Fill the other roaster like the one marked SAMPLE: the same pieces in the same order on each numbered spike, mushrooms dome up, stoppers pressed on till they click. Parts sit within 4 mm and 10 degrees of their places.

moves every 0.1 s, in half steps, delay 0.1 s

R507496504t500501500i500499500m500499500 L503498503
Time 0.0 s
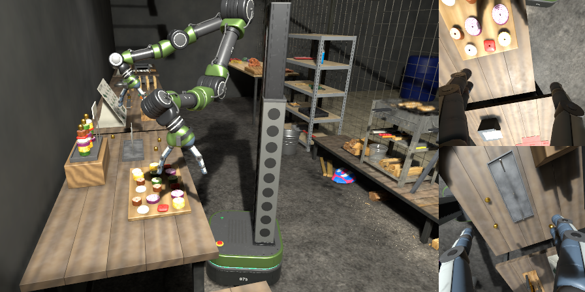C521 R386599657500600500400500506126t500425646i512574647m488574647e446518689 L470612483500600500600500494126t500575645i512426647m488426647e494559561

R500504520500494503500t500509500i500491500m500491500
R488516547499484507500t500512500i500488500m500488500
R478530578497472511500t500511500i500489500m500489500
R470542601496462513500t500510499i500490499m500490499
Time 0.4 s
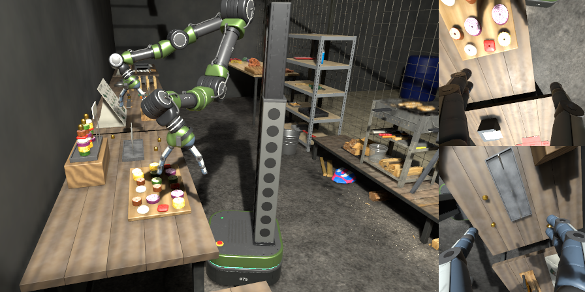C521 R384601660498600500400498501112t500435646i512564647m488564647e445518689 L470612483500600500600500494126t500575645i512426647m488426647e494559561

R470546612498456514500t500511500i500489500m500489500
R474544614499452513500t500511500i500489500m500489500
R484542609500450511500t500512500i500488500m500488500
R490538604500450508500t500511500i500489500m500489500
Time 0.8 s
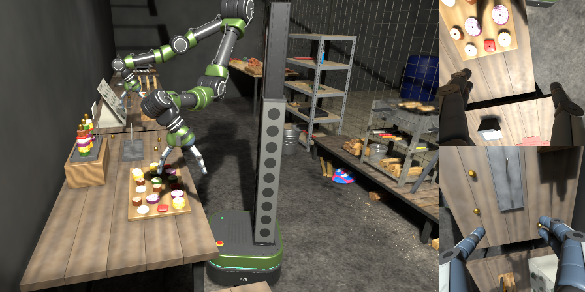C521 R378609679491600496404490474084t500449646i512550647m488550647e447527699 L469612484500600500600500494126t500575645i512426647m488426647e494559561

R498538598502450507500t500511500i500489500m500489500
R502534590502450504500t500511500i500489500m500489500
R509532586503450503500t500506500i500495500m500495500
R513528579504448501500t500521496i500484498m500484498
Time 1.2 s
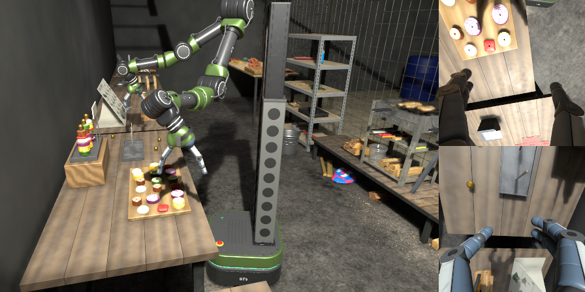C521 R377615692489599494413488452061t500460646i512539647m488539647e450534704 L470612484500600500600500494126t500575645i512426647m488426647e494559561

R522526573506448500500t500505499i500496499m500496499
R530522564504448498500t500519495i500484497m500484497
R537518557506450497500t500492502i500504501m500504501
R544514550506450497500
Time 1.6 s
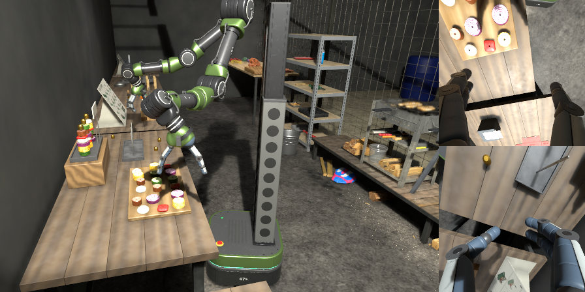C521 R380619703492599493431489429036t500475643i512527645m488527645e456543709 L470612484500600500600500494126t500575645i512426647m488426647e494559561

R553510540506450497500
R563504532507450498500
R574498524506448500500t500499500
R587492516506448500500
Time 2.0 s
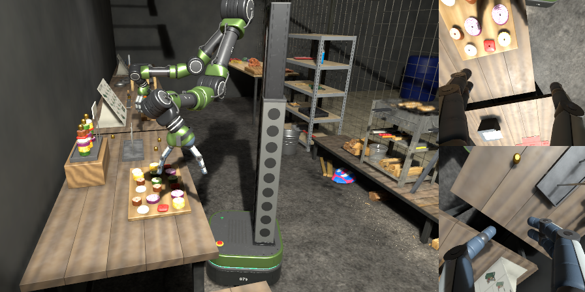C521 R390621710495600495456493410053t500464646i512534647m488534647e471558712 L470612484500600500600500494126t500575645i512426647m488426647e494559561

R599484509504448498500
R609476505504450498500
R620470501503450500500
R629464498503450500500
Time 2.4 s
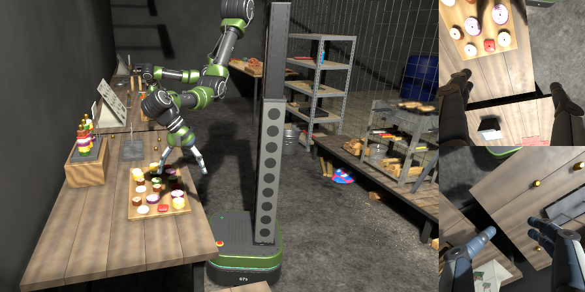C521 R404618711496600496480495402053t500464646i512534647m488534647e485567713 L470612484500600500600500494126t500575645i512426647m488426647e494559561

R636458500503450500500
R639454502504450498500
R639452505504448498500
R636450511506448497500
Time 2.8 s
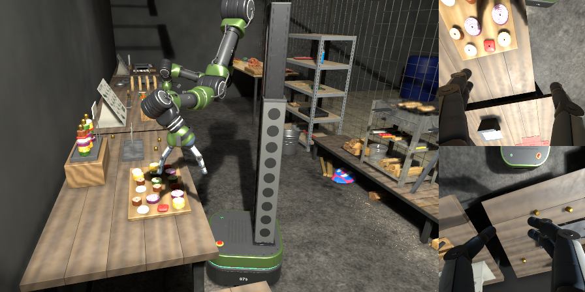C521 R425612711497600497508497400053t500464646i512534647m488534647e507575716 L470612484500600500600500494126t500575645i512426647m488426647e494559561

R625452514504452496500
R606458516504460496500
R575470514504472496500
hold
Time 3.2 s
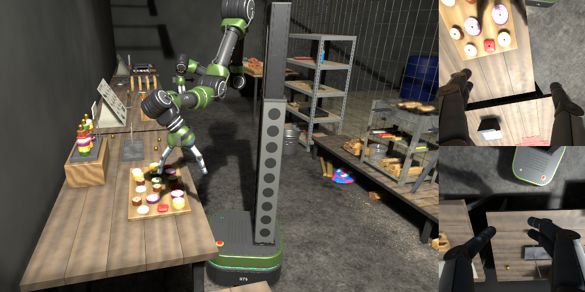C521 R446604713500600499535499406053t500464646i512534647m488534647e529578722 L470612484500600500600500494126t500575645i512426647m488426647e493558561

R517494505
R506498503
hold
hold
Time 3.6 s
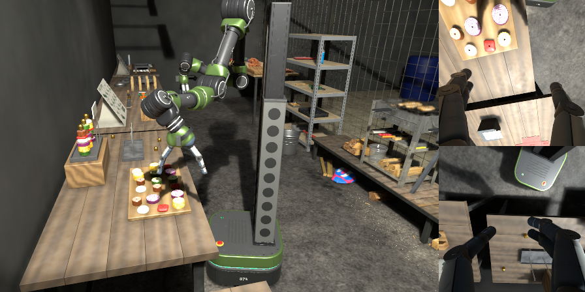C521 R447603713500600500537500407053t500464646i512534647m488534647e531578722 L469612484500600500600500494126t500575645i512426647m488426647e493558561

hold
hold
R504500504
hold
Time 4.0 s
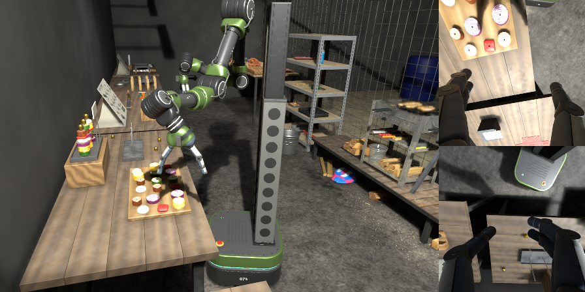C521 R448603713500600500537500407053t500464646i512534647m488534647e531578722 L470612484500600500600500494126t500575645i512426647m488426647e493558561

hold
R503498503
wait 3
B500500501
B502503506
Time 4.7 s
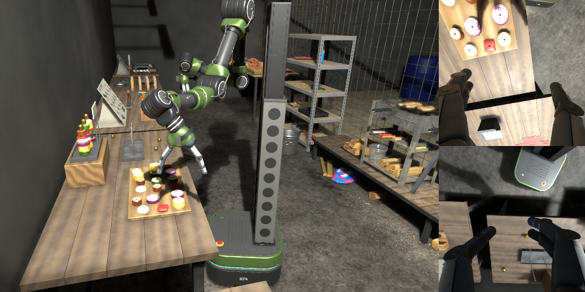C521 R448603714501600500537500407053t500464646i512534647m488534647e531578722 L470612484500600500600500494126t500575645i512426647m488426647e494558561

B505508516
B508514527
B511519538
B514524548
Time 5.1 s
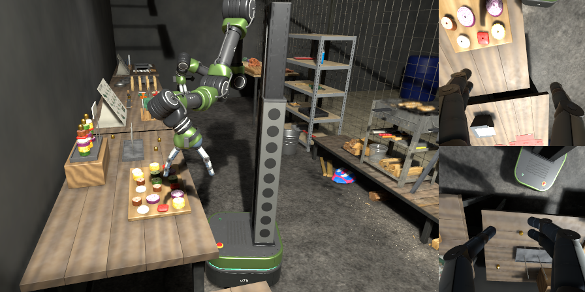C521 R442603703500600500544499410053t500464646i512534647m488534647e524578716 L480611475500600500600500501126t500575645i512426647m488426647e498558552

B516529557
B518533564
B520537570
B521539576
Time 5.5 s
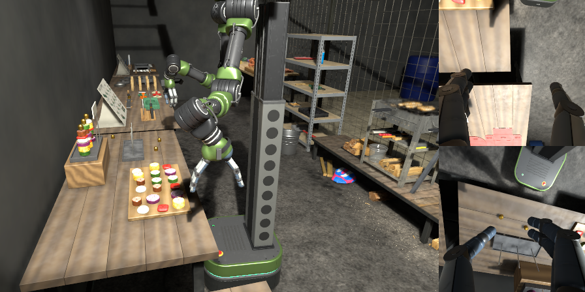C521 R428603669501600500560500420053t500464646i512534647m488534647e507578698 L507612452500600500598500519126t500575645i512426647m488426647e511558532

B521541580
B521541582
B522542582
B522542581
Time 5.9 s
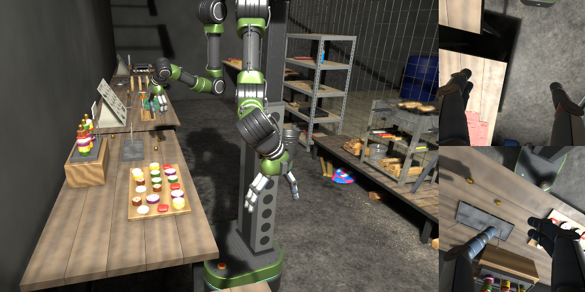C521 R421603624501600500577500436053t500464646i512534647m488534647e491578672 L549612432500600500591500542126t500575645i512426647m488426647e534558511

B521541579
B520538575
B519535569
B517531562
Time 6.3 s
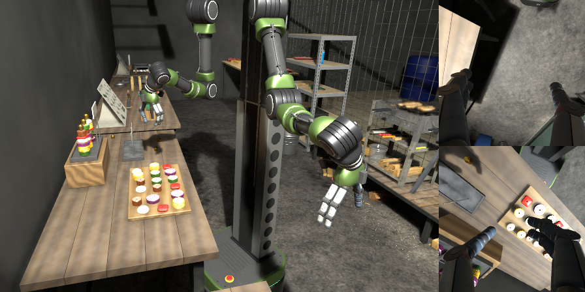C521 R424603582500600501589500454053t500464646i512534647m488534647e482578644 L592612423500600500579500561126t500575645i512426647m488426647e559559497

B515527554
B512522545
B510517535
B507512524
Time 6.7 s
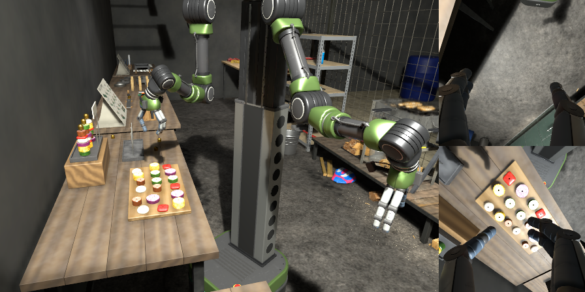C521 R431603557500600501594500467053t500464646i512534647m488534647e479578626 L619612422500600500570500571126t500575645i512426647m488426647e576559491

B504506513
hold
hold
hold
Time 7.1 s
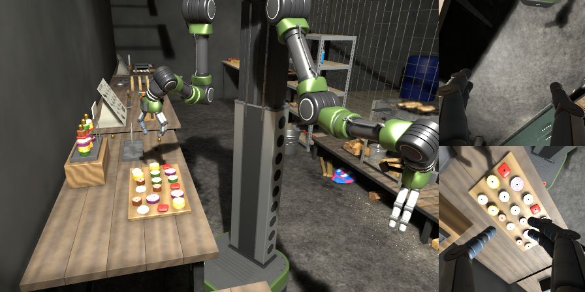C521 R432603553500600500595500469053t500464646i512534647m488534647e479578623 L623612422500600500568500573126t500575645i512426647m488426647e579559491

hold
hold
hold
hold
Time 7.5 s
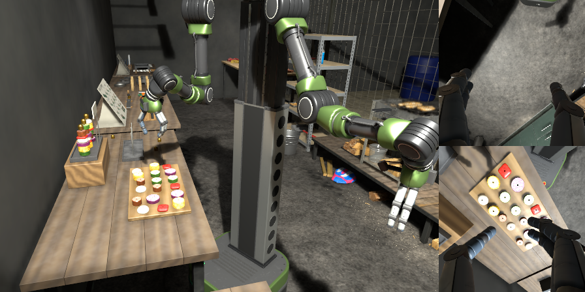C521 R432603553500600500595500469053t500464646i512534647m488534647e479578623 L623612422500600500568500573126t500575645i512426647m488426647e579558490

hold
hold
R499500504
R500508503e499510499 L500508503e500508497
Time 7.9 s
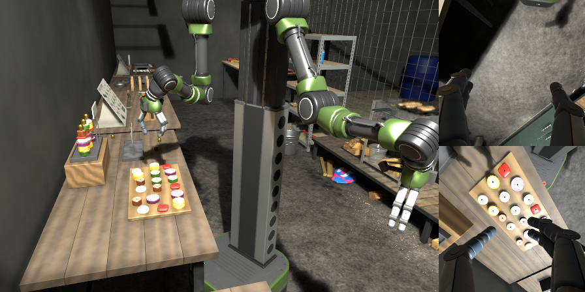C521 R432603553500600500595500469053t500464646i512534647m488534647e479578623 L623612423500600500569500573126t500575645i512426647m488426647e579558490

R501526501e499526499 L501524501e500524497
R501544501e500542500 L501544501e501542499
R500560503e501552501 L500558503e500552500
R500564503e501556501 L500562503e500556500
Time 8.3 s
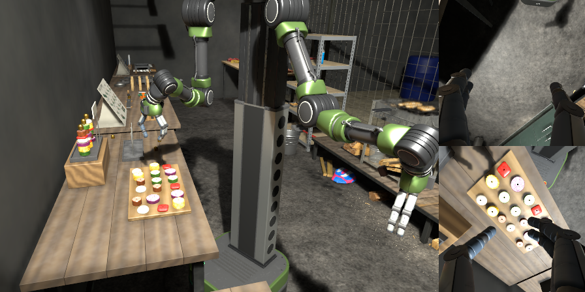C521 R432609553500600500595500469053t500464646i512534647m488534647e479583623 L623618422500600500568500573126t500575645i512426647m488426647e579564490

R499564504e501556501 L499562504e500556500
R499558504e500556500 L500556503e501554499
R500548503e498556496 L500546503e501554499
R500532503e497546494 L500530503e500544497
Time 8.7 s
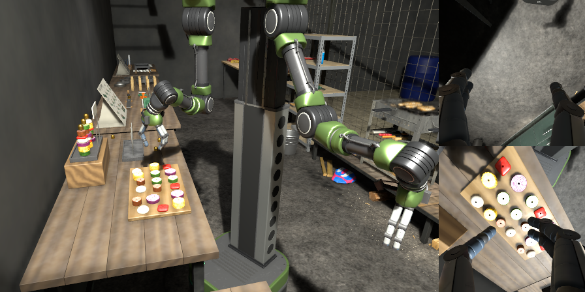C521 R432618553500600500595500469053t500464646i512534647m488534647e479590623 L623627423500600500569500573126t500575645i512426647m488426647e579570490

hold
R500504503
hold
hold
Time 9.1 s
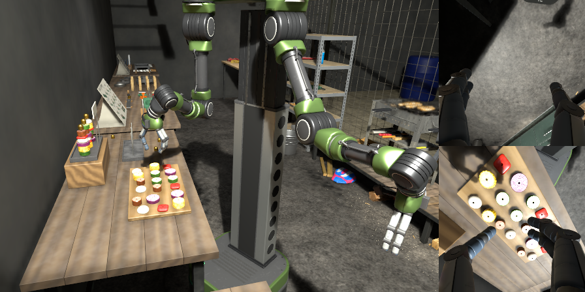C521 R432621553500600500595500469053t500464646i512534647m488534647e479595623 L623629422500600500569500573126t500575645i512426647m488426647e579576490

R493516524500506500500
R488536547500512500500
R482556574500520500500
R478570592500526500500
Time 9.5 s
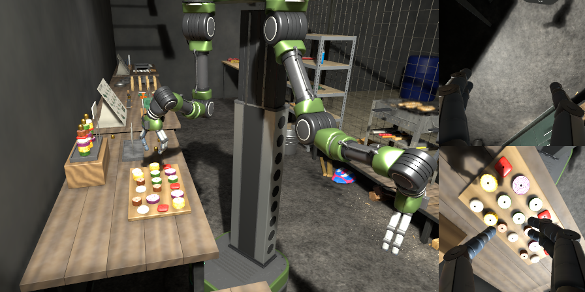C521 R431624557500600500594500466053t500464646i512534647m488534647e480595625 L623630422500600500569500573126t500575645i512426647m488426647e579576490

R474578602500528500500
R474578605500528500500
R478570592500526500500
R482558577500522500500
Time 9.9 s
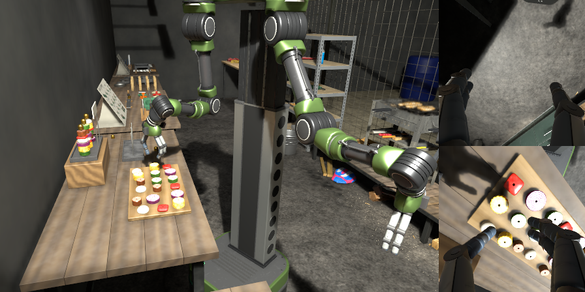C521 R427636572501600500588499452053t500464646i512534647m488534647e487594635 L623629423500600500569500573126t500575645i512426647m488426647e579576490

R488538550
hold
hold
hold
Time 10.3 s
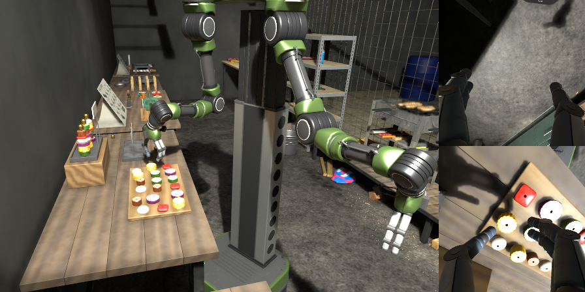C521 R425642580501600500584499445053t500464646i512534647m488534647e493592638 L623630422500600500569500573126t500575645i512426647m488426647e579576490

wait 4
R499500501
hold
hold
R484498499499506501500
R469498498499512501500
R457498495500514500500
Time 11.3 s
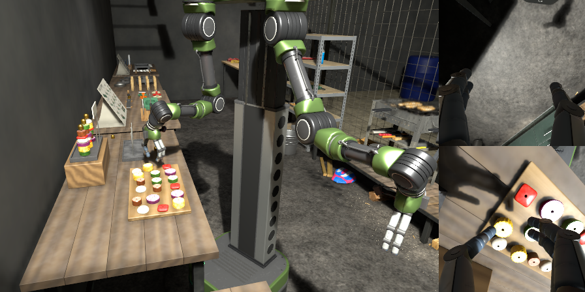C521 R425642580501600500583499445053t500464646i512534647m488534647e492592638 L623630423500600500569500573126t500575645i512426647m488426647e579576490

R459500497500514500500
R470500496500510500500
hold
hold
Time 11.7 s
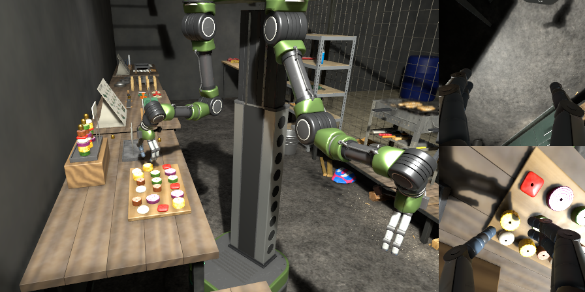C521 R418642579501600500579499438053t500464646i512534647m488534647e489594632 L623630422500600500569500573126t500575645i512426647m488426647e579576490

R499498504
hold
hold
R500524503
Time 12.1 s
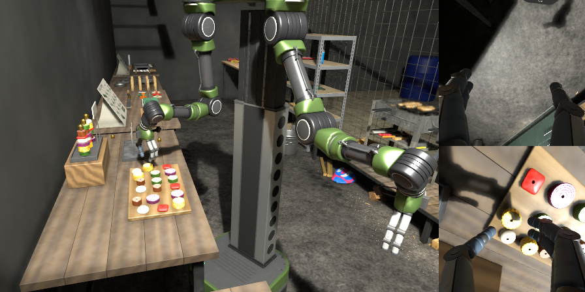C521 R418642579501600500578500438053t500464646i512534647m488534647e489594632 L623630423500600500569500573126t500575645i512426647m488426647e579576490

R500548503
R500566503
R500566503
R500548503
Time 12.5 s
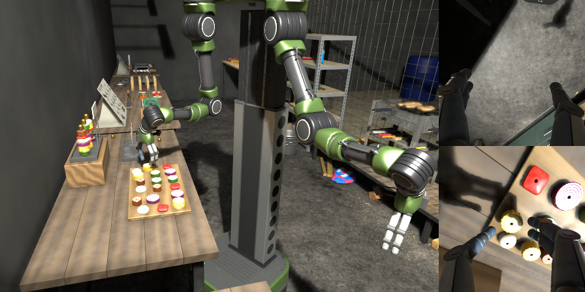C521 R418649579501600500578500438053t500464646i512534647m488534647e489594632 L623630422500600500569500573126t500575645i512426647m488426647e579576490

R500528503
hold
hold
hold
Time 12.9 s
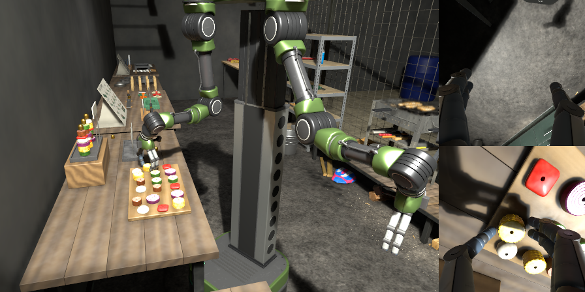C521 R418654579501600500578500438053t500464646i512534647m488534647e489594632 L623630423500600500569500573126t500575645i512426647m488426647e579576490

hold
R500500503
R500504503
R500508503
R500510503
R500512503
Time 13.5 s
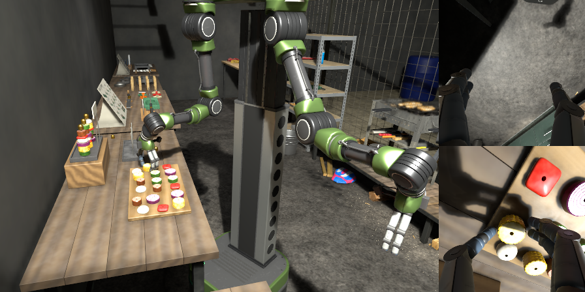C521 R418655579500600500578500438053t500464646i512534647m488534647e489594632 L623630423500600500569500573126t500575645i512426647m488426647e579576490

R500512503
R500512503
R500500503
Ri500501500m500501500
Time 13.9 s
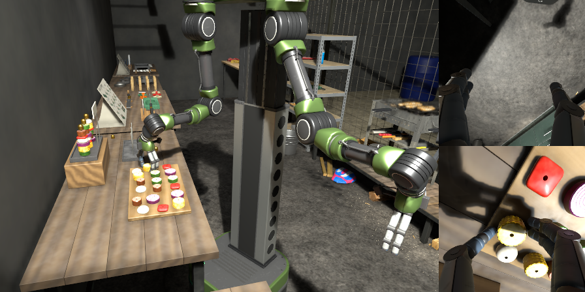C521 R418655579500600500578500438053t500464646i512534647m488534647e489594632 L623630423500600500569500573126t500575645i512426647m488426647e579576490

hold
Rt500499500
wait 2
R500490503
R500482503t500504500i500496500m500496500
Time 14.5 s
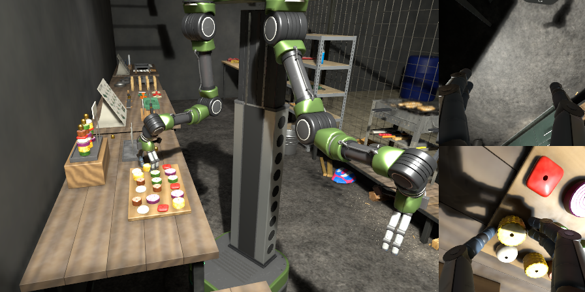C521 R418655579500600500578500438054t500464646i512535647m488535647e489594632 L623630423500600500569500573126t500575645i512426647m488426647e579576490

Rt500505500i500495500m500495500
Rt500505500i500495500m500495500
Rt500505500i500495500m500495500
R499500501t500505500i500495500m500495500
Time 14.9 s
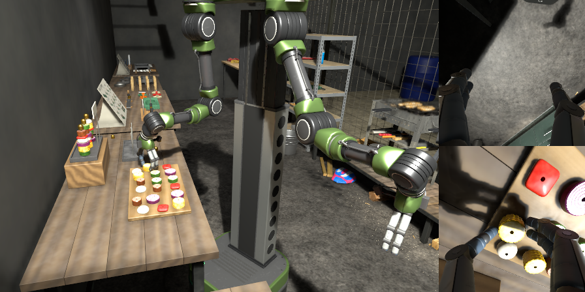C521 R418653579501600500578500438046t500468646i512531647m488531647e489594632 L623630423500600500569500573126t500575645i512426647m488426647e579576490

Rt500505500i500495500m500495500
Rt500501500i500495500m500499500
Rt500503499i500498499m500498499
Rt500506498i500496499m500496499
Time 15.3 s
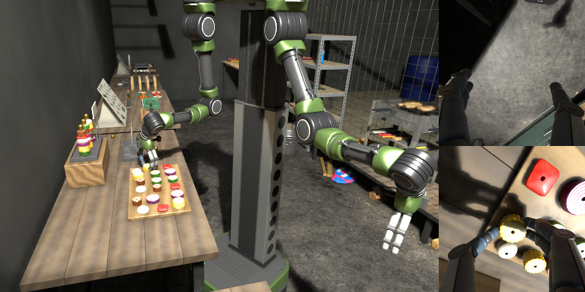C521 R417653579501600500578500438040t500470646i512527647m488528647e489594632 L623630422500600500569500573126t500575645i512426647m488426647e579576490

R500484503t500510497i500495498m500493498
R499456504i500494499
R493424516500504500500i500493498
R485404536500510500500m500493498
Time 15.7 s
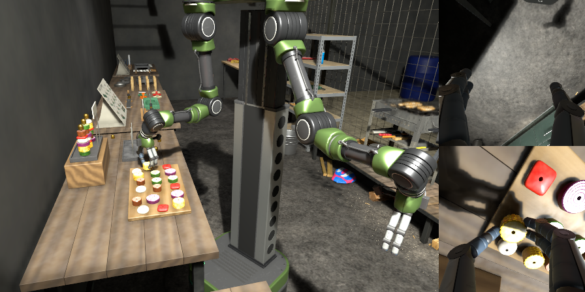C521 R417648579500600500578500438038t500472645i512527647m488528646e489594632 L623630422500600500569500573126t500575645i512426647m488426647e579576490

R472396559500516500500
R464398579500522500500
R455406593500524500500
R451414600500526500500
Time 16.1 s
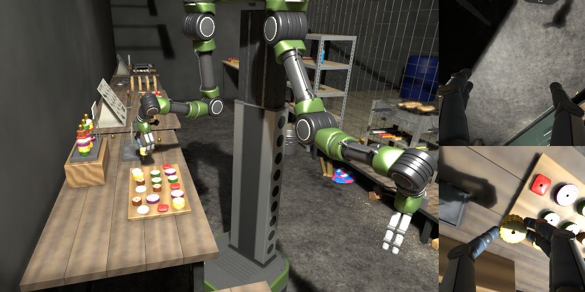C521 R413634588500600499573499431038t500472645i512527646m488528646e491594630 L623630423500600500569500573126t500575645i512426647m488426647e579576490

R447424607503528500500
R445434613503530500500
R442448619503532500500
R441462623500534500500
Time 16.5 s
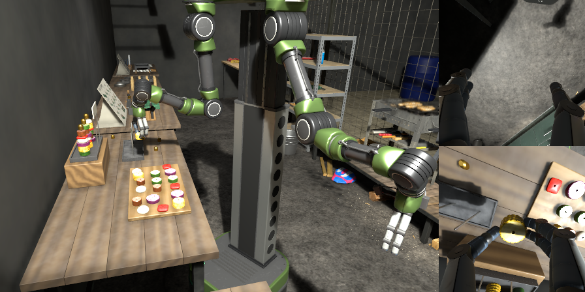C521 R403621607501600500559499420038t500472645i512527646m488528646e488595623 L623630422500600500569500573126t500575645i512426647m488426647e579576490

R438476626501536501500
R435486629501536501500
R435494629503536500500
R437498630503536500500
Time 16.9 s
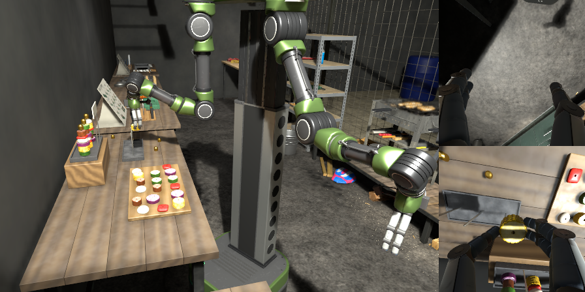C521 R393617626500600499542499409038t500472645i512527646m488528646e479595619 L623630423500600500569500573126t500575645i512426647m488426647e579576490

R441502620503534500500
R449506603501528501500
R464508576501520501500
R480506544
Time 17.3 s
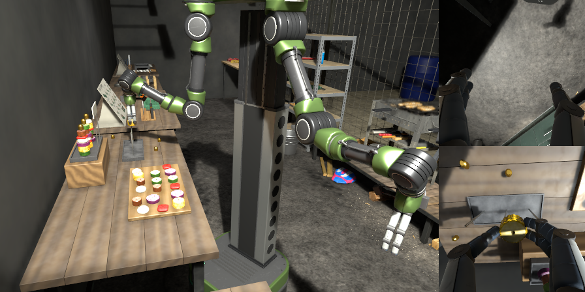C521 R385618643500600499527499404038t500472645i512527646m488528646e469595620 L623629423500600500569500573126t500575645i512426647m488426647e579576490

hold
hold
hold
hold
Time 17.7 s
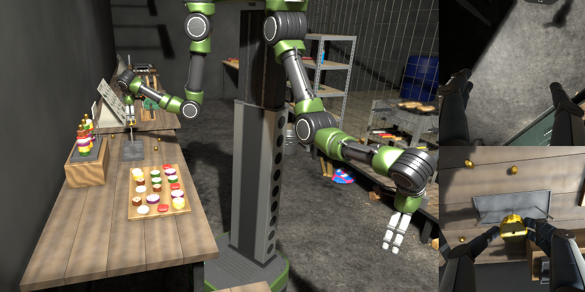C521 R384618646500600500525500403038t500472645i512527646m488528646e467595620 L623630423500600500569500573126t500575645i512426647m488426647e579576490

R499504501
R497508503
R496512502
R496514502
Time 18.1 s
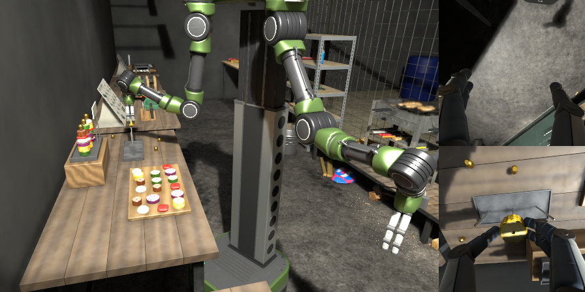C521 R384619646500600500525500403038t500472645i512527646m488528646e467595620 L623629423500600500569500573126t500575645i512426647m488426647e579576490

R497514500
R497514500
R499514501
R499514501
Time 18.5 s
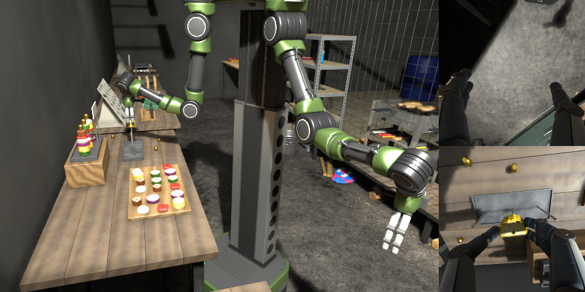C521 R383621645500600500525500403038t500472645i512527646m488528646e468595620 L623630423500600500569500573126t500575645i512426647m488426647e579576490

R500512503
R500512503
R500512503
R500510503
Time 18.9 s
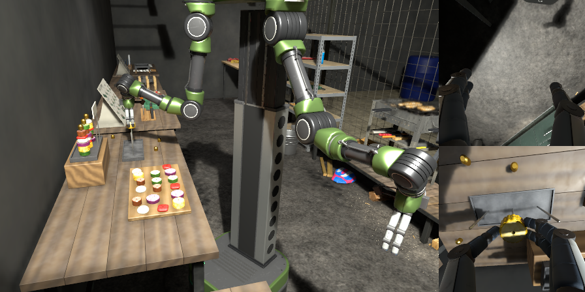C521 R383623645500600500525500403038t500472645i512527646m488528646e468595620 L623630423500600500569500573126t500575645i512426647m488426647e579576490

hold
hold
hold
R500504503
R500526503
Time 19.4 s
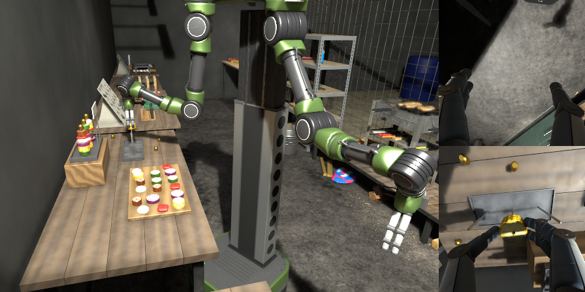C521 R383624645500600500525500403038t500472645i512527646m488528646e469595620 L623630423500600500569500573126t500575645i512426647m488426647e579576490

R500550503
R500576503
R500590503
R500594503
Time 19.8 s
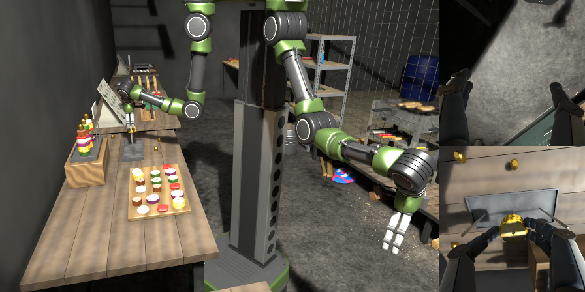C521 R383632645500600500525500403038t500472645i512527646m488528646e471595620 L623630423500600500569500573126t500575645i512426647m488426647e579576490

R500590503
R500574503
R500556503t500506499i500495499m500494499
R500536503t500502500i500498500m500498500
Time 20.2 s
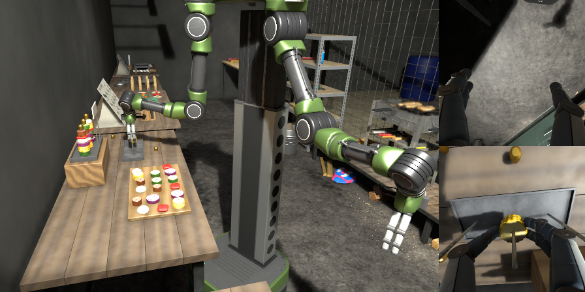C521 R383645645500600500525500403038t500472645i512527646m488528646e472595620 L623630423500600500569500573126t500575645i512426647m488426647e579576490

R500522503t500499500i500501500m500501500
R500512503t500498500i500502500m500502500
Rt500497500i500503500m500503500
Rt500496500i500504500m500504500
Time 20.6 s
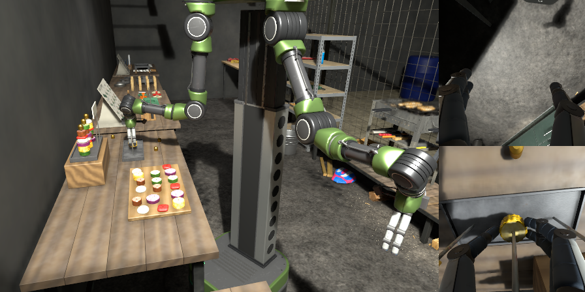C521 R383650645500600500525500403041t500471645i512529646m488529646e473595619 L623630423500600500569500573126t500575645i512426647m488426647e579576490

Rt500495500i500506500m500505500
Rt500495500
Ri500503500
R500484503
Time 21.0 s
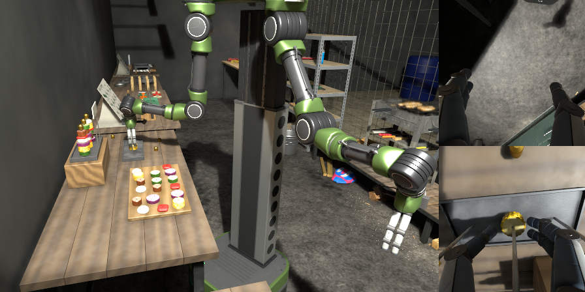C521 R383650645500600500525500403052t500465645i512534646m488534646e473595619 L623630423500600500569500573126t500575645i512426647m488426647e579576490

R500454503
R500418503
R500386503
R501370499t500496500i500504500m500504500
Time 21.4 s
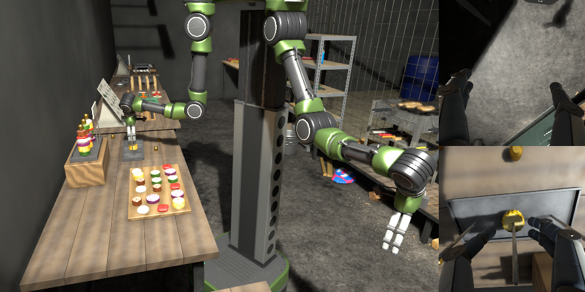C521 R383642645500600500525500403053t500464645i512535646m488535646e472595620 L623629423500600500569500573126t500575645i512426647m488426647e579576490

R508364491
R526386470499494499500
R551426441499488499500
R574464413499480499500
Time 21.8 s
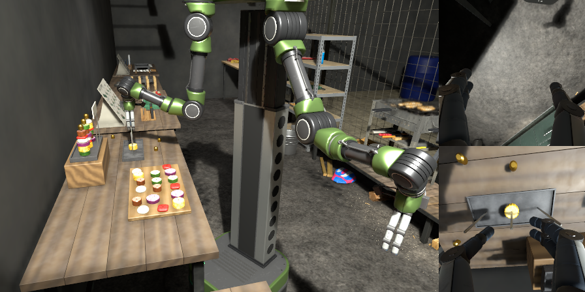C521 R385622643500600500526500404060t500461645i512538646m488538646e471595619 L623629423500600500569500573126t500575645i512426647m488426647e579576490

R588490399499478499500
R592502392499476499500
R592508392499476499500
R592516392499474499500
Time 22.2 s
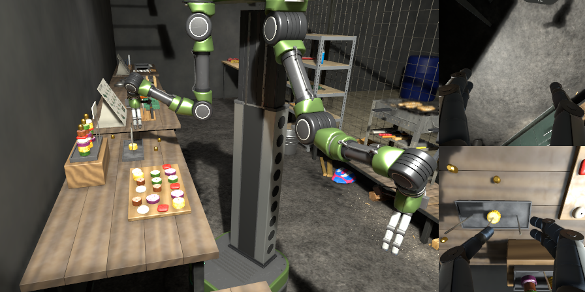C521 R398619626500600500538500407061t500460645i512538646m488538646e486595620 L623630422500600500569500573126t500575645i512426647m488426647e579576490

R591524393499470499500
R589534395499464499500
R588542396499458499500
R587550398499456499500
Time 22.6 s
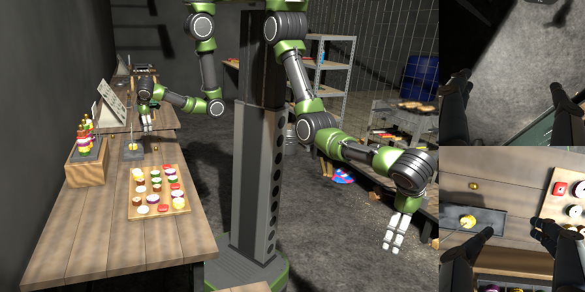C521 R413623608500600501553501415061t500460645i512538646m488538646e498593629 L623630422500600500569500573126t500575645i512426647m488426647e579576490

R585554399499454499500
R585558399497454500500
R585560399497452500500
R585560399496452499500
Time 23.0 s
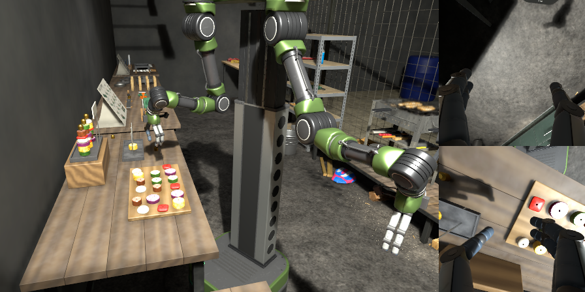C521 R427631592500600501572501431061t500460645i512538646m488538646e497590642 L623630423500600500569500573126t500575645i512426647m488426647e579576490

R585560399497452497500
R580556405497456497500
R569548416499462499500
R551536438499472499500
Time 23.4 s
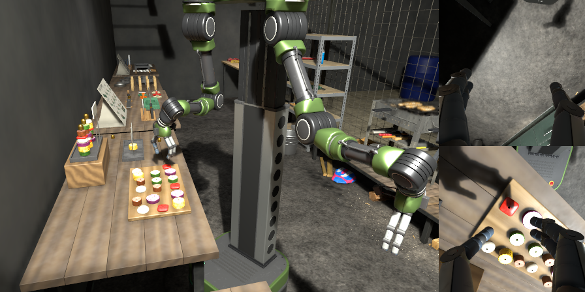C521 R440640576500600501588501452061t500460645i512538646m488538646e488591646 L623630423500600500569500573126t500575645i512426647m488426647e579576490

R532522464
hold
hold
hold
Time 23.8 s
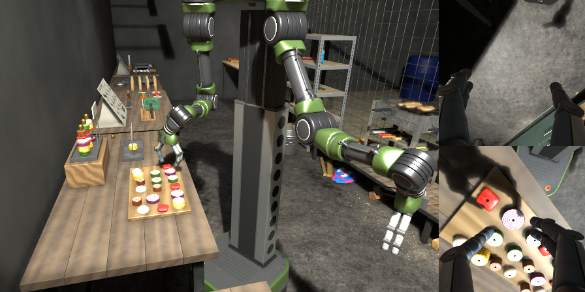C521 R445644570500600501592500460061t500460645i512538646m488538646e485591645 L623630422500600500569500573126t500575645i512426647m488426647e579576490

hold
R499526501
R499550501
R500564503
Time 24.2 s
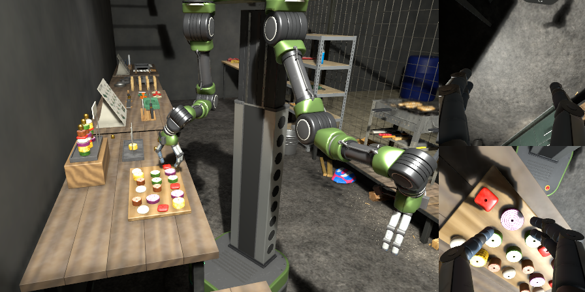C521 R445647569500600501592500460061t500460645i512538646m488538646e485591645 L623630423500600500569500573126t500575645i512426647m488426647e579576490

R500558503t500504500i500496500m500496500
R500540503t500505500i500495500m500495500
R500522503
R500510503t500505500i500495500m500495500
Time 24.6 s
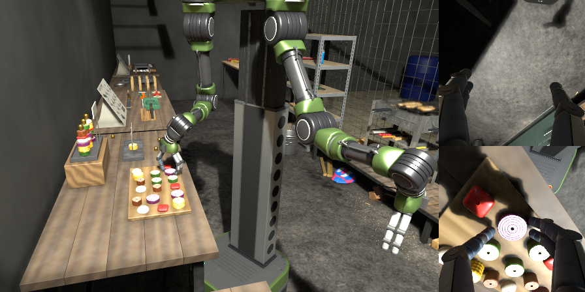C521 R445655569500600501592500460053t500464645i512534646m488535646e485591645 L623630423500600500569500573126t500575645i512426647m488426647e579576490

Rt500505500i500495500m500495500
Ri500495500m500495500
Rt500505500i500495500m500495500
Rt500501500i500499500m500499500
Rt500504499i500497499m500498499
R500484503t500508498i500495499m500495499
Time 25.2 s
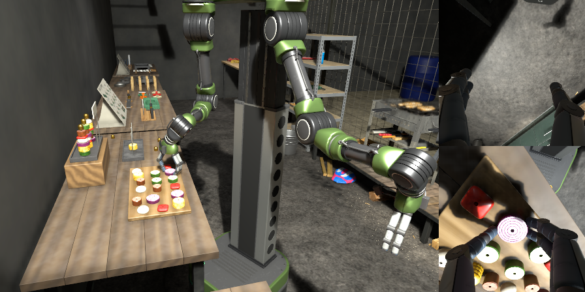C521 R445655569500600501592500460046t500468645i512531647m488531647e485591645 L623630423500600500569500573126t500575645i512426647m488426647e579576490

R500454503t500509498i500494499m500494499
R489424514500504500500i500493499m500493499
R470404532500512500500i500492499
R446406556500520500500t500508499m500493499
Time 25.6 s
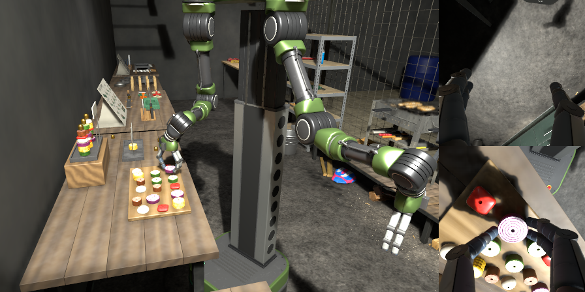C521 R444648570500600500591500459043t500470645i512530646m488530646e486591645 L623630422500600500569500573126t500575645i512426647m488426647e579576490

R425418575500528500500
R413434588500534500500
R406442596500536500500
R403446598501538501500
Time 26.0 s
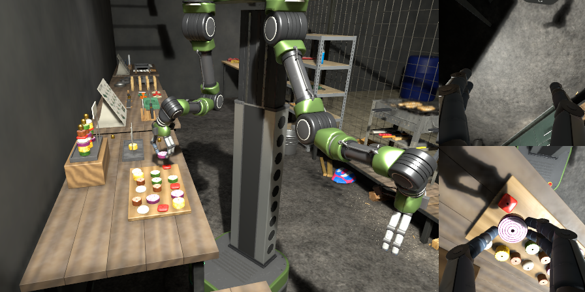C521 R435636579501600500586499448043t500470645i512530647m488529646e492591644 L623630423500600500569500573126t500575645i512426647m488426647e579576490

R403446598501538501500
R402446597501538501500
R402448597501538501500
R399454600501538501500
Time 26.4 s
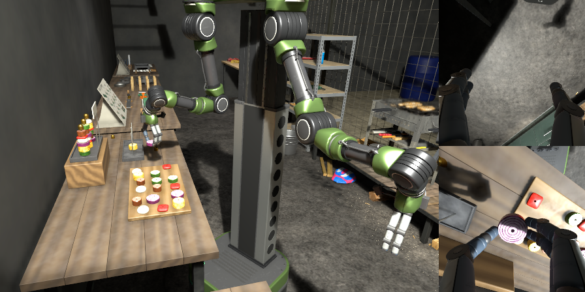C521 R417626596501600499571499430043t500470645i512530647m488529646e496593631 L623630422500600500569500573126t500575645i512426647m488426647e579576490

R398462601501538501500
R395472604501538501500
R396484606501540501500
R405498597501536501500
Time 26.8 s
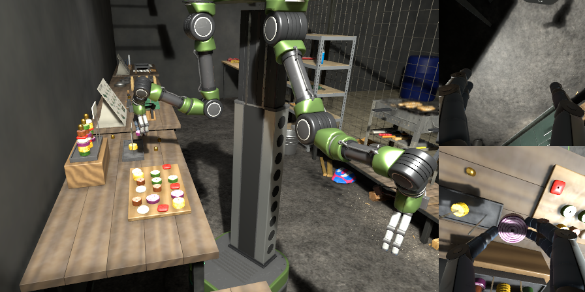C521 R401620612501600499555499416043t500470645i512530647m488529646e485595621 L623630422500600500569500573126t500575645i512426647m488426647e579576490

R423514578501530501500
R448520555503520500500
R470516532503512500500
hold
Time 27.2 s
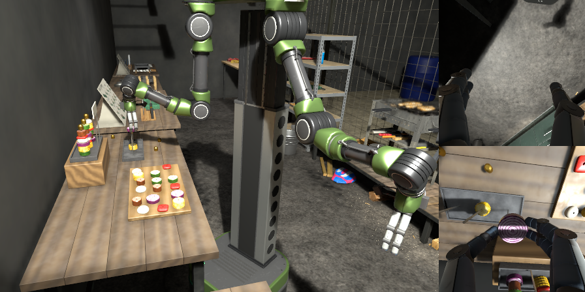C521 R389622623501600499541499409043t500470645i512530647m488529646e476595619 L623629423500600500569500573126t500575645i512426647m488426647e579576490

hold
hold
hold
R499502501
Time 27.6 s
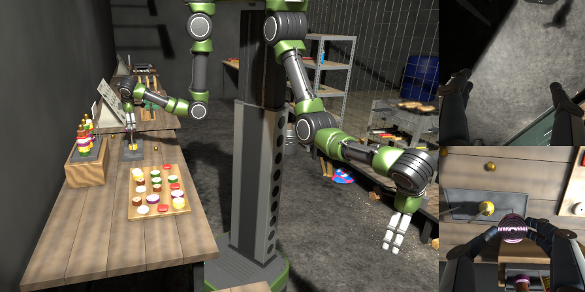C521 R388622624501600500539500408043t500470645i512530647m488529646e475595619 L623630423500600500569500573126t500575645i512426647m488426647e579576490

R499508501
R500512500
R500514500
R501514501
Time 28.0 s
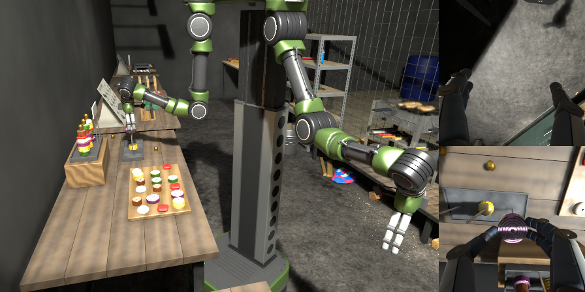C521 R388624624501600500539500408043t500470645i512530647m488529646e476595619 L623630423500600500569500573126t500575645i512426647m488426647e579576490

R500514503
R500512503499500501500
hold
R500506503
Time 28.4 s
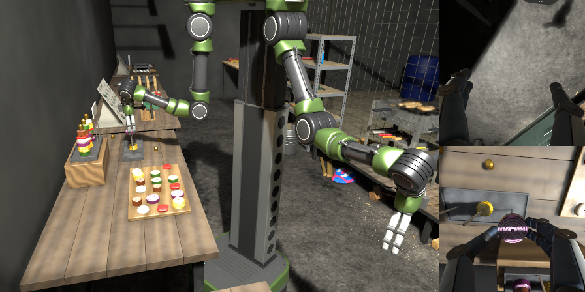C521 R388626624500600500540500408043t500470645i512530647m488529646e476595619 L623630423500600500569500573126t500575645i512426647m488426647e579576490

hold
R500502503
hold
hold
R500514503
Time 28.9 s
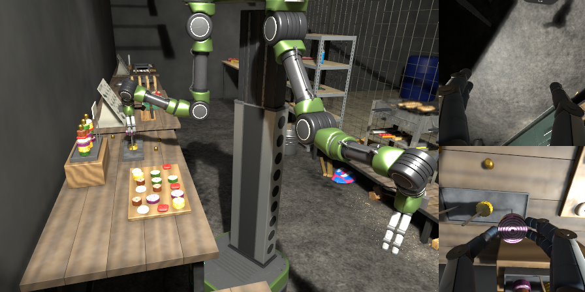C521 R388626624500600500539500408043t500470645i512530647m488529646e477595619 L623630423500600500569500573126t500575645i512426647m488426647e579576490

R500536503
R500562503
R500580503
R500586503
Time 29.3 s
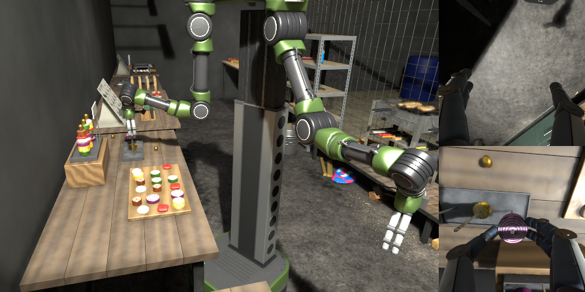C521 R388632624500600500539500408043t500470645i512530647m488529646e478595619 L623630423500600500569500573126t500575645i512426647m488426647e579576490

R500584503
R500572503
R500558503
R500542503t500504499i500497499m500497499
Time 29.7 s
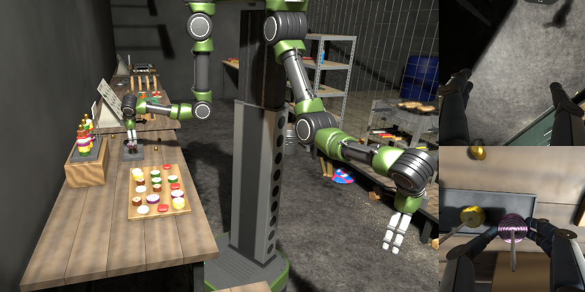C521 R388645624500600500539500408043t500470645i512530647m488529646e480595619 L623630423500600500569500573126t500575645i512426647m488426647e579576490

R500528503t500499500i500501500m500501500
Rt500498500i500502500m500502500
Rt500497500i500503500m500503500
Rt500496500i500504500m500504500
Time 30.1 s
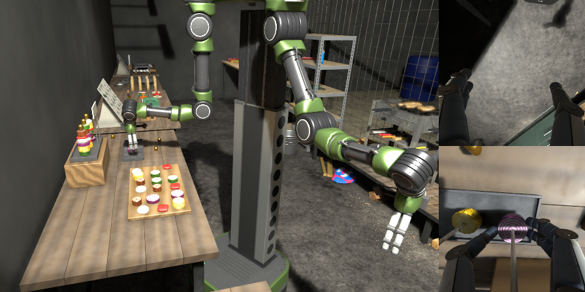C521 R388650624500600500540500408047t500467645i512532647m488532647e480595619 L623630423500600500569500573126t500575645i512426647m488426647e579576490

Rt500493500i500507500m500507500
hold
hold
R501468501
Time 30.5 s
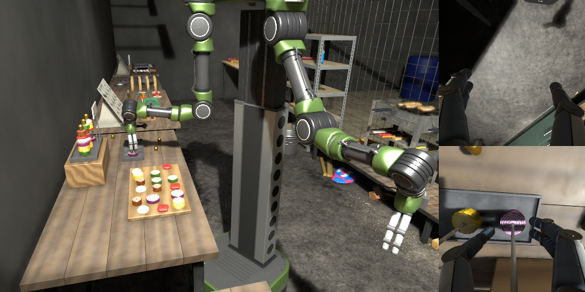C521 R388650624500600500540500408059t500462645i512537647m488537647e480595619 L623630423500600500569500573126t500575645i512426647m488426647e579576490

R500434503
R500396503
R500374500t500504500i500496500m500496500
R505364491500498500500t500503500i500498500m500498500
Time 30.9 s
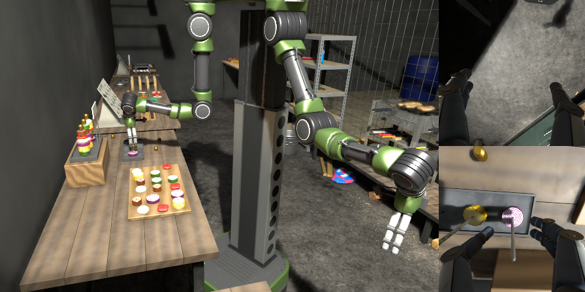C521 R388639624500600500539500408060t500461645i512538647m488538646e480595619 L623630423500600500569500573126t500575645i512426647m488426647e579576490

R514370477500494500500t500503500i500497500m500497500
R534408444500484497500t500503500i500498500m500498500
R553454412500474497500t500506499i500495499m500495499
R570492389500468497500t500502500i500499500m500499500
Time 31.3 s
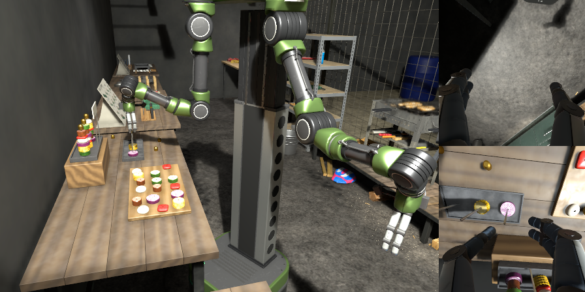C521 R392620617500600500546500411052t500466645i512535647m488534646e478595619 L623629423500600500569500573126t500575645i512426647m488426647e579576490

R574512379499464499500t500499500i500499500
R575526378499464499500
R574536379497464500500
R572546381497466500500
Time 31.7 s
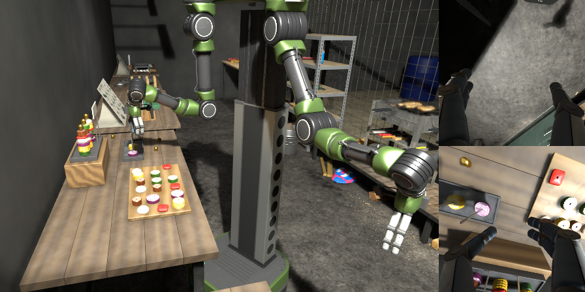C521 R404622597500600501562501422052t500465645i512534646m488534646e485595623 L623630422500600500569500573126t500575645i512426647m488426647e579576490

R571550382497466500500
R569552381499466499500
R572552381499466499500
R572552381499466499500
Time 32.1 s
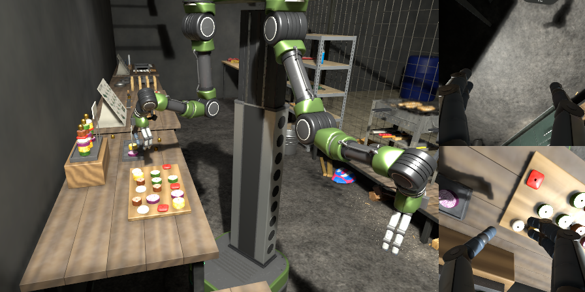C521 R415630577500600501576501435052t500465645i512534646m488534646e485595627 L623630423500600500569500573126t500575645i512426647m488426647e579576490

R572552381499466499500
R571552380499466499500
R569552381496466499500
R563546394496470499500
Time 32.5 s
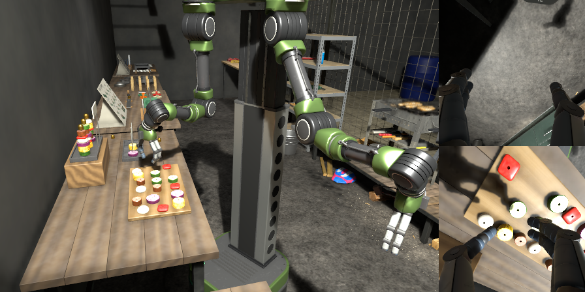C521 R427638558500600501587501450052t500465645i512534646m488534646e480595625 L623630422500600500569500573126t500575645i512426647m488426647e579576490

R552538414496476499500
R534526444499484499500
hold
hold
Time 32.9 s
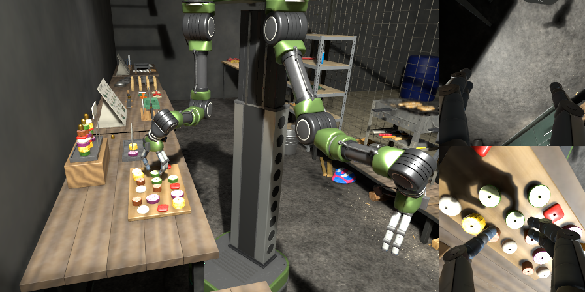C521 R433643547500600501591500460052t500465645i512534646m488534646e478595621 L623630422500600500569500573126t500575645i512426647m488426647e579576490

hold
hold
R500526503
R501550501
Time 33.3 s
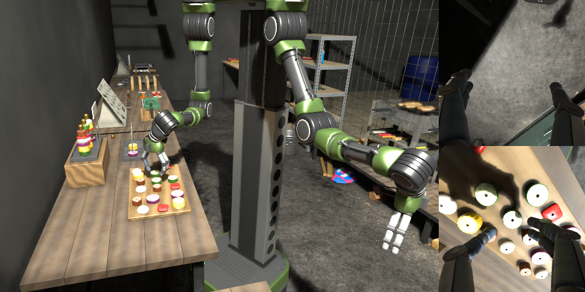C521 R433644546500600500592500460052t500465645i512534646m488534646e478595620 L623630423500600500569500573126t500575645i512426647m488426647e579576490

R500564503
R500558503t500504500i500496500m500496500
R500540503t500505500i500495500m500495500
R500522503i500495500
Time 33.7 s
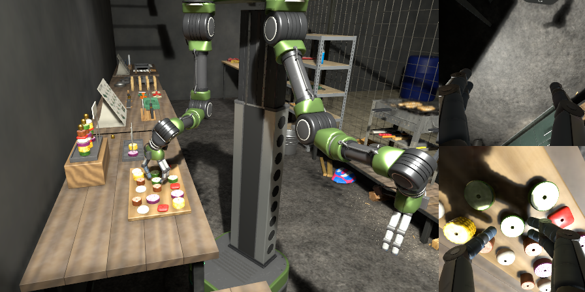C521 R434653546500600501592500460049t500466645i512532647m488533647e478595621 L623630422500600500569500573126t500575645i512426647m488426647e579576490

R500510503t500505500i500495500m500495500
Rt500504500i500495500m500495500
Rt500504500i500495500m500495500
Rt500499500i500499500m500495500
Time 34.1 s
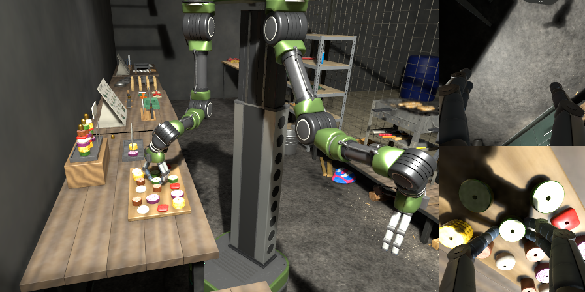C521 R434655546500600501592500460038t500471645i512527647m488527647e478595621 L623630423500600500569500573126t500575645i512426647m488426647e579576490

Rt500502500i500499500m500499500
Rt500505499i500497499m500497499
R500482503t500510498i500494499m500496499
R499452504t500508498
R492424520500504500500m500494498
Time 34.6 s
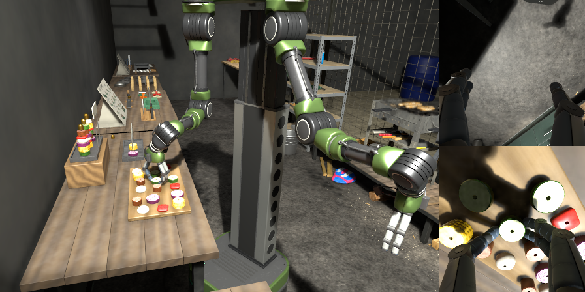C521 R433654546500600500592500460036t500473645i512526647m488526647e478595621 L623630422500600500569500573126t500575645i512426647m488426647e579576490

R480408547500510500500t500507498i500493498m500493498
R465412580500516500500
R452424606500522500500t500508498
R445438622500526500500
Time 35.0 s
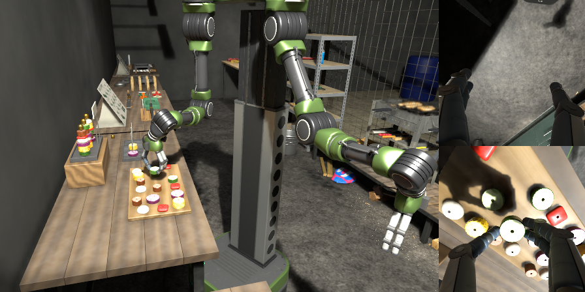C521 R430640554500600500590500455035t500473645i512525646m488526646e481595625 L623630422500600500569500573126t500575645i512426647m488426647e579576490

R441448629500528500500
R441452632500528500500
R441452632501528501500
R439452630501530501500
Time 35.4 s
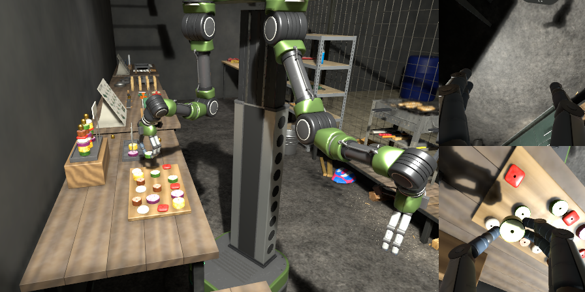C521 R421631574501600499582499442035t500473645i512525646m488526646e487594630 L623629423500600500569500573126t500575645i512426647m488426647e579576490

R439452630501530501500
R438456632501530501500
R438460634501528501500
R440466636501528501500
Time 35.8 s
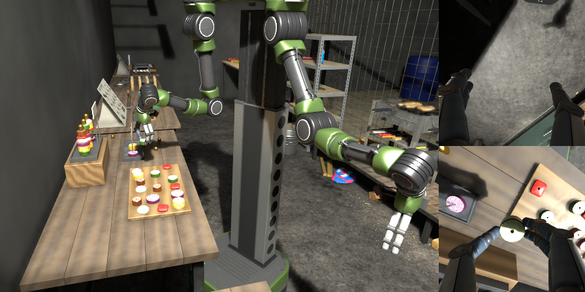C521 R411624594501600499571499430035t500473645i512525646m488526646e491594627 L623630422500600500569500573126t500575645i512426647m488426647e579576490

R438472637501528501500
R437482639503530500500
R434490639503530500500
R434496639503530500500
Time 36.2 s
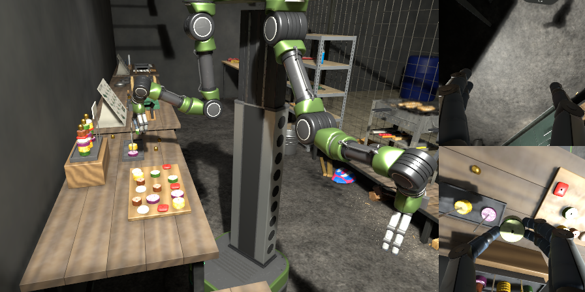C521 R401620615501600499559499419035t500473645i512525646m488526646e488595621 L623630423500600500569500573126t500575645i512426647m488426647e579576490

R434498639501530501500
R435500640501530501500
R434500642501530501500
R434500642501530501500
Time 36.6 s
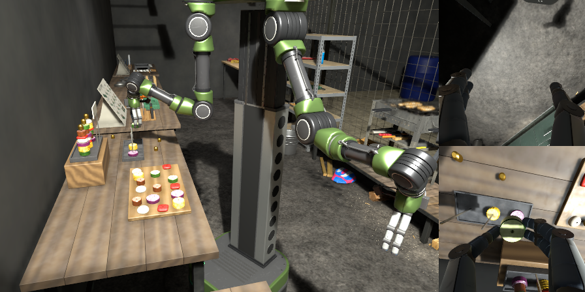C521 R391619637501600499545499411035t500473645i512525646m488526646e476595619 L623630423500600500569500573126t500575645i512426647m488426647e579576490

R434500642501530501500
R441506629503528500500
R450516604503524500500
R465520574
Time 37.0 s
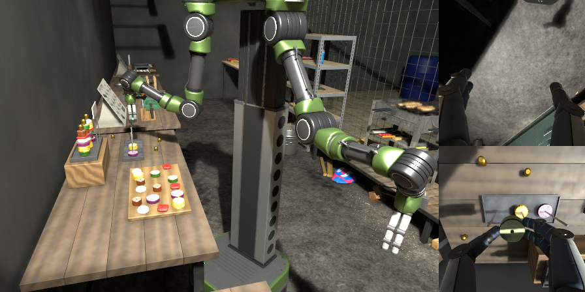C521 R381620658501600499530499405035t500473645i512525646m488526646e463594623 L623629423500600500569500573126t500575645i512426647m488426647e579576490

R480516541501508501500
hold
hold
hold
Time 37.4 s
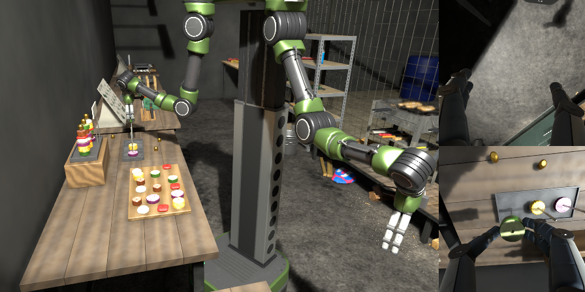C521 R377622665500600500525500403035t500473645i512525646m488526646e460594624 L623629423500600500569500573126t500575645i512426647m488426647e579576490

hold
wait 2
R501504501
R503508503
R503512503
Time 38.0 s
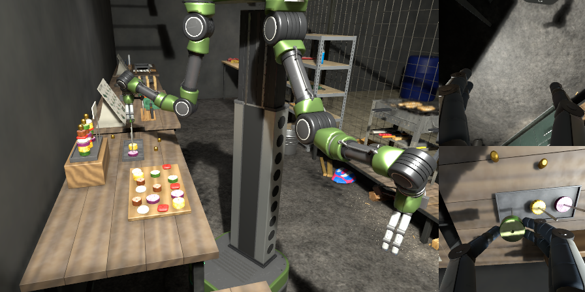C521 R377622665500600500525500403035t500473645i512525646m488526646e460594624 L623629423500600500569500573126t500575645i512426647m488426647e579576490

R503514503
R500514503
R500514503
R500512503
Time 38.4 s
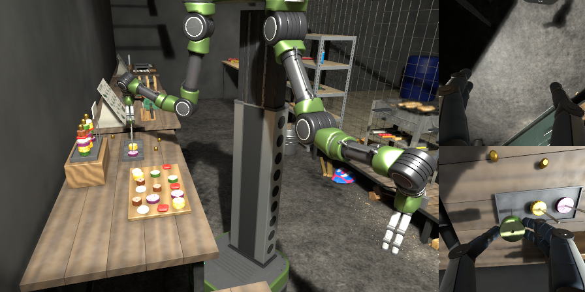C521 R378624665500600500525500403035t500473645i512525646m488526646e461594624 L623629423500600500569500573126t500575645i512426647m488426647e579576490

hold
hold
hold
R500504503
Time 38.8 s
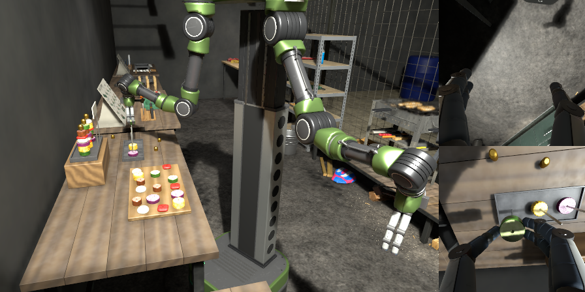C521 R378626665500600500525500403035t500473645i512525646m488526646e461594624 L623629423500600500569500573126t500575645i512426647m488426647e579576490

R501524501
R501548501
R501572501
R500586503
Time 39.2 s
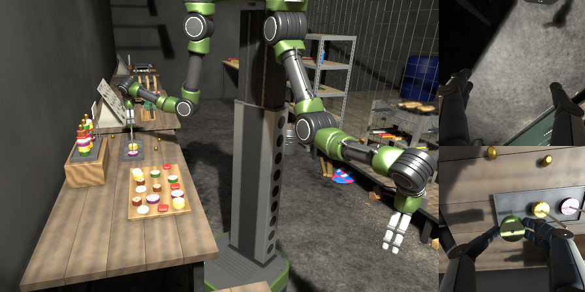C521 R378632665500600500525500403035t500473645i512525646m488526646e462594624 L623629423500600500569500573126t500575645i512426647m488426647e579576490

R500588503
R501582501
R501568501
R501552501t500506499i500495499m500495499
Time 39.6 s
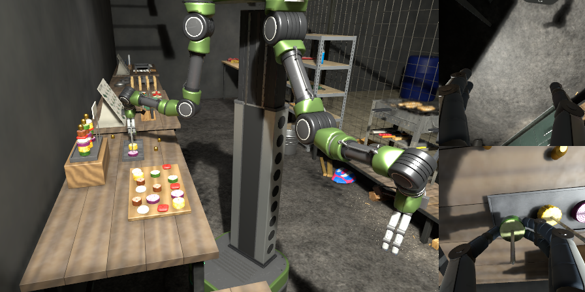C521 R378644665501600500525500403035t500473645i512525646m488526646e464594623 L623629423500600500569500573126t500575645i512426647m488426647e579576490

R500534503t500502500i500498500m500498500
R500522503t500499500i500501500m500501500
Rt500498500i500502500m500502500
Rt500497500i500503500m500504500
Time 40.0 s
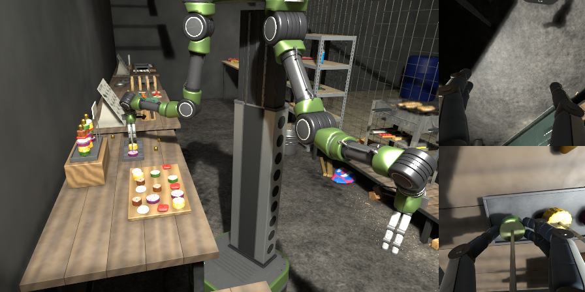C521 R378650665500600500525500403038t500471645i512527647m488527647e464594623 L623629423500600500569500573126t500575645i512426647m488426647e579576490

Rt500496500i500504500m500504500
Rt500494500i500506500m500506500
hold
Ri500504500
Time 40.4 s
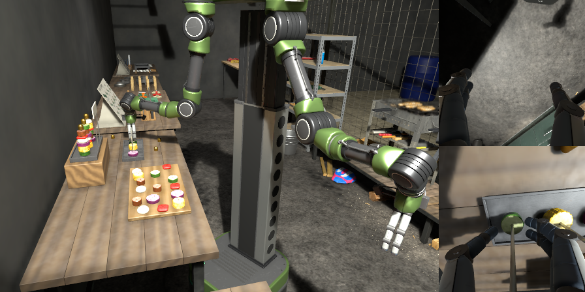C521 R378650665500600500525500403049t500466645i512532647m488532647e464594623 L623629423500600500569500573126t500575645i512426647m488426647e579576490

hold
R500482503
R500452503
R500414503
R501384501
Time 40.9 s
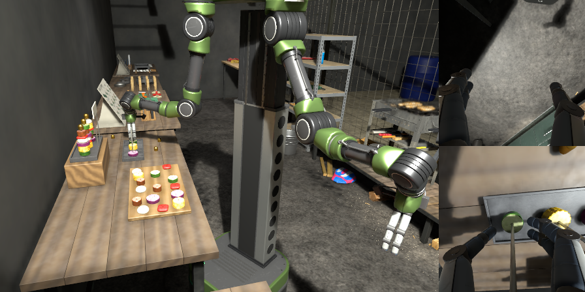C521 R378646665500600500525500403051t500465645i512534647m488534647e464594623 L623629423500600500569500573126t500575645i512426647m488426647e579576490

R503368494t500501500i500499500m500499500
R507364484499498499500t500505500i500496500m500496500
R516388454499490499500t500501500i500499500m500499500
R528428419499480499500t500504500i500496500m500497500
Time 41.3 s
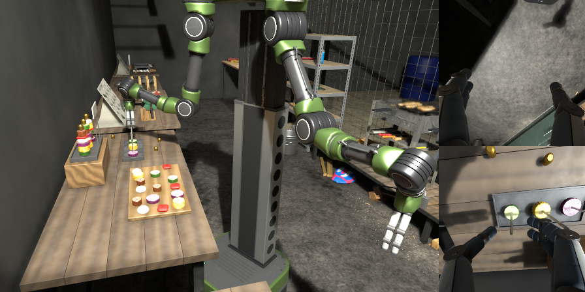C521 R378628664500600500525500403050t500466645i512533647m488533647e462594624 L623629423500600500569500573126t500575645i512426647m488426647e579576490

R538468385499472499500t500500501i500499500m500499500
R545490369500468500500t500504500i500497500m500497500
R546498362500466500500t500501500i500499500m500499500
R548502360500466500500
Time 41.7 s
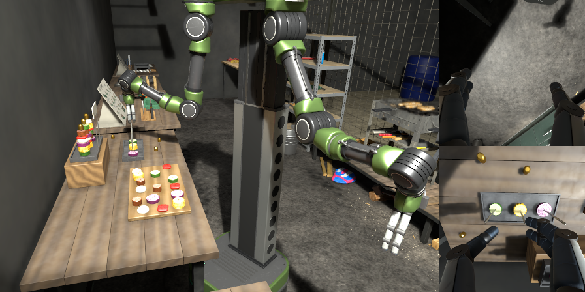C521 R384619646500600500540500408044t500469646i512530647m488530647e472595620 L623629423500600500569500573126t500575645i512426647m488426647e579576490

R546504359499466499500t500499500
R546506362499466499500
R545508360499466499500
R545510360497466500500
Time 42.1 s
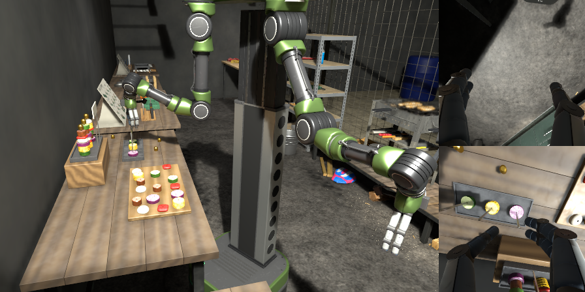C521 R391619623500600501556501417043t500469645i512530647m488530647e481595620 L623630422500600500569500573126t500575645i512426647m488426647e579576490

R545516360496466499500
R546522362496466499500
R545532363497466500500
R544540365499468499500
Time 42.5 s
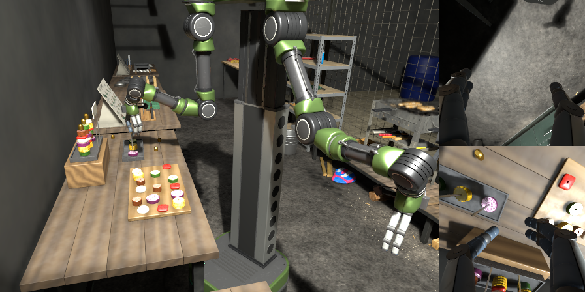C521 R399622600500600501571501429043t500469645i512530647m488530647e484595623 L623630422500600500569500573126t500575645i512426647m488426647e579576490

R542548366499468499500
R544552367499468499500
R544554367497468500500
R544554367497468500500
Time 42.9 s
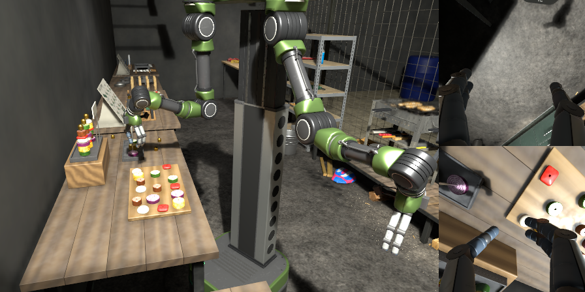C521 R406629579500600502582501443043t500469645i512530647m488530647e482595623 L623630423500600500569500573126t500575645i512426647m488426647e579576490

R542554366496468499500
R542554366497468497500
R538550376499470499500
R534544392499474499500
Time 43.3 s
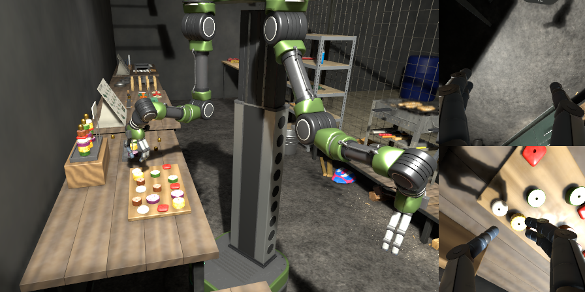C521 R412636560500600501590500457043t500469645i512530647m488530647e478595620 L623630423500600500569500573126t500575645i512426647m488426647e579576490

R526534420497480500500
R516520454
hold
hold
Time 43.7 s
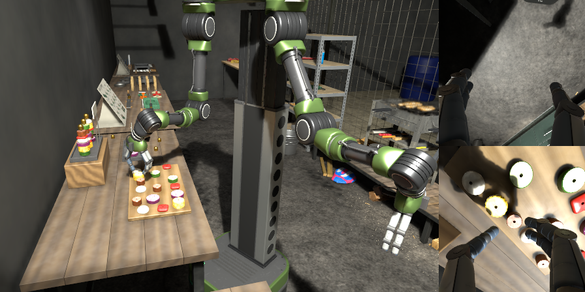C521 R417643545500600501595500468043t500469645i512530647m488530647e475595614 L623630422500600500569500573126t500575645i512426647m488426647e579576490

hold
hold
R500526503
R500550503
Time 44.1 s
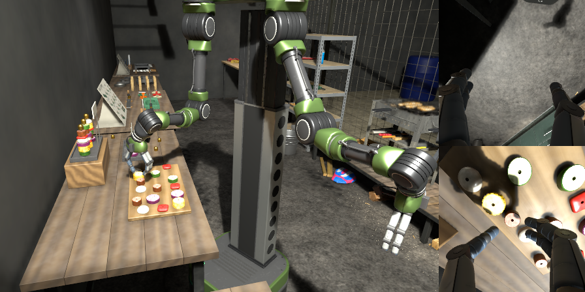C521 R417643544500600500595500469043t500469645i512530647m488530647e475595614 L623630423500600500568500573126t500575645i512426647m488426647e579576490

R500564503
R500558503t500504500i500496500m500496500
R500540503t500505500i500495500m500495500
R500522503t500505500i500495500m500495500
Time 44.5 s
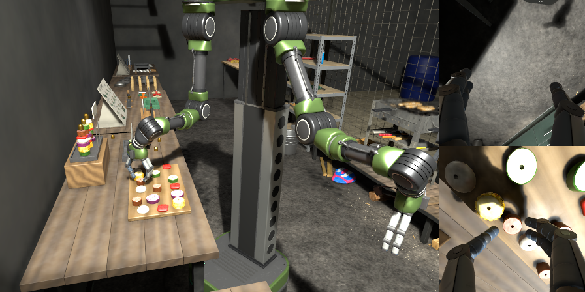C521 R417651544500600501595500469043t500470646i512529647m488529647e475595614 L623630422500600500569500573126t500575645i512426647m488426647e579576490

Rt500505500i500495500m500495500
Rt500505500i500495500m500495500
Rt500505500i500495500m500495500
Rt500499500i500499500m500495500
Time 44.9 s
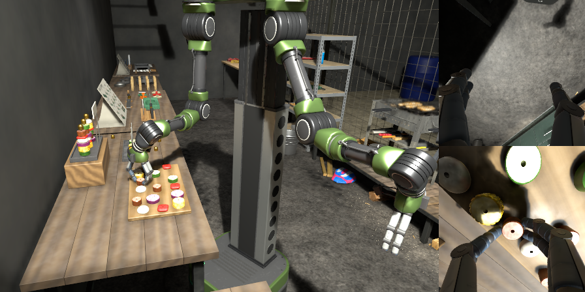C521 R417654544500600500595500469031t500476646i512524647m488523647e475595614 L623630423500600500569500573126t500575645i512426647m488426647e579576490

Rt500502499i500498499m500499499
Rt500506498i500496499m500497499
R500482503t500510497i500494498m500496498
R500452503t500510497i500493498m500494498
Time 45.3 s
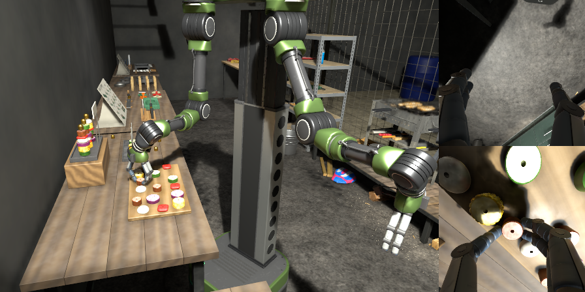C521 R417654544500600500595500469028t500477645i512523647m488522646e475595615 L623630422500600500569500573126t500575645i512426647m488426647e579576490

R495420517500504500500
R485400544500510500500i500492498
R474400577500518500500
R464414604500526500500
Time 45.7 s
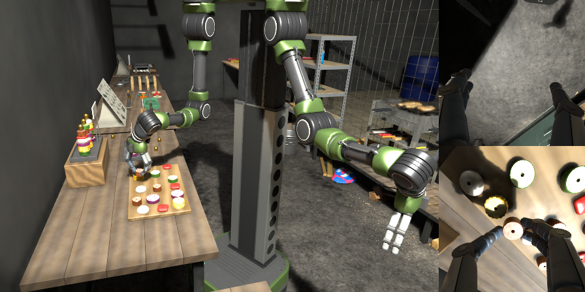C521 R415640549500600500594500465027t500478645i512522647m488521646e476595616 L623630422500600500569500573126t500575645i512426647m488426647e579576490

R458428623501530499500
R454438630501534499500
R452440634501534499500
R452442634501534501500
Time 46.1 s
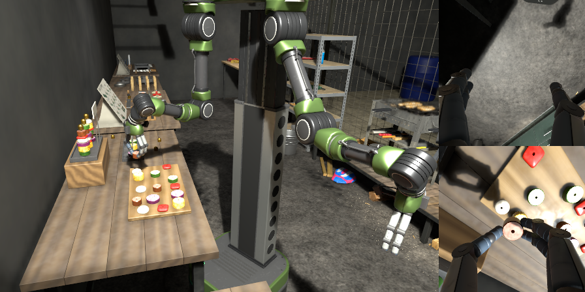C521 R408629569501600500586499449027t500478645i512522647m488521646e479595621 L623629423500600500569500573126t500575645i512426647m488426647e579576490

R454442635501534501500
R452442637501534501500
R452446637501534501500
R451454636501536501500
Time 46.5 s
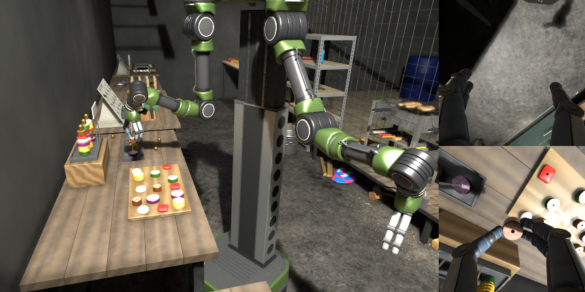C521 R400620590501600499575499434026t500478645i512522647m488521646e481595621 L623630423500600500569500573126t500575645i512426647m488426647e579576490

R452466631503540500500
R455476626503546500500
R458488620501550499500
R457496617501552501500
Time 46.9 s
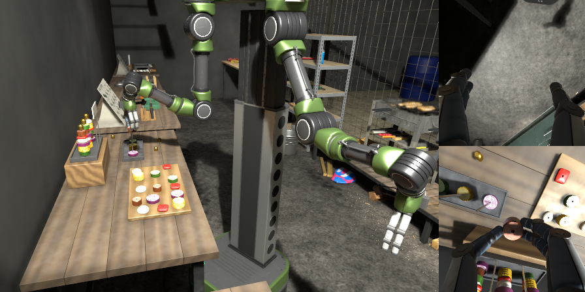C521 R394615608501600500560499420026t500478645i512522647m488521646e479595619 L623630423500600500569500573126t500575645i512426647m488426647e579576490

R464514601501546501500
R473538574501532501500
R485546544
R493536521501508499500
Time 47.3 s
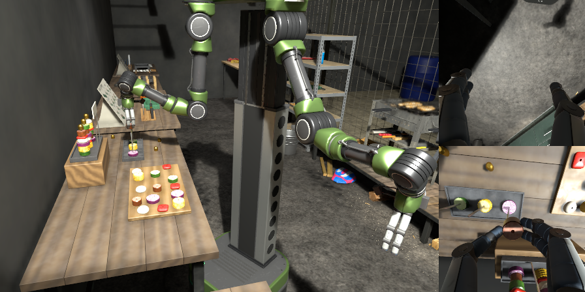C521 R388619623500600499539499408026t500478645i512522647m488521646e474595618 L623629423500600500569500573126t500575645i512426647m488426647e579576490

hold
hold
hold
hold
R502508504
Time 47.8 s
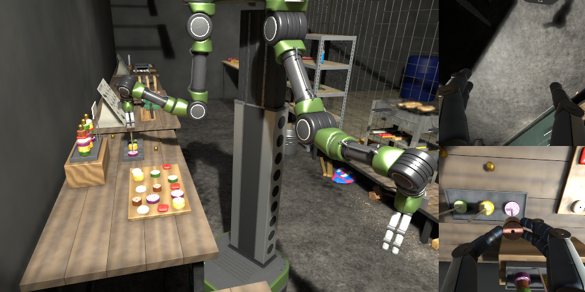C521 R388621624501600500538500407026t500478645i512522647m488521646e474595619 L623630422500600500569500573126t500575645i512426647m488426647e579576490

R502518504
R502532504
R500544503
R500566503
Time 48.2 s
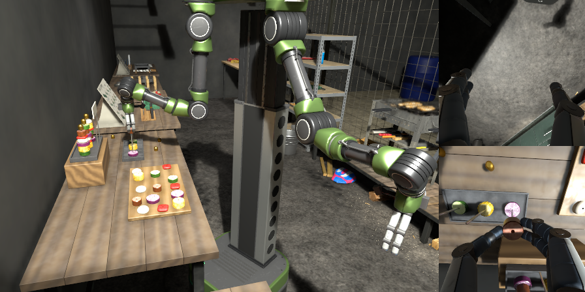C521 R388625624501600500538500407026t500478645i512522647m488521646e475595619 L623630423500600500569500573126t500575645i512426647m488426647e579576490

R500588503
R500602503
R500604503499500501500
R500588503
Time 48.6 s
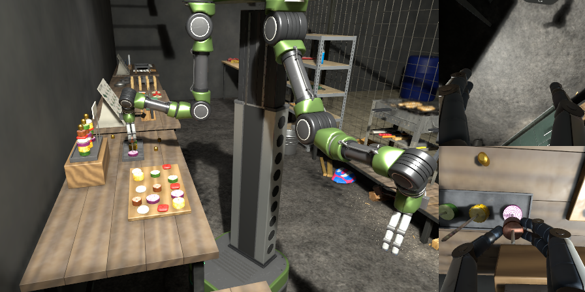C521 R388640624501600500538500407026t500478645i512522647m488521646e478595619 L623630423500600500569500573126t500575645i512426647m488426647e579576490

R500568503t500505499i500494498m500496499
R500544503t500502500i500498500m500499500
R500526503t500499500i500501500m500501500
Rt500498500i500502500m500502500
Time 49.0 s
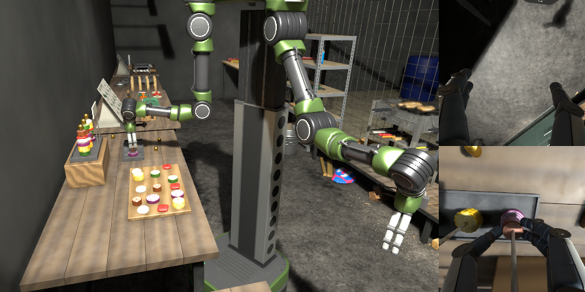C521 R388649624501600500538499407028t500477645i512522647m488522646e479595619 L623630423500600500569500573126t500575645i512426647m488426647e579576490

Rt500497500i500503500m500503500
R500502503t500496500i500504500m500504500
Rt500494500i500506500m500506500
hold
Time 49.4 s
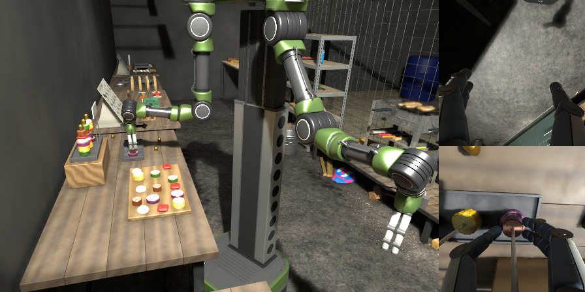C521 R388650624500600500538500407035t500473645i512526647m488525646e480595619 L623630423500600500569500573126t500575645i512426647m488426647e579576490

Rm500504500
hold
R500484503
R500456503
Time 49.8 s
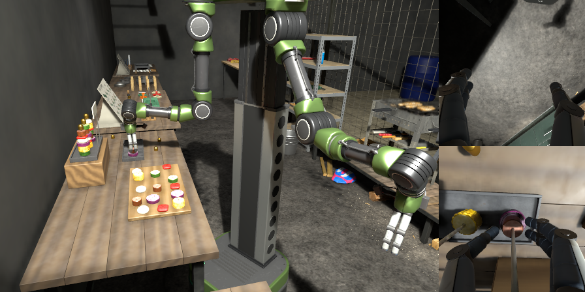C521 R388650624501600500538500407043t500469645i512530647m488530646e480595619 L623630423500600500569500573126t500575645i512426647m488426647e579576490

R500420503
R500390503
R501372499t500494500i500505500m500505500
R504364493
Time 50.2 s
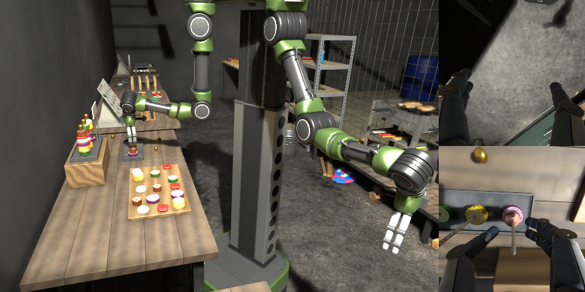C521 R388634624500600500538500407045t500469645i512531647m488530646e478595619 L623630423500600500569500573126t500575645i512426647m488426647e579576490

R511384469500494500500
R524424432500484500500t500498500
R536468399501476499500
R544498379500472497500
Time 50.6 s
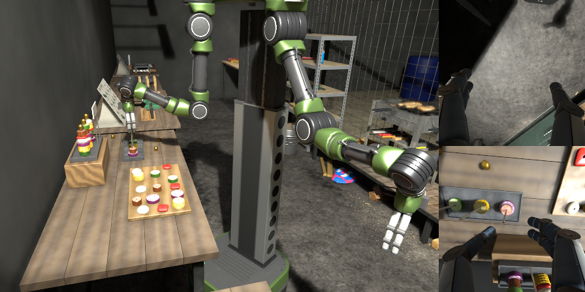C521 R390620618500600500542500409053t500464645i512535647m488534646e476595619 L623629423500600500569500573126t500575645i512426647m488426647e579576490

R547516373499472499500
R547530373499472499500
R545544374499472499500
R544554379499472499500
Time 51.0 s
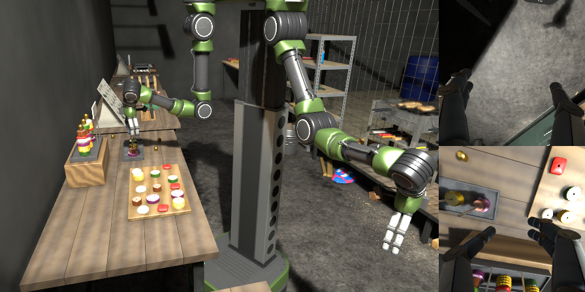C521 R398623594500600501557501418054t500464645i512535647m488534646e479595620 L623630422500600500569500573126t500575645i512426647m488426647e579576490

R542558380497472500500
R542560380497474500500
R542562380497474500500
R542562380499474499500
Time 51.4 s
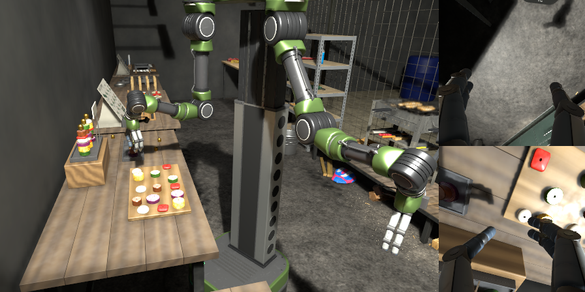C521 R405632575500600501569501427054t500464645i512535647m488534646e478595620 L623630423500600500569500573126t500575645i512426647m488426647e579576490

R540558389499476499500
R535548403499478499500
R525536430497484500500
R516520460
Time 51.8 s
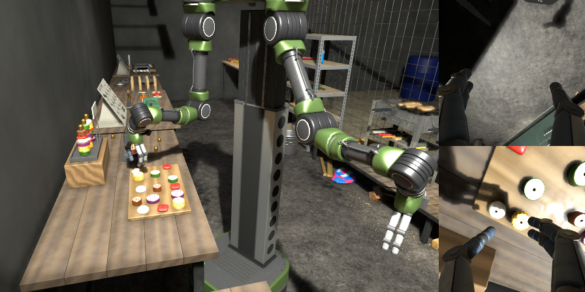C521 R410640560500600501577501436054t500464645i512535647m488534646e476595617 L623630422500600500569500573126t500575645i512426647m488426647e579576490

hold
hold
hold
hold
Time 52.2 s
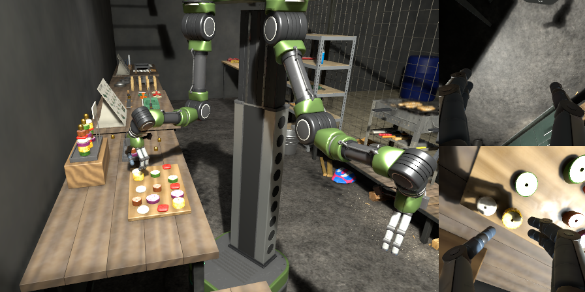C521 R412642556500600500578500438054t500464645i512535647m488534646e475595615 L623630423500600500569500573126t500575645i512426647m488426647e579576490

R499526501
R500550503
R500564503
R500558503t500504500i500496500m500496500
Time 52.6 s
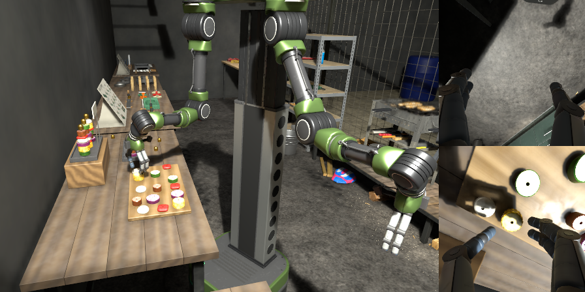C521 R412648556500600500578500438054t500464645i512535647m488534646e475595615 L623630422500600500569500573126t500575645i512426647m488426647e579576490

R500540503t500505500i500495500m500495500
R500524503i500495500
Rt500505500i500494500m500495500
Rt500505500i500494500m500495500
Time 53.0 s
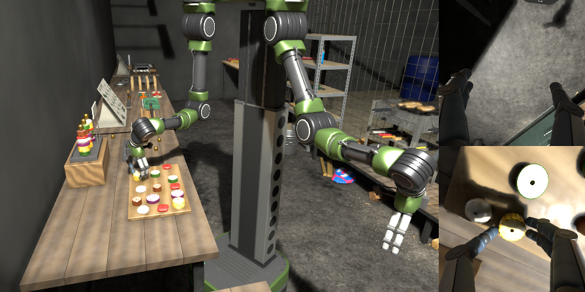C521 R412653556500600500578500438044t500469645i512530647m488530646e475595616 L623630423500600500569500573126t500575645i512426647m488426647e579576490

Rt500505500i500494500m500495500
Rt500499500i500499499m500495500
Rt500503499i500497499m500499500
Rt500507498i500495498m500497499
R499484504t500511497i500493498m500495498
R499454504
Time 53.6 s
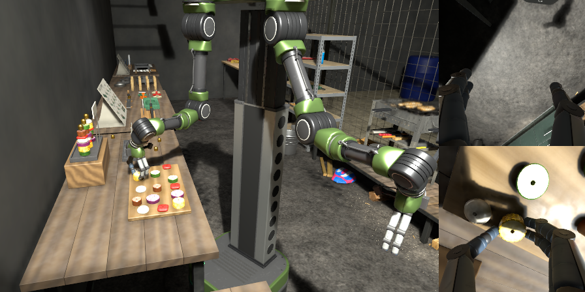C521 R412653556500600500578500438039t500471645i512527646m488527646e475595616 L623630422500600500569500573126t500575645i512426647m488426647e579576490

R493424521500502500500
R486408550500508500500t500508499m500494499
R476408583500514500500i500492499
R469418605500518500500
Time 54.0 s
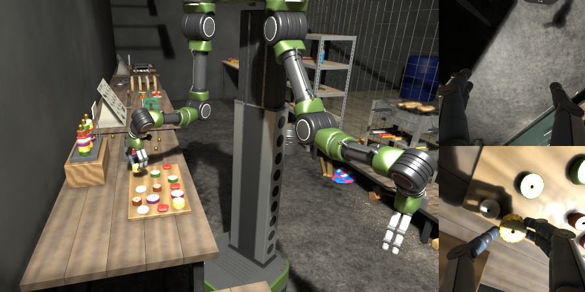C521 R410640562500600500576500435039t500471645i512527646m488527646e476595618 L623630422500600500569500573126t500575645i512426647m488426647e579576490

R465426618500520500500
R462432624501520499500
R461434625501522499500
R462438627501522499500
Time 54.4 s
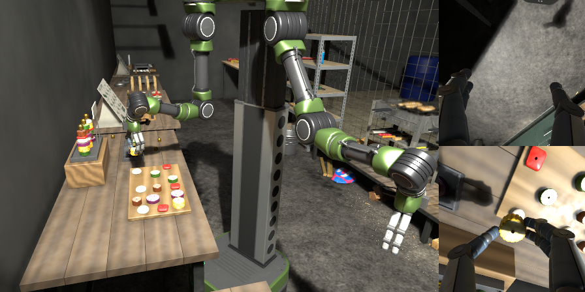C521 R404629580501600500569499427039t500471645i512527647m488527646e480595621 L623629423500600500569500573126t500575645i512426647m488426647e579576490

R462444630501522501500
R459450633501522501500
R458458637501522501500
R457468638501524501500
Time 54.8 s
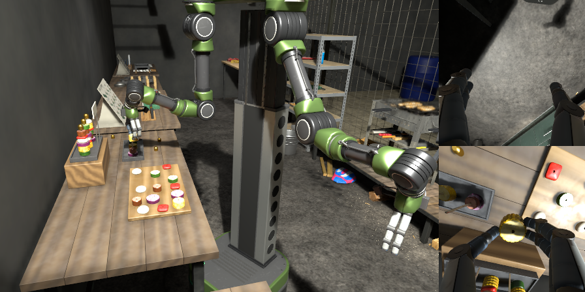C521 R398621598501600499560499420039t500471645i512527647m488527646e481595621 L623630422500600500569500573126t500575645i512426647m488426647e579576490

R458480640501524501500
R457490641501524501500
R455496643503524500500
R455498643501524499500
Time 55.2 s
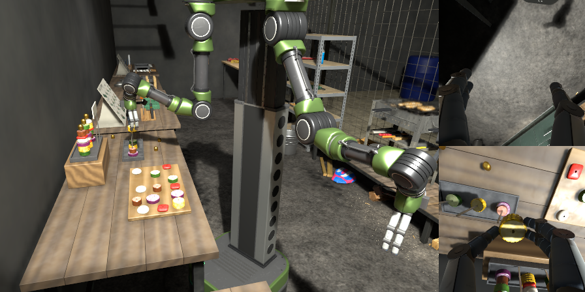C521 R391618623500600499548499412039t500471645i512527647m488527646e477595619 L623630423500600500569500573126t500575645i512426647m488426647e579576490

R455500643503524500500
R455500643501524501500
R455502643501524501500
R455500643501524501500
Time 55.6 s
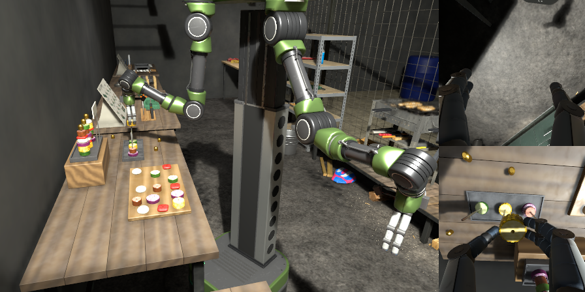C521 R384618645501600499536499407039t500471645i512527647m488527646e469595620 L623630423500600500569500573126t500575645i512426647m488426647e579576490

R459506630501522501500
R466516605501518501500
R476522574
hold
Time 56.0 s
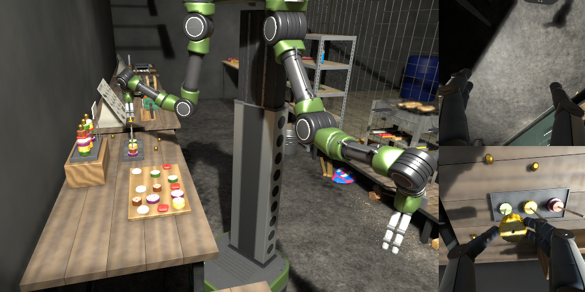C521 R378619662500600499526499404039t500471645i512527647m488527646e461594623 L623629423500600500569500573126t500575645i512426647m488426647e579576490

R496508518
hold
hold
hold
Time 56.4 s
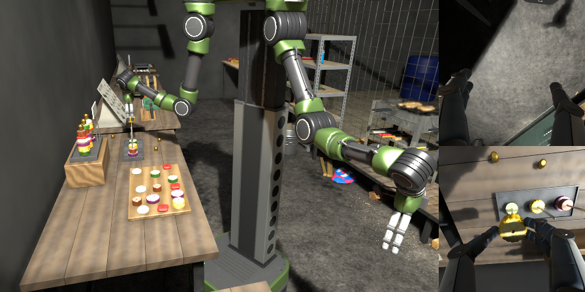C521 R377620665500600500525500403039t500471645i512527647m488527646e459593625 L623629423500600500569500573126t500575645i512426647m488426647e579576490

R500510503
R500520503
R502532504
R503542503
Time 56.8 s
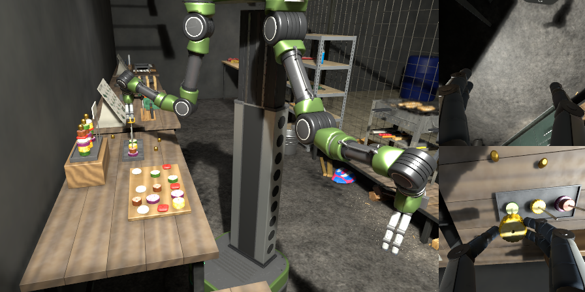C521 R377623665500600500525500403039t500471645i512527647m488527646e460594624 L623629423500600500569500573126t500575645i512426647m488426647e579576490

R503566503
R501588501
R500602503
R500602503
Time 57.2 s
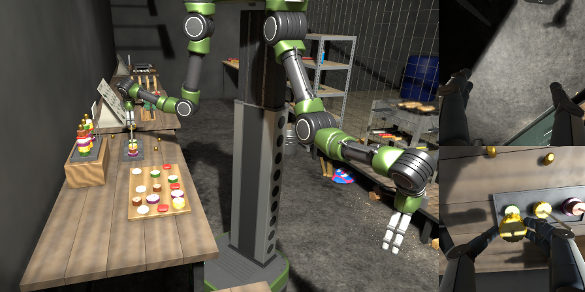C521 R377633665500600500525500403039t500471645i512527647m488527646e462594624 L623630423500600500569500573126t500575645i512426647m488426647e579576490

R501588501
R501568501t500506499i500494499m500495499
R501544501500500500500t500502500i500498500m500498500
R500526503t500499500i500501500m500501500
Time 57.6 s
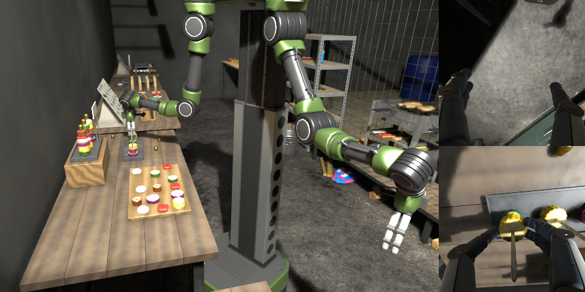C521 R377647665500600500525500403039t500471645i512528647m488527647e464594623 L623629423500600500569500573126t500575645i512426647m488426647e579576490

Rt500498500i500502500m500502500
Rt500497500i500503500m500504500
Rt500496500i500504500m500505500
Rt500495500i500506500m500506500
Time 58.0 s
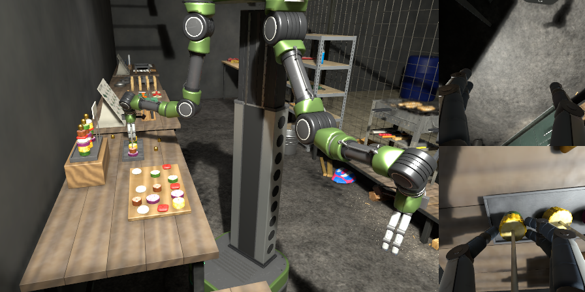C521 R377649666500600500525500403046t500468646i512530647m488531647e464594623 L623629423500600500569500573126t500575645i512426647m488426647e579576490

hold
hold
R500468500i500501499
R500434500
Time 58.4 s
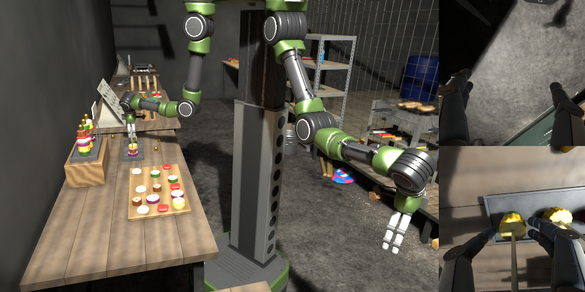C521 R377648665500600500525500403053t500464645i512535647m488535647e464594623 L623629423500600500569500573126t500575645i512426647m488426647e579576490

R501396501
R503374500t500503500i500497500m500497500
R508366491
R518374473499496499500
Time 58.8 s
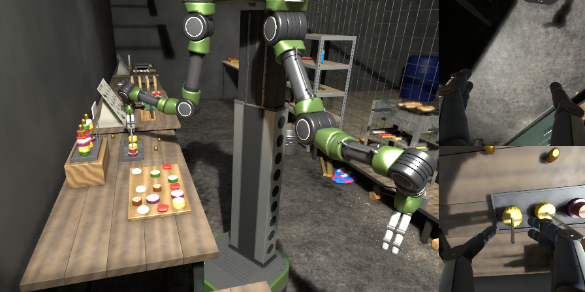C521 R378630665500600500525500403050t500466646i512533646m488533647e462594624 L623629423500600500569500573126t500575645i512426647m488426647e579576490

R537412441499488499500t500503500i500498500m500497500
R556452410499482499500t500501500i500499500m500499500
R571484388499478499500
R578498378500476500500
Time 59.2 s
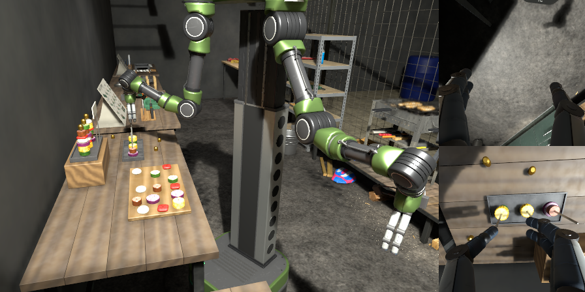C521 R385619653500600500532500405047t500468646i512531646m488531647e469595621 L623629423500600500569500573126t500575645i512426647m488426647e579576490

R579502376500476500500
R578504375499474499500
R576506377499476499500
R576508377499474499500
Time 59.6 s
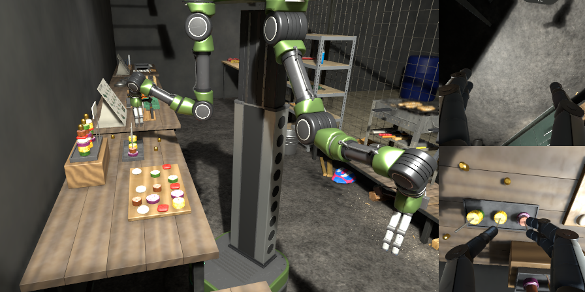C521 R396619635500600501544501410047t500468646i512531646m488531647e482595619 L623630422500600500569500573126t500575645i512426647m488426647e579576490

R576510377499474499500
R576514377497470500500
R576520379497464500500
R575526381497456500500
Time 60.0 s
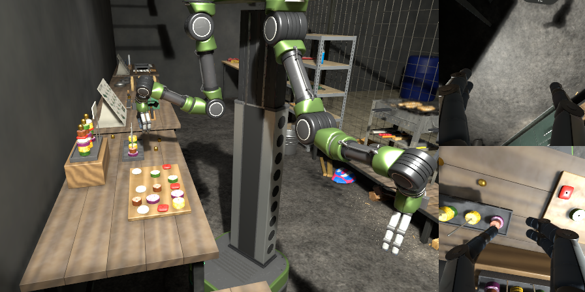C521 R410621612500600501559501419047t500468646i512531646m488531647e496593626 L623630422500600500569500573126t500575645i512426647m488426647e579576490

R574532382499452499500
R572536381497450497500
R572540381497448497500
R572542381497448497500
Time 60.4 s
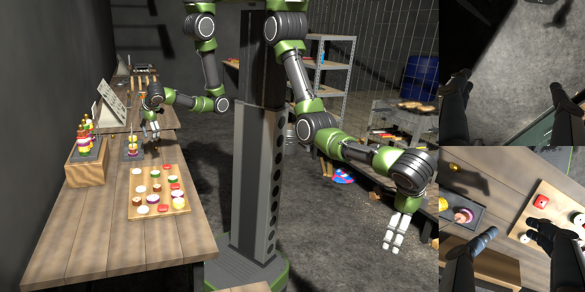C521 R421626593500600501578501438047t500468646i512531646m488531647e498592637 L623630423500600500569500573126t500575645i512426647m488426647e579576490

R572542381499448499500
R574540379497448500500
R574540379497448500500
R574540379496448499500
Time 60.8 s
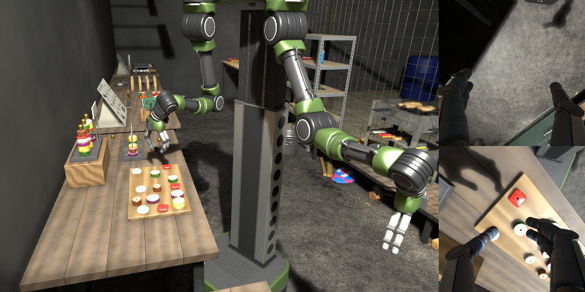C521 R432632576500600501591501459047t500468646i512531646m488531647e492592641 L623630423500600500569500573126t500575645i512426647m488426647e579576490

R574540379497448497500
R574540379497448497500
R574540379499448499500
R572538381499450499500
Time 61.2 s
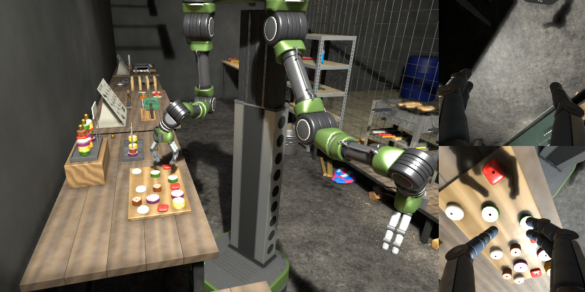C521 R445639554500600501600500490047t500468646i512531646m488531647e481594636 L623630422500600500569500573126t500575645i512426647m488426647e579576490

R565534394499456499500
R554528411499462499500
R535518443
R519510471499486499500
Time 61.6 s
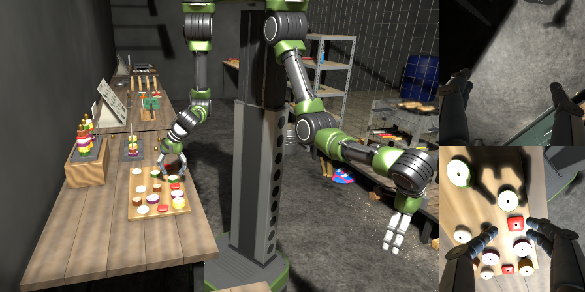C521 R453643540500600501599500511047t500468646i512531646m488531647e478595628 L623630422500600500569500573126t500575645i512426647m488426647e579576490

hold
hold
hold
hold
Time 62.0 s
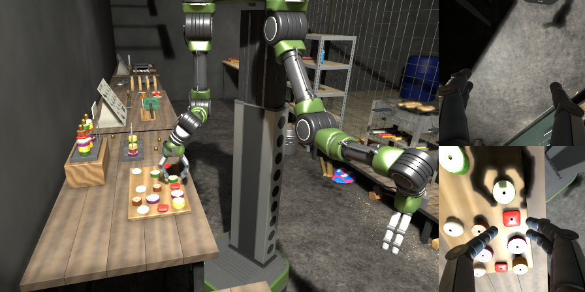C521 R455644538500600501599500515047t500468646i512531646m488531647e478595626 L623629423500600500569500573126t500575645i512426647m488426647e579576490

R499526501
R497550503500502500500
R497564503
R499558504
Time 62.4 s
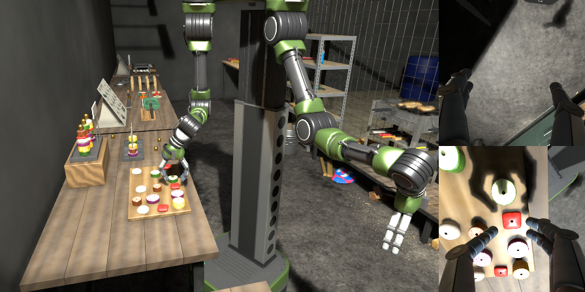C521 R455649538500600501599500514047t500468646i512531646m488531647e478595626 L623630422500600500569500573126t500575645i512426647m488426647e579576490

R500538503
Rt500504500i500496500m500496500
R500508503t500505500i500495500m500495500
R500504503t500505500m500495500
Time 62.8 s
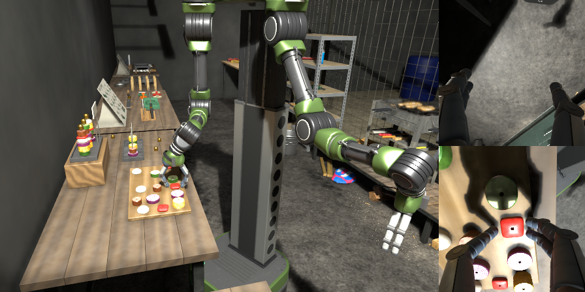C521 R455655538500600501599500514044t500469646i512530647m488530647e478595626 L623630423500600500569500573126t500575645i512426647m488426647e579576490

Rt500505500i500495500m500495500
Rt500505500i500495500m500495500
Rt500501500i500499500m500499500
Rt500504499i500498499m500498499
Rt500507498i500496499m500495499
Rt500510497i500494498m500493498
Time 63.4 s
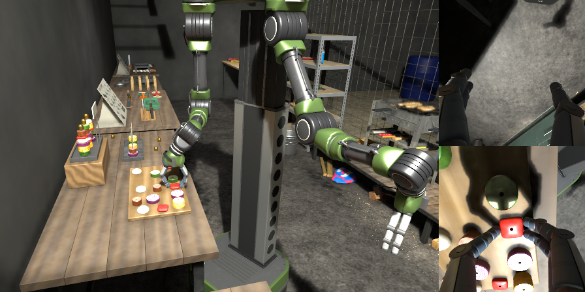C521 R455655538500600501599500514037t500473646i512526647m488526647e478595626 L623630423500600500569500573126t500575645i512426647m488426647e579576490

R500484503
R500454503i500493498m500493498
R490424516499506499500
R475408537499514499500
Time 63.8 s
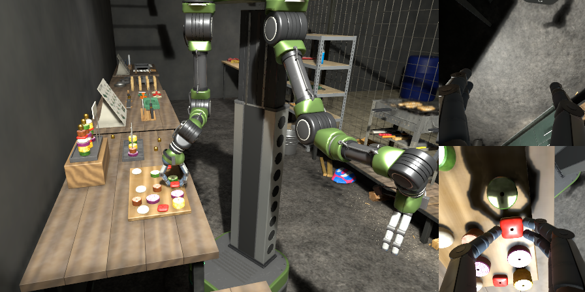C521 R454650538500600501599500513034t500474645i512526646m488525646e478595626 L623630422500600500569500573126t500575645i512426647m488426647e579576490

R458414567500526500500
R439432593500536500500
R429448609501542501500
R424458618501546501500
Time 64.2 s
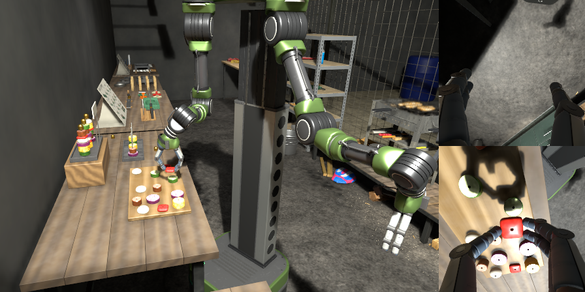C521 R446638550501600500600499497034t500474645i512526646m488525646e480594633 L623630423500600500569500573126t500575645i512426647m488426647e579576490

R422462622501546501500
R421464621500546500500
R421464621500546500500
R421464621501546501500
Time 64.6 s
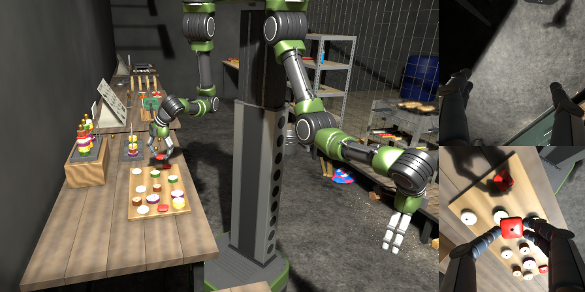C521 R433632569501600500596499472034t500474645i512526646m488525646e488593640 L623630423500600500569500573126t500575645i512426647m488426647e579576490

R419464622501548501500
R419464622501548501500
R419464622501548501500
R419466622501546501500
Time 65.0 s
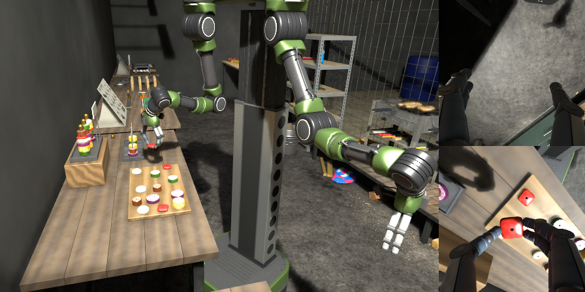C521 R421626588501600499585498447034t500474645i512526646m488525646e496592636 L623630423500600500569500573126t500575645i512426647m488426647e579576490

R418468624501546501500
R418472624501546501500
R417478625503548503500
R417484625503548503500
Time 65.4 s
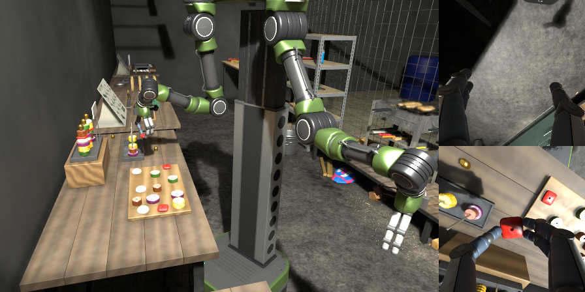C521 R410622604501600499571498430034t500474645i512526646m488525646e496593628 L623630422500600500569500573126t500575645i512426647m488426647e579576490

R415490626503548500500
R417494628503548500500
R414498628503548500500
R415500626501550501500
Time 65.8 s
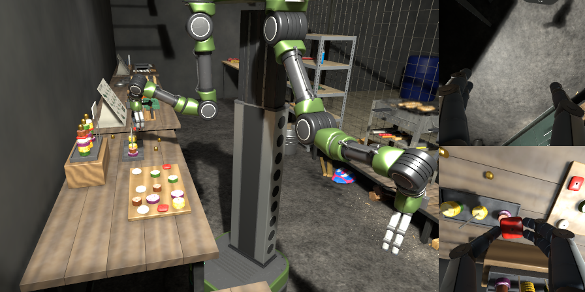C521 R395620626501600499547499412034t500474645i512526646m488525646e482595619 L623630423500600500569500573126t500575645i512426647m488426647e579576490

R423506615501544501500
R439514596501536501500
R458518567501524501500
R475514537501514501500
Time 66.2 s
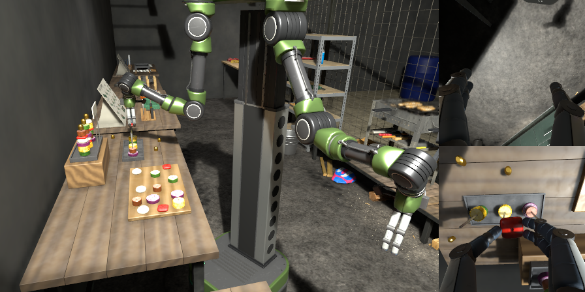C521 R385621641501600499529499404034t500474645i512526646m488525646e471595619 L623629423500600500569500573126t500575645i512426647m488426647e579576490

R489506517
hold
hold
hold
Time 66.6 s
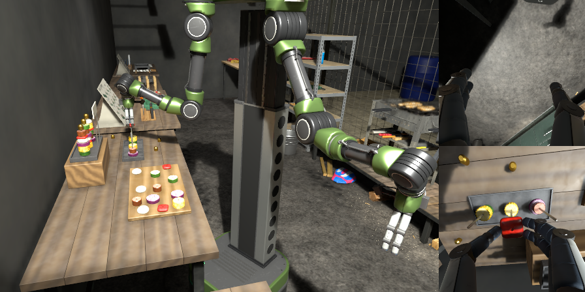C521 R383622644500600500525500403034t500474645i512526646m488525646e468595620 L623630423500600500569500573126t500575645i512426647m488426647e579576490

R500510503
R500520503
R502530504
R502540504
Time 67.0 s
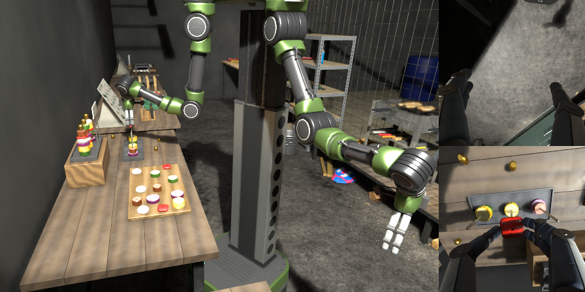C521 R383625644500600500525500403034t500474645i512526646m488525646e469595620 L623629423500600500569500573126t500575645i512426647m488426647e579576490

R500560503
R500580503
R501594501
R501596501
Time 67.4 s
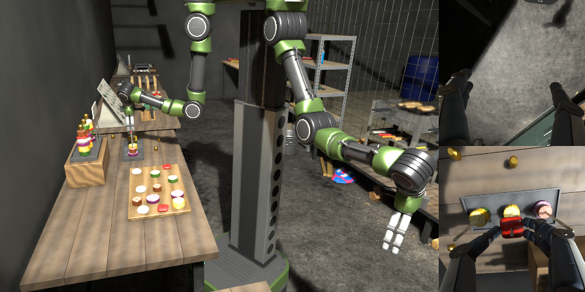C521 R383634644500600500525500403034t500474645i512526646m488525646e470595620 L623630423500600500569500573126t500575645i512426647m488426647e579576490

R501582501
R500564503500500500500t500506499i500495499m500495499
R500542503t500502500i500498500m500498500
R500524503t500499500i500501500m500501500
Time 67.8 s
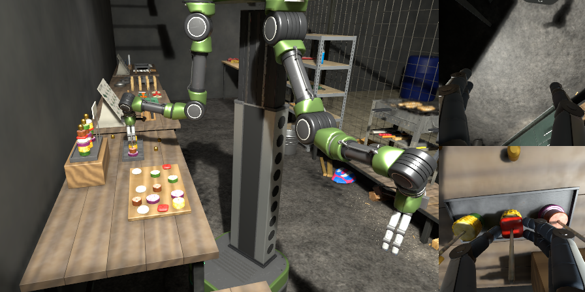C521 R383647644501600500525500403034t500474645i512526646m488525646e473595619 L623629423500600500569500573126t500575645i512426647m488426647e579576490

R500512503t500498500i500502500m500502500
Rt500497500i500503500m500503500
Rt500497500i500504500m500504500
hold
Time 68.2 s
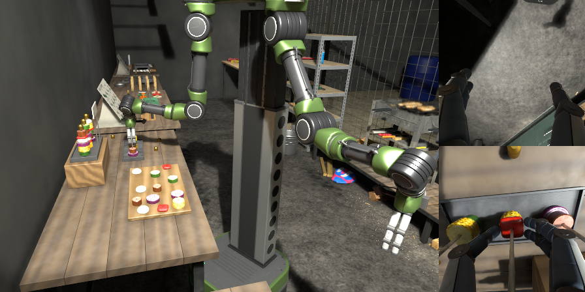C521 R383649644500600500525500403041t500471645i512529646m488529647e473595619 L623630423500600500569500573126t500575645i512426647m488426647e579576490

Rt500497500
hold
R500482503m500501500
R500452503
R500414503
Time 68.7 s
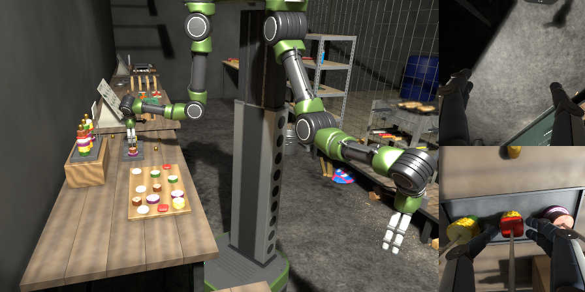C521 R383648644500600500525500403046t500468645i512531646m488531647e473595619 L623630423500600500569500573126t500575645i512426647m488426647e579576490

R499382501i500501500
R501368493t500497500i500503500m500503500
R508366477500496500500
R519394449499490499500
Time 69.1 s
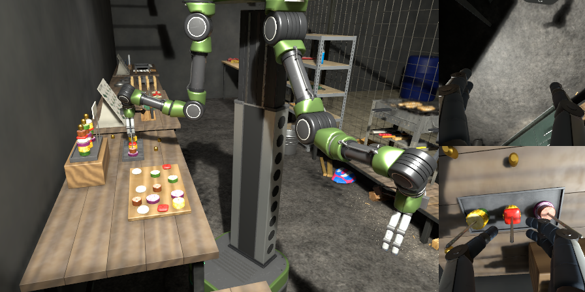C521 R383630644500600500525500403048t500467645i512532646m488532647e470595620 L623629423500600500569500573126t500575645i512426647m488426647e579576490

R529434412499482499500
R538472382499476499500
R544494365499474499500
R546506362500474500500
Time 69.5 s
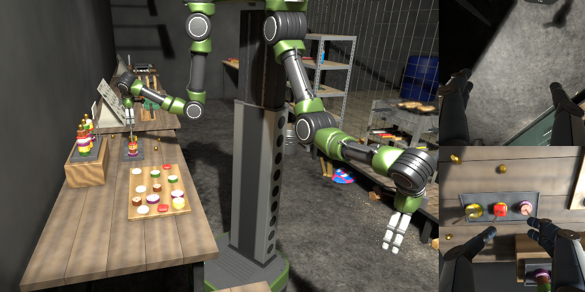C521 R386619632500600500532500405051t500465645i512533646m488534647e472595619 L623629423500600500569500573126t500575645i512426647m488426647e579576490

R545514360499474499500
R545524363499474499500
R544538365499474499500
R542554369499474499500
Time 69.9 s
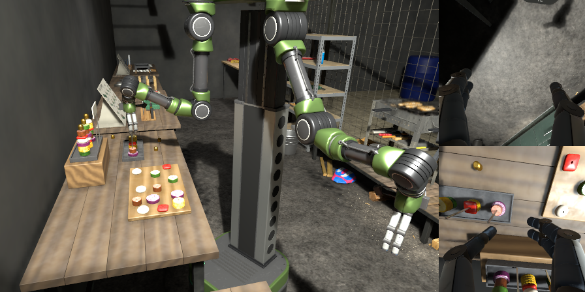C521 R393620610500600501546501411051t500465645i512533646m488534647e478595619 L623630422500600500569500573126t500575645i512426647m488426647e579576490

R539568375497476500500
R540580380497478500500
R538588385497478500500
R534588395499480499500
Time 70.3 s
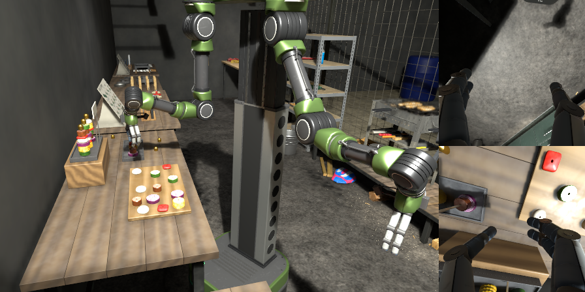C521 R401631586500600501558501419051t500465645i512533646m488534647e479595620 L623630422500600500569500573126t500575645i512426647m488426647e579576490

R529578409499482499500
R521560434497488500500
R512534462497492500500
hold
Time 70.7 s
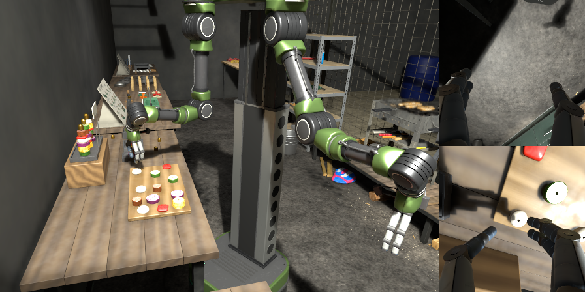C521 R405643572500600501566501425051t500465645i512533646m488534647e478595619 L623630422500600500569500573126t500575645i512426647m488426647e579576490

R503504497
hold
hold
R500526503
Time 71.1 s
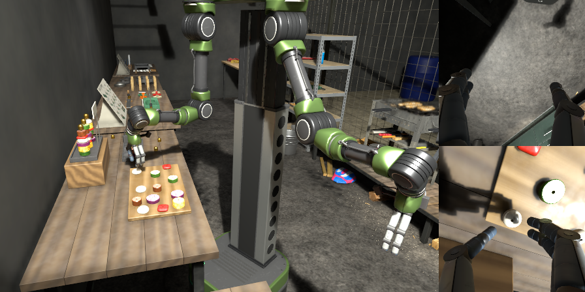C521 R406644571500600500567500425051t500465645i512533646m488534647e478595619 L623630423500600500569500573126t500575645i512426647m488426647e579576490

R500552503
R500564503
R500558503
R500538503
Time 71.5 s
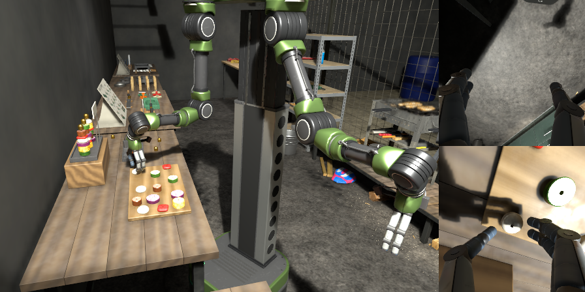C521 R406653571500600500567500425051t500465645i512533646m488534647e478595619 L623630422500600500569500573126t500575645i512426647m488426647e579576490

Rt500504500i500496500m500496500
R500508503t500505500m500495500
R500506503i500495500m500495500
Rt500505500i500495500m500495500
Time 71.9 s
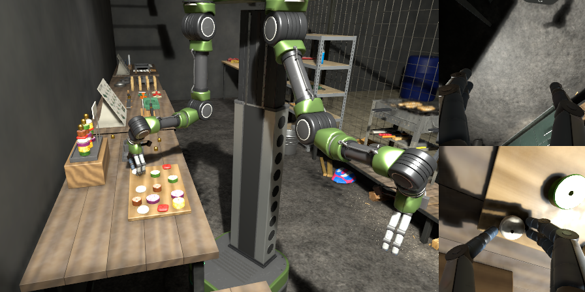C521 R406655571500600500567500425044t500469645i512530646m488530647e478595619 L623630423500600500569500573126t500575645i512426647m488426647e579576490

Rt500505500i500495500m500495500
Rt500505500i500495500
Rt500501500i500501500m500495500
Ri500501500m500495500
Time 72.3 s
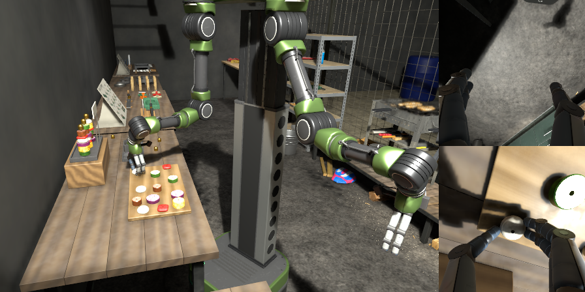C521 R406655571500600500567500425038t500472646i512527647m488527647e478595619 L623630423500600500569500573126t500575645i512426647m488426647e579576490

Rt500503500i500498500m500498500
Rt500506498i500495499m500496499
Rt500510497i500492498m500494498
R499486504
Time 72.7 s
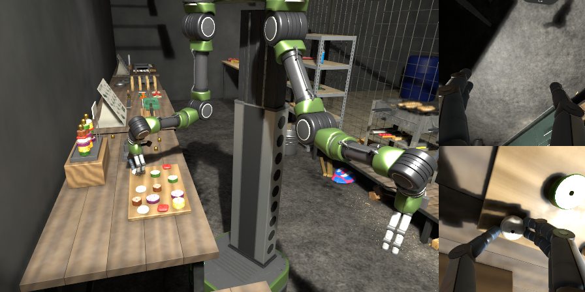C521 R406655571500600500567500425036t500473645i512526646m488526646e478595619 L623630423500600500569500573126t500575645i512426647m488426647e579576490

R499456504m500493498
R495420514500502500500
R489396534500506500500
R483390561500512500500m500494499
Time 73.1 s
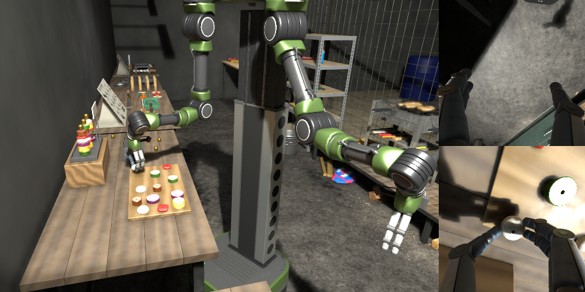C521 R405648571500600500566500425035t500474645i512526646m488526646e478595619 L623630422500600500569500573126t500575645i512426647m488426647e579576490

R475398587500516500500
R469408605500520500500
R463418617500520500500
R462428624501522499500
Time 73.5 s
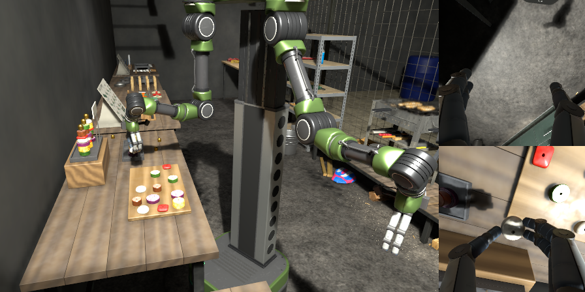C521 R401630587500600499558499419034t500474644i512526646m488525646e480595620 L623630423500600500569500573126t500575645i512426647m488426647e579576490

R461438628501522499500
R461452634503524500500
R459466638501526501500
R457480641501526501500
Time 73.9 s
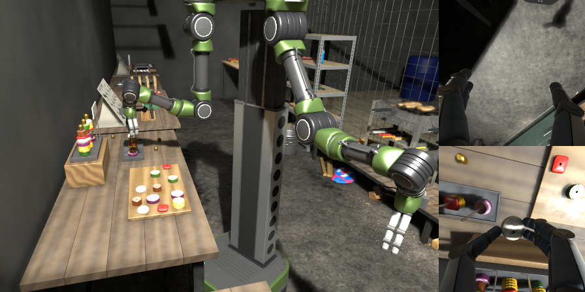C521 R394621607501600499547499412034t500474644i512526646m488525646e478595619 L623630422500600500569500573126t500575645i512426647m488426647e579576490

R455488643501526501500
R455496643501526501500
R455500643503526500500
R458506631503524500500
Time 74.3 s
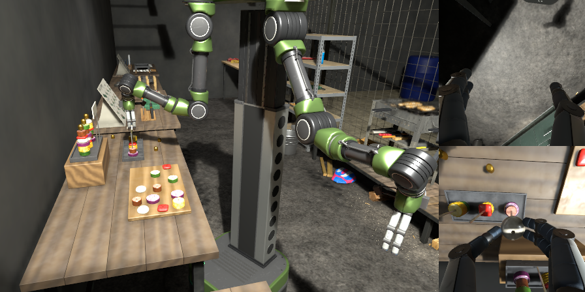C521 R387620630500600499534499406034t500474644i512526646m488525646e473595619 L623630423500600500569500573126t500575645i512426647m488426647e579576490

R466516608503520500500
R476520577500514500500
R485516544
hold
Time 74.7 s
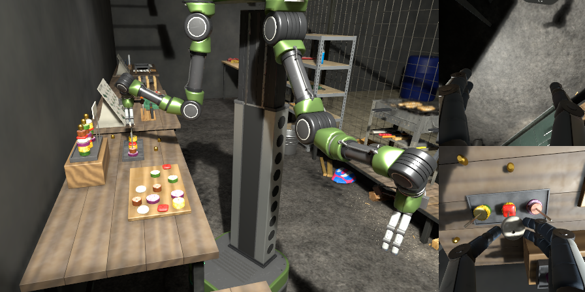C521 R383622644501600499525499403034t500474644i512526646m488525646e467595620 L623629423500600500569500573126t500575645i512426647m488426647e579576490

R499502507501502501500
hold
hold
R502508504
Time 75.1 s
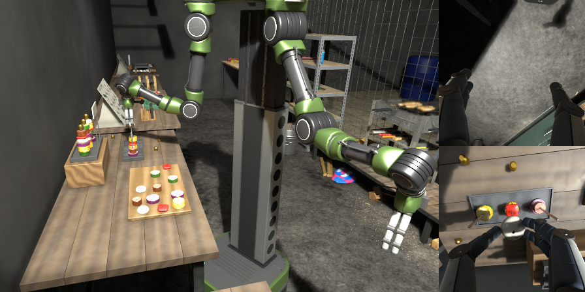C521 R382622645500600500524500403034t500474644i512526646m488525646e467595620 L623630423500600500569500573126t500575645i512426647m488426647e579576490

R503516506
R503526506
R502534504
R500554503
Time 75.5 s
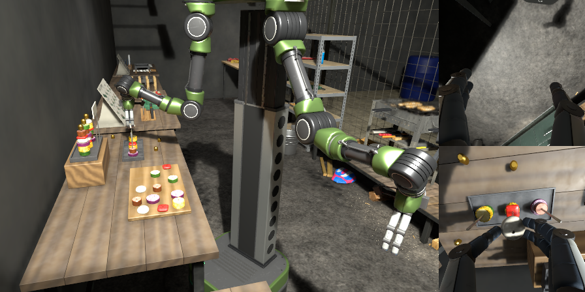C521 R383626645500600500524500403034t500474644i512526646m488525646e469595620 L623629423500600500569500573126t500575645i512426647m488426647e579576490

R500572503
R500586503
R500586503
R501576501
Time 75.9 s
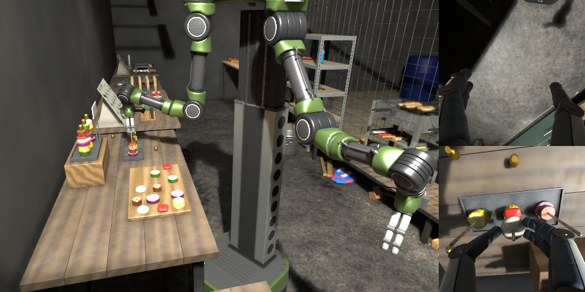C521 R383638645501600500524500403034t500474644i512526646m488525646e471595620 L623630423500600500569500573126t500575645i512426647m488426647e579576490

R501560501t500505499i500495499m500495499
R500540503t500502500i500498500m500498500
R500522503t500499500i500501500m500501500
R500510503t500498500i500502500m500502500
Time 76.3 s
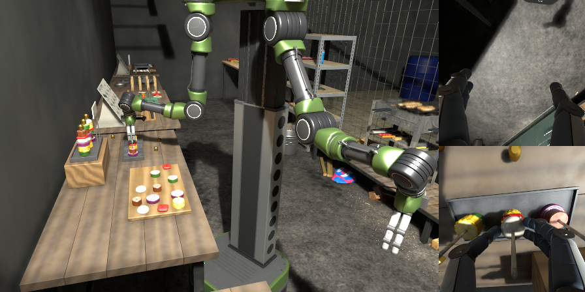C521 R383646645500600500524500403036t500473645i512526646m488526646e472595620 L623629423500600500569500573126t500575645i512426647m488426647e579576490

Rt500497500i500504500m500504500
Rt500496500i500504500m500504500
Rt500494500i500505500m500506500
Ri500504500
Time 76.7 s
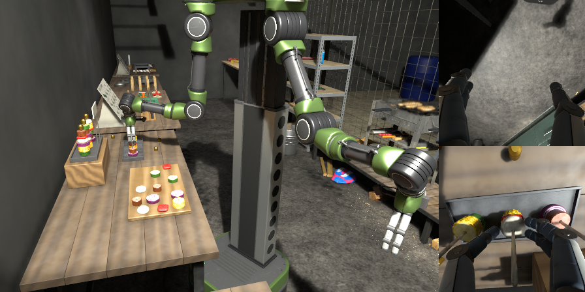C521 R383646645500600500524500403043t500470645i512530646m488530646e472595620 L623630423500600500569500573126t500575645i512426647m488426647e579576490

Ri500503500
R500484503i500502500m500502500
R500452503
R500414503t500499501
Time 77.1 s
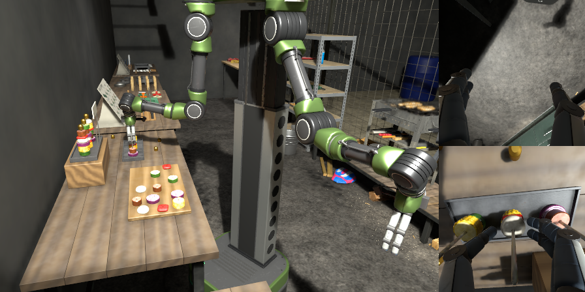C521 R383645645500600500524500403050t500466645i512533646m488533646e472595620 L623629423500600500569500573126t500575645i512426647m488426647e579576490

R500382503
R507374490500496500500
R519382468499490499500
R537412438499482499500
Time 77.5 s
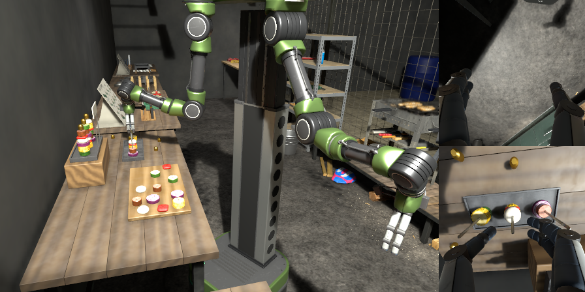C521 R383625643500600500526500403051t500465646i512533646m488534646e470595620 L623629423500600500569500573126t500575645i512426647m488426647e579576490

R553448410499472499500
R565480388500466500500
R572498378500462500500
R573506374499462499500
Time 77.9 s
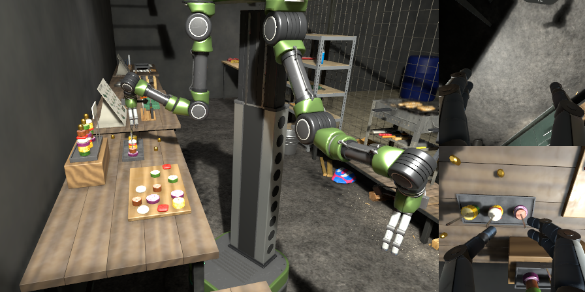C521 R393619627500600501542501409051t500465646i512533646m488534646e480595619 L623630423500600500569500573126t500575645i512426647m488426647e579576490

R573514374499462499500
R573522374499462499500
R572532375499462499500
R572542378497464500500
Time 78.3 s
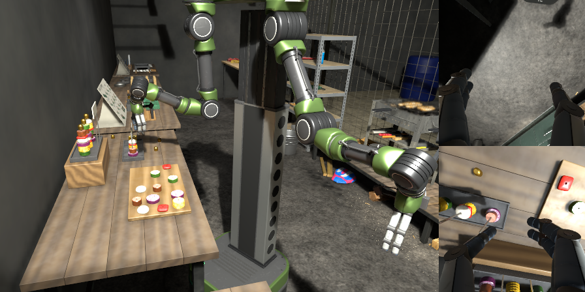C521 R403621609500600501558501418051t500465646i512533646m488534646e488595622 L623630422500600500569500573126t500575645i512426647m488426647e579576490

R569552381497464500500
R569560384497466500500
R567566384499466499500
R567568384497466497500
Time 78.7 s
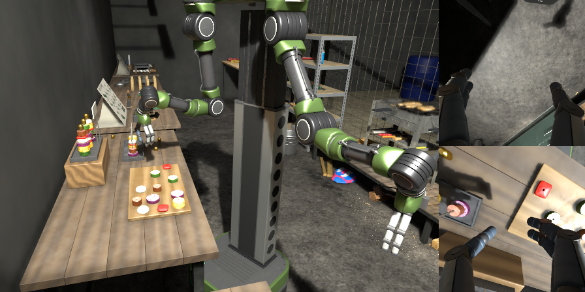C521 R414629589500600501573501431051t500465646i512533646m488534646e492594630 L623630423500600500569500573126t500575645i512426647m488426647e579576490

R567568384497464497500
R563562391496468499500
R554554405497472500500
R541540431497480500500
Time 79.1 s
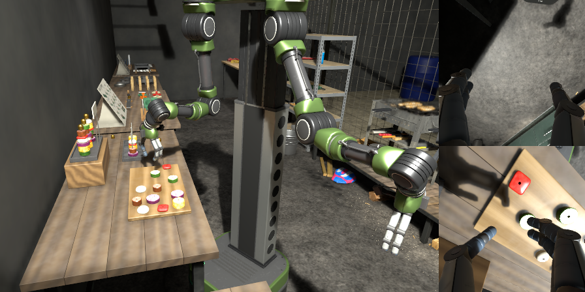C521 R426640569500600501585500448051t500465646i512533646m488534646e486594633 L623630422500600500569500573126t500575645i512426647m488426647e579576490

R525524460499488499500
R511512483499494499500
hold
hold
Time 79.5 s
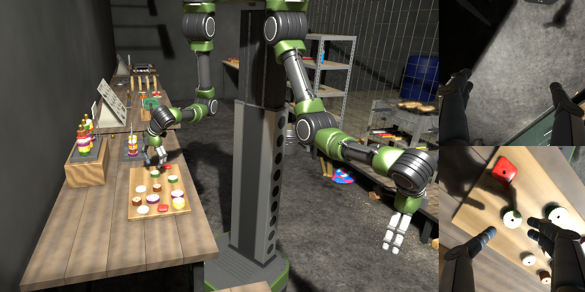C521 R429643564500600501588500452051t500465646i512533646m488534646e484594632 L623630422500600500569500573126t500575645i512426647m488426647e579576490

hold
R500526503
R499550501
R500564503
R499558501t500505500i500496500m500496500
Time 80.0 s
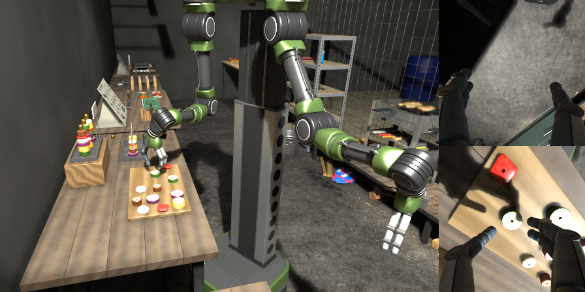C521 R429647564500600501588500453051t500465646i512533646m488534646e484594632 L623630423500600500569500573126t500575645i512426647m488426647e579576490

R500540503m500495500
R500524503t500505500i500496500
R500510503t500506500i500496500m500495500
Rt500506500i500496500m500495500
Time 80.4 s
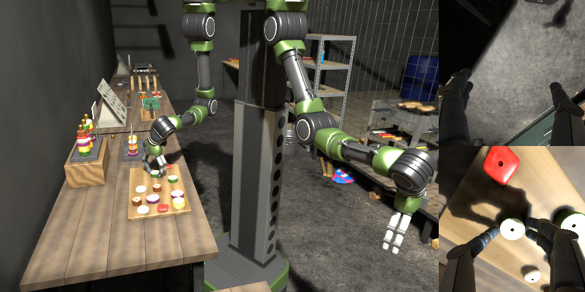C521 R429655564500600501588500453043t500470646i512530646m488530646e484594632 L623630422500600500569500573126t500575645i512426647m488426647e579576490

Rt500506500i500496500m500495500
Rt500500499i500501500m500495500
Rt500504499i500498500m500498500
Rt500507498i500495499m500496499
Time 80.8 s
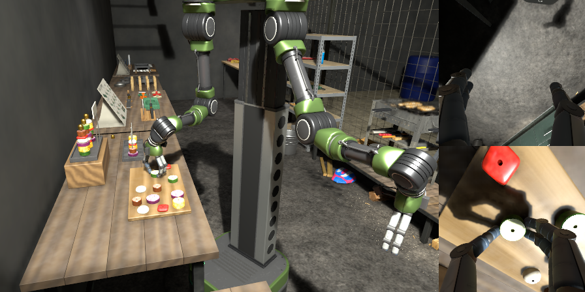C521 R429655564500600500588500453037t500473646i512528647m488527647e484594632 L623630423500600500569500573126t500575645i512426647m488426647e579576490

R500484503t500509498i500494499m500496499
R500458503t500507498i500496499
R492428514500504500500i500495499m500495498
R480408533500510500500
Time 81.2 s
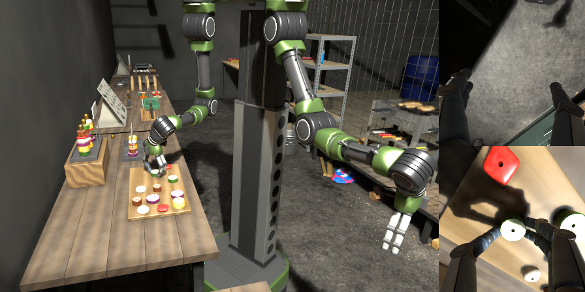C521 R429651564500600500588500452035t500475645i512528646m488526647e484594632 L623630422500600500569500573126t500575645i512426647m488426647e579576490

R463406556500518500500i500494499
R450416579500524500500t500507499m500494499
R437430595500530500500t500508498i500493499m500493499
R432438603500532500500
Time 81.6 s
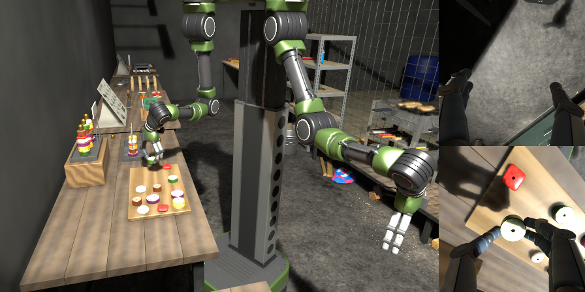C521 R423637572501600500583500444035t500475645i512528646m488526646e487594632 L623630422500600500569500573126t500575645i512426647m488426647e579576490

R430440605500534500500
R430440605501534501500i500493498
R429442606501534501500
R428446608501534501500
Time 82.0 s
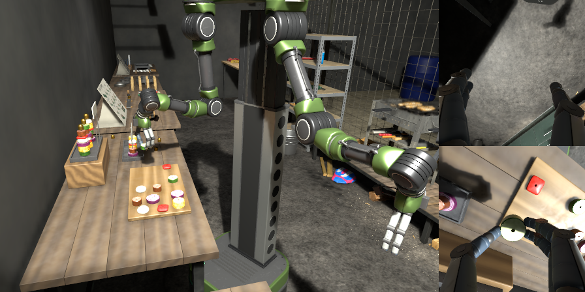C521 R412627589501600499571499430034t500475645i512527647m488526647e489594627 L623630423500600500569500573126t500575645i512426647m488426647e579576490

R428454611501536501500
R426464612501536501500
R423476615501536501500
R422488616501536501500
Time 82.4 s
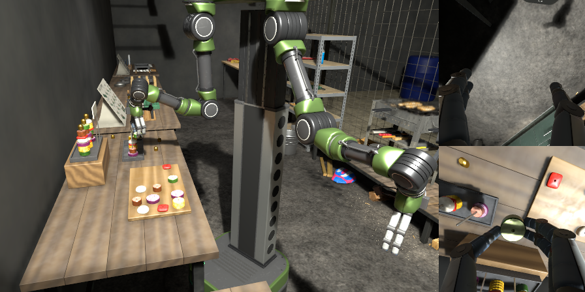C521 R400620606500600499556499417034t500475645i512527646m488526647e483595621 L623630422500600500569500573126t500575645i512426647m488426647e579576490

R429500606501534501500
R443514586503528500500
R460520559503520500500
hold
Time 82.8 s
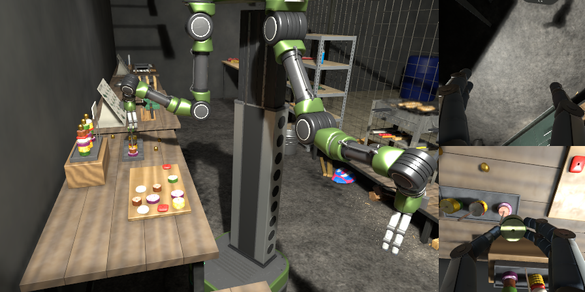C521 R390620620500600499542499409034t500475645i512527646m488526647e476595619 L623629423500600500569500573126t500575645i512426647m488426647e579576490

R492508514500504500500
hold
hold
hold
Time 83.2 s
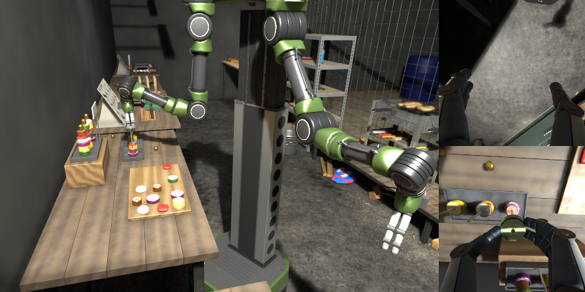C521 R388622624501600500538500407034t500475645i512527646m488526647e474595619 L623630423500600500569500573126t500575645i512426647m488426647e579576490

R499508504
R499518504
R499526504
R500534503
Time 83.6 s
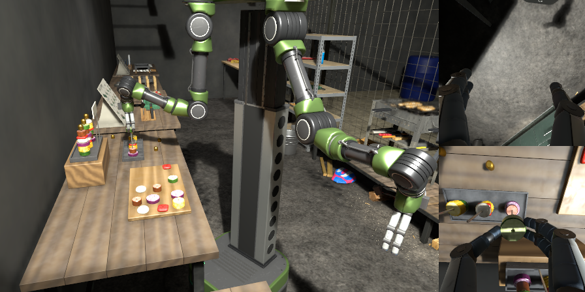C521 R388623624501600500538500407034t500475645i512527646m488526647e475595619 L623630423500600500569500573126t500575645i512426647m488426647e579576490

R500552503
R500570503
R500584503
R500586503
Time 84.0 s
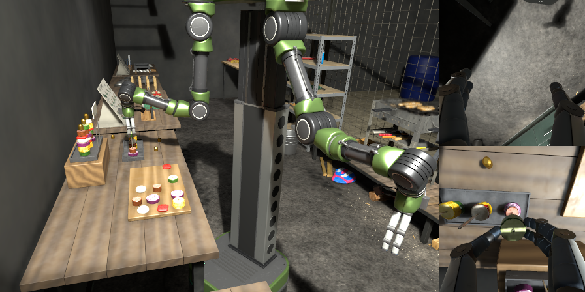C521 R387632624501600500538500407034t500475645i512527646m488526647e477595619 L623630423500600500569500573126t500575645i512426647m488426647e579576490

R500574503
R500558503t500506499i500495499m500495499
R500538503t500502500i500498500m500498500
R500524503t500499500i500501500m500501500
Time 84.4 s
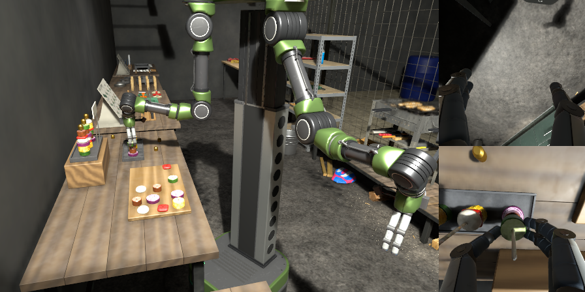C521 R387644624501600500538499407035t500475645i512527646m488526647e479595619 L623630423500600500569500573126t500575645i512426647m488426647e579576490

Rt500498500i500502500m500502500
Rt500497500i500503500m500504500
Rt500496500i500504500m500504500
Rt500493500i500506500m500506500
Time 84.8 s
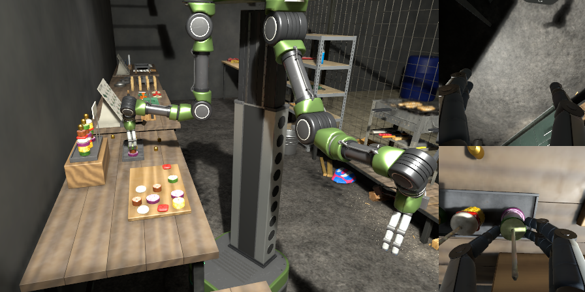C521 R387646624501600500538500407040t500472646i512530647m488529647e479595619 L623630423500600500569500573126t500575645i512426647m488426647e579576490

Ri500503500
Ri500502500
Rt500498500
R500484503
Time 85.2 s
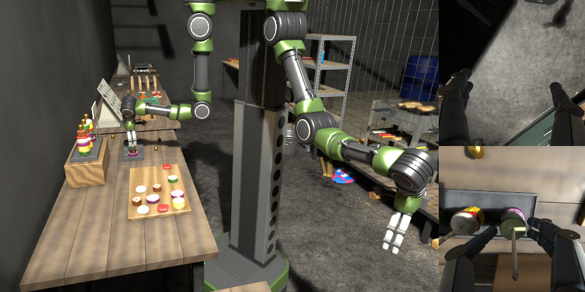C521 R387646624501600500538500407050t500466646i512534647m488533647e479595619 L623630423500600500569500573126t500575645i512426647m488426647e579576490

R500454503t500499500
R500418503
R500388503
R508378491500496500500t500495500i500505500m500505500
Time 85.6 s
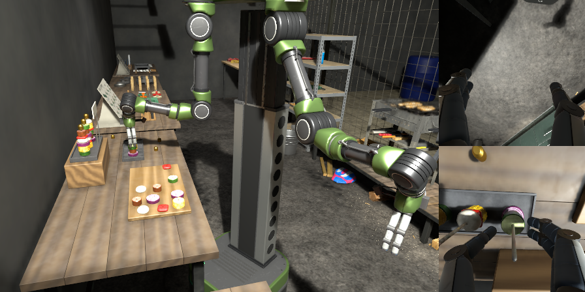C521 R387640624501600500538500407051t500465646i512534647m488534647e479595619 L623630423500600500569500573126t500575645i512426647m488426647e579576490

R521384473500492500500
R540414447500482500500
R559452418500474500500
R573486398499468499500
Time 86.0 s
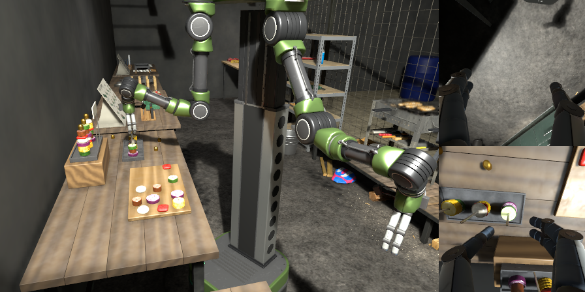C521 R390622620500600500542500409060t500461646i512538647m488538647e477595619 L623629423500600500569500573126t500575645i512426647m488426647e579576490

R579508388499464499500
R581518386499464499500
R581526386499464499500
R581530386499464499500
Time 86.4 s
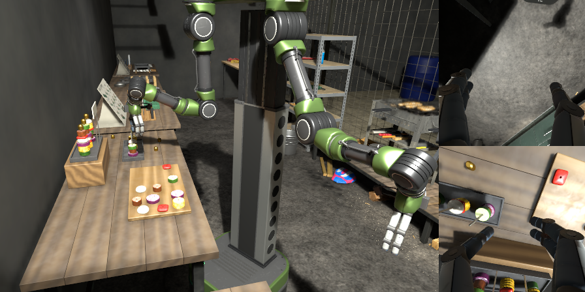C521 R404621601500600501560501420061t500461646i512538647m488538647e487595624 L623630422500600500569500573126t500575645i512426647m488426647e579576490

R579534385499464499500
R579534385499464499500
R579534385499464499500
R581534386499464499500
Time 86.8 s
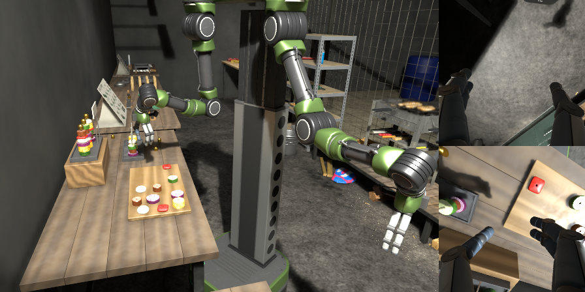C521 R416626582500600501574501433061t500461646i512538647m488538647e487594629 L623630423500600500569500573126t500575645i512426647m488426647e579576490

R581536386499464499500
R579534385496464499500
R579534385496464499500
R581534384497464497500
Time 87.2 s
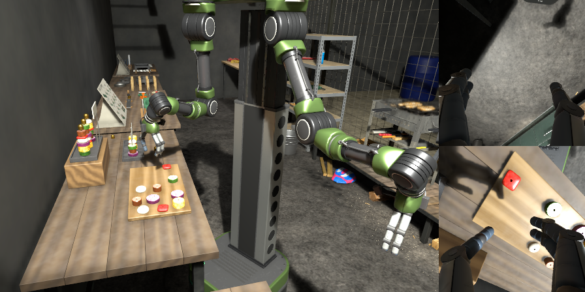C521 R427631566500600501585501447061t500461646i512538647m488538647e483595629 L623630422500600500569500573126t500575645i512426647m488426647e579576490

R581534384499464499500
R579534382499464499500
R579534382499464499500
R581534384499464499500
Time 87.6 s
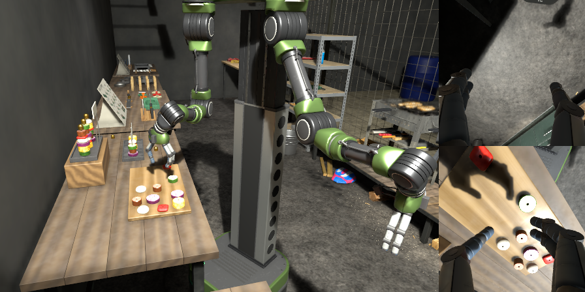C521 R440636547500600501594501465061t500461646i512538647m488538647e478595623 L623630422500600500569500573126t500575645i512426647m488426647e579576490

R579534385499464499500
R574530394499466499500
R566526408499470499500
R548518432499478499500
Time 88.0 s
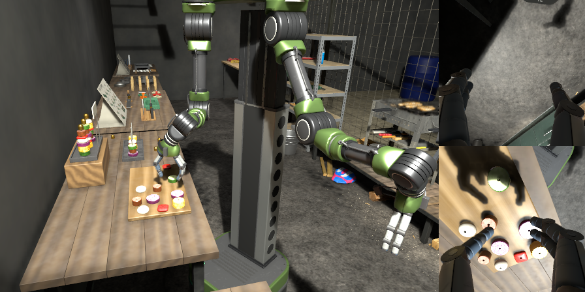C521 R453641528500600501599501484061t500461646i512538647m488538647e477595611 L623630422500600500569500573126t500575645i512426647m488426647e579576490

R529510461
hold
hold
hold
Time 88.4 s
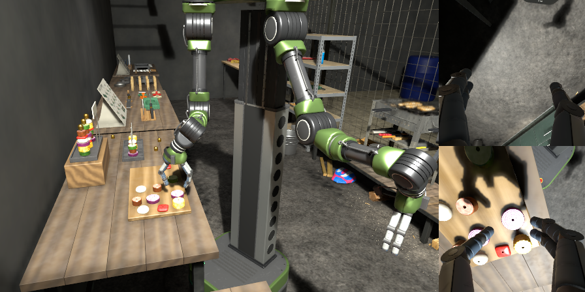C521 R459644519500600501600500494061t500461646i512538647m488538647e477594604 L623630422500600500569500573126t500575645i512426647m488426647e579576490

hold
R499526504
R499550504
R499564504
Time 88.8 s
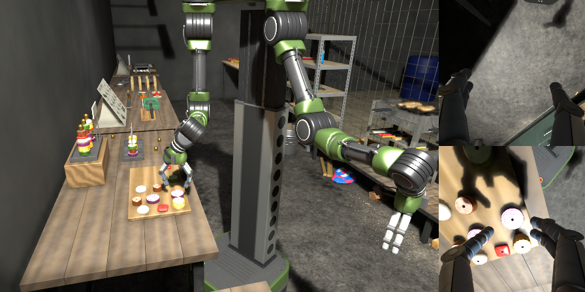C521 R459645519500600501600500494061t500461646i512538647m488538647e477594604 L623630423500600500569500573126t500575645i512426647m488426647e579576490

R500558503t500504500i500496500m500496500
R500540503t500505500i500495500m500495500
R500522503t500505500i500495500m500495500
Rt500505500i500495500m500495500
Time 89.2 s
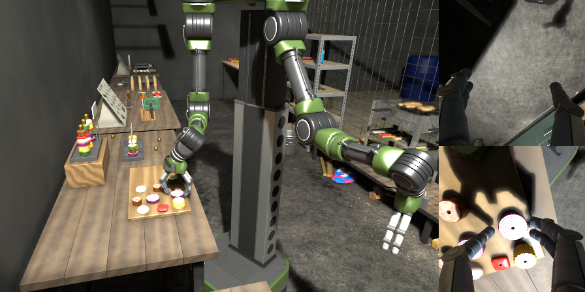C521 R459654519500600501600500494056t500463646i512536647m488536647e477594604 L623630422500600500569500573126t500575645i512426647m488426647e579576490

Rt500505500i500495500m500495500
Rt500505500i500495500m500495500
Rt500502500i500499500m500495500
Ri500499500m500499500
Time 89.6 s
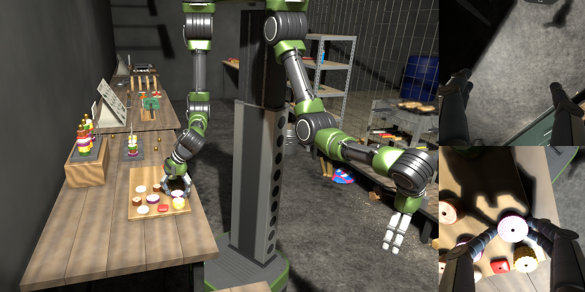C521 R459655519500600501600500494046t500468646i512531647m488531647e477594604 L623630422500600500569500573126t500575645i512426647m488426647e579576490

Rt500505499i500496499m500497499
R500482503t500509498i500494499m500495499
R500452503t500510498i500493499m500493499
R491424519499504499500i500492499m500493499
R476412546499510499500m500492498
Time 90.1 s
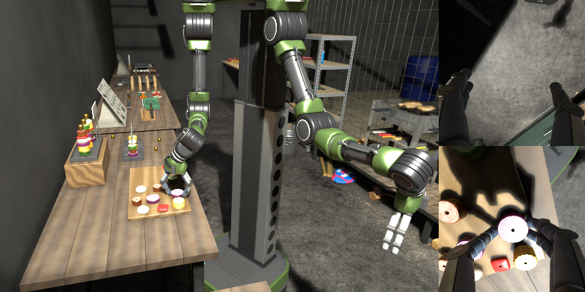C521 R459651519500600501600500494043t500470645i512531647m488530647e477594605 L623630422500600500569500573126t500575645i512426647m488426647e579576490

R458418579500518500500
R443438606500524500500
R435454620500528500500
R431464628500532500500
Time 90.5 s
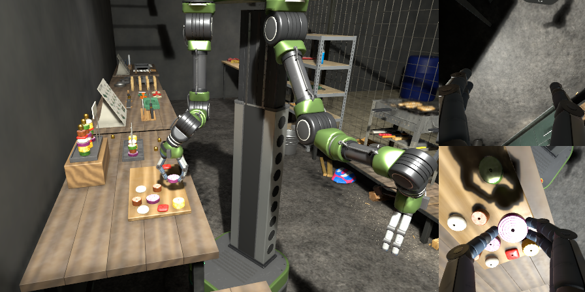C521 R452639531501600500599499484043t500470645i512530647m488529646e477595616 L623630422500600500569500573126t500575645i512426647m488426647e579576490

R429466629501532501500
R429468629501532501500
R431470630501532501500
R431470630501532501500
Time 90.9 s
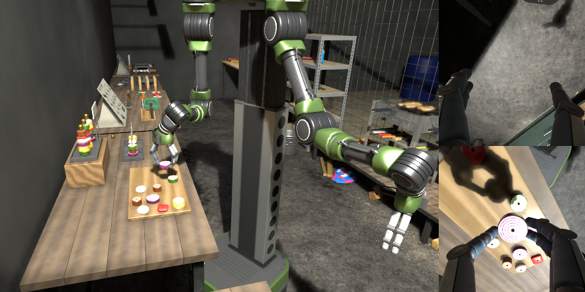C521 R442634549501600500595499469043t500470645i512530647m488529646e479595626 L623629423500600500569500573126t500575645i512426647m488426647e579576490

R431470630501532501500
R429470629501532501500
R429470629501532501500
R429470629501532501500
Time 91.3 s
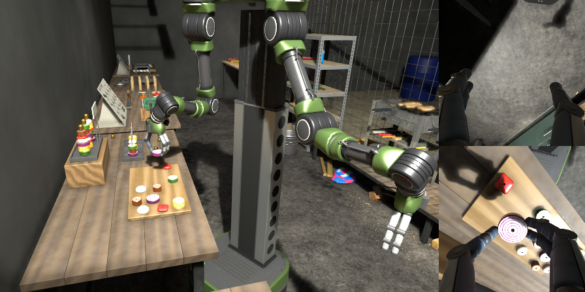C521 R430629572501600500587499451042t500470645i512530647m488529646e489593636 L623630423500600500569500573126t500575645i512426647m488426647e579576490

R429468629501532501500
R428468630501532501500
R428470630501532501500
R428474630501530501500
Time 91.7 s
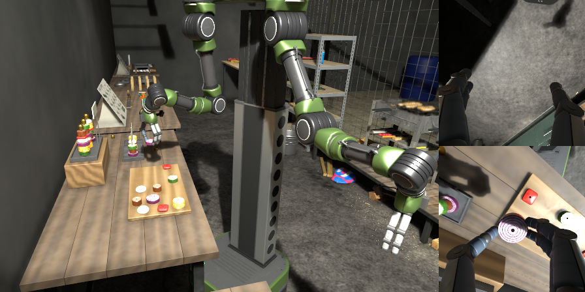C521 R418624592501600499577499436042t500470645i512530647m488529646e496593632 L623630423500600500569500573126t500575645i512426647m488426647e579576490

R427478632501532501500
R425482633501532501500
R425486633501532501500
R425492633501532501500
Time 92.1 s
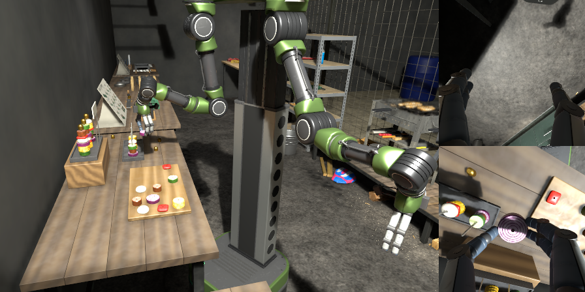C521 R408621610501600499566499425042t500470645i512530647m488529646e496593626 L623630422500600500569500573126t500575645i512426647m488426647e579576490

R425496633501532501500
R424498635501532501500
R424500635503532500500
R424500635503532500500
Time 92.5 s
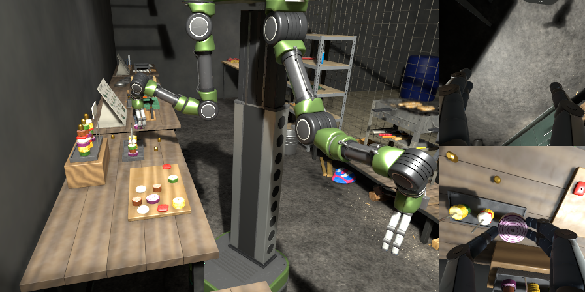C521 R395620633501600499550498413042t500470645i512530647m488529646e482595619 L623630423500600500569500573126t500575645i512426647m488426647e579576490

R424500635503532500500
R424500635501532501500
R432506623501530501500
R444516602501524501500
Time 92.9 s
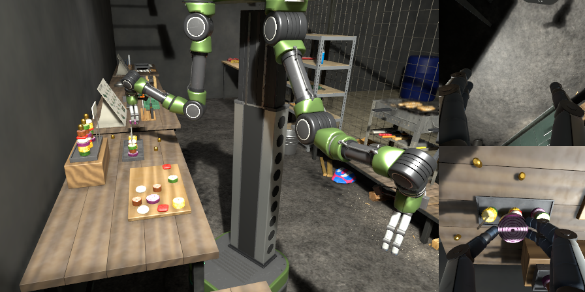C521 R384620654501600499534499406042t500470645i512530647m488529646e466595622 L623630423500600500569500573126t500575645i512426647m488426647e579576490

R459520572501516501500
R475514540501510501500
hold
R497502506
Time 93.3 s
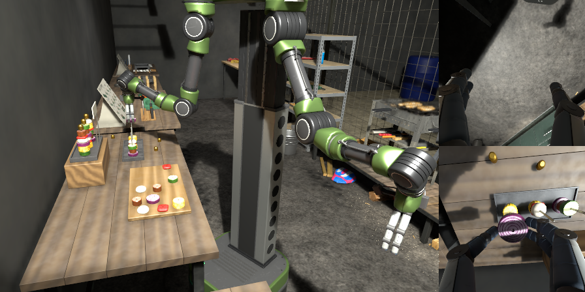C521 R377622665500600499525499403042t500470645i512530647m488529646e459593625 L623629423500600500569500573126t500575645i512426647m488426647e579576490

hold
hold
hold
hold
R503508503
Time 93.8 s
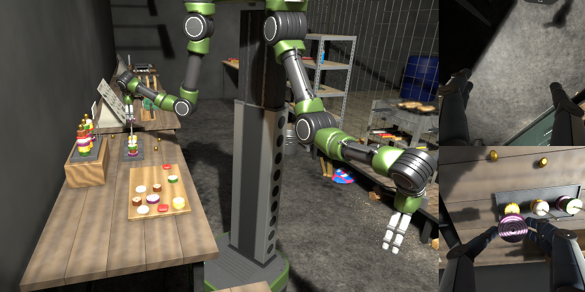C521 R377622665500600500524500403042t500470645i512530647m488529646e459594625 L623629423500600500569500573126t500575645i512426647m488426647e579576490

R503516503
R503524503
R502530504
R500546503
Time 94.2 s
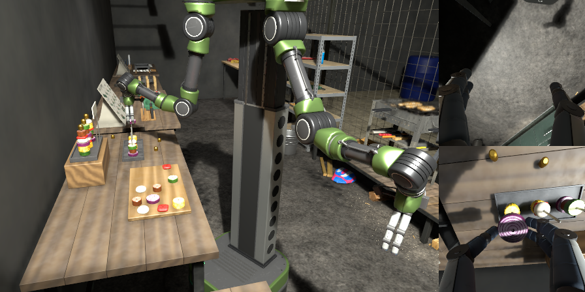C521 R377626665500600500524500403042t500470645i512530647m488529646e461594624 L623629423500600500569500573126t500575645i512426647m488426647e579576490

R500564503
R501576501
R501578501
R501568501
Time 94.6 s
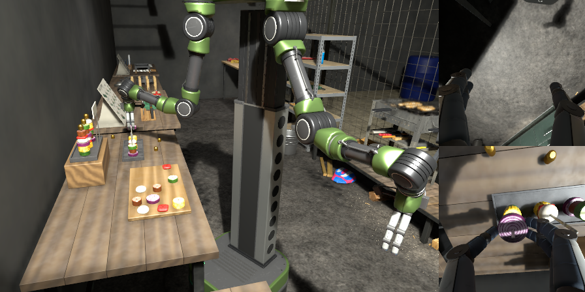C521 R377636665500600500524500403042t500470645i512530647m488529646e463594624 L623629423500600500569500573126t500575645i512426647m488426647e579576490

R501556501t500506499i500495499m500495500
R500538503t500502500i500498500m500498500
R500522503t500499500i500501500m500501500
R500510503t500498500i500502500m500502500
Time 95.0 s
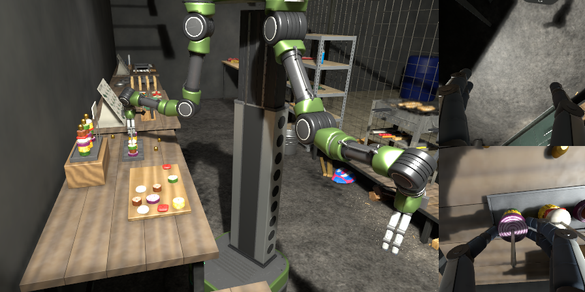C521 R377644665500600500524500403044t500469646i512530647m488530647e464594623 L623629423500600500569500573126t500575645i512426647m488426647e579576490

Rt500497500i500503500m500503500
Rt500496500i500504500m500504500
Rt500493500i500507500m500507500
hold
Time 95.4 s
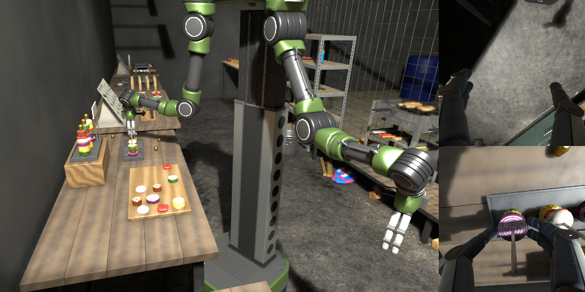C521 R377644665500600500524500403053t500464646i512535647m488534647e464594623 L623629423500600500569500573126t500575645i512426647m488426647e579576490

Ri500504500
hold
R501484501
R501454501
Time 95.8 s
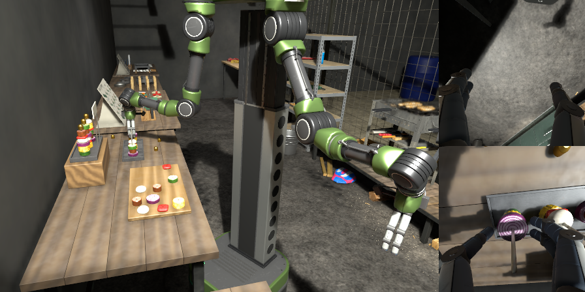C521 R377644665500600500524500403060t500461646i512538647m488538647e464594623 L623629423500600500569500573126t500575645i512426647m488426647e579576490

R500418503
R500386503
R507378487500496500500
R517392459500490500500
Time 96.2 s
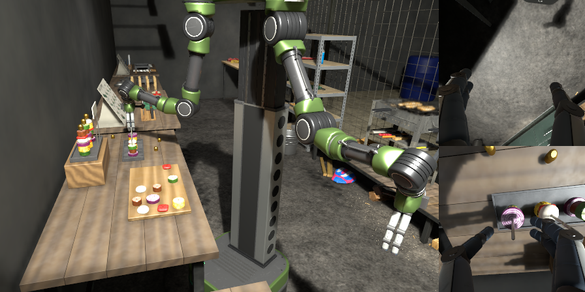C521 R378629665500600500525500403061t500460646i512538647m488538647e462594624 L623629423500600500569500573126t500575645i512426647m488426647e579576490

R531424424499484499500
R541458396499478499500
R548484377500476497500
R552496367499474499500
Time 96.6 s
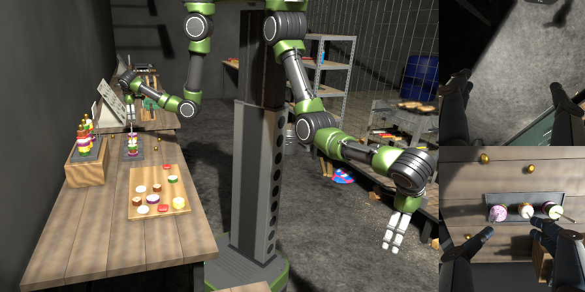C521 R383619651500600500535500406061t500460646i512538647m488538647e468595621 L623629423500600500569500573126t500575645i512426647m488426647e579576490

R553502366499472499500
R553502366499472499500
R552504367499472499500
R552506367497472500500
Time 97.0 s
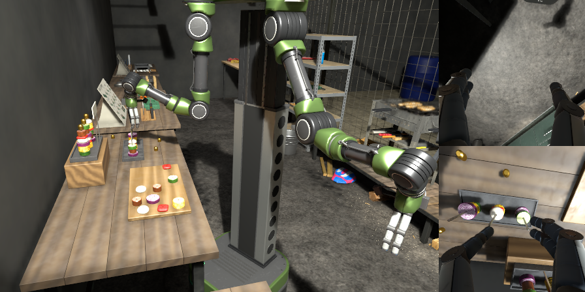C521 R390619631500600501547500412061t500460646i512538647m488538647e477595619 L623630422500600500569500573126t500575645i512426647m488426647e579576490

R551508366497472500500
R552512364497472500500
R552516364499472499500
R552520367499472499500
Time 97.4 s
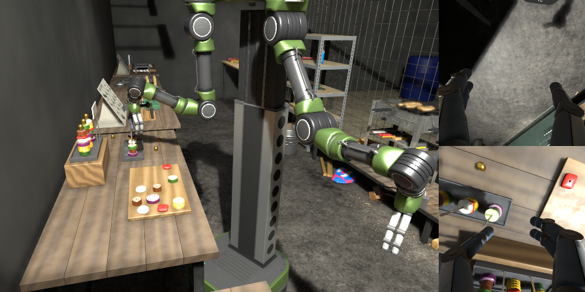C521 R400621606500600501562501421061t500460646i512538647m488538647e485595622 L623630422500600500569500573126t500575645i512426647m488426647e579576490

R552526367499472499500
R552530367497472500500
R551534369497474500500
R549534367497474500500
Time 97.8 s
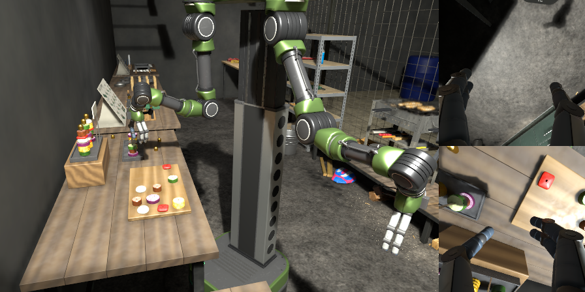C521 R408625585500600501573501432061t500460646i512538647m488538647e485595625 L623630423500600500569500573126t500575645i512426647m488426647e579576490

R549534367499474499500
R551534366499472499500
R551534366499472499500
R552536367497472497500
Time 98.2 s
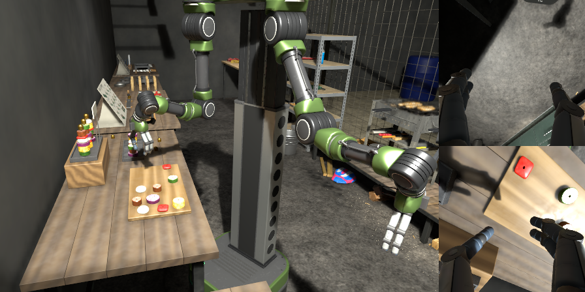C521 R416630564500600502582501443061t500460646i512538647m488538647e479595621 L623630422500600500569500573126t500575645i512426647m488426647e579576490

R551534366496474499500
R551534366496474499500
R551534366497474500500
R551534369499472499500
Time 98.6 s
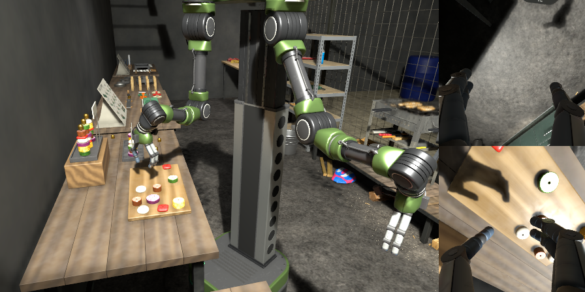C521 R423635545500600501589500454061t500460646i512538647m488538647e475595615 L623630422500600500569500573126t500575645i512426647m488426647e579576490

R551534369499472499500
R551532369499472499500
R548530377499474499500
R543526394499478499500
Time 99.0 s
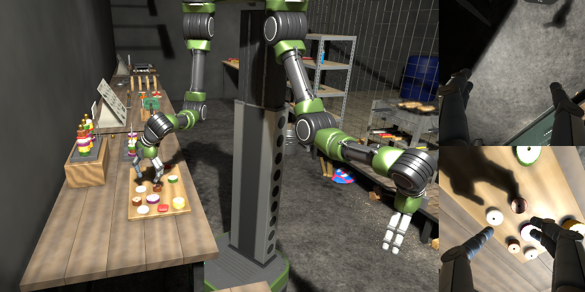C521 R433641520500600501595500470061t500460646i512538647m488538647e472593598 L623630422500600500569500573126t500575645i512426647m488426647e579576490

R532518423497484500500
R519510457
hold
hold
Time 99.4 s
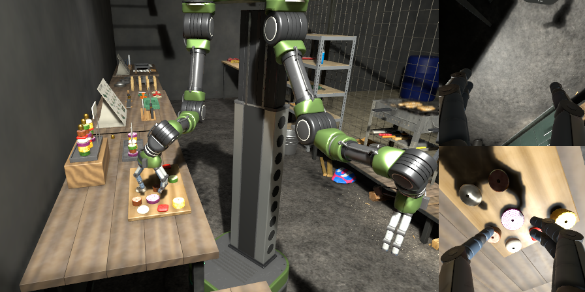C521 R437644510500600501597500477061t500460646i512538647m488538647e472591591 L623630422500600500569500573126t500575645i512426647m488426647e579576490

R499498501
hold
R499502501
R500524503
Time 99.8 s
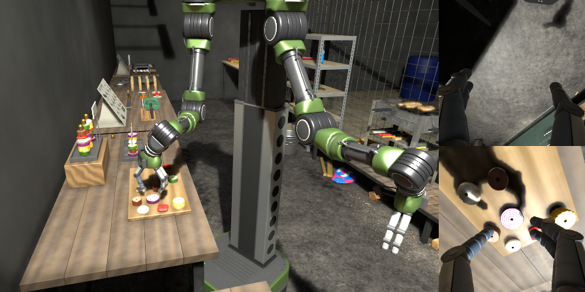C521 R437644510500600500597500477061t500460646i512538647m488538647e472591591 L623630423500600500569500573126t500575645i512426647m488426647e579576490

R499550504
R500562506
R499558504t500504500i500496500m500496500
R499538504t500505500i500495500m500495500
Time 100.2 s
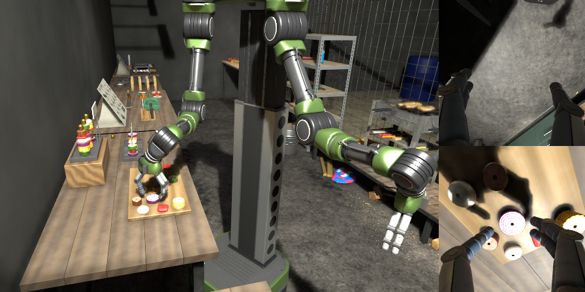C521 R436652510500600500597500477060t500461646i512538647m488538647e471591591 L623630422500600500569500573126t500575645i512426647m488426647e579576490

R500522503t500505500i500495500m500495500
Rt500505500i500495500m500495500
Rt500505500i500495500m500495500
Rt500505500i500495500m500495500
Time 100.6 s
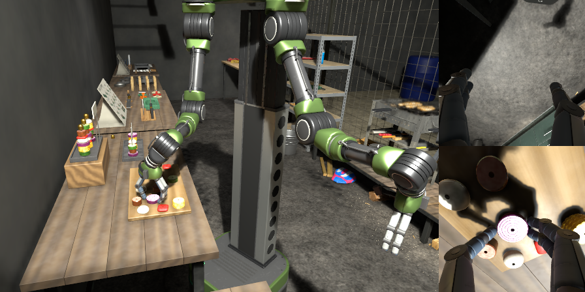C521 R436655510500600500597500477048t500467646i512532647m488532647e471591591 L623630422500600500569500573126t500575645i512426647m488426647e579576490

Rt500501500i500499500m500494500
Rt500502499i500498499m500499499
Rt500505499i500496499m500497499
R499482504t500509498i500493499m500495499
R499452504t500510498i500493499m500493499
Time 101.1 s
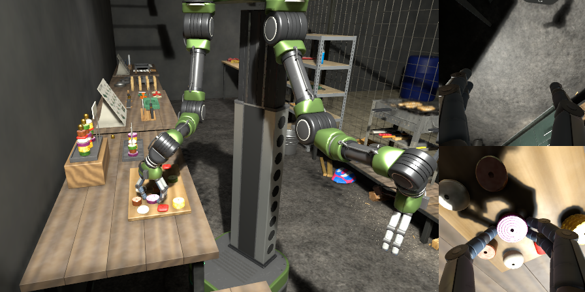C521 R436655510500600500597500477046t500468645i512531647m488530647e471591591 L623630422500600500569500573126t500575645i512426647m488426647e579576490

R492424520500504500500i500493499
R481410549500510500500i500492498m500493498
R468416583500518500500
R456436613500526500500
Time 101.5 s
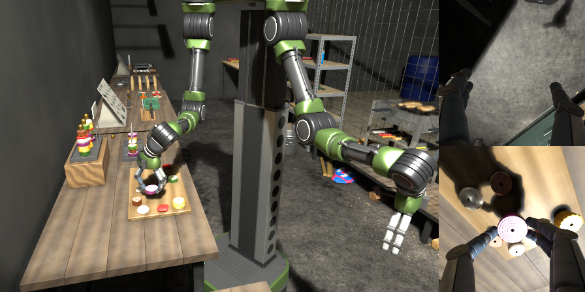C521 R434643516500600500596500473043t500469645i512530646m488529646e472592596 L623630422500600500569500573126t500575645i512426647m488426647e579576490

R449452629501530499500
R447462637501532499500
R447466637501532499500
R447468637501532501500
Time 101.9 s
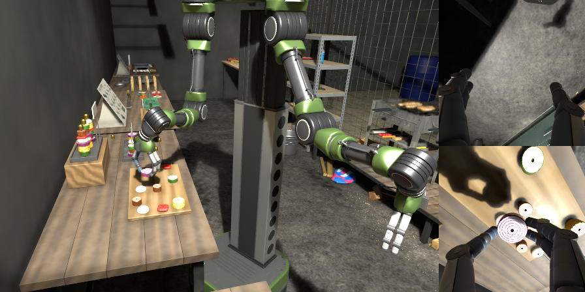C521 R426635537501600500590499457043t500469645i512530646m488529646e473595608 L623629423500600500569500573126t500575645i512426647m488426647e579576490

R447468637501532501500
R447468640501532501500
R447468640501532501500
R447468640501532501500
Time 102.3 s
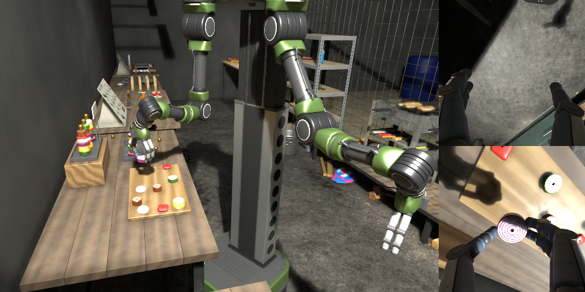C521 R417630559501600500581499442043t500469645i512530646m488529646e477595618 L623630422500600500569500573126t500575645i512426647m488426647e579576490

R447468637501532501500
R447466637501532501500
R445468638501530499500
R445468638500530500500
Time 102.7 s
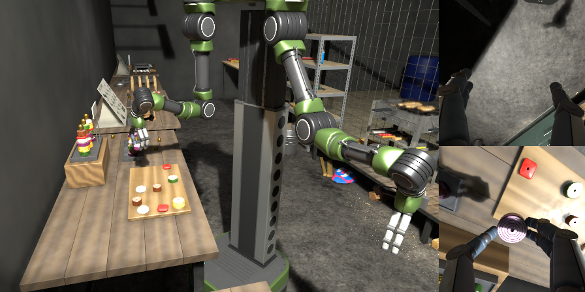C521 R408625580501600499570499428043t500469645i512530646m488529646e482595623 L623630423500600500569500573126t500575645i512426647m488426647e579576490

R445472638501532501500
R444476640501532501500
R444480640503532500500
R442484641503532500500
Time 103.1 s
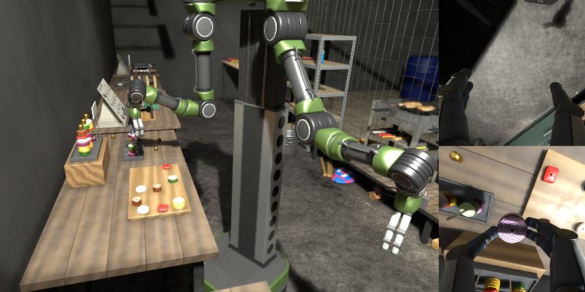C521 R401621599501600499558499418043t500469645i512530646m488529646e483595622 L623630423500600500569500573126t500575645i512426647m488426647e579576490

R442490641503532500500
R441494643501532501500
R441498643501532501500
R441500643501532501500
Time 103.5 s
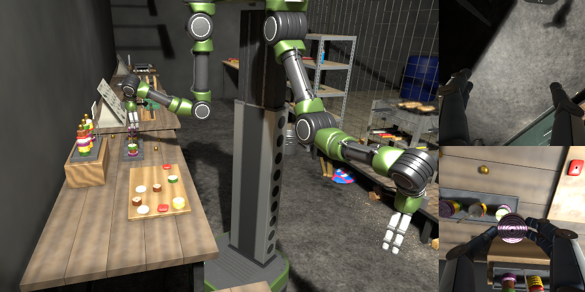C521 R392620621501600499542499409043t500469645i512530646m488529646e479595619 L623630422500600500569500573126t500575645i512426647m488426647e579576490

R448506630501530501500
R456516607501524501500
R469520576503518500500
R483516544
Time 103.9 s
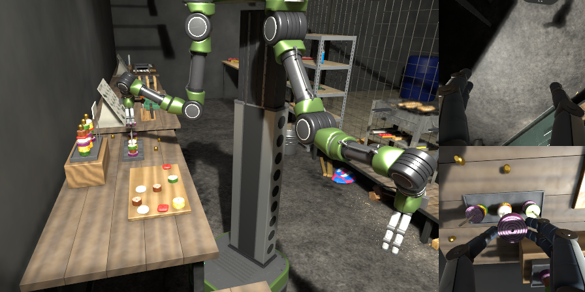C521 R383621642501600499526499404043t500469645i512530646m488529646e468595620 L623629423500600500569500573126t500575645i512426647m488426647e579576490

R492508520
hold
hold
hold
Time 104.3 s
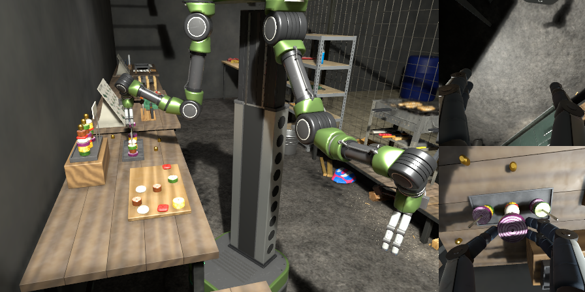C521 R382622644501600500524500403043t500469645i512530646m488529646e467595620 L623629423500600500569500573126t500575645i512426647m488426647e579576490

R500510503
R500520503
R500534503
R500544503
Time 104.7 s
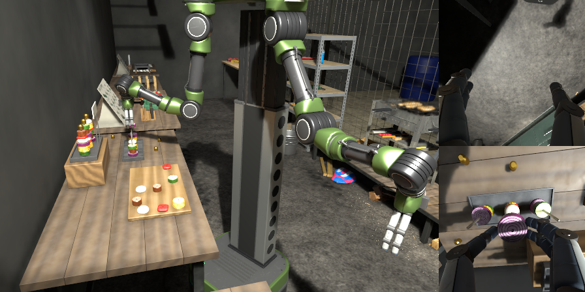C521 R382625645501600500524500403043t500469645i512530646m488529646e468595620 L623629423500600500569500573126t500575645i512426647m488426647e579576490

R501564501
R500580503
R500578503
R500566503t500507499i500495500m500495500
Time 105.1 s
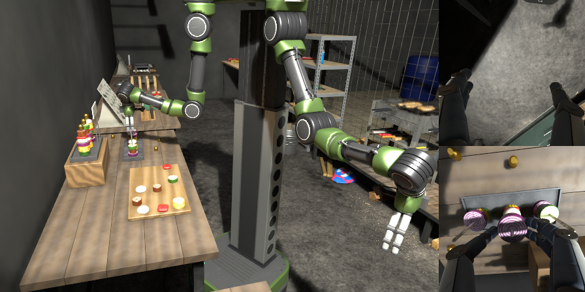C521 R382634644501600500524500403043t500469645i512530646m488529646e470595620 L623630423500600500569500573126t500575645i512426647m488426647e579576490

R500544503t500502500i500498500m500498500
R500526503t500499500i500501500m500501500
Rt500498500i500502500m500502500
Rt500497500i500503500m500503500
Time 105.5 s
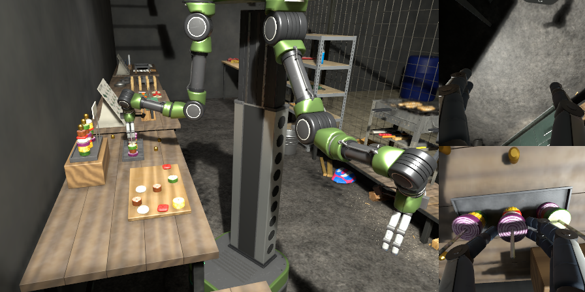C521 R382641645501600500524500403046t500468645i512531647m488530647e471595620 L623630423500600500569500573126t500575645i512426647m488426647e579576490

R500502503t500496500i500504500m500504500
Rt500493500i500507500m500507500
Ri500505500
hold
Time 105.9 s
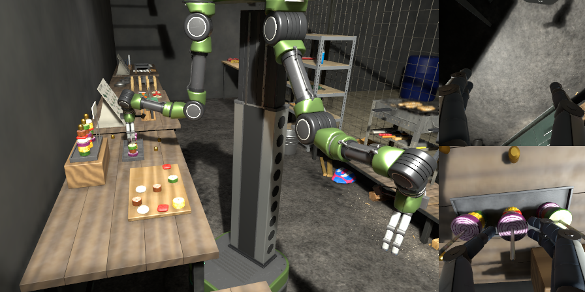C521 R382642645501600500524500403058t500462645i512537647m488536647e471595620 L623629423500600500569500573126t500575645i512426647m488426647e579576490

Rt500499500
R501484501
R501454501m500501500
R500416500
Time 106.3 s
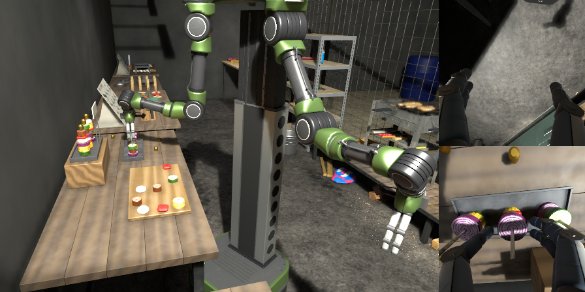C521 R383640645501600500524500403060t500460645i512538647m488538647e471595620 L623629423500600500569500573126t500575645i512426647m488426647e579576490

R499386501
R501384487499492501500t500505500i500495500m500495500
R505406463500482500500
R508442433500468500500t500505500i500495500m500495500
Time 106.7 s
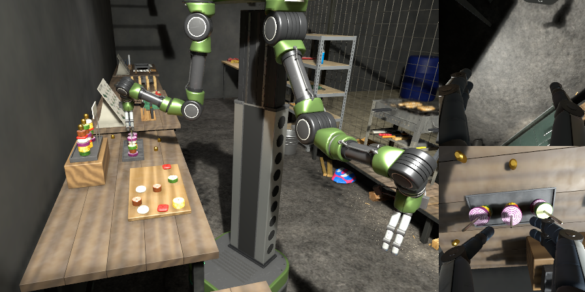C521 R382622642500600500528500404055t500464645i512535647m488535647e469595620 L623629423500600500569500573126t500575645i512426647m488426647e579576490

R512472412499458499500t500501500i500499500m500499500
R513490399499452499500t500505499i500496499m500496499
R515498395499450499500t500502500i500498500m500499500
R513504394500450500500t500505499i500496499m500496499
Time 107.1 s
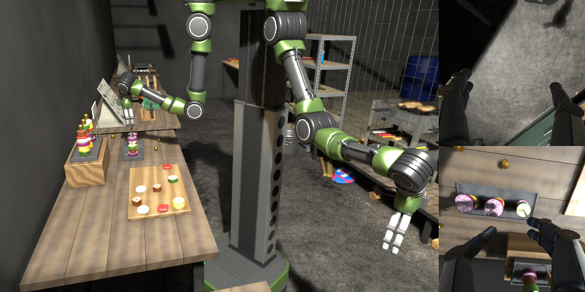C521 R384619629501600500547500412048t500467645i512532646m488532646e471595619 L623630423500600500569500573126t500575645i512426647m488426647e579576490

R513504394499450501500t500501500i500499500m500499500
R513504394497450500500t500499500
R513504394497450500500t500498501i500501501m500501501
R515504395499450499500
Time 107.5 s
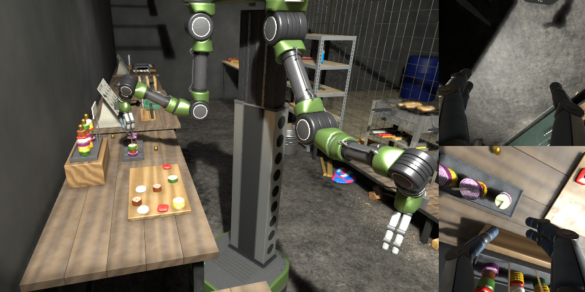C521 R386619612500600501570500428045t500468645i512531646m488531646e476595619 L623630423500600500569500573126t500575645i512426647m488426647e579576490

R519506399499450499500
R538514414499450499500
R564528439497450500500
R587540461497450500500
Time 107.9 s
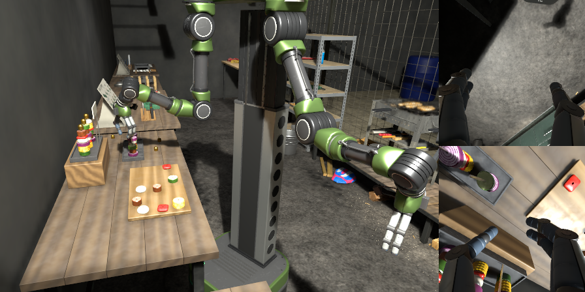C521 R390621596501600501587500450048t500467646i512532647m488532647e478595619 L623630422500600500569500573126t500575645i512426647m488426647e579576490

R603548476497450500500
R608550482497450500500
R610552483497450500500
R607554483500450500500
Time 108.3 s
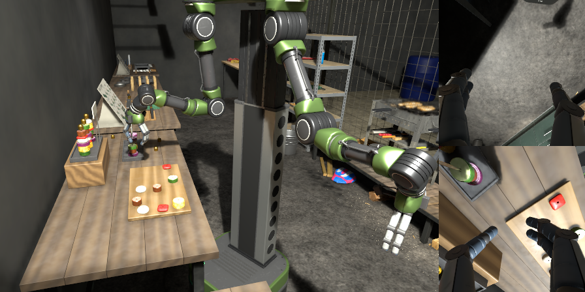C521 R408629590500600501598500480048t500467646i512532647m488532647e497593631 L623630423500600500569500573126t500575645i512426647m488426647e579576490

R607554483500450500500
R607554483499450499500
R609552485499450499500
R603548485499452499500
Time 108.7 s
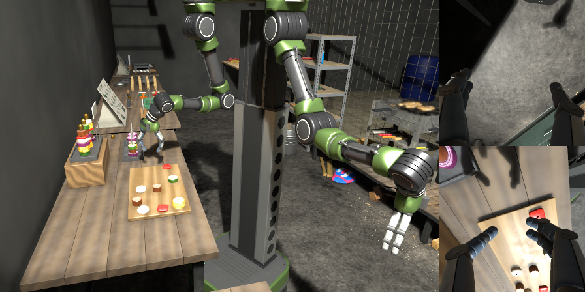C521 R426638587500600501600500508048t500467646i512532647m488532647e507587646 L623630422500600500569500573126t500575645i512426647m488426647e579576490

R589542488499458499500
R565532493499470499500
R537520496499482499500
hold
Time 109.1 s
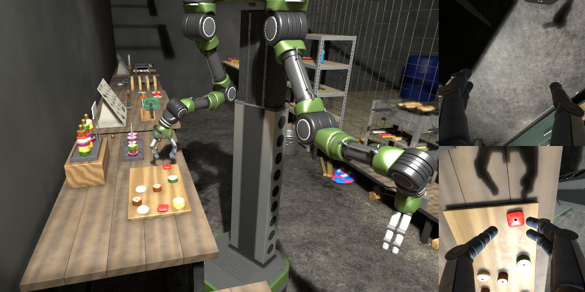C521 R438644585500600501596500527048t500467646i512532647m488532647e508582657 L623629423500600500569500573126t500575645i512426647m488426647e579576490

hold
R501500501
hold
R500504503
R500526503500498500500
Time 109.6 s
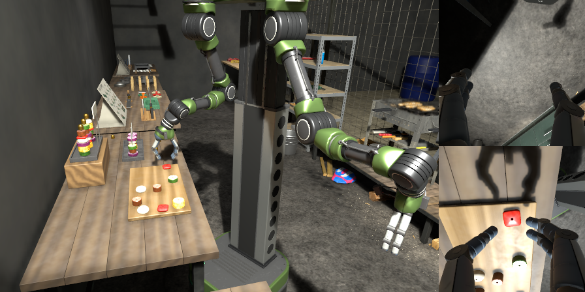C521 R438644585500600501596499528048t500467646i512532647m488532647e507582658 L623630423500600500569500573126t500575645i512426647m488426647e579576490

R500550503
R500562503
R500558503499498501500
R500538503
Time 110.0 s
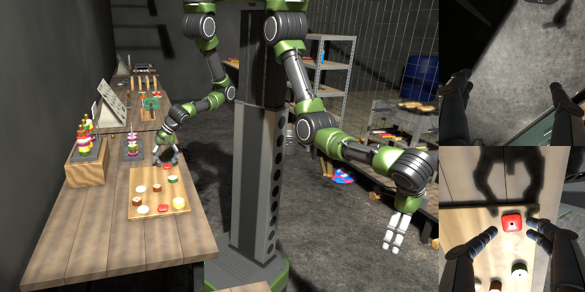C521 R438653585500600501596499529048t500467646i512532647m488532647e507582657 L623630423500600500569500573126t500575645i512426647m488426647e579576490

R500520503t500504500i500495500m500495500
R500508503t500505500i500494500
R499506504t500505500m500495500
Rt500505500i500494500m500494500
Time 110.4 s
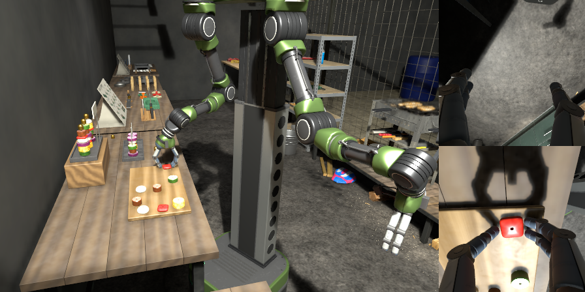C521 R439655585500600500596500530039t500471646i512527647m488528647e507582657 L623630423500600500569500573126t500575645i512426647m488426647e579576490

Rt500505500i500494500m500494500
R499502501t500500499i500499500m500498500
R499502501t500504499i500497499m500497499
Rt500507498i500495498m500495498
Rt500510498i500493498m500493498
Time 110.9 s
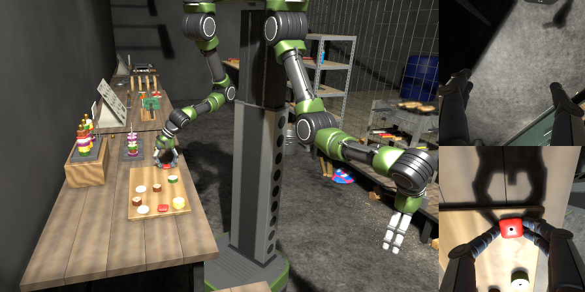C521 R438655585500600500596500530036t500473645i512525647m488526647e507582657 L623630423500600500569500573126t500575645i512426647m488426647e579576490

R499486501
R500456503i500493498
R493428504500504500500
R483412506500512500500
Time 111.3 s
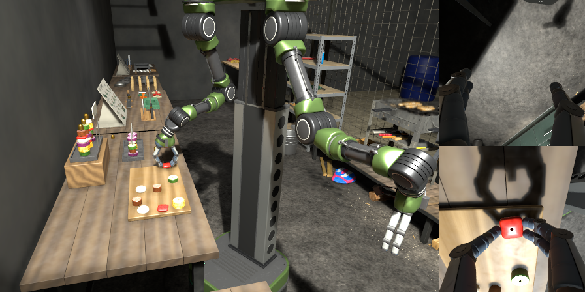C521 R438650585500600500596500529034t500474645i512525646m488525646e508582658 L623630423500600500569500573126t500575645i512426647m488426647e579576490

R469416509500522500500
R459430511500534500500
R449446513500542500500
R445456514500548500500
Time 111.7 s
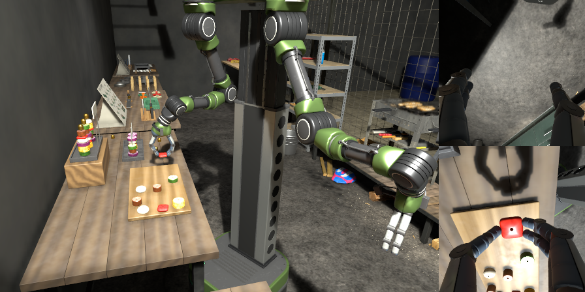C521 R434639586500600500599500517034t500474645i512525646m488525646e508583654 L623630423500600500569500573126t500575645i512426647m488426647e579576490

R441460516500548500500
R441462516500550500500
R441464516501550499500
R440464514500550500500
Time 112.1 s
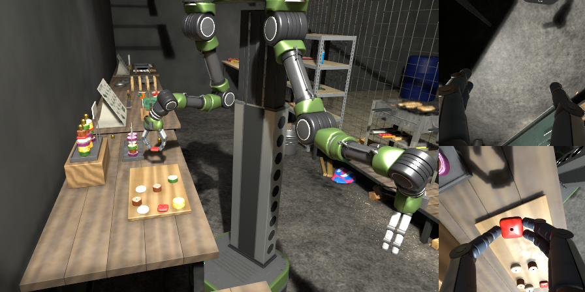C521 R425633588500600500600500490034t500474645i512525646m488525646e506587645 L623630423500600500569500573126t500575645i512426647m488426647e579576490

R441462516500548500500
R441462516500548500500
R441462516500548500500
R441462516500548500500
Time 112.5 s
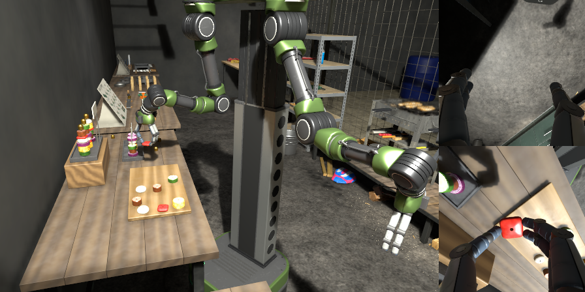C521 R414626590500600500592499461034t500474645i512525646m488525646e497592633 L623630422500600500569500573126t500575645i512426647m488426647e579576490

R441464521500550500500
R443468528501550499500
R445476547501550499500
R446484565501548501500
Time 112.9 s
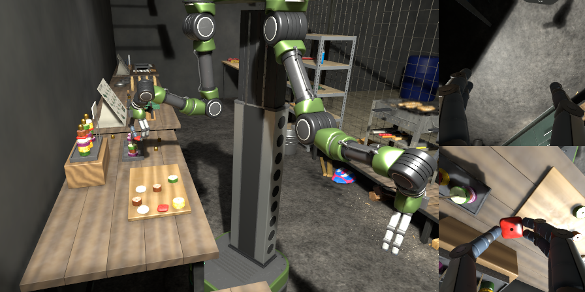C521 R406621593501600500580499440034t500474645i512525646m488525646e490594627 L623630422500600500569500573126t500575645i512426647m488426647e579576490

R447492585501548501500
R447496599501548501500
R446500609500548500500
R443500612500548500500
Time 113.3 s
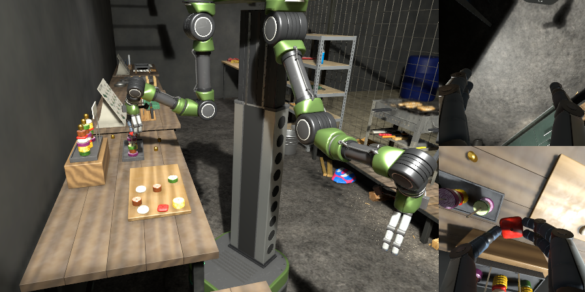C521 R397620606500600500561499420034t500474645i512525646m488525646e483595621 L623630423500600500569500573126t500575645i512426647m488426647e579576490

R450506602500544500500
R460514583503536500500
R474518556503524500500
R487514531
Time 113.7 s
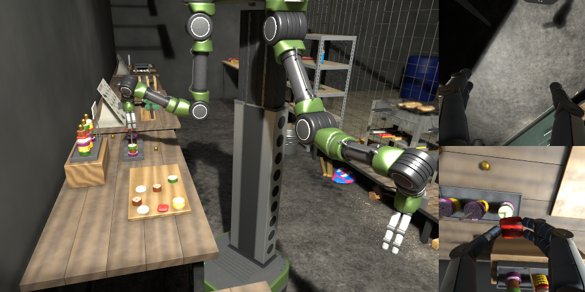C521 R389622622501600500539499408034t500474645i512525646m488525646e475595619 L623629423500600500569500573126t500575645i512426647m488426647e579576490

hold
hold
hold
hold
R500510503
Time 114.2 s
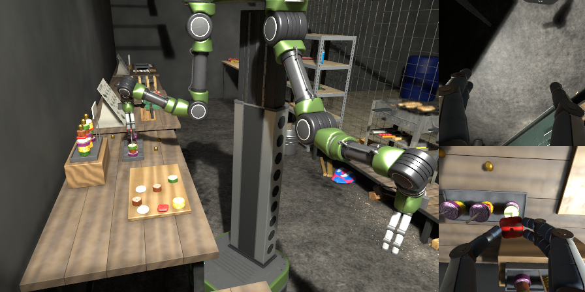C521 R388622624501600500537500407034t500474645i512525646m488525646e475595619 L623630422500600500569500573126t500575645i512426647m488426647e579576490

R502520504500502500500
R502534504500506500500
R502544504500512500500
R500562503499520501500
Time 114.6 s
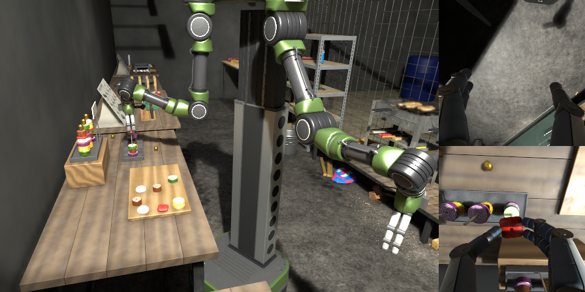C521 R388626624501600500536500407034t500474645i512525646m488525646e476595619 L623630423500600500569500573126t500575645i512426647m488426647e579576490

R500576503499526501500
R500576503500524500500
R500564503500516500500t500506498i500495499m500495499
R500544503t500502500i500498500m500498500
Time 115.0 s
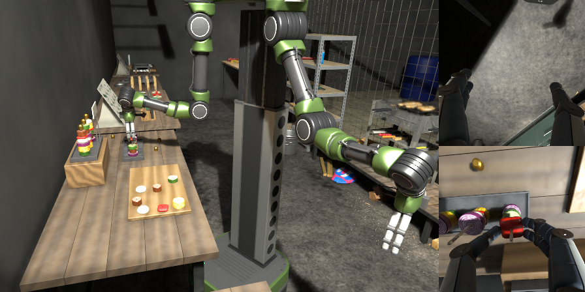C521 R388637624500600500524500403034t500474645i512525646m488525646e476595619 L623630423500600500569500573126t500575645i512426647m488426647e579576490

R500526503t500499500i500501500m500501500
Rt500498500i500502500m500502500
Rt500497500i500503500m500504500
Rt500496500i500504500m500504500
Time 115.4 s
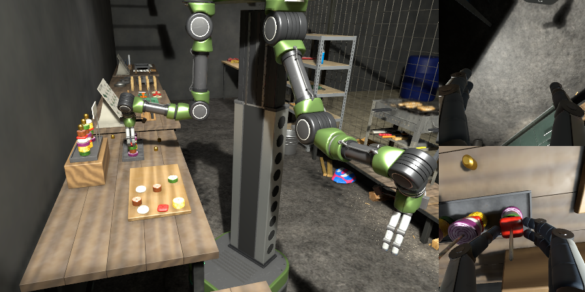C521 R388642624500600500522500402038t500472646i512527647m488527647e476595619 L623630423500600500569500573126t500575645i512426647m488426647e579576490

Rt500496500i500504500m500504500
hold
hold
R500470503i500501500
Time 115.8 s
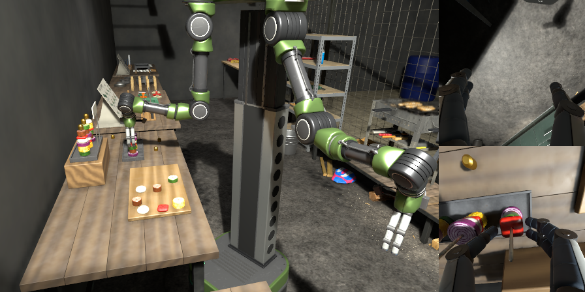C521 R388642624500600500522500402046t500468646i512531647m488531647e477595619 L623630423500600500569500573126t500575645i512426647m488426647e579576490

R500436503
R499398501
R503382497t500497500i500503500m500503500
R509396473500490500500
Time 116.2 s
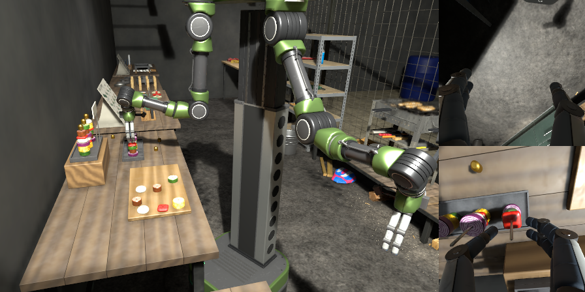C521 R388629624500600500522500402047t500467646i512531647m488532647e474595619 L623630423500600500569500573126t500575645i512426647m488426647e579576490

R520426444499476499500t500498500m500502500
R529462414499462499500
R534486397499456499500
R538504387500456500500
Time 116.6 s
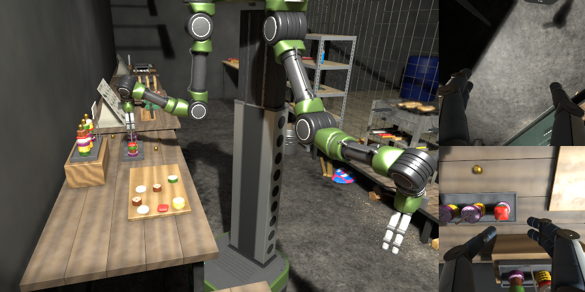C521 R392619612500600500537500407051t500465646i512534647m488534647e475595618 L623630423500600500569500573126t500575645i512426647m488426647e579576490

R540512380500458500500
R541520376499466499500
R542524372499472499500
R544528370499476499500
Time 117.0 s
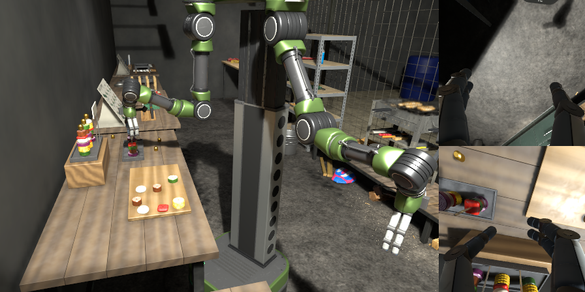C521 R398622592500600501556501417051t500465646i512534647m488534647e477595619 L623630423500600500569500573126t500575645i512426647m488426647e579576490

R544530367497476500500
R545532366497478500500
R545532366497478500500
R545530366499478499500
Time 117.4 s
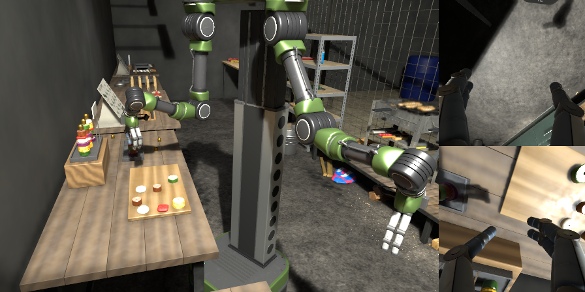C521 R405627570500600501566501425051t500465646i512534647m488534647e475595616 L623630422500600500569500573126t500575645i512426647m488426647e579576490

R544530367499478499500
R542530366499478499500
R544530367497478500500
R544530367497478500500
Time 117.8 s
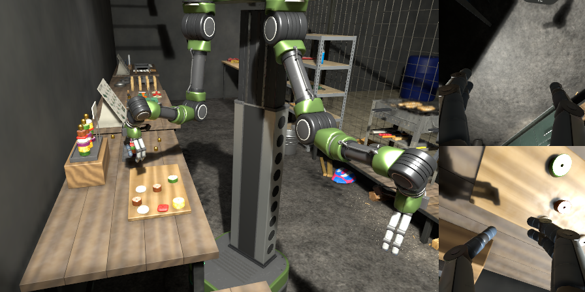C521 R411631551500600501574501432051t500465646i512534647m488534647e471595610 L623630422500600500569500573126t500575645i512426647m488426647e579576490

R545530369496478499500
R544530367499478499500
R544530367499478499500
R545528366499478499500
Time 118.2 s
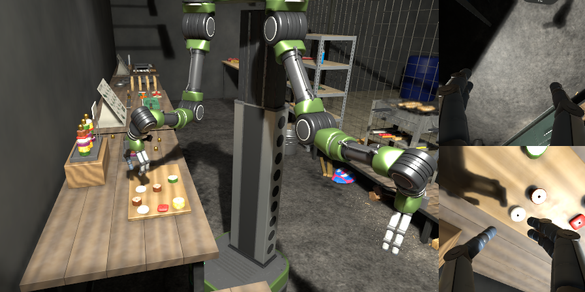C521 R419637527500600501582501443051t500465646i512534647m488534647e467592595 L623630423500600500569500573126t500575645i512426647m488426647e579576490

R545528366499478499500
R545528369499478499500
R542528372497478500500
R540524386497480500500
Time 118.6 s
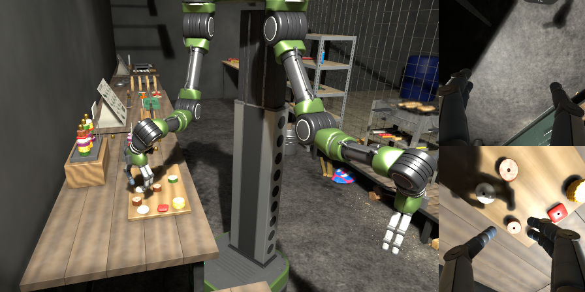C521 R426641508500600501588500452051t500465646i512534647m488534647e466588584 L623630422500600500569500573126t500575645i512426647m488426647e579576490

R532518406497484500500
R521510440
R511504471
hold
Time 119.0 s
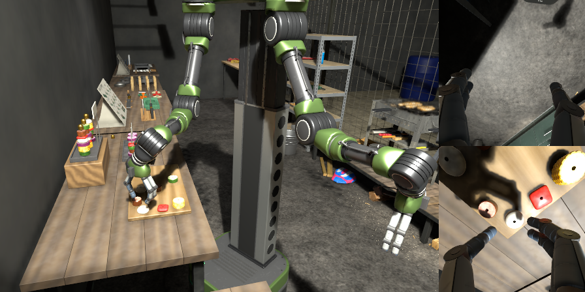C521 R431644492500600501592500460051t500465646i512534647m488534647e466580569 L623630422500600500569500573126t500575645i512426647m488426647e579576490

R501500501499498499500
hold
hold
hold
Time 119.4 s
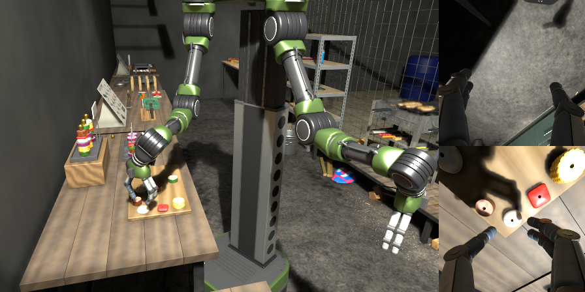C521 R431645492501600500592499461051t500465646i512534647m488534647e466580569 L623630423500600500569500573126t500575645i512426647m488426647e579576490

R500524503
R500550506
R500562506
R500556506
R500536503
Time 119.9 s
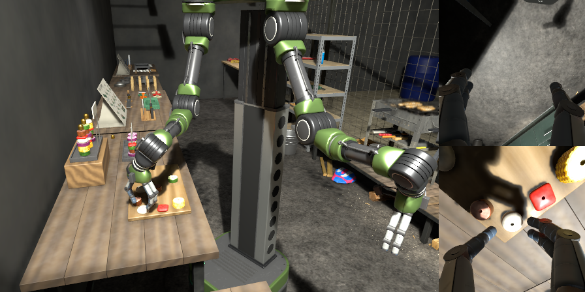C521 R431652492501600501592499461051t500465646i512534647m488534647e466580568 L623630422500600500569500573126t500575645i512426647m488426647e579576490

R500518503t500504500i500496500m500496500
R500508503t500505500i500495500m500495500
R500504503t500505500i500495500m500495500
Rt500505500i500495500m500495500
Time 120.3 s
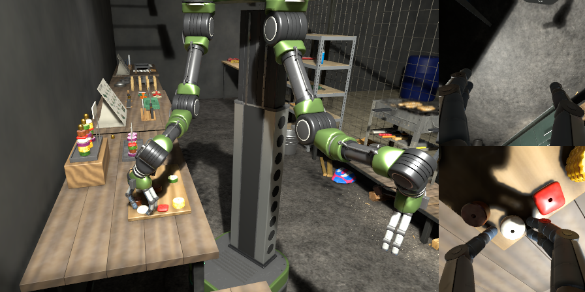C521 R431655492501600500592499461047t500468646i512531647m488531647e466579568 L623630422500600500569500573126t500575645i512426647m488426647e579576490

Rt500505500i500495500m500495500
R500502503500500500500t500505500i500495500m500495500
Rt500505500i500495500m500495500
Rt500501500i500499500m500495500
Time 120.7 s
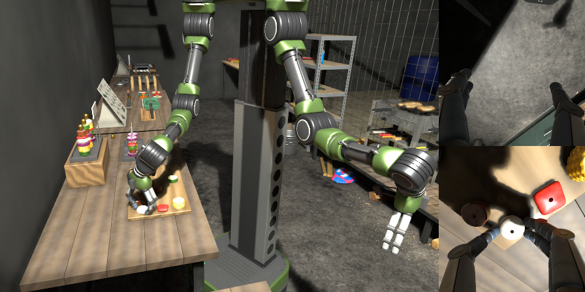C521 R431655492500600500592500461037t500471646i512526647m488526647e466579567 L623630423500600500569500573126t500575645i512426647m488426647e579576490

Rt500502500i500498500m500499500
Rt500505499i500496499m500497499
Rt500509497i500494498m500495498
R500486506t500510497i500493498m500494498
R502454504i500493498
R495424520t500507499
R487408548500502500500t500505499i500495499m500496499
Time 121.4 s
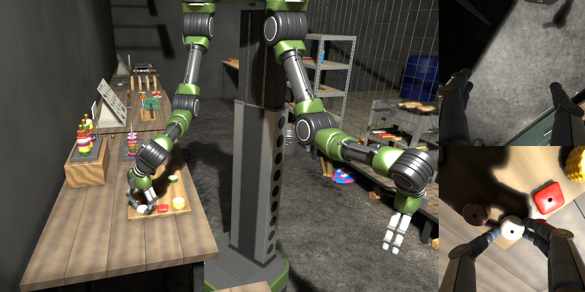C521 R431654493501600500592500460034t500473645i512525647m488524646e466580568 L623630422500600500569500573126t500575645i512426647m488426647e579576490

R477418585500506500500t500506499i500494499m500495499
R467436615500508500500
R461456634500508500500t500508498i500493498m500494498
R457466641500508500500
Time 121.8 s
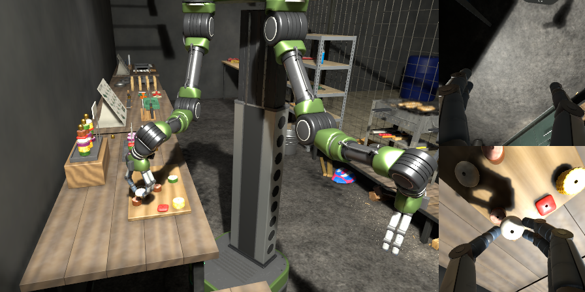C521 R428640502500600500591500459034t500473645i512525647m488524646e466586579 L623630422500600500569500573126t500575645i512426647m488426647e579576490

R455472645501508499500i500493498
R457472644503508500500m500494499
R457472644503508500500
R458472642501508501500
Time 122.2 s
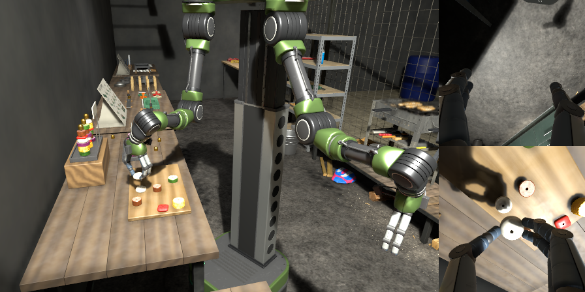C521 R420635528501600500589499454033t500473645i512524646m488523646e469593600 L623630423500600500569500573126t500575645i512426647m488426647e579576490

R457472644500508500500
R457472644500508500500
R457472644500508500500
R458472642501508501500
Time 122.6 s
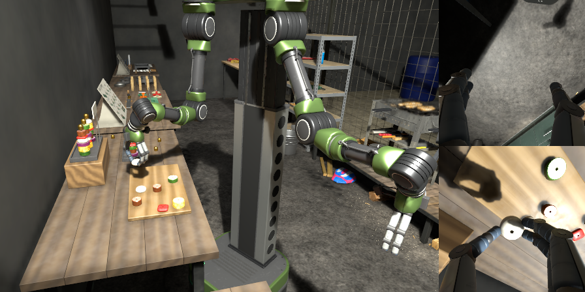C521 R414631547501600499587499451033t500474645i512524646m488523646e472595611 L623630423500600500569500573126t500575645i512426647m488426647e579576490

R458472642501508501500
R458472642501508501500
R458472642501508501500
R458474642501510501500
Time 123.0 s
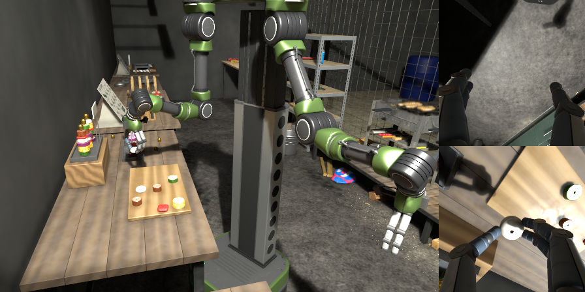C521 R406626573501600499584499446033t500474645i512524646m488523646e480595622 L623630423500600500569500573126t500575645i512426647m488426647e579576490

R457476644501510501500
R457478644501508501500
R457480644501508501500
R457484644501508501500
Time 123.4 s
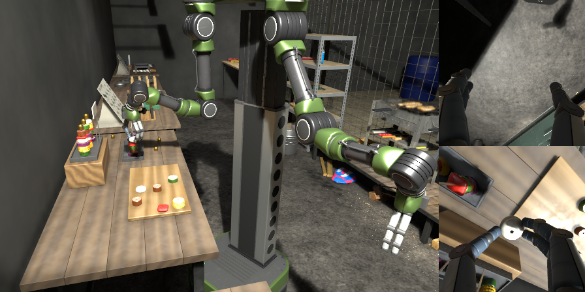C521 R400623592501600499582499443033t500474645i512524646m488523646e485595623 L623630423500600500569500573126t500575645i512426647m488426647e579576490

R455488645501508501500
R455492645501508501500
R454496647501508501500
R455500645503508500500
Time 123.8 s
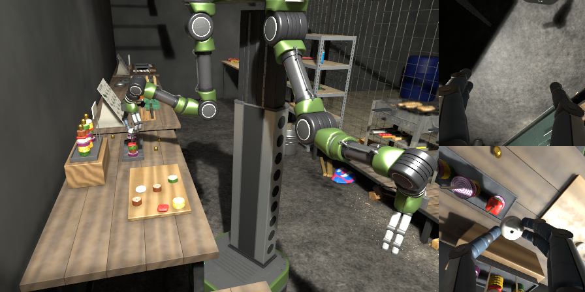C521 R392620618501600499579499439033t500474645i512524646m488523646e485595620 L623630423500600500569500573126t500575645i512426647m488426647e579576490

R454500647503508500500
R454500647501508501500
R454500647501510501500
R455500645500510500500
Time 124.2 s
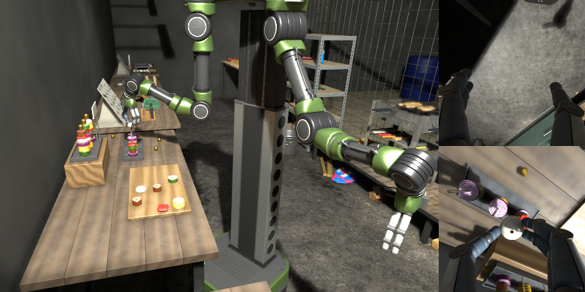C521 R385620641501600500576499435033t500474645i512524646m488523646e476595619 L623630423500600500569500573126t500575645i512426647m488426647e579576490

R459506633500508500500
R466514611500506500500
R476518580
R487514546
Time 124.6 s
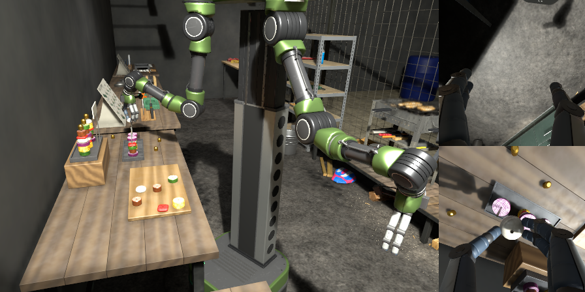C521 R378621661501600499573499432033t500474645i512524646m488523646e467595623 L623629423500600500569500573126t500575645i512426647m488426647e579576490

R495506520t500507499i500495499m500495499
Rt500506499m500496499
hold
hold
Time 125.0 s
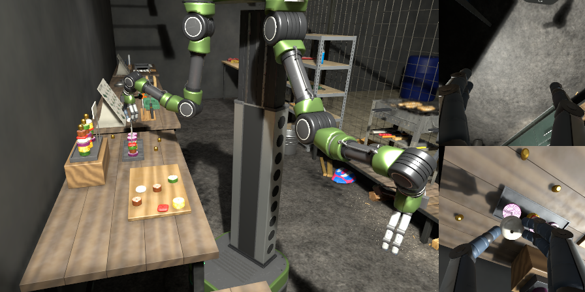C521 R377622665501600500573499432033t500473645i512524646m488523646e466595624 L623629423500600500569500573126t500575645i512426647m488426647e579576490

R500510503
R500520503
R502530504
R503540503
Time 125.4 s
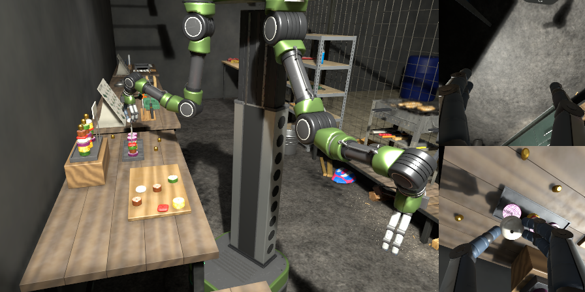C521 R377624665501600500573499432033t500473645i512525646m488523646e466595623 L623629423500600500569500573126t500575645i512426647m488426647e579576490

R501558501
R501574501
R500574503
R500562503t500504499i500496499m500497499
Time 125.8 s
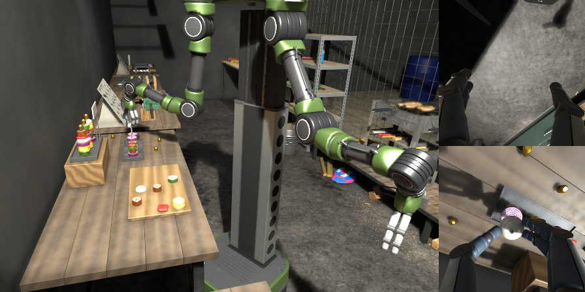C521 R378632665501600500573499432033t500473645i512525646m488523646e468595623 L623629423500600500569500573126t500575645i512426647m488426647e579576490

R500542503t500501500i500499500m500499500
R501526501t500499500i500501500m500501500
Rt500498500i500502500m500502500
Rt500497500i500503500m500504500
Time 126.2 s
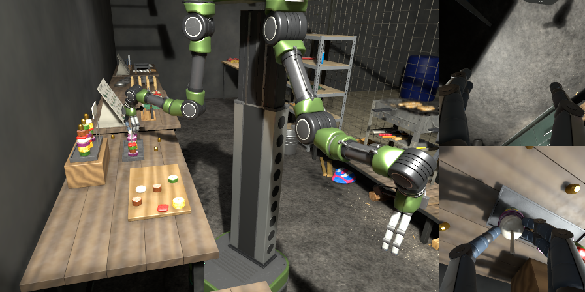C521 R378640665501600500573499432036t500472646i512526647m488524647e470595622 L623629423500600500569500573126t500575645i512426647m488426647e579576490

Rt500496500i500504500m500505500
Rt500494500i500507500m500508500
hold
hold
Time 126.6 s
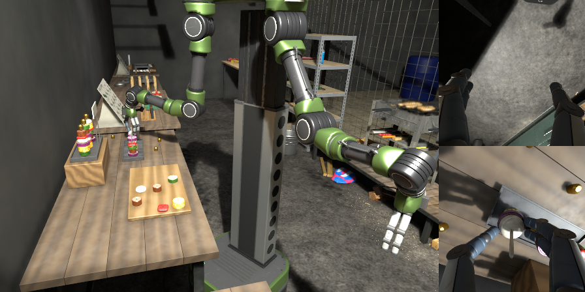C521 R378641665501600500573499432046t500467646i512531647m488531647e470595622 L623629423500600500569500573126t500575645i512426647m488426647e579576490

hold
R500468503i500501500m500501500
R500434503
R500396500
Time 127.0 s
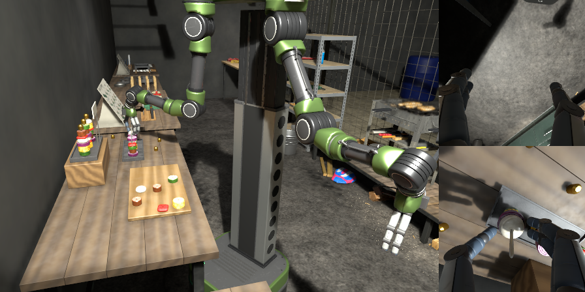C521 R378640665501600500573499432051t500465646i512533647m488533647e470595622 L623629423500600500569500573126t500575645i512426647m488426647e579576490

R505380491t500499500i500502500m500502500
R523400458500498500500
R541432423500496500500m500501500
R558468393500494500500t500499500
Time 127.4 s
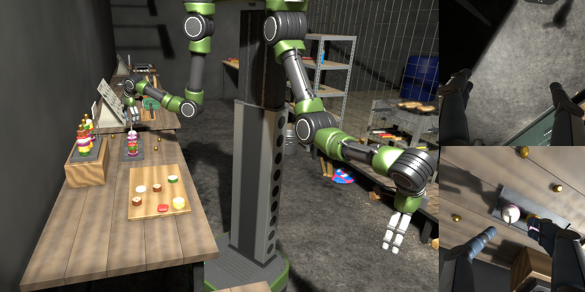C521 R379622662500600500573500432053t500465646i512535647m488535647e469595622 L623629423500600500569500573126t500575645i512426647m488426647e579576490

R566488378500494500500
R569498372499492499500
R569502372499492499500
R569504372499492499500
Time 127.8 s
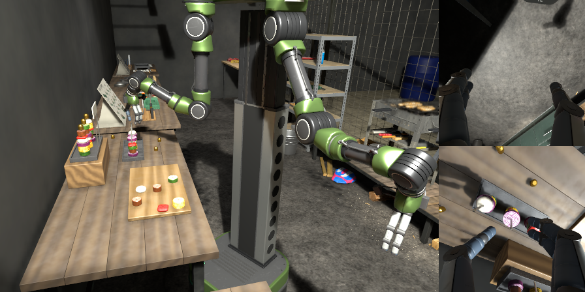C521 R389619642500600501576501435054t500464645i512535647m488535647e484595618 L623630422500600500569500573126t500575645i512426647m488426647e579576490

R568504374499492499500
R568506374499492499500
R568508374499492499500
R568512371497490500500
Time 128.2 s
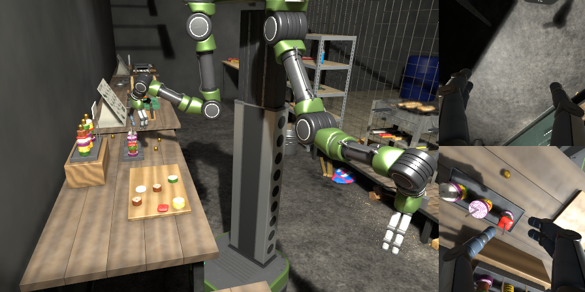C521 R399619624500600501578501438054t500464645i512535647m488535647e493594621 L623630423500600500569500573126t500575645i512426647m488426647e579576490

R568516371497488500500
R568518371497486500500
R568522374499484499500
R568526374499484499500
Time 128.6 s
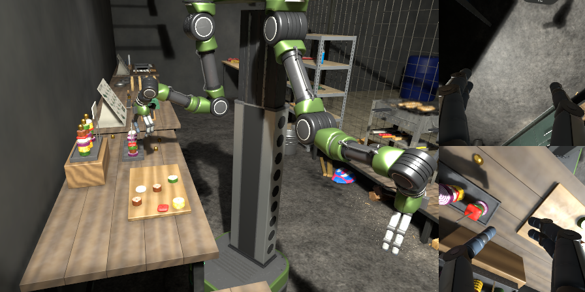C521 R410621603500600501582501443054t500464645i512535647m488535647e498593629 L623630422500600500569500573126t500575645i512426647m488426647e579576490

R566528373499482499500
R568528371497482497500
R568528371497482497500
R568528371497482497500
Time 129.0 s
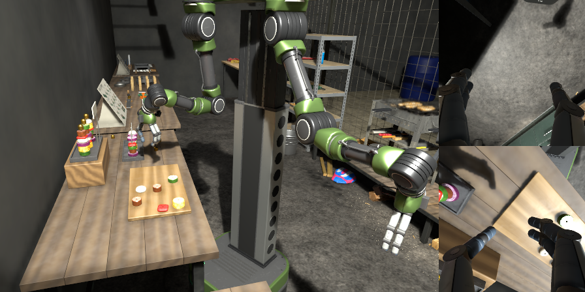C521 R422626579500600501588501452054t500464645i512535647m488535647e489593635 L623630423500600500569500573126t500575645i512426647m488426647e579576490

R568528371499482499500
R568526371499482499500
R568526371499484499500
R568526371499484499500
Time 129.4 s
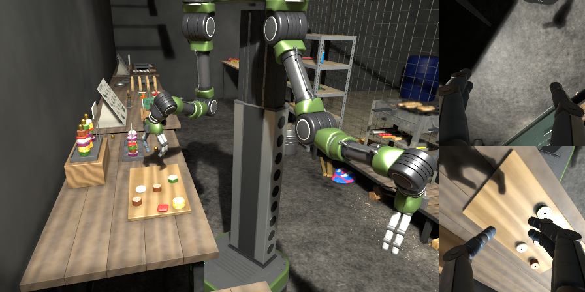C521 R433630559500600501592501460054t500464645i512535647m488535647e481595628 L623630422500600500569500573126t500575645i512426647m488426647e579576490

R566526370499482499500
R568526371499482499500
R568526371499482499500
R568526371499482499500
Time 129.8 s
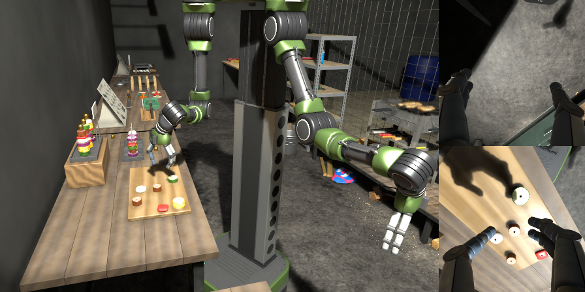C521 R442634540500600501595501468054t500464645i512535647m488535647e477595617 L623630422500600500569500573126t500575645i512426647m488426647e579576490

R568524371497482497500
R568524374499482499500
R568524377499484499500
R560522391499486499500
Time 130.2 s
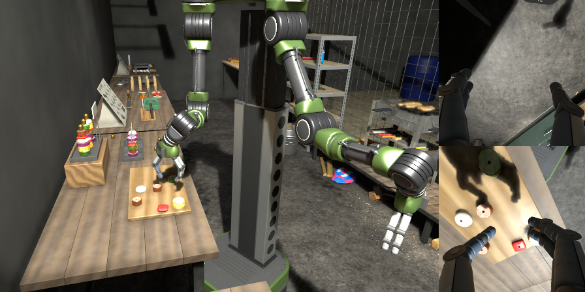C521 R455639517500600501598500479054t500464645i512535647m488535647e477593596 L623630422500600500569500573126t500575645i512426647m488426647e579576490

R550516410499488499500
R531510441
hold
R504500493497498500500
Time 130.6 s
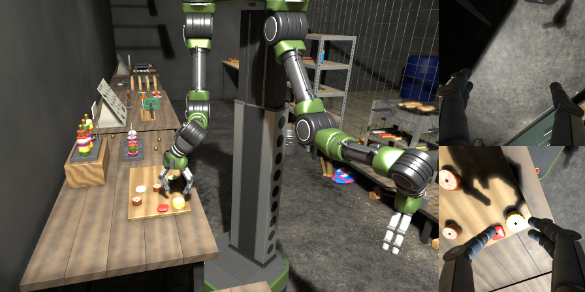C521 R462642502500600501599500485054t500464645i512535647m488535647e478589586 L623630422500600500569500573126t500575645i512426647m488426647e579576490

hold
R500498503
hold
R500514503
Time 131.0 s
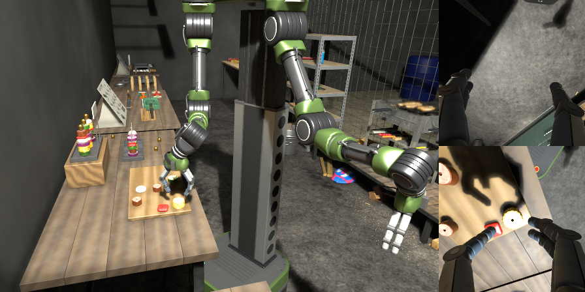C521 R462642502500600500599500485054t500464645i512535647m488535647e478589586 L623629423500600500569500573126t500575645i512426647m488426647e579576490

R500538503
R500556503
R499560504
R500548503t500505500i500495500m500495500
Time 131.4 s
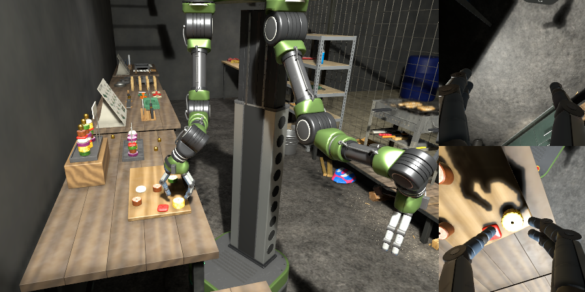C521 R462647502500600500599500486054t500464645i512535647m488535647e478589586 L623630422500600500569500573126t500575645i512426647m488426647e579576490

R500530503
R500516503t500505500i500495500m500495500
Rt500505500i500495500m500495500
Rt500505500i500495500m500495500
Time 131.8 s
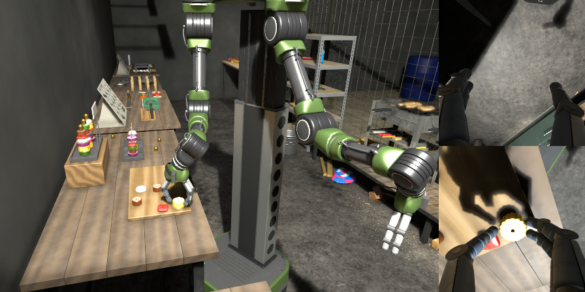C521 R462653502500600500599500486044t500469646i512531647m488530647e478589586 L623630422500600500569500573126t500575645i512426647m488426647e579576490

Rt500505500i500495500m500495500
Rt500501500i500499500m500499500
R500498503t500504499i500497499m500497499
R500494503t500508498i500495499m500495499
R499468504t500510497i500493498m500493498
R495438511
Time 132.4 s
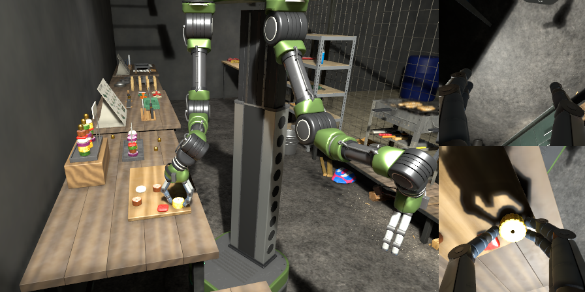C521 R462653502500600500599500486039t500472645i512528647m488528647e478589586 L623630422500600500569500573126t500575645i512426647m488426647e579576490

R478422537500502500500i500492498m500492498
R461422570500504500500
R441438599500506500500
R431452616500508500500
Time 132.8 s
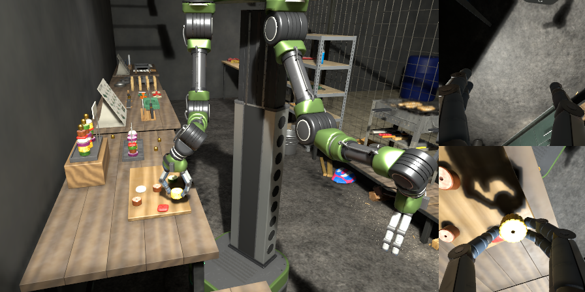C521 R459642508500600500599500484038t500472645i512528646m488527646e477592594 L623630422500600500569500573126t500575645i512426647m488426647e579576490

R427464623500508500500
R425468625501508499500
R427470623503508500500
R427470623501508501500
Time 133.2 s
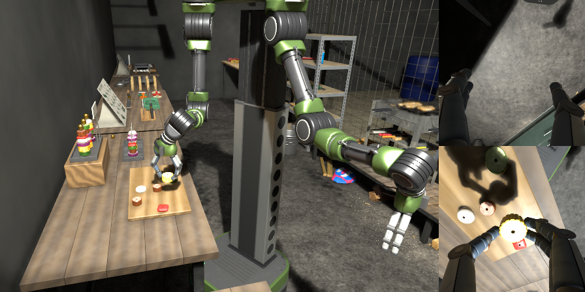C521 R448636525501600500598499481038t500472645i512528646m488527646e476595606 L623629423500600500569500573126t500575645i512426647m488426647e579576490

R425470625501508501500
R427470626
R427470626501506501500
R427470626501508501500
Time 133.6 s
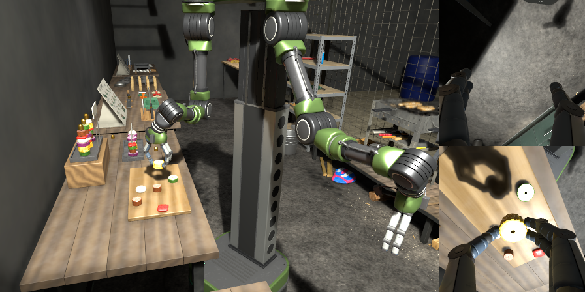C521 R435631547501600500597499476038t500472645i512528646m488527646e479595624 L623630422500600500569500573126t500575645i512426647m488426647e579576490

R425472625501508501500
R425472625500508500500
R425472625501508501500
R425470625500508503500
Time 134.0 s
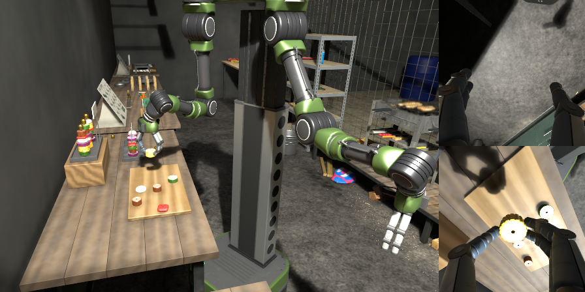C521 R423626566501600500596499472038t500472645i512528646m488527646e486594631 L623630423500600500569500573126t500575645i512426647m488426647e579576490

R425470625500508503500
R425470625501508501500
R424472626501508501500
R424474626501508501500
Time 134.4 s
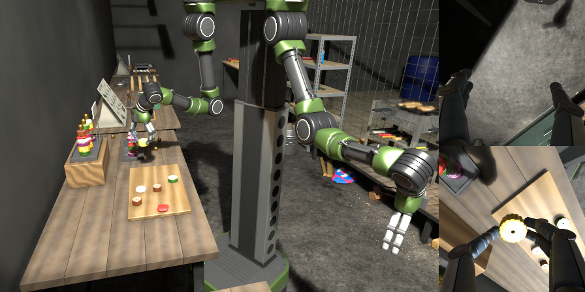C521 R412622583501600500595499468038t500472645i512528646m488527646e491594631 L623630423500600500569500573126t500575645i512426647m488426647e579576490

R421478626501508501500
R422482628501508501500
R422488628501508501500
R424496623
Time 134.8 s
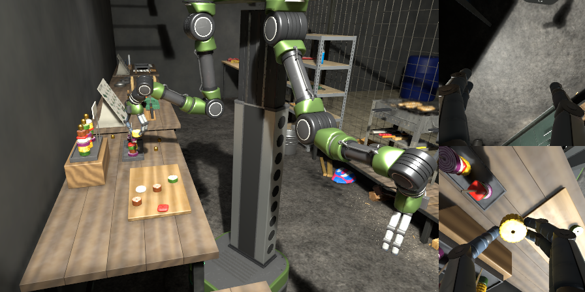C521 R399618606501600500593499464038t500472645i512528646m488527646e490594622 L623630422500600500569500573126t500575645i512426647m488426647e579576490

R435510606501506501500
R450520582
R470520552
R485514527
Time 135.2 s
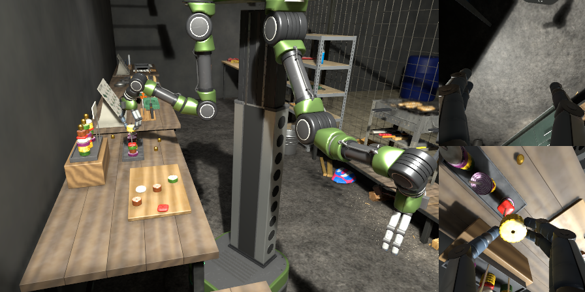C521 R389620622501600500592499461038t500472645i512528646m488527646e485595619 L623629423500600500569500573126t500575645i512426647m488426647e579576490

hold
hold
hold
R500508503
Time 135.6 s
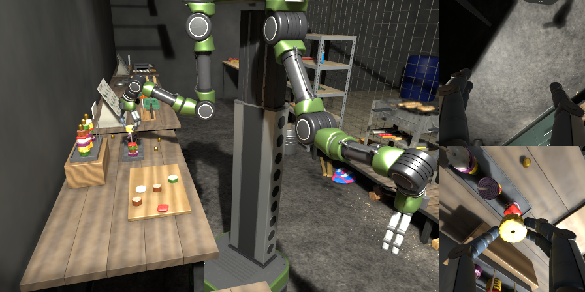C521 R388621624500600501592500461038t500472645i512528646m488527646e484595619 L623630422500600500569500573126t500575645i512426647m488426647e579576490

R500518506
R500528506
R500536503
R500552503
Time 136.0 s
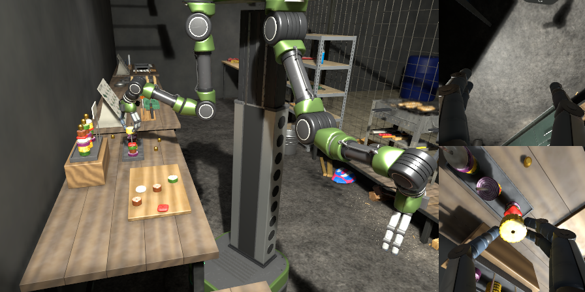C521 R388624624500600501592500461038t500472645i512528646m488527646e485595619 L623630423500600500569500573126t500575645i512426647m488426647e579576490

R500566503
R500566503
R500556503t500506499i500494499m500494499
R500538503t500502500i500498500m500498500
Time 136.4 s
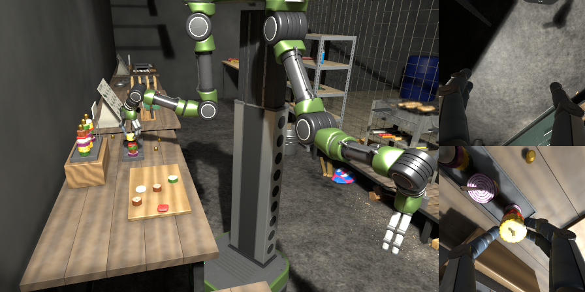C521 R388634624501600501592500461038t500472645i512528646m488527646e488595619 L623630423500600500569500573126t500575645i512426647m488426647e579576490

R500524503t500499500i500501500m500501500
R500512503t500498500i500502500m500502500
Rt500497500i500503500m500503500
Rt500496500i500504500m500504500
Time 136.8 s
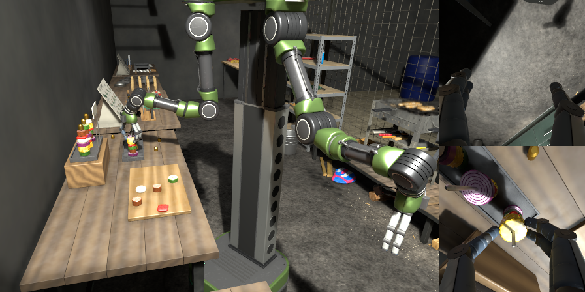C521 R388637624500600501592500461042t500470645i512530647m488529647e489595619 L623630423500600500569500573126t500575645i512426647m488426647e579576490

Rt500495500i500505500m500505500
Rt500495500
Rm500503500
R500484503
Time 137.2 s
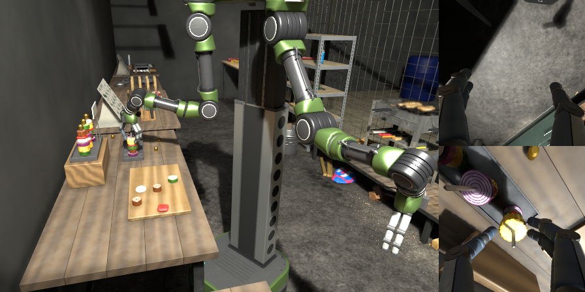C521 R388637624500600501592500461052t500465645i512534647m488534647e489595619 L623630423500600500569500573126t500575645i512426647m488426647e579576490

R500454503
R501420496t500501500i500499500m500499500
R505394486t500505499i500496499m500496499
R512402459499502499500t500503500i500497500m500497500
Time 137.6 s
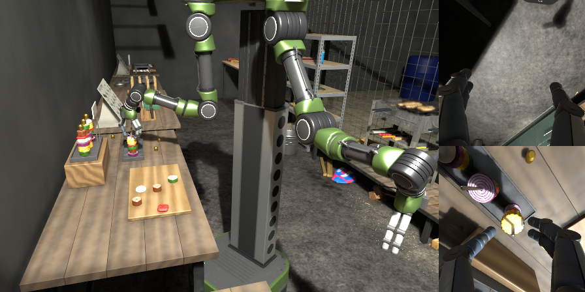C521 R388627623500600501592500461051t500465645i512534647m488534647e487595619 L623630423500600500569500573126t500575645i512426647m488426647e579576490

R524436423
R533474390499504499500t500505500i500496500m500496500
R539498372t500501500i500499500m500499500
R539510366t500504499i500497499m500497499
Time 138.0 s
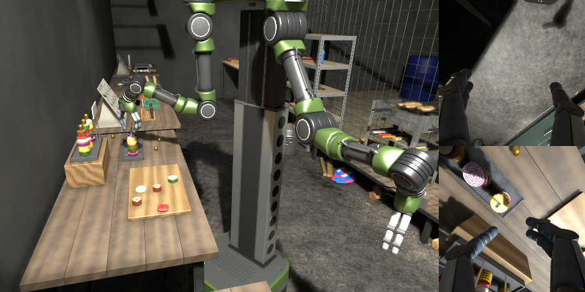C521 R392620608500600501591500459043t500470645i512530646m488530646e486595621 L623630423500600500569500573126t500575645i512426647m488426647e579576490

R539520366500502500500t500499500i500499500m500500501
R539526366499504499500m500500501
R539530366i500501501m500501501
R539532366
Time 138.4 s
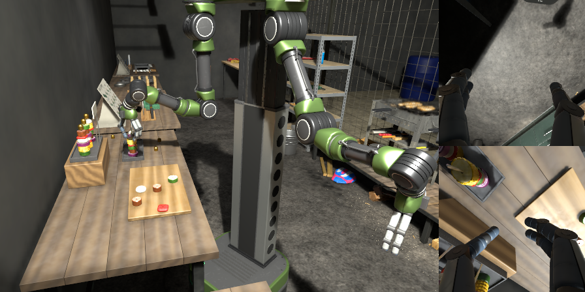C521 R399623586500600501591500458044t500469645i512530646m488530647e483595622 L623630423500600500569500573126t500575645i512426647m488426647e579576490

R539532366497502500500
R541532367
R541532367497504500500
R539532369
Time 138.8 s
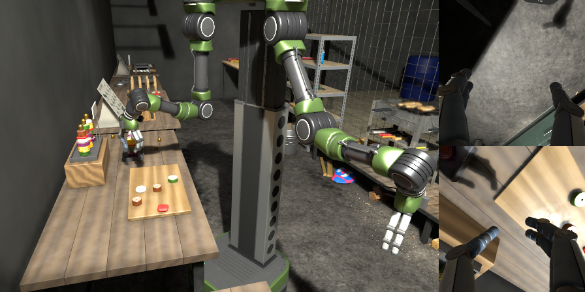C521 R405628564500600500590500457044t500469645i512531647m488530647e477595618 L623630422500600500569500573126t500575645i512426647m488426647e579576490

R539532369499504499500
R538532368
R539532366
R539530366500502500500
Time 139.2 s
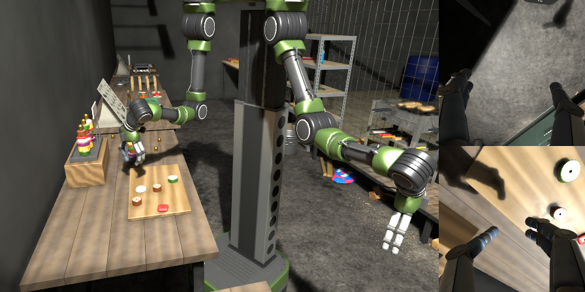C521 R410633545500600501589500455044t500469645i512531647m488530647e472595610 L623630422500600500569500573126t500575645i512426647m488426647e579576490

R541530367
R541530367499504499500
R539530369
R537528377
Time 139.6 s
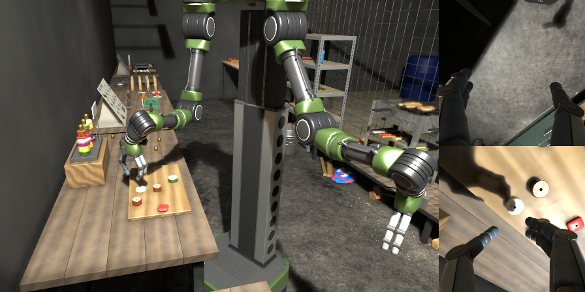C521 R418639520500600501589500454044t500469645i512531647m488530647e466591591 L623630422500600500569500573126t500575645i512426647m488426647e579576490

R531524395497502500500
R524518423
R515508456
hold
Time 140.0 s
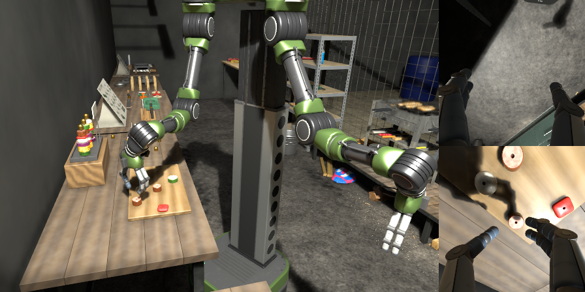C521 R422643506500600500588500453044t500469645i512531647m488530647e464586580 L623630422500600500569500573126t500575645i512426647m488426647e579576490

hold
R500500503500500500500
hold
hold
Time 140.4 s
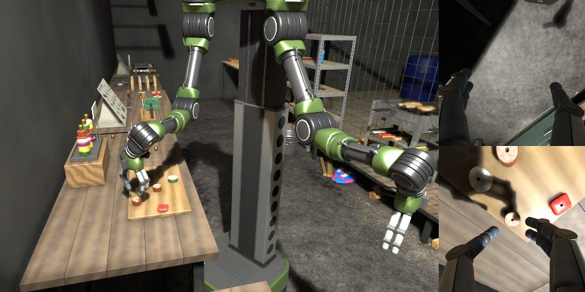C521 R422643505500600500588500453044t500469645i512531647m488530647e464586579 L623629423500600500569500573126t500575645i512426647m488426647e579576490

R500524503
R502548504
R502562504
R502558504t500503501i500495500m500495500
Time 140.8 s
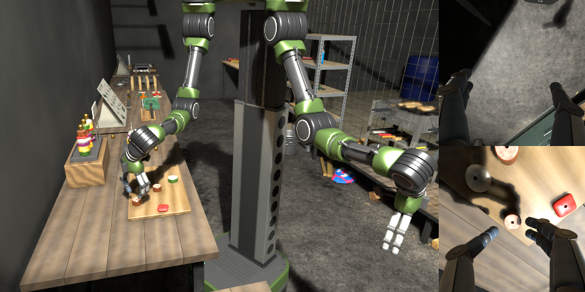C521 R422647505500600501588500453044t500469645i512531647m488530647e464585579 L623630422500600500569500573126t500575645i512426647m488426647e579576490

R500540503t500504501i500494500m500494500
R500524503t500505500m500494499
Rt500506500i500494500m500494500
Rt500506500i500494500m500494500
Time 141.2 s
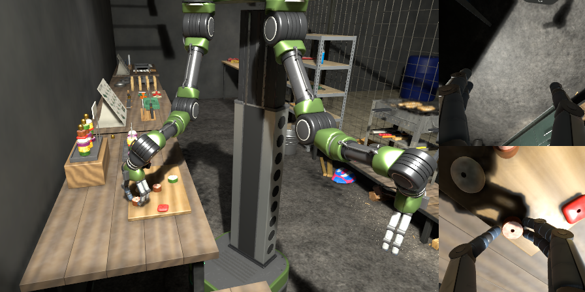C521 R422654505500600500588500453033t500474646i512525647m488524647e464585578 L623630422500600500569500573126t500575645i512426647m488426647e579576490

Rt500505500i500494500m500495500
Rt500500499i500499500m500494500
Rt500503499i500497499m500498499
Rt500507498i500495498m500496498
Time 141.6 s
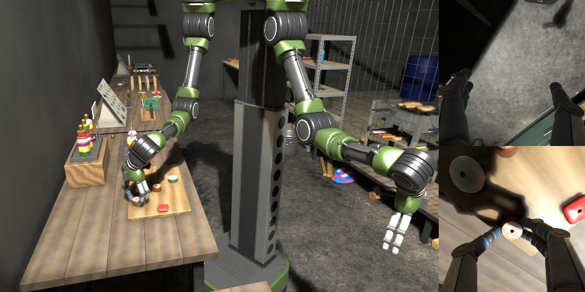C521 R422654505500600500588500453029t500475646i512522647m488520647e464585578 L623630423500600500569500573126t500575645i512426647m488426647e579576490

R500482503t500511497i500493498m500495498
R500450506i500493498m500494498
R493424524
R484414557i500492498m500493498
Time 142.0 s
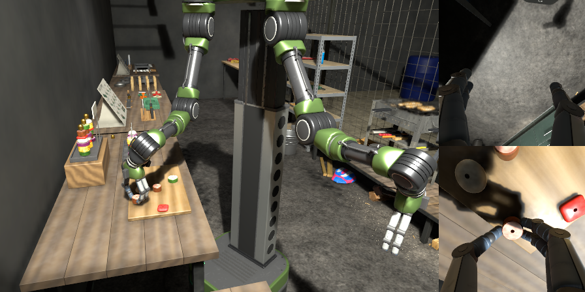C521 R422649506500600500588500453026t500478645i512522647m488520647e464586579 L623630422500600500569500573126t500575645i512426647m488426647e579576490

R475424593500502500500
R467440621
R462454635500504500500
R459462641
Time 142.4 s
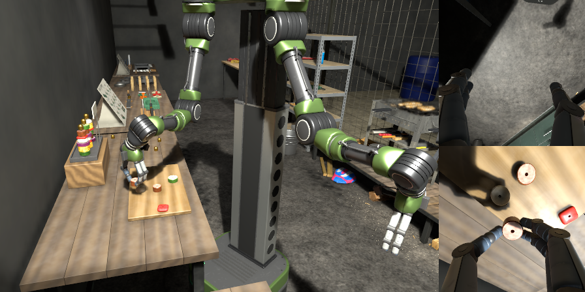C521 R417638522500600500588500452026t500478645i512522647m488520647e466591593 L623630423500600500569500573126t500575645i512426647m488426647e579576490

R461464642
R461466642500502500500
R461466642
R461466642501504501500
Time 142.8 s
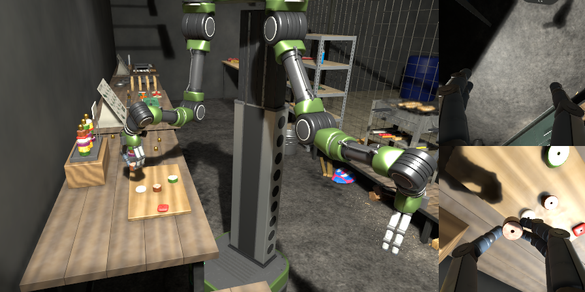C521 R412633541501600499587499451026t500478645i512521647m488520647e469594604 L623630423500600500569500573126t500575645i512426647m488426647e579576490

R461466642
R461466642
R461466642501502499500
R461466642501502499500
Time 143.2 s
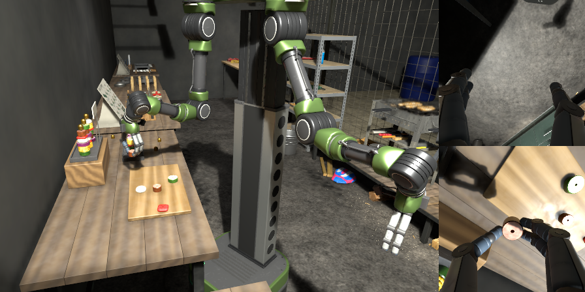C521 R405627567501600500586499449026t500478645i512521647m488520647e477595618 L623630423500600500569500573126t500575645i512426647m488426647e579576490

R461466642
R461468642501504501500
R461470642
R460474644
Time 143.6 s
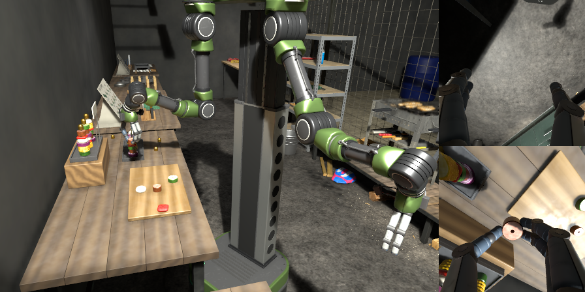C521 R398622589501600500585499448026t500478645i512521647m488520647e482595622 L623630423500600500569500573126t500575645i512426647m488426647e579576490

R461478645501502501500
R460484647501502501500
R460490647501504501500
R460494647
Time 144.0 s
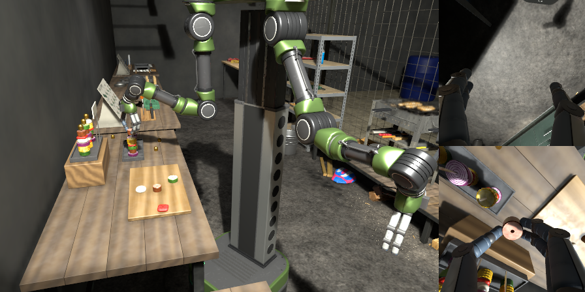C521 R392619612501600500585499447026t500478645i512521647m488520647e484595620 L623630423500600500569500573126t500575645i512426647m488426647e579576490

R460498647
R460500647501502501500
R464506634
R470516610501502501500
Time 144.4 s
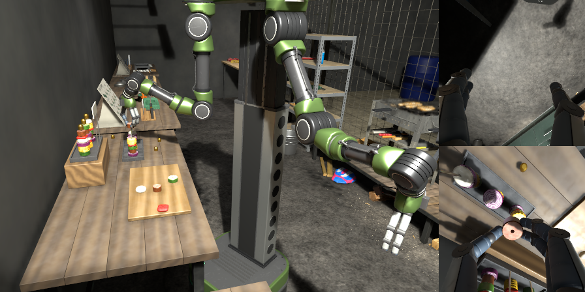C521 R386619632501600500584499446026t500478645i512521647m488520647e481595619 L623630423500600500569500573126t500575645i512426647m488426647e579576490

R479520577
R487516543
hold
hold
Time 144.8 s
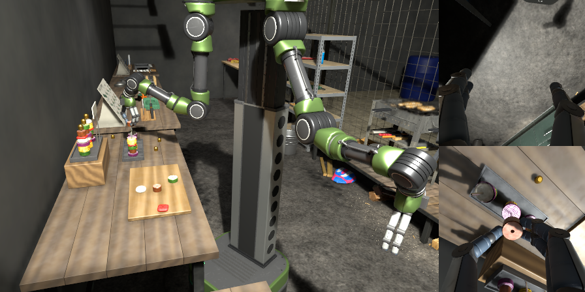C521 R382621644500600500584500445026t500478645i512521647m488520647e476595619 L623629423500600500569500573126t500575645i512426647m488426647e579576490

hold
hold
R503510503
R503518503
R503528503
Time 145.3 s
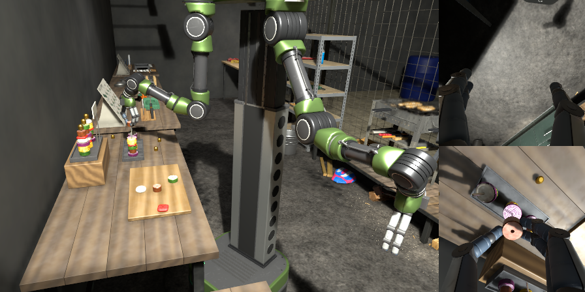C521 R382622644500600500584500445026t500478645i512521647m488520647e477595619 L623630423500600500569500573126t500575645i512426647m488426647e579576490

R500534503
R500548503
R500560503
R500562503
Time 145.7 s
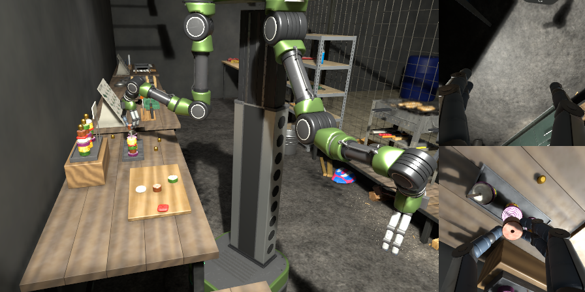C521 R383628644500600500584500445026t500478645i512521647m488520647e479595619 L623630423500600500569500573126t500575645i512426647m488426647e579576490

R500554503t500506499i500494498m500495499
R500538503t500502500i500498500m500498500
R500522503t500499500i500501500m500501500
R500512503t500498500i500502500m500502500
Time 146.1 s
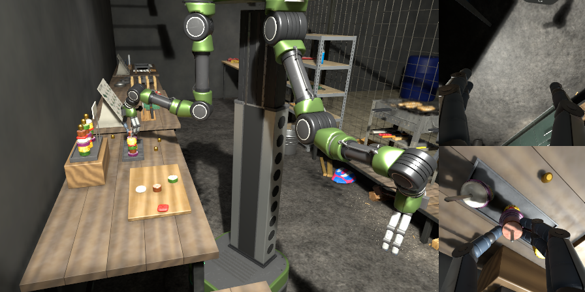C521 R383636644500600500584500445027t500477645i512522647m488520647e480595618 L623630423500600500569500573126t500575645i512426647m488426647e579576490

R500504503t500497500i500503500m500504500
Rt500496500i500504500m500504500
Rt500493500i500507500m500508500
Rt500495500
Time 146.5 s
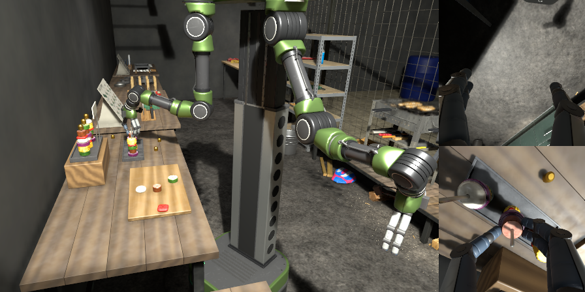C521 R383637644500600500584500445033t500474646i512525647m488524647e481595618 L623630423500600500569500573126t500575645i512426647m488426647e579576490

hold
hold
R500470503
R500436500t500499500i500501500m500502500
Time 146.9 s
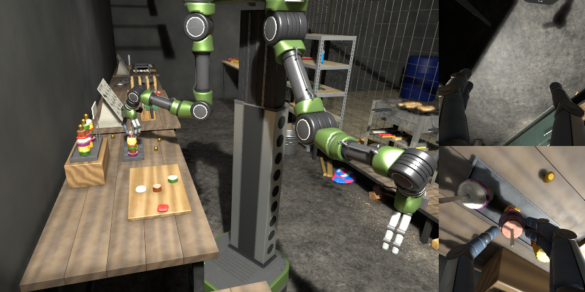C521 R383637644500600500584500445044t500469646i512530647m488530647e481595618 L623630423500600500569500573126t500575645i512426647m488426647e579576490

R504404490
R513394471499498499500t500499500
R531418438499492499500t500499500
R545454407499488499500
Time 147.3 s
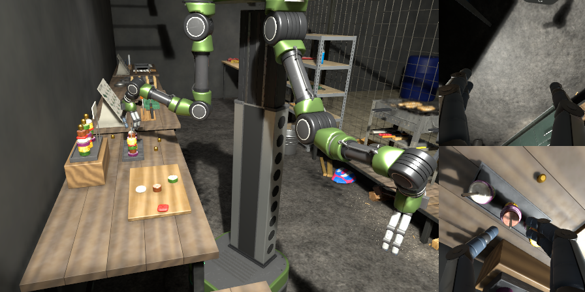C521 R384623642500600500584500446046t500468646i512531647m488531647e479595619 L623629423500600500569500573126t500575645i512426647m488426647e579576490

R555484381499484499500
R559500371499484499500
R561504370500484500500
R561508370500484500500
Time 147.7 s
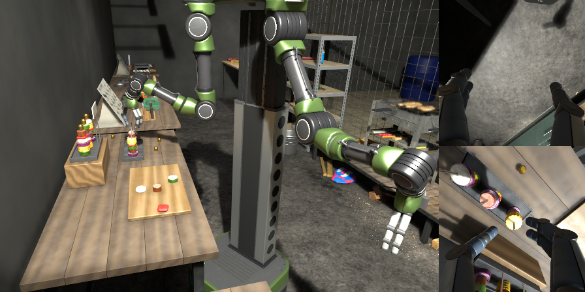C521 R392619623500600501588500453047t500468646i512531647m488532647e489595620 L623630422500600500569500573126t500575645i512426647m488426647e579576490

R559512371499484499500
R559516371499482499500
R559522371499482499500
R559524368497484500500
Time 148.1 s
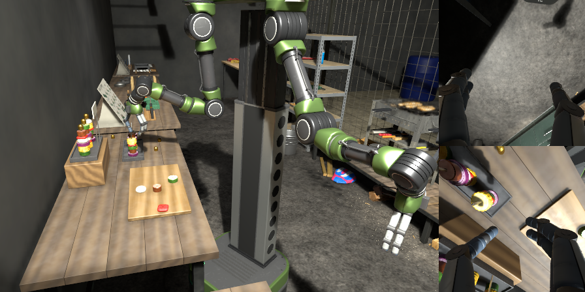C521 R402621602500600501592500461047t500468646i512531647m488532647e493594626 L623630423500600500569500573126t500575645i512426647m488426647e579576490

R559528368497484500500
R559528368499484499500
R559530371499484499500
R559530371499484499500
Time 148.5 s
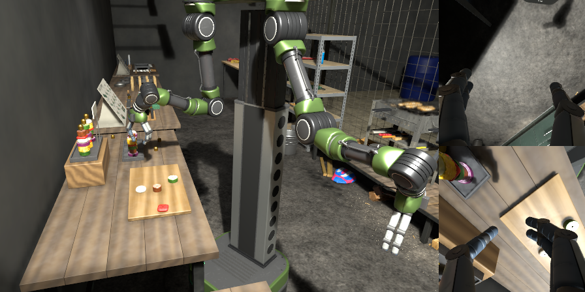C521 R410624583500600501595501469047t500468646i512531647m488532647e490594630 L623630423500600500569500573126t500575645i512426647m488426647e579576490

R558530370499484499500
R558532370499484499500
R559530368499482499500
R559530368497482497500
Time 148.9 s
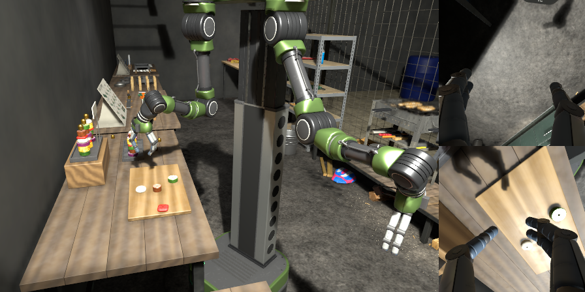C521 R421630559500600502598501478047t500468646i512531647m488532647e481595625 L623630422500600500569500573126t500575645i512426647m488426647e579576490

R559530368497484497500
R559530371499484499500
R559528371497484500500
R559528371497484500500
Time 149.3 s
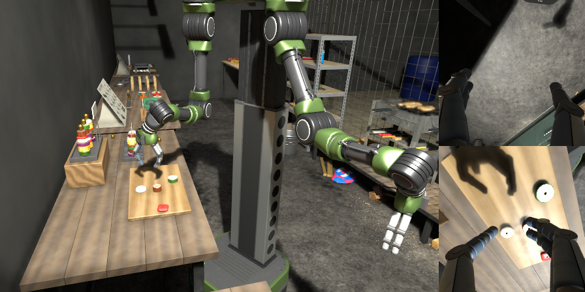C521 R430635538500600501599500488047t500468646i512531647m488532647e476595614 L623630422500600500569500573126t500575645i512426647m488426647e579576490

R558528370497484500500
R558528370499484499500
R559528371499484499500
R559526374499484499500
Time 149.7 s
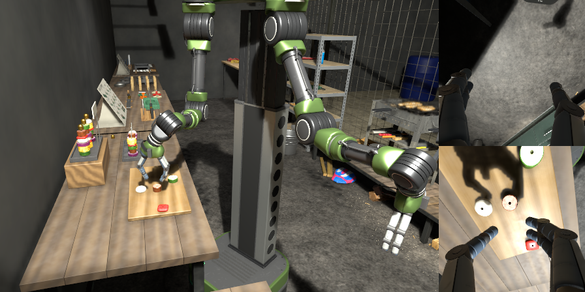C521 R438639519500600501600500495047t500468646i512531647m488532647e474594602 L623630422500600500569500573126t500575645i512426647m488426647e579576490

R553524387499484499500
R543518408499488499500
R528512441499492499500
hold
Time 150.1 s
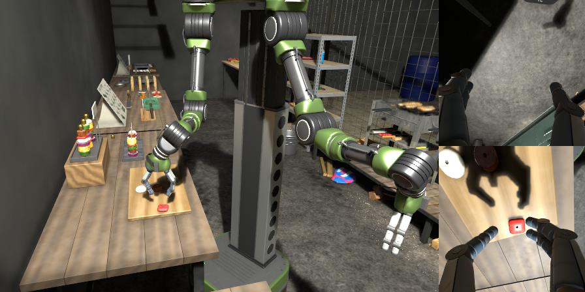C521 R448644499500600501600500505047t500468646i512531647m488532647e474589584 L623630422500600500569500573126t500575645i512426647m488426647e579576490

hold
hold
hold
hold
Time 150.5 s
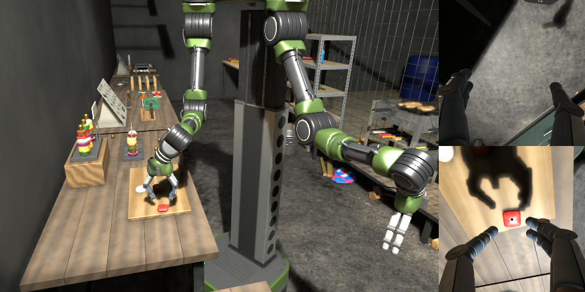C521 R449644496500600501600500506047t500468646i512531647m488532647e474588583 L623629423500600500569500573126t500575645i512426647m488426647e579576490

R500524503
R500550503
R500564503
R500558503
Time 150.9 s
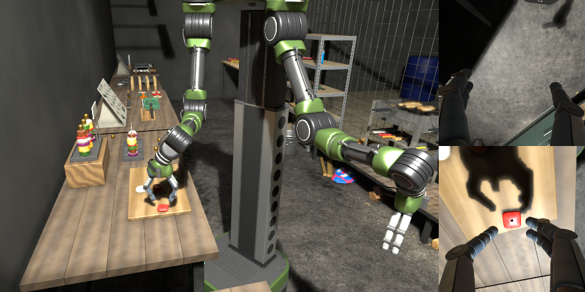C521 R449647496500600501600499506047t500468646i512531647m488532647e474588583 L623630422500600500569500573126t500575645i512426647m488426647e579576490

R500536503
R500518503t500504500i500495500m500495500
R500506503t500505500i500494500m500494500
R500504503t500505500i500494500
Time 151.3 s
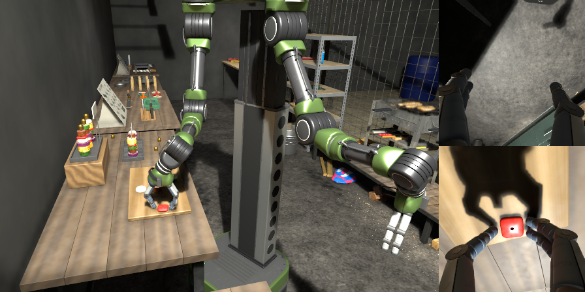C521 R449655496500600501600499506046t500468646i512531647m488531647e474588583 L623630422500600500569500573126t500575645i512426647m488426647e579576490

Rt500505500i500494500m500494500
Rt500501500i500494500m500494500
Rt500502499i500498499m500498499
Rt500505498i500496498m500497498
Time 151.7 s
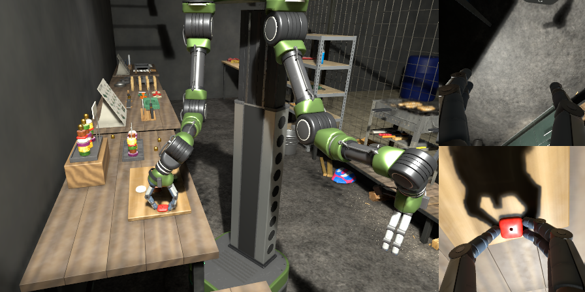C521 R449655496501600501600499506037t500471646i512525647m488525647e474588583 L623630423500600500569500573126t500575645i512426647m488426647e579576490

Rt500509497i500494498m500495498
Rt500510497i500493498m500494498
R500482503t500509498
R499452504m500493499
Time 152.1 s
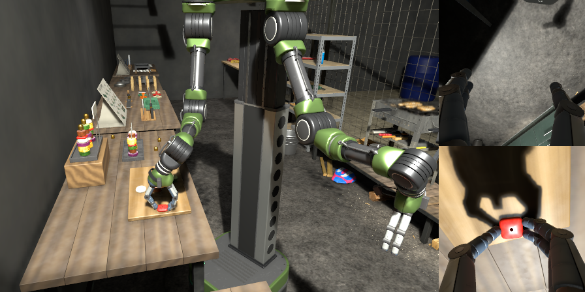C521 R449655496501600501600499506034t500474644i512525646m488525646e474588583 L623630422500600500569500573126t500575645i512426647m488426647e579576490

R492424520499504501500
R480410550499510501500
R467418584500518500500
R453438613500524500500
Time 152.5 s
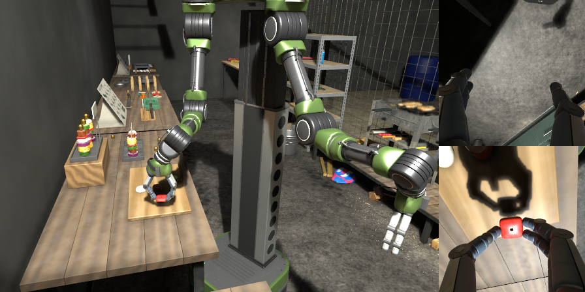C521 R447645500500600500600500503034t500474645i512525646m488525647e474589586 L623630422500600500569500573126t500575645i512426647m488426647e579576490

R446456631501530499500
R444468637500532500500
R442470639500532500500
R442472639501530501500
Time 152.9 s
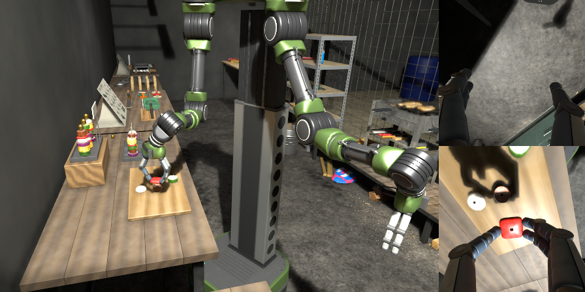C521 R439637520501600500599499487034t500474645i512525646m488525647e474593600 L623629423500600500569500573126t500575645i512426647m488426647e579576490

R444472640503530500500
R444472640503532500500
R444472640501532501500
R442472641501532501500
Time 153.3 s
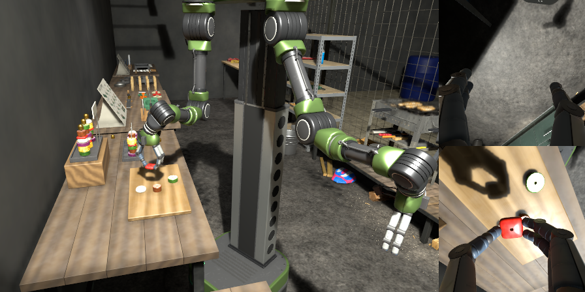C521 R429633542501600500595499470034t500474645i512525646m488525647e476595614 L623630423500600500569500573126t500575645i512426647m488426647e579576490

R442472641501532501500
R441472640500530500500
R442472639500530500500
R442472639501530501500
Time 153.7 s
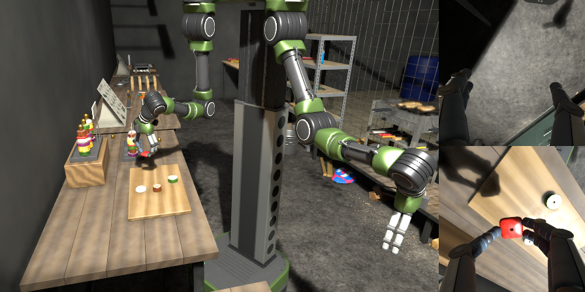C521 R420628564501600499589499454034t500474645i512525646m488525647e481595624 L623630423500600500569500573126t500575645i512426647m488426647e579576490

R444474640501532501500
R442474639501532501500
R441474640501532501500
R441476640501532501500
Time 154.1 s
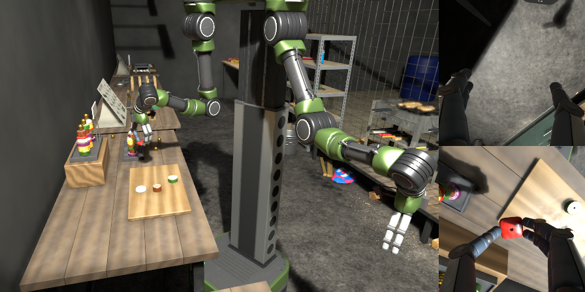C521 R410623588501600499578499437034t500474645i512525646m488525647e488594627 L623630423500600500569500573126t500575645i512426647m488426647e579576490

R441480643503532500500
R441486643503532500500
R440490641503532500500
R440494641501532501500
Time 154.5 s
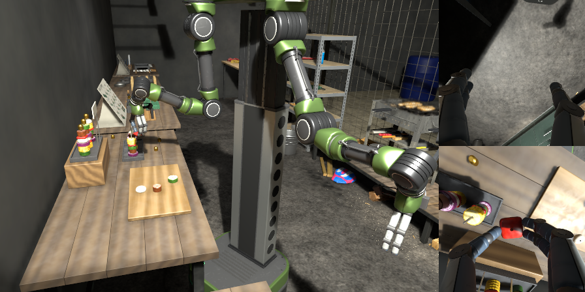C521 R402621608501600499567499426034t500474645i512525646m488525647e489595624 L623630423500600500569500573126t500575645i512426647m488426647e579576490

R438496643501530501500
R440498644501530501500
R440500644501532501500
R440500644503532500500
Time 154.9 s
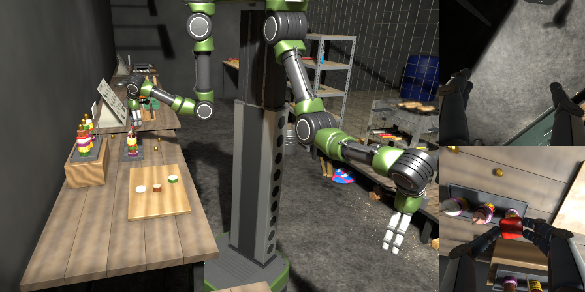C521 R392620630501600499554499416034t500474645i512525646m488525647e483595619 L623630423500600500569500573126t500575645i512426647m488426647e579576490

R437500644503532500500
R437500644503532500500
R444506631501528501500
R453516610501524501500
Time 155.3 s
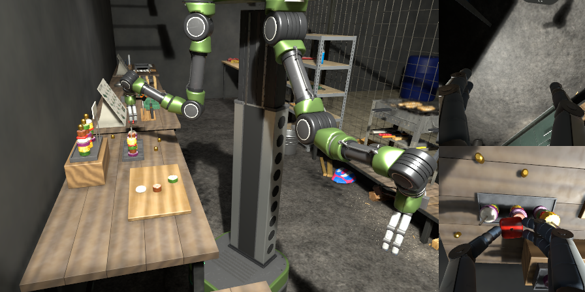C521 R382620655501600499536499407034t500474645i512525646m488525647e466595622 L623629423500600500569500573126t500575645i512426647m488426647e579576490

R468520577501516501500
R480514544
R492506520
hold
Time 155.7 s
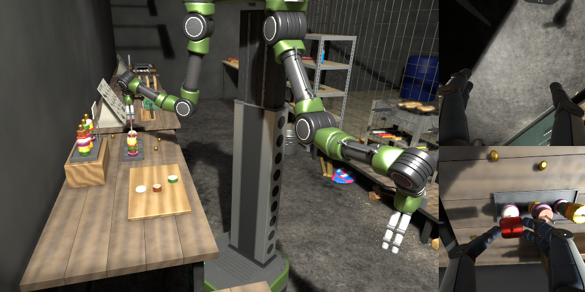C521 R377623665501600499529499404034t500474645i512525646m488525647e461594624 L623629423500600500569500573126t500575645i512426647m488426647e579576490

hold
hold
R502508504
R502516504
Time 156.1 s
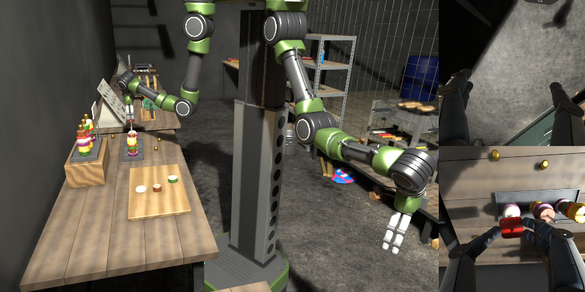C521 R377623665500600500529500404034t500474645i512525646m488525647e461594624 L623629423500600500569500573126t500575645i512426647m488426647e579576490

R503524503500502500500
R503530503500504500500
R501540501500508500500
R500550503500512500500
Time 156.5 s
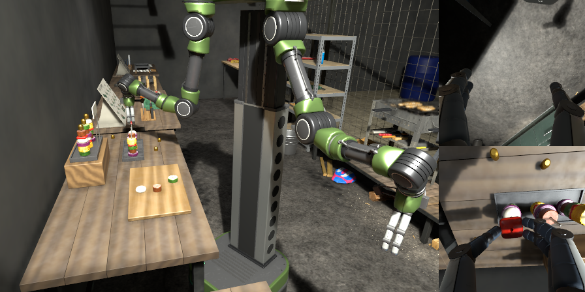C521 R378627665500600500527500404034t500474645i512525646m488525647e462594624 L623629423500600500569500573126t500575645i512426647m488426647e579576490

R500552503500512500500
R500548503t500505499i500495499m500494498
R500534503t500502500i500498500m500498500
R501522501t500499500i500501500m500501500
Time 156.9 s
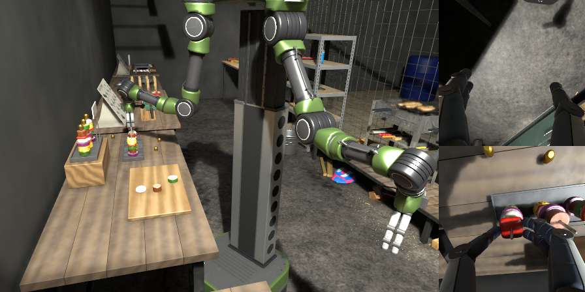C521 R378635665501600500522500403035t500473645i512525647m488525647e462594624 L623629423500600500569500573126t500575645i512426647m488426647e579576490

Rt500498500i500502500m500503500
Rt500497500i500504500m500504500
Rt500496500i500504500m500504500
Rt500497500i500504500m500504500
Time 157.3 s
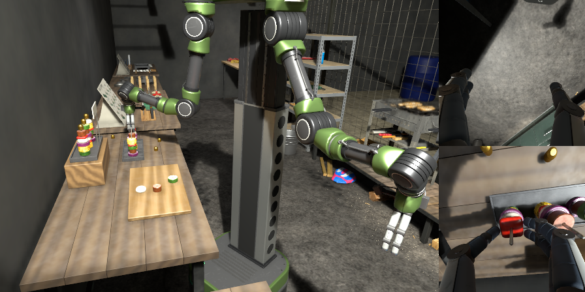C521 R378636665500600500522500402041t500470645i512529647m488529647e463594623 L623629423500600500569500573126t500575645i512426647m488426647e579576490

hold
hold
R500472503
R501440501i500499500m500499500
R505406489500496500500t500503499i500496499m500496499
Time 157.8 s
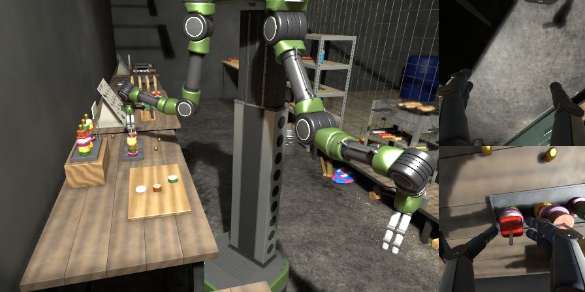C521 R378634665500600500522500402046t500468645i512531647m488531647e462594624 L623629423500600500569500573126t500575645i512426647m488426647e579576490

R513398471500492500500t500500501i500499500m500499500
R530420437500486500500t500500501
R543456406499480499500t500499501
R554484383499474499500
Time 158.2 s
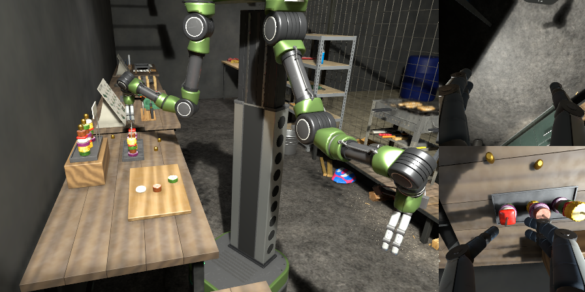C521 R380620659500600501527501404044t500469646i512529647m488530647e465594622 L623629423500600500569500573126t500575645i512426647m488426647e579576490

R556498374499472499500
R559502371499470499500
R559502371499470499500
R558504373497472500500
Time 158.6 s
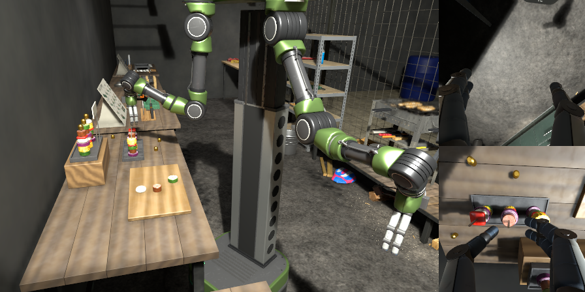C521 R389619638501600501541500409044t500469646i512530647m488530647e478595619 L623630422500600500569500573126t500575645i512426647m488426647e579576490

R558504373497472500500
R558508373497472500500
R559510371499470499500
R559516371499470499500
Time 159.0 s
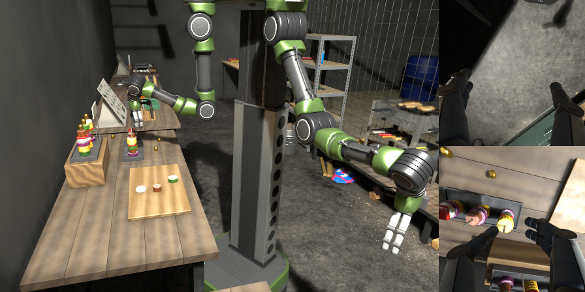C521 R399620617500600501555501417044t500469646i512530647m488530647e487595622 L623630423500600500569500573126t500575645i512426647m488426647e579576490

R556520371499470499500
R556526374497472500500
R555532373497472500500
R556536374497472500500
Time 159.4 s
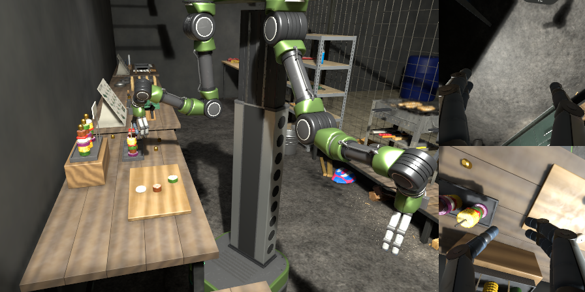C521 R408623596500600501568501427044t500469646i512530647m488530647e489594627 L623630422500600500569500573126t500575645i512426647m488426647e579576490

R556540374499472499500
R555540376499472499500
R555540376499472499500
R555540373499472499500
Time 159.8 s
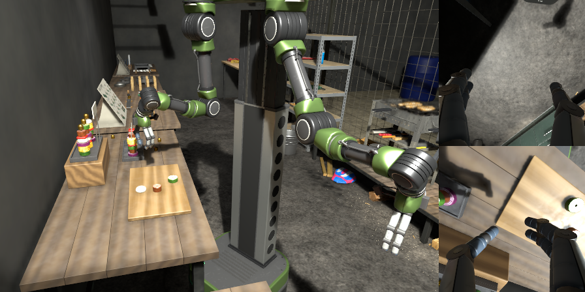C521 R417629576500600501579501438044t500469646i512530647m488530647e485595628 L623630423500600500569500573126t500575645i512426647m488426647e579576490

R555540373496472499500
R555540373496472499500
R556538374499472499500
R555538373499472499500
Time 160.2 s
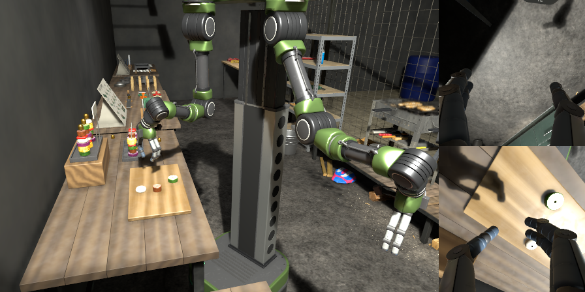C521 R426635556500600501587500451044t500469646i512530647m488530647e479595622 L623630422500600500569500573126t500575645i512426647m488426647e579576490

R555538376499472499500
R550534390499476499500
R540526411499480499500
R527516443
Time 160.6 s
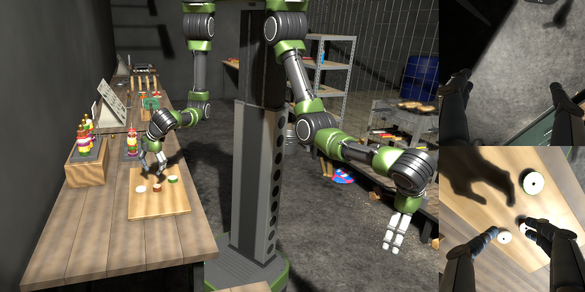C521 R434641536500600501594500465044t500469646i512530647m488530647e475595611 L623630422500600500569500573126t500575645i512426647m488426647e579576490

hold
hold
R500500500497498500500
hold
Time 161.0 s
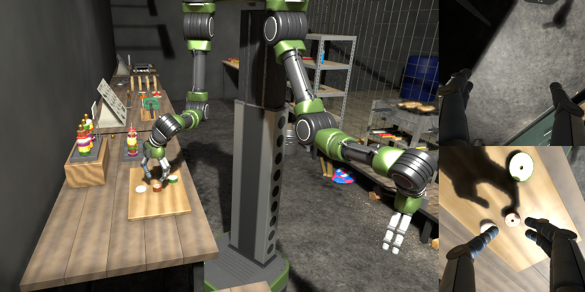C521 R437643531500600501595500468044t500469646i512530647m488530647e475595608 L623630422500600500569500573126t500575645i512426647m488426647e579576490

hold
hold
R500524503
R500550503
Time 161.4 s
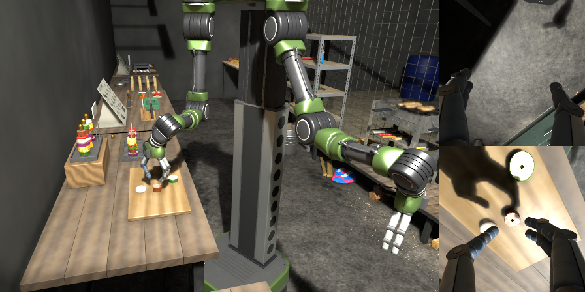C521 R437643531500600500595500469044t500469646i512530647m488530647e475595609 L623630422500600500569500573126t500575645i512426647m488426647e579576490

R500564503
R500558503t500505500i500496500m500495500
R500540503t500506500i500495500
R500522503i500495500m500495500
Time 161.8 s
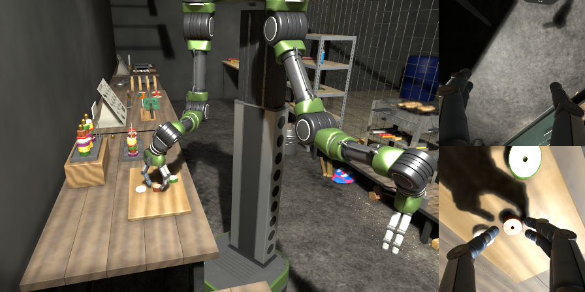C521 R437653531500600500595500469038t500472646i512527647m488527647e475595609 L623630422500600500569500573126t500575645i512426647m488426647e579576490

Rt500506500i500495500m500495500
Rt500506500i500495500m500495500
Rt500506500i500495500m500495500
Rt500500499i500499500m500495500
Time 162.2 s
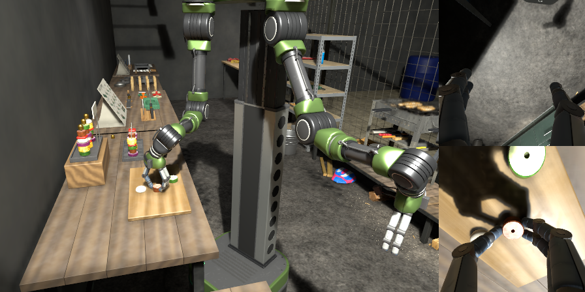C521 R437654531500600500595500469030t500477646i512524647m488523647e475595609 L623630422500600500569500573126t500575645i512426647m488426647e579576490

Rt500504498i500497499m500498499
Rt500507497i500495498m500496498
R499482504t500510497i500494498m500496498
R499452504t500508498m500495498
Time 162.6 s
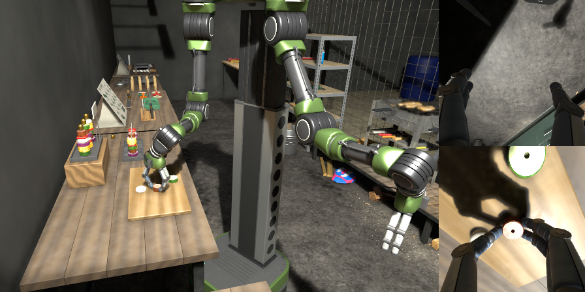C521 R437654531500600500595500469028t500478645i512523647m488522646e475595609 L623630422500600500569500573126t500575645i512426647m488426647e579576490

R491424524500502500500i500494498
R477412556500506500500i500493498
R461418590500508500500t500507498
R450434616500512500500t500508498i500493498m500494499
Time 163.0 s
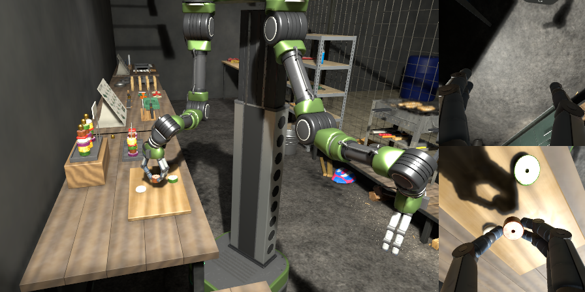C521 R435643535500600500595500467027t500478645i512523646m488522646e475595611 L623630422500600500569500573126t500575645i512426647m488426647e579576490

R445448630500512500500
R444456634500512500500
R442458636501512501500m500494498
R441458634501512501500
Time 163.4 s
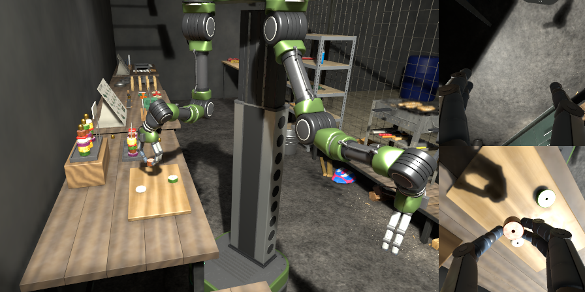C521 R426634555501600499592499461026t500479645i512523646m488522647e479595623 L623629423500600500569500573126t500575645i512426647m488426647e579576490

R442458636501514501500
R442458636501512501500
R441458637501512501500
R441460637501512501500
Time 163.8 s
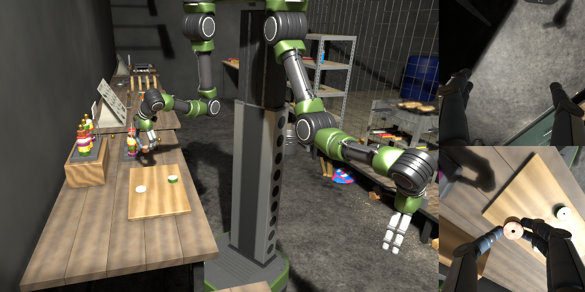C521 R415627579501600499589499454026t500478645i512523646m488521646e489594631 L623630422500600500569500573126t500575645i512426647m488426647e579576490

R440462636501514501500
R441466637503514500500
R440470639501512501500
R438474640501512501500
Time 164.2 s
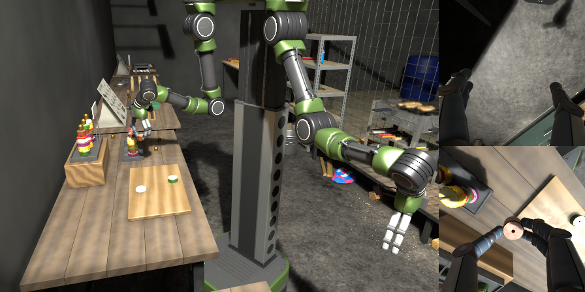C521 R407621598501600500586499449026t500478645i512523646m488521646e493594628 L623630423500600500569500573126t500575645i512426647m488426647e579576490

R437482642501512501500
R437490642501514501500
R437496642501514501500
R435498643501514501500
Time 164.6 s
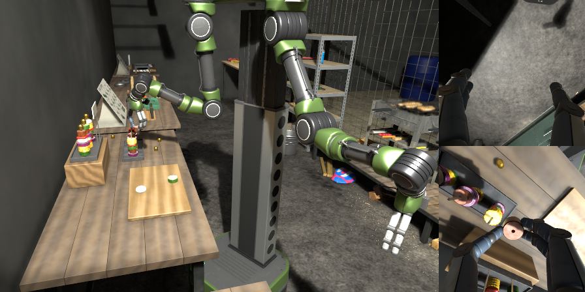C521 R396619622501600500581499442026t500478645i512523646m488521646e490595620 L623630422500600500569500573126t500575645i512426647m488426647e579576490

R435500643501512501500
R437500644500512500500
R437500644500512500500
R437500644501514501500
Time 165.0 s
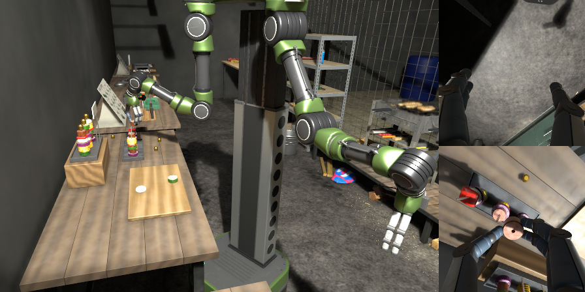C521 R386618645501600499577499437026t500478645i512523646m488521646e477595619 L623630423500600500569500573126t500575645i512426647m488426647e579576490

R441506632503512500500
R452516609503510500500
R466520576
R481516543501504501500
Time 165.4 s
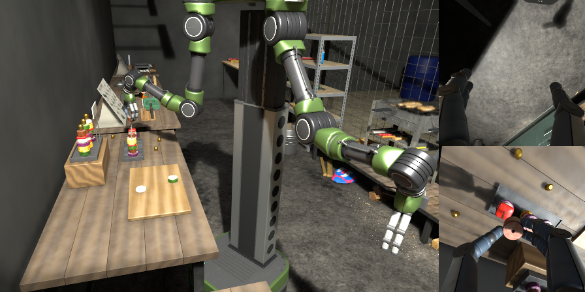C521 R379620662501600500574499432026t500478645i512523646m488521646e468595622 L623629423500600500569500573126t500575645i512426647m488426647e579576490

R493508519
hold
hold
hold
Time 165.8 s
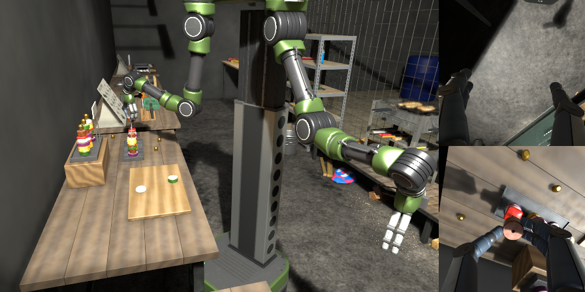C521 R377621665500600500573500431026t500478645i512523646m488521646e465594624 L623629423500600500569500573126t500575645i512426647m488426647e579576490

R501510501
R501520501
R501532501
R500540503
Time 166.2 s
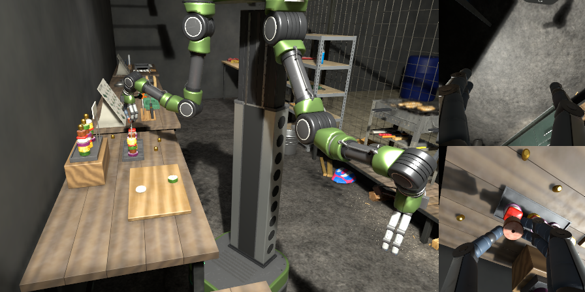C521 R377624665500600500573500431026t500478645i512523646m488521646e466595623 L623629423500600500569500573126t500575645i512426647m488426647e579576490

R500546503
R500548503t500506499i500494499m500495499
R501538501t500502500i500498500m500498500
R500524503t500499500i500501500m500501500
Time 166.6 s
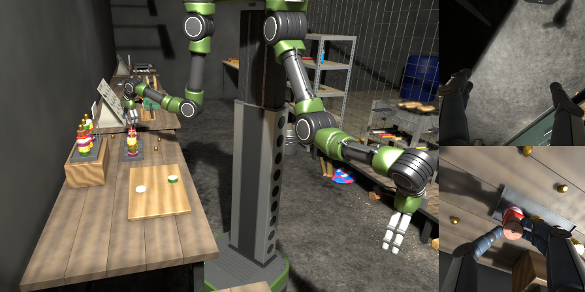C521 R377631665501600500573500431027t500478645i512523647m488522646e468595623 L623629423500600500569500573126t500575645i512426647m488426647e579576490

R500512503t500498500i500502500m500502500
Rt500497500i500503500m500503500
Rt500496500i500504500m500504500
Rt500493500i500506500m500506500
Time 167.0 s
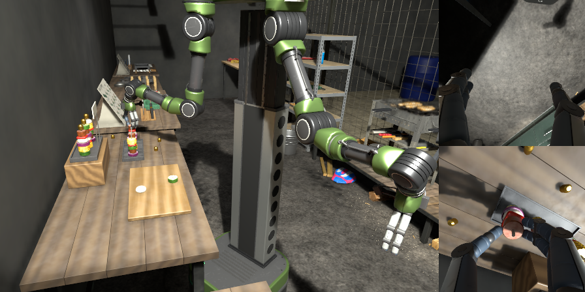C521 R377632665500600500573500431033t500475646i512526647m488524647e468595623 L623629423500600500569500573126t500575645i512426647m488426647e579576490

Ri500504500
Rm500504500
hold
R501484501
R501454501
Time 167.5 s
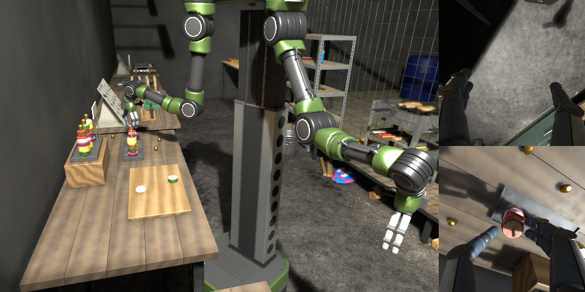C521 R377632665500600500573500431044t500469646i512530647m488530647e468595623 L623629423500600500569500573126t500575645i512426647m488426647e579576490

R507430487500498500500t500496500i500504500m500504500
R516422460500496500500
R528436427499492499500
R539462399499488499500
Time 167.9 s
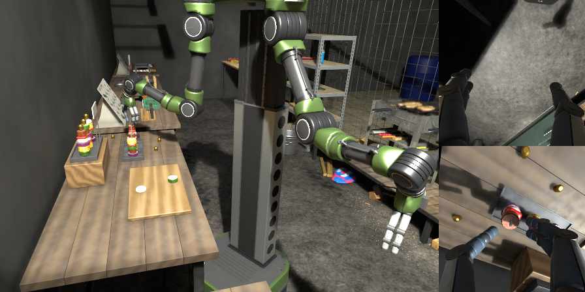C521 R378622662500600501574500432049t500466646i512532647m488533647e469595622 L623629423500600500569500573126t500575645i512426647m488426647e579576490

R547484379499486499500
R549498370499484499500
R549502367500484500500
R549502367497484500500
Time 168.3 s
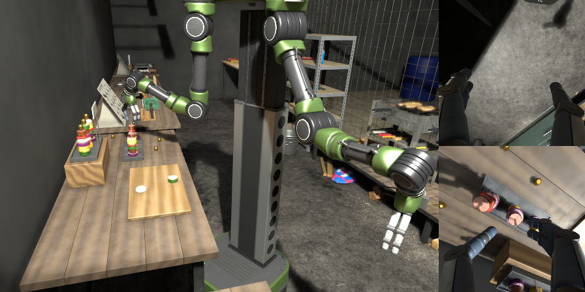C521 R385619642501600501579500438051t500465646i512533647m488533647e479595619 L623630422500600500569500573126t500575645i512426647m488426647e579576490

R551502369497484500500
R551502369497484500500
R551504369499484499500
R549504367499484499500
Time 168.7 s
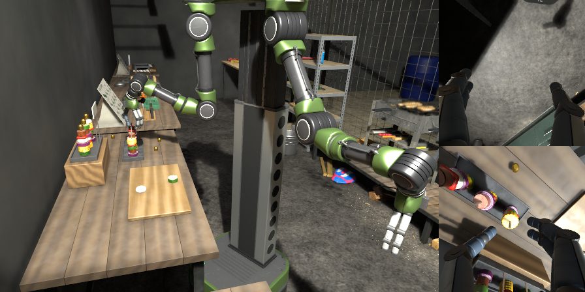C521 R394619621500600501584500445051t500465646i512533647m488533647e489595621 L623630423500600500569500573126t500575645i512426647m488426647e579576490

R554508371499484499500
R565518380497484500500
R577530391497484500500
R588538399497486500500
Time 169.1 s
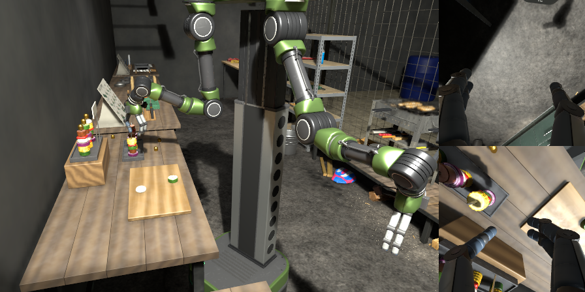C521 R403621600500600501588500453051t500465646i512533647m488533647e492594627 L623630422500600500569500573126t500575645i512426647m488426647e579576490

R593544403499486499500
R595546406499486499500
R595548406499484499500
R595548406499484499500
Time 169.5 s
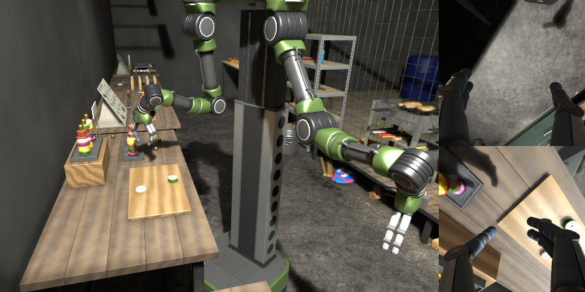C521 R416627586500600501591501459051t500465646i512533647m488533647e494593634 L623630423500600500569500573126t500575645i512426647m488426647e579576490

R597548407499486499500
R598548406499486499500
R598548406497486497500
R598548406497484497500
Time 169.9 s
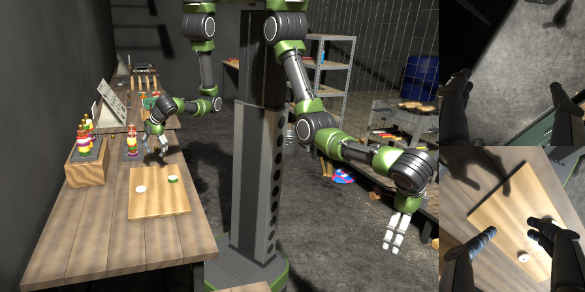C521 R433635568499600501595501468051t500465646i512533647m488533647e486593639 L623630423500600500569500573126t500575645i512426647m488426647e579576490

R590544412497486497500
R579538423499488499500
R560528443499492499500
R536516468
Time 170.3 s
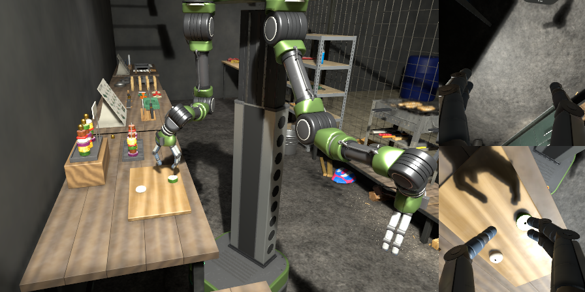C521 R447642554500600501597501475051t500465646i512533647m488533647e480594634 L623630422500600500569500573126t500575645i512426647m488426647e579576490

hold
R504502498
hold
hold
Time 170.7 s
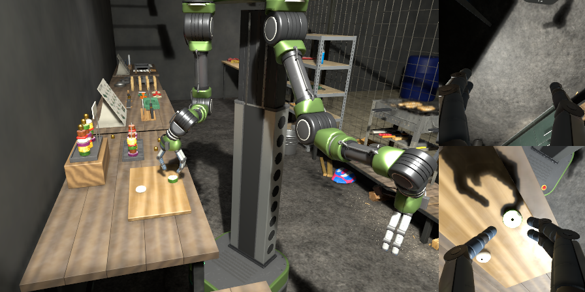C521 R450643551500600500597500477051t500465646i512533647m488533647e479594633 L623630423500600500569500573126t500575645i512426647m488426647e579576490

R500526503
R500550503
R499564504
R499558504t500504500i500495500m500496500
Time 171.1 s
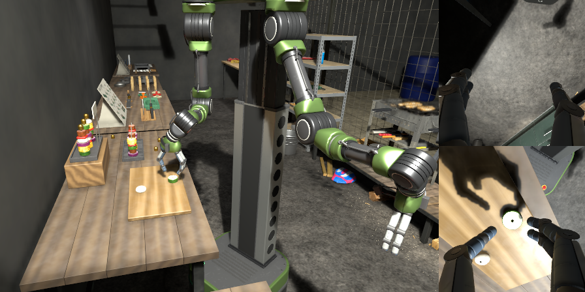C521 R450647551500600500597500477051t500465646i512533647m488533647e479594633 L623630423500600500569500573126t500575645i512426647m488426647e579576490

R499540504t500505500m500495500
R500522503t500505500i500495500m500495500
R500510503t500505500i500494500m500495500
Rt500505500i500494500m500495500
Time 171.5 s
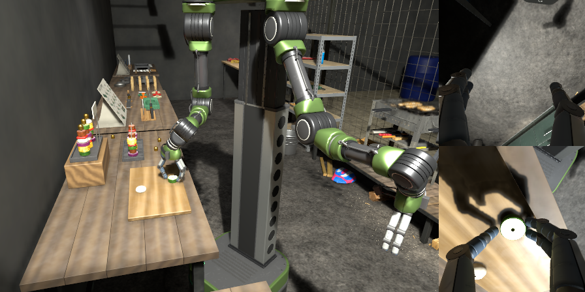C521 R450655552500600500597500477042t500470646i512529647m488529647e479594633 L623630423500600500569500573126t500575645i512426647m488426647e579576490

Rt500505500i500494500m500495500
Rt500500499i500500499m500495500
Rt500502499i500498499m500499499
Rt500506498i500495498m500497499
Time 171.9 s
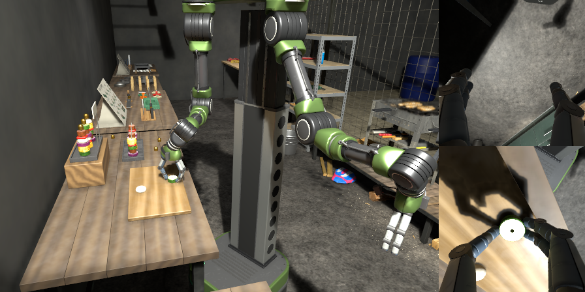C521 R450655551500600500597500477038t500471646i512526647m488525647e480594633 L623630423500600500569500573126t500575645i512426647m488426647e579576490

R500482503t500510498i500493499m500496499
R500452503t500508498i500494499m500496499
R486422514t500506499
R463406533500504500500m500495499
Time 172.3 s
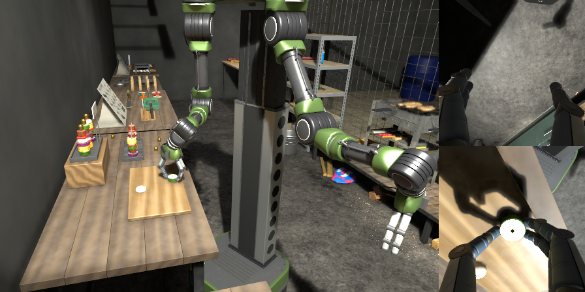C521 R450653552500600500597500477035t500473645i512526647m488526647e480594633 L623630422500600500569500573126t500575645i512426647m488426647e579576490

R436408555500506500500i500493499
R414422573500510500500t500506499
R402434586500512500500t500508498i500493498m500495498
R395444590501512501500t500509498i500492498m500494499
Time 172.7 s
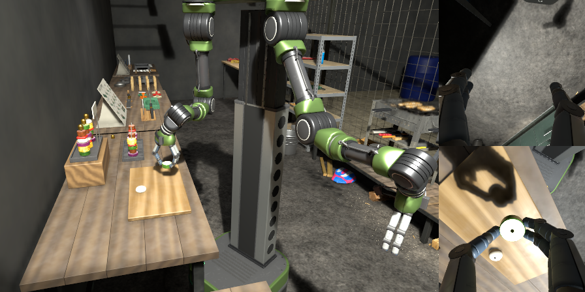C521 R440637560501600500596499473035t500473645i512526647m488525646e484593637 L623630423500600500569500573126t500575645i512426647m488426647e579576490

R393446592501512501500
R393446592501512501500
R392446593501512501500
R390446592501512501500
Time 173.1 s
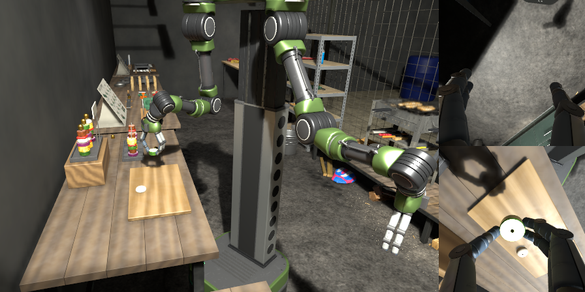C521 R423628574501600500594499467034t500473645i512525647m488525647e490593634 L623630423500600500569500573126t500575645i512426647m488426647e579576490

R393452597501512501500
R401458604500512503500
R414470617500512503500
R425482628501512501500
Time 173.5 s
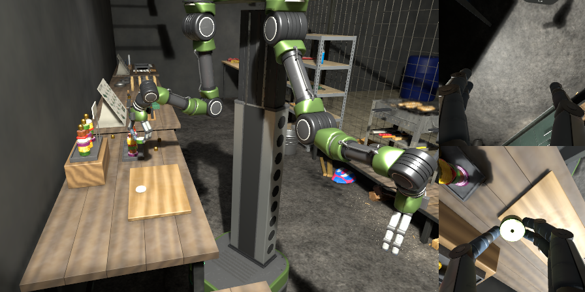C521 R406621589501600500592499461034t500473645i512525647m488525647e490594626 L623630422500600500569500573126t500575645i512426647m488426647e579576490

R435492637501512501500
R442498641501512501500
R444500643501512501500
R444502643501514501500
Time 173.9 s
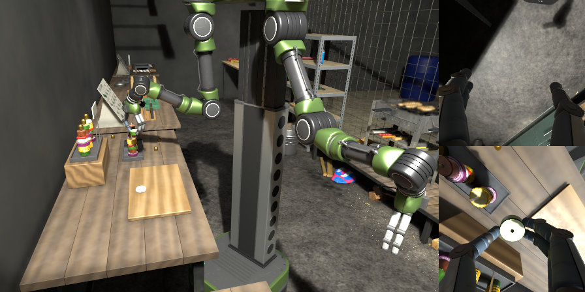C521 R396619610501600500589499455034t500473645i512525647m488525647e488595621 L623630423500600500569500573126t500575645i512426647m488426647e579576490

R444502643501514501500
R444500643501514501500
R451506630501512501500
R457516609
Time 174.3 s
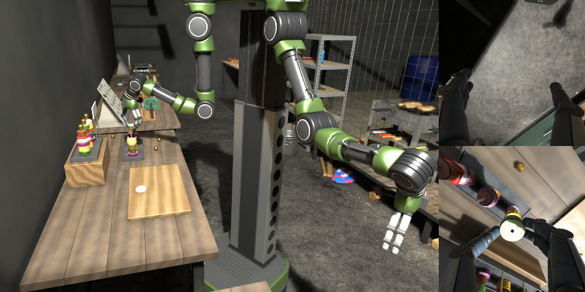C521 R387619632501600500585499448034t500473645i512525647m488525647e480595619 L623630422500600500569500573126t500575645i512426647m488426647e579576490

R472522576501506501500
R484516543
R495508520
hold
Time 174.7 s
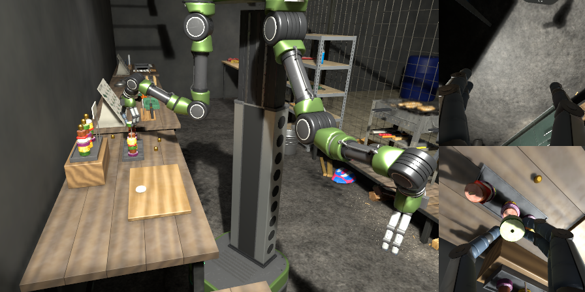C521 R383622644500600500584500445034t500473645i512525647m488525647e477595619 L623629423500600500569500573126t500575645i512426647m488426647e579576490

hold
hold
hold
hold
R500510503
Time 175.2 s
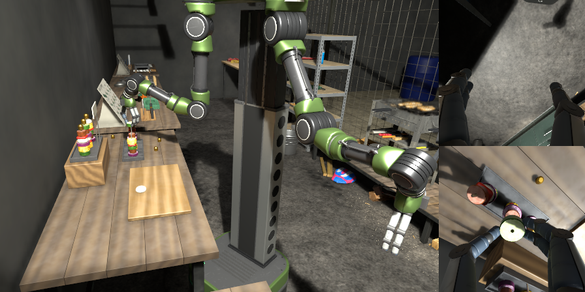C521 R383622644500600500584500445034t500473645i512525647m488525647e477595619 L623629423500600500569500573126t500575645i512426647m488426647e579576490

R500518503
R500530503
R500536503
R500542503
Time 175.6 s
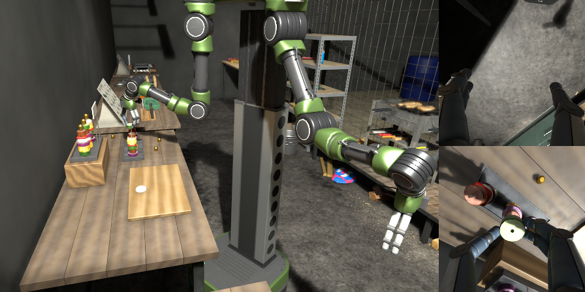C521 R383626644500600501584500445034t500473645i512525647m488525647e478595619 L623630423500600500569500573126t500575645i512426647m488426647e579576490

R500542503t500506499i500494499m500495499
R500534503t500502500i500498500m500498500
R500522503t500499500i500501500m500501500
R500512503t500498500i500502500m500502500
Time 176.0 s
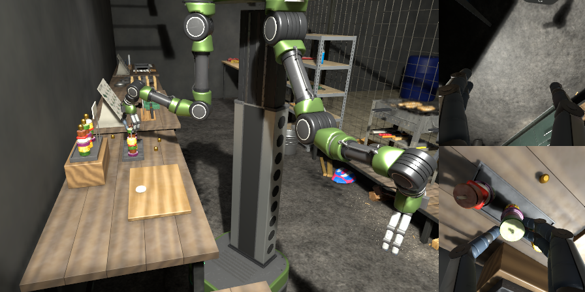C521 R383631644500600500584500445036t500473646i512526647m488525647e479595619 L623630423500600500569500573126t500575645i512426647m488426647e579576490

Rt500497500i500503500m500504500
Rt500496500i500504500m500504500
Rt500493500i500507500m500507500
Rt500495500
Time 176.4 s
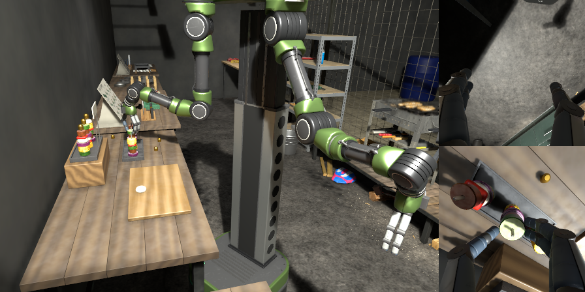C521 R383632644500600500584500445045t500468646i512530647m488530647e480595619 L623630423500600500569500573126t500575645i512426647m488426647e579576490

hold
hold
R500468503
R503438497
R509420470
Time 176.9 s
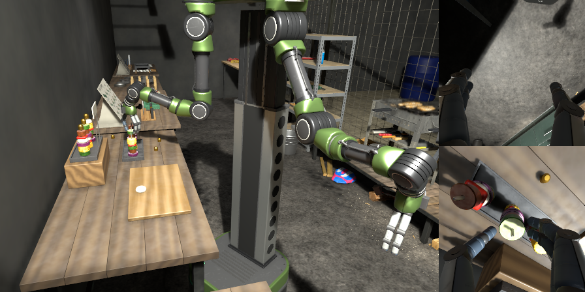C521 R383630644500600501584500445052t500465646i512534647m488534647e479595619 L623630423500600500569500573126t500575645i512426647m488426647e579576490

R521428437499498499500
R533452402
R541478379499496499500
R545496366
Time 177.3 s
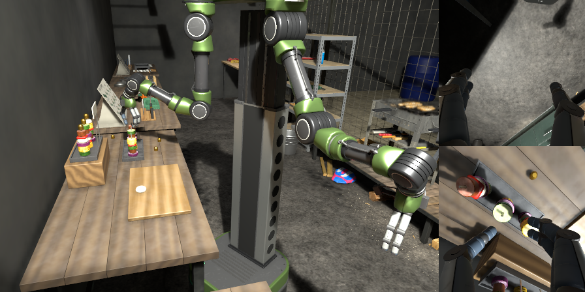C521 R386619634500600501584500446052t500465646i512534647m488534647e481595619 L623629423500600500569500573126t500575645i512426647m488426647e579576490

R548504363
R548510363499498499500
R546514362
R545522363499496499500
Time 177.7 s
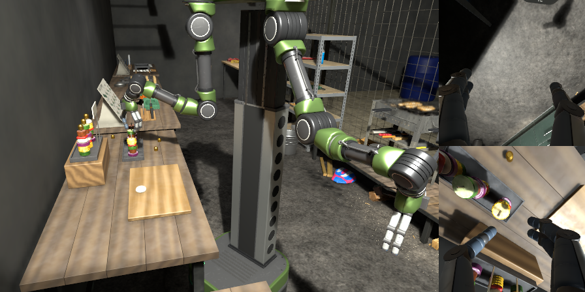C521 R393620611500600501585500447052t500465646i512534647m488534647e486595622 L623630422500600500569500573126t500575645i512426647m488426647e579576490

R545528363
R545534366497496500500
R545540366
R545544366497496500500
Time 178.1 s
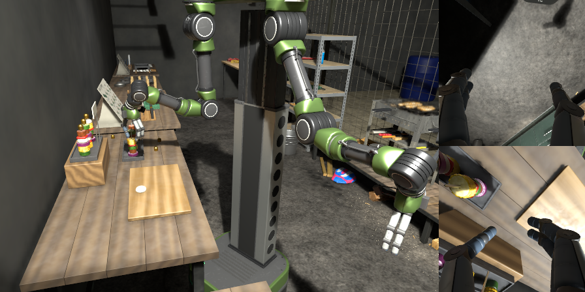C521 R401624589500600501586500449052t500465646i512534647m488534647e484595624 L623630423500600500569500573126t500575645i512426647m488426647e579576490

R545546366
R544546367499496499500
R544546367
R544546367
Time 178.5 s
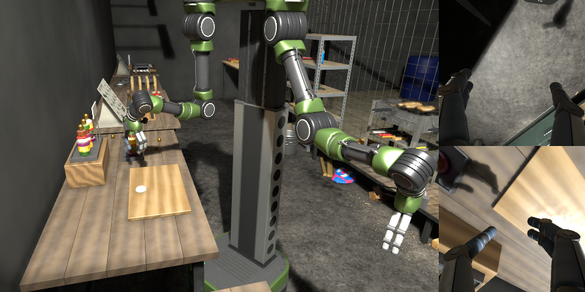C521 R408632567500600501587500450052t500465646i512534647m488534647e478595620 L623630423500600500569500573126t500575645i512426647m488426647e579576490

R545546369499498499500
R545544369499496499500
R544544370
R538538385
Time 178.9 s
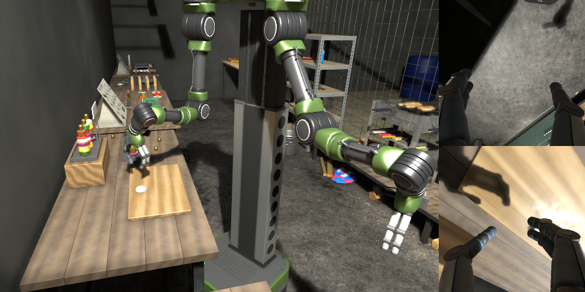C521 R415639546500600501587500451052t500465646i512534647m488534647e472595609 L623630422500600500569500573126t500575645i512426647m488426647e579576490

R533532404497498500500
R521520440
R512510470
hold
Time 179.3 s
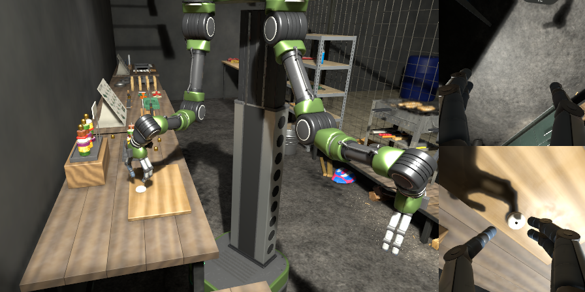C521 R420644531500600501588500452052t500465646i512534647m488534647e470593601 L623630422500600500569500573126t500575645i512426647m488426647e579576490

hold
hold
hold
R499526501
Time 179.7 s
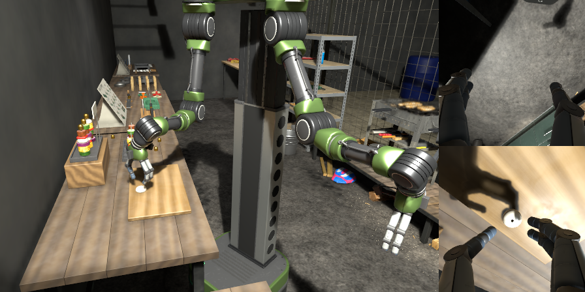C521 R420644530500600500588500452052t500465646i512534647m488534647e470593601 L623629423500600500569500573126t500575645i512426647m488426647e579576490

R500550503
R500564503
R500558503
R500538503
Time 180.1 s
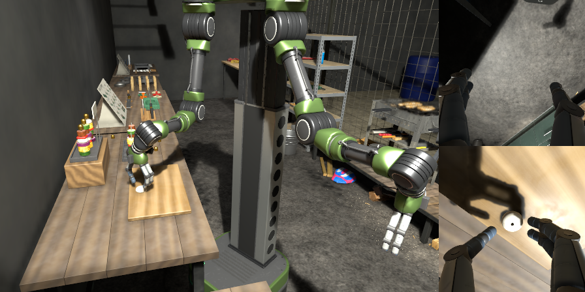C521 R420650530500600500588500452052t500465646i512534647m488534647e470593601 L623630422500600500569500573126t500575645i512426647m488426647e579576490

Rt500504500i500495500m500495500
R500508503t500505500i500494500
Rt500505500m500495500
Rt500505500i500494500m500494500
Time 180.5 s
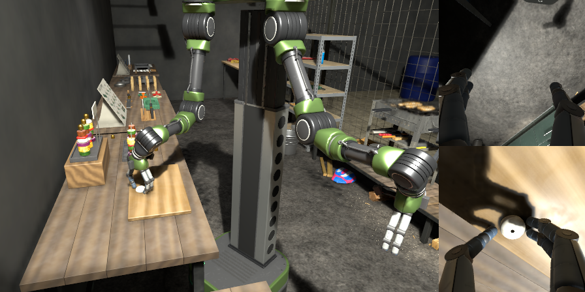C521 R420655530500600500588500452045t500468646i512531647m488530647e470593601 L623630423500600500569500573126t500575645i512426647m488426647e579576490

Rt500505500m500494500
Rt500505500i500494500m500494500
Rt500501500i500494500m500499500
Rt500502499i500498499m500498499
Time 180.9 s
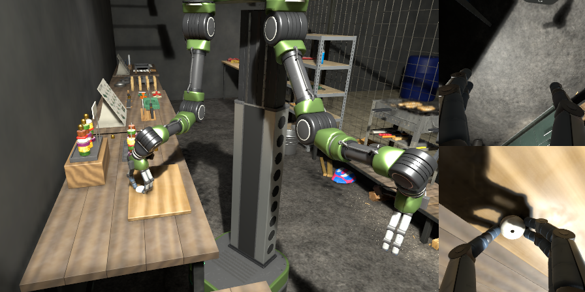C521 R420655530500600500588499452038t500472646i512527647m488526647e470593601 L623630423500600500569500573126t500575645i512426647m488426647e579576490

Rt500505499i500496499m500495499
Rt500509498i500494498m500493498
Rt500510497i500493498m500492498
R500486503
R500458503
R496428516t500508498m500492498
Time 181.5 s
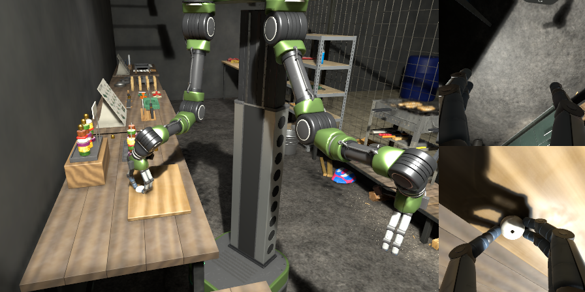C521 R420655530500600500588500452035t500474645i512526646m488525647e470593601 L623630422500600500569500573126t500575645i512426647m488426647e579576490

R488408538
R478410570
R467428598
R460444617
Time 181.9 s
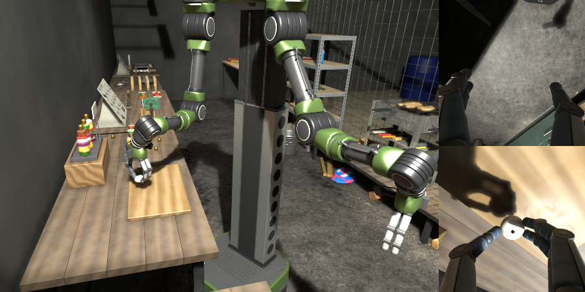C521 R418641536500600500588500452034t500474645i512526646m488525647e471594607 L623630422500600500569500573126t500575645i512426647m488426647e579576490

R458456628
R456460630
R458462631
R456462630
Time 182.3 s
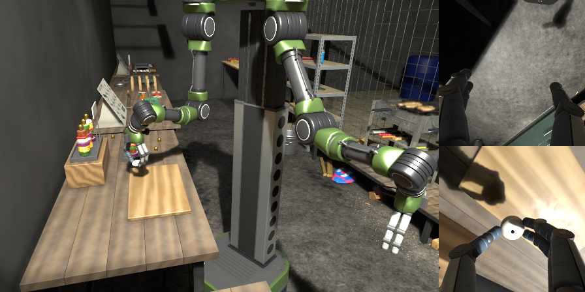C521 R412635553501600499588499452034t500474645i512526646m488525647e475595615 L623629423500600500569500573126t500575645i512426647m488426647e579576490

R456462630
R456460630
R458462631
R456462630
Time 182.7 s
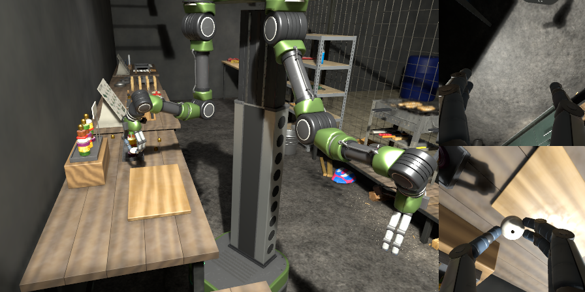C521 R405629574501600499588499452034t500474645i512526646m488525647e481595622 L623630423500600500569500573126t500575645i512426647m488426647e579576490

R458464631
R455466631
R456474633
R455480634
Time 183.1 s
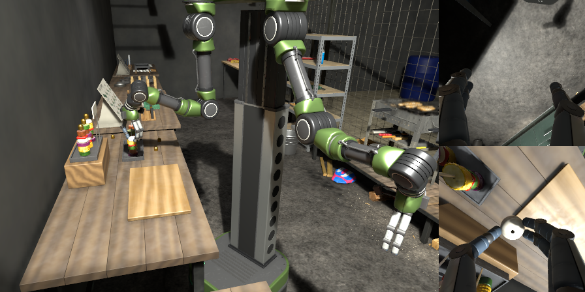C521 R398623594501600499588499452034t500474645i512526646m488525647e486595623 L623630423500600500569500573126t500575645i512426647m488426647e579576490

R455490634
R459500624
R467512601
R478516570
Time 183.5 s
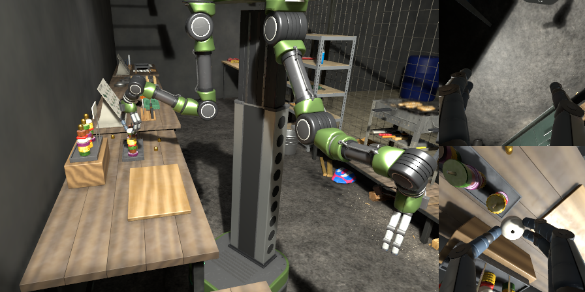C521 R390621617501600499588499452034t500474645i512526646m488525647e485595620 L623630423500600500569500573126t500575645i512426647m488426647e579576490

R487514540
hold
hold
hold
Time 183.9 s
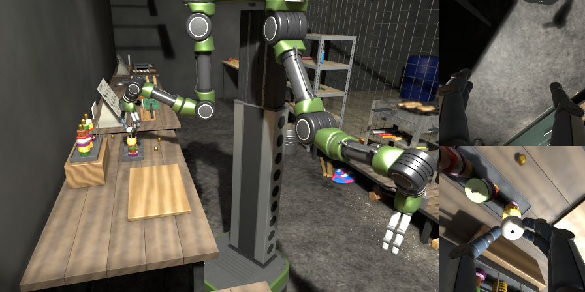C521 R388623623501600500588499453034t500474645i512526646m488525647e484595619 L623629423500600500569500573126t500575645i512426647m488426647e579576490

hold
R502508504
R502518504
R502530504
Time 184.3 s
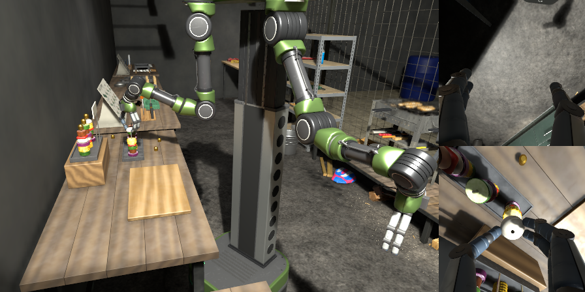C521 R388624624500600500588500452034t500474645i512526646m488525647e485595619 L623630423500600500569500573126t500575645i512426647m488426647e579576490

R502536504
R500540503
R500542503t500506499i500495499m500494499
R500534503t500502500i500498500m500498500
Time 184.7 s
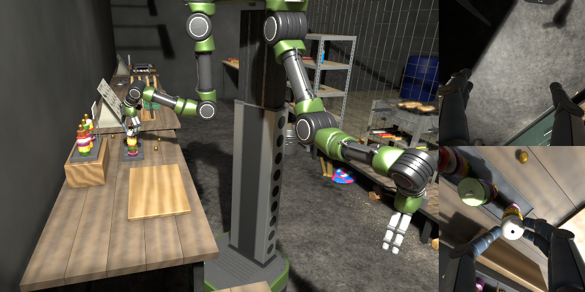C521 R388630624500600500588500452034t500474645i512526646m488525647e486595619 L623630423500600500569500573126t500575645i512426647m488426647e579576490

R500524503t500499500i500501500m500501500
Rt500498500i500502500m500502500
Rt500497500i500504500m500504500
Rt500496500i500505500m500504500
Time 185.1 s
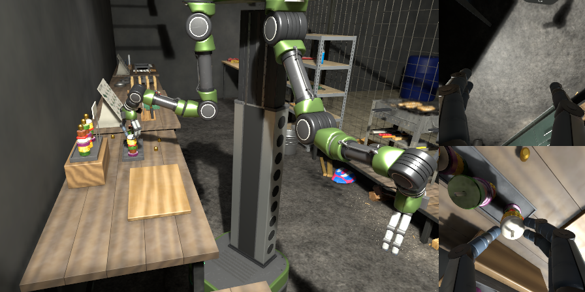C521 R388633624500600500588500452038t500472645i512527647m488527647e487595619 L623630423500600500569500573126t500575645i512426647m488426647e579576490

Rt500494500i500506500m500507500
hold
Rt500496500
hold
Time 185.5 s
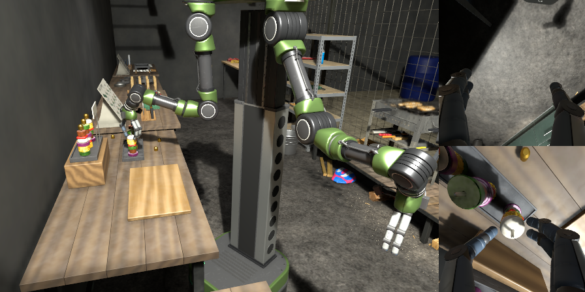C521 R388633624500600500588500452050t500466645i512533647m488533647e487595619 L623630423500600500569500573126t500575645i512426647m488426647e579576490

R500486503
R500456503
R505430515500504500500t500505500i500495500m500495500
R514420541500514500500
R527434573500526500500i500495500m500495500
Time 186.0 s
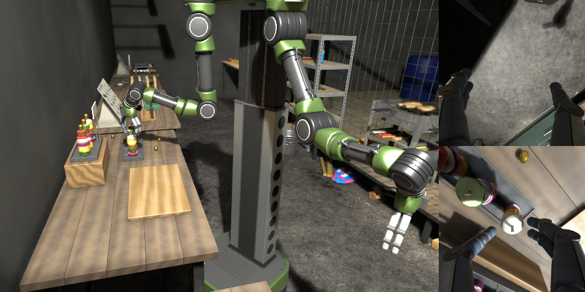C521 R388626625500600500587500452048t500467645i512532647m488532647e486595619 L623630423500600500569500573126t500575645i512426647m488426647e579576490

R541460602500538500500t500504500i500495500m500495500
R548486623501546499500t500500501i500499500m500499500
R553504633501550499500t500504499i500497499m500497499
R554520635501550499500t500502500i500498500m500498500
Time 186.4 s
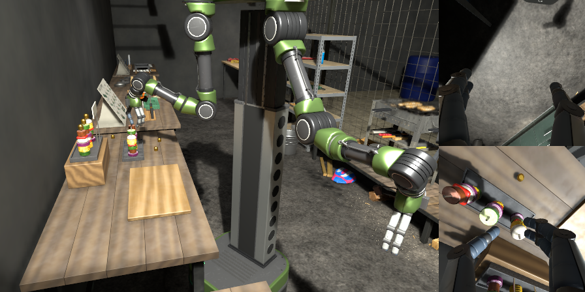C521 R393619638500600500578500437039t500471645i512527647m488528647e487595618 L623630422500600500569500573126t500575645i512426647m488426647e579576490

R551534632500550500500
R551554626501548499500t500505499i500496499m500496499
R548572621501544499500t500501500i500499500m500499500
R545588615501540499500t500504499i500497499m500497499
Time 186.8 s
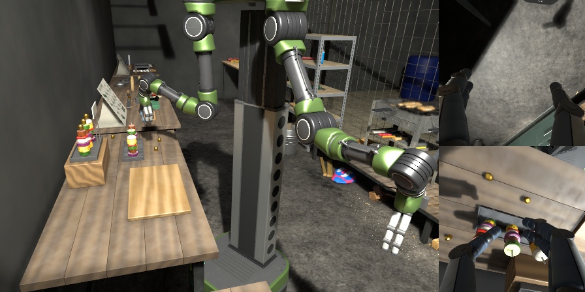C521 R402625661500600499555499417033t500475645i512524646m488525646e487595614 L623630422500600500569500573126t500575645i512426647m488426647e579576490

R542600609501538499500t500499501i500501501m500501501
R538602600503536500500
R535594585503532500500
R524572565501524501500
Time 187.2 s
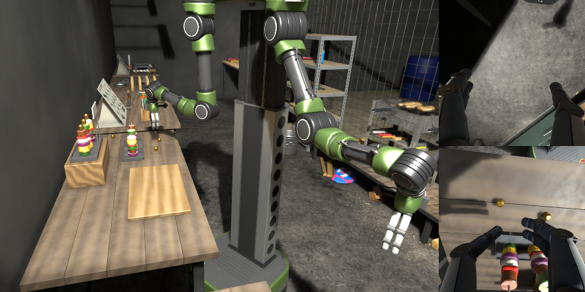C521 R409640677501600499537499407033t500474645i512525647m488525647e485595614 L623630423500600500569500573126t500575645i512426647m488426647e579576490

R515544539
hold
hold
hold
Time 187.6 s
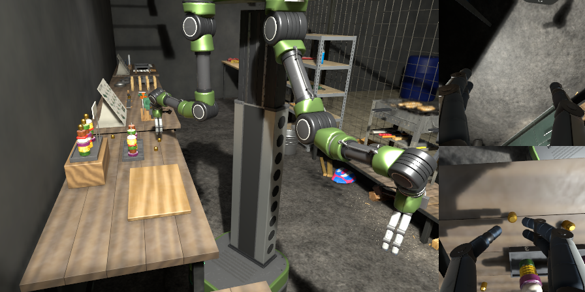C521 R412647684500600499529500404034t500474646i512525647m488525647e484595614 L623629423500600500569500573126t500575645i512426647m488426647e579576490

R500502503
R500504503
R500526503
R501550501
R503564500
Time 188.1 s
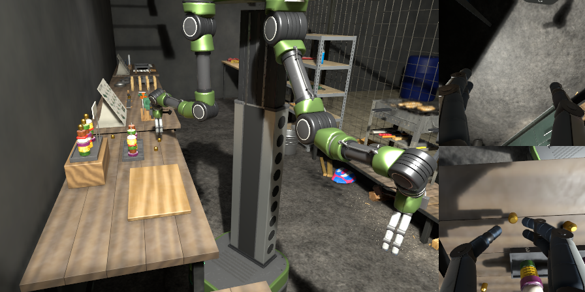C521 R412649684500600500529500404034t500474646i512525647m488525647e484595614 L623630423500600500569500573126t500575645i512426647m488426647e579576490

R500562500t500504500i500496500m500496500
R500544500t500505500i500495500m500494500
R500526503t500505500i500495500m500494500
R500512503t500505500i500495500m500494500
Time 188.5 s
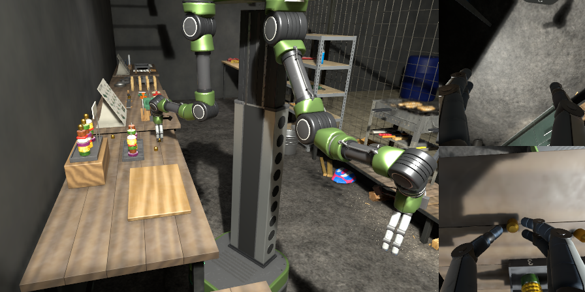C521 R412658683500600500529500404027t500478646i512522647m488522647e484595614 L623630423500600500569500573126t500575645i512426647m488426647e579576490

Rt500505500i500495500m500494500
Rt500505500i500495500m500494500
Rt500505500i500495500m500494500
Rt500505500i500495500m500494500
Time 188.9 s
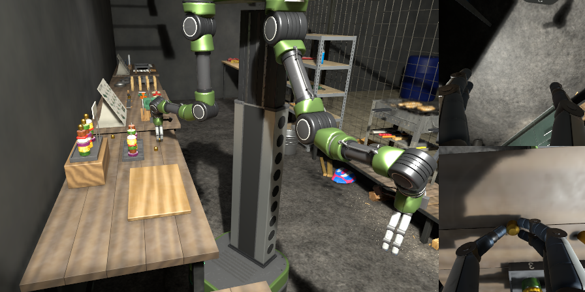C521 R412659684500600500529500404017t500482646i512517647m488516647e484595614 L623630423500600500569500573126t500575645i512426647m488426647e579576490

Rt500506498i500496499m500495498
Rt500521489i500484493m500483492
Rt500534478i500473486m500472485
Rt500537474i500468482m500469482
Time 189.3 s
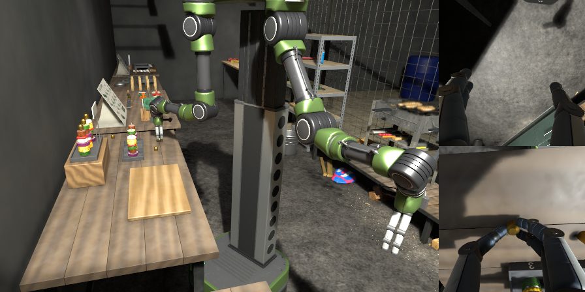C521 R412659683500600500529500404012t500485645i512515647m488513647e484595614 L623630423500600500569500573126t500575645i512426647m488426647e579576490

Rm500468482
R501486501t500534477i500467481
R501456501
R497420497
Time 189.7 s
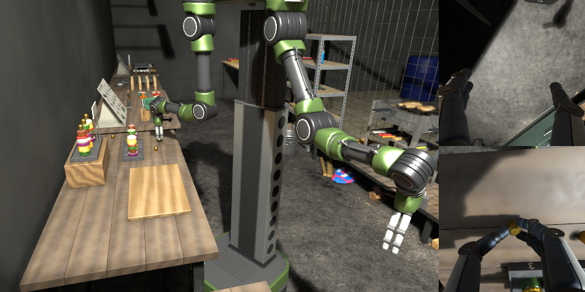C521 R412658683500600500529500404009t500488643i512515647m488513647e484595614 L623630423500600500569500573126t500575645i512426647m488426647e579576490

R491388492
R481372479
R468368461
R455376443
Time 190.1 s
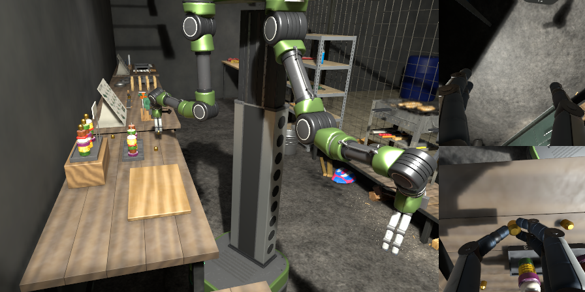C521 R410640681500600500529500404009t500488643i512515647m488513647e484595614 L623630423500600500569500573126t500575645i512426647m488426647e579576490

R442388428
R430408414
R423434401
R415458392t500533478i500466480m500468481
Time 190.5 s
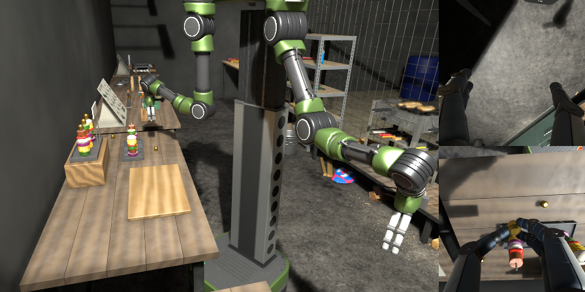C521 R401623669500600500529500404009t500488643i512515647m488513647e479595618 L623630423500600500569500573126t500575645i512426647m488426647e579576490

R411478388
R415496394
R430514411
R452522437
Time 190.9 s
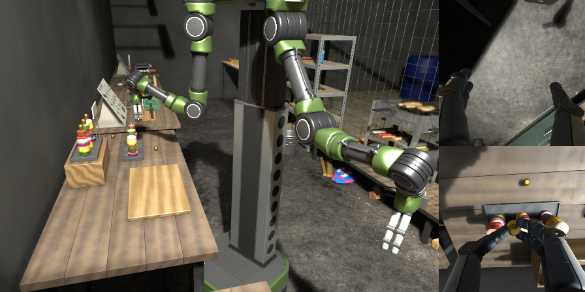C521 R387619652500600500529500404009t500488643i512515647m488513646e470595620 L623630422500600500569500573126t500575645i512426647m488426647e579576490

R474518467
hold
hold
hold
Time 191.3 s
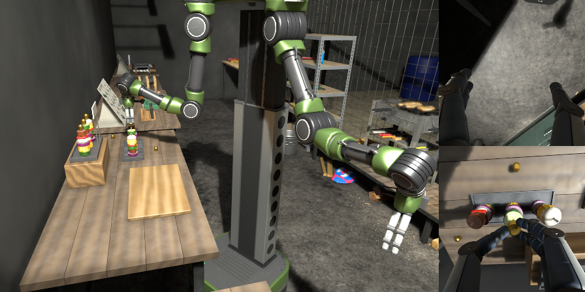C521 R383622645500600500529500404009t500488643i512515647m488513646e468595620 L623629423500600500569500573126t500575645i512426647m488426647e579576490

hold
Rt500533479
R501502501
R501506501
R501510501
R500512503
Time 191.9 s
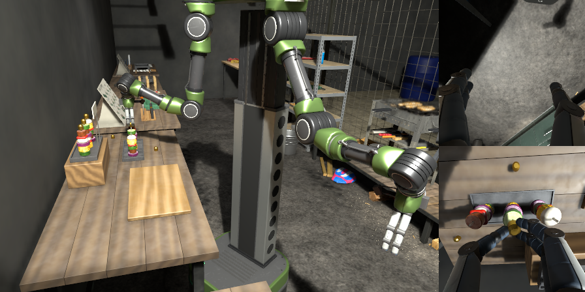C521 R383622645500600500529500404009t500488643i512515647m488513646e469595620 L623630423500600500569500573126t500575645i512426647m488426647e579576490

R500512503
R499512501
R500512503
R500512503
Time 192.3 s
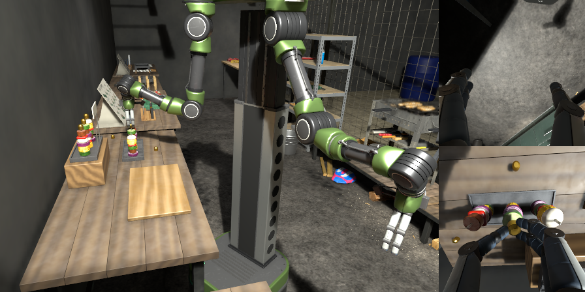C521 R383624645500600500529500404009t500488643i512515647m488513646e469595620 L623629423500600500569500573126t500575645i512426647m488426647e579576490

hold
Rt500532480i500465479
hold
hold
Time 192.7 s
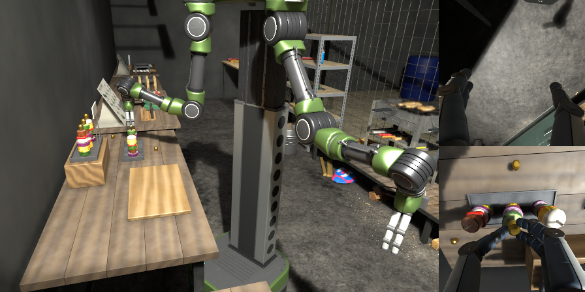C521 R383626645500600500529500404009t500488643i512515647m488513646e470595620 L623629423500600500569500573126t500575645i512426647m488426647e579576490

R500510503
R500518503
R501526501
R501532501
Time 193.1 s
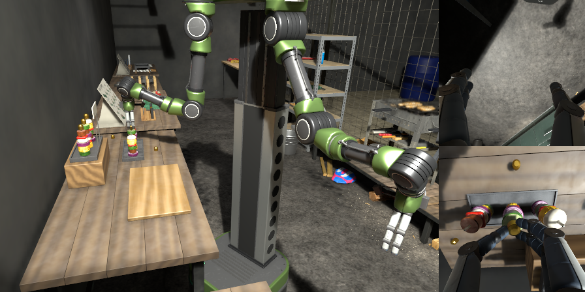C521 R383627645500600500529500404009t500488643i512515646m488512646e470595620 L623630422500600500569500573126t500575645i512426647m488426647e579576490

R500532503
Rt500536476i500469484m500470483
hold
hold
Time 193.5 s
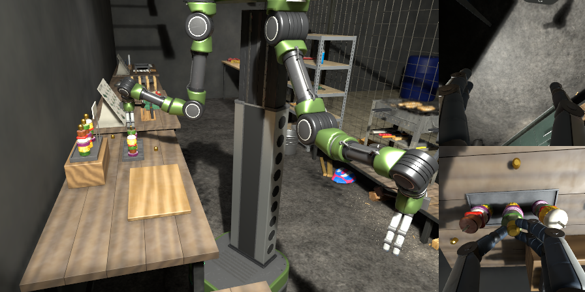C521 R382627645499600500529500404009t500487643i512515645m488511645e470595620 L623630422500600500569500573126t500575645i512426647m488426647e579576490

hold
hold
R504516498t500533479m500472484
R504508498
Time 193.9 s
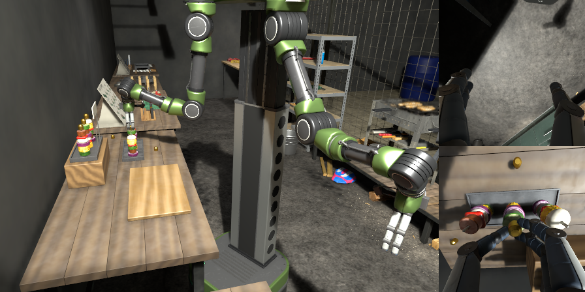C521 R382628645499600500529500404007t500489642i512517646m488509645e470595620 L623630423500600500569500573126t500575645i512426647m488426647e579576490

R506500500
R506494500t500526485i500474488m500479489
R506494500t500509496i500490497m500492497
R506492500t500499500i500501500m500501500
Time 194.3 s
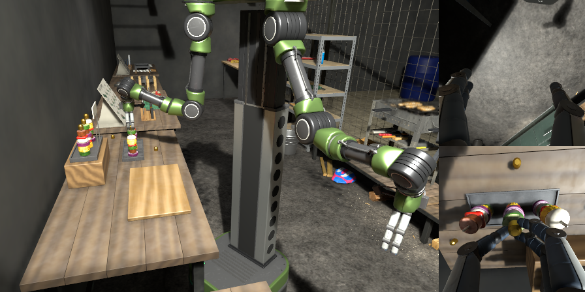C521 R382628645500600500529500404008t500488642i512517647m488510645e470595620 L622629423500600500569500573126t500575645i512426647m488426647e579576490

R506488500500500500500t500498500i500502500m500502500
R504478501t500498500i500503500m500503499
R509454503t500497500i500504500m500503499
R517436502500502500500t500491501i500506499m500511499
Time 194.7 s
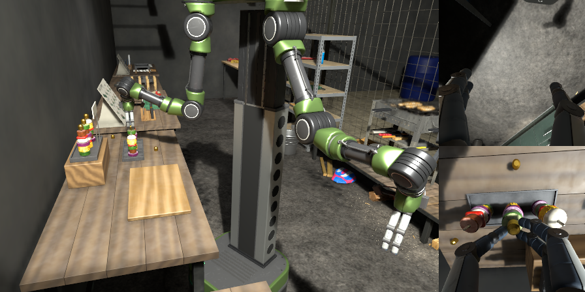C521 R382626645500600500529500404015t500484643i512520647m488514646e469595620 L623629423500600500568500573126t500575645i512426647m488426647e579576490

R551442507500512500500t500490502i500505500m500513500
R587464511500522500500m500510501
R616496514499530499500
R625524514499534499500t500498501
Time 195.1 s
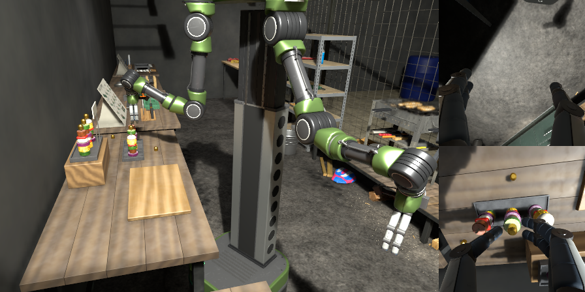C521 R393617646500600500520500402033t500475645i512525647m488525646e476595619 L623629423500600500569500573126t500575645i512426647m488426647e579576490

R611560512499528499500
R589590511501520499500
R564614508501512499500
R545626507501508499500
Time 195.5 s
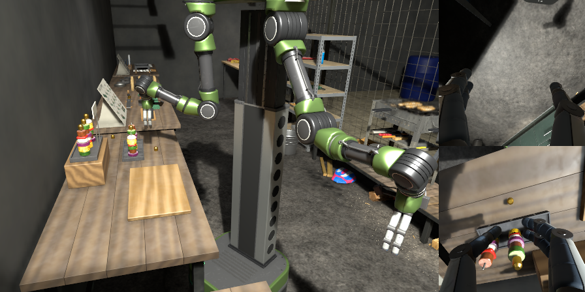C521 R409629648500600500507500400034t500474645i512525647m488525646e492594616 L623630422500600500568500573126t500575645i512426647m488426647e579576490

R533618506500508500500
R526598505
R516564504
hold
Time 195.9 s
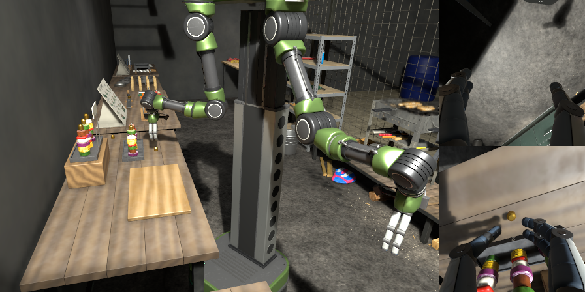C521 R414645648500600500503500400034t500474645i512525647m488525646e498593615 L623629423500600500569500573126t500575645i512426647m488426647e579576490

hold
hold
hold
R497526506
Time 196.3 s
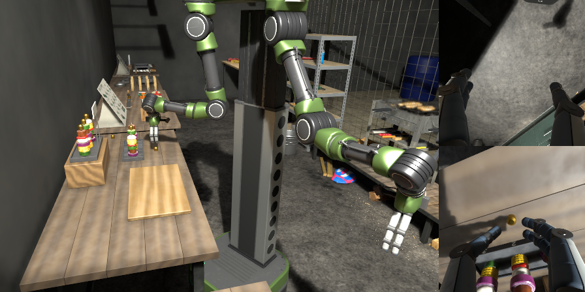C521 R414647648500600500503500400034t500474645i512525647m488525646e499593615 L623630422500600500569500573126t500575645i512426647m488426647e579576490

R496552507
R496564507
R496560504t500504500i500495500m500497500
R497540503m500496500
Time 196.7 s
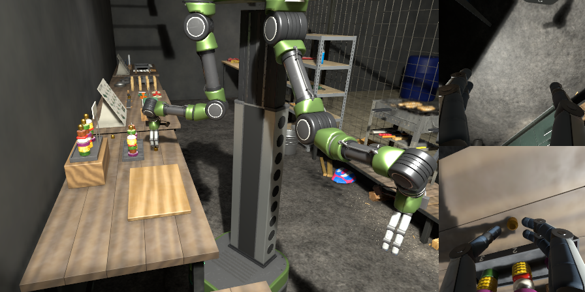C521 R414656649500600500503500400033t500474645i512524647m488525646e498593615 L623630423500600500569500573126t500575645i512426647m488426647e579576490

R499524501t500505500i500495500
Rt500505500i500495500m500496500
Rt500504500i500495500m500496500
R500502503t500505500i500495500m500496500
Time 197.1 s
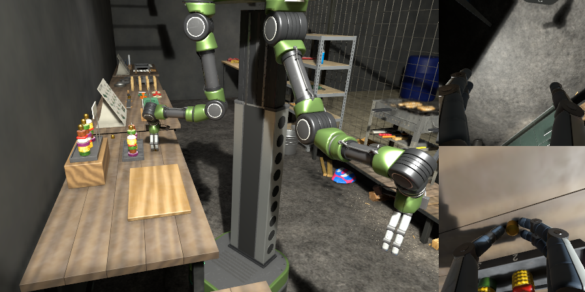C521 R413659649500600500503500400022t500480645i512518647m488520646e498593615 L623630422500600500569500573126t500575645i512426647m488426647e579576490

Rt500505500i500495500m500496500
Ri500495500m500496500
Rt500499500i500499499m500496500
Ri500500499m500496500
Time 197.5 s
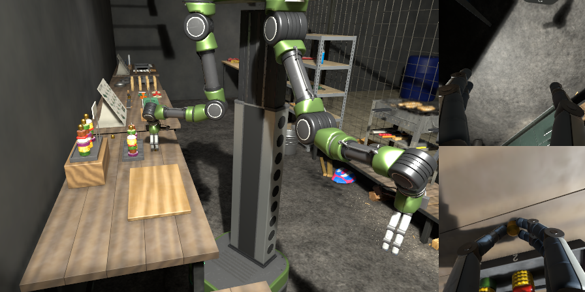C521 R413659649500600500503500400015t500483646i512515647m488516646e498593615 L623630423500600500569500573126t500575645i512426647m488426647e579576490

Rt500499500m500496500
Rm500501500
Rt500515494i500489496m500491496
R500484503t500521490i500484494m500487494
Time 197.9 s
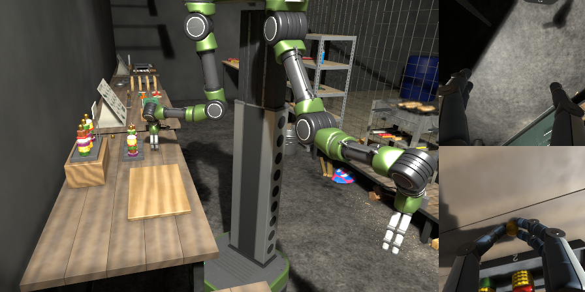C521 R413659649500600500503500400014t500483645i512514646m488514646e498593615 L623630423500600500569500573126t500575645i512426647m488426647e579576490

R500456503t500521490i500483494m500485494
R499420501t500522489i500481492m500482492
R496390499t500525487i500477489m500478490
R490372493499498499500t500528484i500474487m500476488
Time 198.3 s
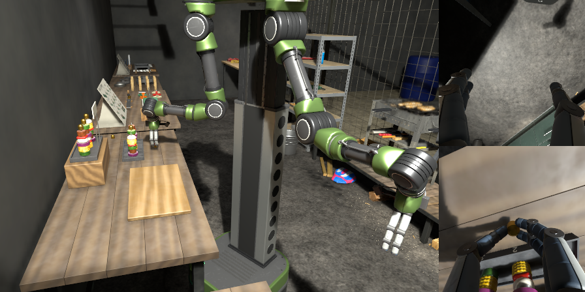C521 R413649648500600500503500400010t500486644i512514646m488513646e498593615 L623630422500600500569500573126t500575645i512426647m488426647e579576490

R483364486499494499500t500531481i500472485m500473486
R473366477499490499500t500534477i500469483m500471484
R460374464500486500500t500534478
R442394448500480500500
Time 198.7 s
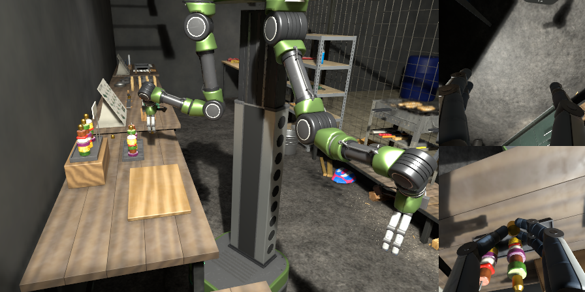C521 R410630646500600500507500400009t500487643i512513646m488513645e495594616 L623630423500600500569500573126t500575645i512426647m488426647e579576490

R426422430500470500500t500533479i500469482
R413450417499462499500
R403476410499460499500
R412502419497464500500
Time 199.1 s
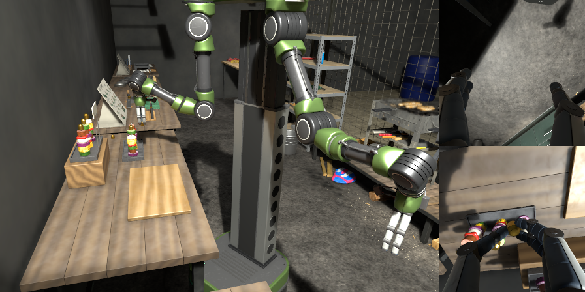C521 R397617632501600501526500403009t500487643i512513646m488513645e480595619 L623630422500600500569500573126t500575645i512426647m488426647e579576490

R435530441497474500500
R464540465
R484532485499494501500
R496516496
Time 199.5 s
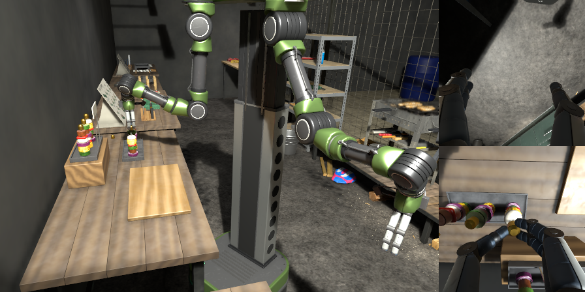C521 R388621624501600500536500407009t500487643i512513646m488513645e474595619 L623629422500600500569500573126t500575645i512426647m488426647e579576490

hold
hold
hold
Rt500532480i500468482
R499504504
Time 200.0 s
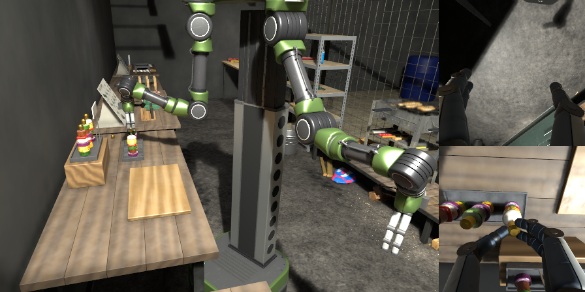C521 R388622624500600500537500407009t500487643i512513646m488513645e475595619 L623630423500600500569500573126t500575645i512426647m488426647e579576490

R497506506
R499510504
R499512504
R500512503
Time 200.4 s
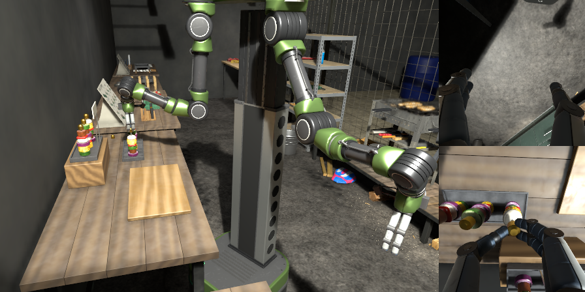C521 R388623624500600500537500407009t500487643i512513646m488513645e475595619 L623630423500600500569500573126t500575645i512426647m488426647e579576490

R500512503
R500512503
R500512503
hold
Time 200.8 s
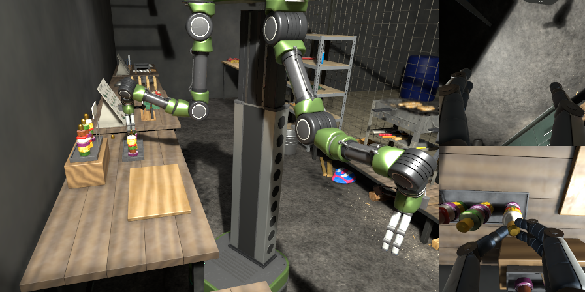C521 R388625624500600500537500407009t500487643i512513646m488513645e475595619 L623630423500600500569500573126t500575645i512426647m488426647e579576490

hold
hold
hold
R499510501t500532481i500468481m500470483
R500518503
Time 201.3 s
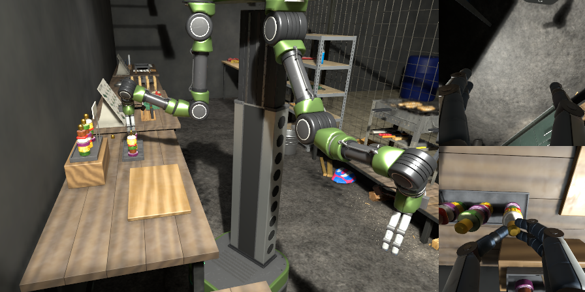C521 R388626624500600500537500407009t500487643i512513646m488513645e476595619 L623630423500600500569500573126t500575645i512426647m488426647e579576490

R500526503
R500532503
R500532503
Rt500534477i500471484m500472485
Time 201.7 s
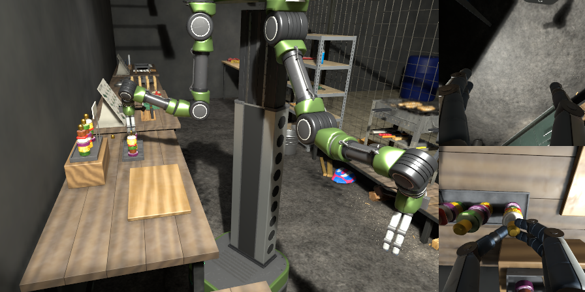C521 R388627624499600500537500407009t500486643i512512645m488512645e476595619 L623630422500600500569500573126t500575645i512426647m488426647e579576490

R499530501
hold
R499530501
hold
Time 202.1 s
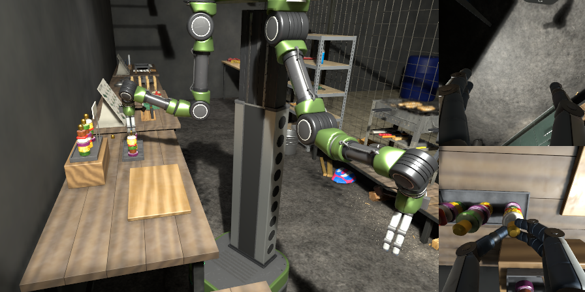C521 R388627624499600500537500407009t500487642i512513645m488513645e476595619 L623630423500600500569500573126t500575645i512426647m488426647e579576490

R499524501
R499516501
R499508501
R499500501
R499496501t500518491i500484494m500485494
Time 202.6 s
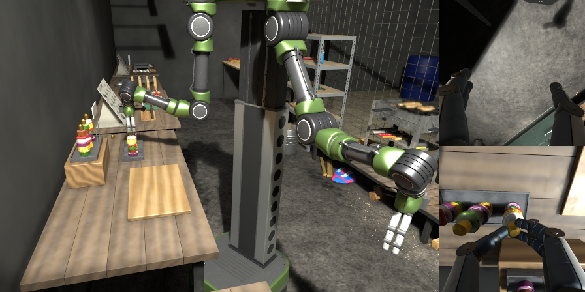C521 R388627624500600499537499407009t500487642i512513645m488513645e476596619 L623630423500600500569500573126t500575645i512426647m488426647e579576490

R500494500t500500499i500499500m500499500
R499492501t500499500i500501500m500501500
R499486501t500498500i500502500m500503500
R497470506t500498500i500503500m500504500
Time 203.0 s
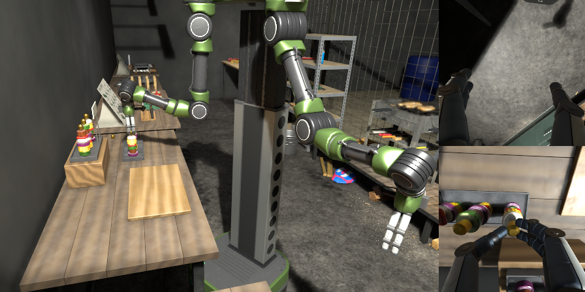C521 R388627624501600500537499407013t500484643i512515646m488514645e476596619 L623629423500600500569500573126t500575645i512426647m488426647e579576490

R496446510t500494501i500507500m500508500
R482440530500496500500t500492502i500509500m500508501
R460452562500488500500i500507501m500507501
R438474591500482500500
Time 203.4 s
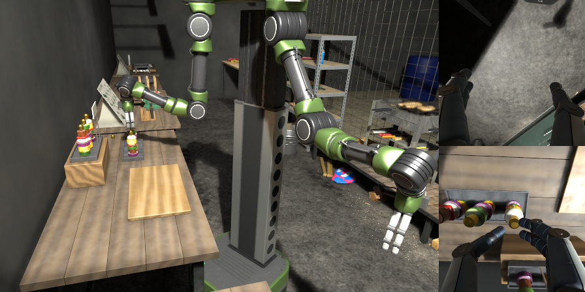C521 R386619626500600500538500407027t500478644i512523646m488522646e471595618 L623630422500600500568500573126t500575645i512426647m488426647e579576490

R426490609500480500500t500497501
R421498618500480500500
R421500621500480500500
R421502621501480501500
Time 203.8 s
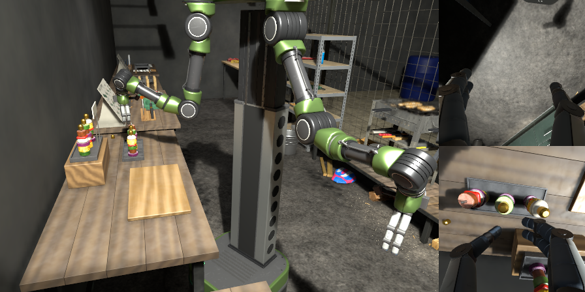C521 R375617643501600499547499412033t500474645i512525647m488524646e460594621 L623629423500600500569500573126t500575645i512426647m488426647e579576490

R422504619501480501500
R421512618501480501500
R422522616501478501500
R423536612501480501500
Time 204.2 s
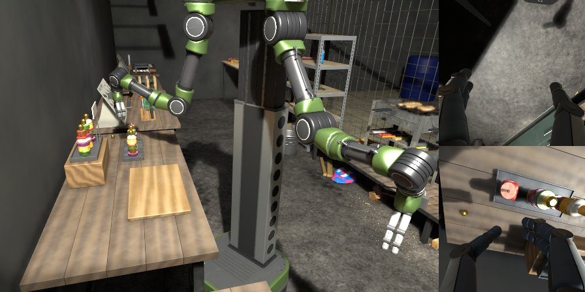C521 R362618661501600500557499418033t500474645i512525647m488524646e448590627 L623629423500600500569500573126t500575645i512426647m488426647e579576490

R428552608501482501500
R433570599500484503500
R439584593500484503500
R443594586500486503500
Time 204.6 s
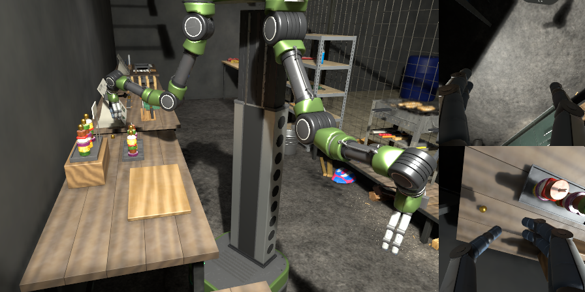C521 R350626678501600500565499424033t500474645i512525647m488524646e439586635 L623629423500600500569500573126t500575645i512426647m488426647e579576490

R445600580501486501500
R452596573501488501500
R459586563501488501500
R470562546
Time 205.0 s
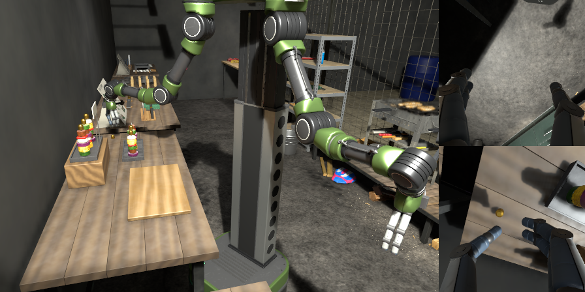C521 R341641691501600500571499429033t500474645i512525647m488524646e430579643 L623629423500600500569500573126t500575645i512426647m488426647e579576490

R484536526
R493516510
hold
hold
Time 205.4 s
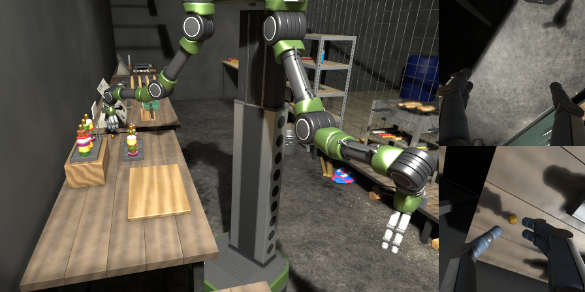C521 R338647696501600500573500431033t500474645i512525647m488524646e426576645 L623629423500600500569500573126t500575645i512426647m488426647e579576490

hold
hold
hold
R503500500
R503500500
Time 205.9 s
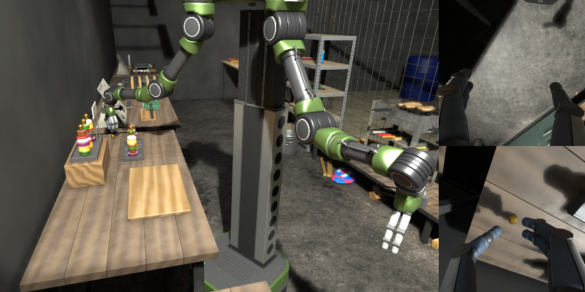C521 R338648696501600501573500431033t500474645i512525647m488524646e426576645 L623629423500600500569500573126t500575645i512426647m488426647e579576490

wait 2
R500524500
R500548500
R501562499
R503558500t500504500i500495500m500496500
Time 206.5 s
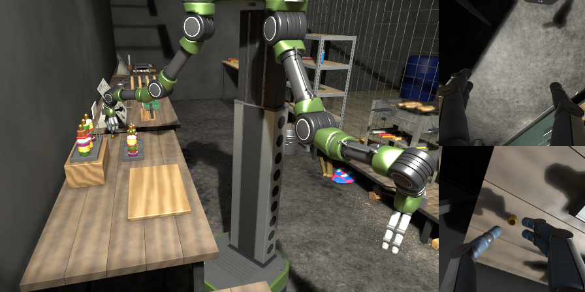C521 R338650695500600501573500431033t500474645i512525647m488524646e426575645 L623629423500600500569500573126t500575645i512426647m488426647e579576490

R503540500t500505500
R501522501i500495500m500495500
Rt500505500i500495500m500495500
Rt500505500i500495500m500496500
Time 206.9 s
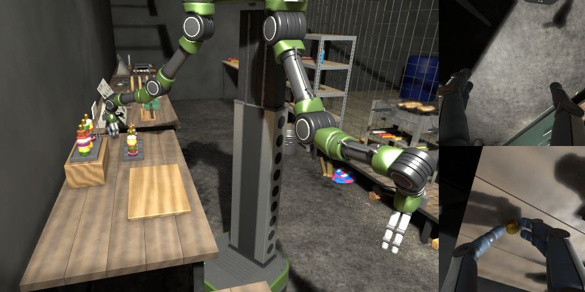C521 R338658695501600500573500431025t500478645i512521647m488521646e423573646 L623629423500600500569500573126t500575645i512426647m488426647e579576490

Rt500505500i500495500m500495500
Rt500505500i500494500m500495500
Rt500505500i500494500
Rt500499500i500499500m500495500
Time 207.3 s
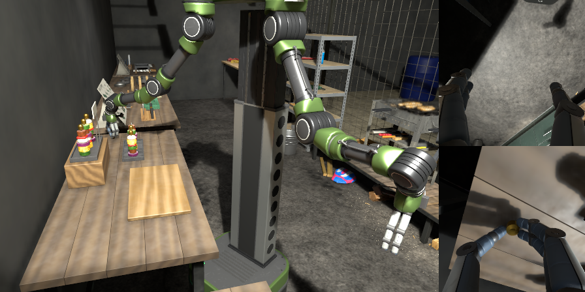C521 R338659695500600501573500431015t500483646i512516647m488515647e423573647 L623629423500600500569500573126t500575645i512426647m488426647e579576490

Rt500508497i500493497m500495498
Rt500523488i500481491m500483492
Rt500536478i500472485m500474486
Rt500529483i500476488m500479489
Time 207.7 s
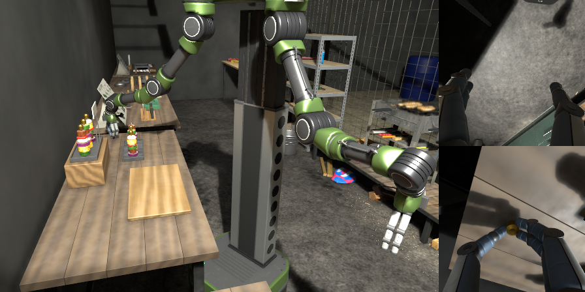C521 R338659695501600501573500431011t500485645i512514647m488513646e423573647 L623629423500600500569500573126t500575645i512426647m488426647e579576490

Rt500526485m500480490
R501498501t500525486
hold
R501496501
hold
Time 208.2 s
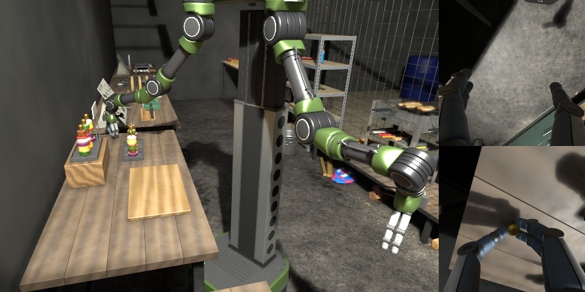C521 R338659695500600501573500431010t500486644i512514647m488513646e423573647 L623629423500600500569500573126t500575645i512426647m488426647e579576490

hold
hold
R503472500
R503442500
R508408497
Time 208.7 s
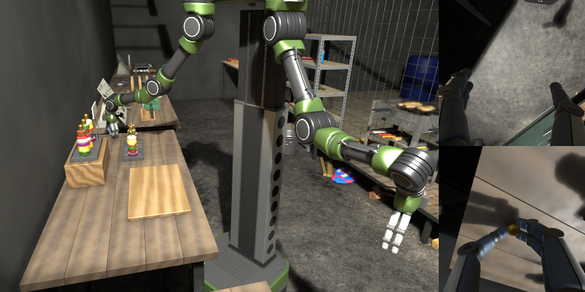C521 R338657695500600501572500431010t500486644i512514647m488513646e425575646 L623629423500600500569500573126t500575645i512426647m488426647e579576490

R515388490t500527485i500474487m500478489
R535382475t500530482i500471485m500475487
R551386463t500533479i500469483m500472485
R565394452t500535477i500467481m500471483
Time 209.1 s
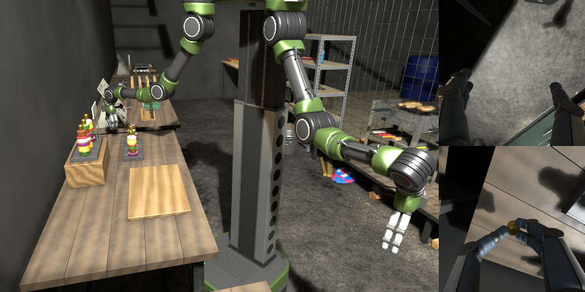C521 R340642694500600501572500431010t500487644i512514647m488513646e430579643 L623629423500600500569500573126t500575645i512426647m488426647e579576490

R574400446
R581408442
R585416437
R593434431
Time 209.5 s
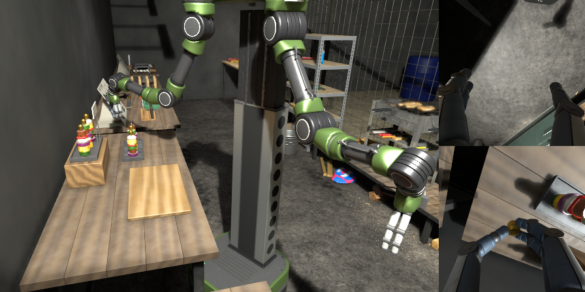C521 R351625686500600501572501431009t500487644i512514646m488512646e440586637 L623629423500600500569500573126t500575645i512426647m488426647e579576490

R599452426
R604474423
R603492424
R582518440
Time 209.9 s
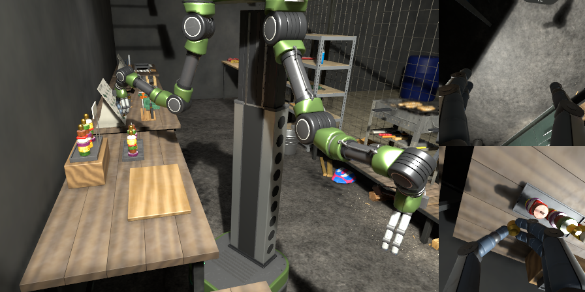C521 R368616672500600501573501431009t500487644i512514646m488512646e457593628 L623629423500600500569500573126t500575645i512426647m488426647e579576490

R557536460
R529536481
hold
R503510500t500534478
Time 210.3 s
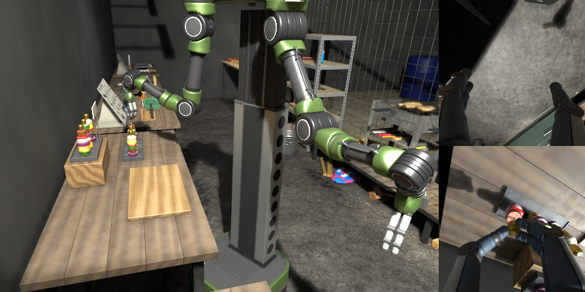C521 R377620666500600501573500431009t500487644i512514646m488512646e465594624 L623630422500600500569500573126t500575645i512426647m488426647e579576490

Rt500532480i500468482m500472485
Rt500527485i500472486m500477488
Rt500524488i500475488m500479490
hold
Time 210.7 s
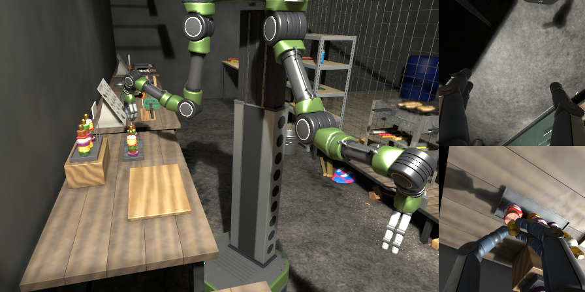C521 R377621665500600501573500431010t500487644i512514647m488512646e466595624 L623629423500600500569500573126t500575645i512426647m488426647e579576490

hold
R499502504
hold
hold
hold
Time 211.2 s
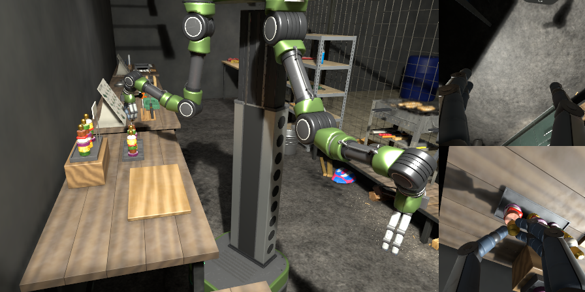C521 R377621665500600501573500431010t500486644i512514647m488512646e465595624 L623629423500600500569500573126t500575645i512426647m488426647e579576490

hold
R501502501
R503504500
R503508500
R501510501
R501512501
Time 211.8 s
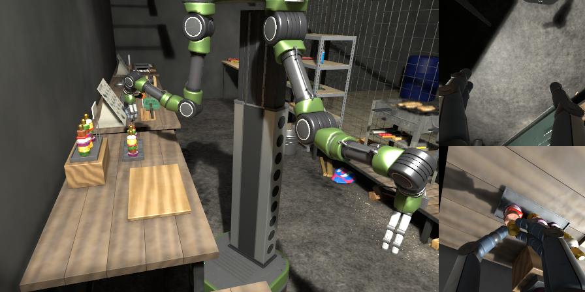C521 R378622665500600501573500431010t500486644i512514647m488512646e466595623 L623629423500600500569500573126t500575645i512426647m488426647e579576490

R500512503
R500512503
R500512503
R501510501
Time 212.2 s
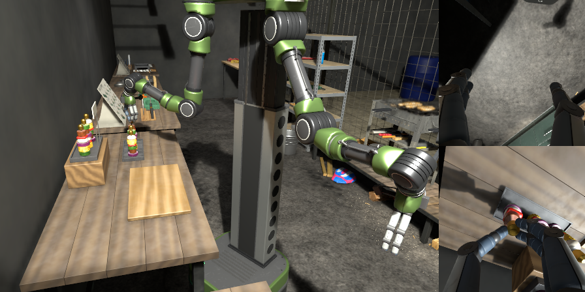C521 R377624665500600501573500431010t500486644i512514647m488512646e466595623 L623629423500600500569500573126t500575645i512426647m488426647e579576490

R501508501
hold
Rt500526486i500474486m500478489
Rt500530483i500471484m500475487
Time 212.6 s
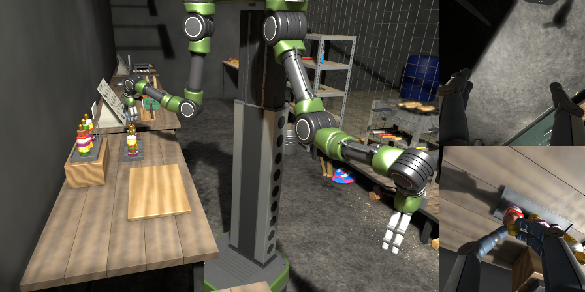C521 R377625665500600501573500431010t500486644i512514647m488512646e467595623 L623629423500600500569500573126t500575645i512426647m488426647e579576490

Rt500533480i500468482m500472485
Rt500534478i500467480m500471483
R501508501
R501518501
R501526501
R503528503
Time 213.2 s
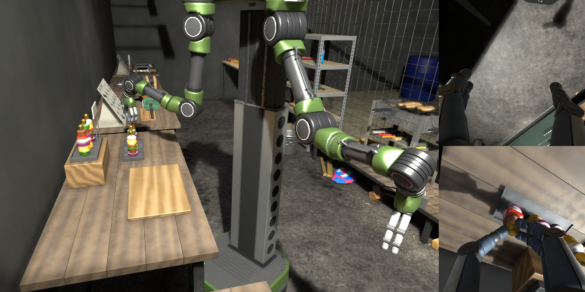C521 R377626665500600501573500431009t500486644i512513646m488512645e467595623 L623629423500600500569500573126t500575645i512426647m488426647e579576490

R503528503
R503528503t500536476i500469483m500472485
hold
R503526503497500497500
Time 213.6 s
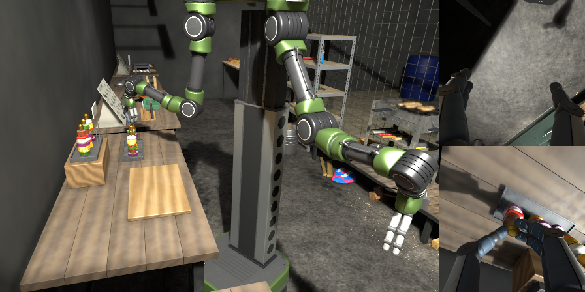C521 R377627665499600501573501431009t500486643i512513645m488512645e467595623 L623630422500600500569500573126t500575645i512426647m488426647e579576490

hold
hold
hold
R503518503
R503510503
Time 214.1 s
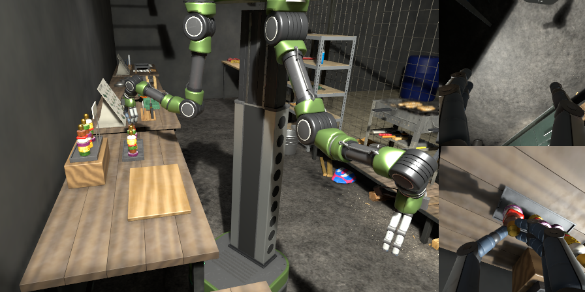C521 R377627665500600500573501431009t500487643i512513646m488512645e467595623 L623630422500600500569500573126t500575645i512426647m488426647e579576490

R503502503
R503496503t500528484i500476489m500478490
R503494503t500510496i500491497m500492497
R504492501t500499500i500501500m500501500
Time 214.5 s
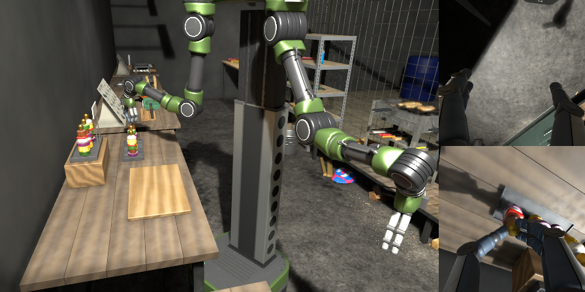C521 R377627665501600500573499431010t500486643i512514646m488512646e467595623 L623629423500600500569500573126t500575645i512426647m488426647e579576490

R503488503t500498500i500502500m500502500
R501478501t500498499i500503499m500503499
R501458501t500498499i500504499m500503499
R507438498t500492500i500508500m500510500
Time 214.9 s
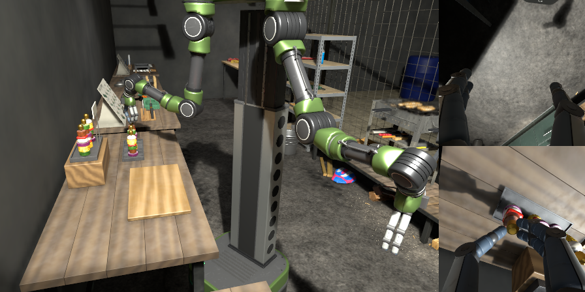C521 R378624665501600500573500431016t500483644i512516646m488515645e467595623 L623629423500600500569500573126t500575645i512426647m488426647e579576490

R531432488t500492502i500508501m500509501
R560434475
R590448461
R606462455t500499501m500502501
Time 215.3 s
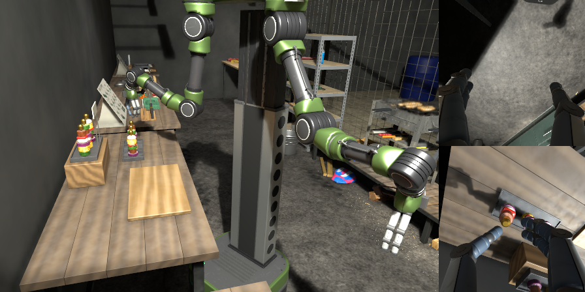C521 R385613662500600500573500431032t500475645i512524646m488524646e470595622 L623629423500600500569500573126t500575645i512426647m488426647e579576490

R601472458t500499500i500501500
R584480464
R553488479
hold
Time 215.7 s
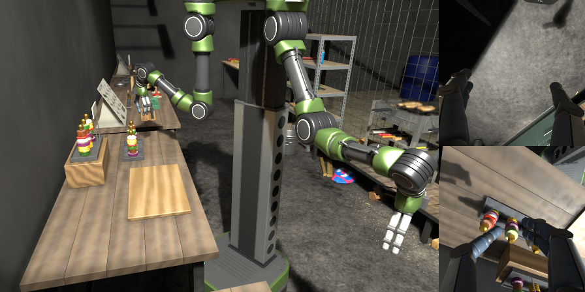C521 R399609655500600500573500431034t500474645i512525646m488525647e482595617 L623630422500600500568500573126t500575645i512426647m488426647e579576490

hold
hold
hold
hold
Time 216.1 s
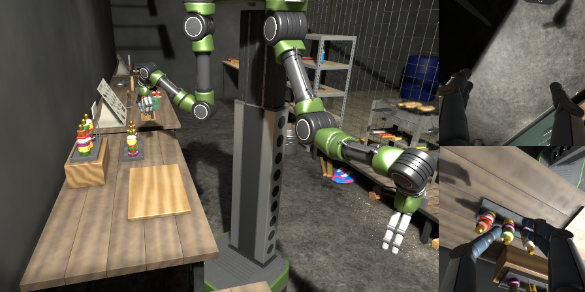C521 R400609655501600500573500431034t500474645i512525646m488525647e483595617 L623629423500600500569500573126t500575645i512426647m488426647e579576490

hold
hold
hold
hold
hold
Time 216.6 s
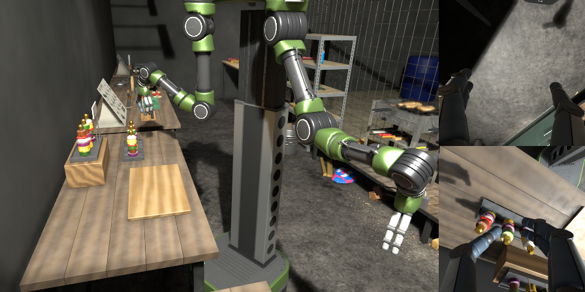C521 R400609655501600500573500431034t500474645i512525646m488525647e483595617 L623630422500600500569500573126t500575645i512426647m488426647e579576490

hold
hold
hold
hold
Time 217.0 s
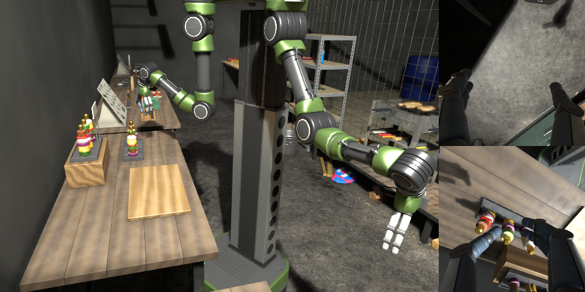C521 R400609655501600500573500431034t500474645i512525646m488525647e483595617 L623630422500600500569500573126t500575645i512426647m488426647e579576490

done
